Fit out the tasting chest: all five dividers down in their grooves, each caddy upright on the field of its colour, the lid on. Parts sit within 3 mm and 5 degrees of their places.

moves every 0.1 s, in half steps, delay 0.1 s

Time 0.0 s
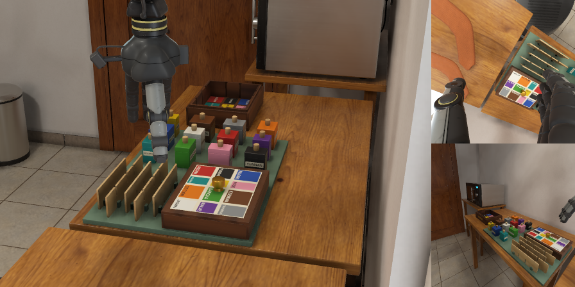C524 R473611514500600500479500598153t500408676i530590678m500590678r470590678e433434525

hold
Ri500503499r500503499
Ri500513494r500513494
Ri500520490r500520490
Ri500527483r500527483
Ri500521485r500521485
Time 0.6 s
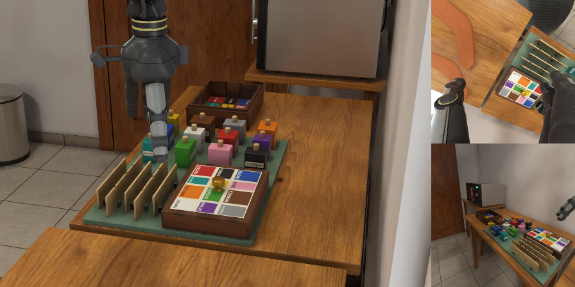C524 R473611514500600500479499598153t500408676i530606671m500590678r470606671e433434525

Ri500513490r500513490
Ri500507494r500507494
hold
hold
R496506508500510500500t500504500m500497500
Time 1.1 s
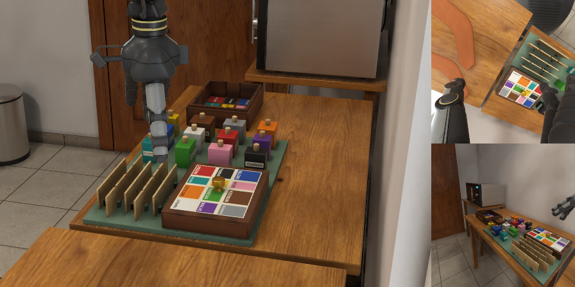C524 R473611514500600500479499598153t500407676i530624657m500590678r470624657e433434525

R490516518500524500500t500507500m500493500
R486524528500536500500t500510500m500490500
R484526530500540500500t500510499m500490499
R486524532500540500500t500509499m500490499
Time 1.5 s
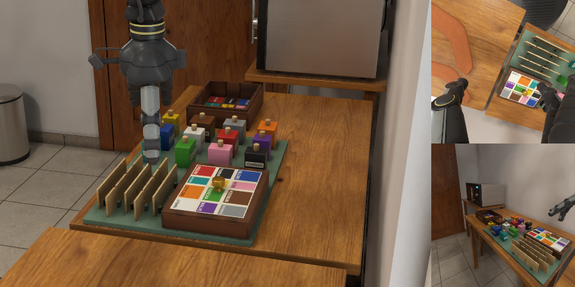C524 R472614517500600501493499600145t500415676i530625657m500582679r470625657e436435528

R484524530500538500500t500508500m500490500
R484526532500538500500t500507500m500490500
R484526530500538500500t500506500m500490500
R486524530500538500500t500507500m500489500
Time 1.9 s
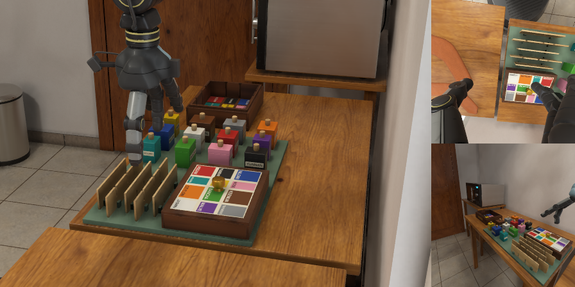C524 R469619524500600501521499598122t500425676i530625657m500569678r470625657e441437533

R484524530500538500500t500507500m500489500
R486526532500538500500t500508499m500489500
R484526532500540500500t500509500m500489500
R486524530500540500500t500509500m500489500
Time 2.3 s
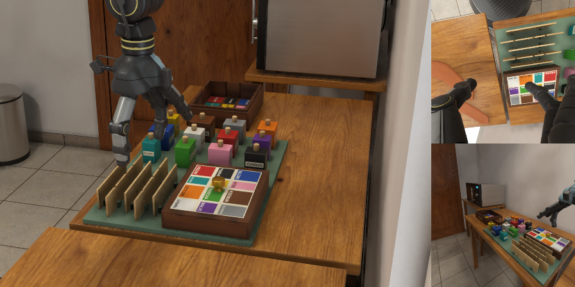C524 R466624530500600500546500589100t500433676i530625657m500556678r470625657e446441538

R484524530500538500500t500509500m500489500
R484526530500538500500t500509500m500488500
R484526530500538498500t500509500m500488500
R486524530500538498500t500509500m500488500
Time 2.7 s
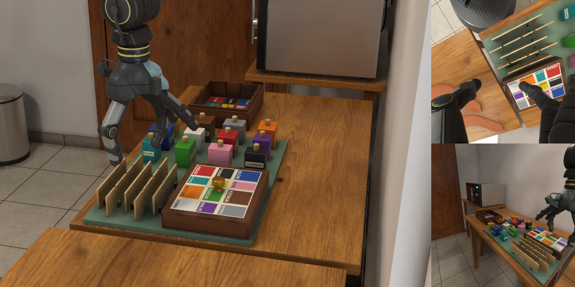C524 R463629536500600500569500573077t500443676i530625657m500542678r470625657e450445541

R484524530500538500500t500510500m500489500
R486526532500540500500t500511500m500489500
R486526532500540500500t500511500m500489500
R484526530500538500500t500512500m500488500
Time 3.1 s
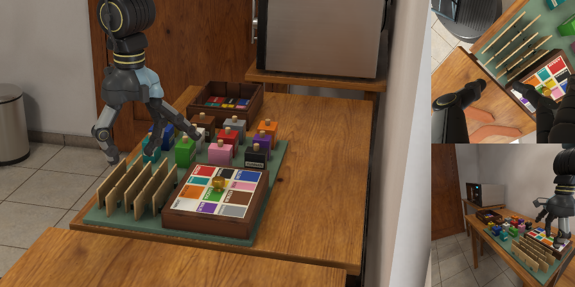C524 R460634542500600500586500551052t500454676i530625657m500528678r470625657e454449543

R484526530500538500500t500512500m500489500
R484524530500538500500t500512500m500495500
R484524532502538500500t500512500m500496500
R484524530502538500500t500512500e506530474
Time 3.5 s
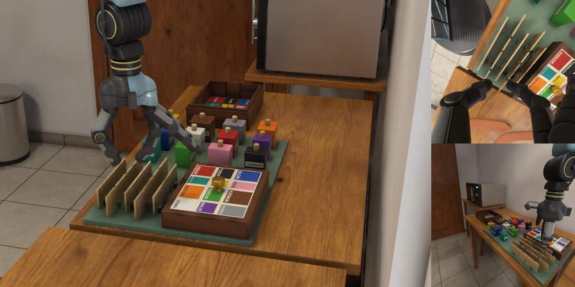C524 R457639548500600500597500526026t500467676i530625657m500516678r470625657e457454544

R486526530500540500500t500512500
R486526530500540500500t500504499i500499501m500494498r500499501
R486524532500538498500t500510496i500494505m500483493r500494505
R484522530500536498500t500503500i500500501m500501500r500500501
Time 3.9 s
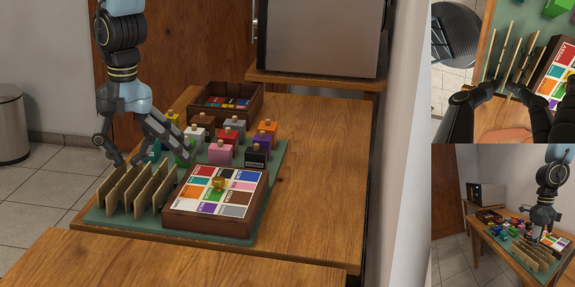C524 R454644554500600500600500498011t500479676i530625657m500513678r470625657e459460540

R484522530500530500500t500503499m500501500
R488516524502520500500t500500501m500509503r500503497
R494508512
Rt500500501i500501499
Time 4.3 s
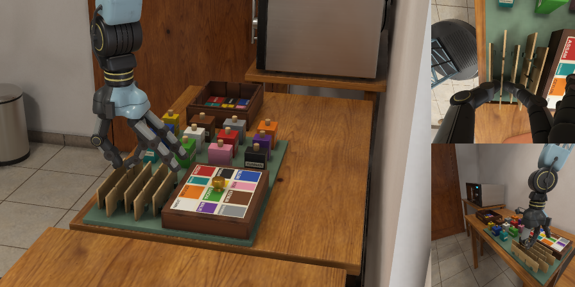C524 R451649560500600500597500477004t500483675i530624658m500510676r470624658e460466536

R500500498500500500500
hold
hold
R498508498
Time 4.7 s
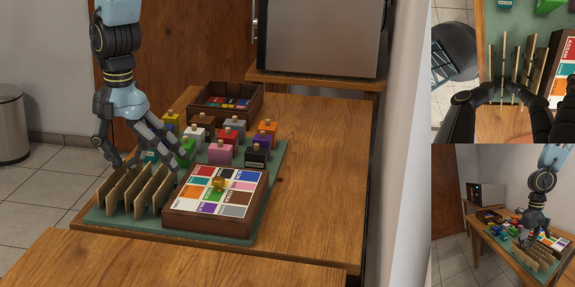C524 R451649560500600500597500476008t500483676i530624657m500514678r470624657e460467535

R496518498
R496524500
R500526500
R500522500
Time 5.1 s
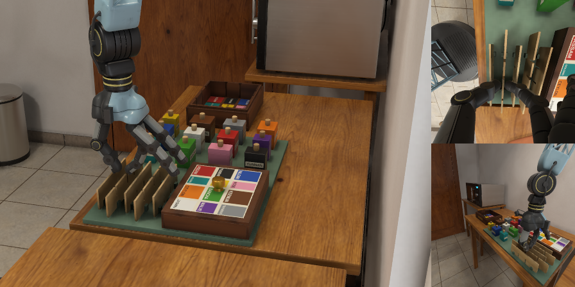C524 R451652560500600500597500476008t500483676i530624657m500514678r470625657e461470534

R500520500
R500512500
R500508500
hold
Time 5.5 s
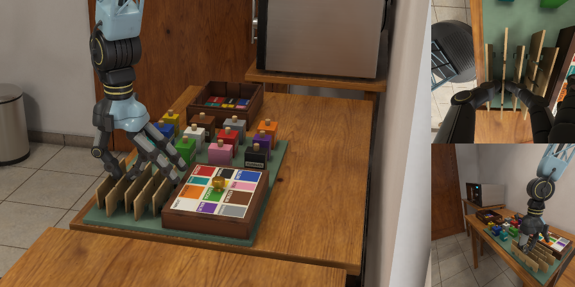C524 R451656560500600500597500476008t500483676i530624657m500514678r470625657e462474533

hold
hold
Rt500503500m500498500
Rt500505500m500496500
hold
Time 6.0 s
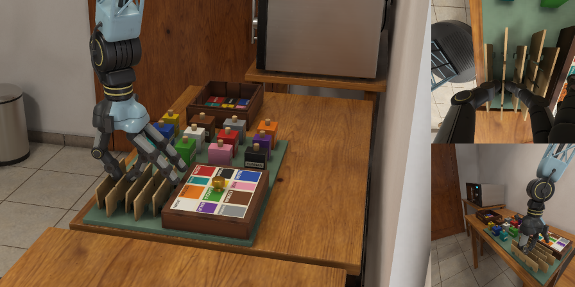C524 R451656560500600500597500476007t500484676i530624657m500513678r470625657e462475533

Rt500505500m500496500
Rt500504498i500499501m500493497r500499501
Rt500514493i500495504m500478489r500497503
Rt500522488i500493506m500465479r500494505
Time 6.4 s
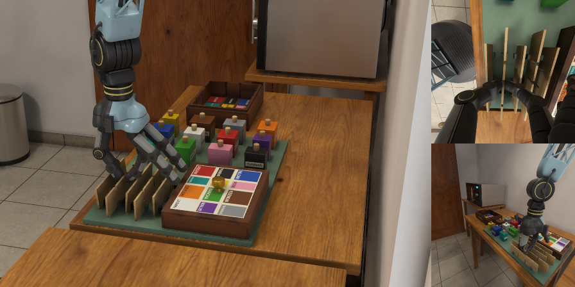C524 R451656560500600500597500476000t500487676i530624657m500511678r470624657e462475533

Rt500524486i500492506m500463476r500492506
R500488500t500524487i500492506m500463477r500492506
R498468500i500492506r500492506
R498440500i500492505r500492505
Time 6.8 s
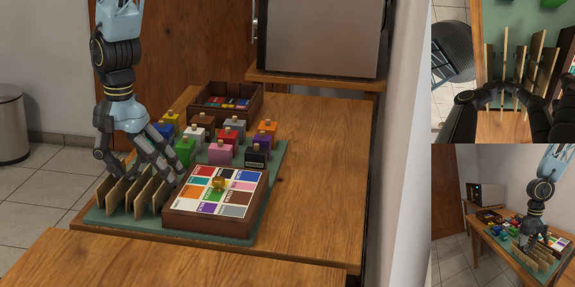C524 R451656560500600500597500476000t500489675i530615664m500510677r470616663e462474533

R500412500i500492505r500492505e470404528
R510408520i500492505r500492505
R526426552i500492505r500493504
R540456584500500500500i500492504r500493504
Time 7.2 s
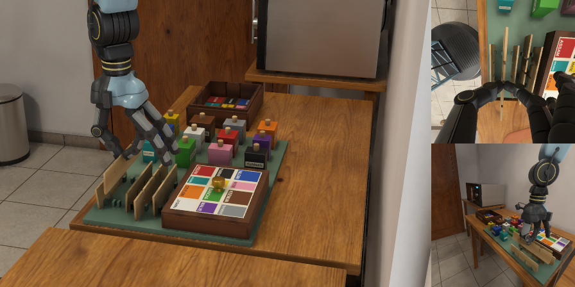C524 R451640561501600500597499476000t500489675i530606670m500509677r470607669e457458538

R548480604i500492504r500493504
R548496604
R548500600500500498500i500496502r500494503e516498618
R546500596e508498608
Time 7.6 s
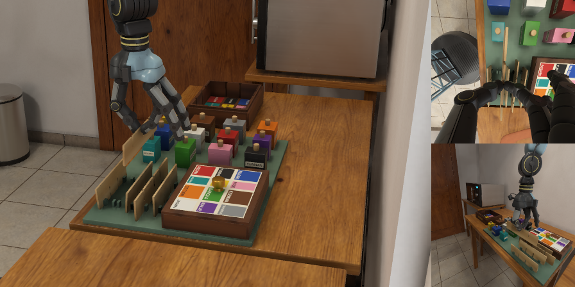C524 R460635579501600500597499476000t500489675i530597675m500509677r470599674e460451564

R540498586500500498500
R538498578
R534500574500500498500
R532500570
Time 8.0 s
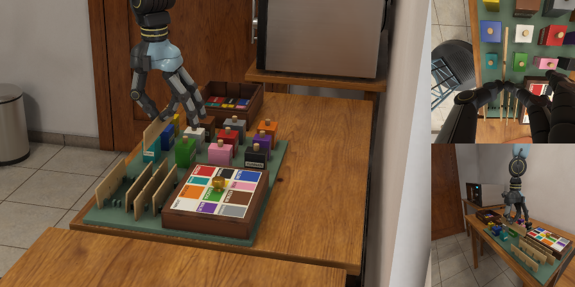C524 R468635596502600500597498476000t500489675i530595676m500509677r470595676e460450587

R530500564500500498500
R530498566e472504618
R532498570498500498500e468508614
R536498576498498498500e464512612
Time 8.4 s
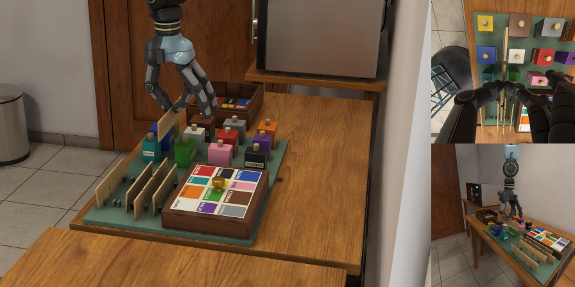C524 R475635610502600500597498476000t500489675i530595676m500509677r470595676e456451611

R538500582e464516602
R542500590500500496500
R546500598
R548498606
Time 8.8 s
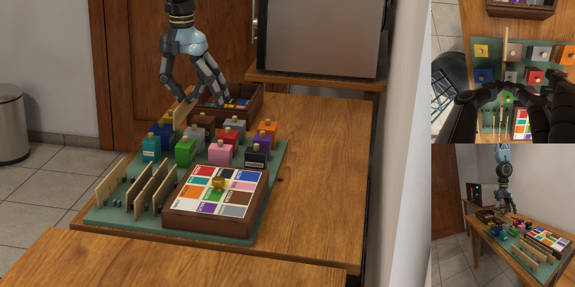C524 R482635626503600499597497476000t500489675i530595676m500509677r470595676e449454632

R550498610
R550500608498500496500
R552500606
R550500608
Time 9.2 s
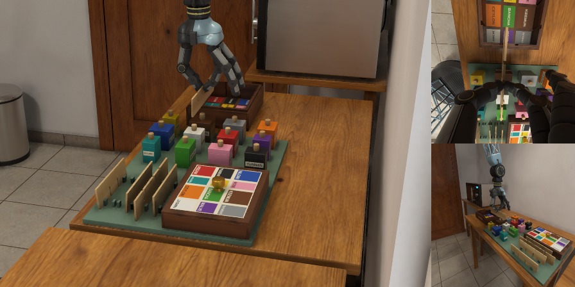C524 R493635647504600499597495476000t500489675i530595676m500509677r470595676e438462654

R550500608
R550500608500498496500
R550500606
R548504604
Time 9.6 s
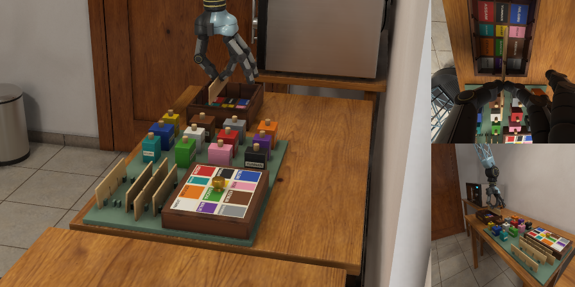C524 R503635668506600498597494476000t500489675i530595676m500509677r470595676e430472668

R544512592e486564534
R530526562502500496500e496556522
R514536530e502544512
R504526506
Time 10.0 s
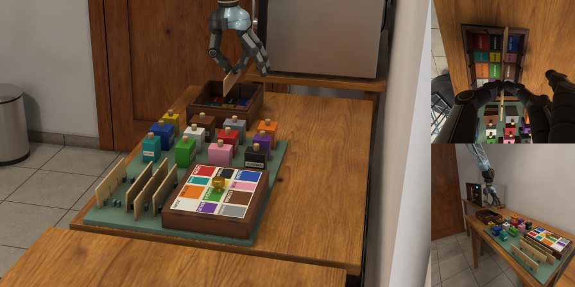C524 R511637687507600497597493477000t500489675i530595676m500509677r470595676e427485675

hold
hold
hold
R500502500500500502500
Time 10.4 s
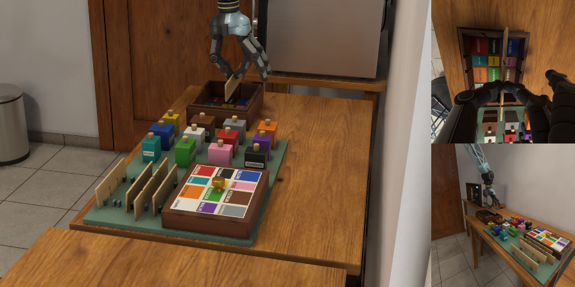C524 R512641688508600498597492476000t500489675i530595676m500509677r470595676e428487676

R498506498498500504500
R496510498496500506500
R498512500496500506500
R500514502496500504500
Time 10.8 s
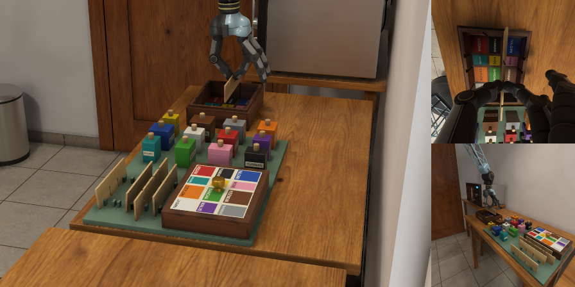C524 R512642687505600497597494476000t500489675i530595676m500509677r470595676e428489676

R502514502
R500514502498500500500
R500514500
R500514500502500500500
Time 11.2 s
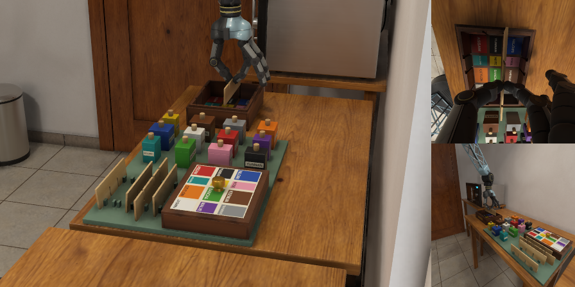C524 R512645688504600495597495476000t500489675i530595676m500509677r470595676e428493677

R500518498504500498500
R500524496506500498500
R498530498506500498500
R498532498506500498500
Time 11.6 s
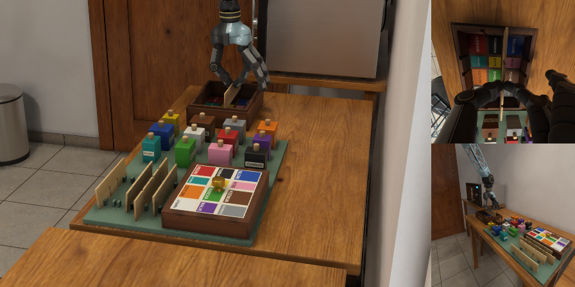C524 R512649687504600497597495476000t500489675i530595676m500509677r470595676e430495676

R500532498
R498530498502500500500
R500524500
R500514500
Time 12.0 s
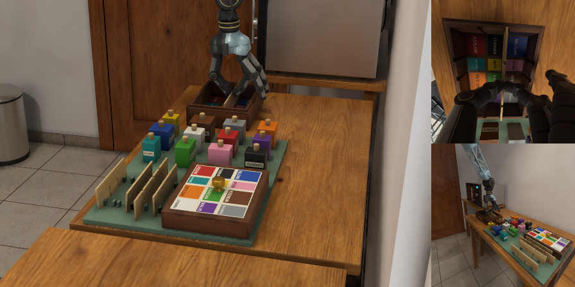C524 R511655687505600499597495476000t500489675i530595676m500510677r470595676e433498674

R500506500
hold
hold
Rt500518491m500470483
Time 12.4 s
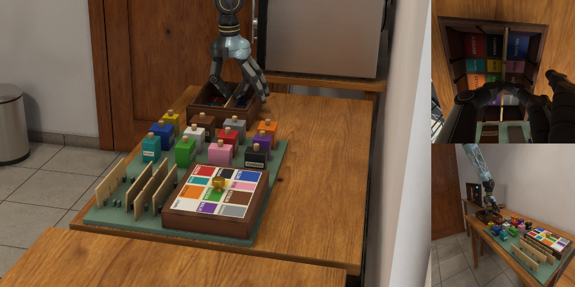C524 R512657687505600499597495476000t500489675i530595676m500510677r470595676e433500674

Rt500506498m500489496
R500498498t500499500m500500501
Rm500501500
Rt500500499
R500500500t500500499m500500499
R500496500t500499499m500500499
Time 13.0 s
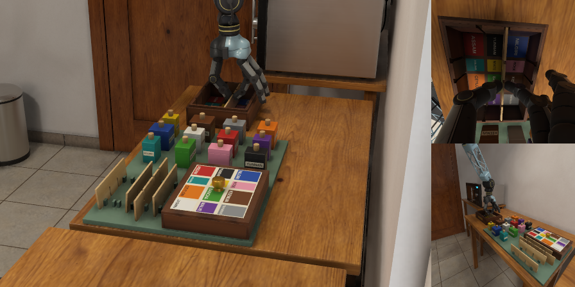C524 R512657687505600500597495476002t500487675i530595676m500512678r470595676e433500674

R500488500
R500466500
R498446494
R490438466t500499500i500509496r500509496e494434492
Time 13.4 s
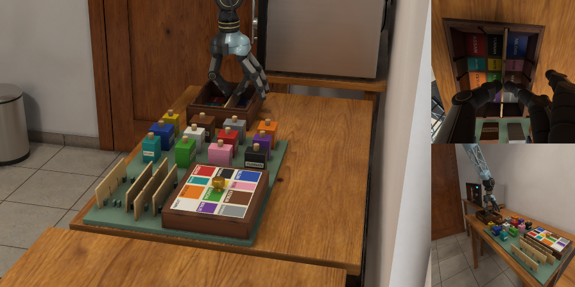C524 R512653687505600500597495476003t500486674i530595676m500512677r470595676e433497674

R476450430t500498501i500519490m500501501r500519490e500430484
R468470404500500502500i500522486m500502501r500520488
R464488394t500498501i500518487r500516489
R464500388i500512491r500512491
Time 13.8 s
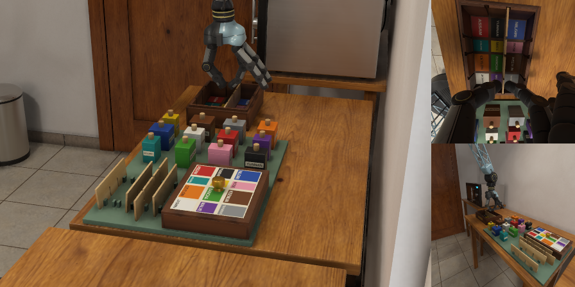C524 R507644673505600500597495476005t500485675i530614665m500513678r470613666e433483670

R464500388498500504500i500507494r500508493
R462500388r500505496
R462500390i500502498r500502498
R462502388r500504496
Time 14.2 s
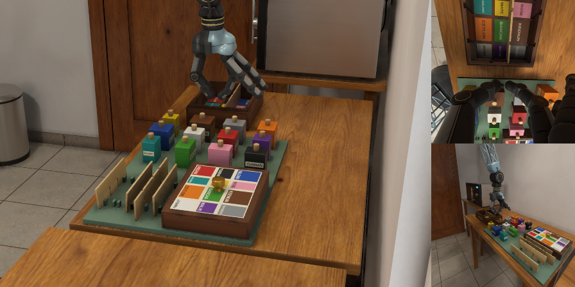C524 R499644651504600500597496476007t500484675i530623658m500514678r470622660e441473658

R464500388r500503497e548466414
R462500388500502504500r500503497
R462498390r500504496
R462500390
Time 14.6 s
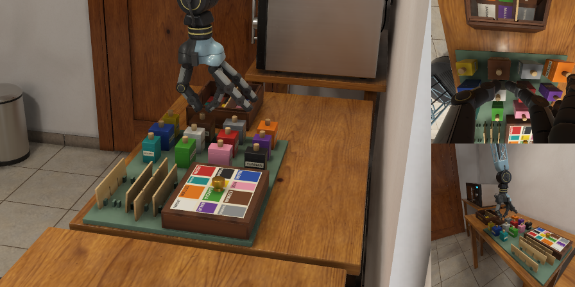C524 R491644629503600500597497476007t500484675i530624657m500514678r470622660e451466640

R462500388500500502500
R462502390
R464500392
R464500394500500502500
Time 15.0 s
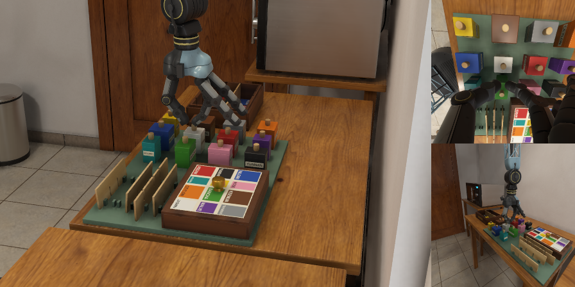C524 R483644607502600500597497476007t500484675i530624657m500514678r470622659e461461614

R464500394
R464500392500500504500
R464500390
R462500390
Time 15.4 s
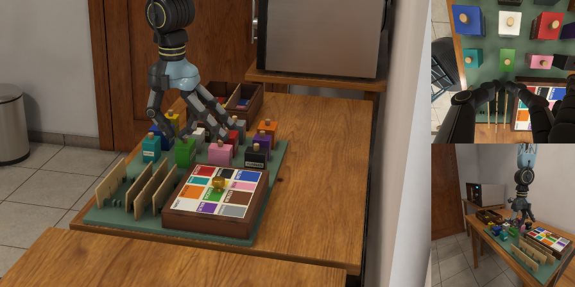C524 R476644586501600500597499477007t500484675i530624657m500514678r470622659e465459588

R460500390
R462502392500502502500
R464506398e484506384
R474518424e490518408
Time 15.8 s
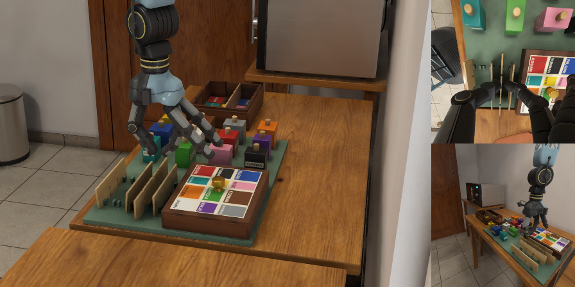C524 R469644565500600500597500476007t500484675i530624657m500514678r470622659e464459563

R484530452
R494526484
R500514496
R500502500500500500500
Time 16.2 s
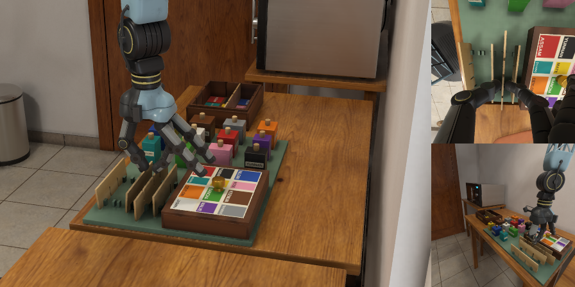C524 R466649556500600500597500476007t500484675i530624657m500514678r470622659e463464549

hold
hold
R500508502
R498516502
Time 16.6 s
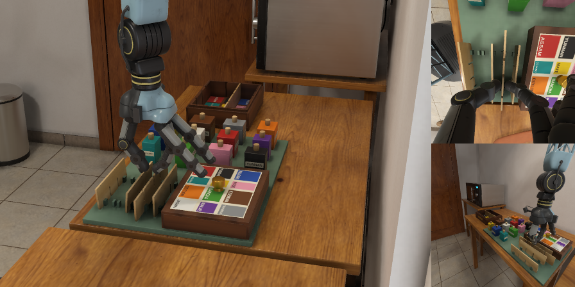C524 R466649556500600500597500476007t500484675i530624657m500514678r470622659e463464549

R498524500
R500526498
R500524500
R500518500
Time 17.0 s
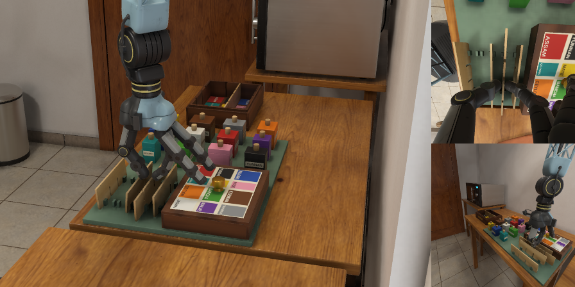C524 R465654556500600500597500476007t500484675i530624657m500514678r470622659e465468547

R500512500
hold
R500504500
hold
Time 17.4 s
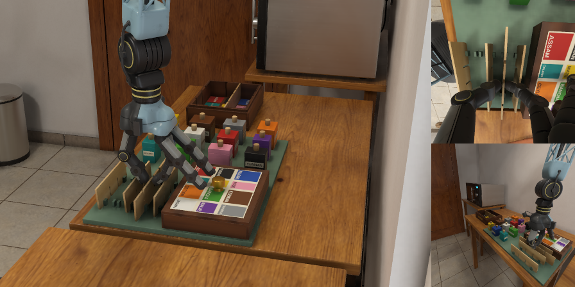C524 R465656556500600500597500476007t500484675i530624657m500514678r470622659e466471546

hold
hold
Rt500502500m500497500r500503497
Rt500504500m500496500
Rm500495500
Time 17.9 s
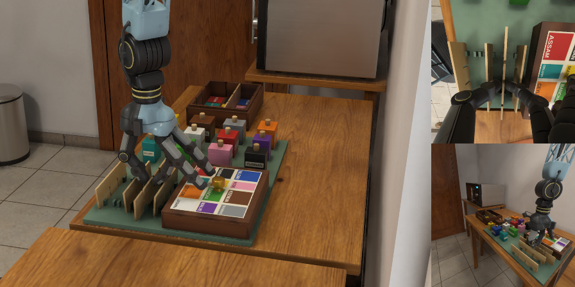C524 R466656556500600500597500476006t500484675i530624657m500513678r470622660e466471546

Rt500504500m500495500
Rt500504498i500499501m500492496r500503497
Rt500513494i500494505m500477488r500499500
Rt500522488i500493506m500465478r500496503
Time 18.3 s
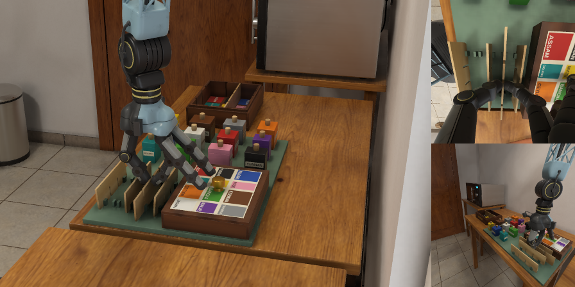C524 R466656556500600500597500476000t500487676i530624657m500510679r470621660e466471546

Rt500524487i500492506m500463476r500494505
R498488502t500524487i500492506m500463476r500495504
R498470502i500492506r500496502
R500442500i500492505r500497502
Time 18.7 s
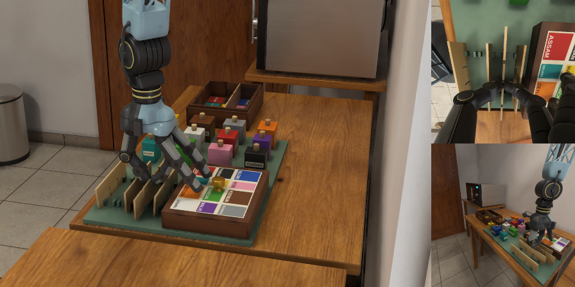C524 R466656556500600500597500476000t500488675i530615664m500509677r470612667e465471546

R500414500i500492505r500497502
R506408518i500492505r500494504
R514426552i500492505r500496503
R522456586i500492504r500498501
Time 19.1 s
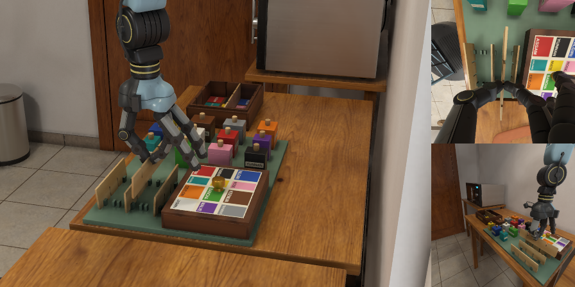C524 R466641557501600500597499476000t500489674i530605671m500509677r470607671e461456552

R528480606
R528494614i500495502r500501499
R528500614500500498500i500496502r500498501
R530500614
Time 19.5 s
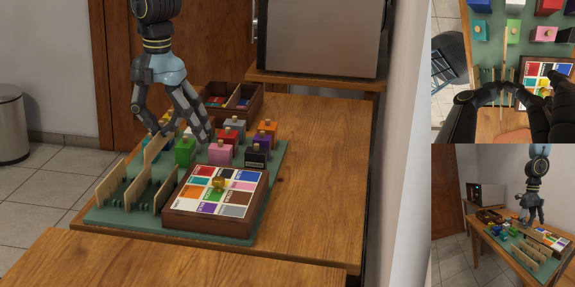C524 R471635576500600500597500476000t500489674i530597675m500509677r470605672e461450576

R528500610r500496502
R528500610500498498500
R526500610
R528498608500500498500r500497501e472508620
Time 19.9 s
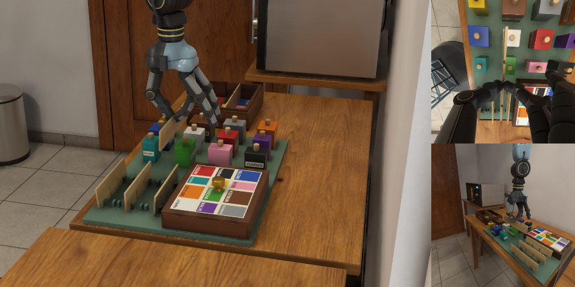C524 R477635598501600500597499476000t500489674i530594677m500509677r470601674e459451601

R528498608498500498500e466512620
R528500612498500496500r500497501e460516618
R528500614r500496502e454520620
R530500614e450522616
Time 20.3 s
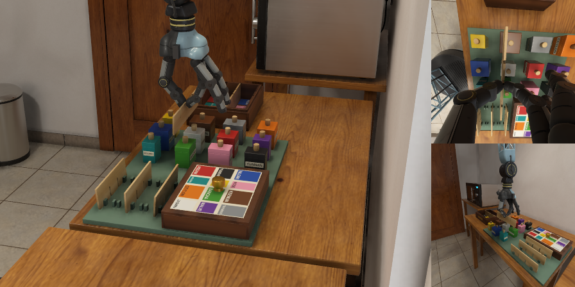C524 R482635620502600499597498476000t500489674i530594677m500509677r470598675e452454625

R530498614500500498500e448526608
R528500612e446530602
R528498612500500496500e444532594
R528498614
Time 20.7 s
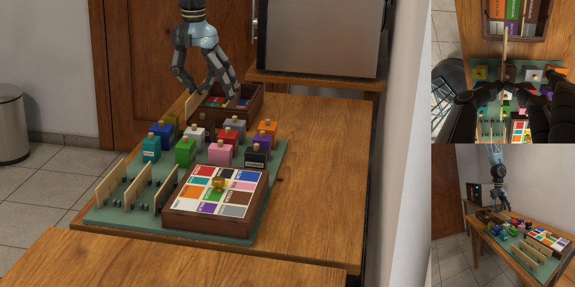C524 R488635643503600499597497476000t500489674i530594677m500509677r470595676e442459648

R528500614
R528500612
R528500612
R528500610500498496500
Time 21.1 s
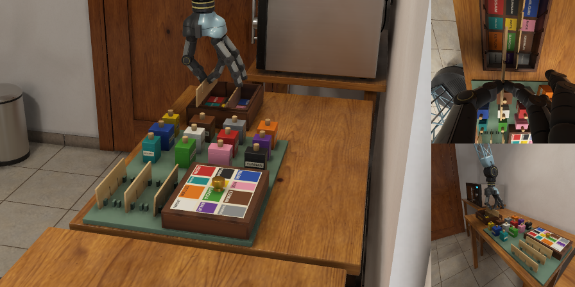C524 R494635665504600499597496476000t500489674i530594677m500509677r470595677e431467664

R528506608
R522516590
R516530556e490550526
R508534524e500540514
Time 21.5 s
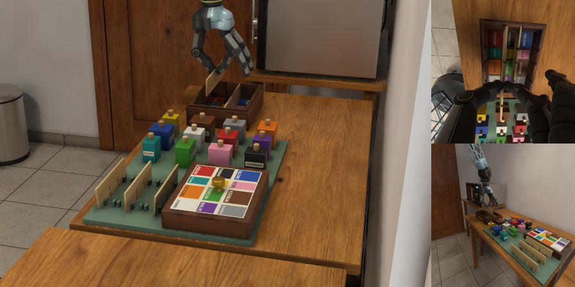C524 R500637686505600498597495476000t500489674i530594677m500509677r470595677e425477675

R502524506
R500506500
hold
hold
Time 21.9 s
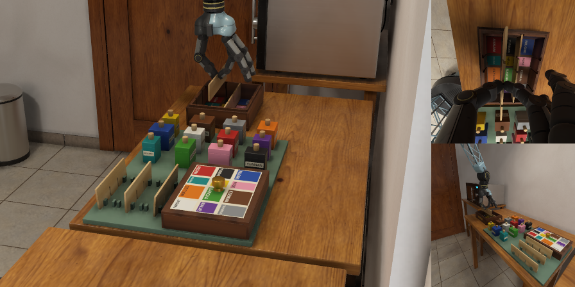C524 R501641690506600498597494476000t500489674i530594677m500509677r470595677e424483677

Ri500505497r500506497
Ri500516491r500516491
Ri500516491r500516491
Ri500515491r500515490
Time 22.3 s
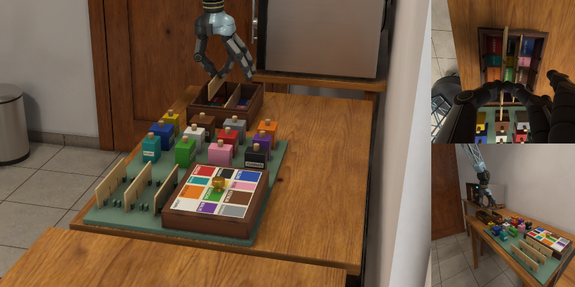C524 R501641690506600498597494476000t500489674i530600673m500509677r470601673e424482677

Ri500515489r500515489
Ri500513490r500514489
Ri500510492r500510492
hold
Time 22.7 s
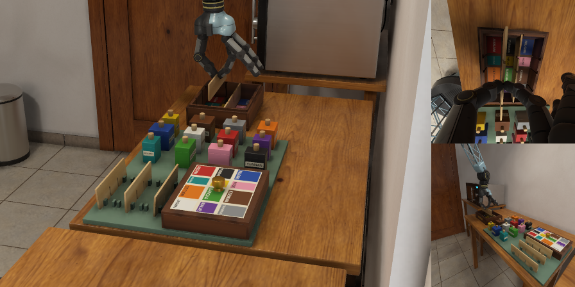C524 R501641690506600499597494476000t500489674i530620661m500509677r470621660e425482677

Ri500504497
hold
hold
R500504500498500502500
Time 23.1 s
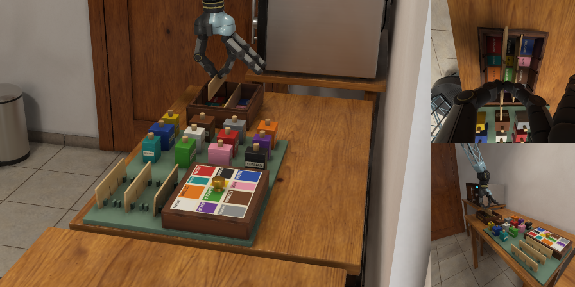C524 R501641690506600499597494476000t500489674i530627655m500509677r470626656e425482677

R500508500496500502500
R502512500494500502500
R502510502494500500500
R500512500
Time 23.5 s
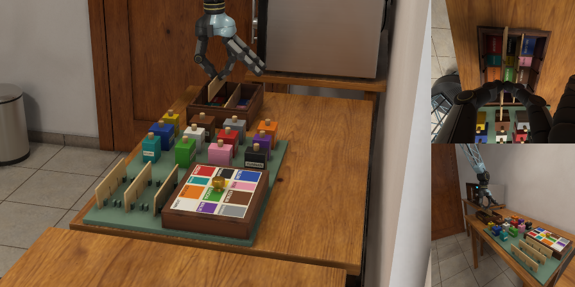C524 R501643690504600496597495477000t500489674i530627655m500509677r470626656e424485678

R500514502
R502514502
R500516500502500500500
R498520498504500500500
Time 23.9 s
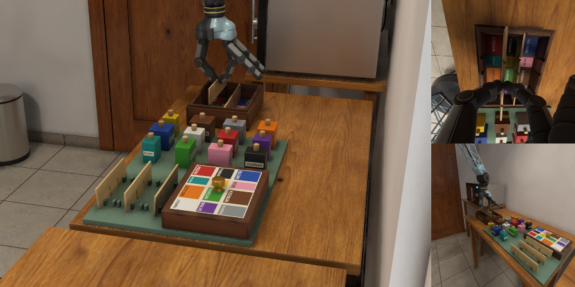C524 R501646690505600495597494477000t500489674i530627655m500509677r470626656e423488679

R498526496506500498500
R500530494506500498500
R500532496506500498500
R500532498
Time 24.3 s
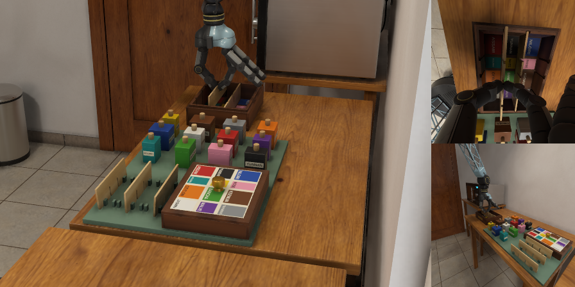C524 R501651689505600498597494477000t500489674i530627655m500509677r470626656e426490677

R500528498
R498522500
R500514500
R500508500
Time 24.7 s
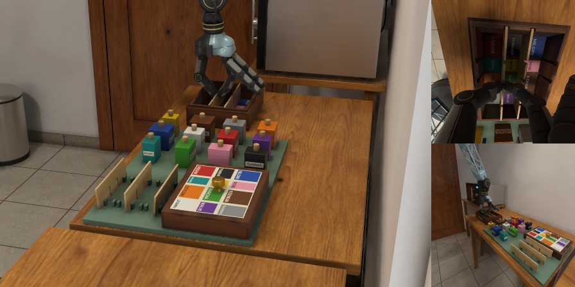C524 R501656689506600499597494476000t500489674i530627655m500509677r470626656e429494676

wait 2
R500500500t500512495m500480490
R500498500t500499500m500499500
Rm500501500
hold
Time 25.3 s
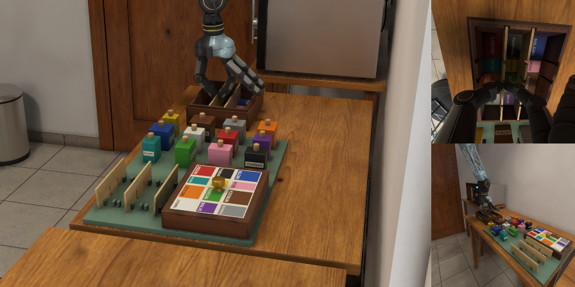C524 R501657689506600499597494476000t500488675i530627655m500510678r470626656e429494676

Rt500500499m500500499
Rt500499499
R500496500t500498500m500500499
R500488500
R500466500
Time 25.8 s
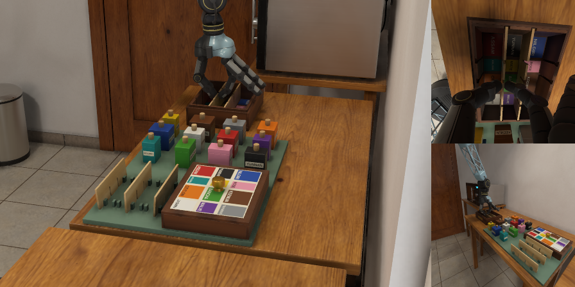C524 R501657689506600499597494476003t500486674i530627655m500512677r470626656e429494676

R498446494t500501500
R494440464t500500501m500502501e494440490
R488448432t500499501i500499501m500503501r500499501
R482470402t500498501
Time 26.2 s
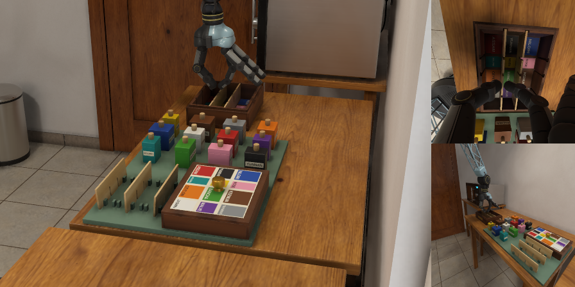C524 R500648687506600499597494476004t500485675i530627655m500512677r470626656e428486675

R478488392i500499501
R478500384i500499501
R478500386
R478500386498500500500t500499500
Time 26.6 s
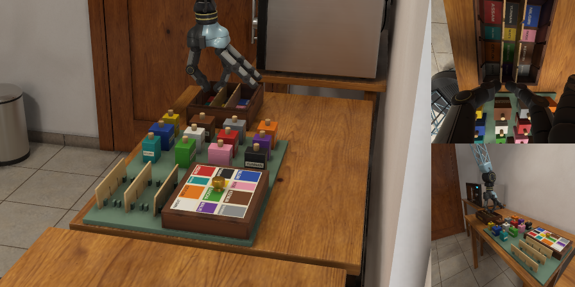C524 R496644667506600500597494476007t500484675i530625656m500514678r470625656e435474664

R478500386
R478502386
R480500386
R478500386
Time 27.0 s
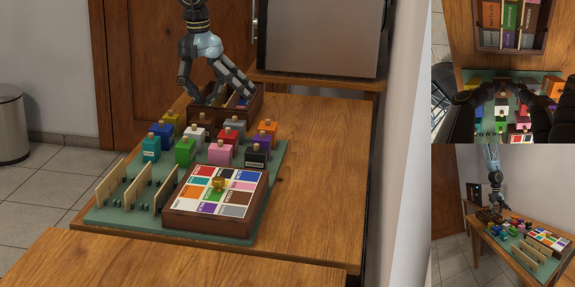C524 R492644644507600499597493477008t500483675i530625657m500514678r470625656e446466647

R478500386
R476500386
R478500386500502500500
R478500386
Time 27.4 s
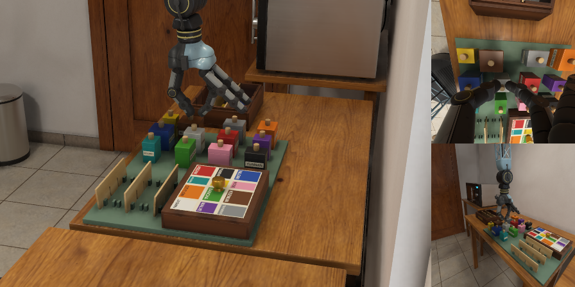C524 R487644622507600499597493477008t500483675i530625657m500514678r470625656e458462623

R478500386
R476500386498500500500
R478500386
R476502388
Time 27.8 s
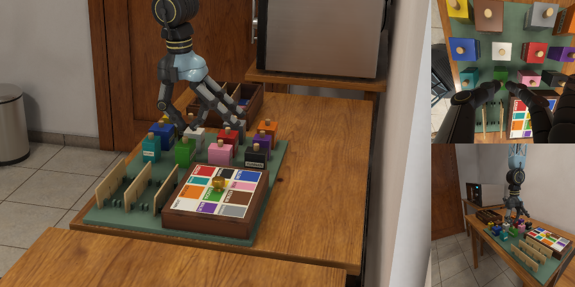C524 R482644599507600498597492476008t500483675i530625657m500514678r470625656e464460598

R478500386
R476500386
R476500388e492500370
R478502390500500498500e486504376
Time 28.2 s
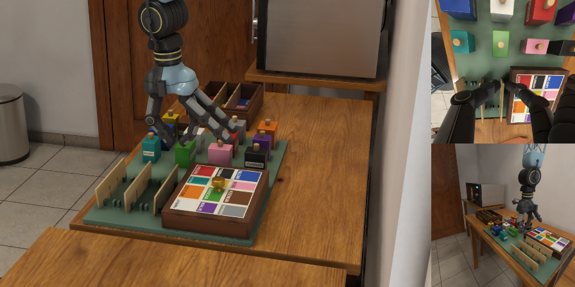C524 R478644577508600498597492476008t500483675i530625657m500514678r470625656e465459573

R480506398e484506392
R484518428e492518424
R490528460e502528452
R498524484e506524480
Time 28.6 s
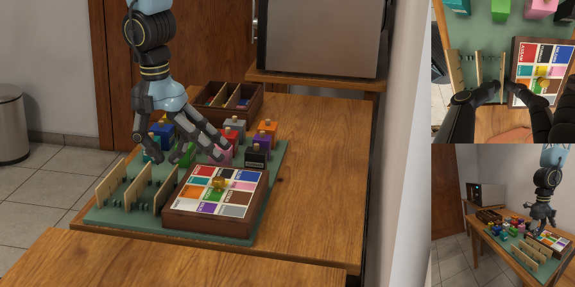C524 R474645557509600498597491476008t500483675i530625657m500514678r470625656e463461551

Re504510496
hold
hold
R500500500
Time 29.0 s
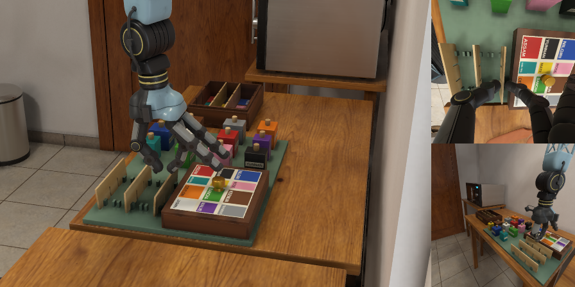C524 R473648555508600498597491476008t500483675i530625657m500514678r470625656e464464549

R502504500
R504514500
R504524500
R504528498
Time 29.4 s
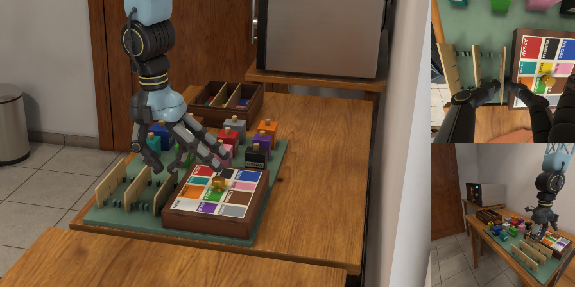C524 R474649555508600498597491476008t500483675i530625657m500514678r470625656e464465549

R500526500
R500522500
R500516500
R500510500
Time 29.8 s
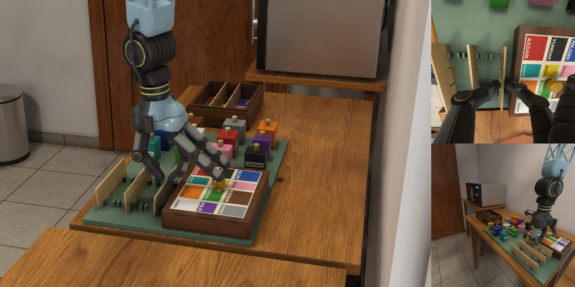C524 R474655555508600498597491476008t500483675i530625657m500514678r470625656e466470548

R498506500
hold
hold
hold
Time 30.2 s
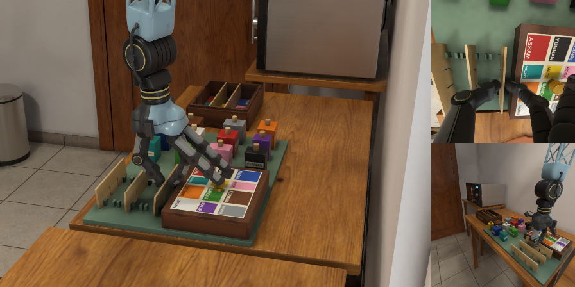C524 R474656555508600498597491476008t500483675i530625657m500514678r470625656e466472547

Rt500503500m500497500
Rt500504500m500496500
Rm500496500
Rt500504500m500496500
Rt500503499m500494498r500499501
Rt500513494i500496503m500479490r500496503
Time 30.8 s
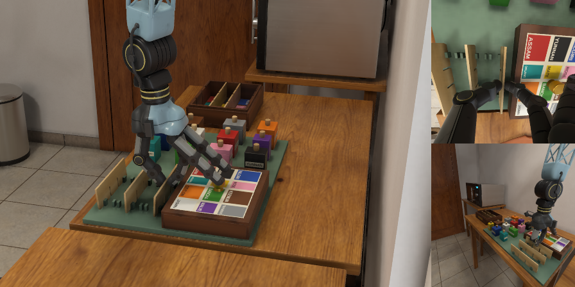C524 R474656555508600498597491476002t500486676i530625657m500511678r470625656e466472547

Rt500522489i500493506m500466480r500493506
Rt500525486i500493506m500463476r500493506
R500488500t500525486i500492506r500492506
R500470500i500492506m500463477r500492506
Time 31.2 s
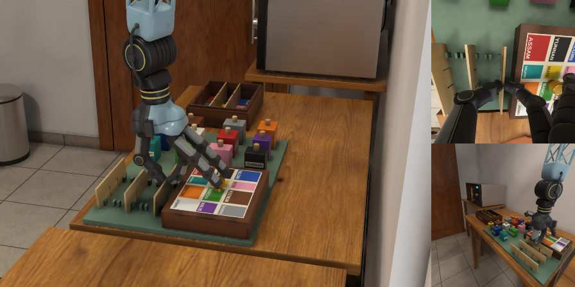C524 R474656555508600498597491476000t500488675i530619662m500509677r470619662e466472547

R500442500t500524487i500492506r500492506
R500414502i500492505r500492505
R506408520500494500500i500492505r500492505
R514426554500482500500
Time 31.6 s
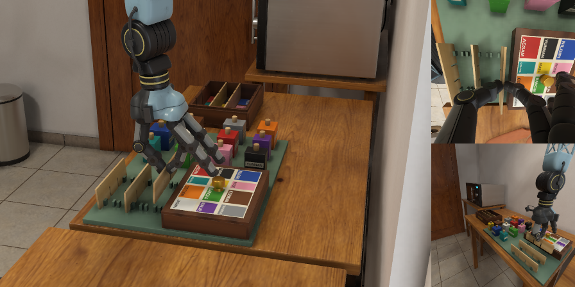C524 R474646555509600498597491476000t500489675i530609669m500509677r470609669e463461550

R520456590500472502500i500494503r500494503
R526482608500466502500
R528496614498464500500i500495502r500495502
R528500614500462500500i500495502r500495502
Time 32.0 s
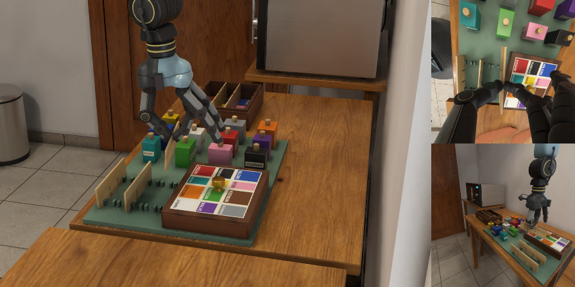C524 R478635570509600500599491493000t500489675i530601673m500509677r470601673e461451566

R528500616500462500500i500495502r500495502
R526500616500464500500
R526500614500464498500
R528498614500464498500
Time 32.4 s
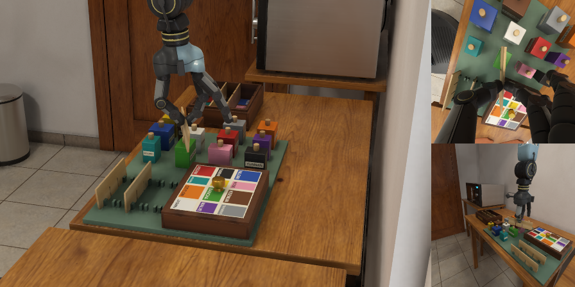C524 R483636593508600502598491519000t500489675i530596676m500509677r470596676e461452588

R528500614502462498500
R528500614502462500500
R526500614502464500500
R528498614500464498500
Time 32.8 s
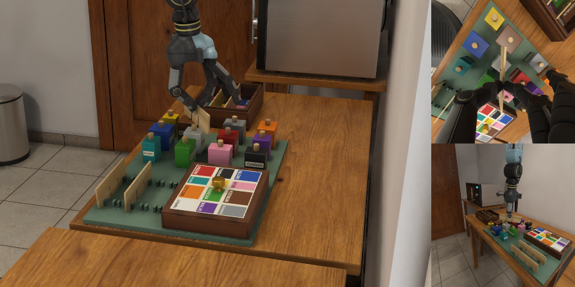C524 R489636615508600504590491543000t500489675i530595676m500509677r470595676e459453606

R526498614500464498500
R528498614500464498500e480518576
R528500614502462498500e482520568
R528500614502462498500e484524562
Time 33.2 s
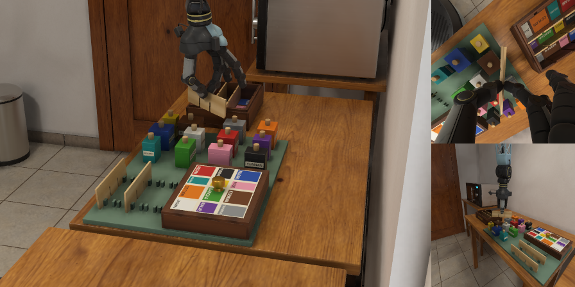C524 R495635638507600506576490564000t500489675i530595676m500509677r470595676e456456622

R528500614502464500500
R528498614500464500500
R526500614500464500500
R526498614502464498500
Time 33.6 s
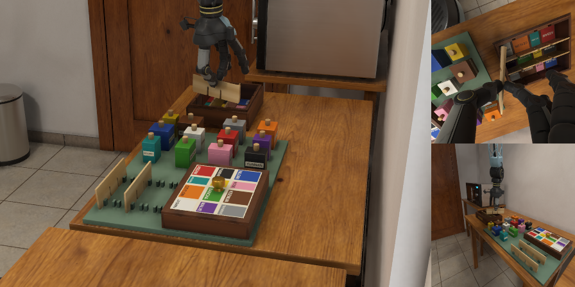C524 R500636661505600508557490582000t500489675i530595676m500509677r470595676e452462634

R526502610502464498500
R528506606502464498500
R522518584502470498500
R512532552502478500500
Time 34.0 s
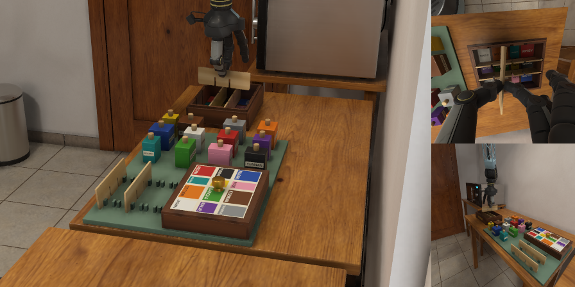C524 R506636683503599510534490593000t500489675i530595676m500509677r470595676e451470643

R504534518502488500500
R502520502
hold
hold
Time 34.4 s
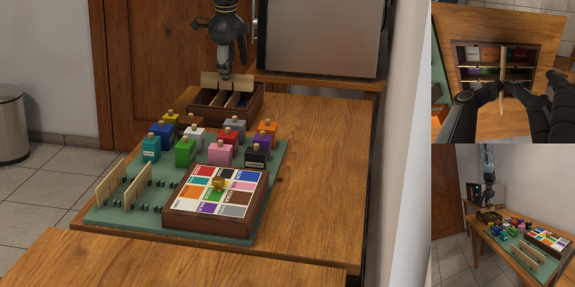C524 R507642690502599511524489596000t500489675i530595676m500509677r470595676e453477645

R500498500
hold
hold
R500498500
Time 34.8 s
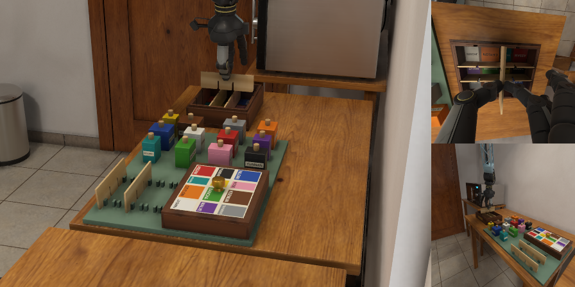C524 R507642691502599511524489596000t500489675i530595676m500509677r470595676e453477644

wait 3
Ri500513493r500513493
Ri500516491r500516491
Ri500516491r500516491
Ri500515490r500515490
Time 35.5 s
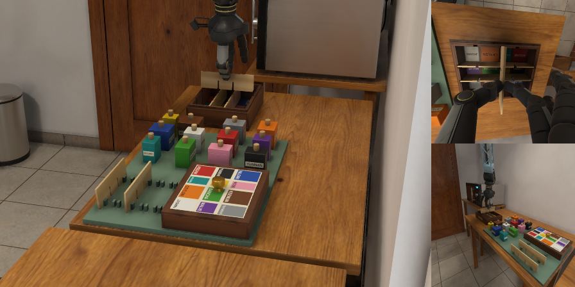C524 R507641691502599511524489596000t500489675i530605671m500509677r470605671e453477644

Ri500514490r500514490
Ri500512490r500512490
hold
hold
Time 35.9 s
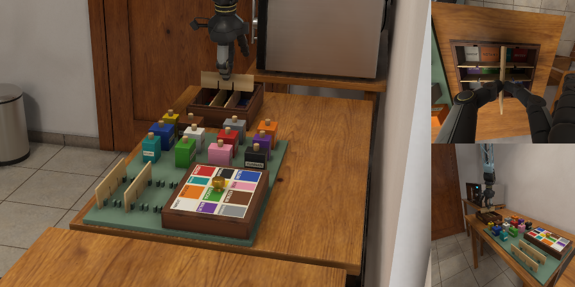C524 R507641691502599511524489596000t500489675i530623659m500509677r470623659e453477644

hold
R500502500502498496500
R500506500504498490500
R498510500504498490500
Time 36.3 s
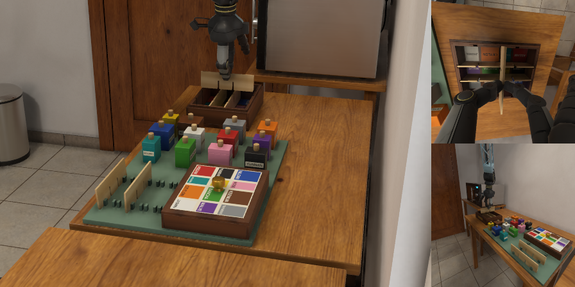C524 R508642691503599512524488596000t500489675i530626655m500509677r470626655e453477644

R496512500502500492500
R496514500
R496514500
R498514500
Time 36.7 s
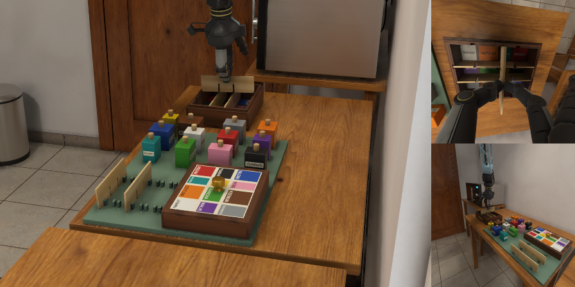C524 R507644691509599513523485596000t500489675i530626655m500509677r470626655e452477645

R500514500
R502520498500500504500
R504526498502500508500
R506530498502500510500
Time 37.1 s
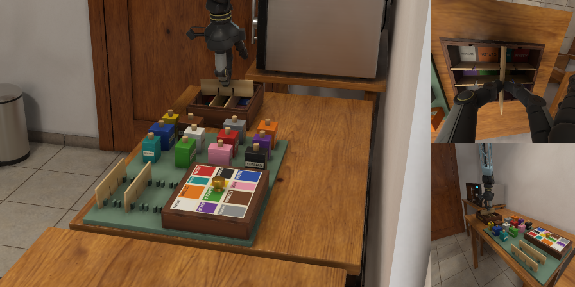C524 R507647691508599513523485596000t500489675i530626655m500509677r470626655e453480646

R504532498
R500532500
R500530500
R500522498
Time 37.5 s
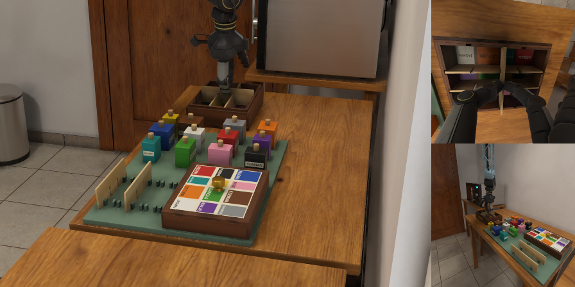C524 R508653691503599514523486596000t500489675i530626655m500509677r470626655e456487643

R500514498
R500506500
hold
hold
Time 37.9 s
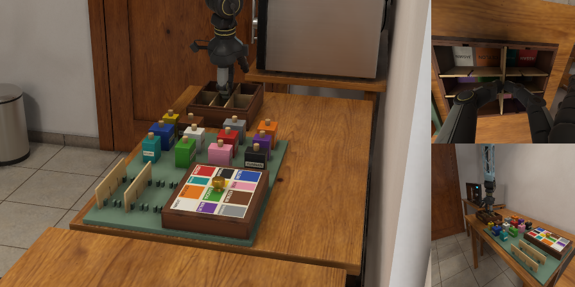C524 R508657691503599514523486596000t500489675i530626655m500509677r470626655e457490643

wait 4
R498500500500500502500
hold
hold
hold
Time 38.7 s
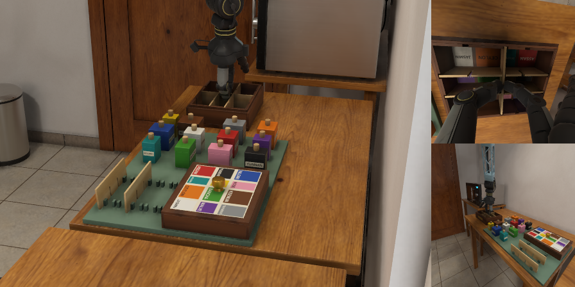C524 R508657691503599514524486596000t500489675i530626655m500509677r470626655e457490643

Rt500513494m500480490
Rt500501500m500499500
Rt500499500m500501500
R500500500
Rt500499499m500499499
Rm500500499
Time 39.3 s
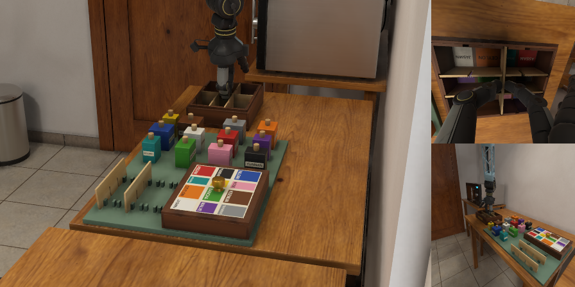C524 R507657691503599514524486596002t500487675i530626655m500512678r470626655e457490643

R500496500t500498500m500501500
R500488500t500498500m500501500
R500464500
R498444492500502500500m500501500
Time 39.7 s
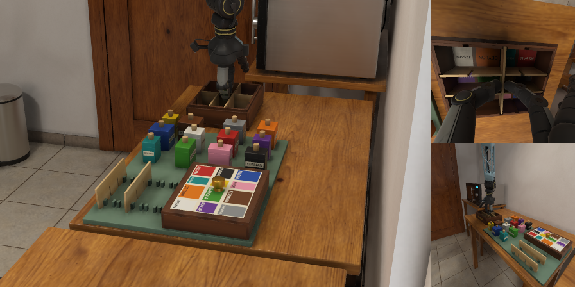C524 R508656691503599514524486596004t500485675i530626655m500512678r470626655e457489643

R488438464500512500500i500499501m500502500r500499501
R474450432500524500500t500499501
R464470406498532500500
R460488394498536502500t500499501i500499501r500499501
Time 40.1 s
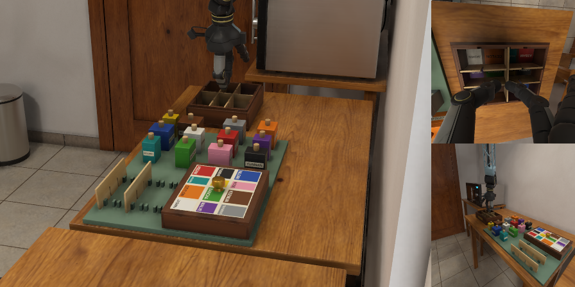C524 R505645684504599514531485594007t500484675i530626656m500514678r470626656e456477640

R460500388498538502500m500501500
R462502388498538502500
R460500390498536502500
R458500390498536502500
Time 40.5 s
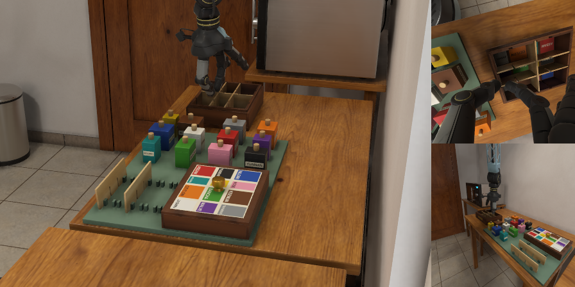C524 R497644663507599512554486583009t500483676i530625657m500515678r470625657e456468632

R458500390498536502500
R460500390498536502500
R460500390498536502500
R460502390498536502500
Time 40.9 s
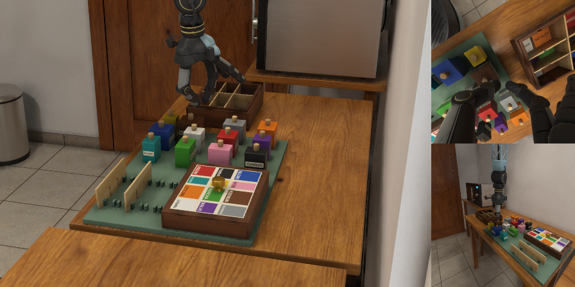C524 R489644641509599509573487567009t500483676i530625657m500515678r470625657e459462621

R460500388498538502500
R458500388498538502500
R458500390498536502500e518494406
R458502390500536502500e518498398
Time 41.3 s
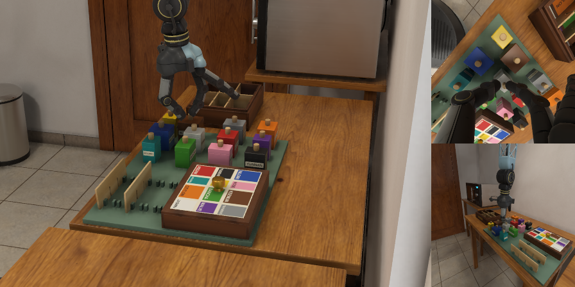C524 R481644618510599506588488545009t500483676i530625657m500515678r470625657e463460605

R460500388500536502500e514498392
R460500388500536502500e508500394
R460500390498538502500e504502394
R460500390498538502500e498502392
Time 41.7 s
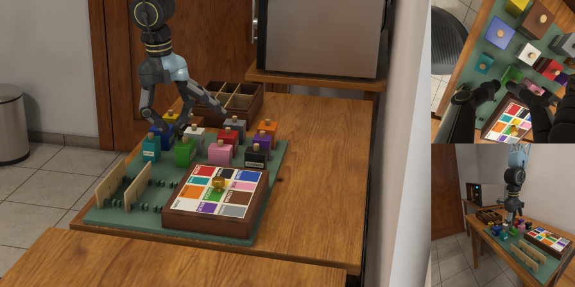C524 R472644596510599503597489522009t500483676i530625657m500515678r470625657e466460584

R460500390500536502500e494502388
R460502390500536502500e488504386
R460502392500536502500e484504388
R464506402500534502500e482508398
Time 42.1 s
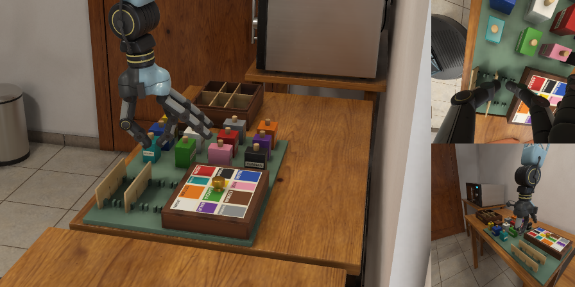C524 R464644574510600500599490496009t500483676i530625657m500515678r470625657e464460561

R474518428500526502500e490520424
R484530460500516500500
R494524486498508500500
hold
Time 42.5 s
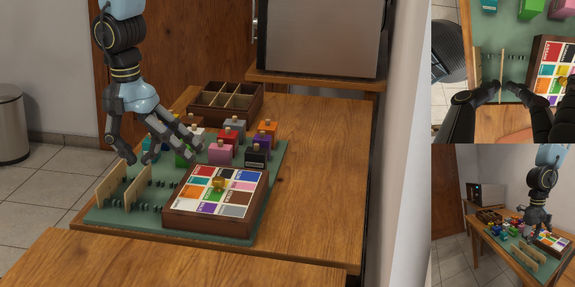C524 R459647559509600499597491477009t500483676i530625657m500515678r470625657e462464544

R502500500
R500500500500500500500
hold
hold
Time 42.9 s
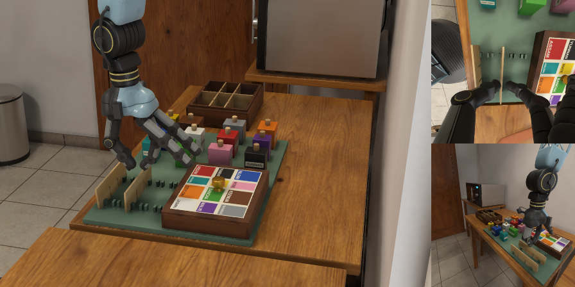C524 R458649559508600498597491476009t500483676i530625657m500515678r470625657e463465544

R500508500
R498518500
R498528498
R498530500
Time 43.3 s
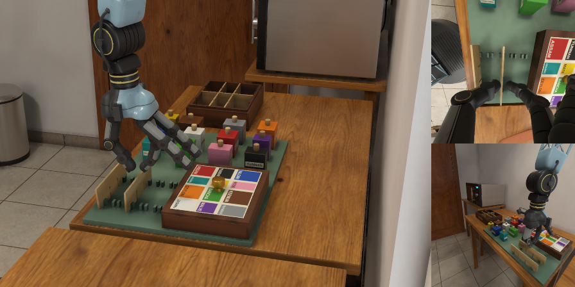C524 R458650559508600498597491476009t500483676i530625657m500515678r470625657e463467543

R500526500
R500520500
R500512500
R500508500
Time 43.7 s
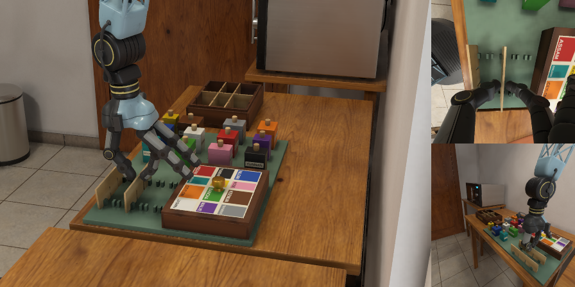C524 R458655559508600498597492476009t500483676i530625657m500515678r470625657e465473542

hold
hold
hold
Rt500502500m500499500
Rt500505500m500496500
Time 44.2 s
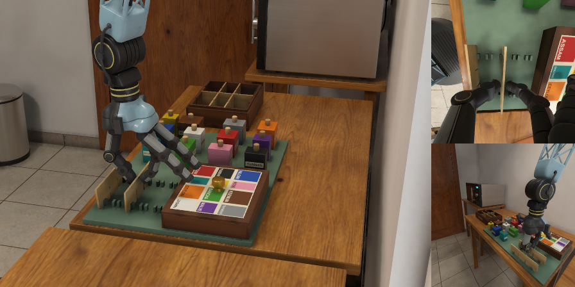C524 R458656559508600498597491476009t500483676i530625657m500515678r470625657e465474542

hold
Rt500505500m500496500
Rt500502500m500499500
Rt500509496i500497503m500486494r500497503
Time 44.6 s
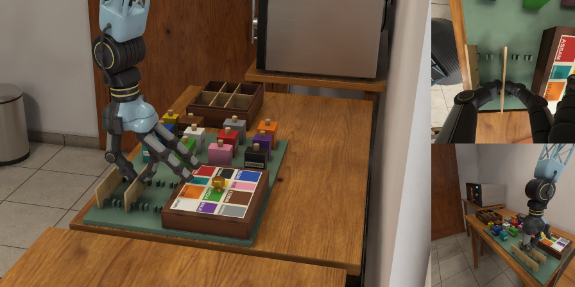C524 R458656559508600498597491476002t500487676i530625657m500512678r470625657e465474542

Rt500518491i500493506m500472485r500493506
Rt500525485i500493506m500462476r500493506
R500496500t500524486i500492506r500492506
R500478500t500524486i500492506r500492506
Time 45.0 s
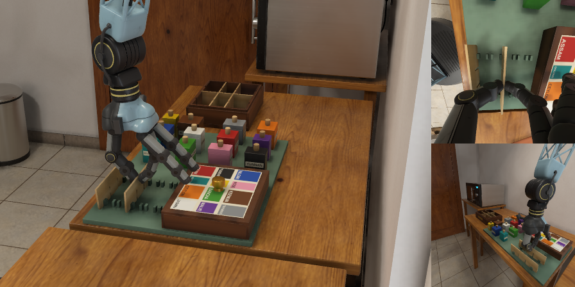C524 R458656559508600498597491476000t500490675i530618662m500510677r470618662e465474542

R500456500t500524487i500492506r500492506
R500426500i500492505r500492505
R500406506500498500500i500492505r500492505
R514414534500488500500i500492505r500492505
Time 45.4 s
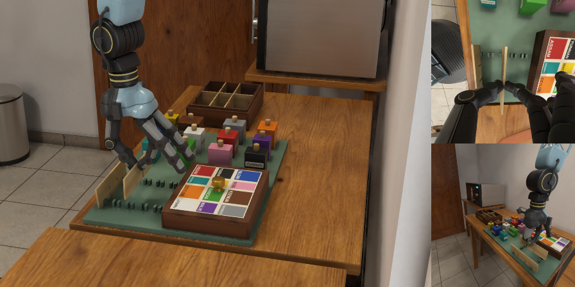C524 R458646559509600498597491476000t500490675i530608670m500510677r470608670e463466543

R526440568500474500500i500492504r500492504
R536472596500464500500
R540490604500460500500
R540498606500460500500i500495502m500463477r500495502
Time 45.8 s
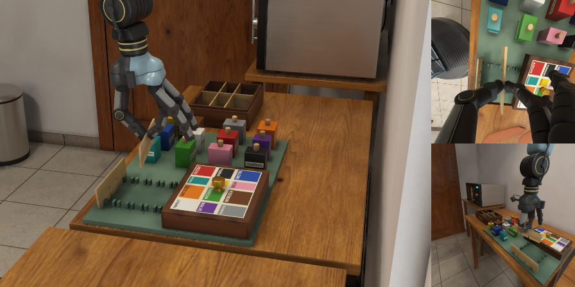C524 R463635573509600500599491494000t500490675i530599674m500510677r470599674e460451559

R542500606500460500500
R542500608500460498500
R540500608500460498500
R540498606500460498500
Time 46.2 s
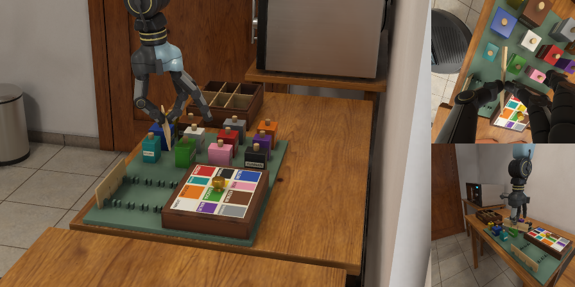C524 R472635594509600502597490522000t500490675i530595676m500510677r470595676e461451581

R542498606502460498500
R542500608502460498500
R542500606502460498500
R540500606500460500500
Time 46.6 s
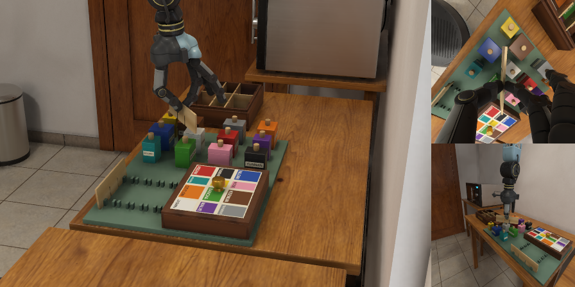C524 R480635615509599506587489548000t500490675i530595676m500510677r470595676e460452600

R540498606500460500500
R540500606502460498500
R542498606502460498500
R542500604502460498500
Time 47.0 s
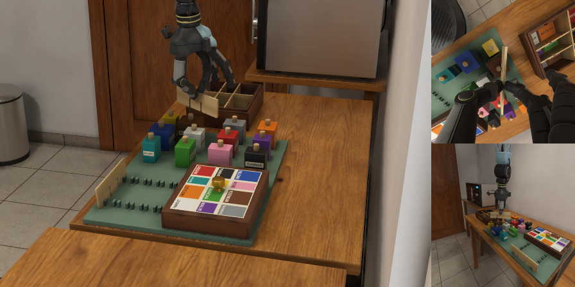C524 R488636636507599508570489570000t500490675i530595676m500510677r470595676e457454616

R542498608502460498500e488524556
R540500606502460498500e490528552
R542498606502460498500e494530546
R540502602502462498500e502536536
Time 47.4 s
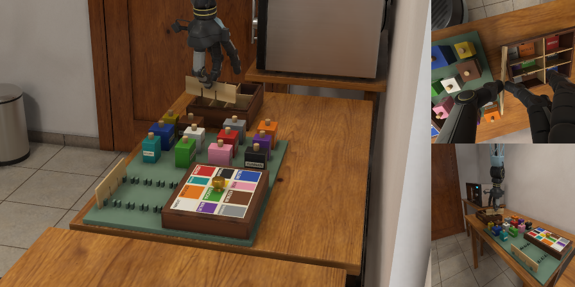C524 R497635658505599511548488587000t500490675i530595676m500510677r470595676e455459627

R536510594502464500500e506544530
R526526566502472500500e512548520
R514536534500480498500e516546508
R506528508e512526498
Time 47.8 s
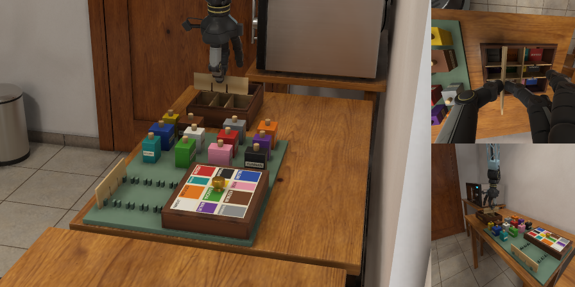C524 R503639674502599512527488596000t500490675i530595676m500510677r470595676e455467634

Re506512496
R500500500502500500500
hold
hold
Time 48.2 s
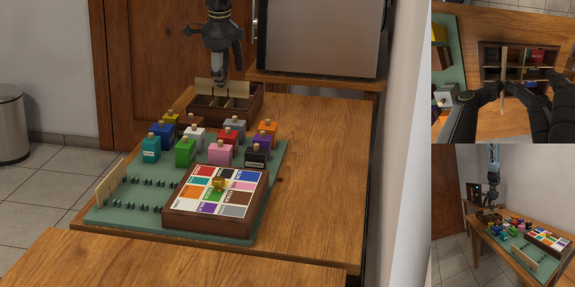C524 R503641675502599513524487596000t500490675i530595676m500510677r470595676e457471633

Ri500514493r500514493
Ri500516491r500516491
Ri500516491r500516491
Ri500515490r500515490
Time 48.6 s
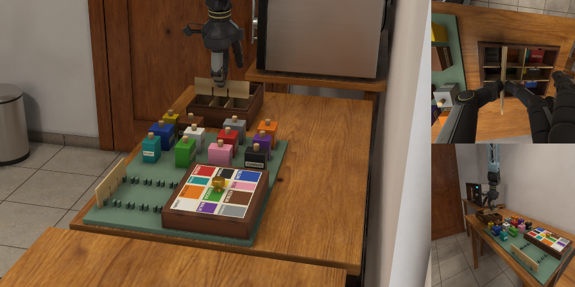C524 R504641675502599513524487596000t500490675i530608669m500510677r470608669e457471633

Ri500514489r500514489
Ri500511491r500511491
hold
hold
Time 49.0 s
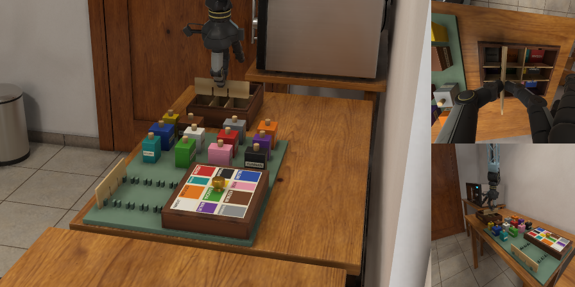C524 R504641675502599513524487596000t500490675i530624657m500510677r470622660e457471633

hold
R500504500496500496500
R500508500494500494500
R496512502494500492500
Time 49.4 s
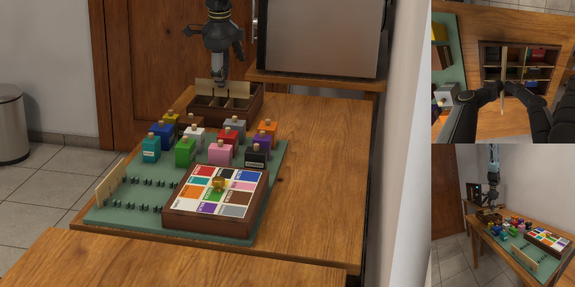C524 R504642675504599511524488596000t500490675i530626656m500510677r470625657e457471634

R498512500496500492500
R498512500
R496514500
R498514500
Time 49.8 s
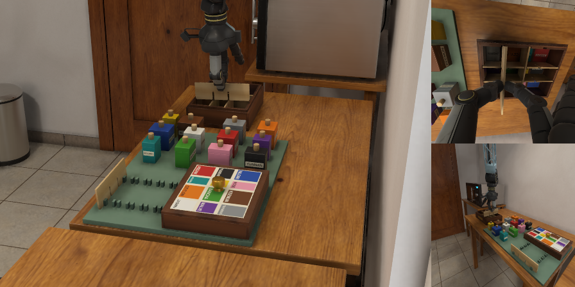C524 R503644675508599509523489597000t500490675i530626656m500510677r470625657e454472640

R500514500500500502500
R502518500502500504500
R504526498502500508500
R504532496502500508500
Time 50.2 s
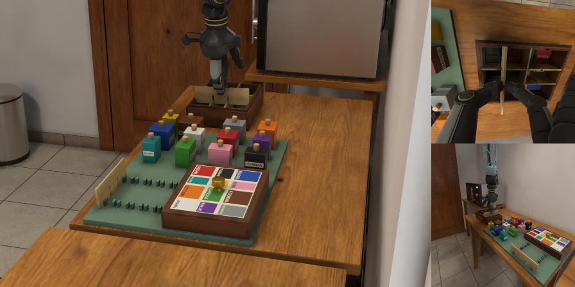C524 R503648675506599510523489597000t500490675i530626656m500510677r470625657e455475640

R504532498502500506500
R500532500502500504500
R500530500
R500522500
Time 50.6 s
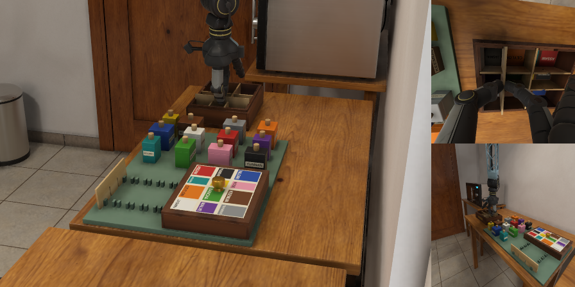C524 R504654675502599511524489597000t500490675i530626656m500510677r470625657e459482637

R500516500
hold
hold
hold
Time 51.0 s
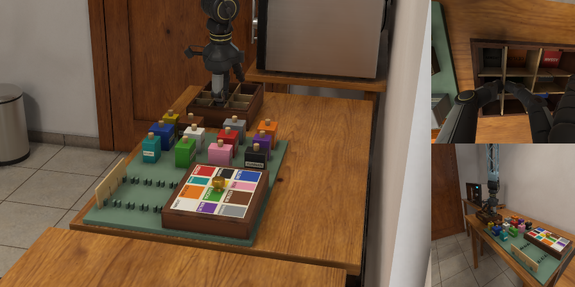C524 R504657675502599511524489597000t500490675i530626656m500510677r470625657e460485637

Rt500518491m500471484r500502498
R500498498t500506498m500489496r500501499
Rt500499500m500500501r500501500
Rm500501500r500501500
Rt500500499r500501500
Rt500500499m500500499
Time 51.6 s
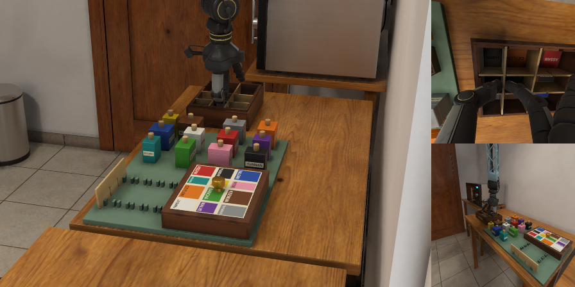C524 R504657675502599511524489597002t500488675i530626656m500512678r470625656e460485636

R500496500t500498499m500501499
R500488500r500500501
R500464500r500498502
R496444494500502500500t500499500r500499501
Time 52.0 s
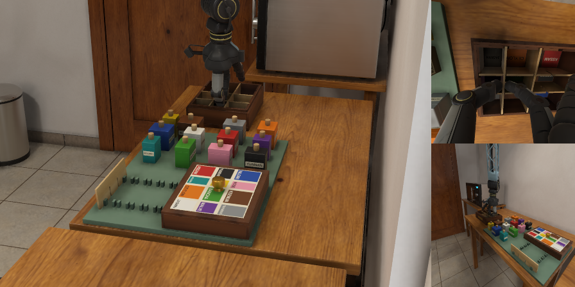C524 R504656675502599511524489597004t500486674i530626656m500513677r470625656e460484636

R482438468500512500500t500498501m500501501r500500499
R466448438500526500500t500498501i500499501r500503497
R454470412500536500500t500498501m500501501r500504496
R448488402500538502500t500498501
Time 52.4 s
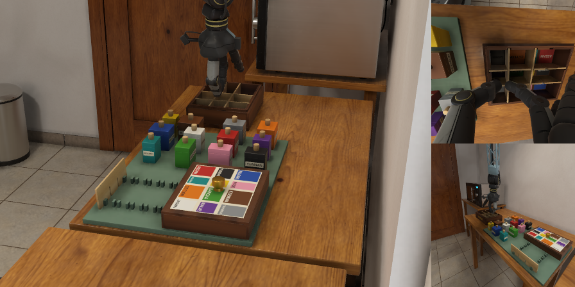C524 R501645669503599511532489594007t500485675i530626656m500514678r470621661e457472633

R444500396498540502500r500503497
R446500396498540502500
R444500398498540502500
R446500398500540502500r500503497
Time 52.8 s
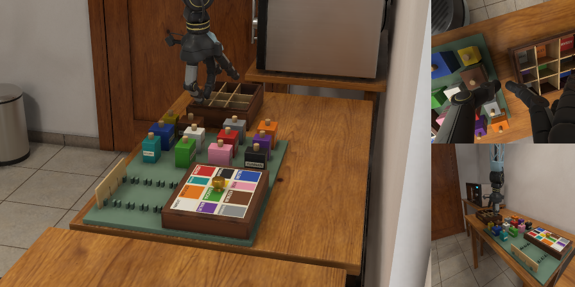C524 R490644649506599509556489582008t500483676i530625657m500515678r470620661e458464625

R446502396498540500500r500503497
R446500396498540500500r500503497
R444500398498540502500r500507494
R446500398500540502500e522494412
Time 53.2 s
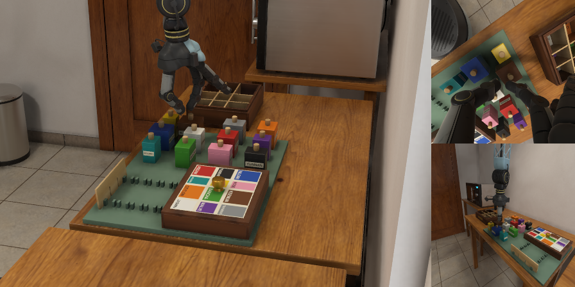C524 R479644629508599507577490563009t500483676i530625657m500515678r470618663e460460614

R446502398500540502500r500507493e522498404
R444502396500540502500r500503497e520502398
R444502398498540502500r500502498e516504398
R446500398500540500500r500502498e512506392
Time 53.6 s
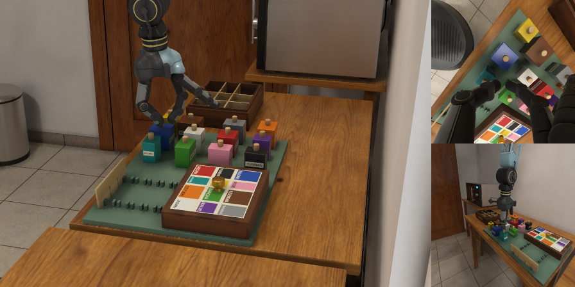C524 R468644608509600504592490539009t500483676i530625657m500515678r470622659e465460595

R446500396500540500500r500504496e506508386
R446500398500540502500e502510382
R446500398500540502500
R446500398500540502500
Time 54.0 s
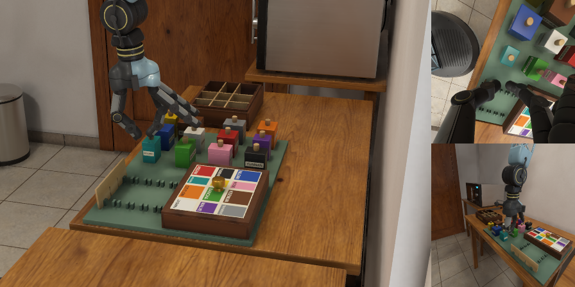C524 R457644588509600502599491512009t500483676i530625657m500515678r470622660e466461572

R446502398500538500500
R450506406498536500500
R462520432498528502500
R478530462500520502500
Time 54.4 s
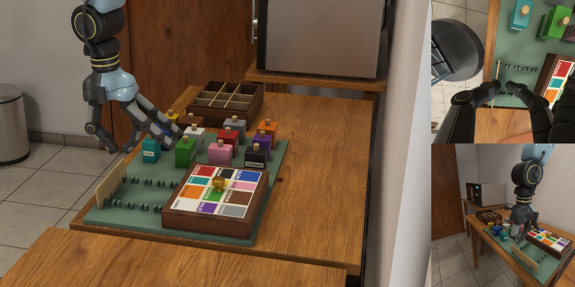C524 R446644568509600499598491485009t500483676i530625657m500515678r470622660e463464547

R492524486500510500500
hold
hold
hold
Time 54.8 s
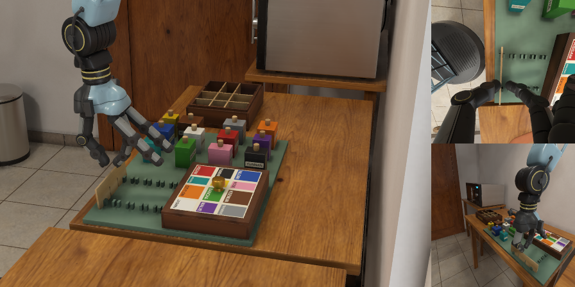C524 R443648563508600498597491476009t500483676i530625657m500515678r470622660e463469539

hold
R496510498
R494518500
R494528500
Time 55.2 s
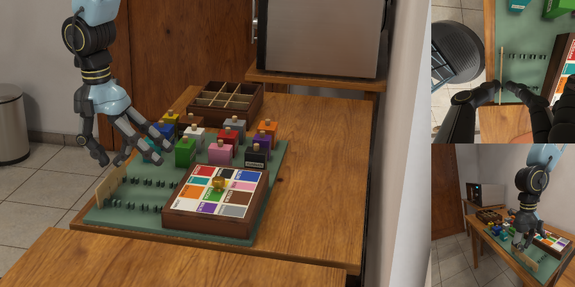C524 R443649563509600498597491476009t500483676i530625657m500515678r470622660e463470539

R498530500
R498526500
R500520502
R500512500
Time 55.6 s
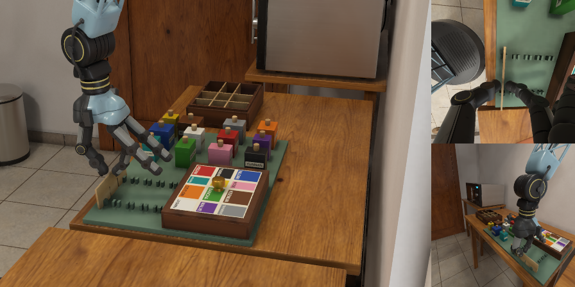C524 R442654563508600498597491476009t500483676i530625657m500515678r470622660e465476538

R500508500
hold
hold
hold
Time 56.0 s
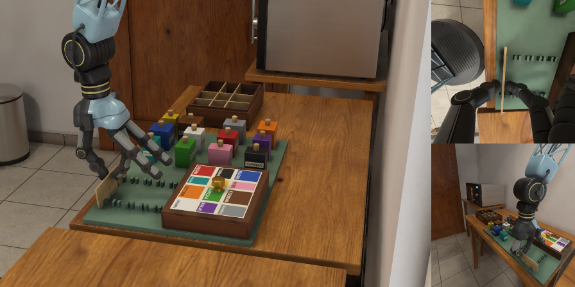C524 R442656563508600498597491476009t500483676i530625657m500515678r470622660e465478538

Rt500503500m500497500r500503497
Rt500505500m500495500
Rm500495500
Rt500505500m500495500
R500488500t500504498m500493497r500503497
R500470500t500513494i500496503m500478489r500500499
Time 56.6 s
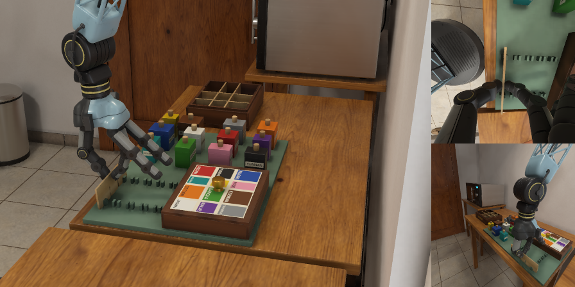C524 R442656563509600498597491476002t500487676i530625657m500512679r470621660e465478538

R500442500t500522488i500493506m500465479r500497502e480434508
R500414500t500525486i500493506m500462475r500494504e466402514
R508408520500494500500i500492506m500462475r500495504e468394542
R524426552500484500500i500492506m500462476r500497502e484412582
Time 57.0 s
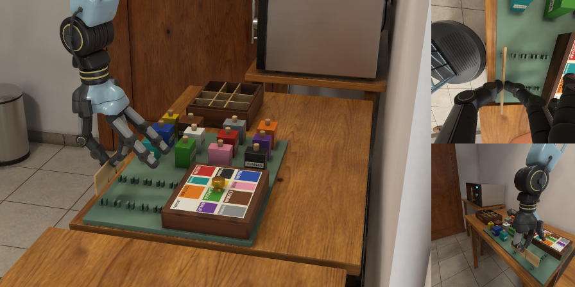C524 R442646563509600498597491476000t500489675i530619662m500509678r470613667e462467539

R540456584500474500500i500492506r500499501e504442614
R550482602500468500500i500492505e514468628
R552496606500466500500i500492505r500497502e514484630
R552500608500464500500i500494504r500498501e508490628
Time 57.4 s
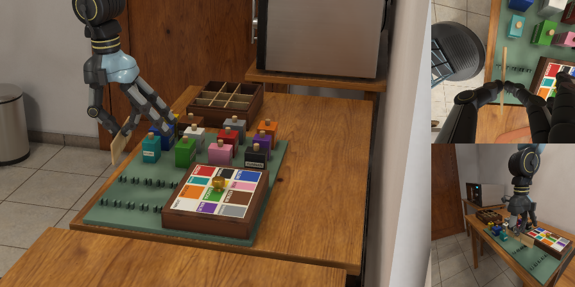C524 R449635576509600500599491491000t500489675i530609669m500509677r470609669e461453559

R554498608500466500500i500493504e500490626
R552498608500466500500i500496502r500499501e494492624
R552500606500466498500r500496502e490494618
R552500606500466498500i500498501r500497502e486498612
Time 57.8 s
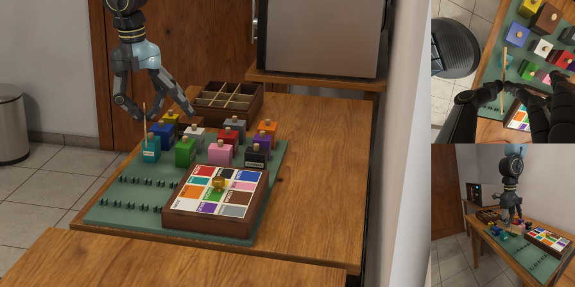C524 R460635598509600502598491515000t500489675i530601674m500509677r470607671e461451585

R552498608500466498500
R552498608500466498500i500497501r500498501
R552498608502466498500r500500499
R552500604502466500500
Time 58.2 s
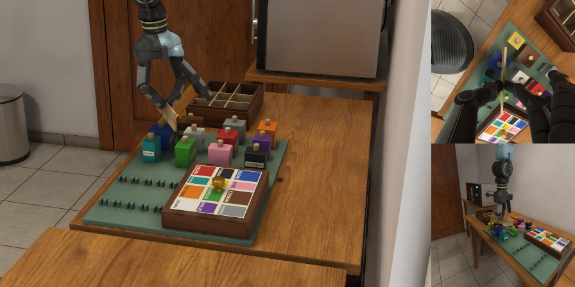C524 R470635619509600504592490538000t500489675i530599675m500509677r470604673e458451607

R552498604500466500500i500497501r500498501
R552500606500466498500r500494503
R550500610500466498500
R550500606502466498500
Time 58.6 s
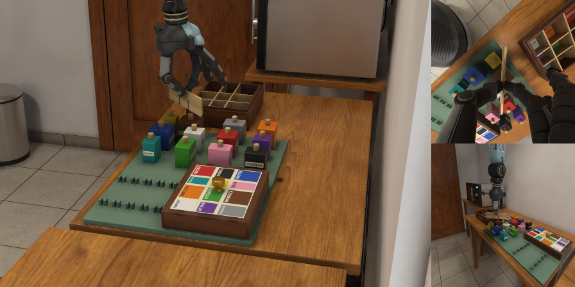C524 R481635641508600506580490559000t500489675i530595676m500509677r470601674e452453625

R552498604502466498500r500496501
R552498604502466498500
R552500606502466498500
R552498608502466498500
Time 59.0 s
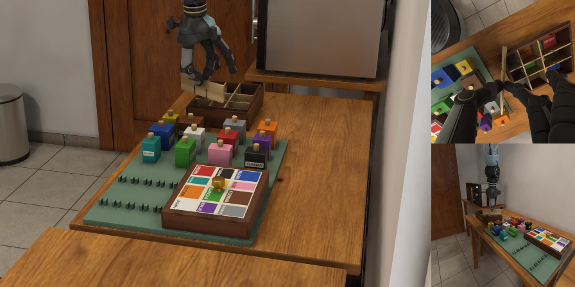C524 R491635662506599509564489576000t500489675i530595676m500509677r470595676e449459637

R552500606500466500500
R552498606502466500500
R550502604502468498500e500552536
R550506600502468498500
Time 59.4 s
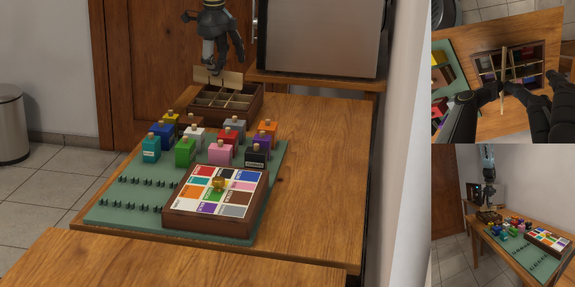C524 R502635684504599510544490589000t500489675i530595676m500509677r470595676e448467645

R538518580502472498500
R524532548502480498500
R510534516502490498500
R502520502
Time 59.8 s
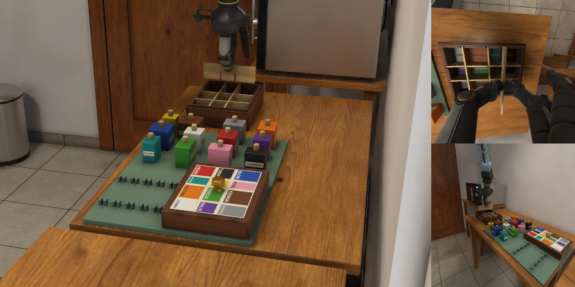C524 R510639700502599511526489596000t500489675i530595676m500509677r470595676e449479651

hold
hold
hold
R500504500496500498500
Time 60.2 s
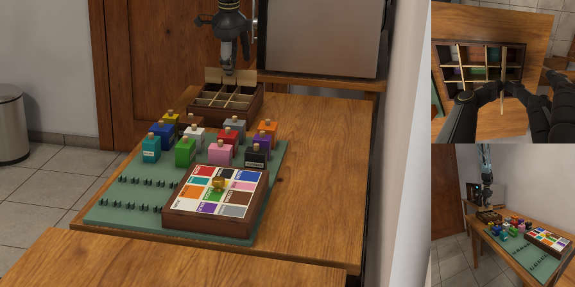C524 R510641700502599512524488596000t500489675i530595676m500509677r470595676e450481651

R498506502492500494500
R496510502492498492500
R494512502496500492500
R498514498498500494500
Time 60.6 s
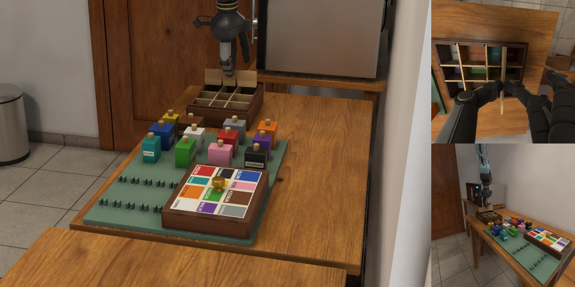C524 R510643701505600508523491597000t500489675i530595676m500509677r470595676e447482655

R496514500
R498512502
R500514500500500502500
R504518498500500506500
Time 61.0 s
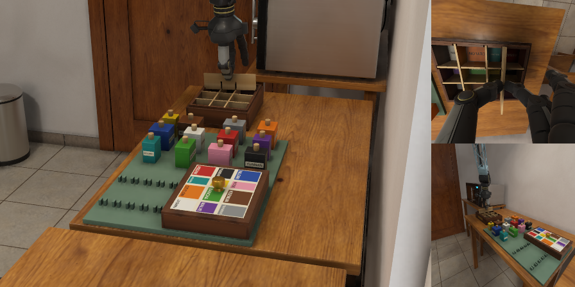C524 R509646700508599507523491597000t500489675i530595676m500509677r470595676e446484657

R504526496502500510500
R504532498502500508500
R504532498502500506500
R500532500
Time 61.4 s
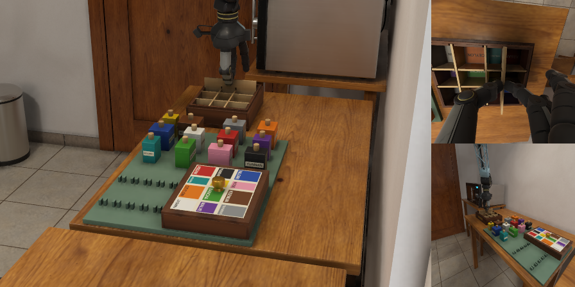C524 R510650700503600508524492597000t500489675i530595676m500509677r470595676e449489655

R500528500
R500522500
R500516500
hold
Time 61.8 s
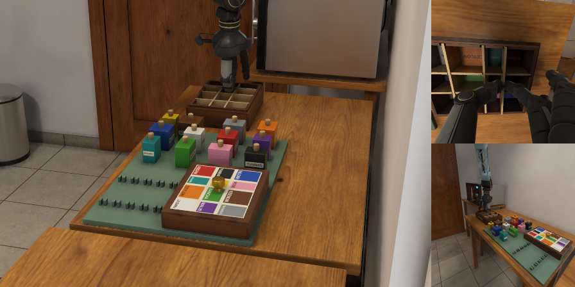C524 R510656700501600508524492597000t500489675i530595676m500509677r470595676e451495654

R500502500
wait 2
Rt500518491m500470483
R500498500t500506497m500489495
Rt500499500m500500501
Rm500501500
hold
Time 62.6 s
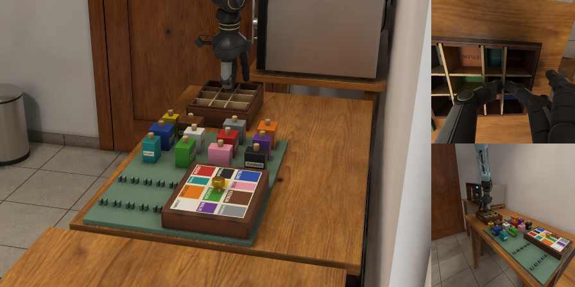C524 R510657700502600508524492597000t500488675i530595676m500511679r470595676e451496654

Rt500499500m500500499
R500496498t500497500i500502499m500502499r500502499
R500488498t500492500i500511494m500507499r500511495
R500466500t500488500i500517491m500511500r500516491
R498444494500502500500t500487501i500517490m500512501r500520488
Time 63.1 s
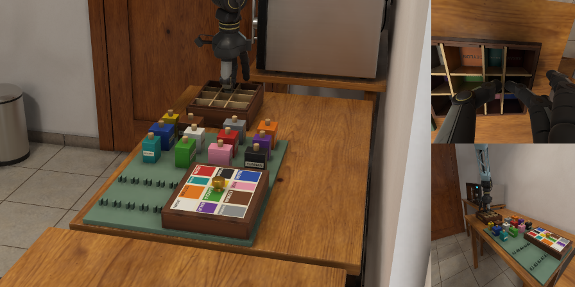C524 R510656700502600508524492597007t500484675i530598674m500514677r470598674e451495654

R490436466500512500500t500490501i500515490m500509501r500518488
R482446430500522502500i500513490r500513491
R474470400498530502500r500507494
R470488388498534502500t500498500i500506495r500503497
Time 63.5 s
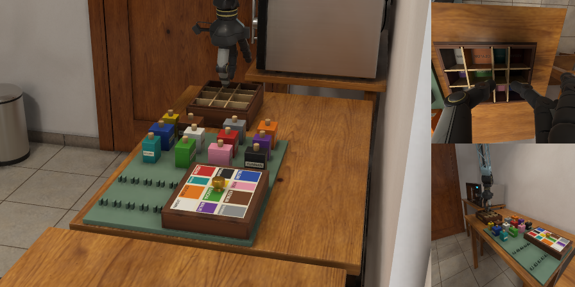C524 R508645694502600508531491595031t500472676i530619662m500526678r470621660e450482651

R466500386498534502500r500502498e504454468
R470500386498534502500r500505496
R470500384498534502500
R470498386498536502500r500502498
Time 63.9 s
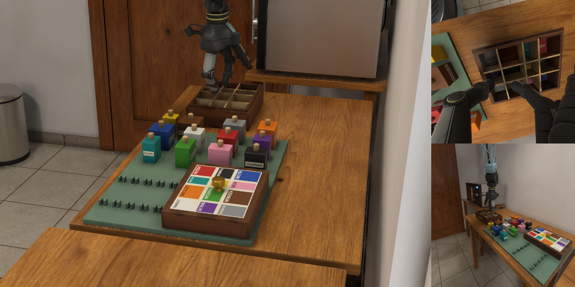C524 R502644672504600507552492585033t500470676i530625657m500527678r470622659e451472644

R468500384498536502500
R468498386498534500500
R468500386498534502500
R470500386498534502500
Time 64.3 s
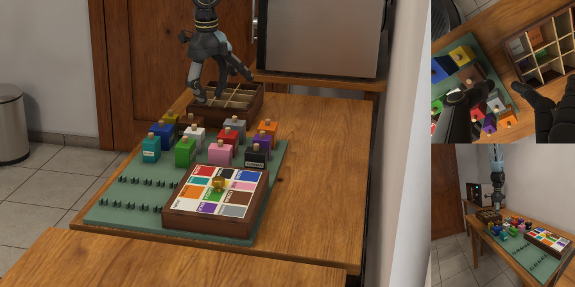C524 R495644649505600505571493570034t500470676i530625657m500527678r470624657e455465632

R470500388498534502500
R470500394498532502500
R476498416498524502500
R484500440500516502500
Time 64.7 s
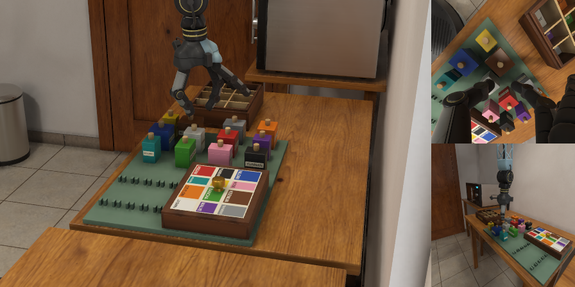C524 R489643626505600503586494551034t500470676i530625657m500527678r470624657e460461618

R492500470
R496500488
R498500498498500500500
hold
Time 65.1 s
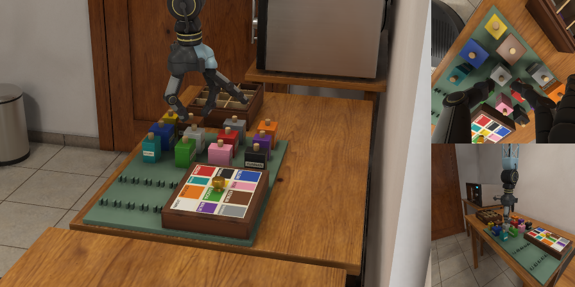C524 R487643618504600503589495545034t500470676i530625657m500527678r470624657e461460611

R500500502
hold
R500506500t500504500m500496500
R498520498t500507500m500492500
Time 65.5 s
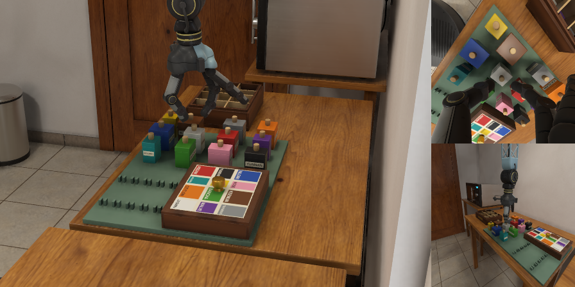C524 R487643618505600502589495545034t500470676i530625657m500527678r470624657e461461613

R498532496t500510500m500489500
R500534498t500511500m500494500
R500528500t500505500m500494500
R498518500t500505500m500495500
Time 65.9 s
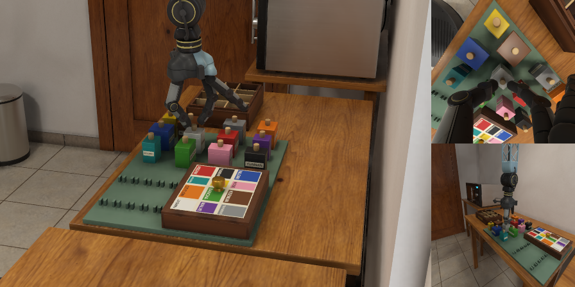C524 R487649618504600502589495545015t500479676i530625657m500518679r470624657e463465612

Rt500505498i500498502m500490496r500498501
R500504498t500511495i500493506m500481491r500494505
Rt500514494m500476488r500492506
Ri500492506m500478490r500492506
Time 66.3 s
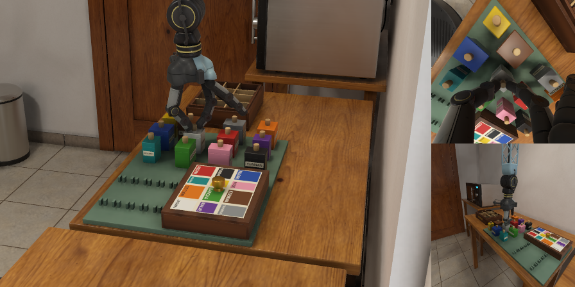C524 R486651618504600502589495545008t500483675i530623659m500515678r470622659e464467612

Rt500514494i500492506m500476488r500492506
Ri500492506m500475488r500492505
Ri500492505r500492505
R498500500t500515494i500492505r500492505
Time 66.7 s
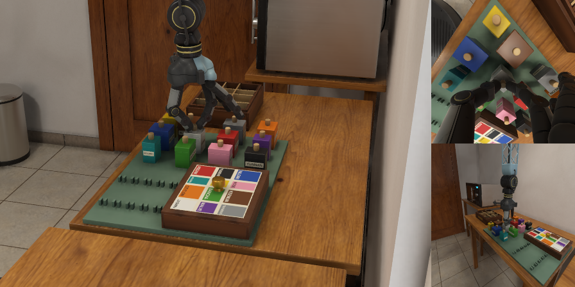C524 R487651618504600502589495545008t500484675i530613667m500514678r470612667e464467612

R498484500i500492505r500492505
R500460500i500492505r500492504
R500428500i500493504r500492504
R500408504t500514494i500496502r500493504
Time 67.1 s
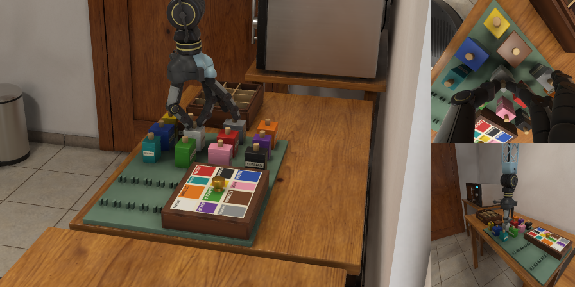C524 R486648618504600502589495545007t500484675i530603673m500514678r470602673e463464612

R502412532
R504434564
R504464596i500498500
R506486610
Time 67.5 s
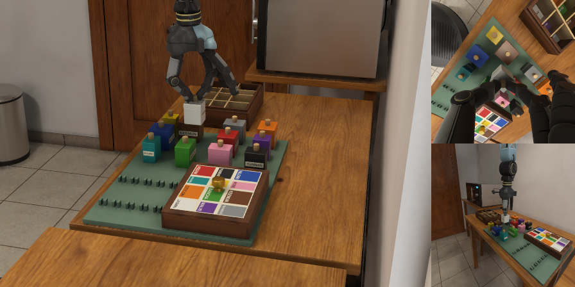C524 R487631623505600503589494545007t500484675i530599675m500514678r470595676e454450617

R506498616i500497501m500476489e458516604
R506502616e458520598
R506500616e456522594
R506500614e456524586
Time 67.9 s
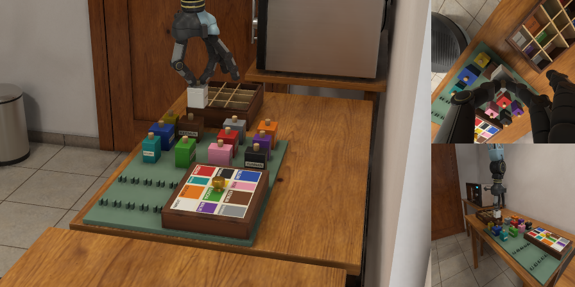C524 R488630646504600502589495544007t500484675i530595676m500514678r470595676e445452637

R506504610e460530578
R506512598e466534566
R504524568502500500500e484538546
R502534534e502536524
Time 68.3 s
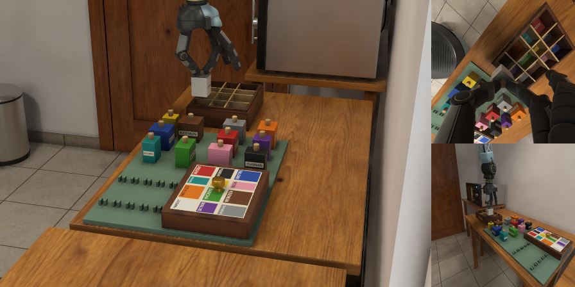C524 R490631668504600502589496544007t500484675i530595676m500514678r470595676e437458653

R502526508e510524506
Re508510498
hold
hold
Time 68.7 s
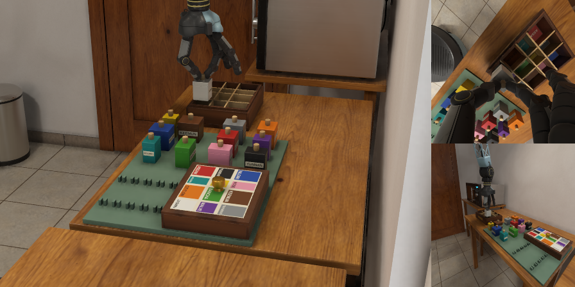C524 R490636672504600502590495544007t500484675i530595676m500514678r470595676e437463656

hold
R500504500500498500500
R500508500498496500500
R500512498
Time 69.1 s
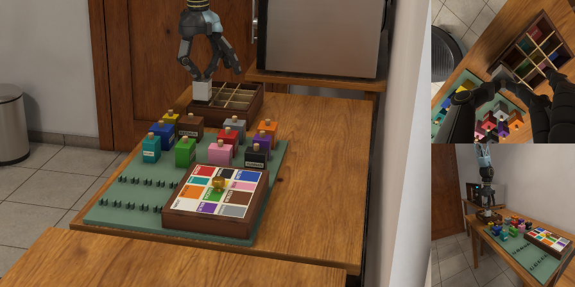C524 R490636672504600503589495545007t500484675i530595676m500514678r470595676e438463656

R500514498
R500520498
R500524500
R500528502
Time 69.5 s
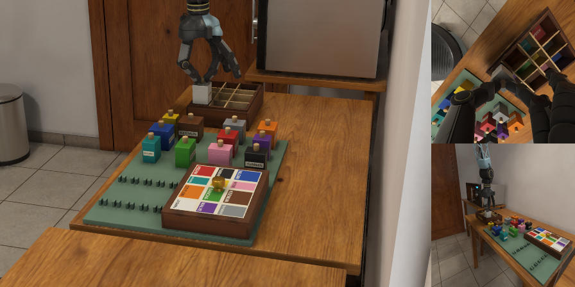C524 R490639672504600502589496546007t500484675i530595676m500514678r470595676e438465657

R500528500
R500530498
R500528498
R498530500
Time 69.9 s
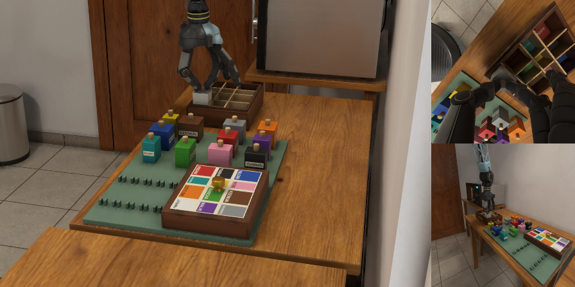C524 R490645672504600502589496546007t500484675i530595676m500514678r470595676e440470657

R500528500
R500522500
R500514500
hold
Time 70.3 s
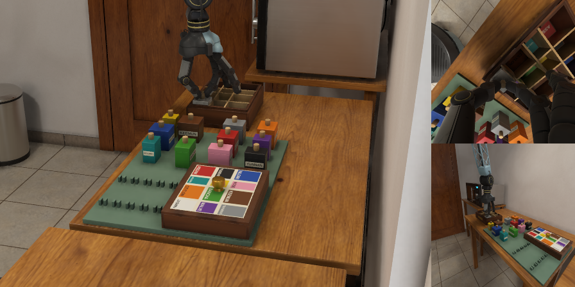C524 R490650672504600502589496546007t500484675i530595676m500514678r470595676e442475658

R500502500
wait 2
Rt500507498m500487495
R500500498t500499500m500499500
Rm500501500
hold
Rt500499500
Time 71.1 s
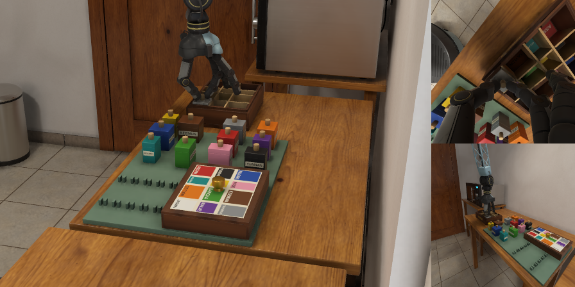C524 R490651672504600502589496546011t500482675i530595676m500516678r470595676e442475657

Rm500500499
R500498500t500494500i500502499m500505500r500502499
R502490498t500489500i500515492m500510499r500515492
R510474492t500486500i500520489m500511500r500520488
R520460478t500492500i500519488m500507500r500520487
R542466454500498500500t500497501i500515489r500515489
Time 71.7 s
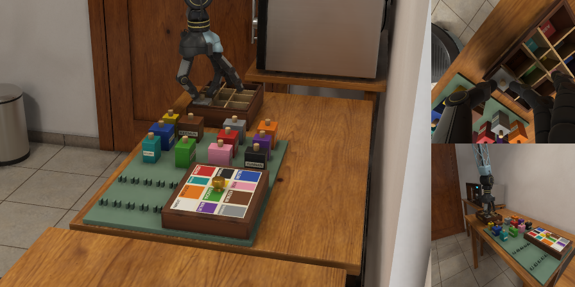C524 R491649672504600502589496546028t500473675i530608670m500525677r470607670e442474657

R564480434500496500500i500510492r500510492
R576494420500496500500i500507495r500506495
R578498418
R578498418502498500500i500501499r500502498
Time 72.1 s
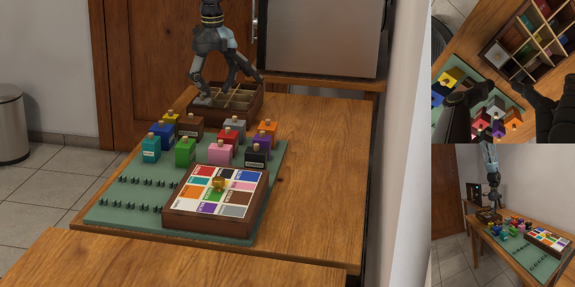C524 R502644660504600502588495548035t500470676i530623658m500528678r470622659e448471647

R578498420500496500500
R580498418500496500500i500502498
R578498420
R576498420500498498500e536522442
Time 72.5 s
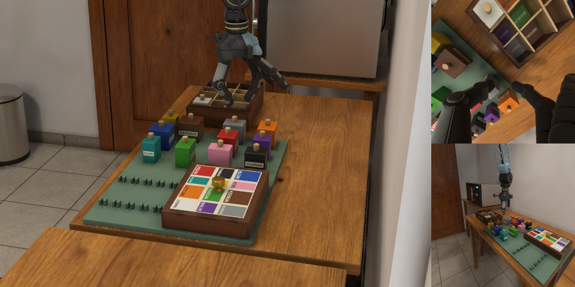C524 R517644644504600502587496550034t500470676i530622659m500528678r470624657e458474634

R568500426500496498500e530522450
R556498442e522516458
R540498458e516512468
R520498478e508506484
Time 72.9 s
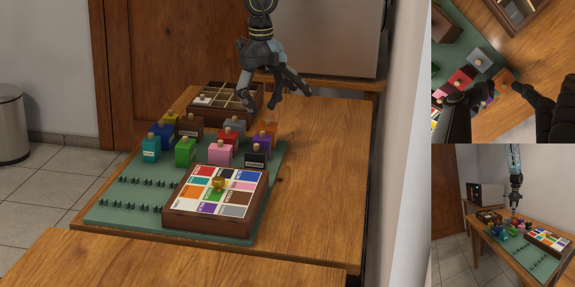C524 R531643629504600503586495551034t500470676i530623659m500528678r470624657e464478623

Re504502494
hold
R498500502500500500500
hold
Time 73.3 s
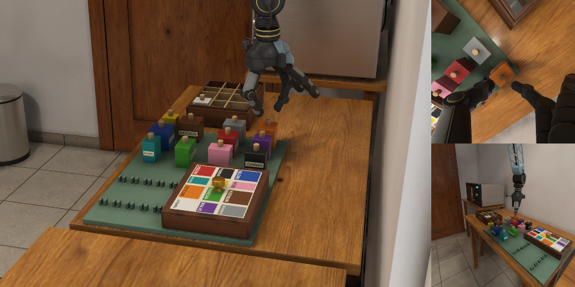C524 R533643627504600503586495551034t500470676i530623659m500528678r470624657e465478621

R500508500t500504500i500502498m500497500
R498520502t500508500m500494500
R498530502t500510500m500491501
R500534502t500511500m500489500
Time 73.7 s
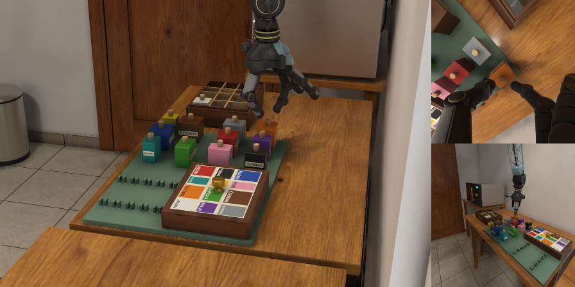C524 R533645627504600503586495551029t500473676i530622659m500525678r470624657e465480621

R502528500t500506500m500495500
R500520500t500505500m500495500
Rt500503499m500496499r500500501
R500502500t500509496i500500499m500485494r500497503
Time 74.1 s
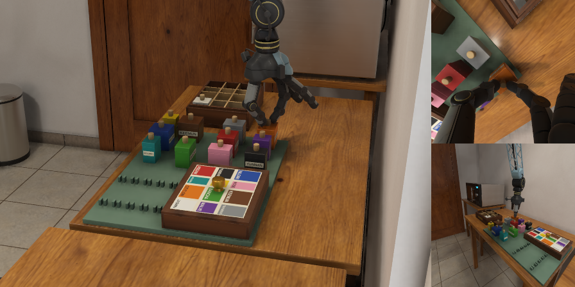C524 R533651627504600503586495551012t500482676i530622660m500517678r470624657e467484621

Rt500515493i500496503m500476488r500493506
Rt500515493i500493506r500493506
Ri500494505m500477489r500492506
Rt500516493i500495503m500475488r500492506
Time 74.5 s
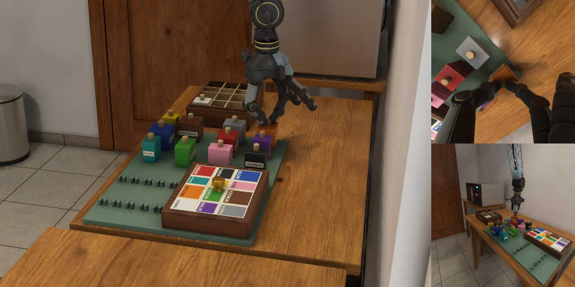C524 R533651627504600503586495551008t500484675i530615666m500515677r470619662e467485621

Ri500496503m500474488r500492506
R500498500i500498501r500492505
R500480500r500492505
R500458500r500492505
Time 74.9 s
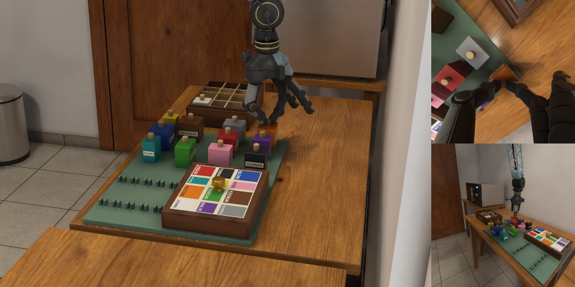C524 R533651627504600503586495551007t500484675i530608671m500514677r470610669e467485621

R500424500i500496502r500492505
R494408504e474426508
R480412528i500494503m500475488e464426524
R460436558i500495503r500499500e460442544
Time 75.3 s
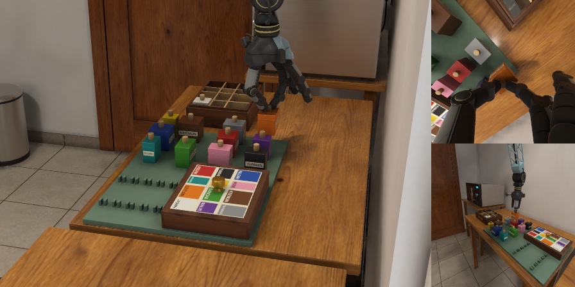C524 R533638627505600503586494551007t500484675i530605672m500514677r470600674e464474621

R444468584i500495503e458462558
R438488594i500496502r500499500e458476566
R432500596i500498501r500497501e458488570
R434498596e456488568
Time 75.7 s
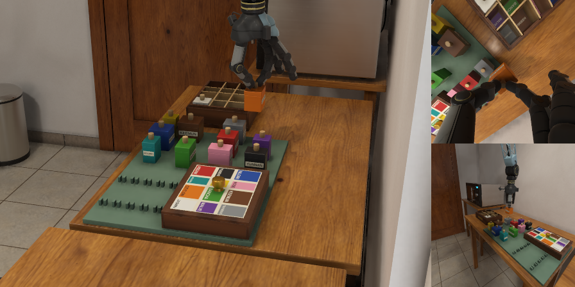C524 R523630641505600503586495551007t500484675i530599675m500514677r470598675e455465631

R432500596i500499500r500497501e456492566
R434500596e454494564
R434500596e450494566
R434498596i500497501e450496564
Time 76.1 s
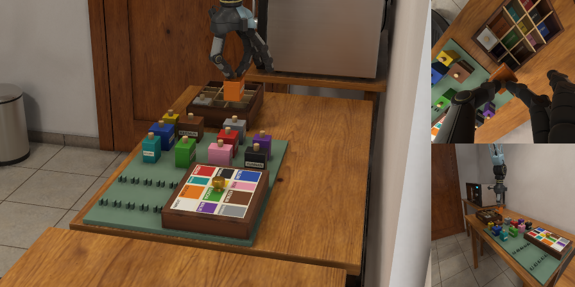C524 R510630661504600502586495551007t500484675i530597675m500514677r470595676e446463645

R434498596e448498562
R438500588e452502556
R452508568502498500500e462506544
R468512546e476508530
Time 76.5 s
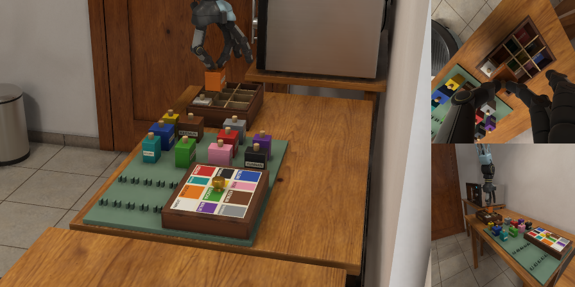C524 R497630680504600502586495551007t500484675i530595676m500514677r470594676e436462657

R486510522e490510516
Re498504504
hold
R500498498
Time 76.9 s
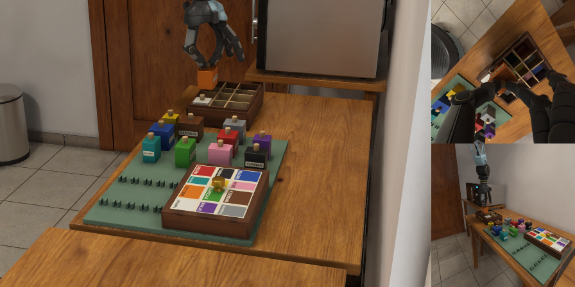C524 R493632686504600503585495552007t500484675i530595676m500514677r470594676e433464662

hold
R500506500
R500514498
R500524498498502502500
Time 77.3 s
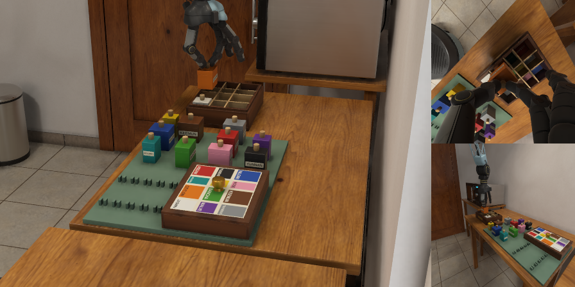C524 R493632686505600503585494552007t500484675i530595676m500514677r470594676e433464661

R500530500
R500534502500500500500
R498534498
R500530498
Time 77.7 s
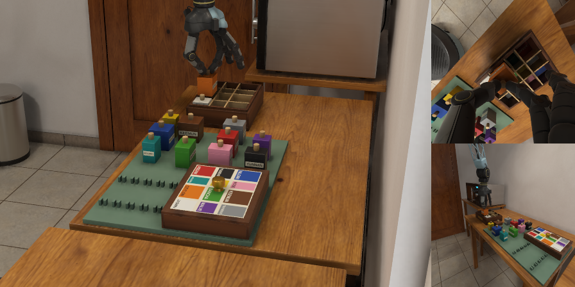C524 R493638686504600502586496551007t500484675i530595676m500514677r470594676e435469663

R498528500
R500530500
R500530500
R500530498
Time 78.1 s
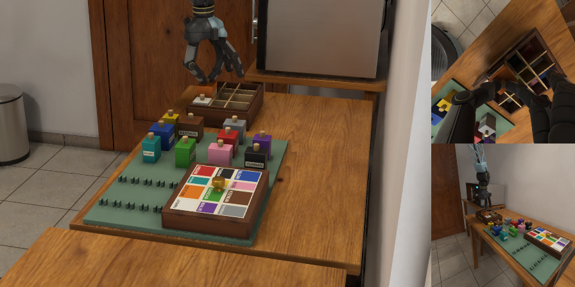C524 R493644686504600503585495552007t500484675i530595676m500514677r470594676e437474663

R500530498
R502526500
R500518500
R498510500t500515494
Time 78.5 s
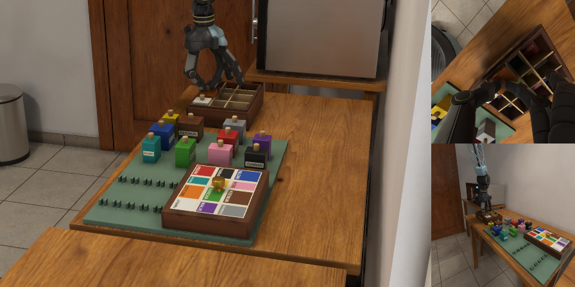C524 R493650686504600503586495552007t500484675i530595676m500514677r470594676e438479663

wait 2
Rt500511495m500480491
R500500498t500504499m500493498
Rt500499500m500501500
hold
Rt500499500
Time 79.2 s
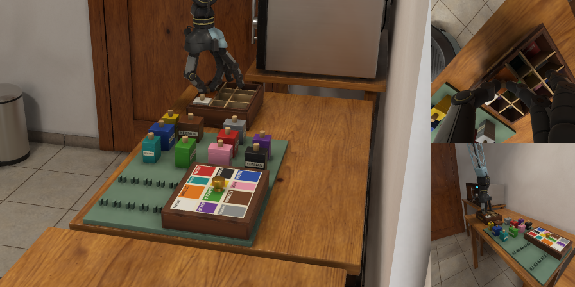C524 R493651686504600503585495552010t500483675i530595676m500516678r470594676e439480663

Rt500499500m500500499
R500498500t500497500m500502500
R498490498t500492500i500510495m500507500r500510495
R494474488t500487500i500517491m500511500r500519489
R488460470t500490500i500517490m500509500r500520488
R478466438i500516489m500505500r500518488
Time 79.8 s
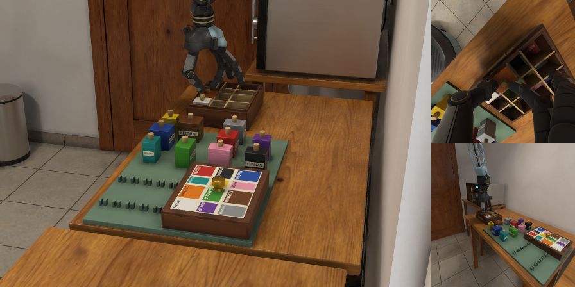C524 R493649685504600503585495552024t500476675i530603672m500523678r470604672e438477663

R468480412i500514490r500512491
R460494396i500510492r500508494
R458498394i500505495
R458500392i500502498r500502498
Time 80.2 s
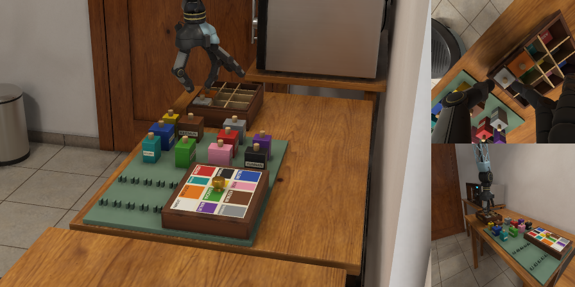C524 R487644670505600503585495552035t500470675i530623659m500528678r470622659e442467653

R458500392i500503497
R460498392i500503497
R458498392i500505496
R458498394i500503497
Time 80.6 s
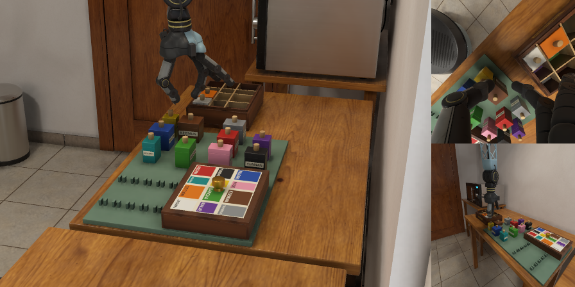C524 R478644648505600503585495552035t500470675i530620662m500528678r470624657e451462637

R458500394
R458500392500498500500i500505496
R458500394i500505496
R460500396
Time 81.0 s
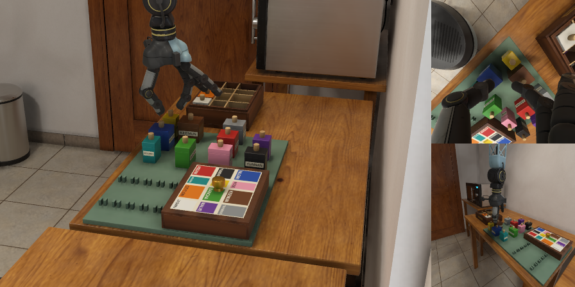C524 R470643627505600503585494552035t500470675i530619662m500528678r470624657e458459618

R462500404i500503497
R470500422
R478498444
R490500472
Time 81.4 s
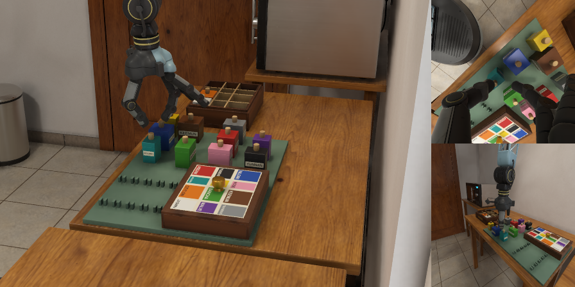C524 R462643608505600503585494553035t500470675i530624658m500528678r470624657e463459600

R496500490
hold
hold
R500512498t500502500m500497500
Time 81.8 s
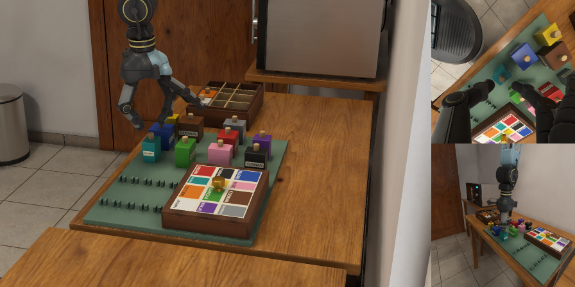C524 R461643605505600503585494553035t500470675i530624657m500528678r470624657e464459596

R500526496t500506500m500494500
R500536498t500509500m500491500
R500534500t500511500m500489500
R500524500t500504500m500497500e512526496
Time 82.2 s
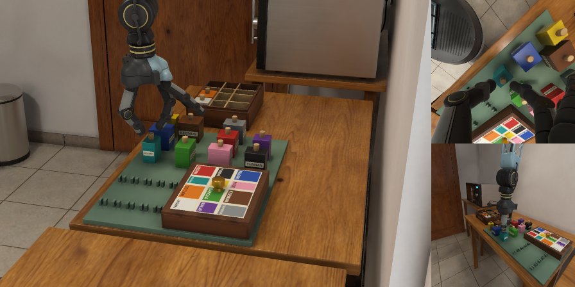C524 R461647604504600503585495552025t500475675i530624657m500523678r470624657e466463596

R498514500t500506498i500498502m500490496r500498502e508514496
Rt500500501i500501500m500499500r500501500e502506498
Rt500503501m500502501
Rt500501500i500499500m500495499r500499500
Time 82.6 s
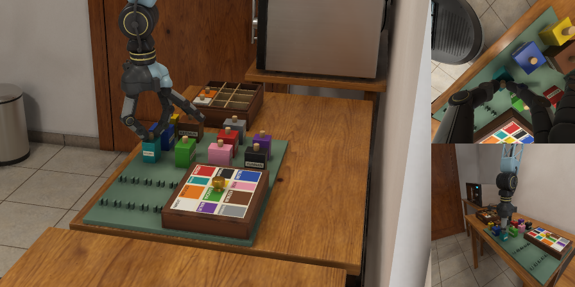C524 R461651604504600503585495553011t500482674i530624657m500516677r470624657e467466596

R500502500500500500500t500511495i500496503m500478490r500496503
Rt500520490i500494505m500465481r500494505
Rt500522489i500494505m500465480r500494505
Rt500523489i500494504m500464480r500495504
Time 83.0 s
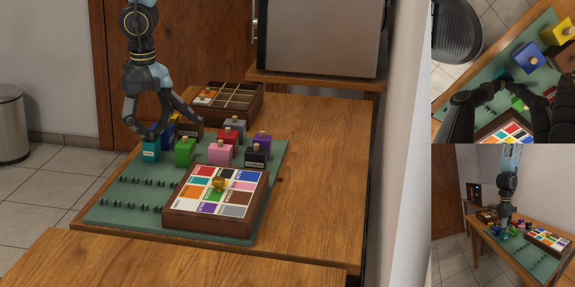C524 R461651604504600503585495553007t500484674i530617664m500514677r470617664e467466596

R500490498i500495503m500465480r500495503
R500470498i500496503r500496503
R500442500i500493505r500497502
R500414500i500494504r500496503
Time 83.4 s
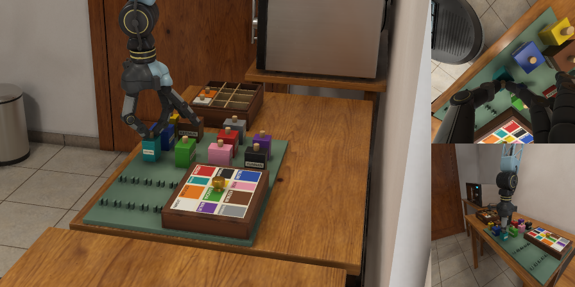C524 R461648604504600503585495553007t500484674i530610669m500514676r470610669e466464596

R506408514500506500500i500499500r500498501
R514424538500518500500
R520456562500530502500
R528480578500538502500r500497502
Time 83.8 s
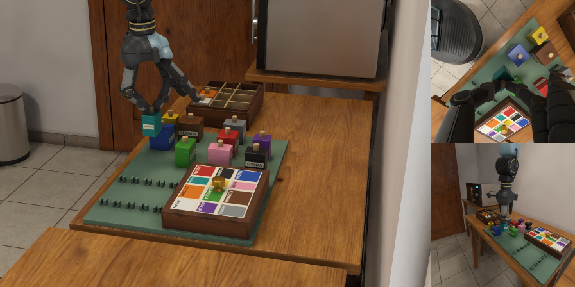C524 R462632607505600503587494548007t500484674i530602674m500514676r470607671e457447599

R530496582500540502500
R532498586500540500500
R532500586498538498500
R532500586498538498500r500500499
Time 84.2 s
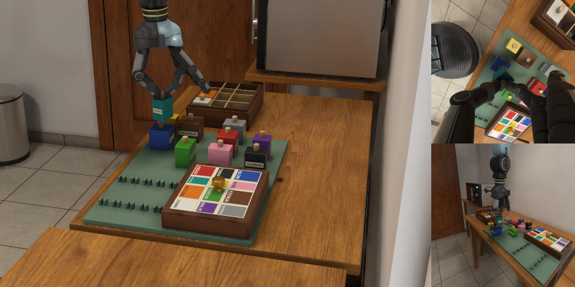C524 R468630623504600502597495523007t500484674i530602674m500514676r470604673e451446616

R530500584500538500500
R530500582500540500500i500506496r500499500
R530500582500540498500r500495503e442522610
R530500586500540498500r500494503e438528610
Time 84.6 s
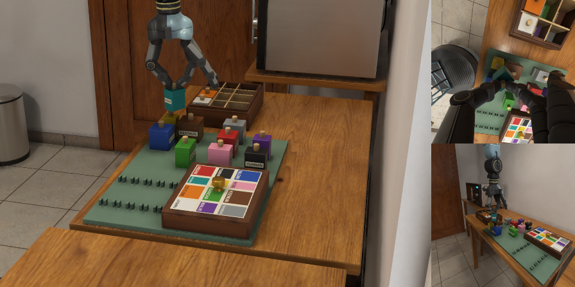C524 R474630639504600500600496495007t500484674i530602674m500514676r470603672e442448638

R530498586500538498500e436534604
R532498582500538500500e436538596
R530498582500538500500r500497501e438542588
R530500584500540498500e442546580
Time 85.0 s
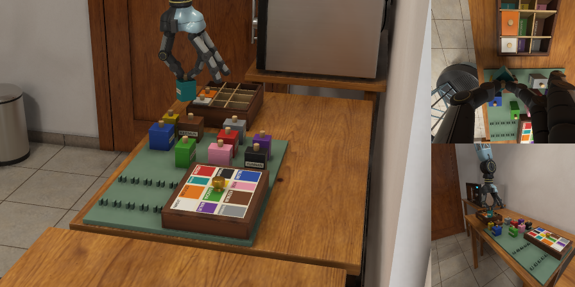C524 R480630656504600498595496468007t500484674i530603673m500514676r470597675e430455659

R530500584500540498500e444550574
R530500584500540498500
R532498584500538498500
R530500582500538498500
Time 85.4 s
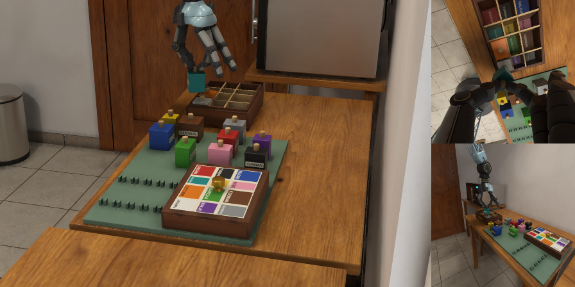C524 R487630673504600497582495443007t500484674i530603673m500514676r470595676e418465674

R532500582502540500500
R532500582502540500500
R530502574502536498500
R520510560500526498500
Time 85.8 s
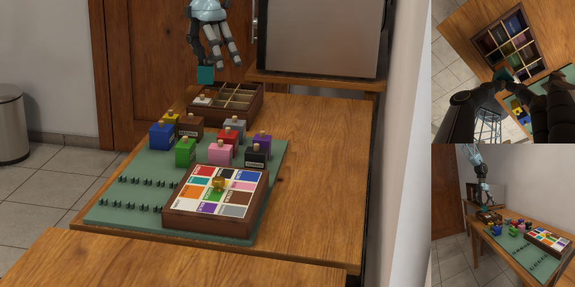C524 R493630690502600496563495423007t500484674i530603673m500514676r470595676e412476683

R512512536500516498500
R506508516
R502500504502502500500
hold
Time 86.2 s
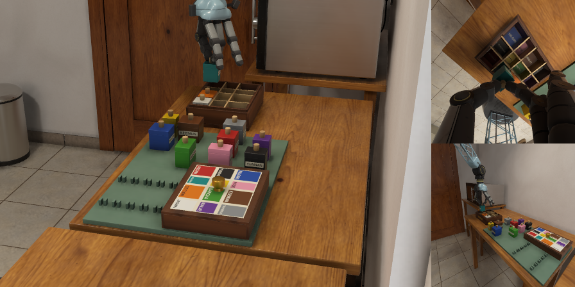C524 R496632698503600495553494415007t500484674i530603673m500514676r470595676e410484686

R500500498
hold
hold
R500508500502500500500
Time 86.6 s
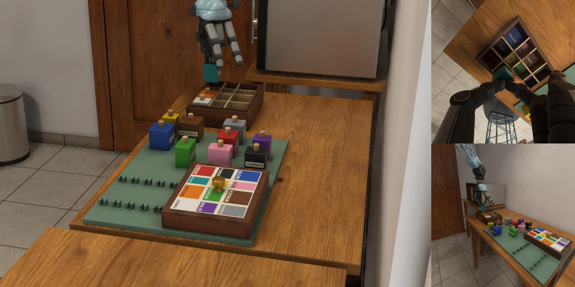C524 R496632698502600496552495415007t500484674i530603673m500514676r470595676e411484686

R500518500e504514502
R502530498e506522502
R502532498500498500500e506524502
R500532500e508526502
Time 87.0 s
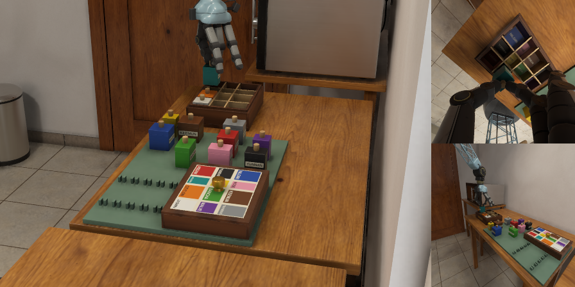C524 R496635698502600496552496415007t500484674i530603673m500514676r470595676e411486686

R500530500
R500532498
R502530500
R500530500
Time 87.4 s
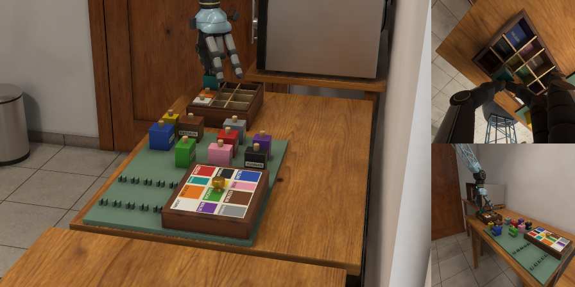C524 R496642698502600496553496415007t500484674i530603673m500514676r470595676e413491686

R498530500
R498530500
R500530500
R500522500
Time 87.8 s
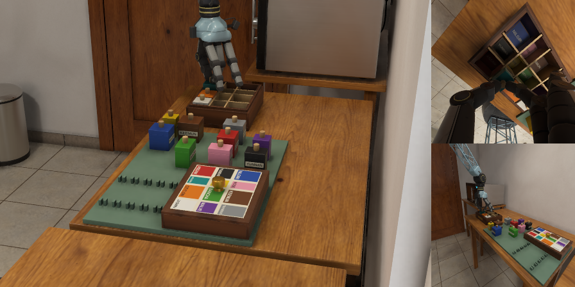C524 R496648698502600496553496415007t500484674i530603673m500514676r470595676e415496686

R500514500
hold
hold
hold
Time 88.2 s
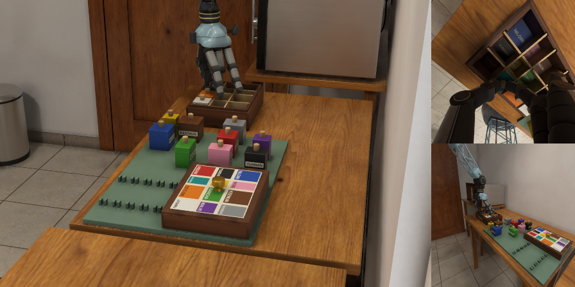C524 R496651699502600496553496415007t500484674i530603673m500514676r470595676e415498686

R500500498t500517492i500504498m500473487
R500498498t500506498i500501499m500490497
Rt500499500i500499500m500500501
Rm500500499
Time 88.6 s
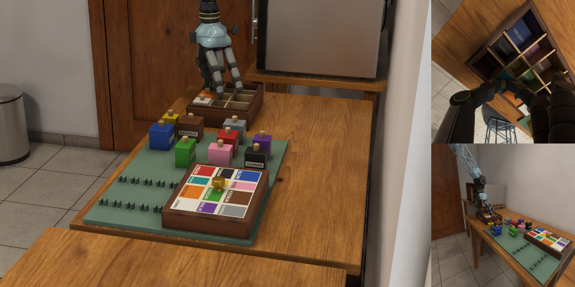C524 R496651698502600496553496415008t500483674i530604673m500515677r470595676e415498686

Rt500500499i500500501m500500499
Rt500500499i500501500m500500499
R500496500t500497500i500503498m500503500r500504498
R502490496t500491501i500509495m500509500r500512494
R502474486t500488501i500508494m500511500r500517491
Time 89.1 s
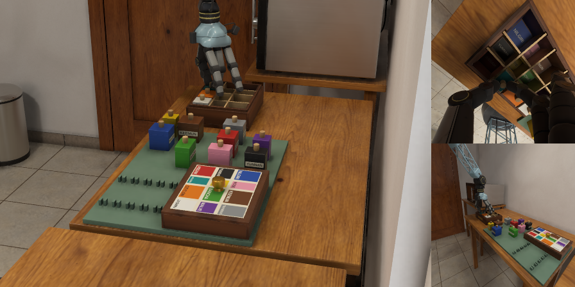C524 R496651698502600496553496415013t500481674i530605672m500517677r470596676e415498686

R504460468t500491501i500516489m500508501r500516490
R510464438500498500500t500496501i500511491r500515489e516454482
R514480408i500509493r500512490e528460474
R516496390r500509493e540466466
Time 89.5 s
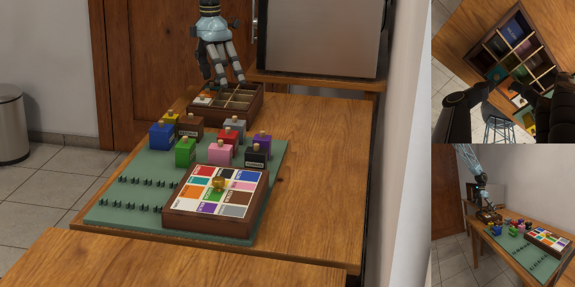C524 R497645692503600497553496416033t500471675i530614666m500527678r470615665e416491684

R516498388500498500500i500505496r500505496e546466460
R514498386500496500500t500499500i500505496
R516498386i500505496r500501499
R516498388498498500500i500505496
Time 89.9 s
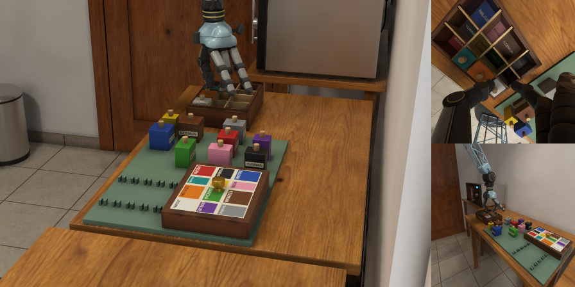C524 R500644670503600497555496417033t500471676i530616664m500527678r470624658e426484676

R516498388498498500500i500505496
R514498388498496500500i500505496e552480444
R516498386i500505496e554486440
R516498388e552486438
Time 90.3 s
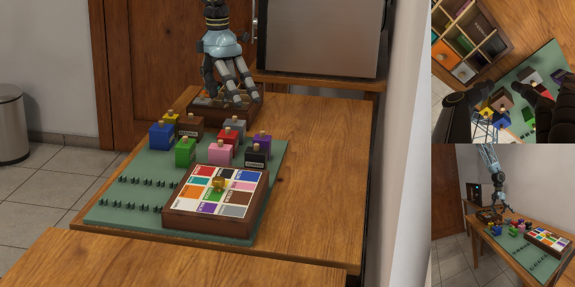C524 R503644648503600496557495418034t500470676i530621660m500527678r470625657e437478665

R516498388500498500500e552484432
R514500392500496500500e550484430
R514498398i500502498e546488432
R512498418498498500500e536494446
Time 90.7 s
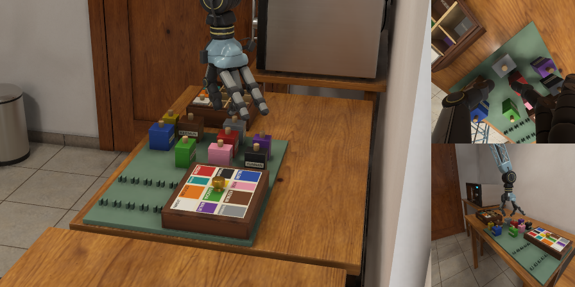C524 R506644626503600496558495419034t500470676i530623659m500527678r470625657e448475651

R508498442
R502500472i500503497
R500500490
hold
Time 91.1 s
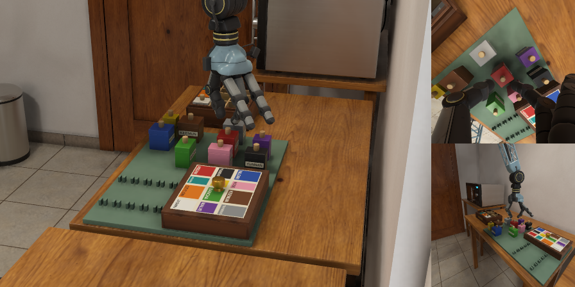C524 R508643613503600496559495420034t500470676i530623659m500527678r470625657e453474642

R500500500
hold
R500506500t500503500i500502498m500497500
R500520500t500507500m500493500
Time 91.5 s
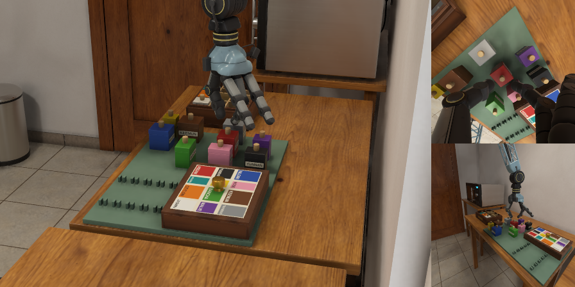C524 R508643613503600496559495420034t500470676i530623659m500527678r470625657e453474642

R500532500t500510500m500490500
R500534500t500511500m500489500
R500526500t500503499m500496499r500499501
R498518500t500511496i500500499m500483493r500495504
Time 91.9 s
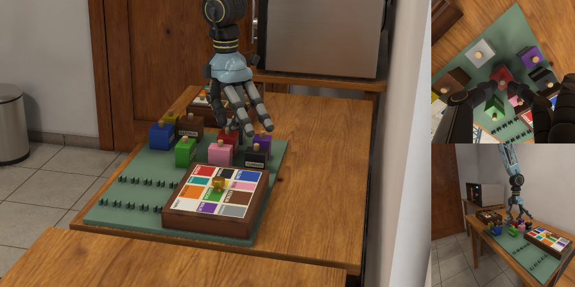C524 R508648613503600496559495419016t500479676i530622660m500518678r470625657e455478642

Rt500502500i500503497m500498500r500501500
R500504500t500502500m500497500r500501499
R500502500t500511496i500502498m500482493r500497503
Rt500521490i500498502m500467482r500492506
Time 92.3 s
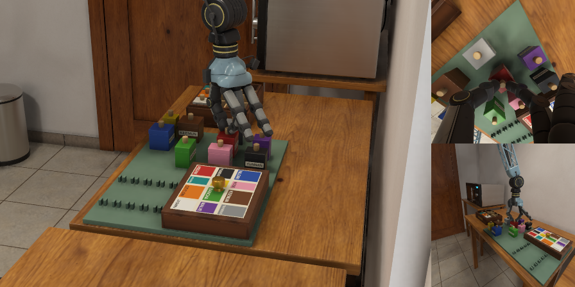C524 R507651613503600496559495420010t500481675i530620661m500515678r470624658e456479641

Rt500523489i500494505m500465480
Ri500494505r500492506
Rt500522490i500493505m500467481r500492505
R500496500t500521490i500495504m500468482r500492505
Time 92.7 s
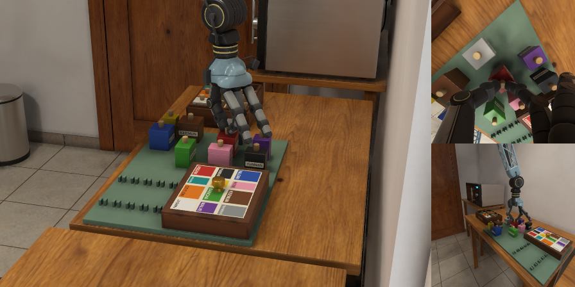C524 R507651613503600496559495420007t500483674i530615666m500513677r470615664e456480641

R500480500t500520491i500496503r500492505
R500456500m500468483r500492505
R500424500r500492504
R498406506m500469483r500492504e460434520
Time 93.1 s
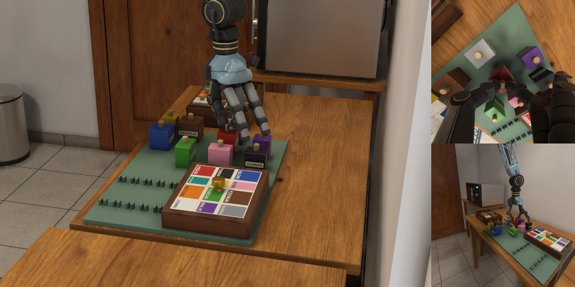C524 R508647613503600496559495419007t500483674i530609670m500513677r470605671e455476641

R496414540r500493504
R492440578
R490472608
R490490616
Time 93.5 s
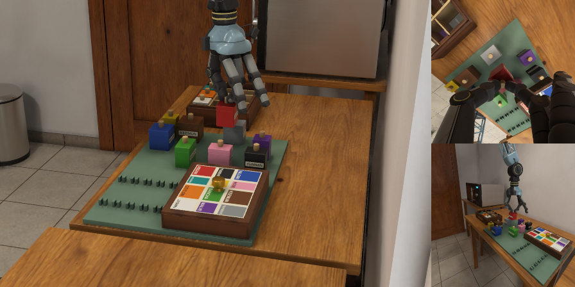C524 R507631620504600496559495419007t500483674i530608670m500513677r470597675e445465648

R488500618e446524576
R490500618e446526572
R488502620e446526566
R490500620e448528560
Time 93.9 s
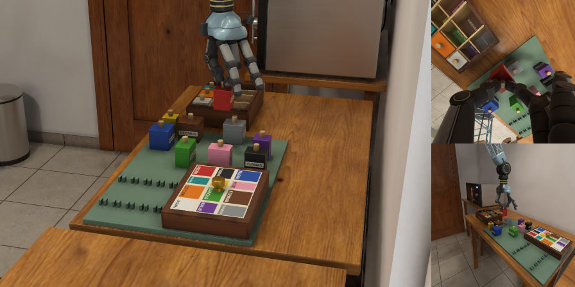C524 R505630643503600495559495419007t500483674i530608670m500513677r470595676e434468663

R488500618e448528556
R488498620502500500500e452528550
R488500620e452532548
R490500618
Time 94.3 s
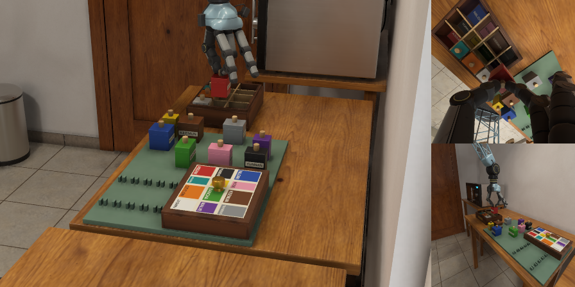C524 R503630667503600495559495419007t500483674i530608670m500513677r470595676e424474674

R490500618
R488498618
R490498614
R490500608e468542530
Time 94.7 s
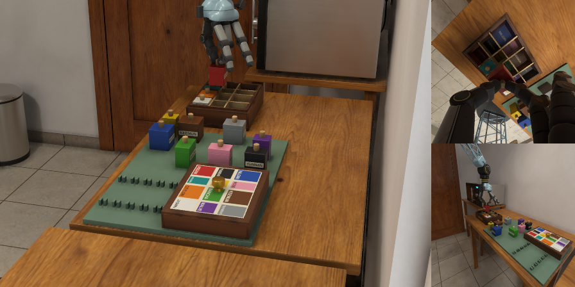C524 R501630691503600496559495419007t500483674i530608670m500513677r470595676e415481683

R492506584
R494512558
R498510528
hold
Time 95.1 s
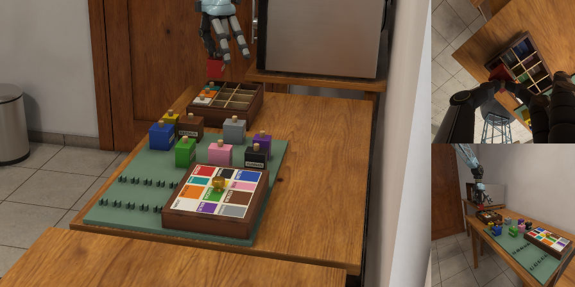C524 R499631709503600495559495419007t500483674i530608670m500513677r470595676e410489688

hold
hold
hold
hold
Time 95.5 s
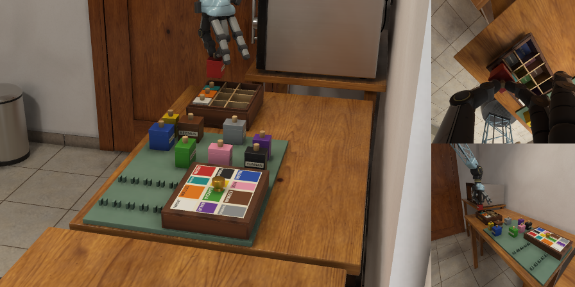C524 R499632710503600496559495419007t500483674i530608670m500513677r470595676e410490688

R500498498
hold
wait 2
R500508500
R500518498498502498500
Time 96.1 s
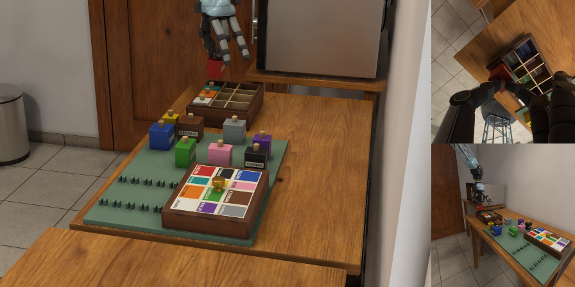C524 R499632710503600496559495419007t500483674i530608670m500513677r470595676e410490688

R500528498
R500532500
R500534498t500519492r500499500
R500532498
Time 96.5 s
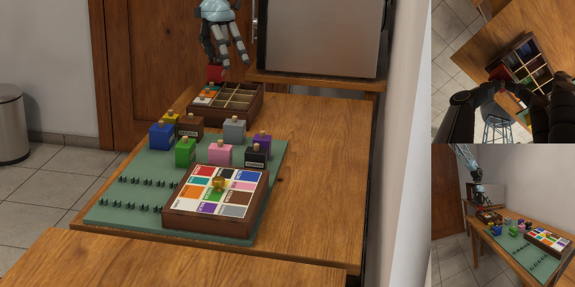C524 R499637710504600495558494419007t500483674i530608670m500513677r470595676e411494688

R500530500
R500530502
R500530500
R498530500
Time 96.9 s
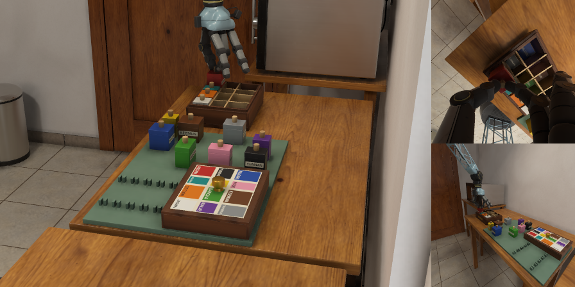C524 R499643710504600495558494419007t500483675i530608670m500513677r470594676e412499688

R498530498t500518492m500470484
R500528500
R502522498
R500514498
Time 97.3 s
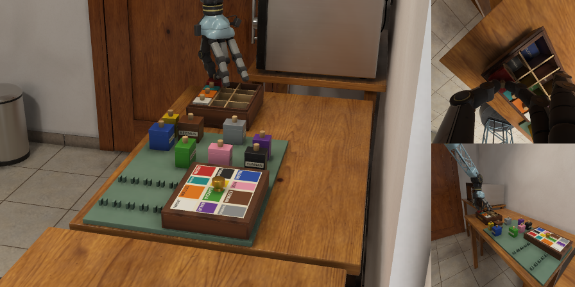C524 R499649710504600495558494419007t500483675i530608670m500513677r470594676e413503688

R500506500
hold
hold
hold
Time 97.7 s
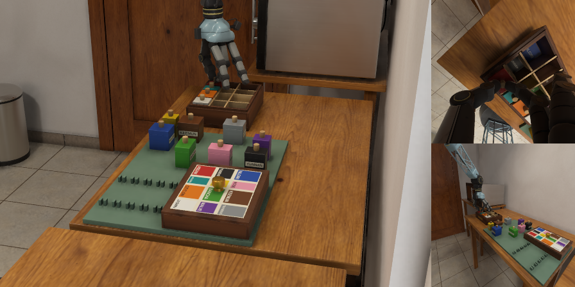C524 R499651710504600495558494419007t500483675i530608670m500513677r470594676e414505688

R500500500t500509497m500484493
Rt500501500m500499500
Rt500499500m500501500
hold
Rt500499499m500500499
R500500500t500498500
R500496500t500494500i500501499m500504500r500502499e496504504
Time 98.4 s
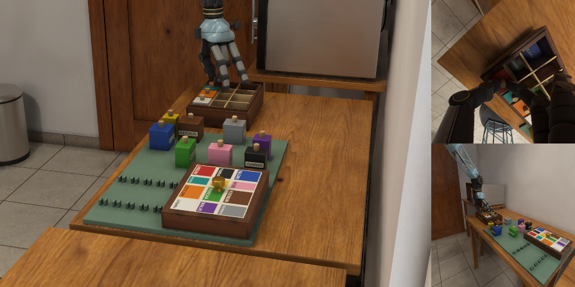C524 R499651710504600495558494419012t500481675i530608670m500516677r470594676e414504688

R500488496t500489501i500508494m500511500r500515492
R504472484t500489501i500507495m500512501r500520489
R510458464t500494501i500514489m500508501r500517490
R522466430r500514490
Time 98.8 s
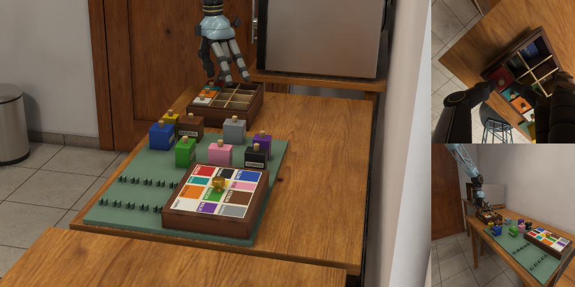C524 R500647708504600495558494419031t500472676i530612667m500526678r470610668e413503688

R530482402i500509493r500511491
R534496384500500502500i500509492r500509493e548466464
R536498380i500505496e550472462
R534498382i500503497
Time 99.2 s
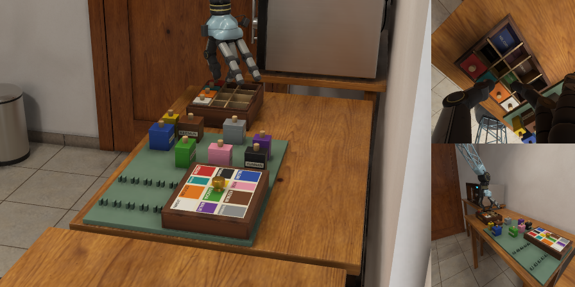C524 R505644689503600495558494419034t500471676i530623658m500528678r470624657e420494683

R534500382
R534500382
R536498382i500504496e556482448
R536498384e554484446
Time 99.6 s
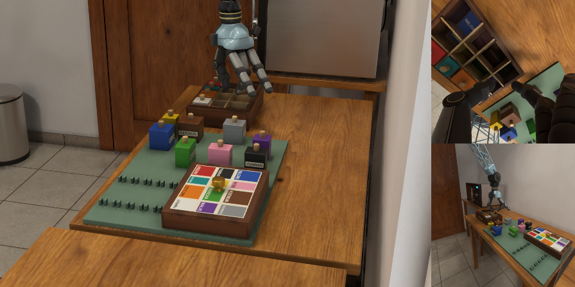C524 R512644665503600496558495419034t500471676i530621660m500528678r470625657e431488673

R534500382e554490444
R534498384e554488440
R534498382e554488436
R536498384i500504496e554492434
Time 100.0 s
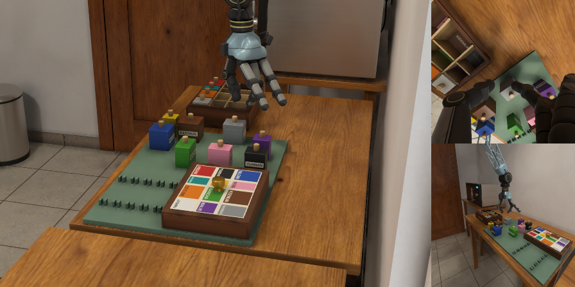C524 R519644642503600496558495419034t500471676i530622659m500528678r470625657e442486662

R534500382e552496432
R534500384e550500432
R532498390e544498434
R526498412500500500500e534500446
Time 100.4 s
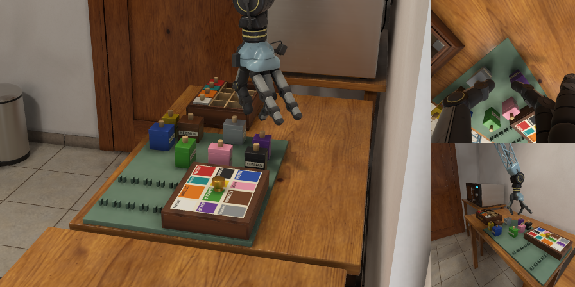C524 R526643619503600496558495419034t500471676i530622659m500528678r470625657e453484648

R518500438e524504462
R508500468
hold
hold
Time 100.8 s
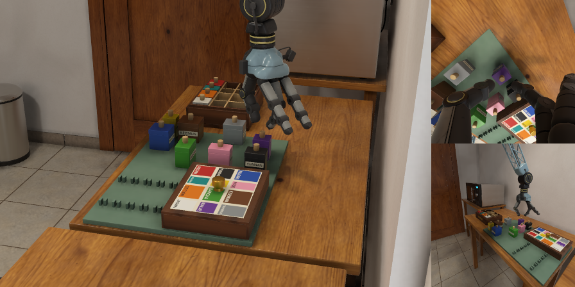C524 R529643608503600496558495419034t500471676i530622659m500528678r470625657e458485639

hold
hold
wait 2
R500500502
hold
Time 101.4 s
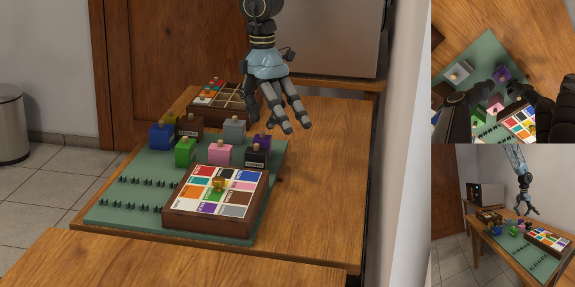C524 R529643608503600496558495419034t500471676i530622659m500528678r470625657e458485639

hold
hold
R500512500t500504500i500503497m500496500
R500526500t500507500m500493500
R500534500t500510500m500490500
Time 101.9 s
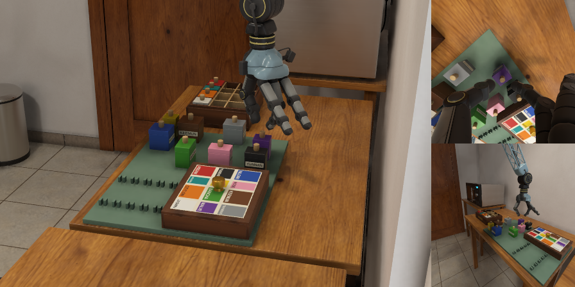C524 R529645608503600496558495419031t500472676i530622660m500526678r470625657e458485639

R502532500t500511500i500503497m500489500
R500522500t500504499m500494498
R498514500t500512495i500500499m500482492r500497503
Rt500503499i500504496m500495499r500499500
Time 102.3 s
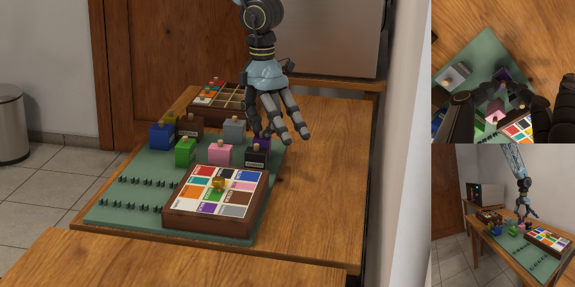C524 R529651608503600496558495419011t500481676i530620661m500515677r470625657e460490639

Rt500511497i500502498m500485495r500498502
Rt500519492i500500499m500471486r500494505
Rt500525488i500496503m500463479r500492506
Rt500522489i500495504m500466481r500492506
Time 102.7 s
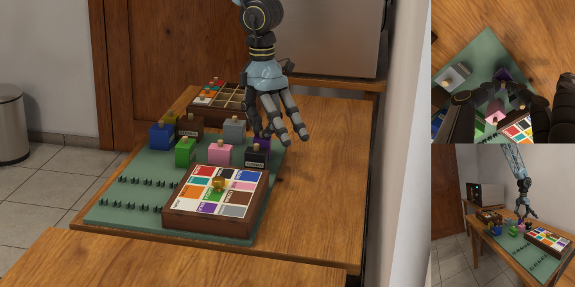C524 R529651608503600496558495419007t500484675i530616665m500514677r470620661e460490639

Rt500520490i500496503m500468483r500492506
Rt500519492i500498502m500470485r500492505
R500490500t500518492i500498501m500472486r500492505
R500470500t500517492i500498501r500492505
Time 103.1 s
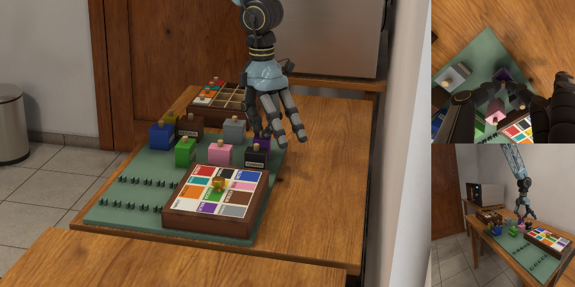C524 R529651608503600496558495419007t500484675i530610669m500514677r470609669e460490639

R502442500m500473487r500492505
R500418498t500517493m500474487r500492504
R496414506500494500500e474436512
R492428518500484502500t500516493i500504497r500496502
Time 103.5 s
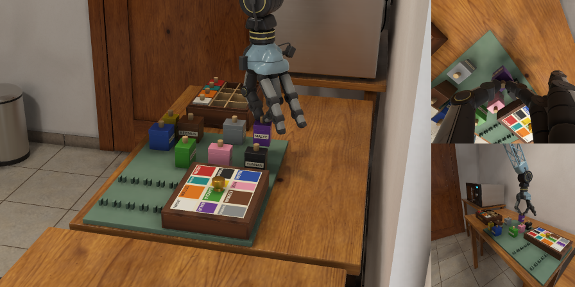C524 R529639608504600496558495419007t500484675i530604673m500514677r470599674e458482639

R484454534500474502500m500474488r500496502
R480474544498466502500
R476490552498462500500
R474498554500460500500m500475488r500499500
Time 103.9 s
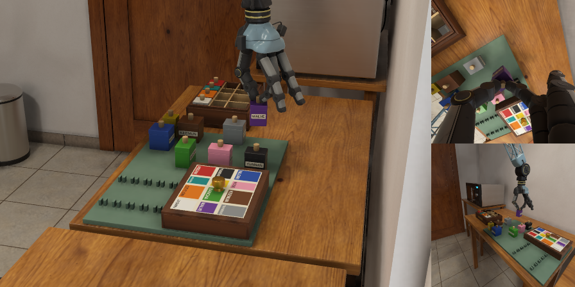C524 R526630615504600496573495432007t500484675i530602674m500514677r470595676e453472641

R476500554500460500500
R476500552500460502500t500515494m500476489
R476500554500462502500
R476498554500462500500m500477489e484486514
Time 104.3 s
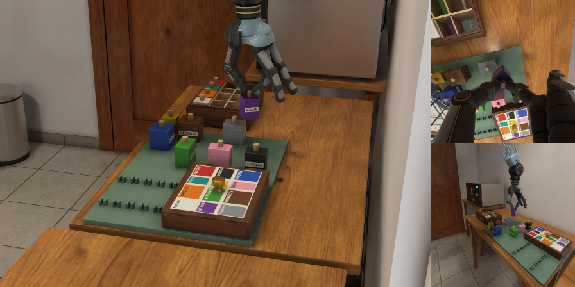C524 R521630626504600497589495455007t500484675i530602674m500514677r470594676e450468644

R476498554500460500500e484486514
R474500554500460500500e486486512
R474500554500462500500e488486508
R476500554500462500500e488488508
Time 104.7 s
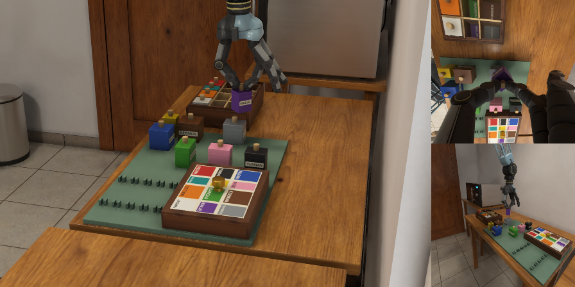C524 R516630637505600499598495481007t500484675i530602674m500514677r470594676e447466646

R476498554502460500500e488490508
R476498554502460500500e488490510
R474500554500460500500e490492508
R476500554500462500500e490492508
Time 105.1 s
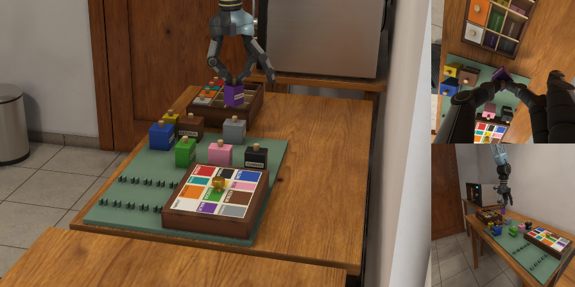C524 R511630648506600501600494508007t500484675i530602674m500514677r470594676e444463648

R476500554500462500500e490494508
R476500554500460500500
R474500554500460500500
R474500554500460500500
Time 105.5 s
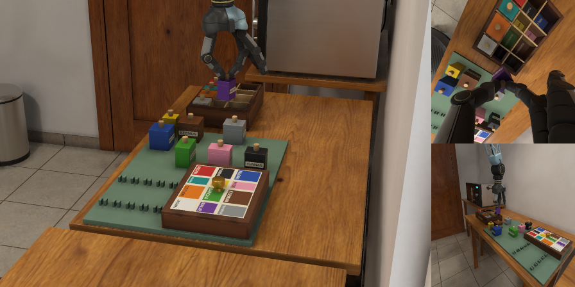C524 R506630659505600502593494535007t500484675i530602674m500514677r470594676e442462650

R478502550500464500500
R480508542500470500500
R486510528500480500500
R492508514
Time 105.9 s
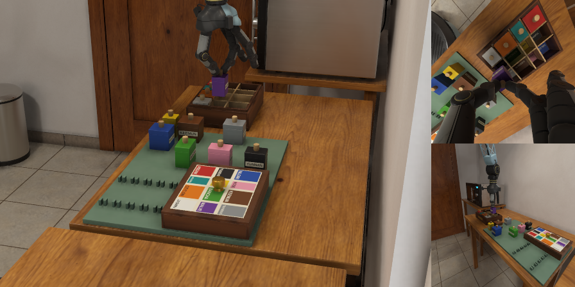C524 R502631669505600503583494556007t500484675i530602674m500514677r470594676e440462652

hold
R500500500502500500500
Rt500514494m500478490
hold
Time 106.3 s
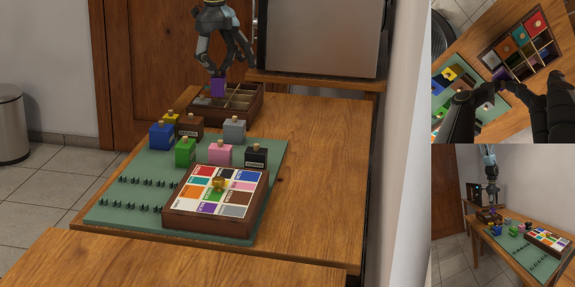C524 R501632670505600503581494558007t500483675i530602674m500514677r470594676e441463652

R500500498
R502508500500504500500
R502518500500506500500
R500528500500506500500
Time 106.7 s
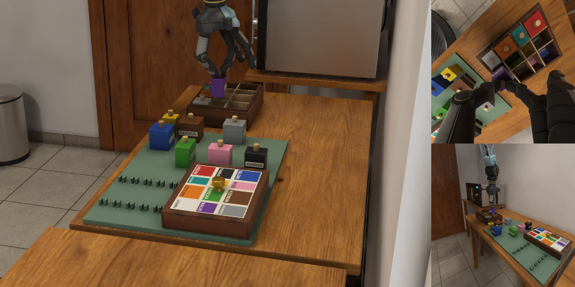C524 R502633670505600504582494557007t500483675i530602674m500514677r470594676e441463652

R500532500
R500532500
R500530500
R500530500
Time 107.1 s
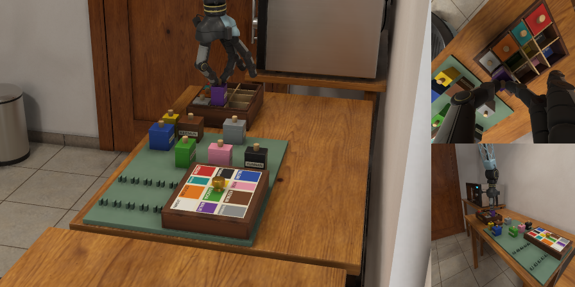C524 R502639670505600503583494555007t500483675i530602674m500514677r470594676e443468653

R500530500
R500532498
R500530498
R500528500
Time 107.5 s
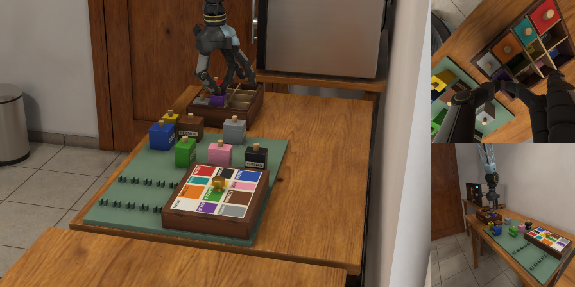C524 R502645670505600503583494555007t500483675i530602674m500514677r470594676e445473653

R498528500
R498522500
R500514500
R500506500
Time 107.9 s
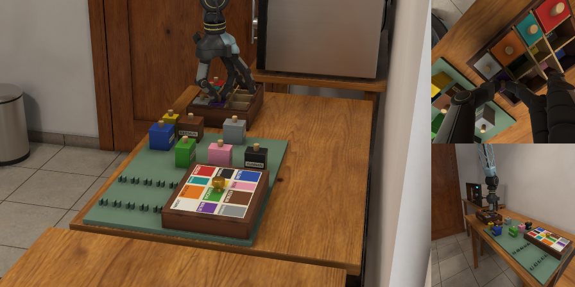C524 R502650670505600503583494555007t500483675i530602674m500514677r470594676e447478654

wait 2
Rt500507497i500503498m500488495
R500500500t500501500i500501500m500499500
Rt500499500m500501500
Ri500501499
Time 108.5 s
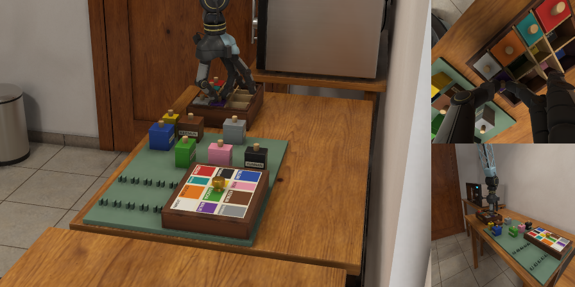C524 R502651670505600503583494555009t500483675i530601675m500515678r470594676e447478654

Rt500499500m500500499
Rt500499500m500501500r500502499
R500498500t500494500i500506497m500505500r500507497
R498490498t500489500i500514491m500510500r500518490
R496474488t500487500i500517488m500510500r500520488
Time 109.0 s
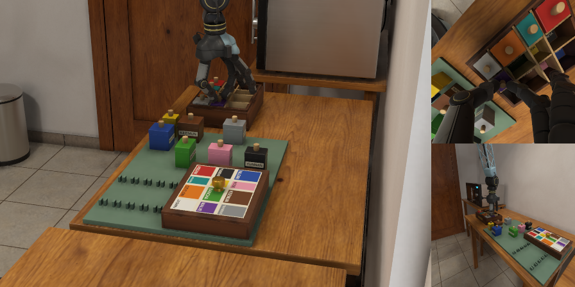C524 R502650670505600503583494555014t500480675i530603673m500517678r470597675e447478654

R492462470t500493500i500514490r500518488
R486466440500498500500i500509492r500513491e508454464
R478480412i500506495r500508493
R472492396500498502500i500505496r500505496
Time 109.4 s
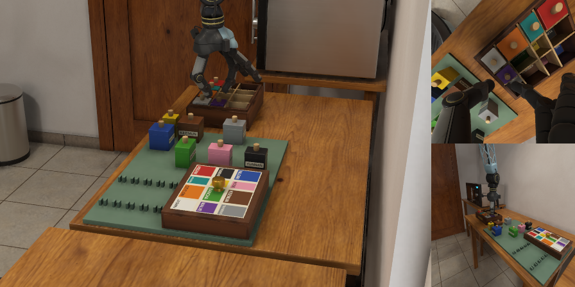C524 R500645664505600504583494556034t500470676i530620661m500527678r470620661e447471650

R472496392
R470500392500498502500
R472500392
R472500392498498502500
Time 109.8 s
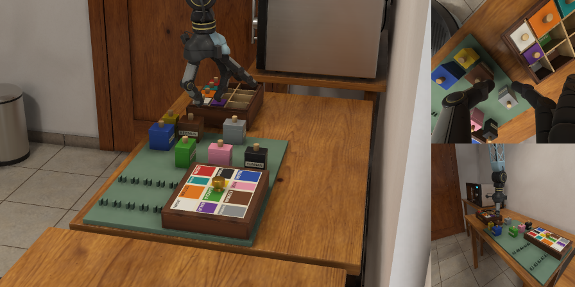C524 R494644643505600504582494557034t500470676i530624658m500527678r470625657e454465633

R472498392498498502500
R470498394
R472498392500498500500
R472500396
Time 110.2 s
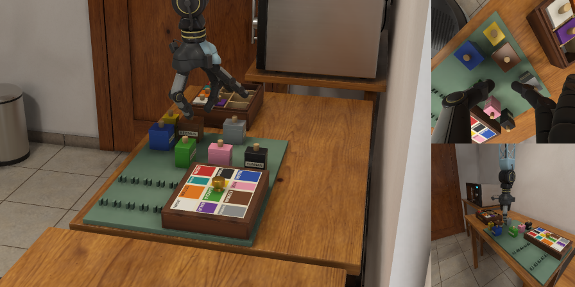C524 R488643622504600503581495558034t500470676i530624658m500527678r470625657e460461615

R474500402500498500500
R478500424
R486500444
R492500472
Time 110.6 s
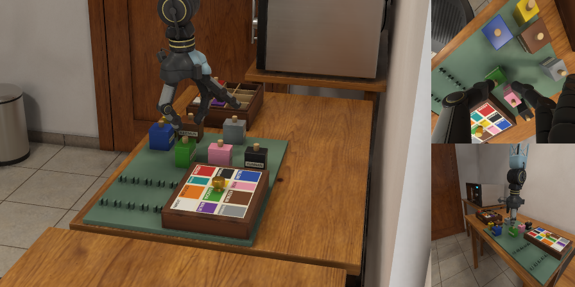C524 R483643603505600503580494559034t500470676i530624658m500527678r470625657e464459595

hold
hold
hold
R500512498t500503500m500497500
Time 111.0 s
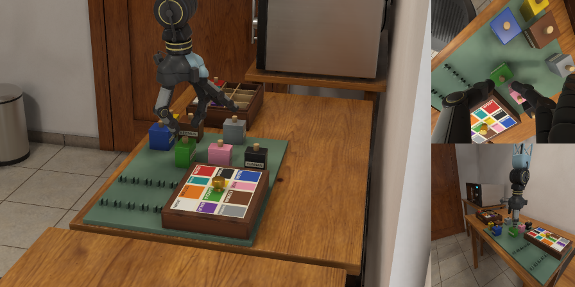C524 R482643600505600503580494559034t500470676i530624658m500527678r470625657e465459592

R500526498t500506500m500494500
R498536500t500509500m500491500
R500534500t500511500m500489500
R498524500t500502500m500496499
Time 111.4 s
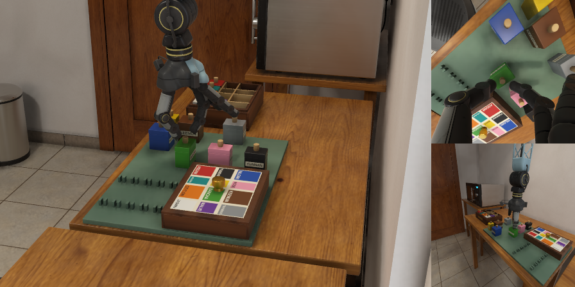C524 R482647599504600503581494559024t500475676i530624658m500522678r470625657e466463592

R500512500t500510497i500498502m500484494r500497502
R500504500t500501500i500501499m500498500r500500499
Rt500499500m500502501r500501499
Rt500508497i500499500m500487495r500499501
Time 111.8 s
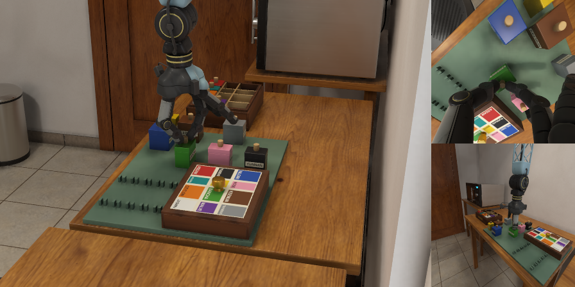C524 R482651599504600503581495559010t500482675i530623659m500514677r470622659e468466592

Rt500517492i500496504m500471485r500494505
Rt500523489i500493506m500463479r500493506
Ri500493506m500465479r500492506
Rt500523489i500492506m500465479r500492506
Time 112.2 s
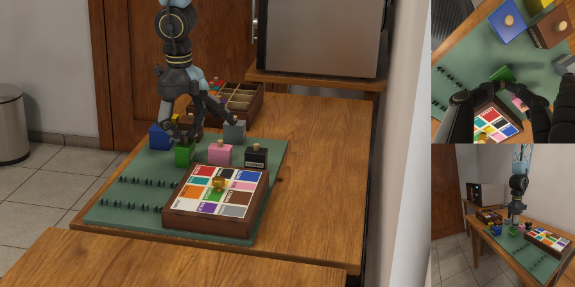C524 R482651599504600503581495559007t500483674i530618663m500513676r470619662e468466592

R500490500i500494505r500492506
R500470500i500495504r500492505
R500438500i500497502r500492505
R500408500r500492505
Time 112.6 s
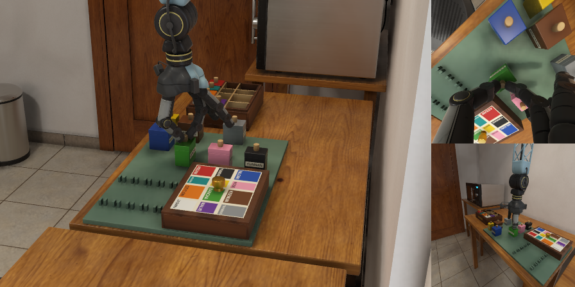C524 R482649599505600503581494559007t500483674i530610669m500513676r470609669e467464592

R504406522i500499500r500492505
R516426558i500498501r500493503
R524458594i500497502r500496502
R530482614i500495503r500497501
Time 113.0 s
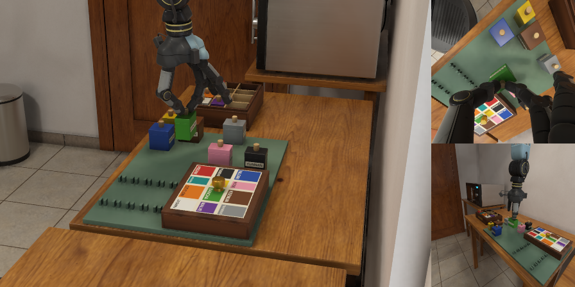C524 R483632604505600504581494559007t500483674i530607671m500513676r470599675e458449597

R530496618i500496502r500497501e472512622
R532500618e470518618
R532500618t500522490i500498501
R530500618i500497501
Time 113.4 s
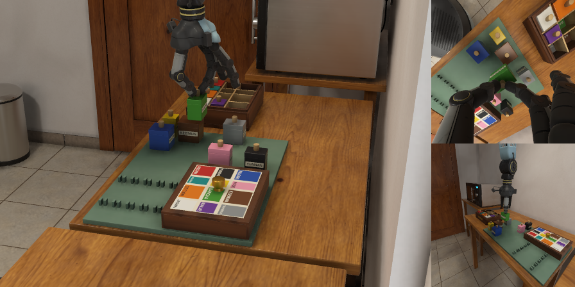C524 R489630626504600503581495559007t500483674i530602673m500513676r470595676e453450620

R530498616
R530498616i500497501m500464479
R530500616i500496502
R532500618
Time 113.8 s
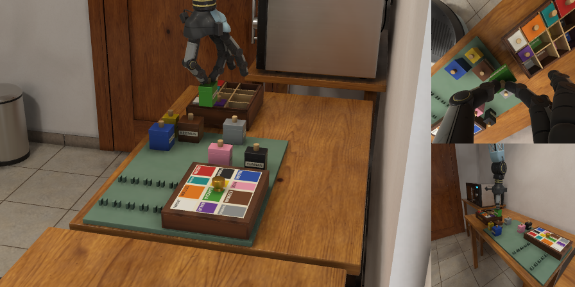C524 R496630650504600503581495559007t500483674i530599675m500513676r470595676e446455639

R530500616
R530498612
R524502596
R520508570
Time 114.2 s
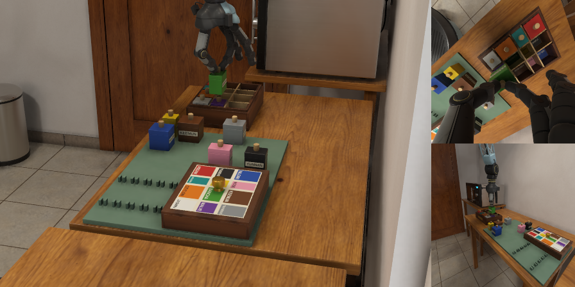C524 R502630673504600503581495559007t500483674i530595676m500513676r470595676e439463654

R510512540
R506506516
hold
R500498500
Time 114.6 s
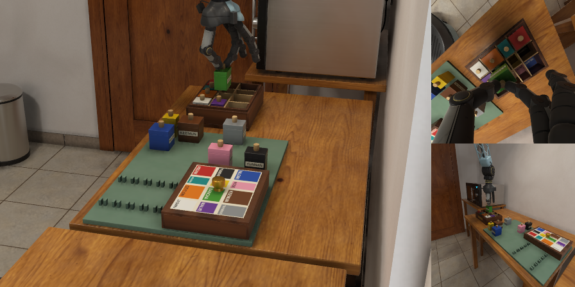C524 R505632683504600503581495559007t500483674i530595676m500513676r470595676e437468659

hold
R500502500
R502508498
R502518498e504518506
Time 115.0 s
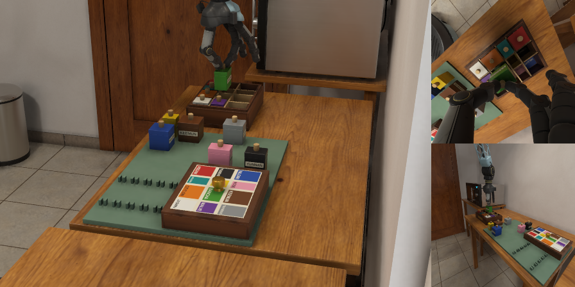C524 R505632683505600503581495559007t500483674i530595676m500513676r470595676e438468659

R502528500
R500534500
R500534498
R500532498
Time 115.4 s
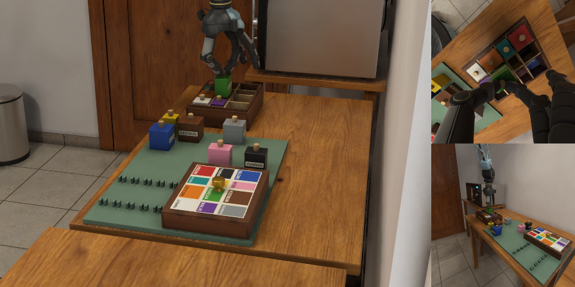C524 R505638683504600503581495559007t500483674i530595676m500513676r470595676e439472660

R500530500
R498530500
R500530500
R500530500
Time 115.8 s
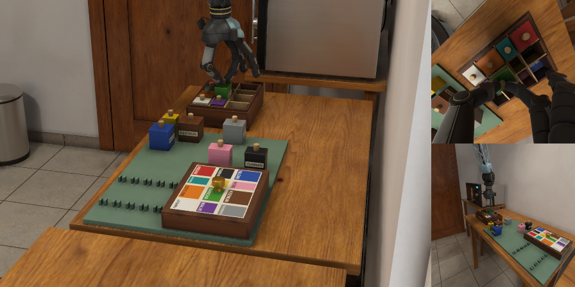C524 R505644683504600503581495559007t500483674i530595676m500513676r470595676e441478660

R500530498
R500528500
R500522500
R498514500
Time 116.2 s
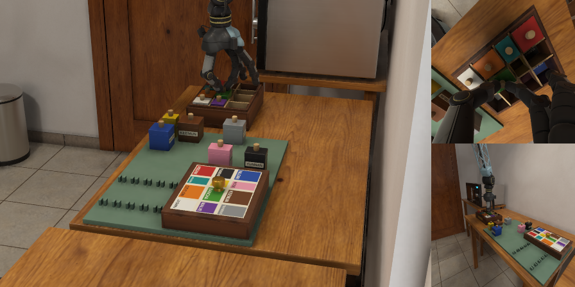C524 R505650683504600503581495559007t500483674i530595676m500513676r470595676e442483661

R500504500
hold
hold
Rt500511496m500480491
Rt500499500m500499500
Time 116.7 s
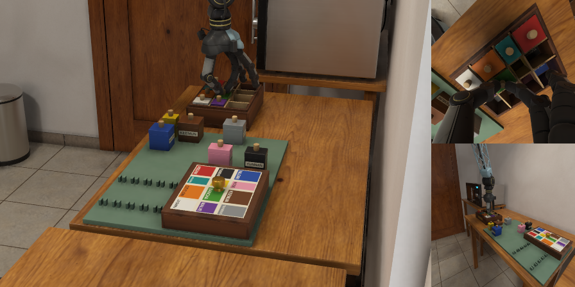C524 R505651683505600503581495559007t500483674i530595676m500513676r470595676e443484661

Rm500501500
hold
Rt500500499m500500499
R500498500t500499500
R500496500t500495500i500502499m500504500r500502499
R498488498t500488501i500515492m500511500r500515492
R490472488i500518489m500512501r500517491
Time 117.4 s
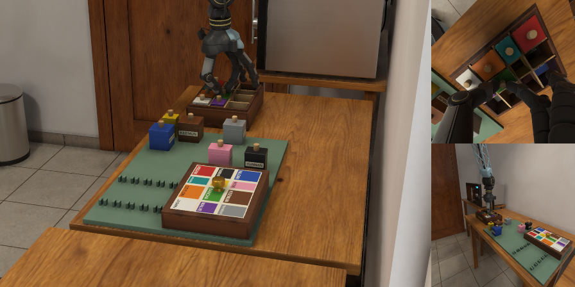C524 R505651683505600503581495559013t500480674i530596676m500516677r470595676e443484661

R480460474t500493501i500516490m500508501r500516490
R460466450t500498501i500515489m500503501r500515489
R440482428i500512491r500513490
R428494414
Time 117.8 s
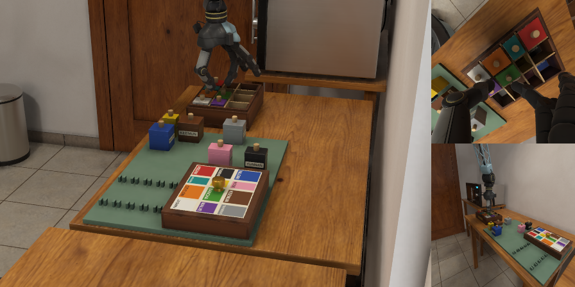C524 R501645678505600503581494559034t500470675i530616664m500527678r470615664e442475658

R426496410i500504497
R424498410
R424498412r500501499
R428500414500498502500i500502498
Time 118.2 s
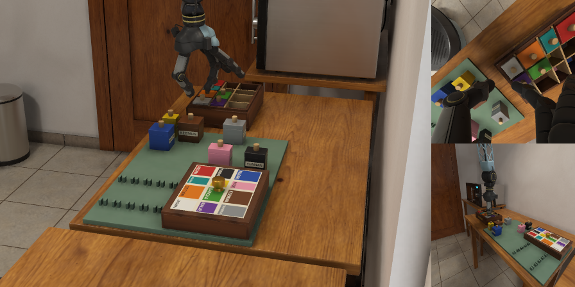C524 R486643661505600503581494559034t500471676i530623658m500528678r470624658e446465647

R432500420i500502498
R446498434
R460498454
R480500476i500503497
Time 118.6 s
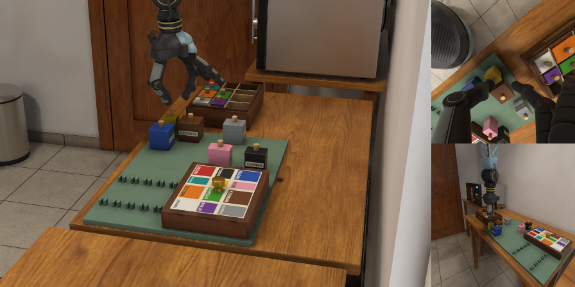C524 R473643646505600504580494560034t500471676i530623659m500528678r470624657e451460634

hold
R500500498
hold
hold
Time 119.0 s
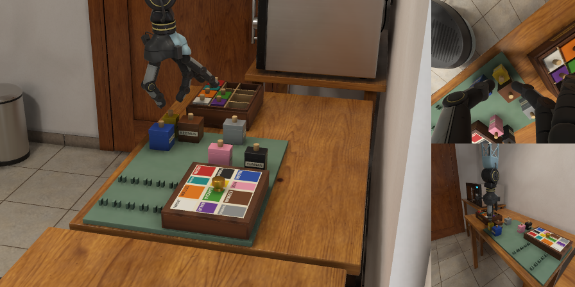C524 R470643642505600504580494560034t500471676i530623659m500528678r470624657e453459631

hold
R500514498t500502500i500502498m500498500
R500528496t500505500m500495500
R500536496t500508500m500492500
R502532500t500510500m500490500
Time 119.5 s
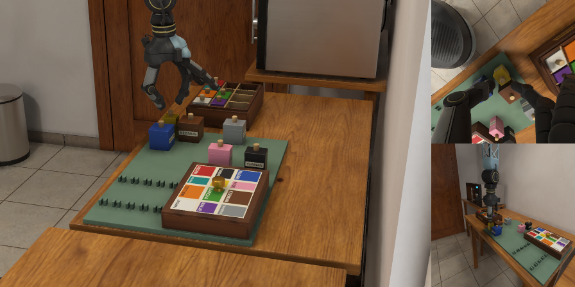C524 R470646642504600503580495560030t500472676i530622660m500526678r470624657e454462631

R500522500t500505500m500496500
R498514500t500507498i500502498m500489496r500498502
Rt500501500i500503497m500499500r500501500
Rt500504501
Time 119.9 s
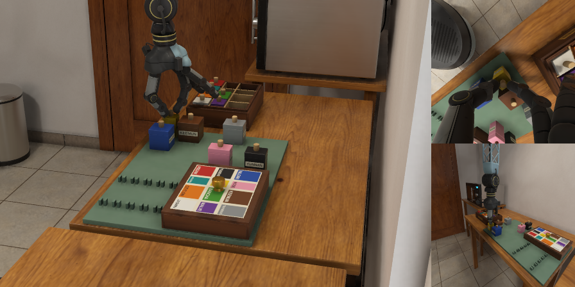C524 R470650642504600503580495560013t500481675i530621660m500516677r470624657e456466631

Rt500504499i500503497m500493498r500499501
Rt500513494i500500499m500476489r500496504
R502504500500500500500t500521489i500496503m500464480r500493506
Ri500494505r500491508
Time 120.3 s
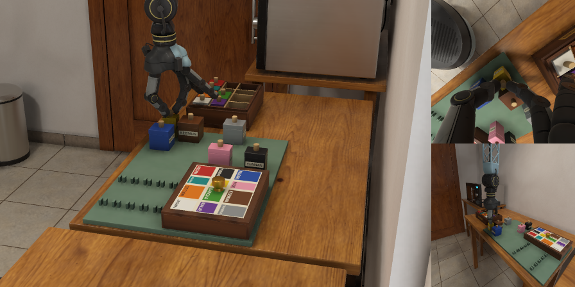C524 R470651642504600503580495560008t500484675i530619662m500515677r470623659e456466632

Rt500521490i500495504m500466481r500492506
R500490500i500496502r500492506
R500474500i500497502m500465481r500494504
R500446500i500497502
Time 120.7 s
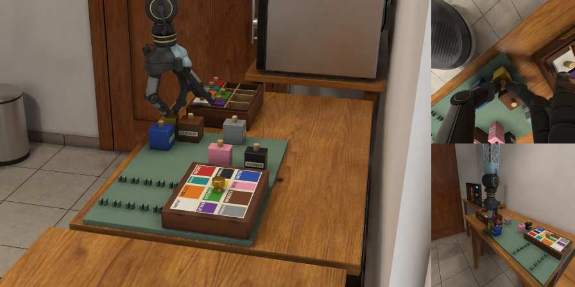C524 R470650642504600503580495560007t500484674i530610669m500514677r470610669e456466632

R498420500i500494503
R508412512i500496502m500466481
R522420534i500496502
R542446560i500494503r500504497e444468560
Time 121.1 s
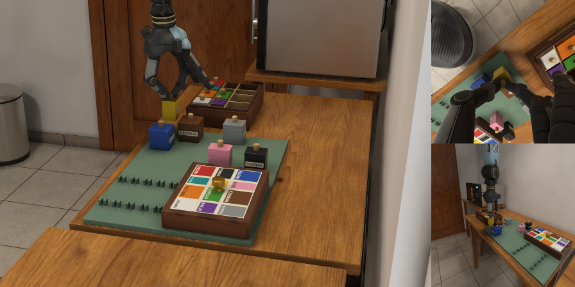C524 R470637642504600504580494560007t500484674i530604672m500514677r470604673e449453631

R556474582e452500576
R562494590e464526578
R564500592i500496502r500505497
R564498592
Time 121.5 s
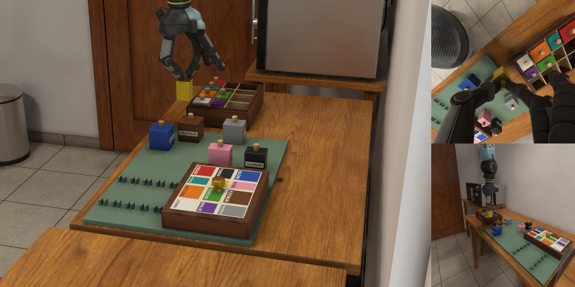C524 R480630657504600503580495560007t500484674i530599675m500514677r470602674e440451644

R562500592
R564500590
R564500588
R562498588
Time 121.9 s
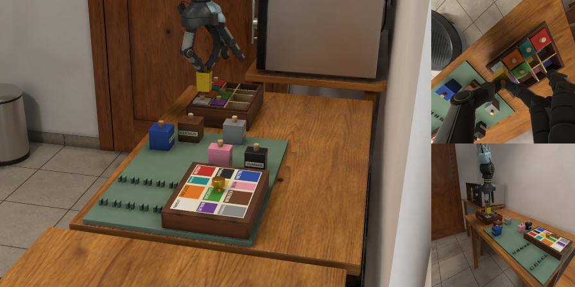C524 R493630675503600503580495560007t500484674i530596676m500514677r470607671e436460656

R558498586500502498500
R550504574
R536510554
R522512528
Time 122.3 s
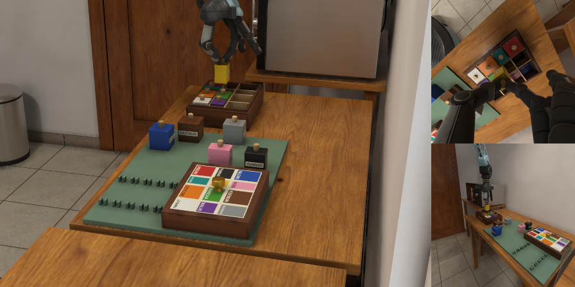C524 R505630692504600502581496559007t500484674i530596676m500514677r470608671e434471664

R510506510
R502502502502500500500
hold
hold
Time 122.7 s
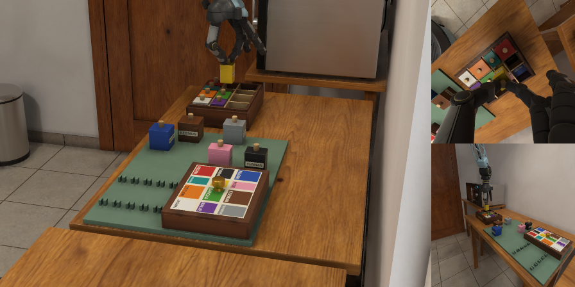C524 R508632696504600503581495559007t500484674i530596676m500514677r470608671e435475665

hold
hold
R500508498
R500518498
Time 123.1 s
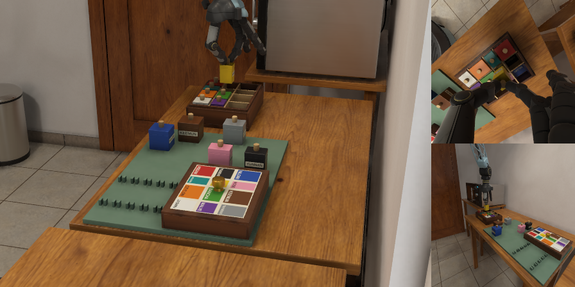C524 R508632696504600503581495559007t500484674i530596676m500514677r470608671e435475665

R500530498
R502532500
R500532500
R500530500
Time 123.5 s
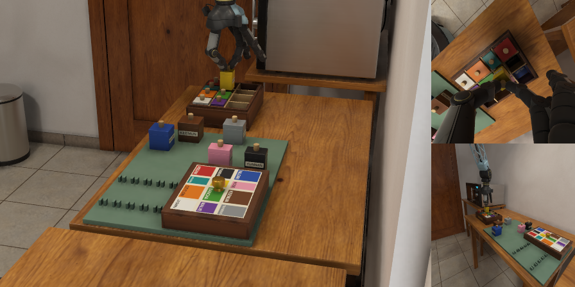C524 R508638696504600503581495559007t500484674i530596676m500514677r470608671e436479665

R500530500
R500530500
R498532500
R500530500500500498500
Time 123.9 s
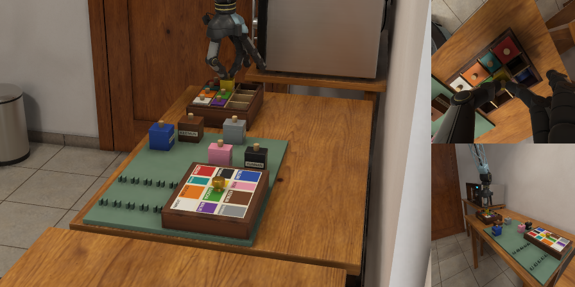C524 R508644696503600503581496559007t500484674i530596676m500514677r470608671e438484666

R500530500
R500530500e500528508
R500522500
R498514500
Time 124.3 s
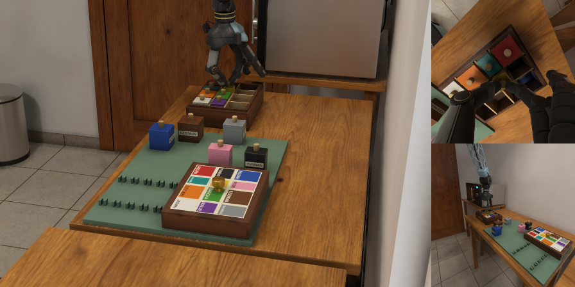C524 R508650696504600503581495559007t500484674i530596676m500514677r470608671e439489667

R500506500
hold
hold
hold
R500500500t500510496m500481492
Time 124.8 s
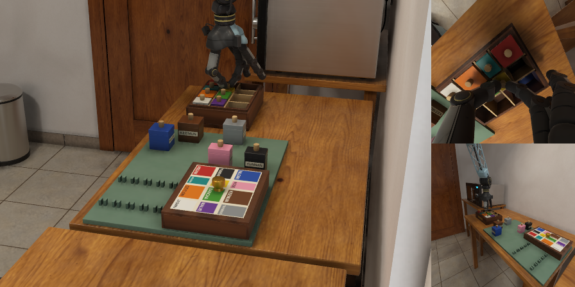C524 R508651696504600503581495559007t500484674i530596676m500514677r470608671e439491667

Rt500500501m500499500
Rt500499500m500501500
hold
Rt500499499m500500499
R500500500
R500496500t500495500i500502499m500505500r500501499
R500490496t500489501i500515492m500510501r500508494
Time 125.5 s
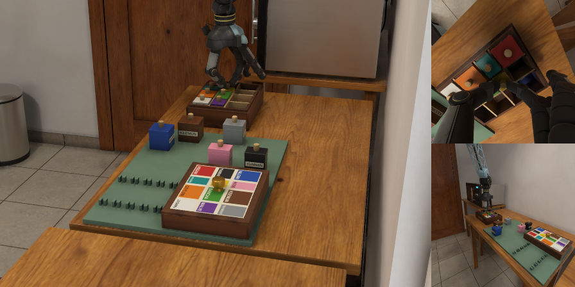C524 R508651696504600503581495559012t500482674i530596676m500517677r470608671e439491667

R502472486t500488501i500520488m500511501r500511492
R504460470t500492501i500519487m500507501r500511492
R510464438i500514489r500506495
R514482408r500505495
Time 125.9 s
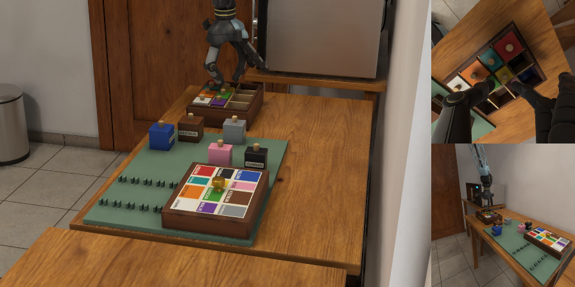C524 R509645692505600503581494559033t500471675i530617664m500527678r470616664e439486665

R520494390i500505495r500507494
R518498388i500503497r500508493
R516498390r500505496e540474438
R518498388e540480436
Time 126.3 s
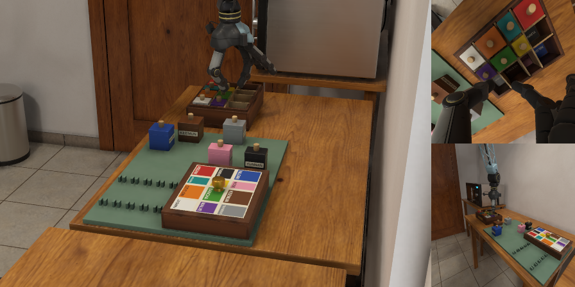C524 R512644671505600503581494559034t500470676i530624657m500527678r470623658e446478654

R518498388e540482432
R518498388e540484428
R516500388
R518500388
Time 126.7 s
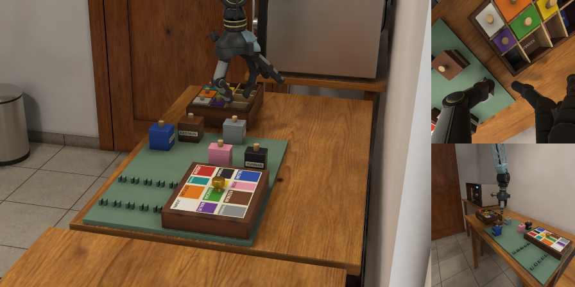C524 R515644649505600503581494559034t500470676i530624657m500528678r470625657e454474640

R518498388
R518498388
R518498388
R516500388
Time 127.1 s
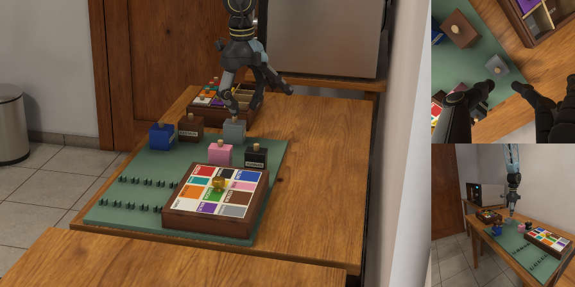C524 R518643626505600503581494559034t500470676i530624657m500527678r470625657e461471624

R516498388
R516498388e520496424
R518498392
R516500400
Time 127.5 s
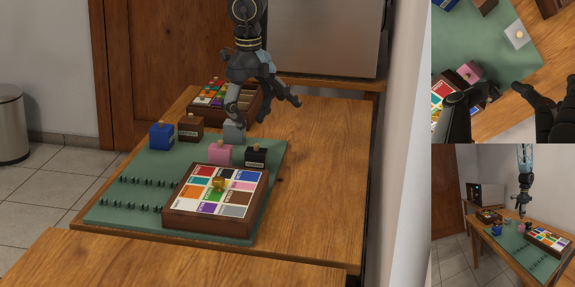C524 R522643604504600503581494559034t500470676i530624657m500527678r470625657e467470607

R512500420
R508500442
R504500472
hold
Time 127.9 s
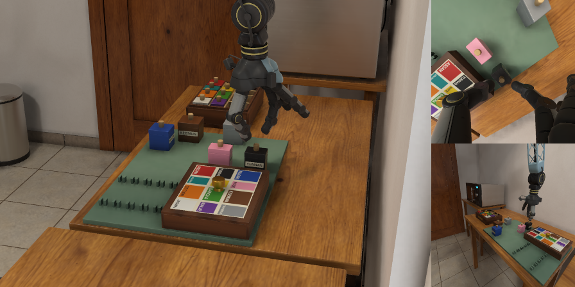C524 R524643589504600503581494559034t500470676i530624657m500527678r470625657e469470595

hold
R500512502t500501500m500498500
R500526502t500505500m500494500
R500536502t500508500m500491500
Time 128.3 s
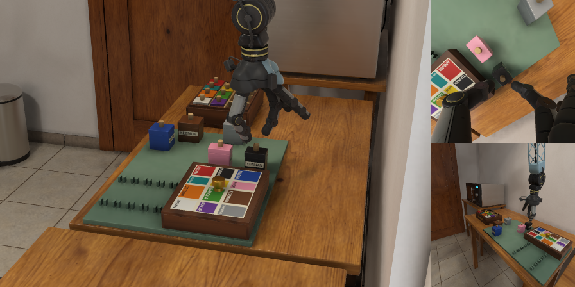C524 R524645589504600503581495559033t500471676i530624657m500527678r470625657e469471594

R502532502t500510500m500489500
R500522500t500511500m500494500
R500512500t500504500m500494500
Rt500504500
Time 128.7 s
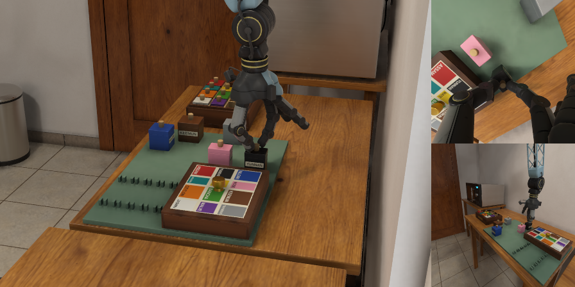C524 R524650589504600503581495559012t500481676i530624657m500517678r470625657e471477594

R500502500t500506497i500498502m500487494r500498501
Rt500515493i500495505m500476488r500495504
Rt500518492i500493506m500472486r500493506
R500500500t500516493i500492506m500474487r500492506
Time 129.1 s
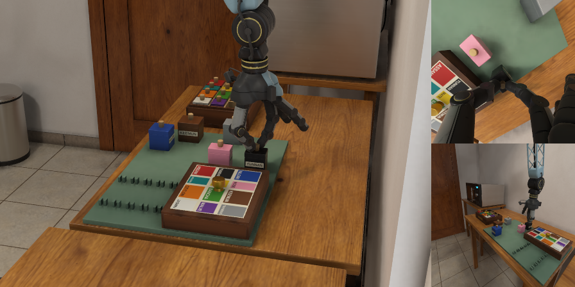C524 R524651589504600503581495559008t500483675i530622660m500514677r470621660e471477594

Rt500517493i500492506m500473487r500492506
Ri500492506r500492506
R500488500t500516493i500492505m500474487r500492505
R500470500i500492505r500492505
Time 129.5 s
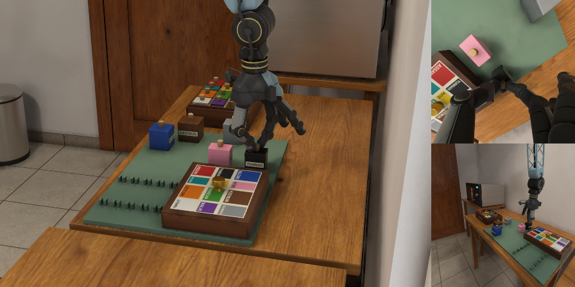C524 R524651589504600503581495559007t500484675i530611668m500514677r470612667e471477594

R500440500i500492505r500492505
R498412500i500492505r500492505
R498406518500506500500i500493504r500492504
R494424548500518502500
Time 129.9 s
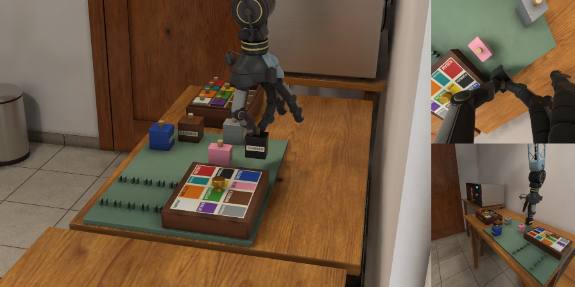C524 R524638589505600503581494559007t500484675i530601674m500514677r470601674e468468594

R490456582500530502500e468470592
R490482600500538502500i500498501r500497501
R486496606500540500500
R486500604500540500500
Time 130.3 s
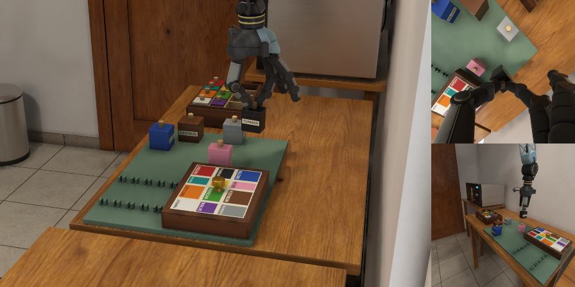C524 R522630606505600502591495540007t500484675i530598675m500514677r470596676e462460608

R486500606500538500500
R488500608498538500500
R488500608498538500500
R486500606500540500500
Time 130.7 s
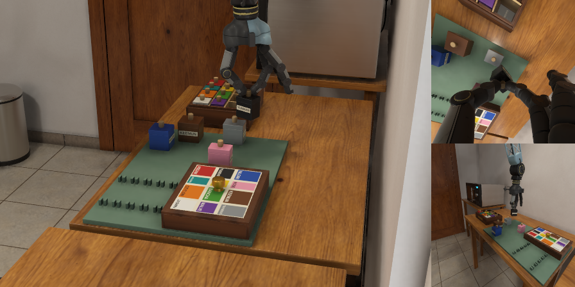C524 R520630627505600500599495514007t500484675i530598676m500514677r470595676e455462629

R486500604500540500500
R488500604500538500500e448526594
R488500606500538498500e446530592
R486500606500540498500e444532586
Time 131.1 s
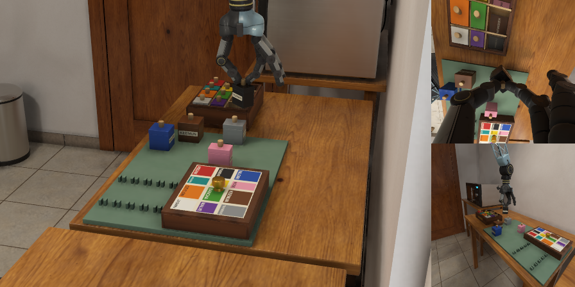C524 R518630647505600499599495486007t500484675i530597676m500514677r470595676e446467648

R486500606500540498500e444534580
R486500604502538500500e446538574
R488500606502538500500e448540568
R488500606500540500500
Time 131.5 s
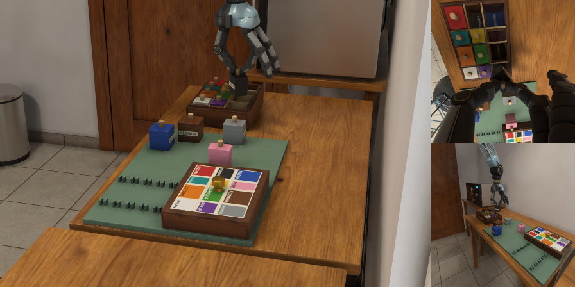C524 R515630669505600498591495460007t500484675i530597676m500514677r470595676e435474665

R488498606500540498500
R486500604500540498500
R488500604502538500500
R488500602502538500500
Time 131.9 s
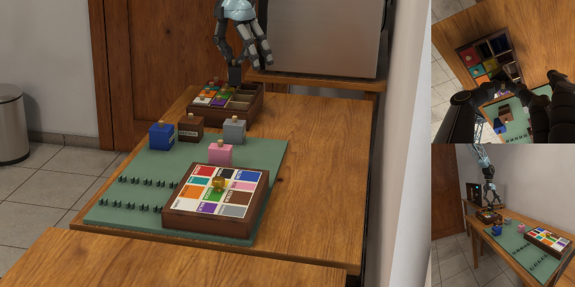C524 R512630690504600496576494436007t500484675i530597676m500514677r470595676e425483677

R490504590500534500500
R490510568500526498500
R494512542502514500500
R500506516502506500500e494516506
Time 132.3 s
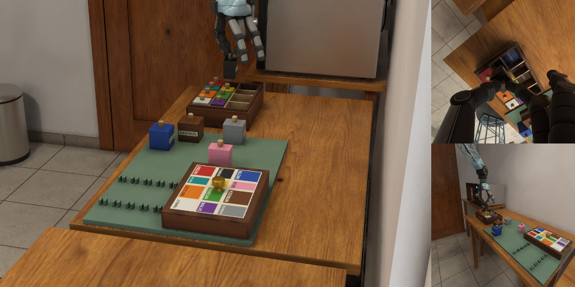C524 R510631706503600495561494421007t500484675i530597676m500514677r470595676e419492683

R502500502
hold
hold
R500508500502502498500
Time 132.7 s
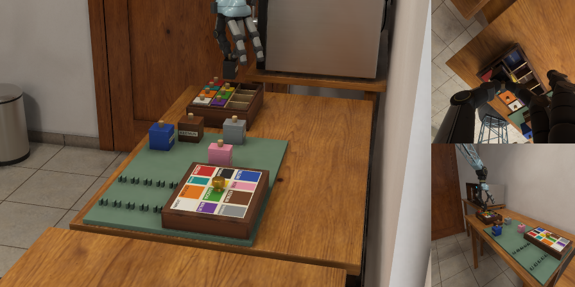C524 R511632708503600495560495420007t500484675i530597676m500514677r470595676e418495684

R502518500
R500530502500502498500
R500532500
R500532500
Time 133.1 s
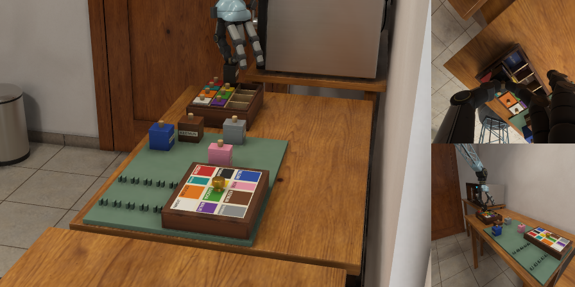C524 R511636708504600496559494419007t500484675i530597676m500514677r470595676e419497684

R500528500
R500532498
R500532498
R502530500
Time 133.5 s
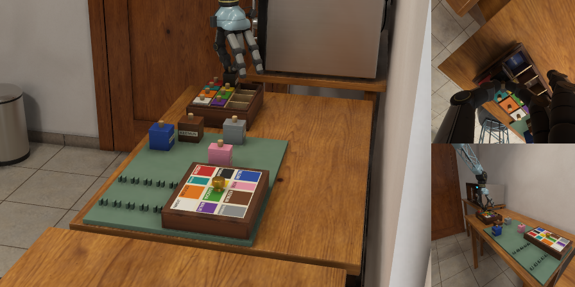C524 R511642708504600496559494419007t500484675i530597676m500514677r470595676e420502684

R500528500
R500530498
R500530500
R500524500
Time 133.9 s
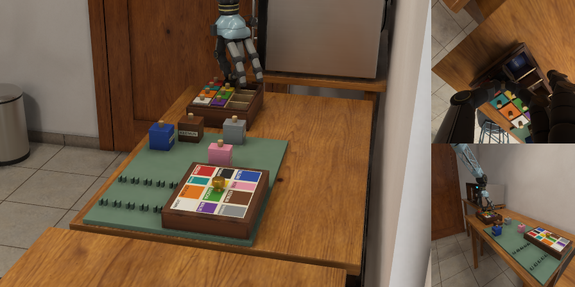C524 R511648708504600496559494419007t500484675i530597676m500514677r470595676e421506683

R498514500
R498504500
hold
R500502500
hold
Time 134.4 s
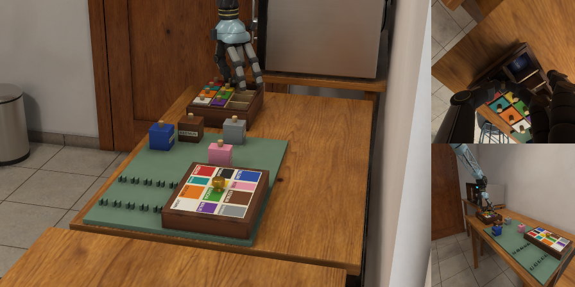C524 R511651708504600496559494419007t500484675i530597676m500514677r470595676e422509683

hold
Rt500508497m500486495
R500500498t500501500m500499500
Rt500499500m500501500
hold
Rt500499499m500500499
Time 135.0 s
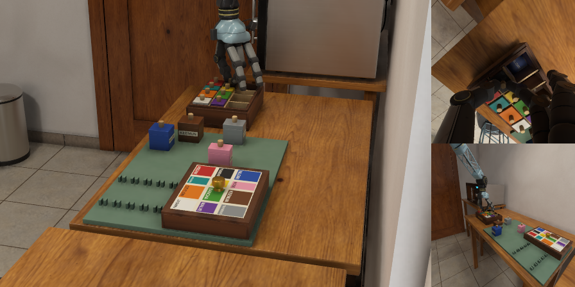C524 R511651708504600496559494419010t500483675i530597676m500516678r470595676e422509683

R500500500t500499500
R500496500t500495500i500502499m500505500r500502499
R500490498t500489501i500514492m500510500r500515492
R500472486t500487501i500520487m500511500r500517491
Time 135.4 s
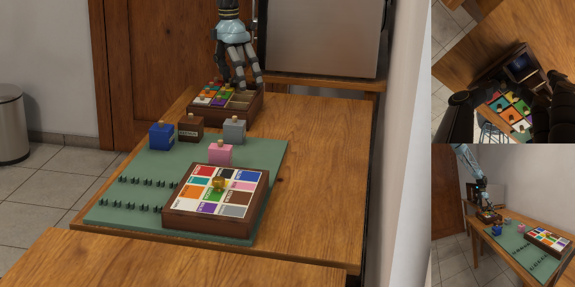C524 R511651708504600496559494419016t500480675i530599675m500519678r470596675e422509683

R500460468t500492500i500519487m500507500r500516490e494458502
R502464436t500497500i500513490r500515489
R502482406i500508493r500513490
R504494388i500505496
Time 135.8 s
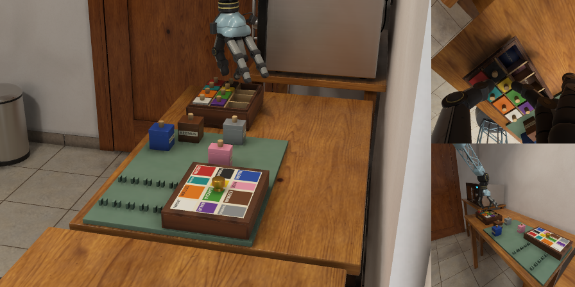C524 R511644699504600496559494419034t500470675i530620661m500527678r470618662e421501683

R504498384i500503497
R504496386e534462468
R504498386498502502500r500501499e534468466
R502498386i500503497e538466460
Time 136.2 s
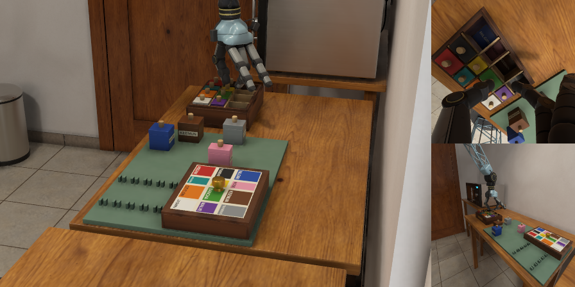C524 R511644676504600496559494419034t500470675i530621661m500527678r470624658e428491677

R502498384i500503497e544468454
R504498384i500503497e546470450
R504498386e546474448
R502500390i500506495e544474446
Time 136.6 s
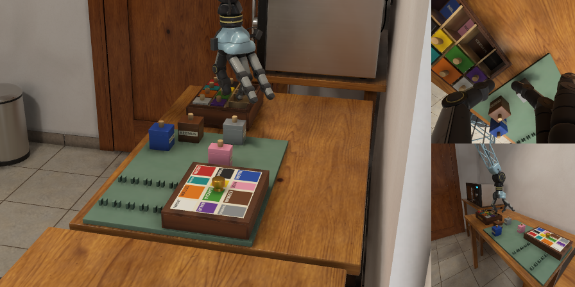C524 R512643654504600496558495419034t500470675i530618663m500527678r470624657e436484668

R502498396e542478446
R502498418i500505496e534484456
R502498442500500502500i500503497e524490468
R500500470
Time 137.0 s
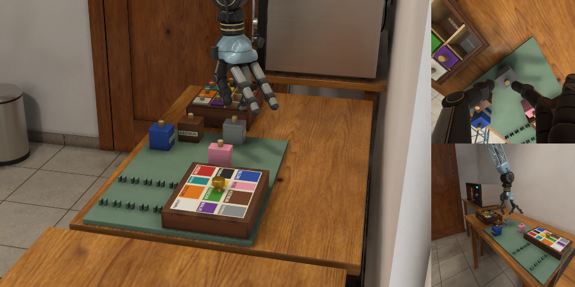C524 R512643635503600496558495419034t500470675i530623658m500527678r470624657e445479657

R500500488
hold
hold
hold
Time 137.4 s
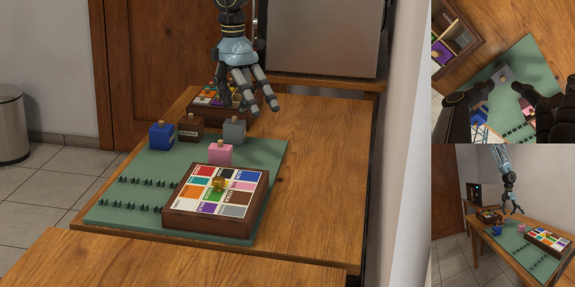C524 R512643632503600496559495419034t500470675i530625657m500527678r470624657e446479654

R500512498t500503500m500497500
R500526498t500506500m500494500
R500534498t500509500m500491500
R500534500t500511500m500489500
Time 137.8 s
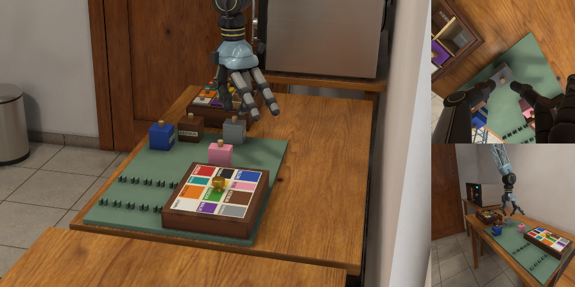C524 R512646632503600496558495419027t500474675i530625657m500524678r470624657e447481654

R498524500t500502500m500497499
R500512500t500510497i500495504m500484494r500496504
R500504500t500501500i500500501m500498500r500501500
Rt500499500i500501499m500503501
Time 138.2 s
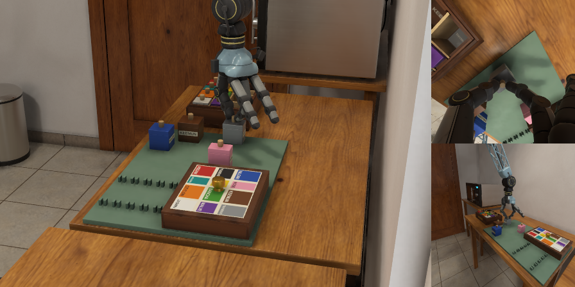C524 R512651632503600496558495419010t500481675i530622659m500514676r470623658e449485654

Rt500509497i500499501m500488495r500499501
Rt500519492i500493505m500472486r500495504
R500500498t500524488i500492506m500465480r500491507
Ri500492506r500492506
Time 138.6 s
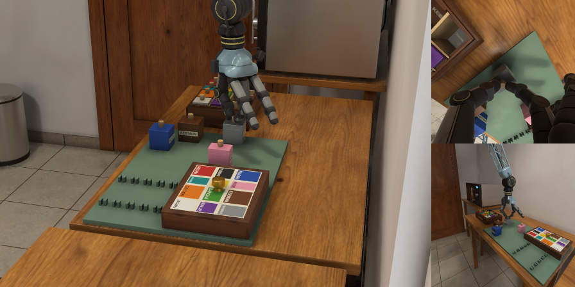C524 R512651632503600496558495419007t500483674i530619661m500513676r470620661e449485654

Rt500524488i500492505m500465480r500492506
R500488500t500523489i500492505r500492505
R500470500i500492505r500492505
R500442500i500494504r500492505
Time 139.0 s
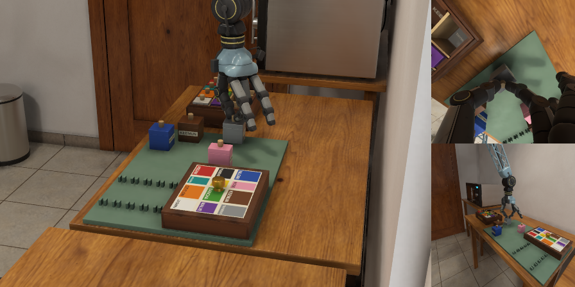C524 R512650632503600496558495419007t500484674i530609668m500513676r470609668e449484654

R500416500i500494504r500492505e472438508
R500410518i500494504r500492505e460440520
R502422550i500493504r500494503
R502450582i500493504
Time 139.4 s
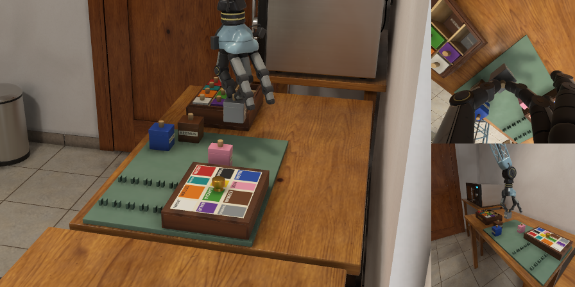C524 R512634634503600496558495419007t500484674i530602673m500513676r470600674e444473655

R506476604i500494503
R504496612r500497501
R506502610e458534554
R504506592e466536546
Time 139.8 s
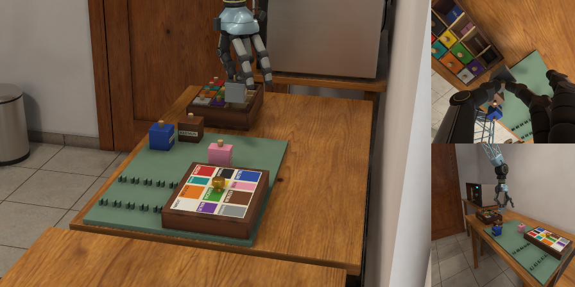C524 R513630654503600496558495419007t500484674i530596676m500513676r470596676e435473665

R504510568e478530530
R502512538
R500506516
hold
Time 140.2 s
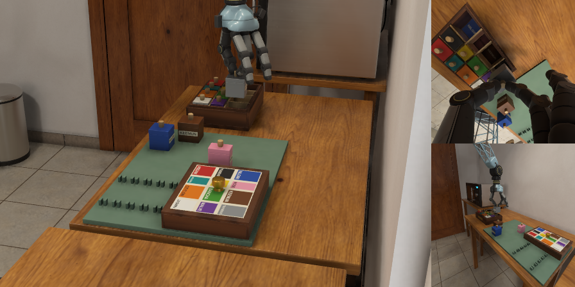C524 R514632666503600495558495419007t500484674i530595676m500513676r470595676e430480672

R500498500
hold
hold
hold
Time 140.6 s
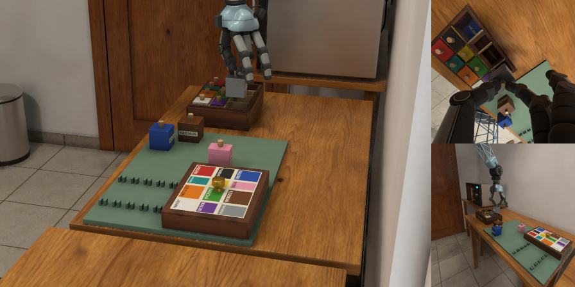C524 R514631667503600496558495419007t500484674i530595676m500513676r470595676e430480672

R502510500498502498500
R502520500
R502528500498502498500
R502526498
R500528498
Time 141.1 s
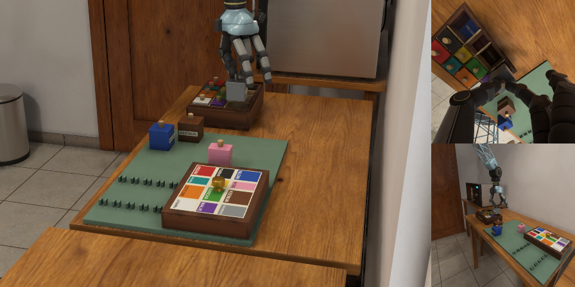C524 R514635667504600494557493418007t500484674i530595676m500513676r470595676e430483673

R500530500
R500532500
R500530500
R500530498
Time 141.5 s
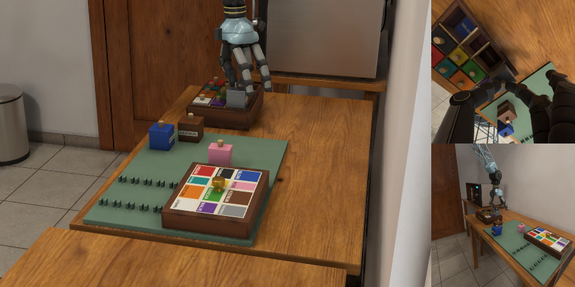C524 R514641667504600494557493418007t500484674i530595676m500513676r470595676e431488673

R500530500
R500530500
R500528500
R498522500
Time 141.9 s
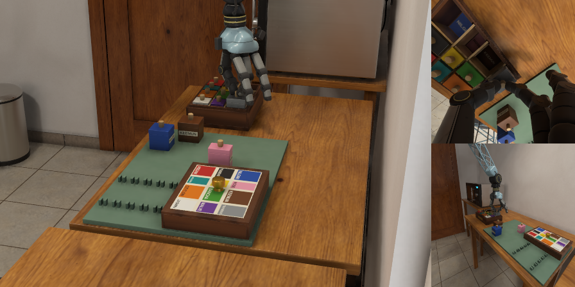C524 R514647667504600494557493418007t500484674i530595676m500513676r470595676e433492672

R500514500
R500506500
hold
hold
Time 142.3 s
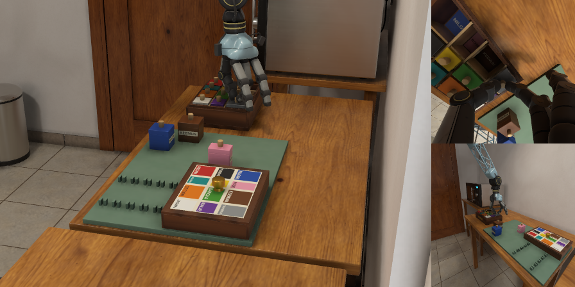C524 R514651667504600494557493418007t500484674i530595676m500513676r470595676e434495672

hold
Rt500512495m500481492
R500496498t500501500m500499500
Rt500499500m500501500
R500498500
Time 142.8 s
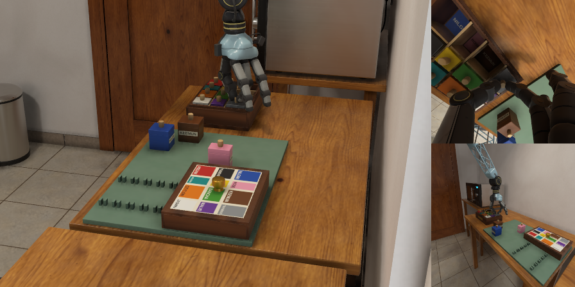C524 R514651667504600494557493418008t500483674i530595676m500514677r470595676e434495672

Rt500499499
Rm500500499
R500494500t500495500i500502499m500504500r500502499
R498488498t500489501i500515492m500511501r500515492
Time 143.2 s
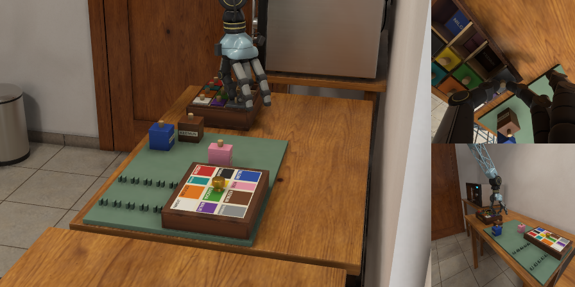C524 R514650667504600494557493418012t500481674i530595676m500516677r470595676e434495672

R488474488i500520489m500511501r500517491
R474462474i500519488m500507501r500516490e488454500
R452466450t500497501i500514490r500515489e490436492
R432482430500498502500i500510492r500512490e500434480
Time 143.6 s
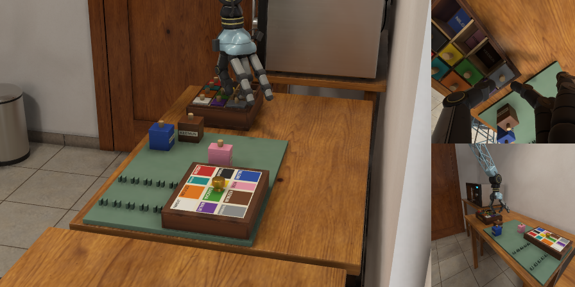C524 R512646664504600494557493418032t500472675i530614666m500526678r470611667e433489672

R420496418m500501500r500509493e512436468
R418500416500498502500i500503497e522438456
R418498418502498502500e526436448
R422498422i500502498e534448440
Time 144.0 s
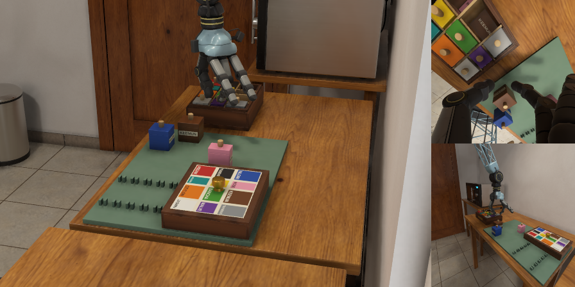C524 R497644650504600495558494419034t500470676i530623658m500527678r470625657e435476666

R438498436500498502500i500504496e530458446
R456500456
R476500478
hold
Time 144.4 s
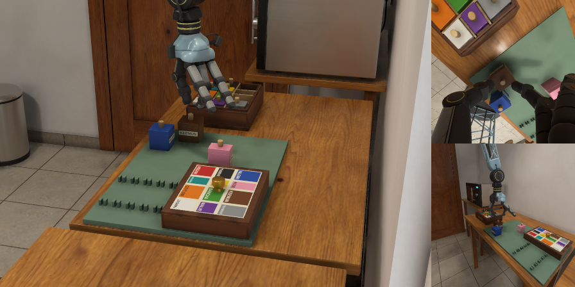C524 R484643637504600496560494420034t500470676i530622659m500528678r470625657e441466654

hold
hold
R500512500t500504500i500503497m500497500
R500526500t500507500m500494500
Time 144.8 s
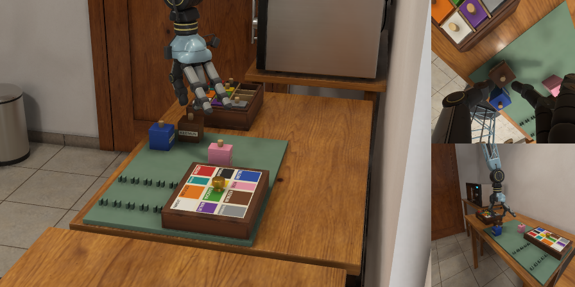C524 R483643636503600496560494420034t500470676i530622659m500528678r470625657e441466653

R500536498t500510500m500491500
R502534500t500511500i500503497m500489500
R500522500t500503499m500496499
R498512500t500511496i500501499m500483494r500497502
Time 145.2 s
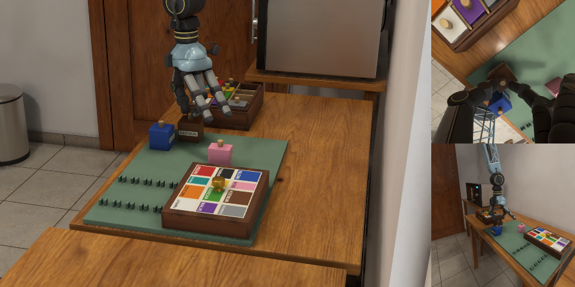C524 R483649636503600495560494420017t500479676i530621660m500519678r470625657e444471653

R500504500t500502500i500504496m500498500r500500499
Rt500503499i500504497m500496499r500500499
Rt500513495i500501499m500481491r500496503
Rt500522490i500496503m500467482
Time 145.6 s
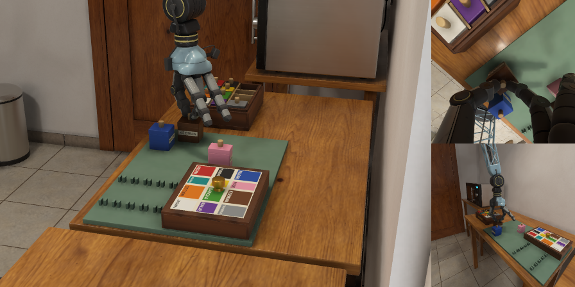C524 R483651636503600496560495420010t500482675i530621660m500515677r470623658e445472652

Rt500523489i500492506m500465480r500493506
Rt500524489i500492506m500464480r500492506
Rt500523489i500492506r500492506
R500490498t500522489i500492505m500466481r500492505
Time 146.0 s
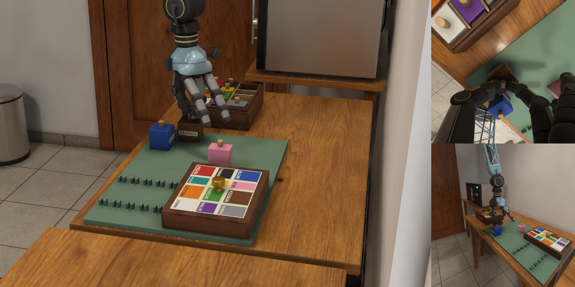C524 R483651636503600496559495420007t500484675i530615665m500514676r470616664e445472652

R500470498i500492505r500492505
R500442500t500521490i500492505m500467482r500492505
R500418500i500492505r500492505
R502414506500496500500i500493504r500492504
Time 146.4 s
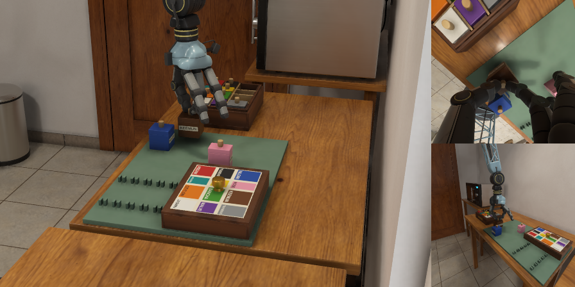C524 R483645636503600495559494420007t500484675i530605671m500514676r470606670e443467653

R508428510500488502500i500496502r500492504
R516452520500476502500
R524474530500468502500i500498501r500496502e478492518
R528488536498462500500i500498501e486504518
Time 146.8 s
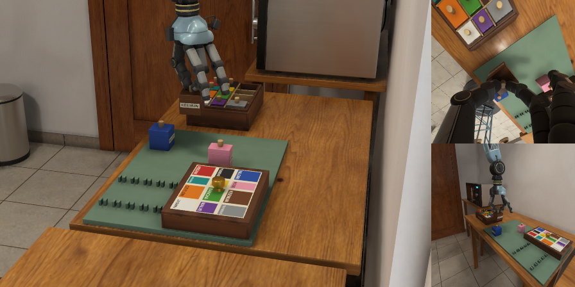C524 R485631638503600496566495425007t500484675i530599675m500514677r470597675e435457654

R528496540498460500500e494510514
R530498540500460500500e500510506
R532500540500460500500e504512504
R532500540500460500500e506512502
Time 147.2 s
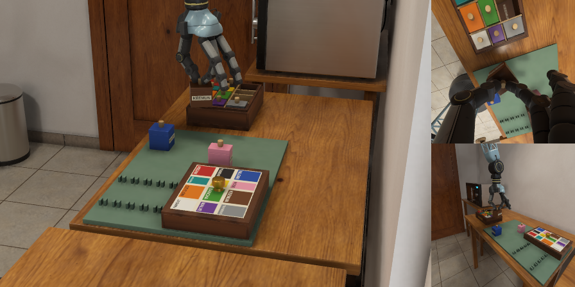C524 R491629646504600497583495445007t500484675i530597676m500514677r470595676e434458657

R530500540500462500500e506510500
R528500538500462500500e508512500
R530498538502460500500e508510498
R532498538502460498500e510512498
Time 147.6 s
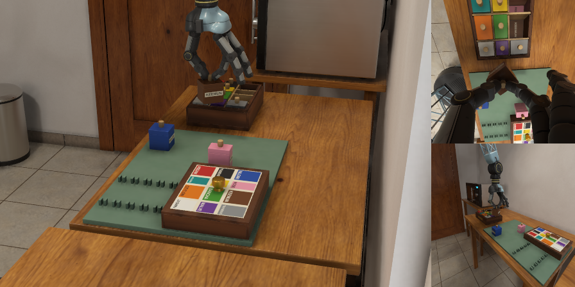C524 R497630654504600497595495470007t500484675i530597676m500514677r470595676e435461658

R530500538500460498500e510514498
R530498540500462500500
R530498540500462500500
R530500538500460500500
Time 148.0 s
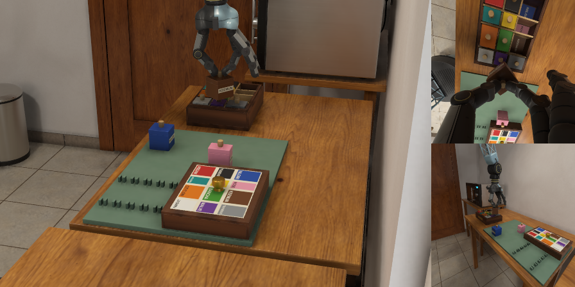C524 R503630662505600499600495498007t500484675i530597676m500514677r470595676e436463657

R530500540500460500500
R530498540500460500500
R530498540502462500500
R530500538502462500500
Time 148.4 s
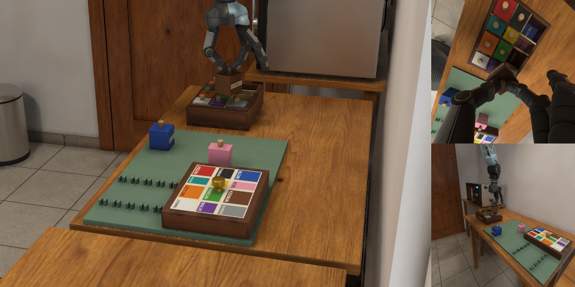C524 R509629670505600500597495525007t500484675i530597676m500514677r470595676e439466657

R532500538500460498500
R528502538500462498500
R524508532500468500500
R518510522502480500500
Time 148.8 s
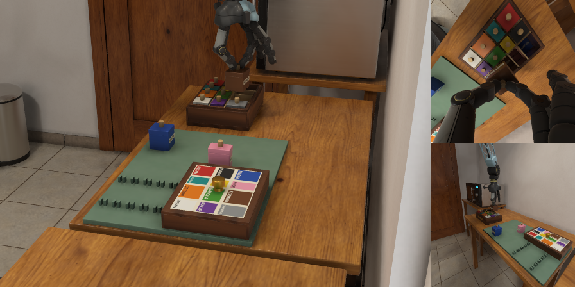C524 R515630678505600502586495551007t500484675i530597676m500514677r470595676e442470656

R510508510502490500500
hold
hold
R500498500
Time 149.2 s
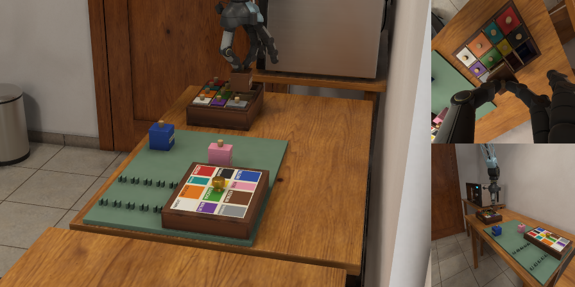C524 R518631680504600503581495559007t500484675i530597676m500514677r470595676e444473655

R500500500
R498508498
R498518498498502500500
R498530498
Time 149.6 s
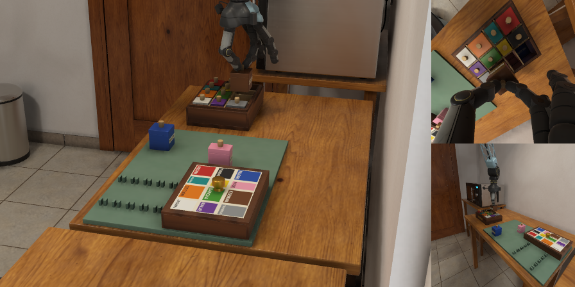C524 R518632680504600503581495559007t500484675i530597676m500514677r470595676e444474655

R500534500
R500534498e504526506
R500530498e504526506
R498530500e504524504
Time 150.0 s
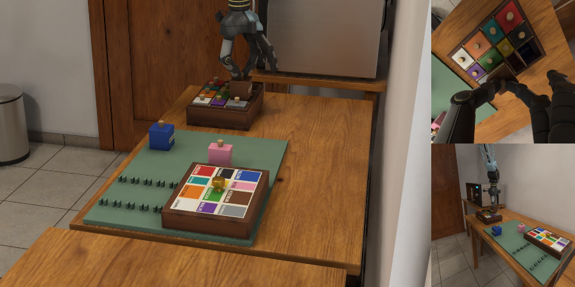C524 R518638680504600502581496558007t500484675i530597676m500514677r470595676e445479656

R500530502e506524502
R500530500e506524502
R500532498e506526502
R500530498
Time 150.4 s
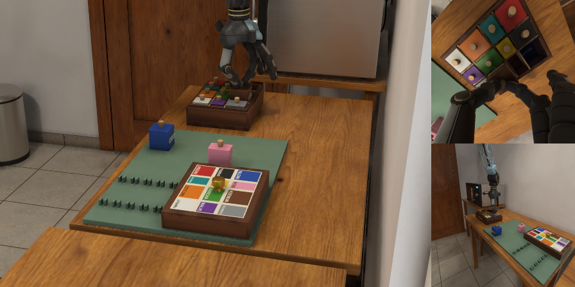C524 R517645680504600502581496558007t500484675i530597676m500514677r470595676e446484657

R500528500
R500522500
R500514500
hold
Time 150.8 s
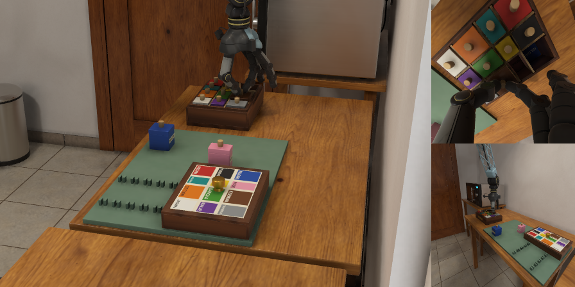C524 R517650680504600502581496558007t500484675i530597676m500514677r470595676e447489657

hold
R500502500
hold
hold
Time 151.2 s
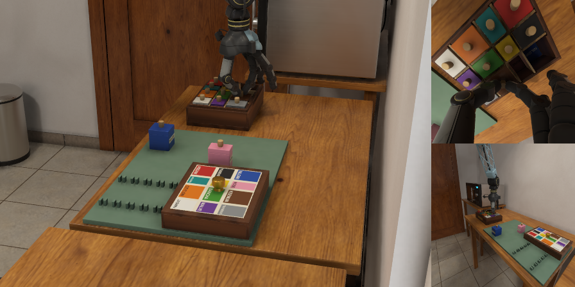C524 R518651680504600502581495558007t500484675i530597676m500514676r470595676e447490657

Rt500511496m500482493
R498500500t500499500m500499500
Rm500501500
hold
Rt500500499m500500499
R500500500t500499500
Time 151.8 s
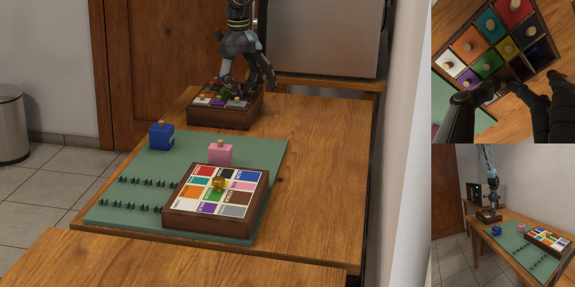C524 R517651680504600502581495558011t500482675i530597676m500517677r470595676e447490657

R500496500t500495500i500502499m500504500r500502499
R500490498t500488501i500514492m500510501r500515492
R498474486t500488501i500517490m500512501r500517491
R496460468t500492501i500516490m500507501r500516490
R492464436i500513491r500515489
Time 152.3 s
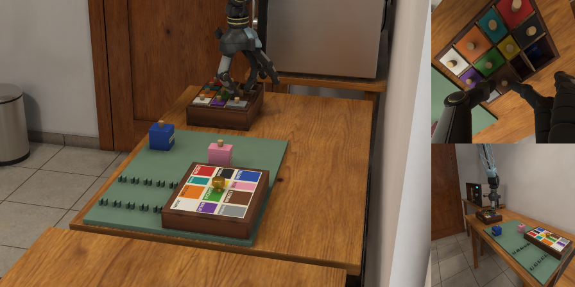C524 R517648679504600502581495558032t500472676i530611668m500527678r470609669e447487657

R486480406t500499500i500509492r500513490
R482494390
R484496386i500505496
R480500386500498500500i500506494r500502498
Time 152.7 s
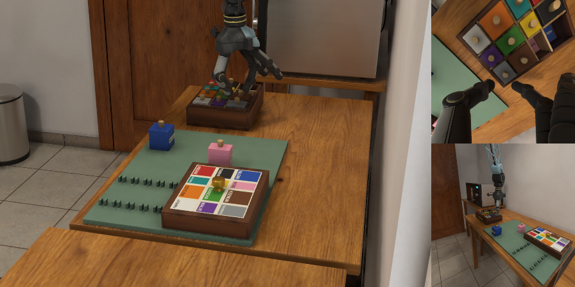C524 R514644660505600502581495558034t500470676i530618663m500528678r470623658e451477647

R482498386
R480500386
R484498386500500502500e530476420
R482500386i500505496e530480416
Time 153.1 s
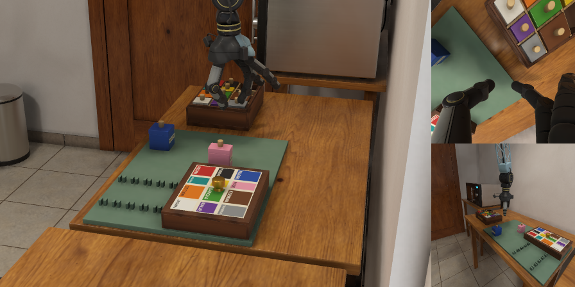C524 R510644638505600502581494559034t500470676i530619662m500528678r470624657e457470632

R484498388e528482412
R482500388e524482408
R480500386i500504496e522486406
R482498390e518486406
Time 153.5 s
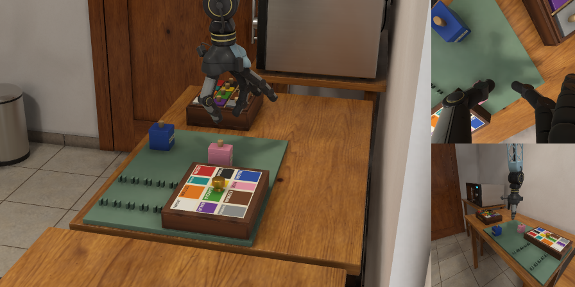C524 R506644615505600502581495559034t500470676i530623659m500528678r470625657e463466614

R484498398e514488412
R486500418i500504496e510492428
R490500442e506496450
R496500470e504498476
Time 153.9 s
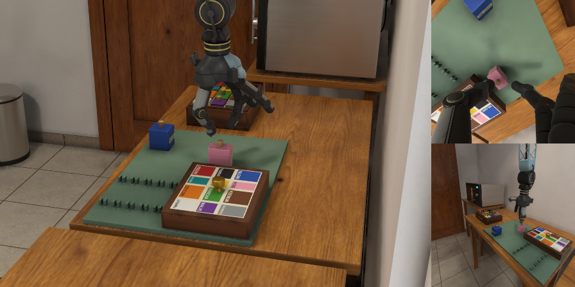C524 R503643597505600503581495559034t500470676i530622660m500528678r470625657e466463596

R498500488e502502492
Re500500502
hold
hold
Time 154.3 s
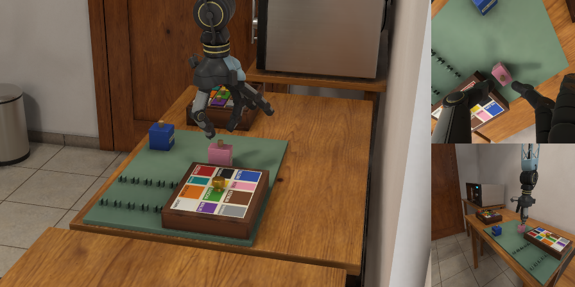C524 R503643594504600503581495559034t500470676i530622660m500528678r470625657e466463593

R498512500t500503500i500503497m500496500
R500526500t500507500m500493500
R500536500t500510500m500490500
R502532500t500511500m500489500
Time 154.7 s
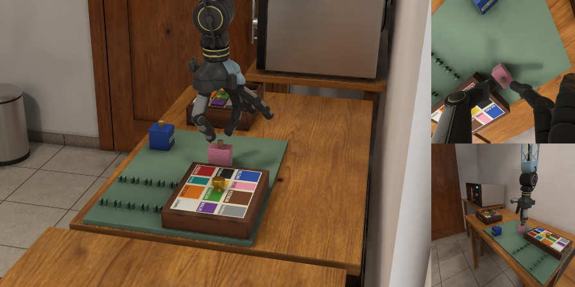C524 R503647594504600502581495559026t500474676i530621660m500523678r470625657e467465593

R500522500502498500500t500503499i500503497m500495498r500499501
R498512500t500511496i500501499m500482493r500496504
Rt500499500i500504496m500501500r500501500
Rt500509497i500503498m500488496r500498502
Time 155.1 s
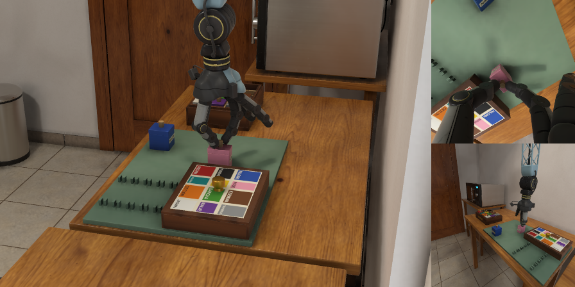C524 R503651594504600503580495559009t500482675i530620661m500514676r470623658e469470591

Rt500518493i500499500m500474488r500494505
Rt500525488i500495504m500463479r500493506
Ri500492506r500492506
Ri500492506m500465480r500492506
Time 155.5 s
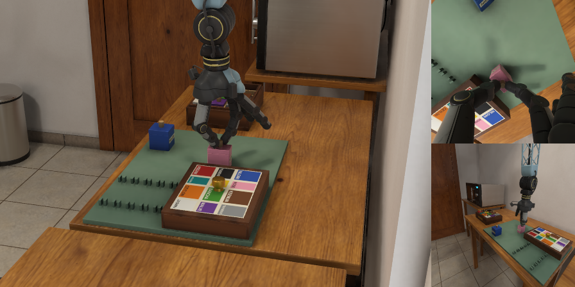C524 R503651594504600503580495559007t500483675i530618663m500513677r470618663e469470591

Rt500523489i500492506m500466481r500492506
R500488500t500522490i500492505m500467482r500492505
R500468500i500492505r500492505
R502438500e476446516
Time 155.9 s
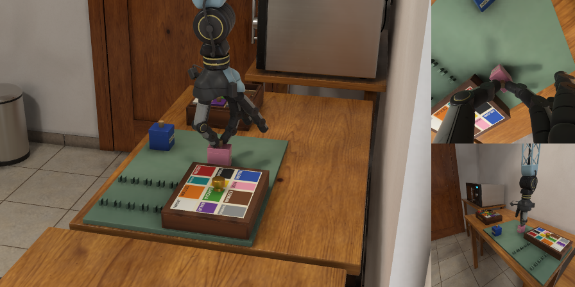C524 R503649594504600503580495559007t500483675i530607670m500513677r470607670e469469591

R500410500t500521490i500494503r500493504e464422520
R504406524m500468483e458422536
R510428562i500496502e462444562
R516460598i500495502r500497501e472478588
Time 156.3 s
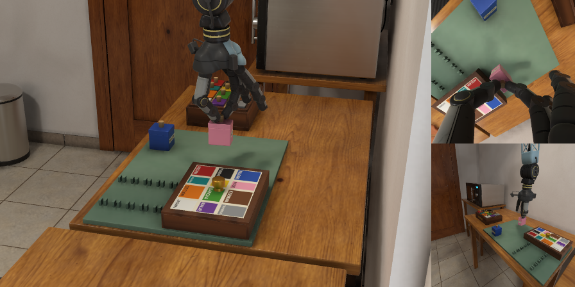C524 R503633597505600504580494559007t500483675i530600674m500513677r470600674e463456594

R520484618498502502500e478502602
R520496620i500496502r500498501e478514606
R520500620r500497501
R522498620500500498500
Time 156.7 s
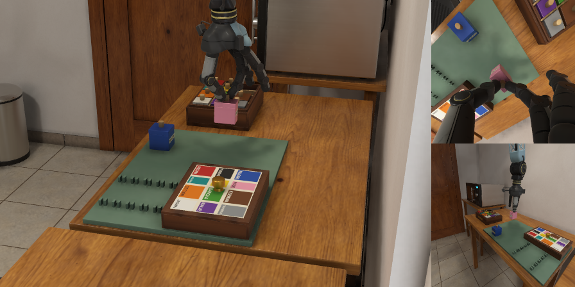C524 R507630619504600503581496559007t500483675i530596676m500513677r470598675e458454613

R520500622
R520500620
R520500622
R520498620
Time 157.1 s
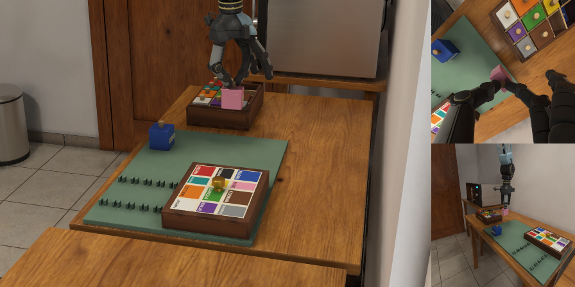C524 R512630643504600503581495559007t500483675i530595677m500513677r470595676e453459631

R520500620
R520498620
R520500620e470544572
R520500620
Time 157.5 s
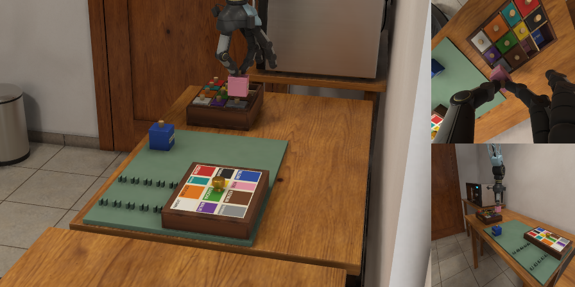C524 R516630667504600502581495559007t500483675i530595677m500513677r470595676e447466646

R518500616
R516502598
R514508572
R508512542
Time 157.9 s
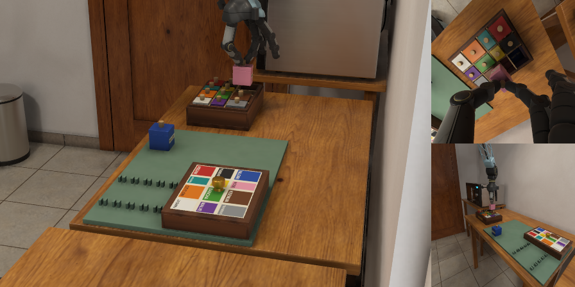C524 R520630689504600502581496559007t500483675i530595677m500513677r470595676e442476658

hold
hold
R500498498
hold
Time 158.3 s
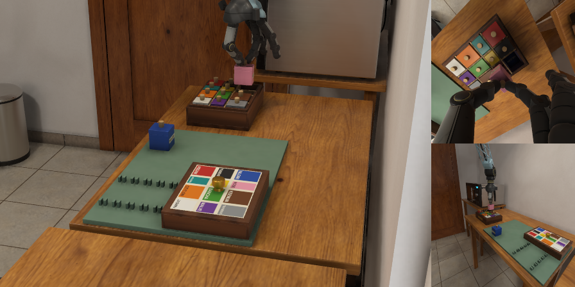C524 R520632693504600502581495559007t500483675i530595677m500513677r470595676e442480660

R500502500500502500500
R500508500502504498500
R502518500502506498500
R502528500
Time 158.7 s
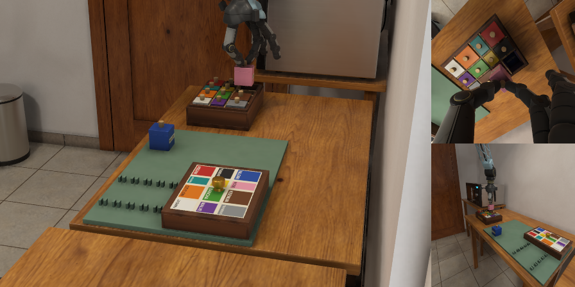C524 R520633693505600503582494557007t500483675i530595677m500513677r470595676e442480660

R500532500
R498532498
R500530498500500498500
R500530500
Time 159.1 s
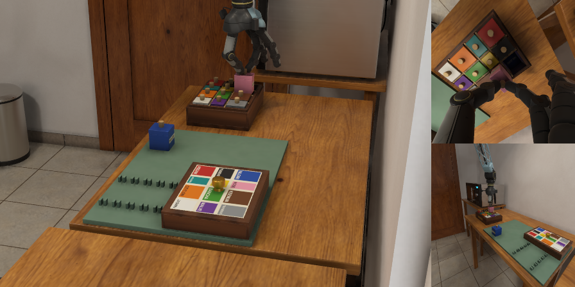C524 R520639693505600503583494556007t500483675i530595677m500513677r470595676e443485661

R500532500
R500530500
R500530498
R498530498
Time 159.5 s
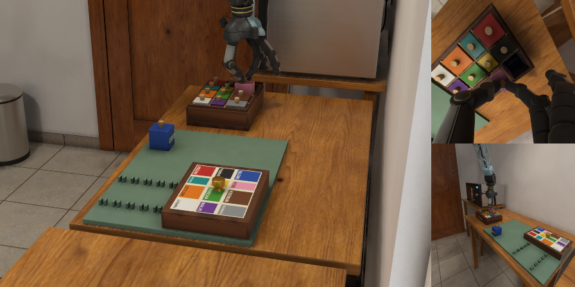C524 R521645693506600503583494556007t500483675i530595677m500513677r470595676e444490661

R500528500
R500522500
R500516500
hold
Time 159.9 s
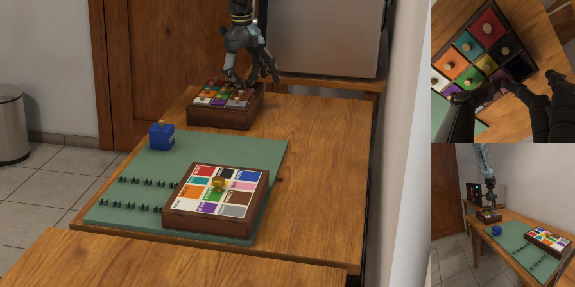C524 R520651693506600503583494556007t500483675i530595677m500513677r470595676e445495661

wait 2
Rt500516493m500476488
R500500500t500505498m500491497
Rt500499500m500500501
Rm500500499
Rt500499500m500500499
R500500500m500500499
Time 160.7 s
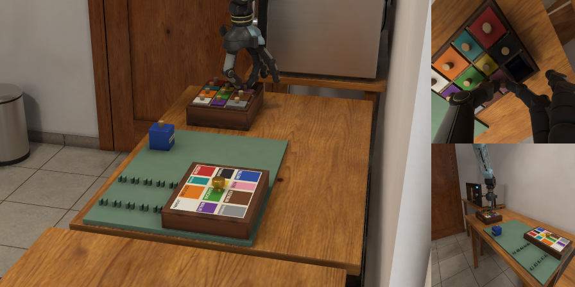C524 R521651693506600503583493556010t500482675i530595677m500515678r470595676e445495661

R500496500t500497500m500502500
R498490498t500492500i500510495m500508500r500510495
R492472488t500488500i500517491m500512500r500517491e492468502
R480460474t500491501i500521487m500509501r500517490
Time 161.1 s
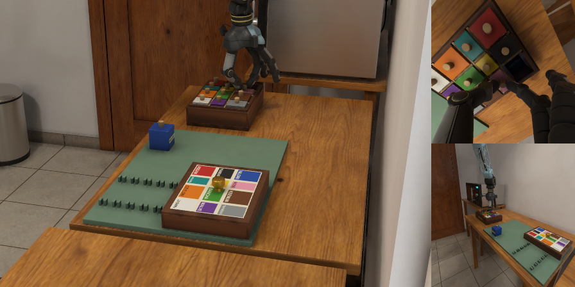C524 R520650693506600503583493556016t500479675i530597676m500518677r470597675e445494661

R460464448500498500500t500495501i500518487r500516489
R442482424i500510492r500513490
R432494410i500508494r500510492
R428498408500498502500
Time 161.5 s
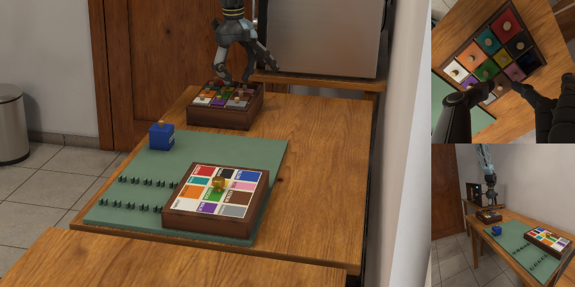C524 R513644684506600503582493557034t500471676i530620661m500527678r470618662e444481658

R428498408i500503497
R430500406r500502499
R430500408498500504500i500502498
R428500408498498504500i500505496
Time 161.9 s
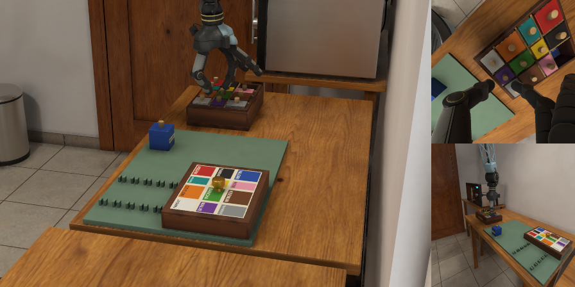C524 R499644665506600504581493557034t500470676i530622660m500527678r470624657e447470648

R430498408
R428500406i500502498
R430500408
R428500410500498502500
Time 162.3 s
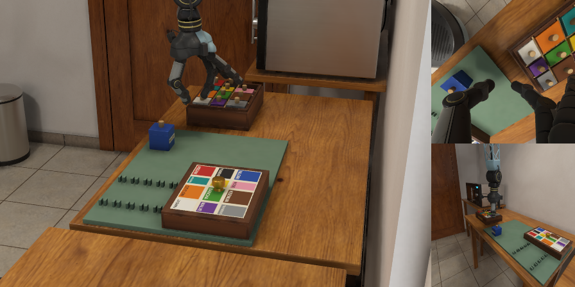C524 R484643647505600503581494558034t500470676i530625656m500527678r470625657e452462636

R432498412
R434500416
R448500432
R462500452
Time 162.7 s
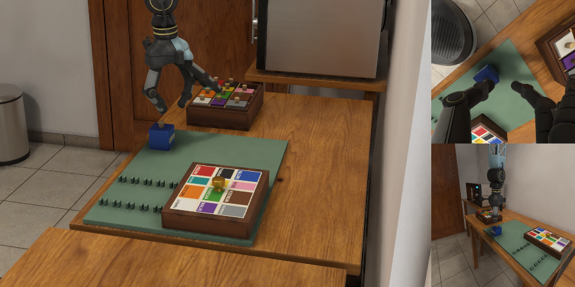C524 R470643630505600503580494559034t500470676i530625657m500527678r470625657e458459620

R482500476
R492500490
hold
hold
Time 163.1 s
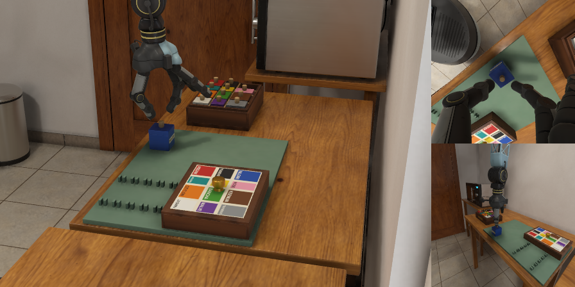C524 R465643623505600504580494559034t500470676i530625657m500527678r470625657e460458614

R502500500
hold
hold
R502500500
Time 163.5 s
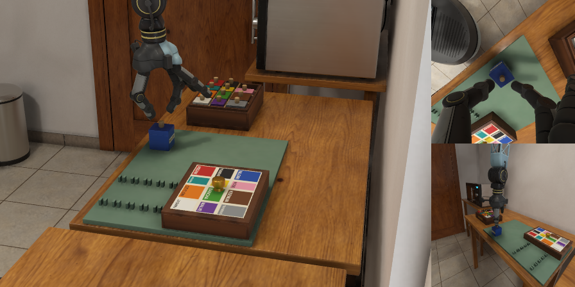C524 R465643623504600503580494559034t500470676i530625657m500527678r470625657e460458614

hold
hold
hold
R498514498t500503500m500497500
R498526496t500507500m500493500
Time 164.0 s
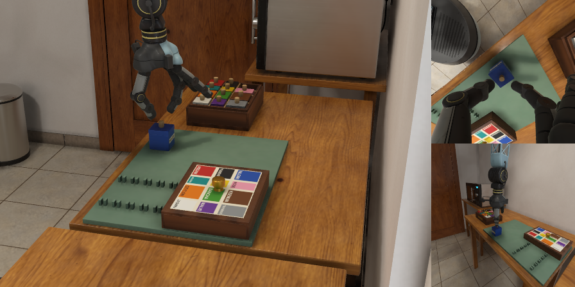C524 R466643623504600503580494559034t500470676i530625657m500527678r470625657e460458614

R498534498t500510500m500490500
R500532500t500511500m500489500
R500524500t500503499i500499501m500495498r500499501
R500514500t500511496i500495504m500483493r500496503
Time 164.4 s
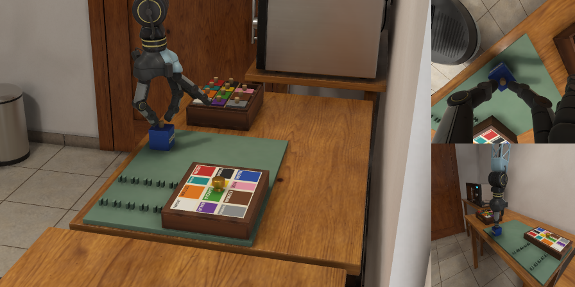C524 R465649623504600503580495559016t500479676i530625657m500518678r470625657e462464614

Rt500499500i500500499m500501500r500500499
Rt500508498i500498502m500488496r500498502
Rt500517493i500495504m500474488r500495505
Rt500525488i500492506m500463479r500492506
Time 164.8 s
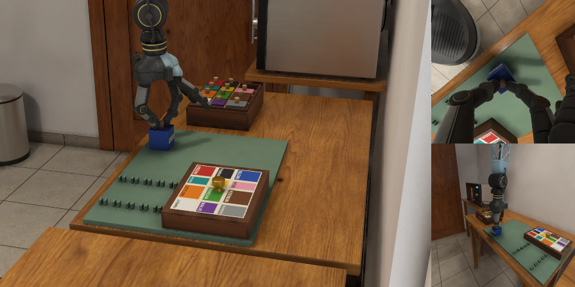C524 R465651623504600503580495559010t500482675i530623658m500514677r470623658e463466614

Ri500492506r500492506
Ri500492506m500465480r500492506
Rt500521490i500492505m500468482r500492505
R500490500t500516493i500492505m500475488r500492505
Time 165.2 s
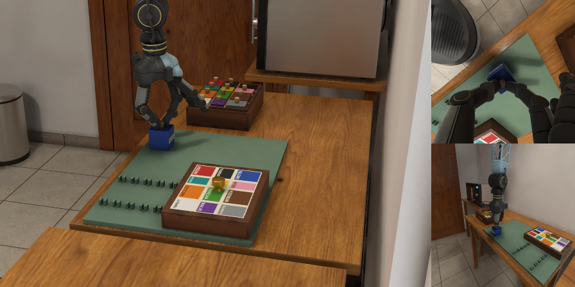C524 R465651623504600503580495559007t500483674i530613666m500513676r470614666e463466614

R500470500t500510496i500492505m500483493r500492505
R500438500t500509497i500492505m500485494r500492505
R500408500i500492504r500492505
R512406518t500512495i500492504m500481491r500494503
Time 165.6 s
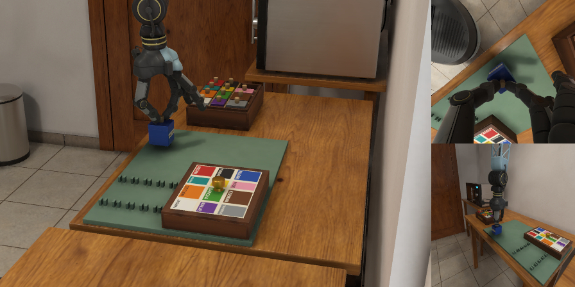C524 R465645623505600503580494559008t500483675i530603672m500513677r470603672e460460614

R536428550t500514494i500494503m500478490r500497501
R556460580t500516493i500496502m500475488
R566482598t500518492m500473486r500498501
R568494600t500520491m500470484r500497501e464520596
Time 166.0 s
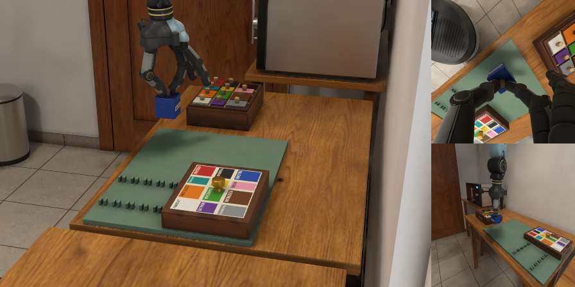C524 R471630631505600504580494559007t500483675i530595676m500513677r470597675e450447621

R570500600t500521490e468528592
R570500600e472534582
R570500600t500520491e476538574
R570498598e478542568
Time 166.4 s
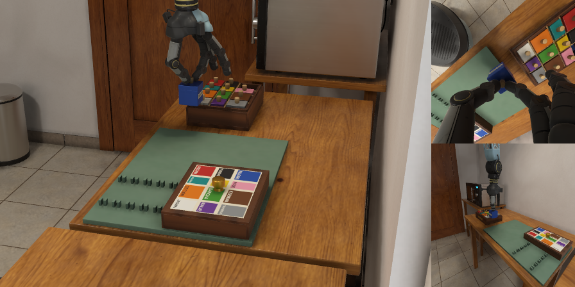C524 R485630651504600503581495559007t500483675i530595676m500513677r470594676e444452639

R570500600e482546562
R570500600e486550556
R570498600500500498500e490554550
R570498598e492560546
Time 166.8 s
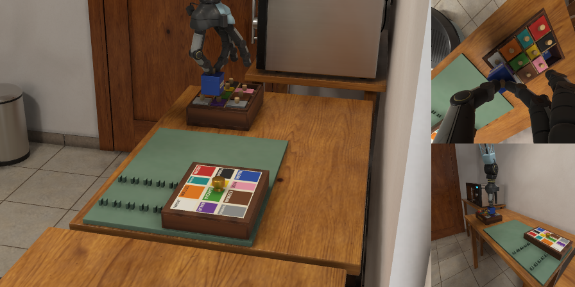C524 R500630671504600503581495559007t500483675i530595676m500513677r470594676e440461652

R568500598t500519492m500471485
R568500596
R568498596
R558502582
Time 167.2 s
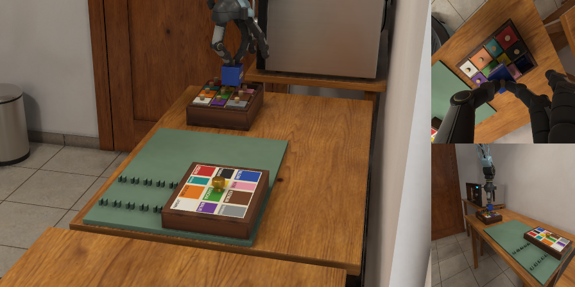C524 R513630691504600502581496559007t500483675i530594676m500513677r470594676e439474661

R542510562
R524512534t500518492m500472486
R512506514
hold
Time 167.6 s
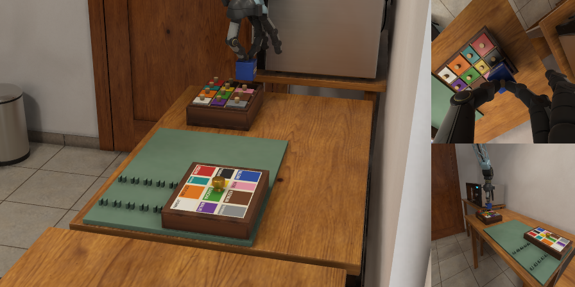C524 R523631704504600502580496559007t500483675i530595676m500513677r470594676e440487664

hold
hold
hold
Rt500517492m500473486
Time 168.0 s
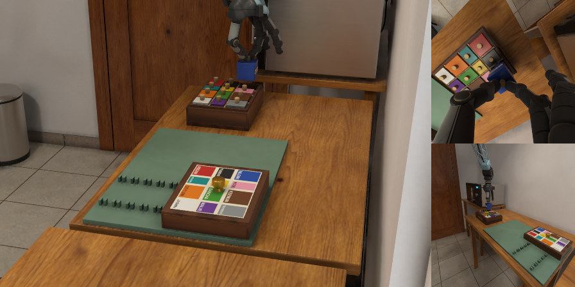C524 R523632704505600503581495559007t500483675i530594676m500513677r470594676e441487664

hold
R498498498
hold
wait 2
R502510498500498500500
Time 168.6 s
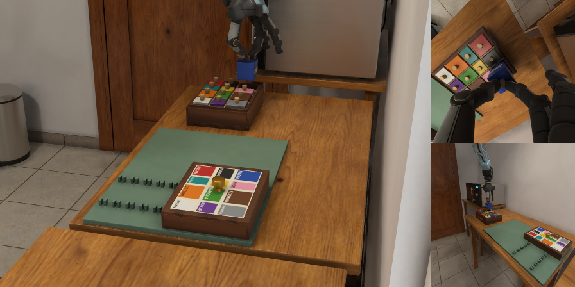C524 R523631704505600503581495559007t500483675i530594676m500513677r470594676e440487664

R502520498500496498500
R502530498500496498500
R502530500
R500532500
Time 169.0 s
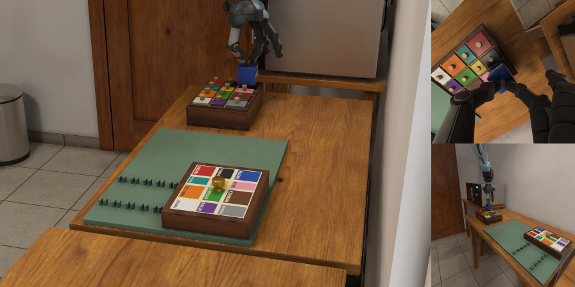C524 R523636704505600503579494561007t500483675i530594676m500513677r470594676e441489664

R500532500
R500530500
R500530500
R500530500
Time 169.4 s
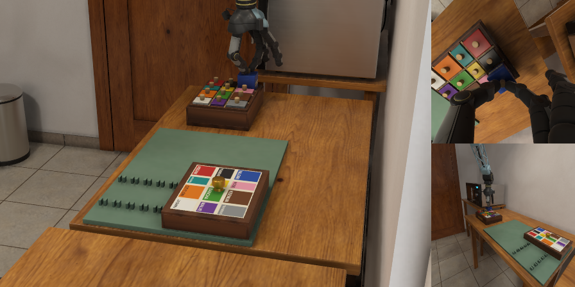C524 R524642704505600503579494561007t500483675i530594676m500513677r470594676e442495664

R500530500
R498530498
R500528500
R500522500
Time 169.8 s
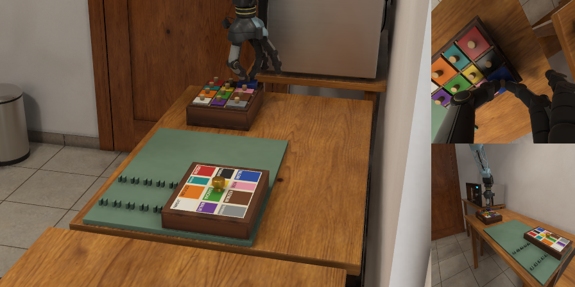C524 R523648704505600503579494561007t500483675i530594676m500513677r470594676e443500664

R500516498
hold
hold
Rt500513494m500478490
R500500500t500505498m500492497
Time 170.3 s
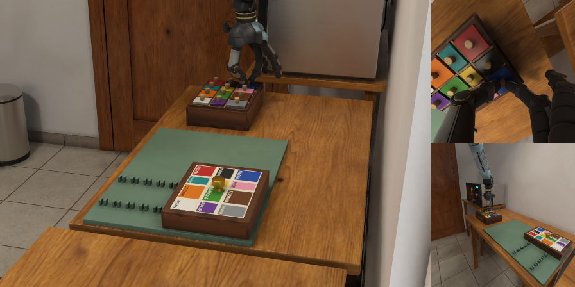C524 R524651704505600503579494561007t500483675i530594676m500513677r470594676e444503664

Rt500499500m500500501
Rm500501500
Rt500499500
R500500500m500500499
R500496500t500497500m500502499
R500490498t500492500i500510495m500508499r500510495
R498472486500498500500t500487500i500519490m500513500r500519489
R496460468500494500500t500487501i500523486m500513501r500520488
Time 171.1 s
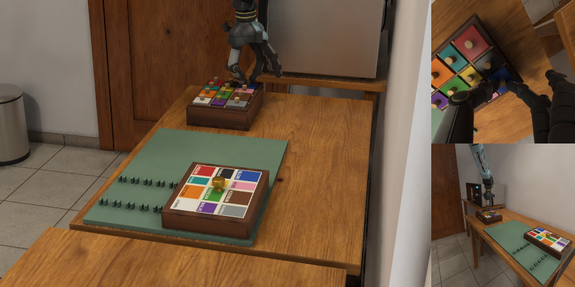C524 R524650704505600503579494561016t500479675i530597676m500518677r470597675e444502664

R492464434500492500500t500488501i500514490m500512501r500518488e508434480
R488482404498488502500i500507495r500512491
R486496386498486502500t500496500i500505496r500508494
R486498384500486502500i500505496
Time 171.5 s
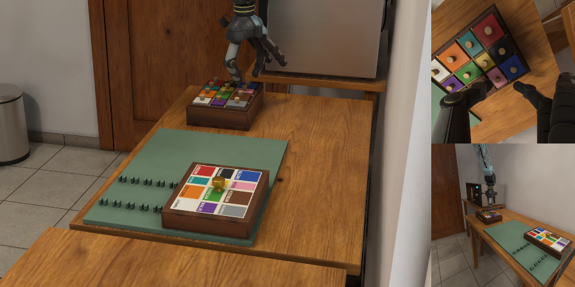C524 R522644692505600503576494565045t500465676i530615665m500533678r470620661e445490660

R486500384500486502500i500505496r500502498
R486500386500486502500i500505495
R484500386498486502500
R484500384498486502500i500504496r500501499
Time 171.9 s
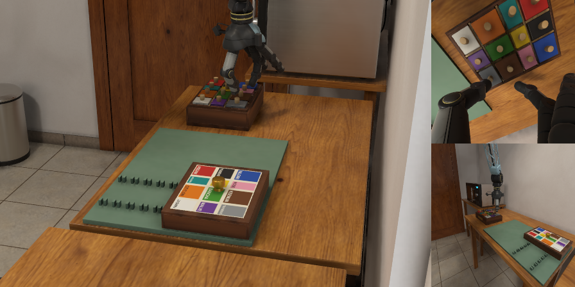C524 R519644670505600504569494572048t500464676i530621660m500534678r470624658e453480646

R484500384498486502500i500503497
R486500384500488500500i500503497
R486500386500488500500
R486500384498486502500i500503497e526478420
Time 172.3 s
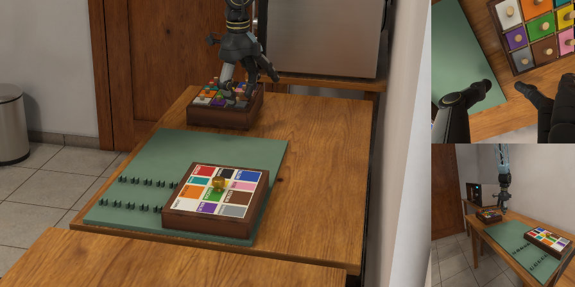C524 R516644647504600504561495579048t500464676i530619662m500534678r470624657e459473631

R486498384498486502500i500503497e524482420
R484500384498486502500i500503497e522482414
R486500384500486502500e520484408
R486500384500486502500i500505496e518486406
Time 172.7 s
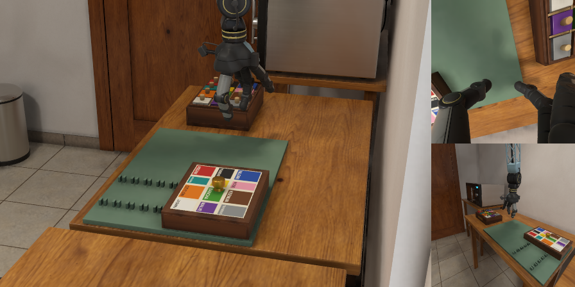C524 R512644624503600503553495584048t500464676i530616664m500534678r470624657e464469613

R486500384500488502500
R484500386500486500500i500506495
R484500386500486500500i500505496
R484500384498486500500i500505496
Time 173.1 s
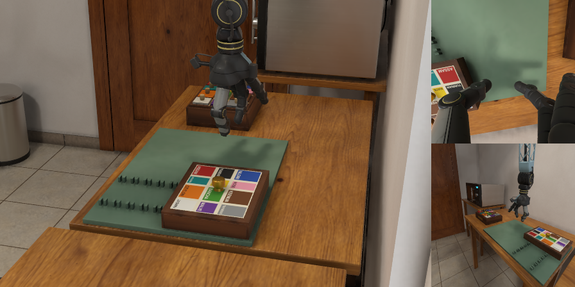C524 R509644601502600504545495589048t500464676i530620661m500534678r470624657e467466594

R486498384498488502500
R484500386498486502500
R484500384500486502500i500502498
R484500384500486500500
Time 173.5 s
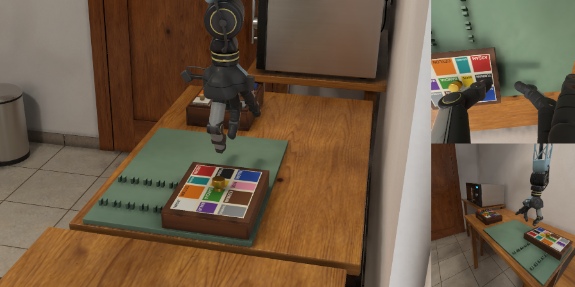C524 R506644578502600503536496593048t500464676i530623659m500534678r470624657e468465575

R486500388500488500500
R486500398498488500500
R488504418498490500500
R492508442500494500500
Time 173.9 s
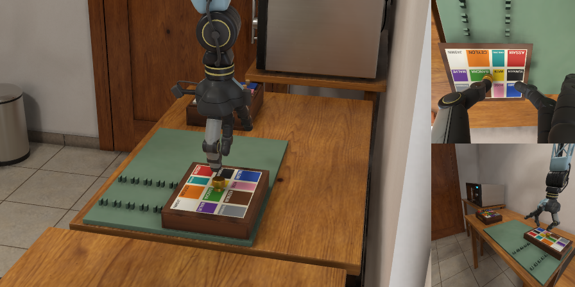C524 R503644556501600504527496596048t500464676i530623659m500534678r470624657e465465555

R496506470
R500502490
hold
hold
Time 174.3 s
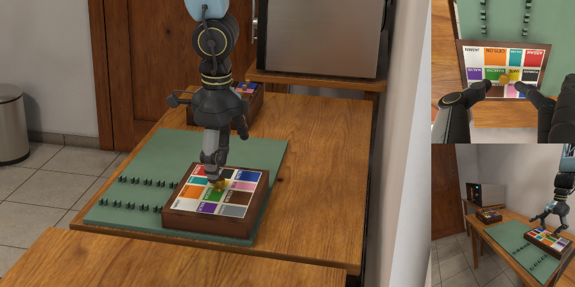C524 R502645548501600504524496597048t500464676i530623659m500534678r470624657e464466548

hold
R502514500t500503500i500502498m500497500
R502528502t500507500m500494500
R500538502t500510500m500491500
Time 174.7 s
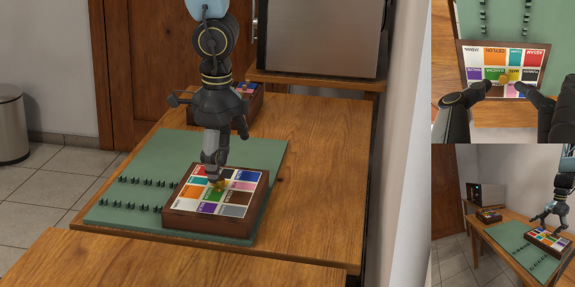C524 R502646548501600504524496597047t500464676i530623659m500534678r470624657e465467548

R500536502t500511500m500489500
R500524500t500502499i500502498m500497499
R500514500t500511497i500499500m500484495r500496504
Rt500502500i500503497m500499500r500501500
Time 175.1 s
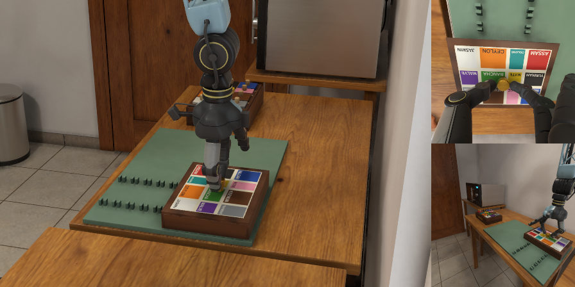C524 R502653548501600504524496597027t500474676i530622660m500524678r470624657e467473548

Rt500499501m500503501
Rt500507498i500504497m500488497r500499501
Rt500518493i500499501m500471488r500495504
Rt500525489i500494504m500463481r500492507
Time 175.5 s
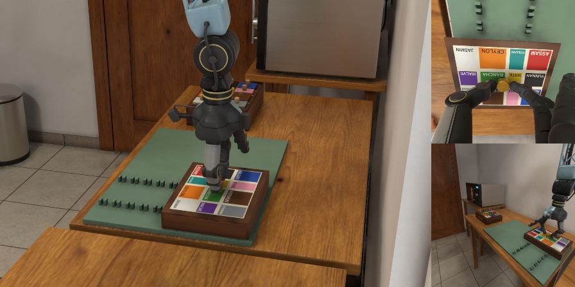C524 R502653548501600504524496597024t500476675i530621660m500522677r470623658e467473548

Ri500491507m500465482r500492506
Rt500525490i500492506m500465483r500492506
R500490500t500523490i500492505m500467484r500492506
R500470500i500492505r500492505
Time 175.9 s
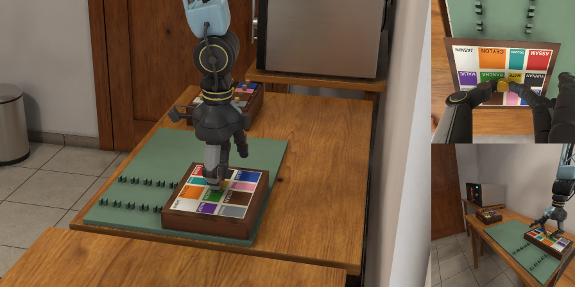C524 R502653548501600504524496597020t500477675i530613666m500520677r470614666e467473548

R500442500t500522491i500492505m500468485r500494504e484448514
R500414500i500492505e474424516
R500406518t500521491r500496502e472420526
R504416548e478432544
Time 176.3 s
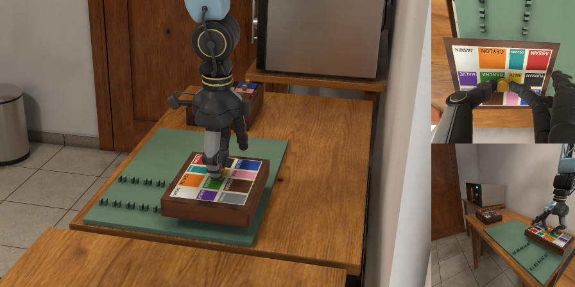C524 R502643548501600504524496597020t500477675i530603673m500520677r470606671e464465550

R506446582t500521492m500469486e490454566
R510474604r500496502e504480584
R508494614e510496590
R510498616t500520492m500470486r500496502e510500592
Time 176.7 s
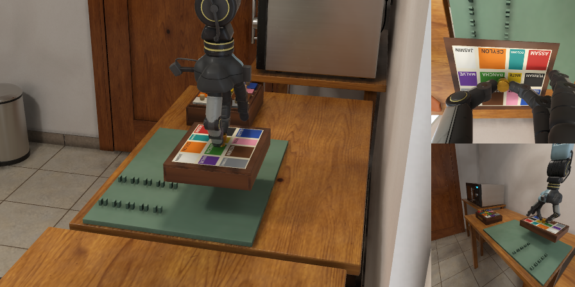C524 R503632562501600504524496597020t500477675i530600675m500520677r470602673e461454561

R510498616r500497501e508502590
R510498616t500519492m500471487r500497501e504502590
R508498616r500497501e500504590
R508498614e496506590
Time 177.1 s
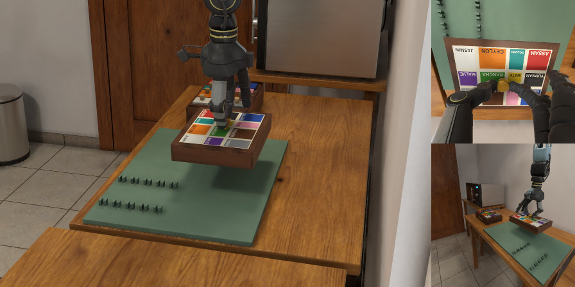C524 R505632585501600503524496597020t500477675i530600675m500520677r470597675e463454580

R508496614t500518493m500472488r500498501e494506588
R508498616e492508586
R508498616500498498500e490510586
R510498616m500473488e488512584
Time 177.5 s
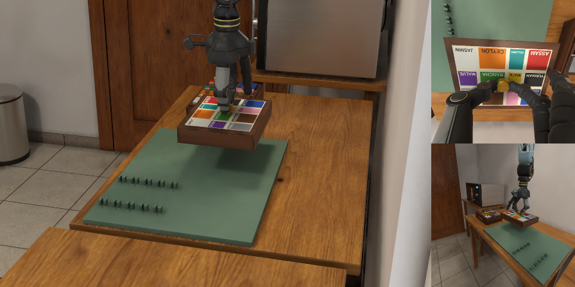C524 R507632608501600503524497597020t500477675i530600675m500521677r470595676e462456598

R510498614e486514582
R508498614e484516580
R508498614e480516578
R508496616e478518578
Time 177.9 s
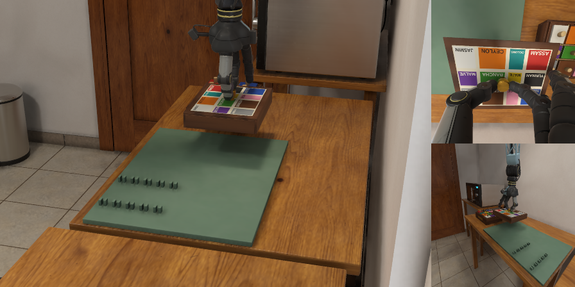C524 R509632631501600503524497597020t500477675i530600675m500521677r470594677e459458615

R508498616e478524576
R508498614e478524572
R510496614e478528570
R510496614e478530568
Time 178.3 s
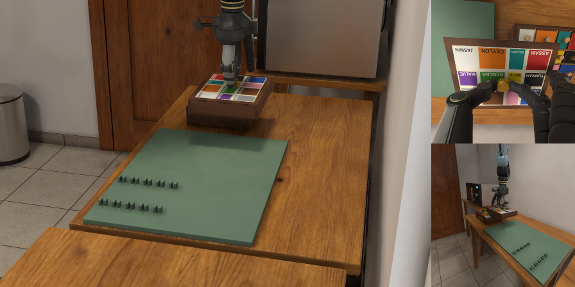C524 R511632654501600503524497597020t500477675i530600675m500521677r470594677e455463631

R508498612e478534566
R508498608500500498500e478534560
R506498594
R506496572
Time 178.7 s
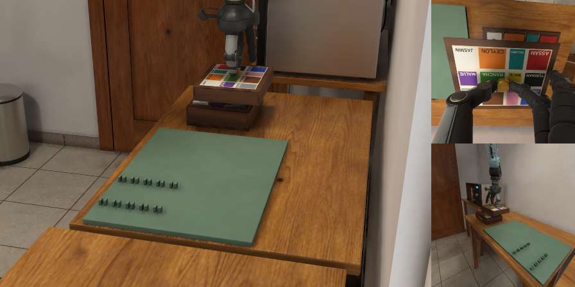C524 R513632676501600503524497597020t500477675i530600675m500521677r470594677e450470644

R504496544
hold
R500498504
hold
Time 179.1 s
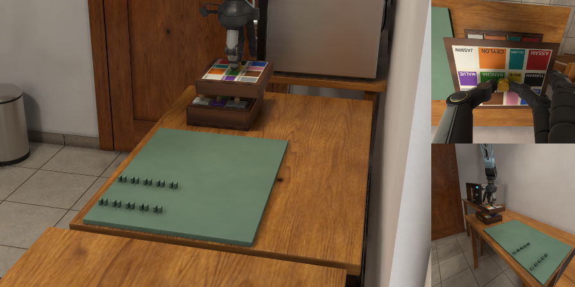C524 R514632687502600502524497597020t500477675i530600675m500521677r470594677e448473649

hold
R478508504502500500500
R458520510504502500500
R456534510
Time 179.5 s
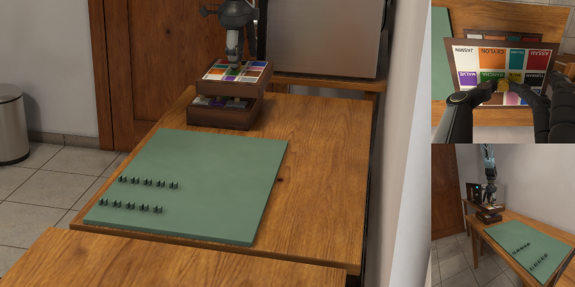C524 R513632687502600503524497597020t500477675i530600675m500521677r470594677e448473649

R476536506502500500500
R492530500
R498518498
R500508500
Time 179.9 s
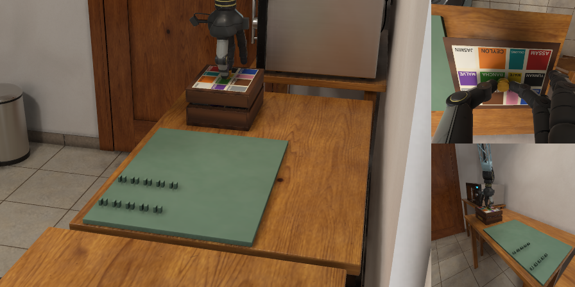C524 R507639689502600504524495597020t500477675i530600675m500521677r470594677e448476651

R500508500
R500510500
R500510498
hold
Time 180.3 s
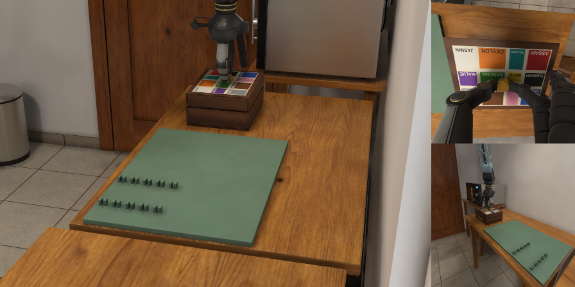C524 R507642689502600505524495597020t500477675i530600675m500521677r470594677e449478651

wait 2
Rt500513495m500479491
Rt500504499m500493498
Rt500499500m500500501
Rm500501500
hold
Rt500499499m500500499
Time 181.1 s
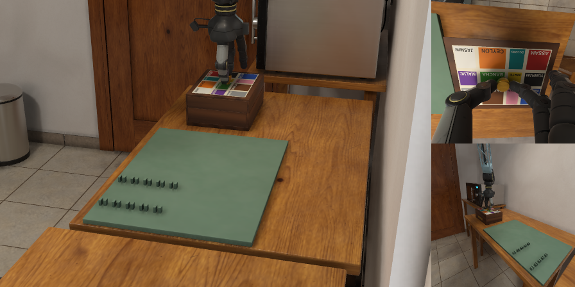C524 R507642689502600505524495597025t500475675i530600675m500523678r470594677e449478651

R500496500t500497500m500502500
R500488500t500492500i500508495m500507500r500510495
R498468500t500490500i500514491m500511500r500519490
R498446498t500488500i500515490m500512500r500523486
R490420494t500488500i500514490m500512500r500515490
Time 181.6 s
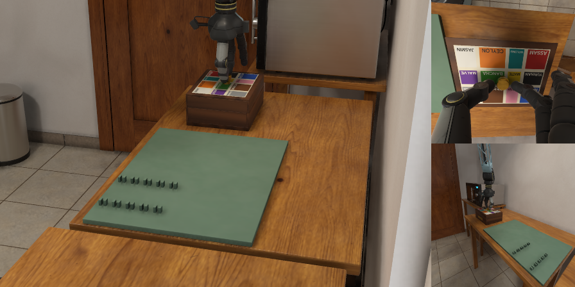C524 R507640689502600505524495597037t500469675i530607670m500529678r470604672e448476650

R480406486t500488500i500511491m500511500r500509493
R460410474t500488500i500508493m500511500r500507494
R448426464t500487500m500512500r500505495
R450448466t500487500m500512500
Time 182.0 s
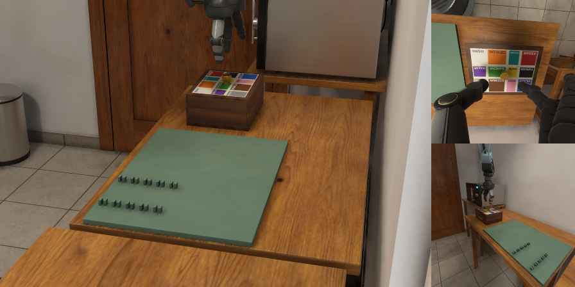C524 R503623686502600505524494597065t500455675i530622659m500543678r470621660e443460647

R464466474i500501499r500504497
R480484486e486478500
Rr500504496
hold
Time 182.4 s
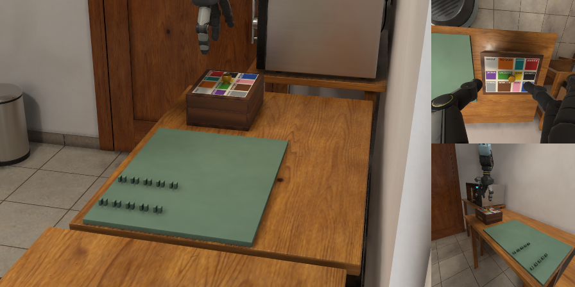C524 R495615681502600505524495597088t500444675i530624657m500554678r470623658e439450644

R500502500
hold
hold
hold
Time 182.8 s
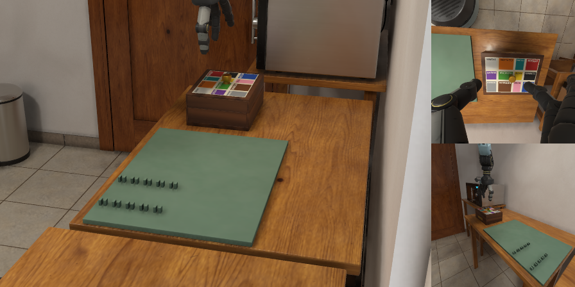C524 R495615681502600505524495597089t500443675i530624657m500555678r470625657e439450644

hold
hold
hold
hold
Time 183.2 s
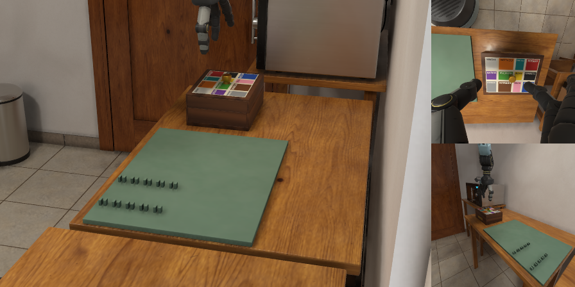C524 R495615681502600505524495597089t500443675i530624657m500555678r470625657e439450644

hold
hold
hold
hold
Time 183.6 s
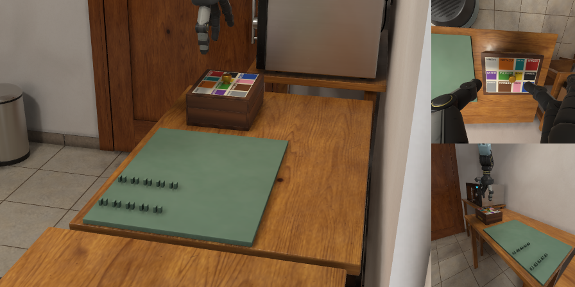C524 R495615681502600505524495597089t500443675i530624657m500555678r470625657e439450644

done
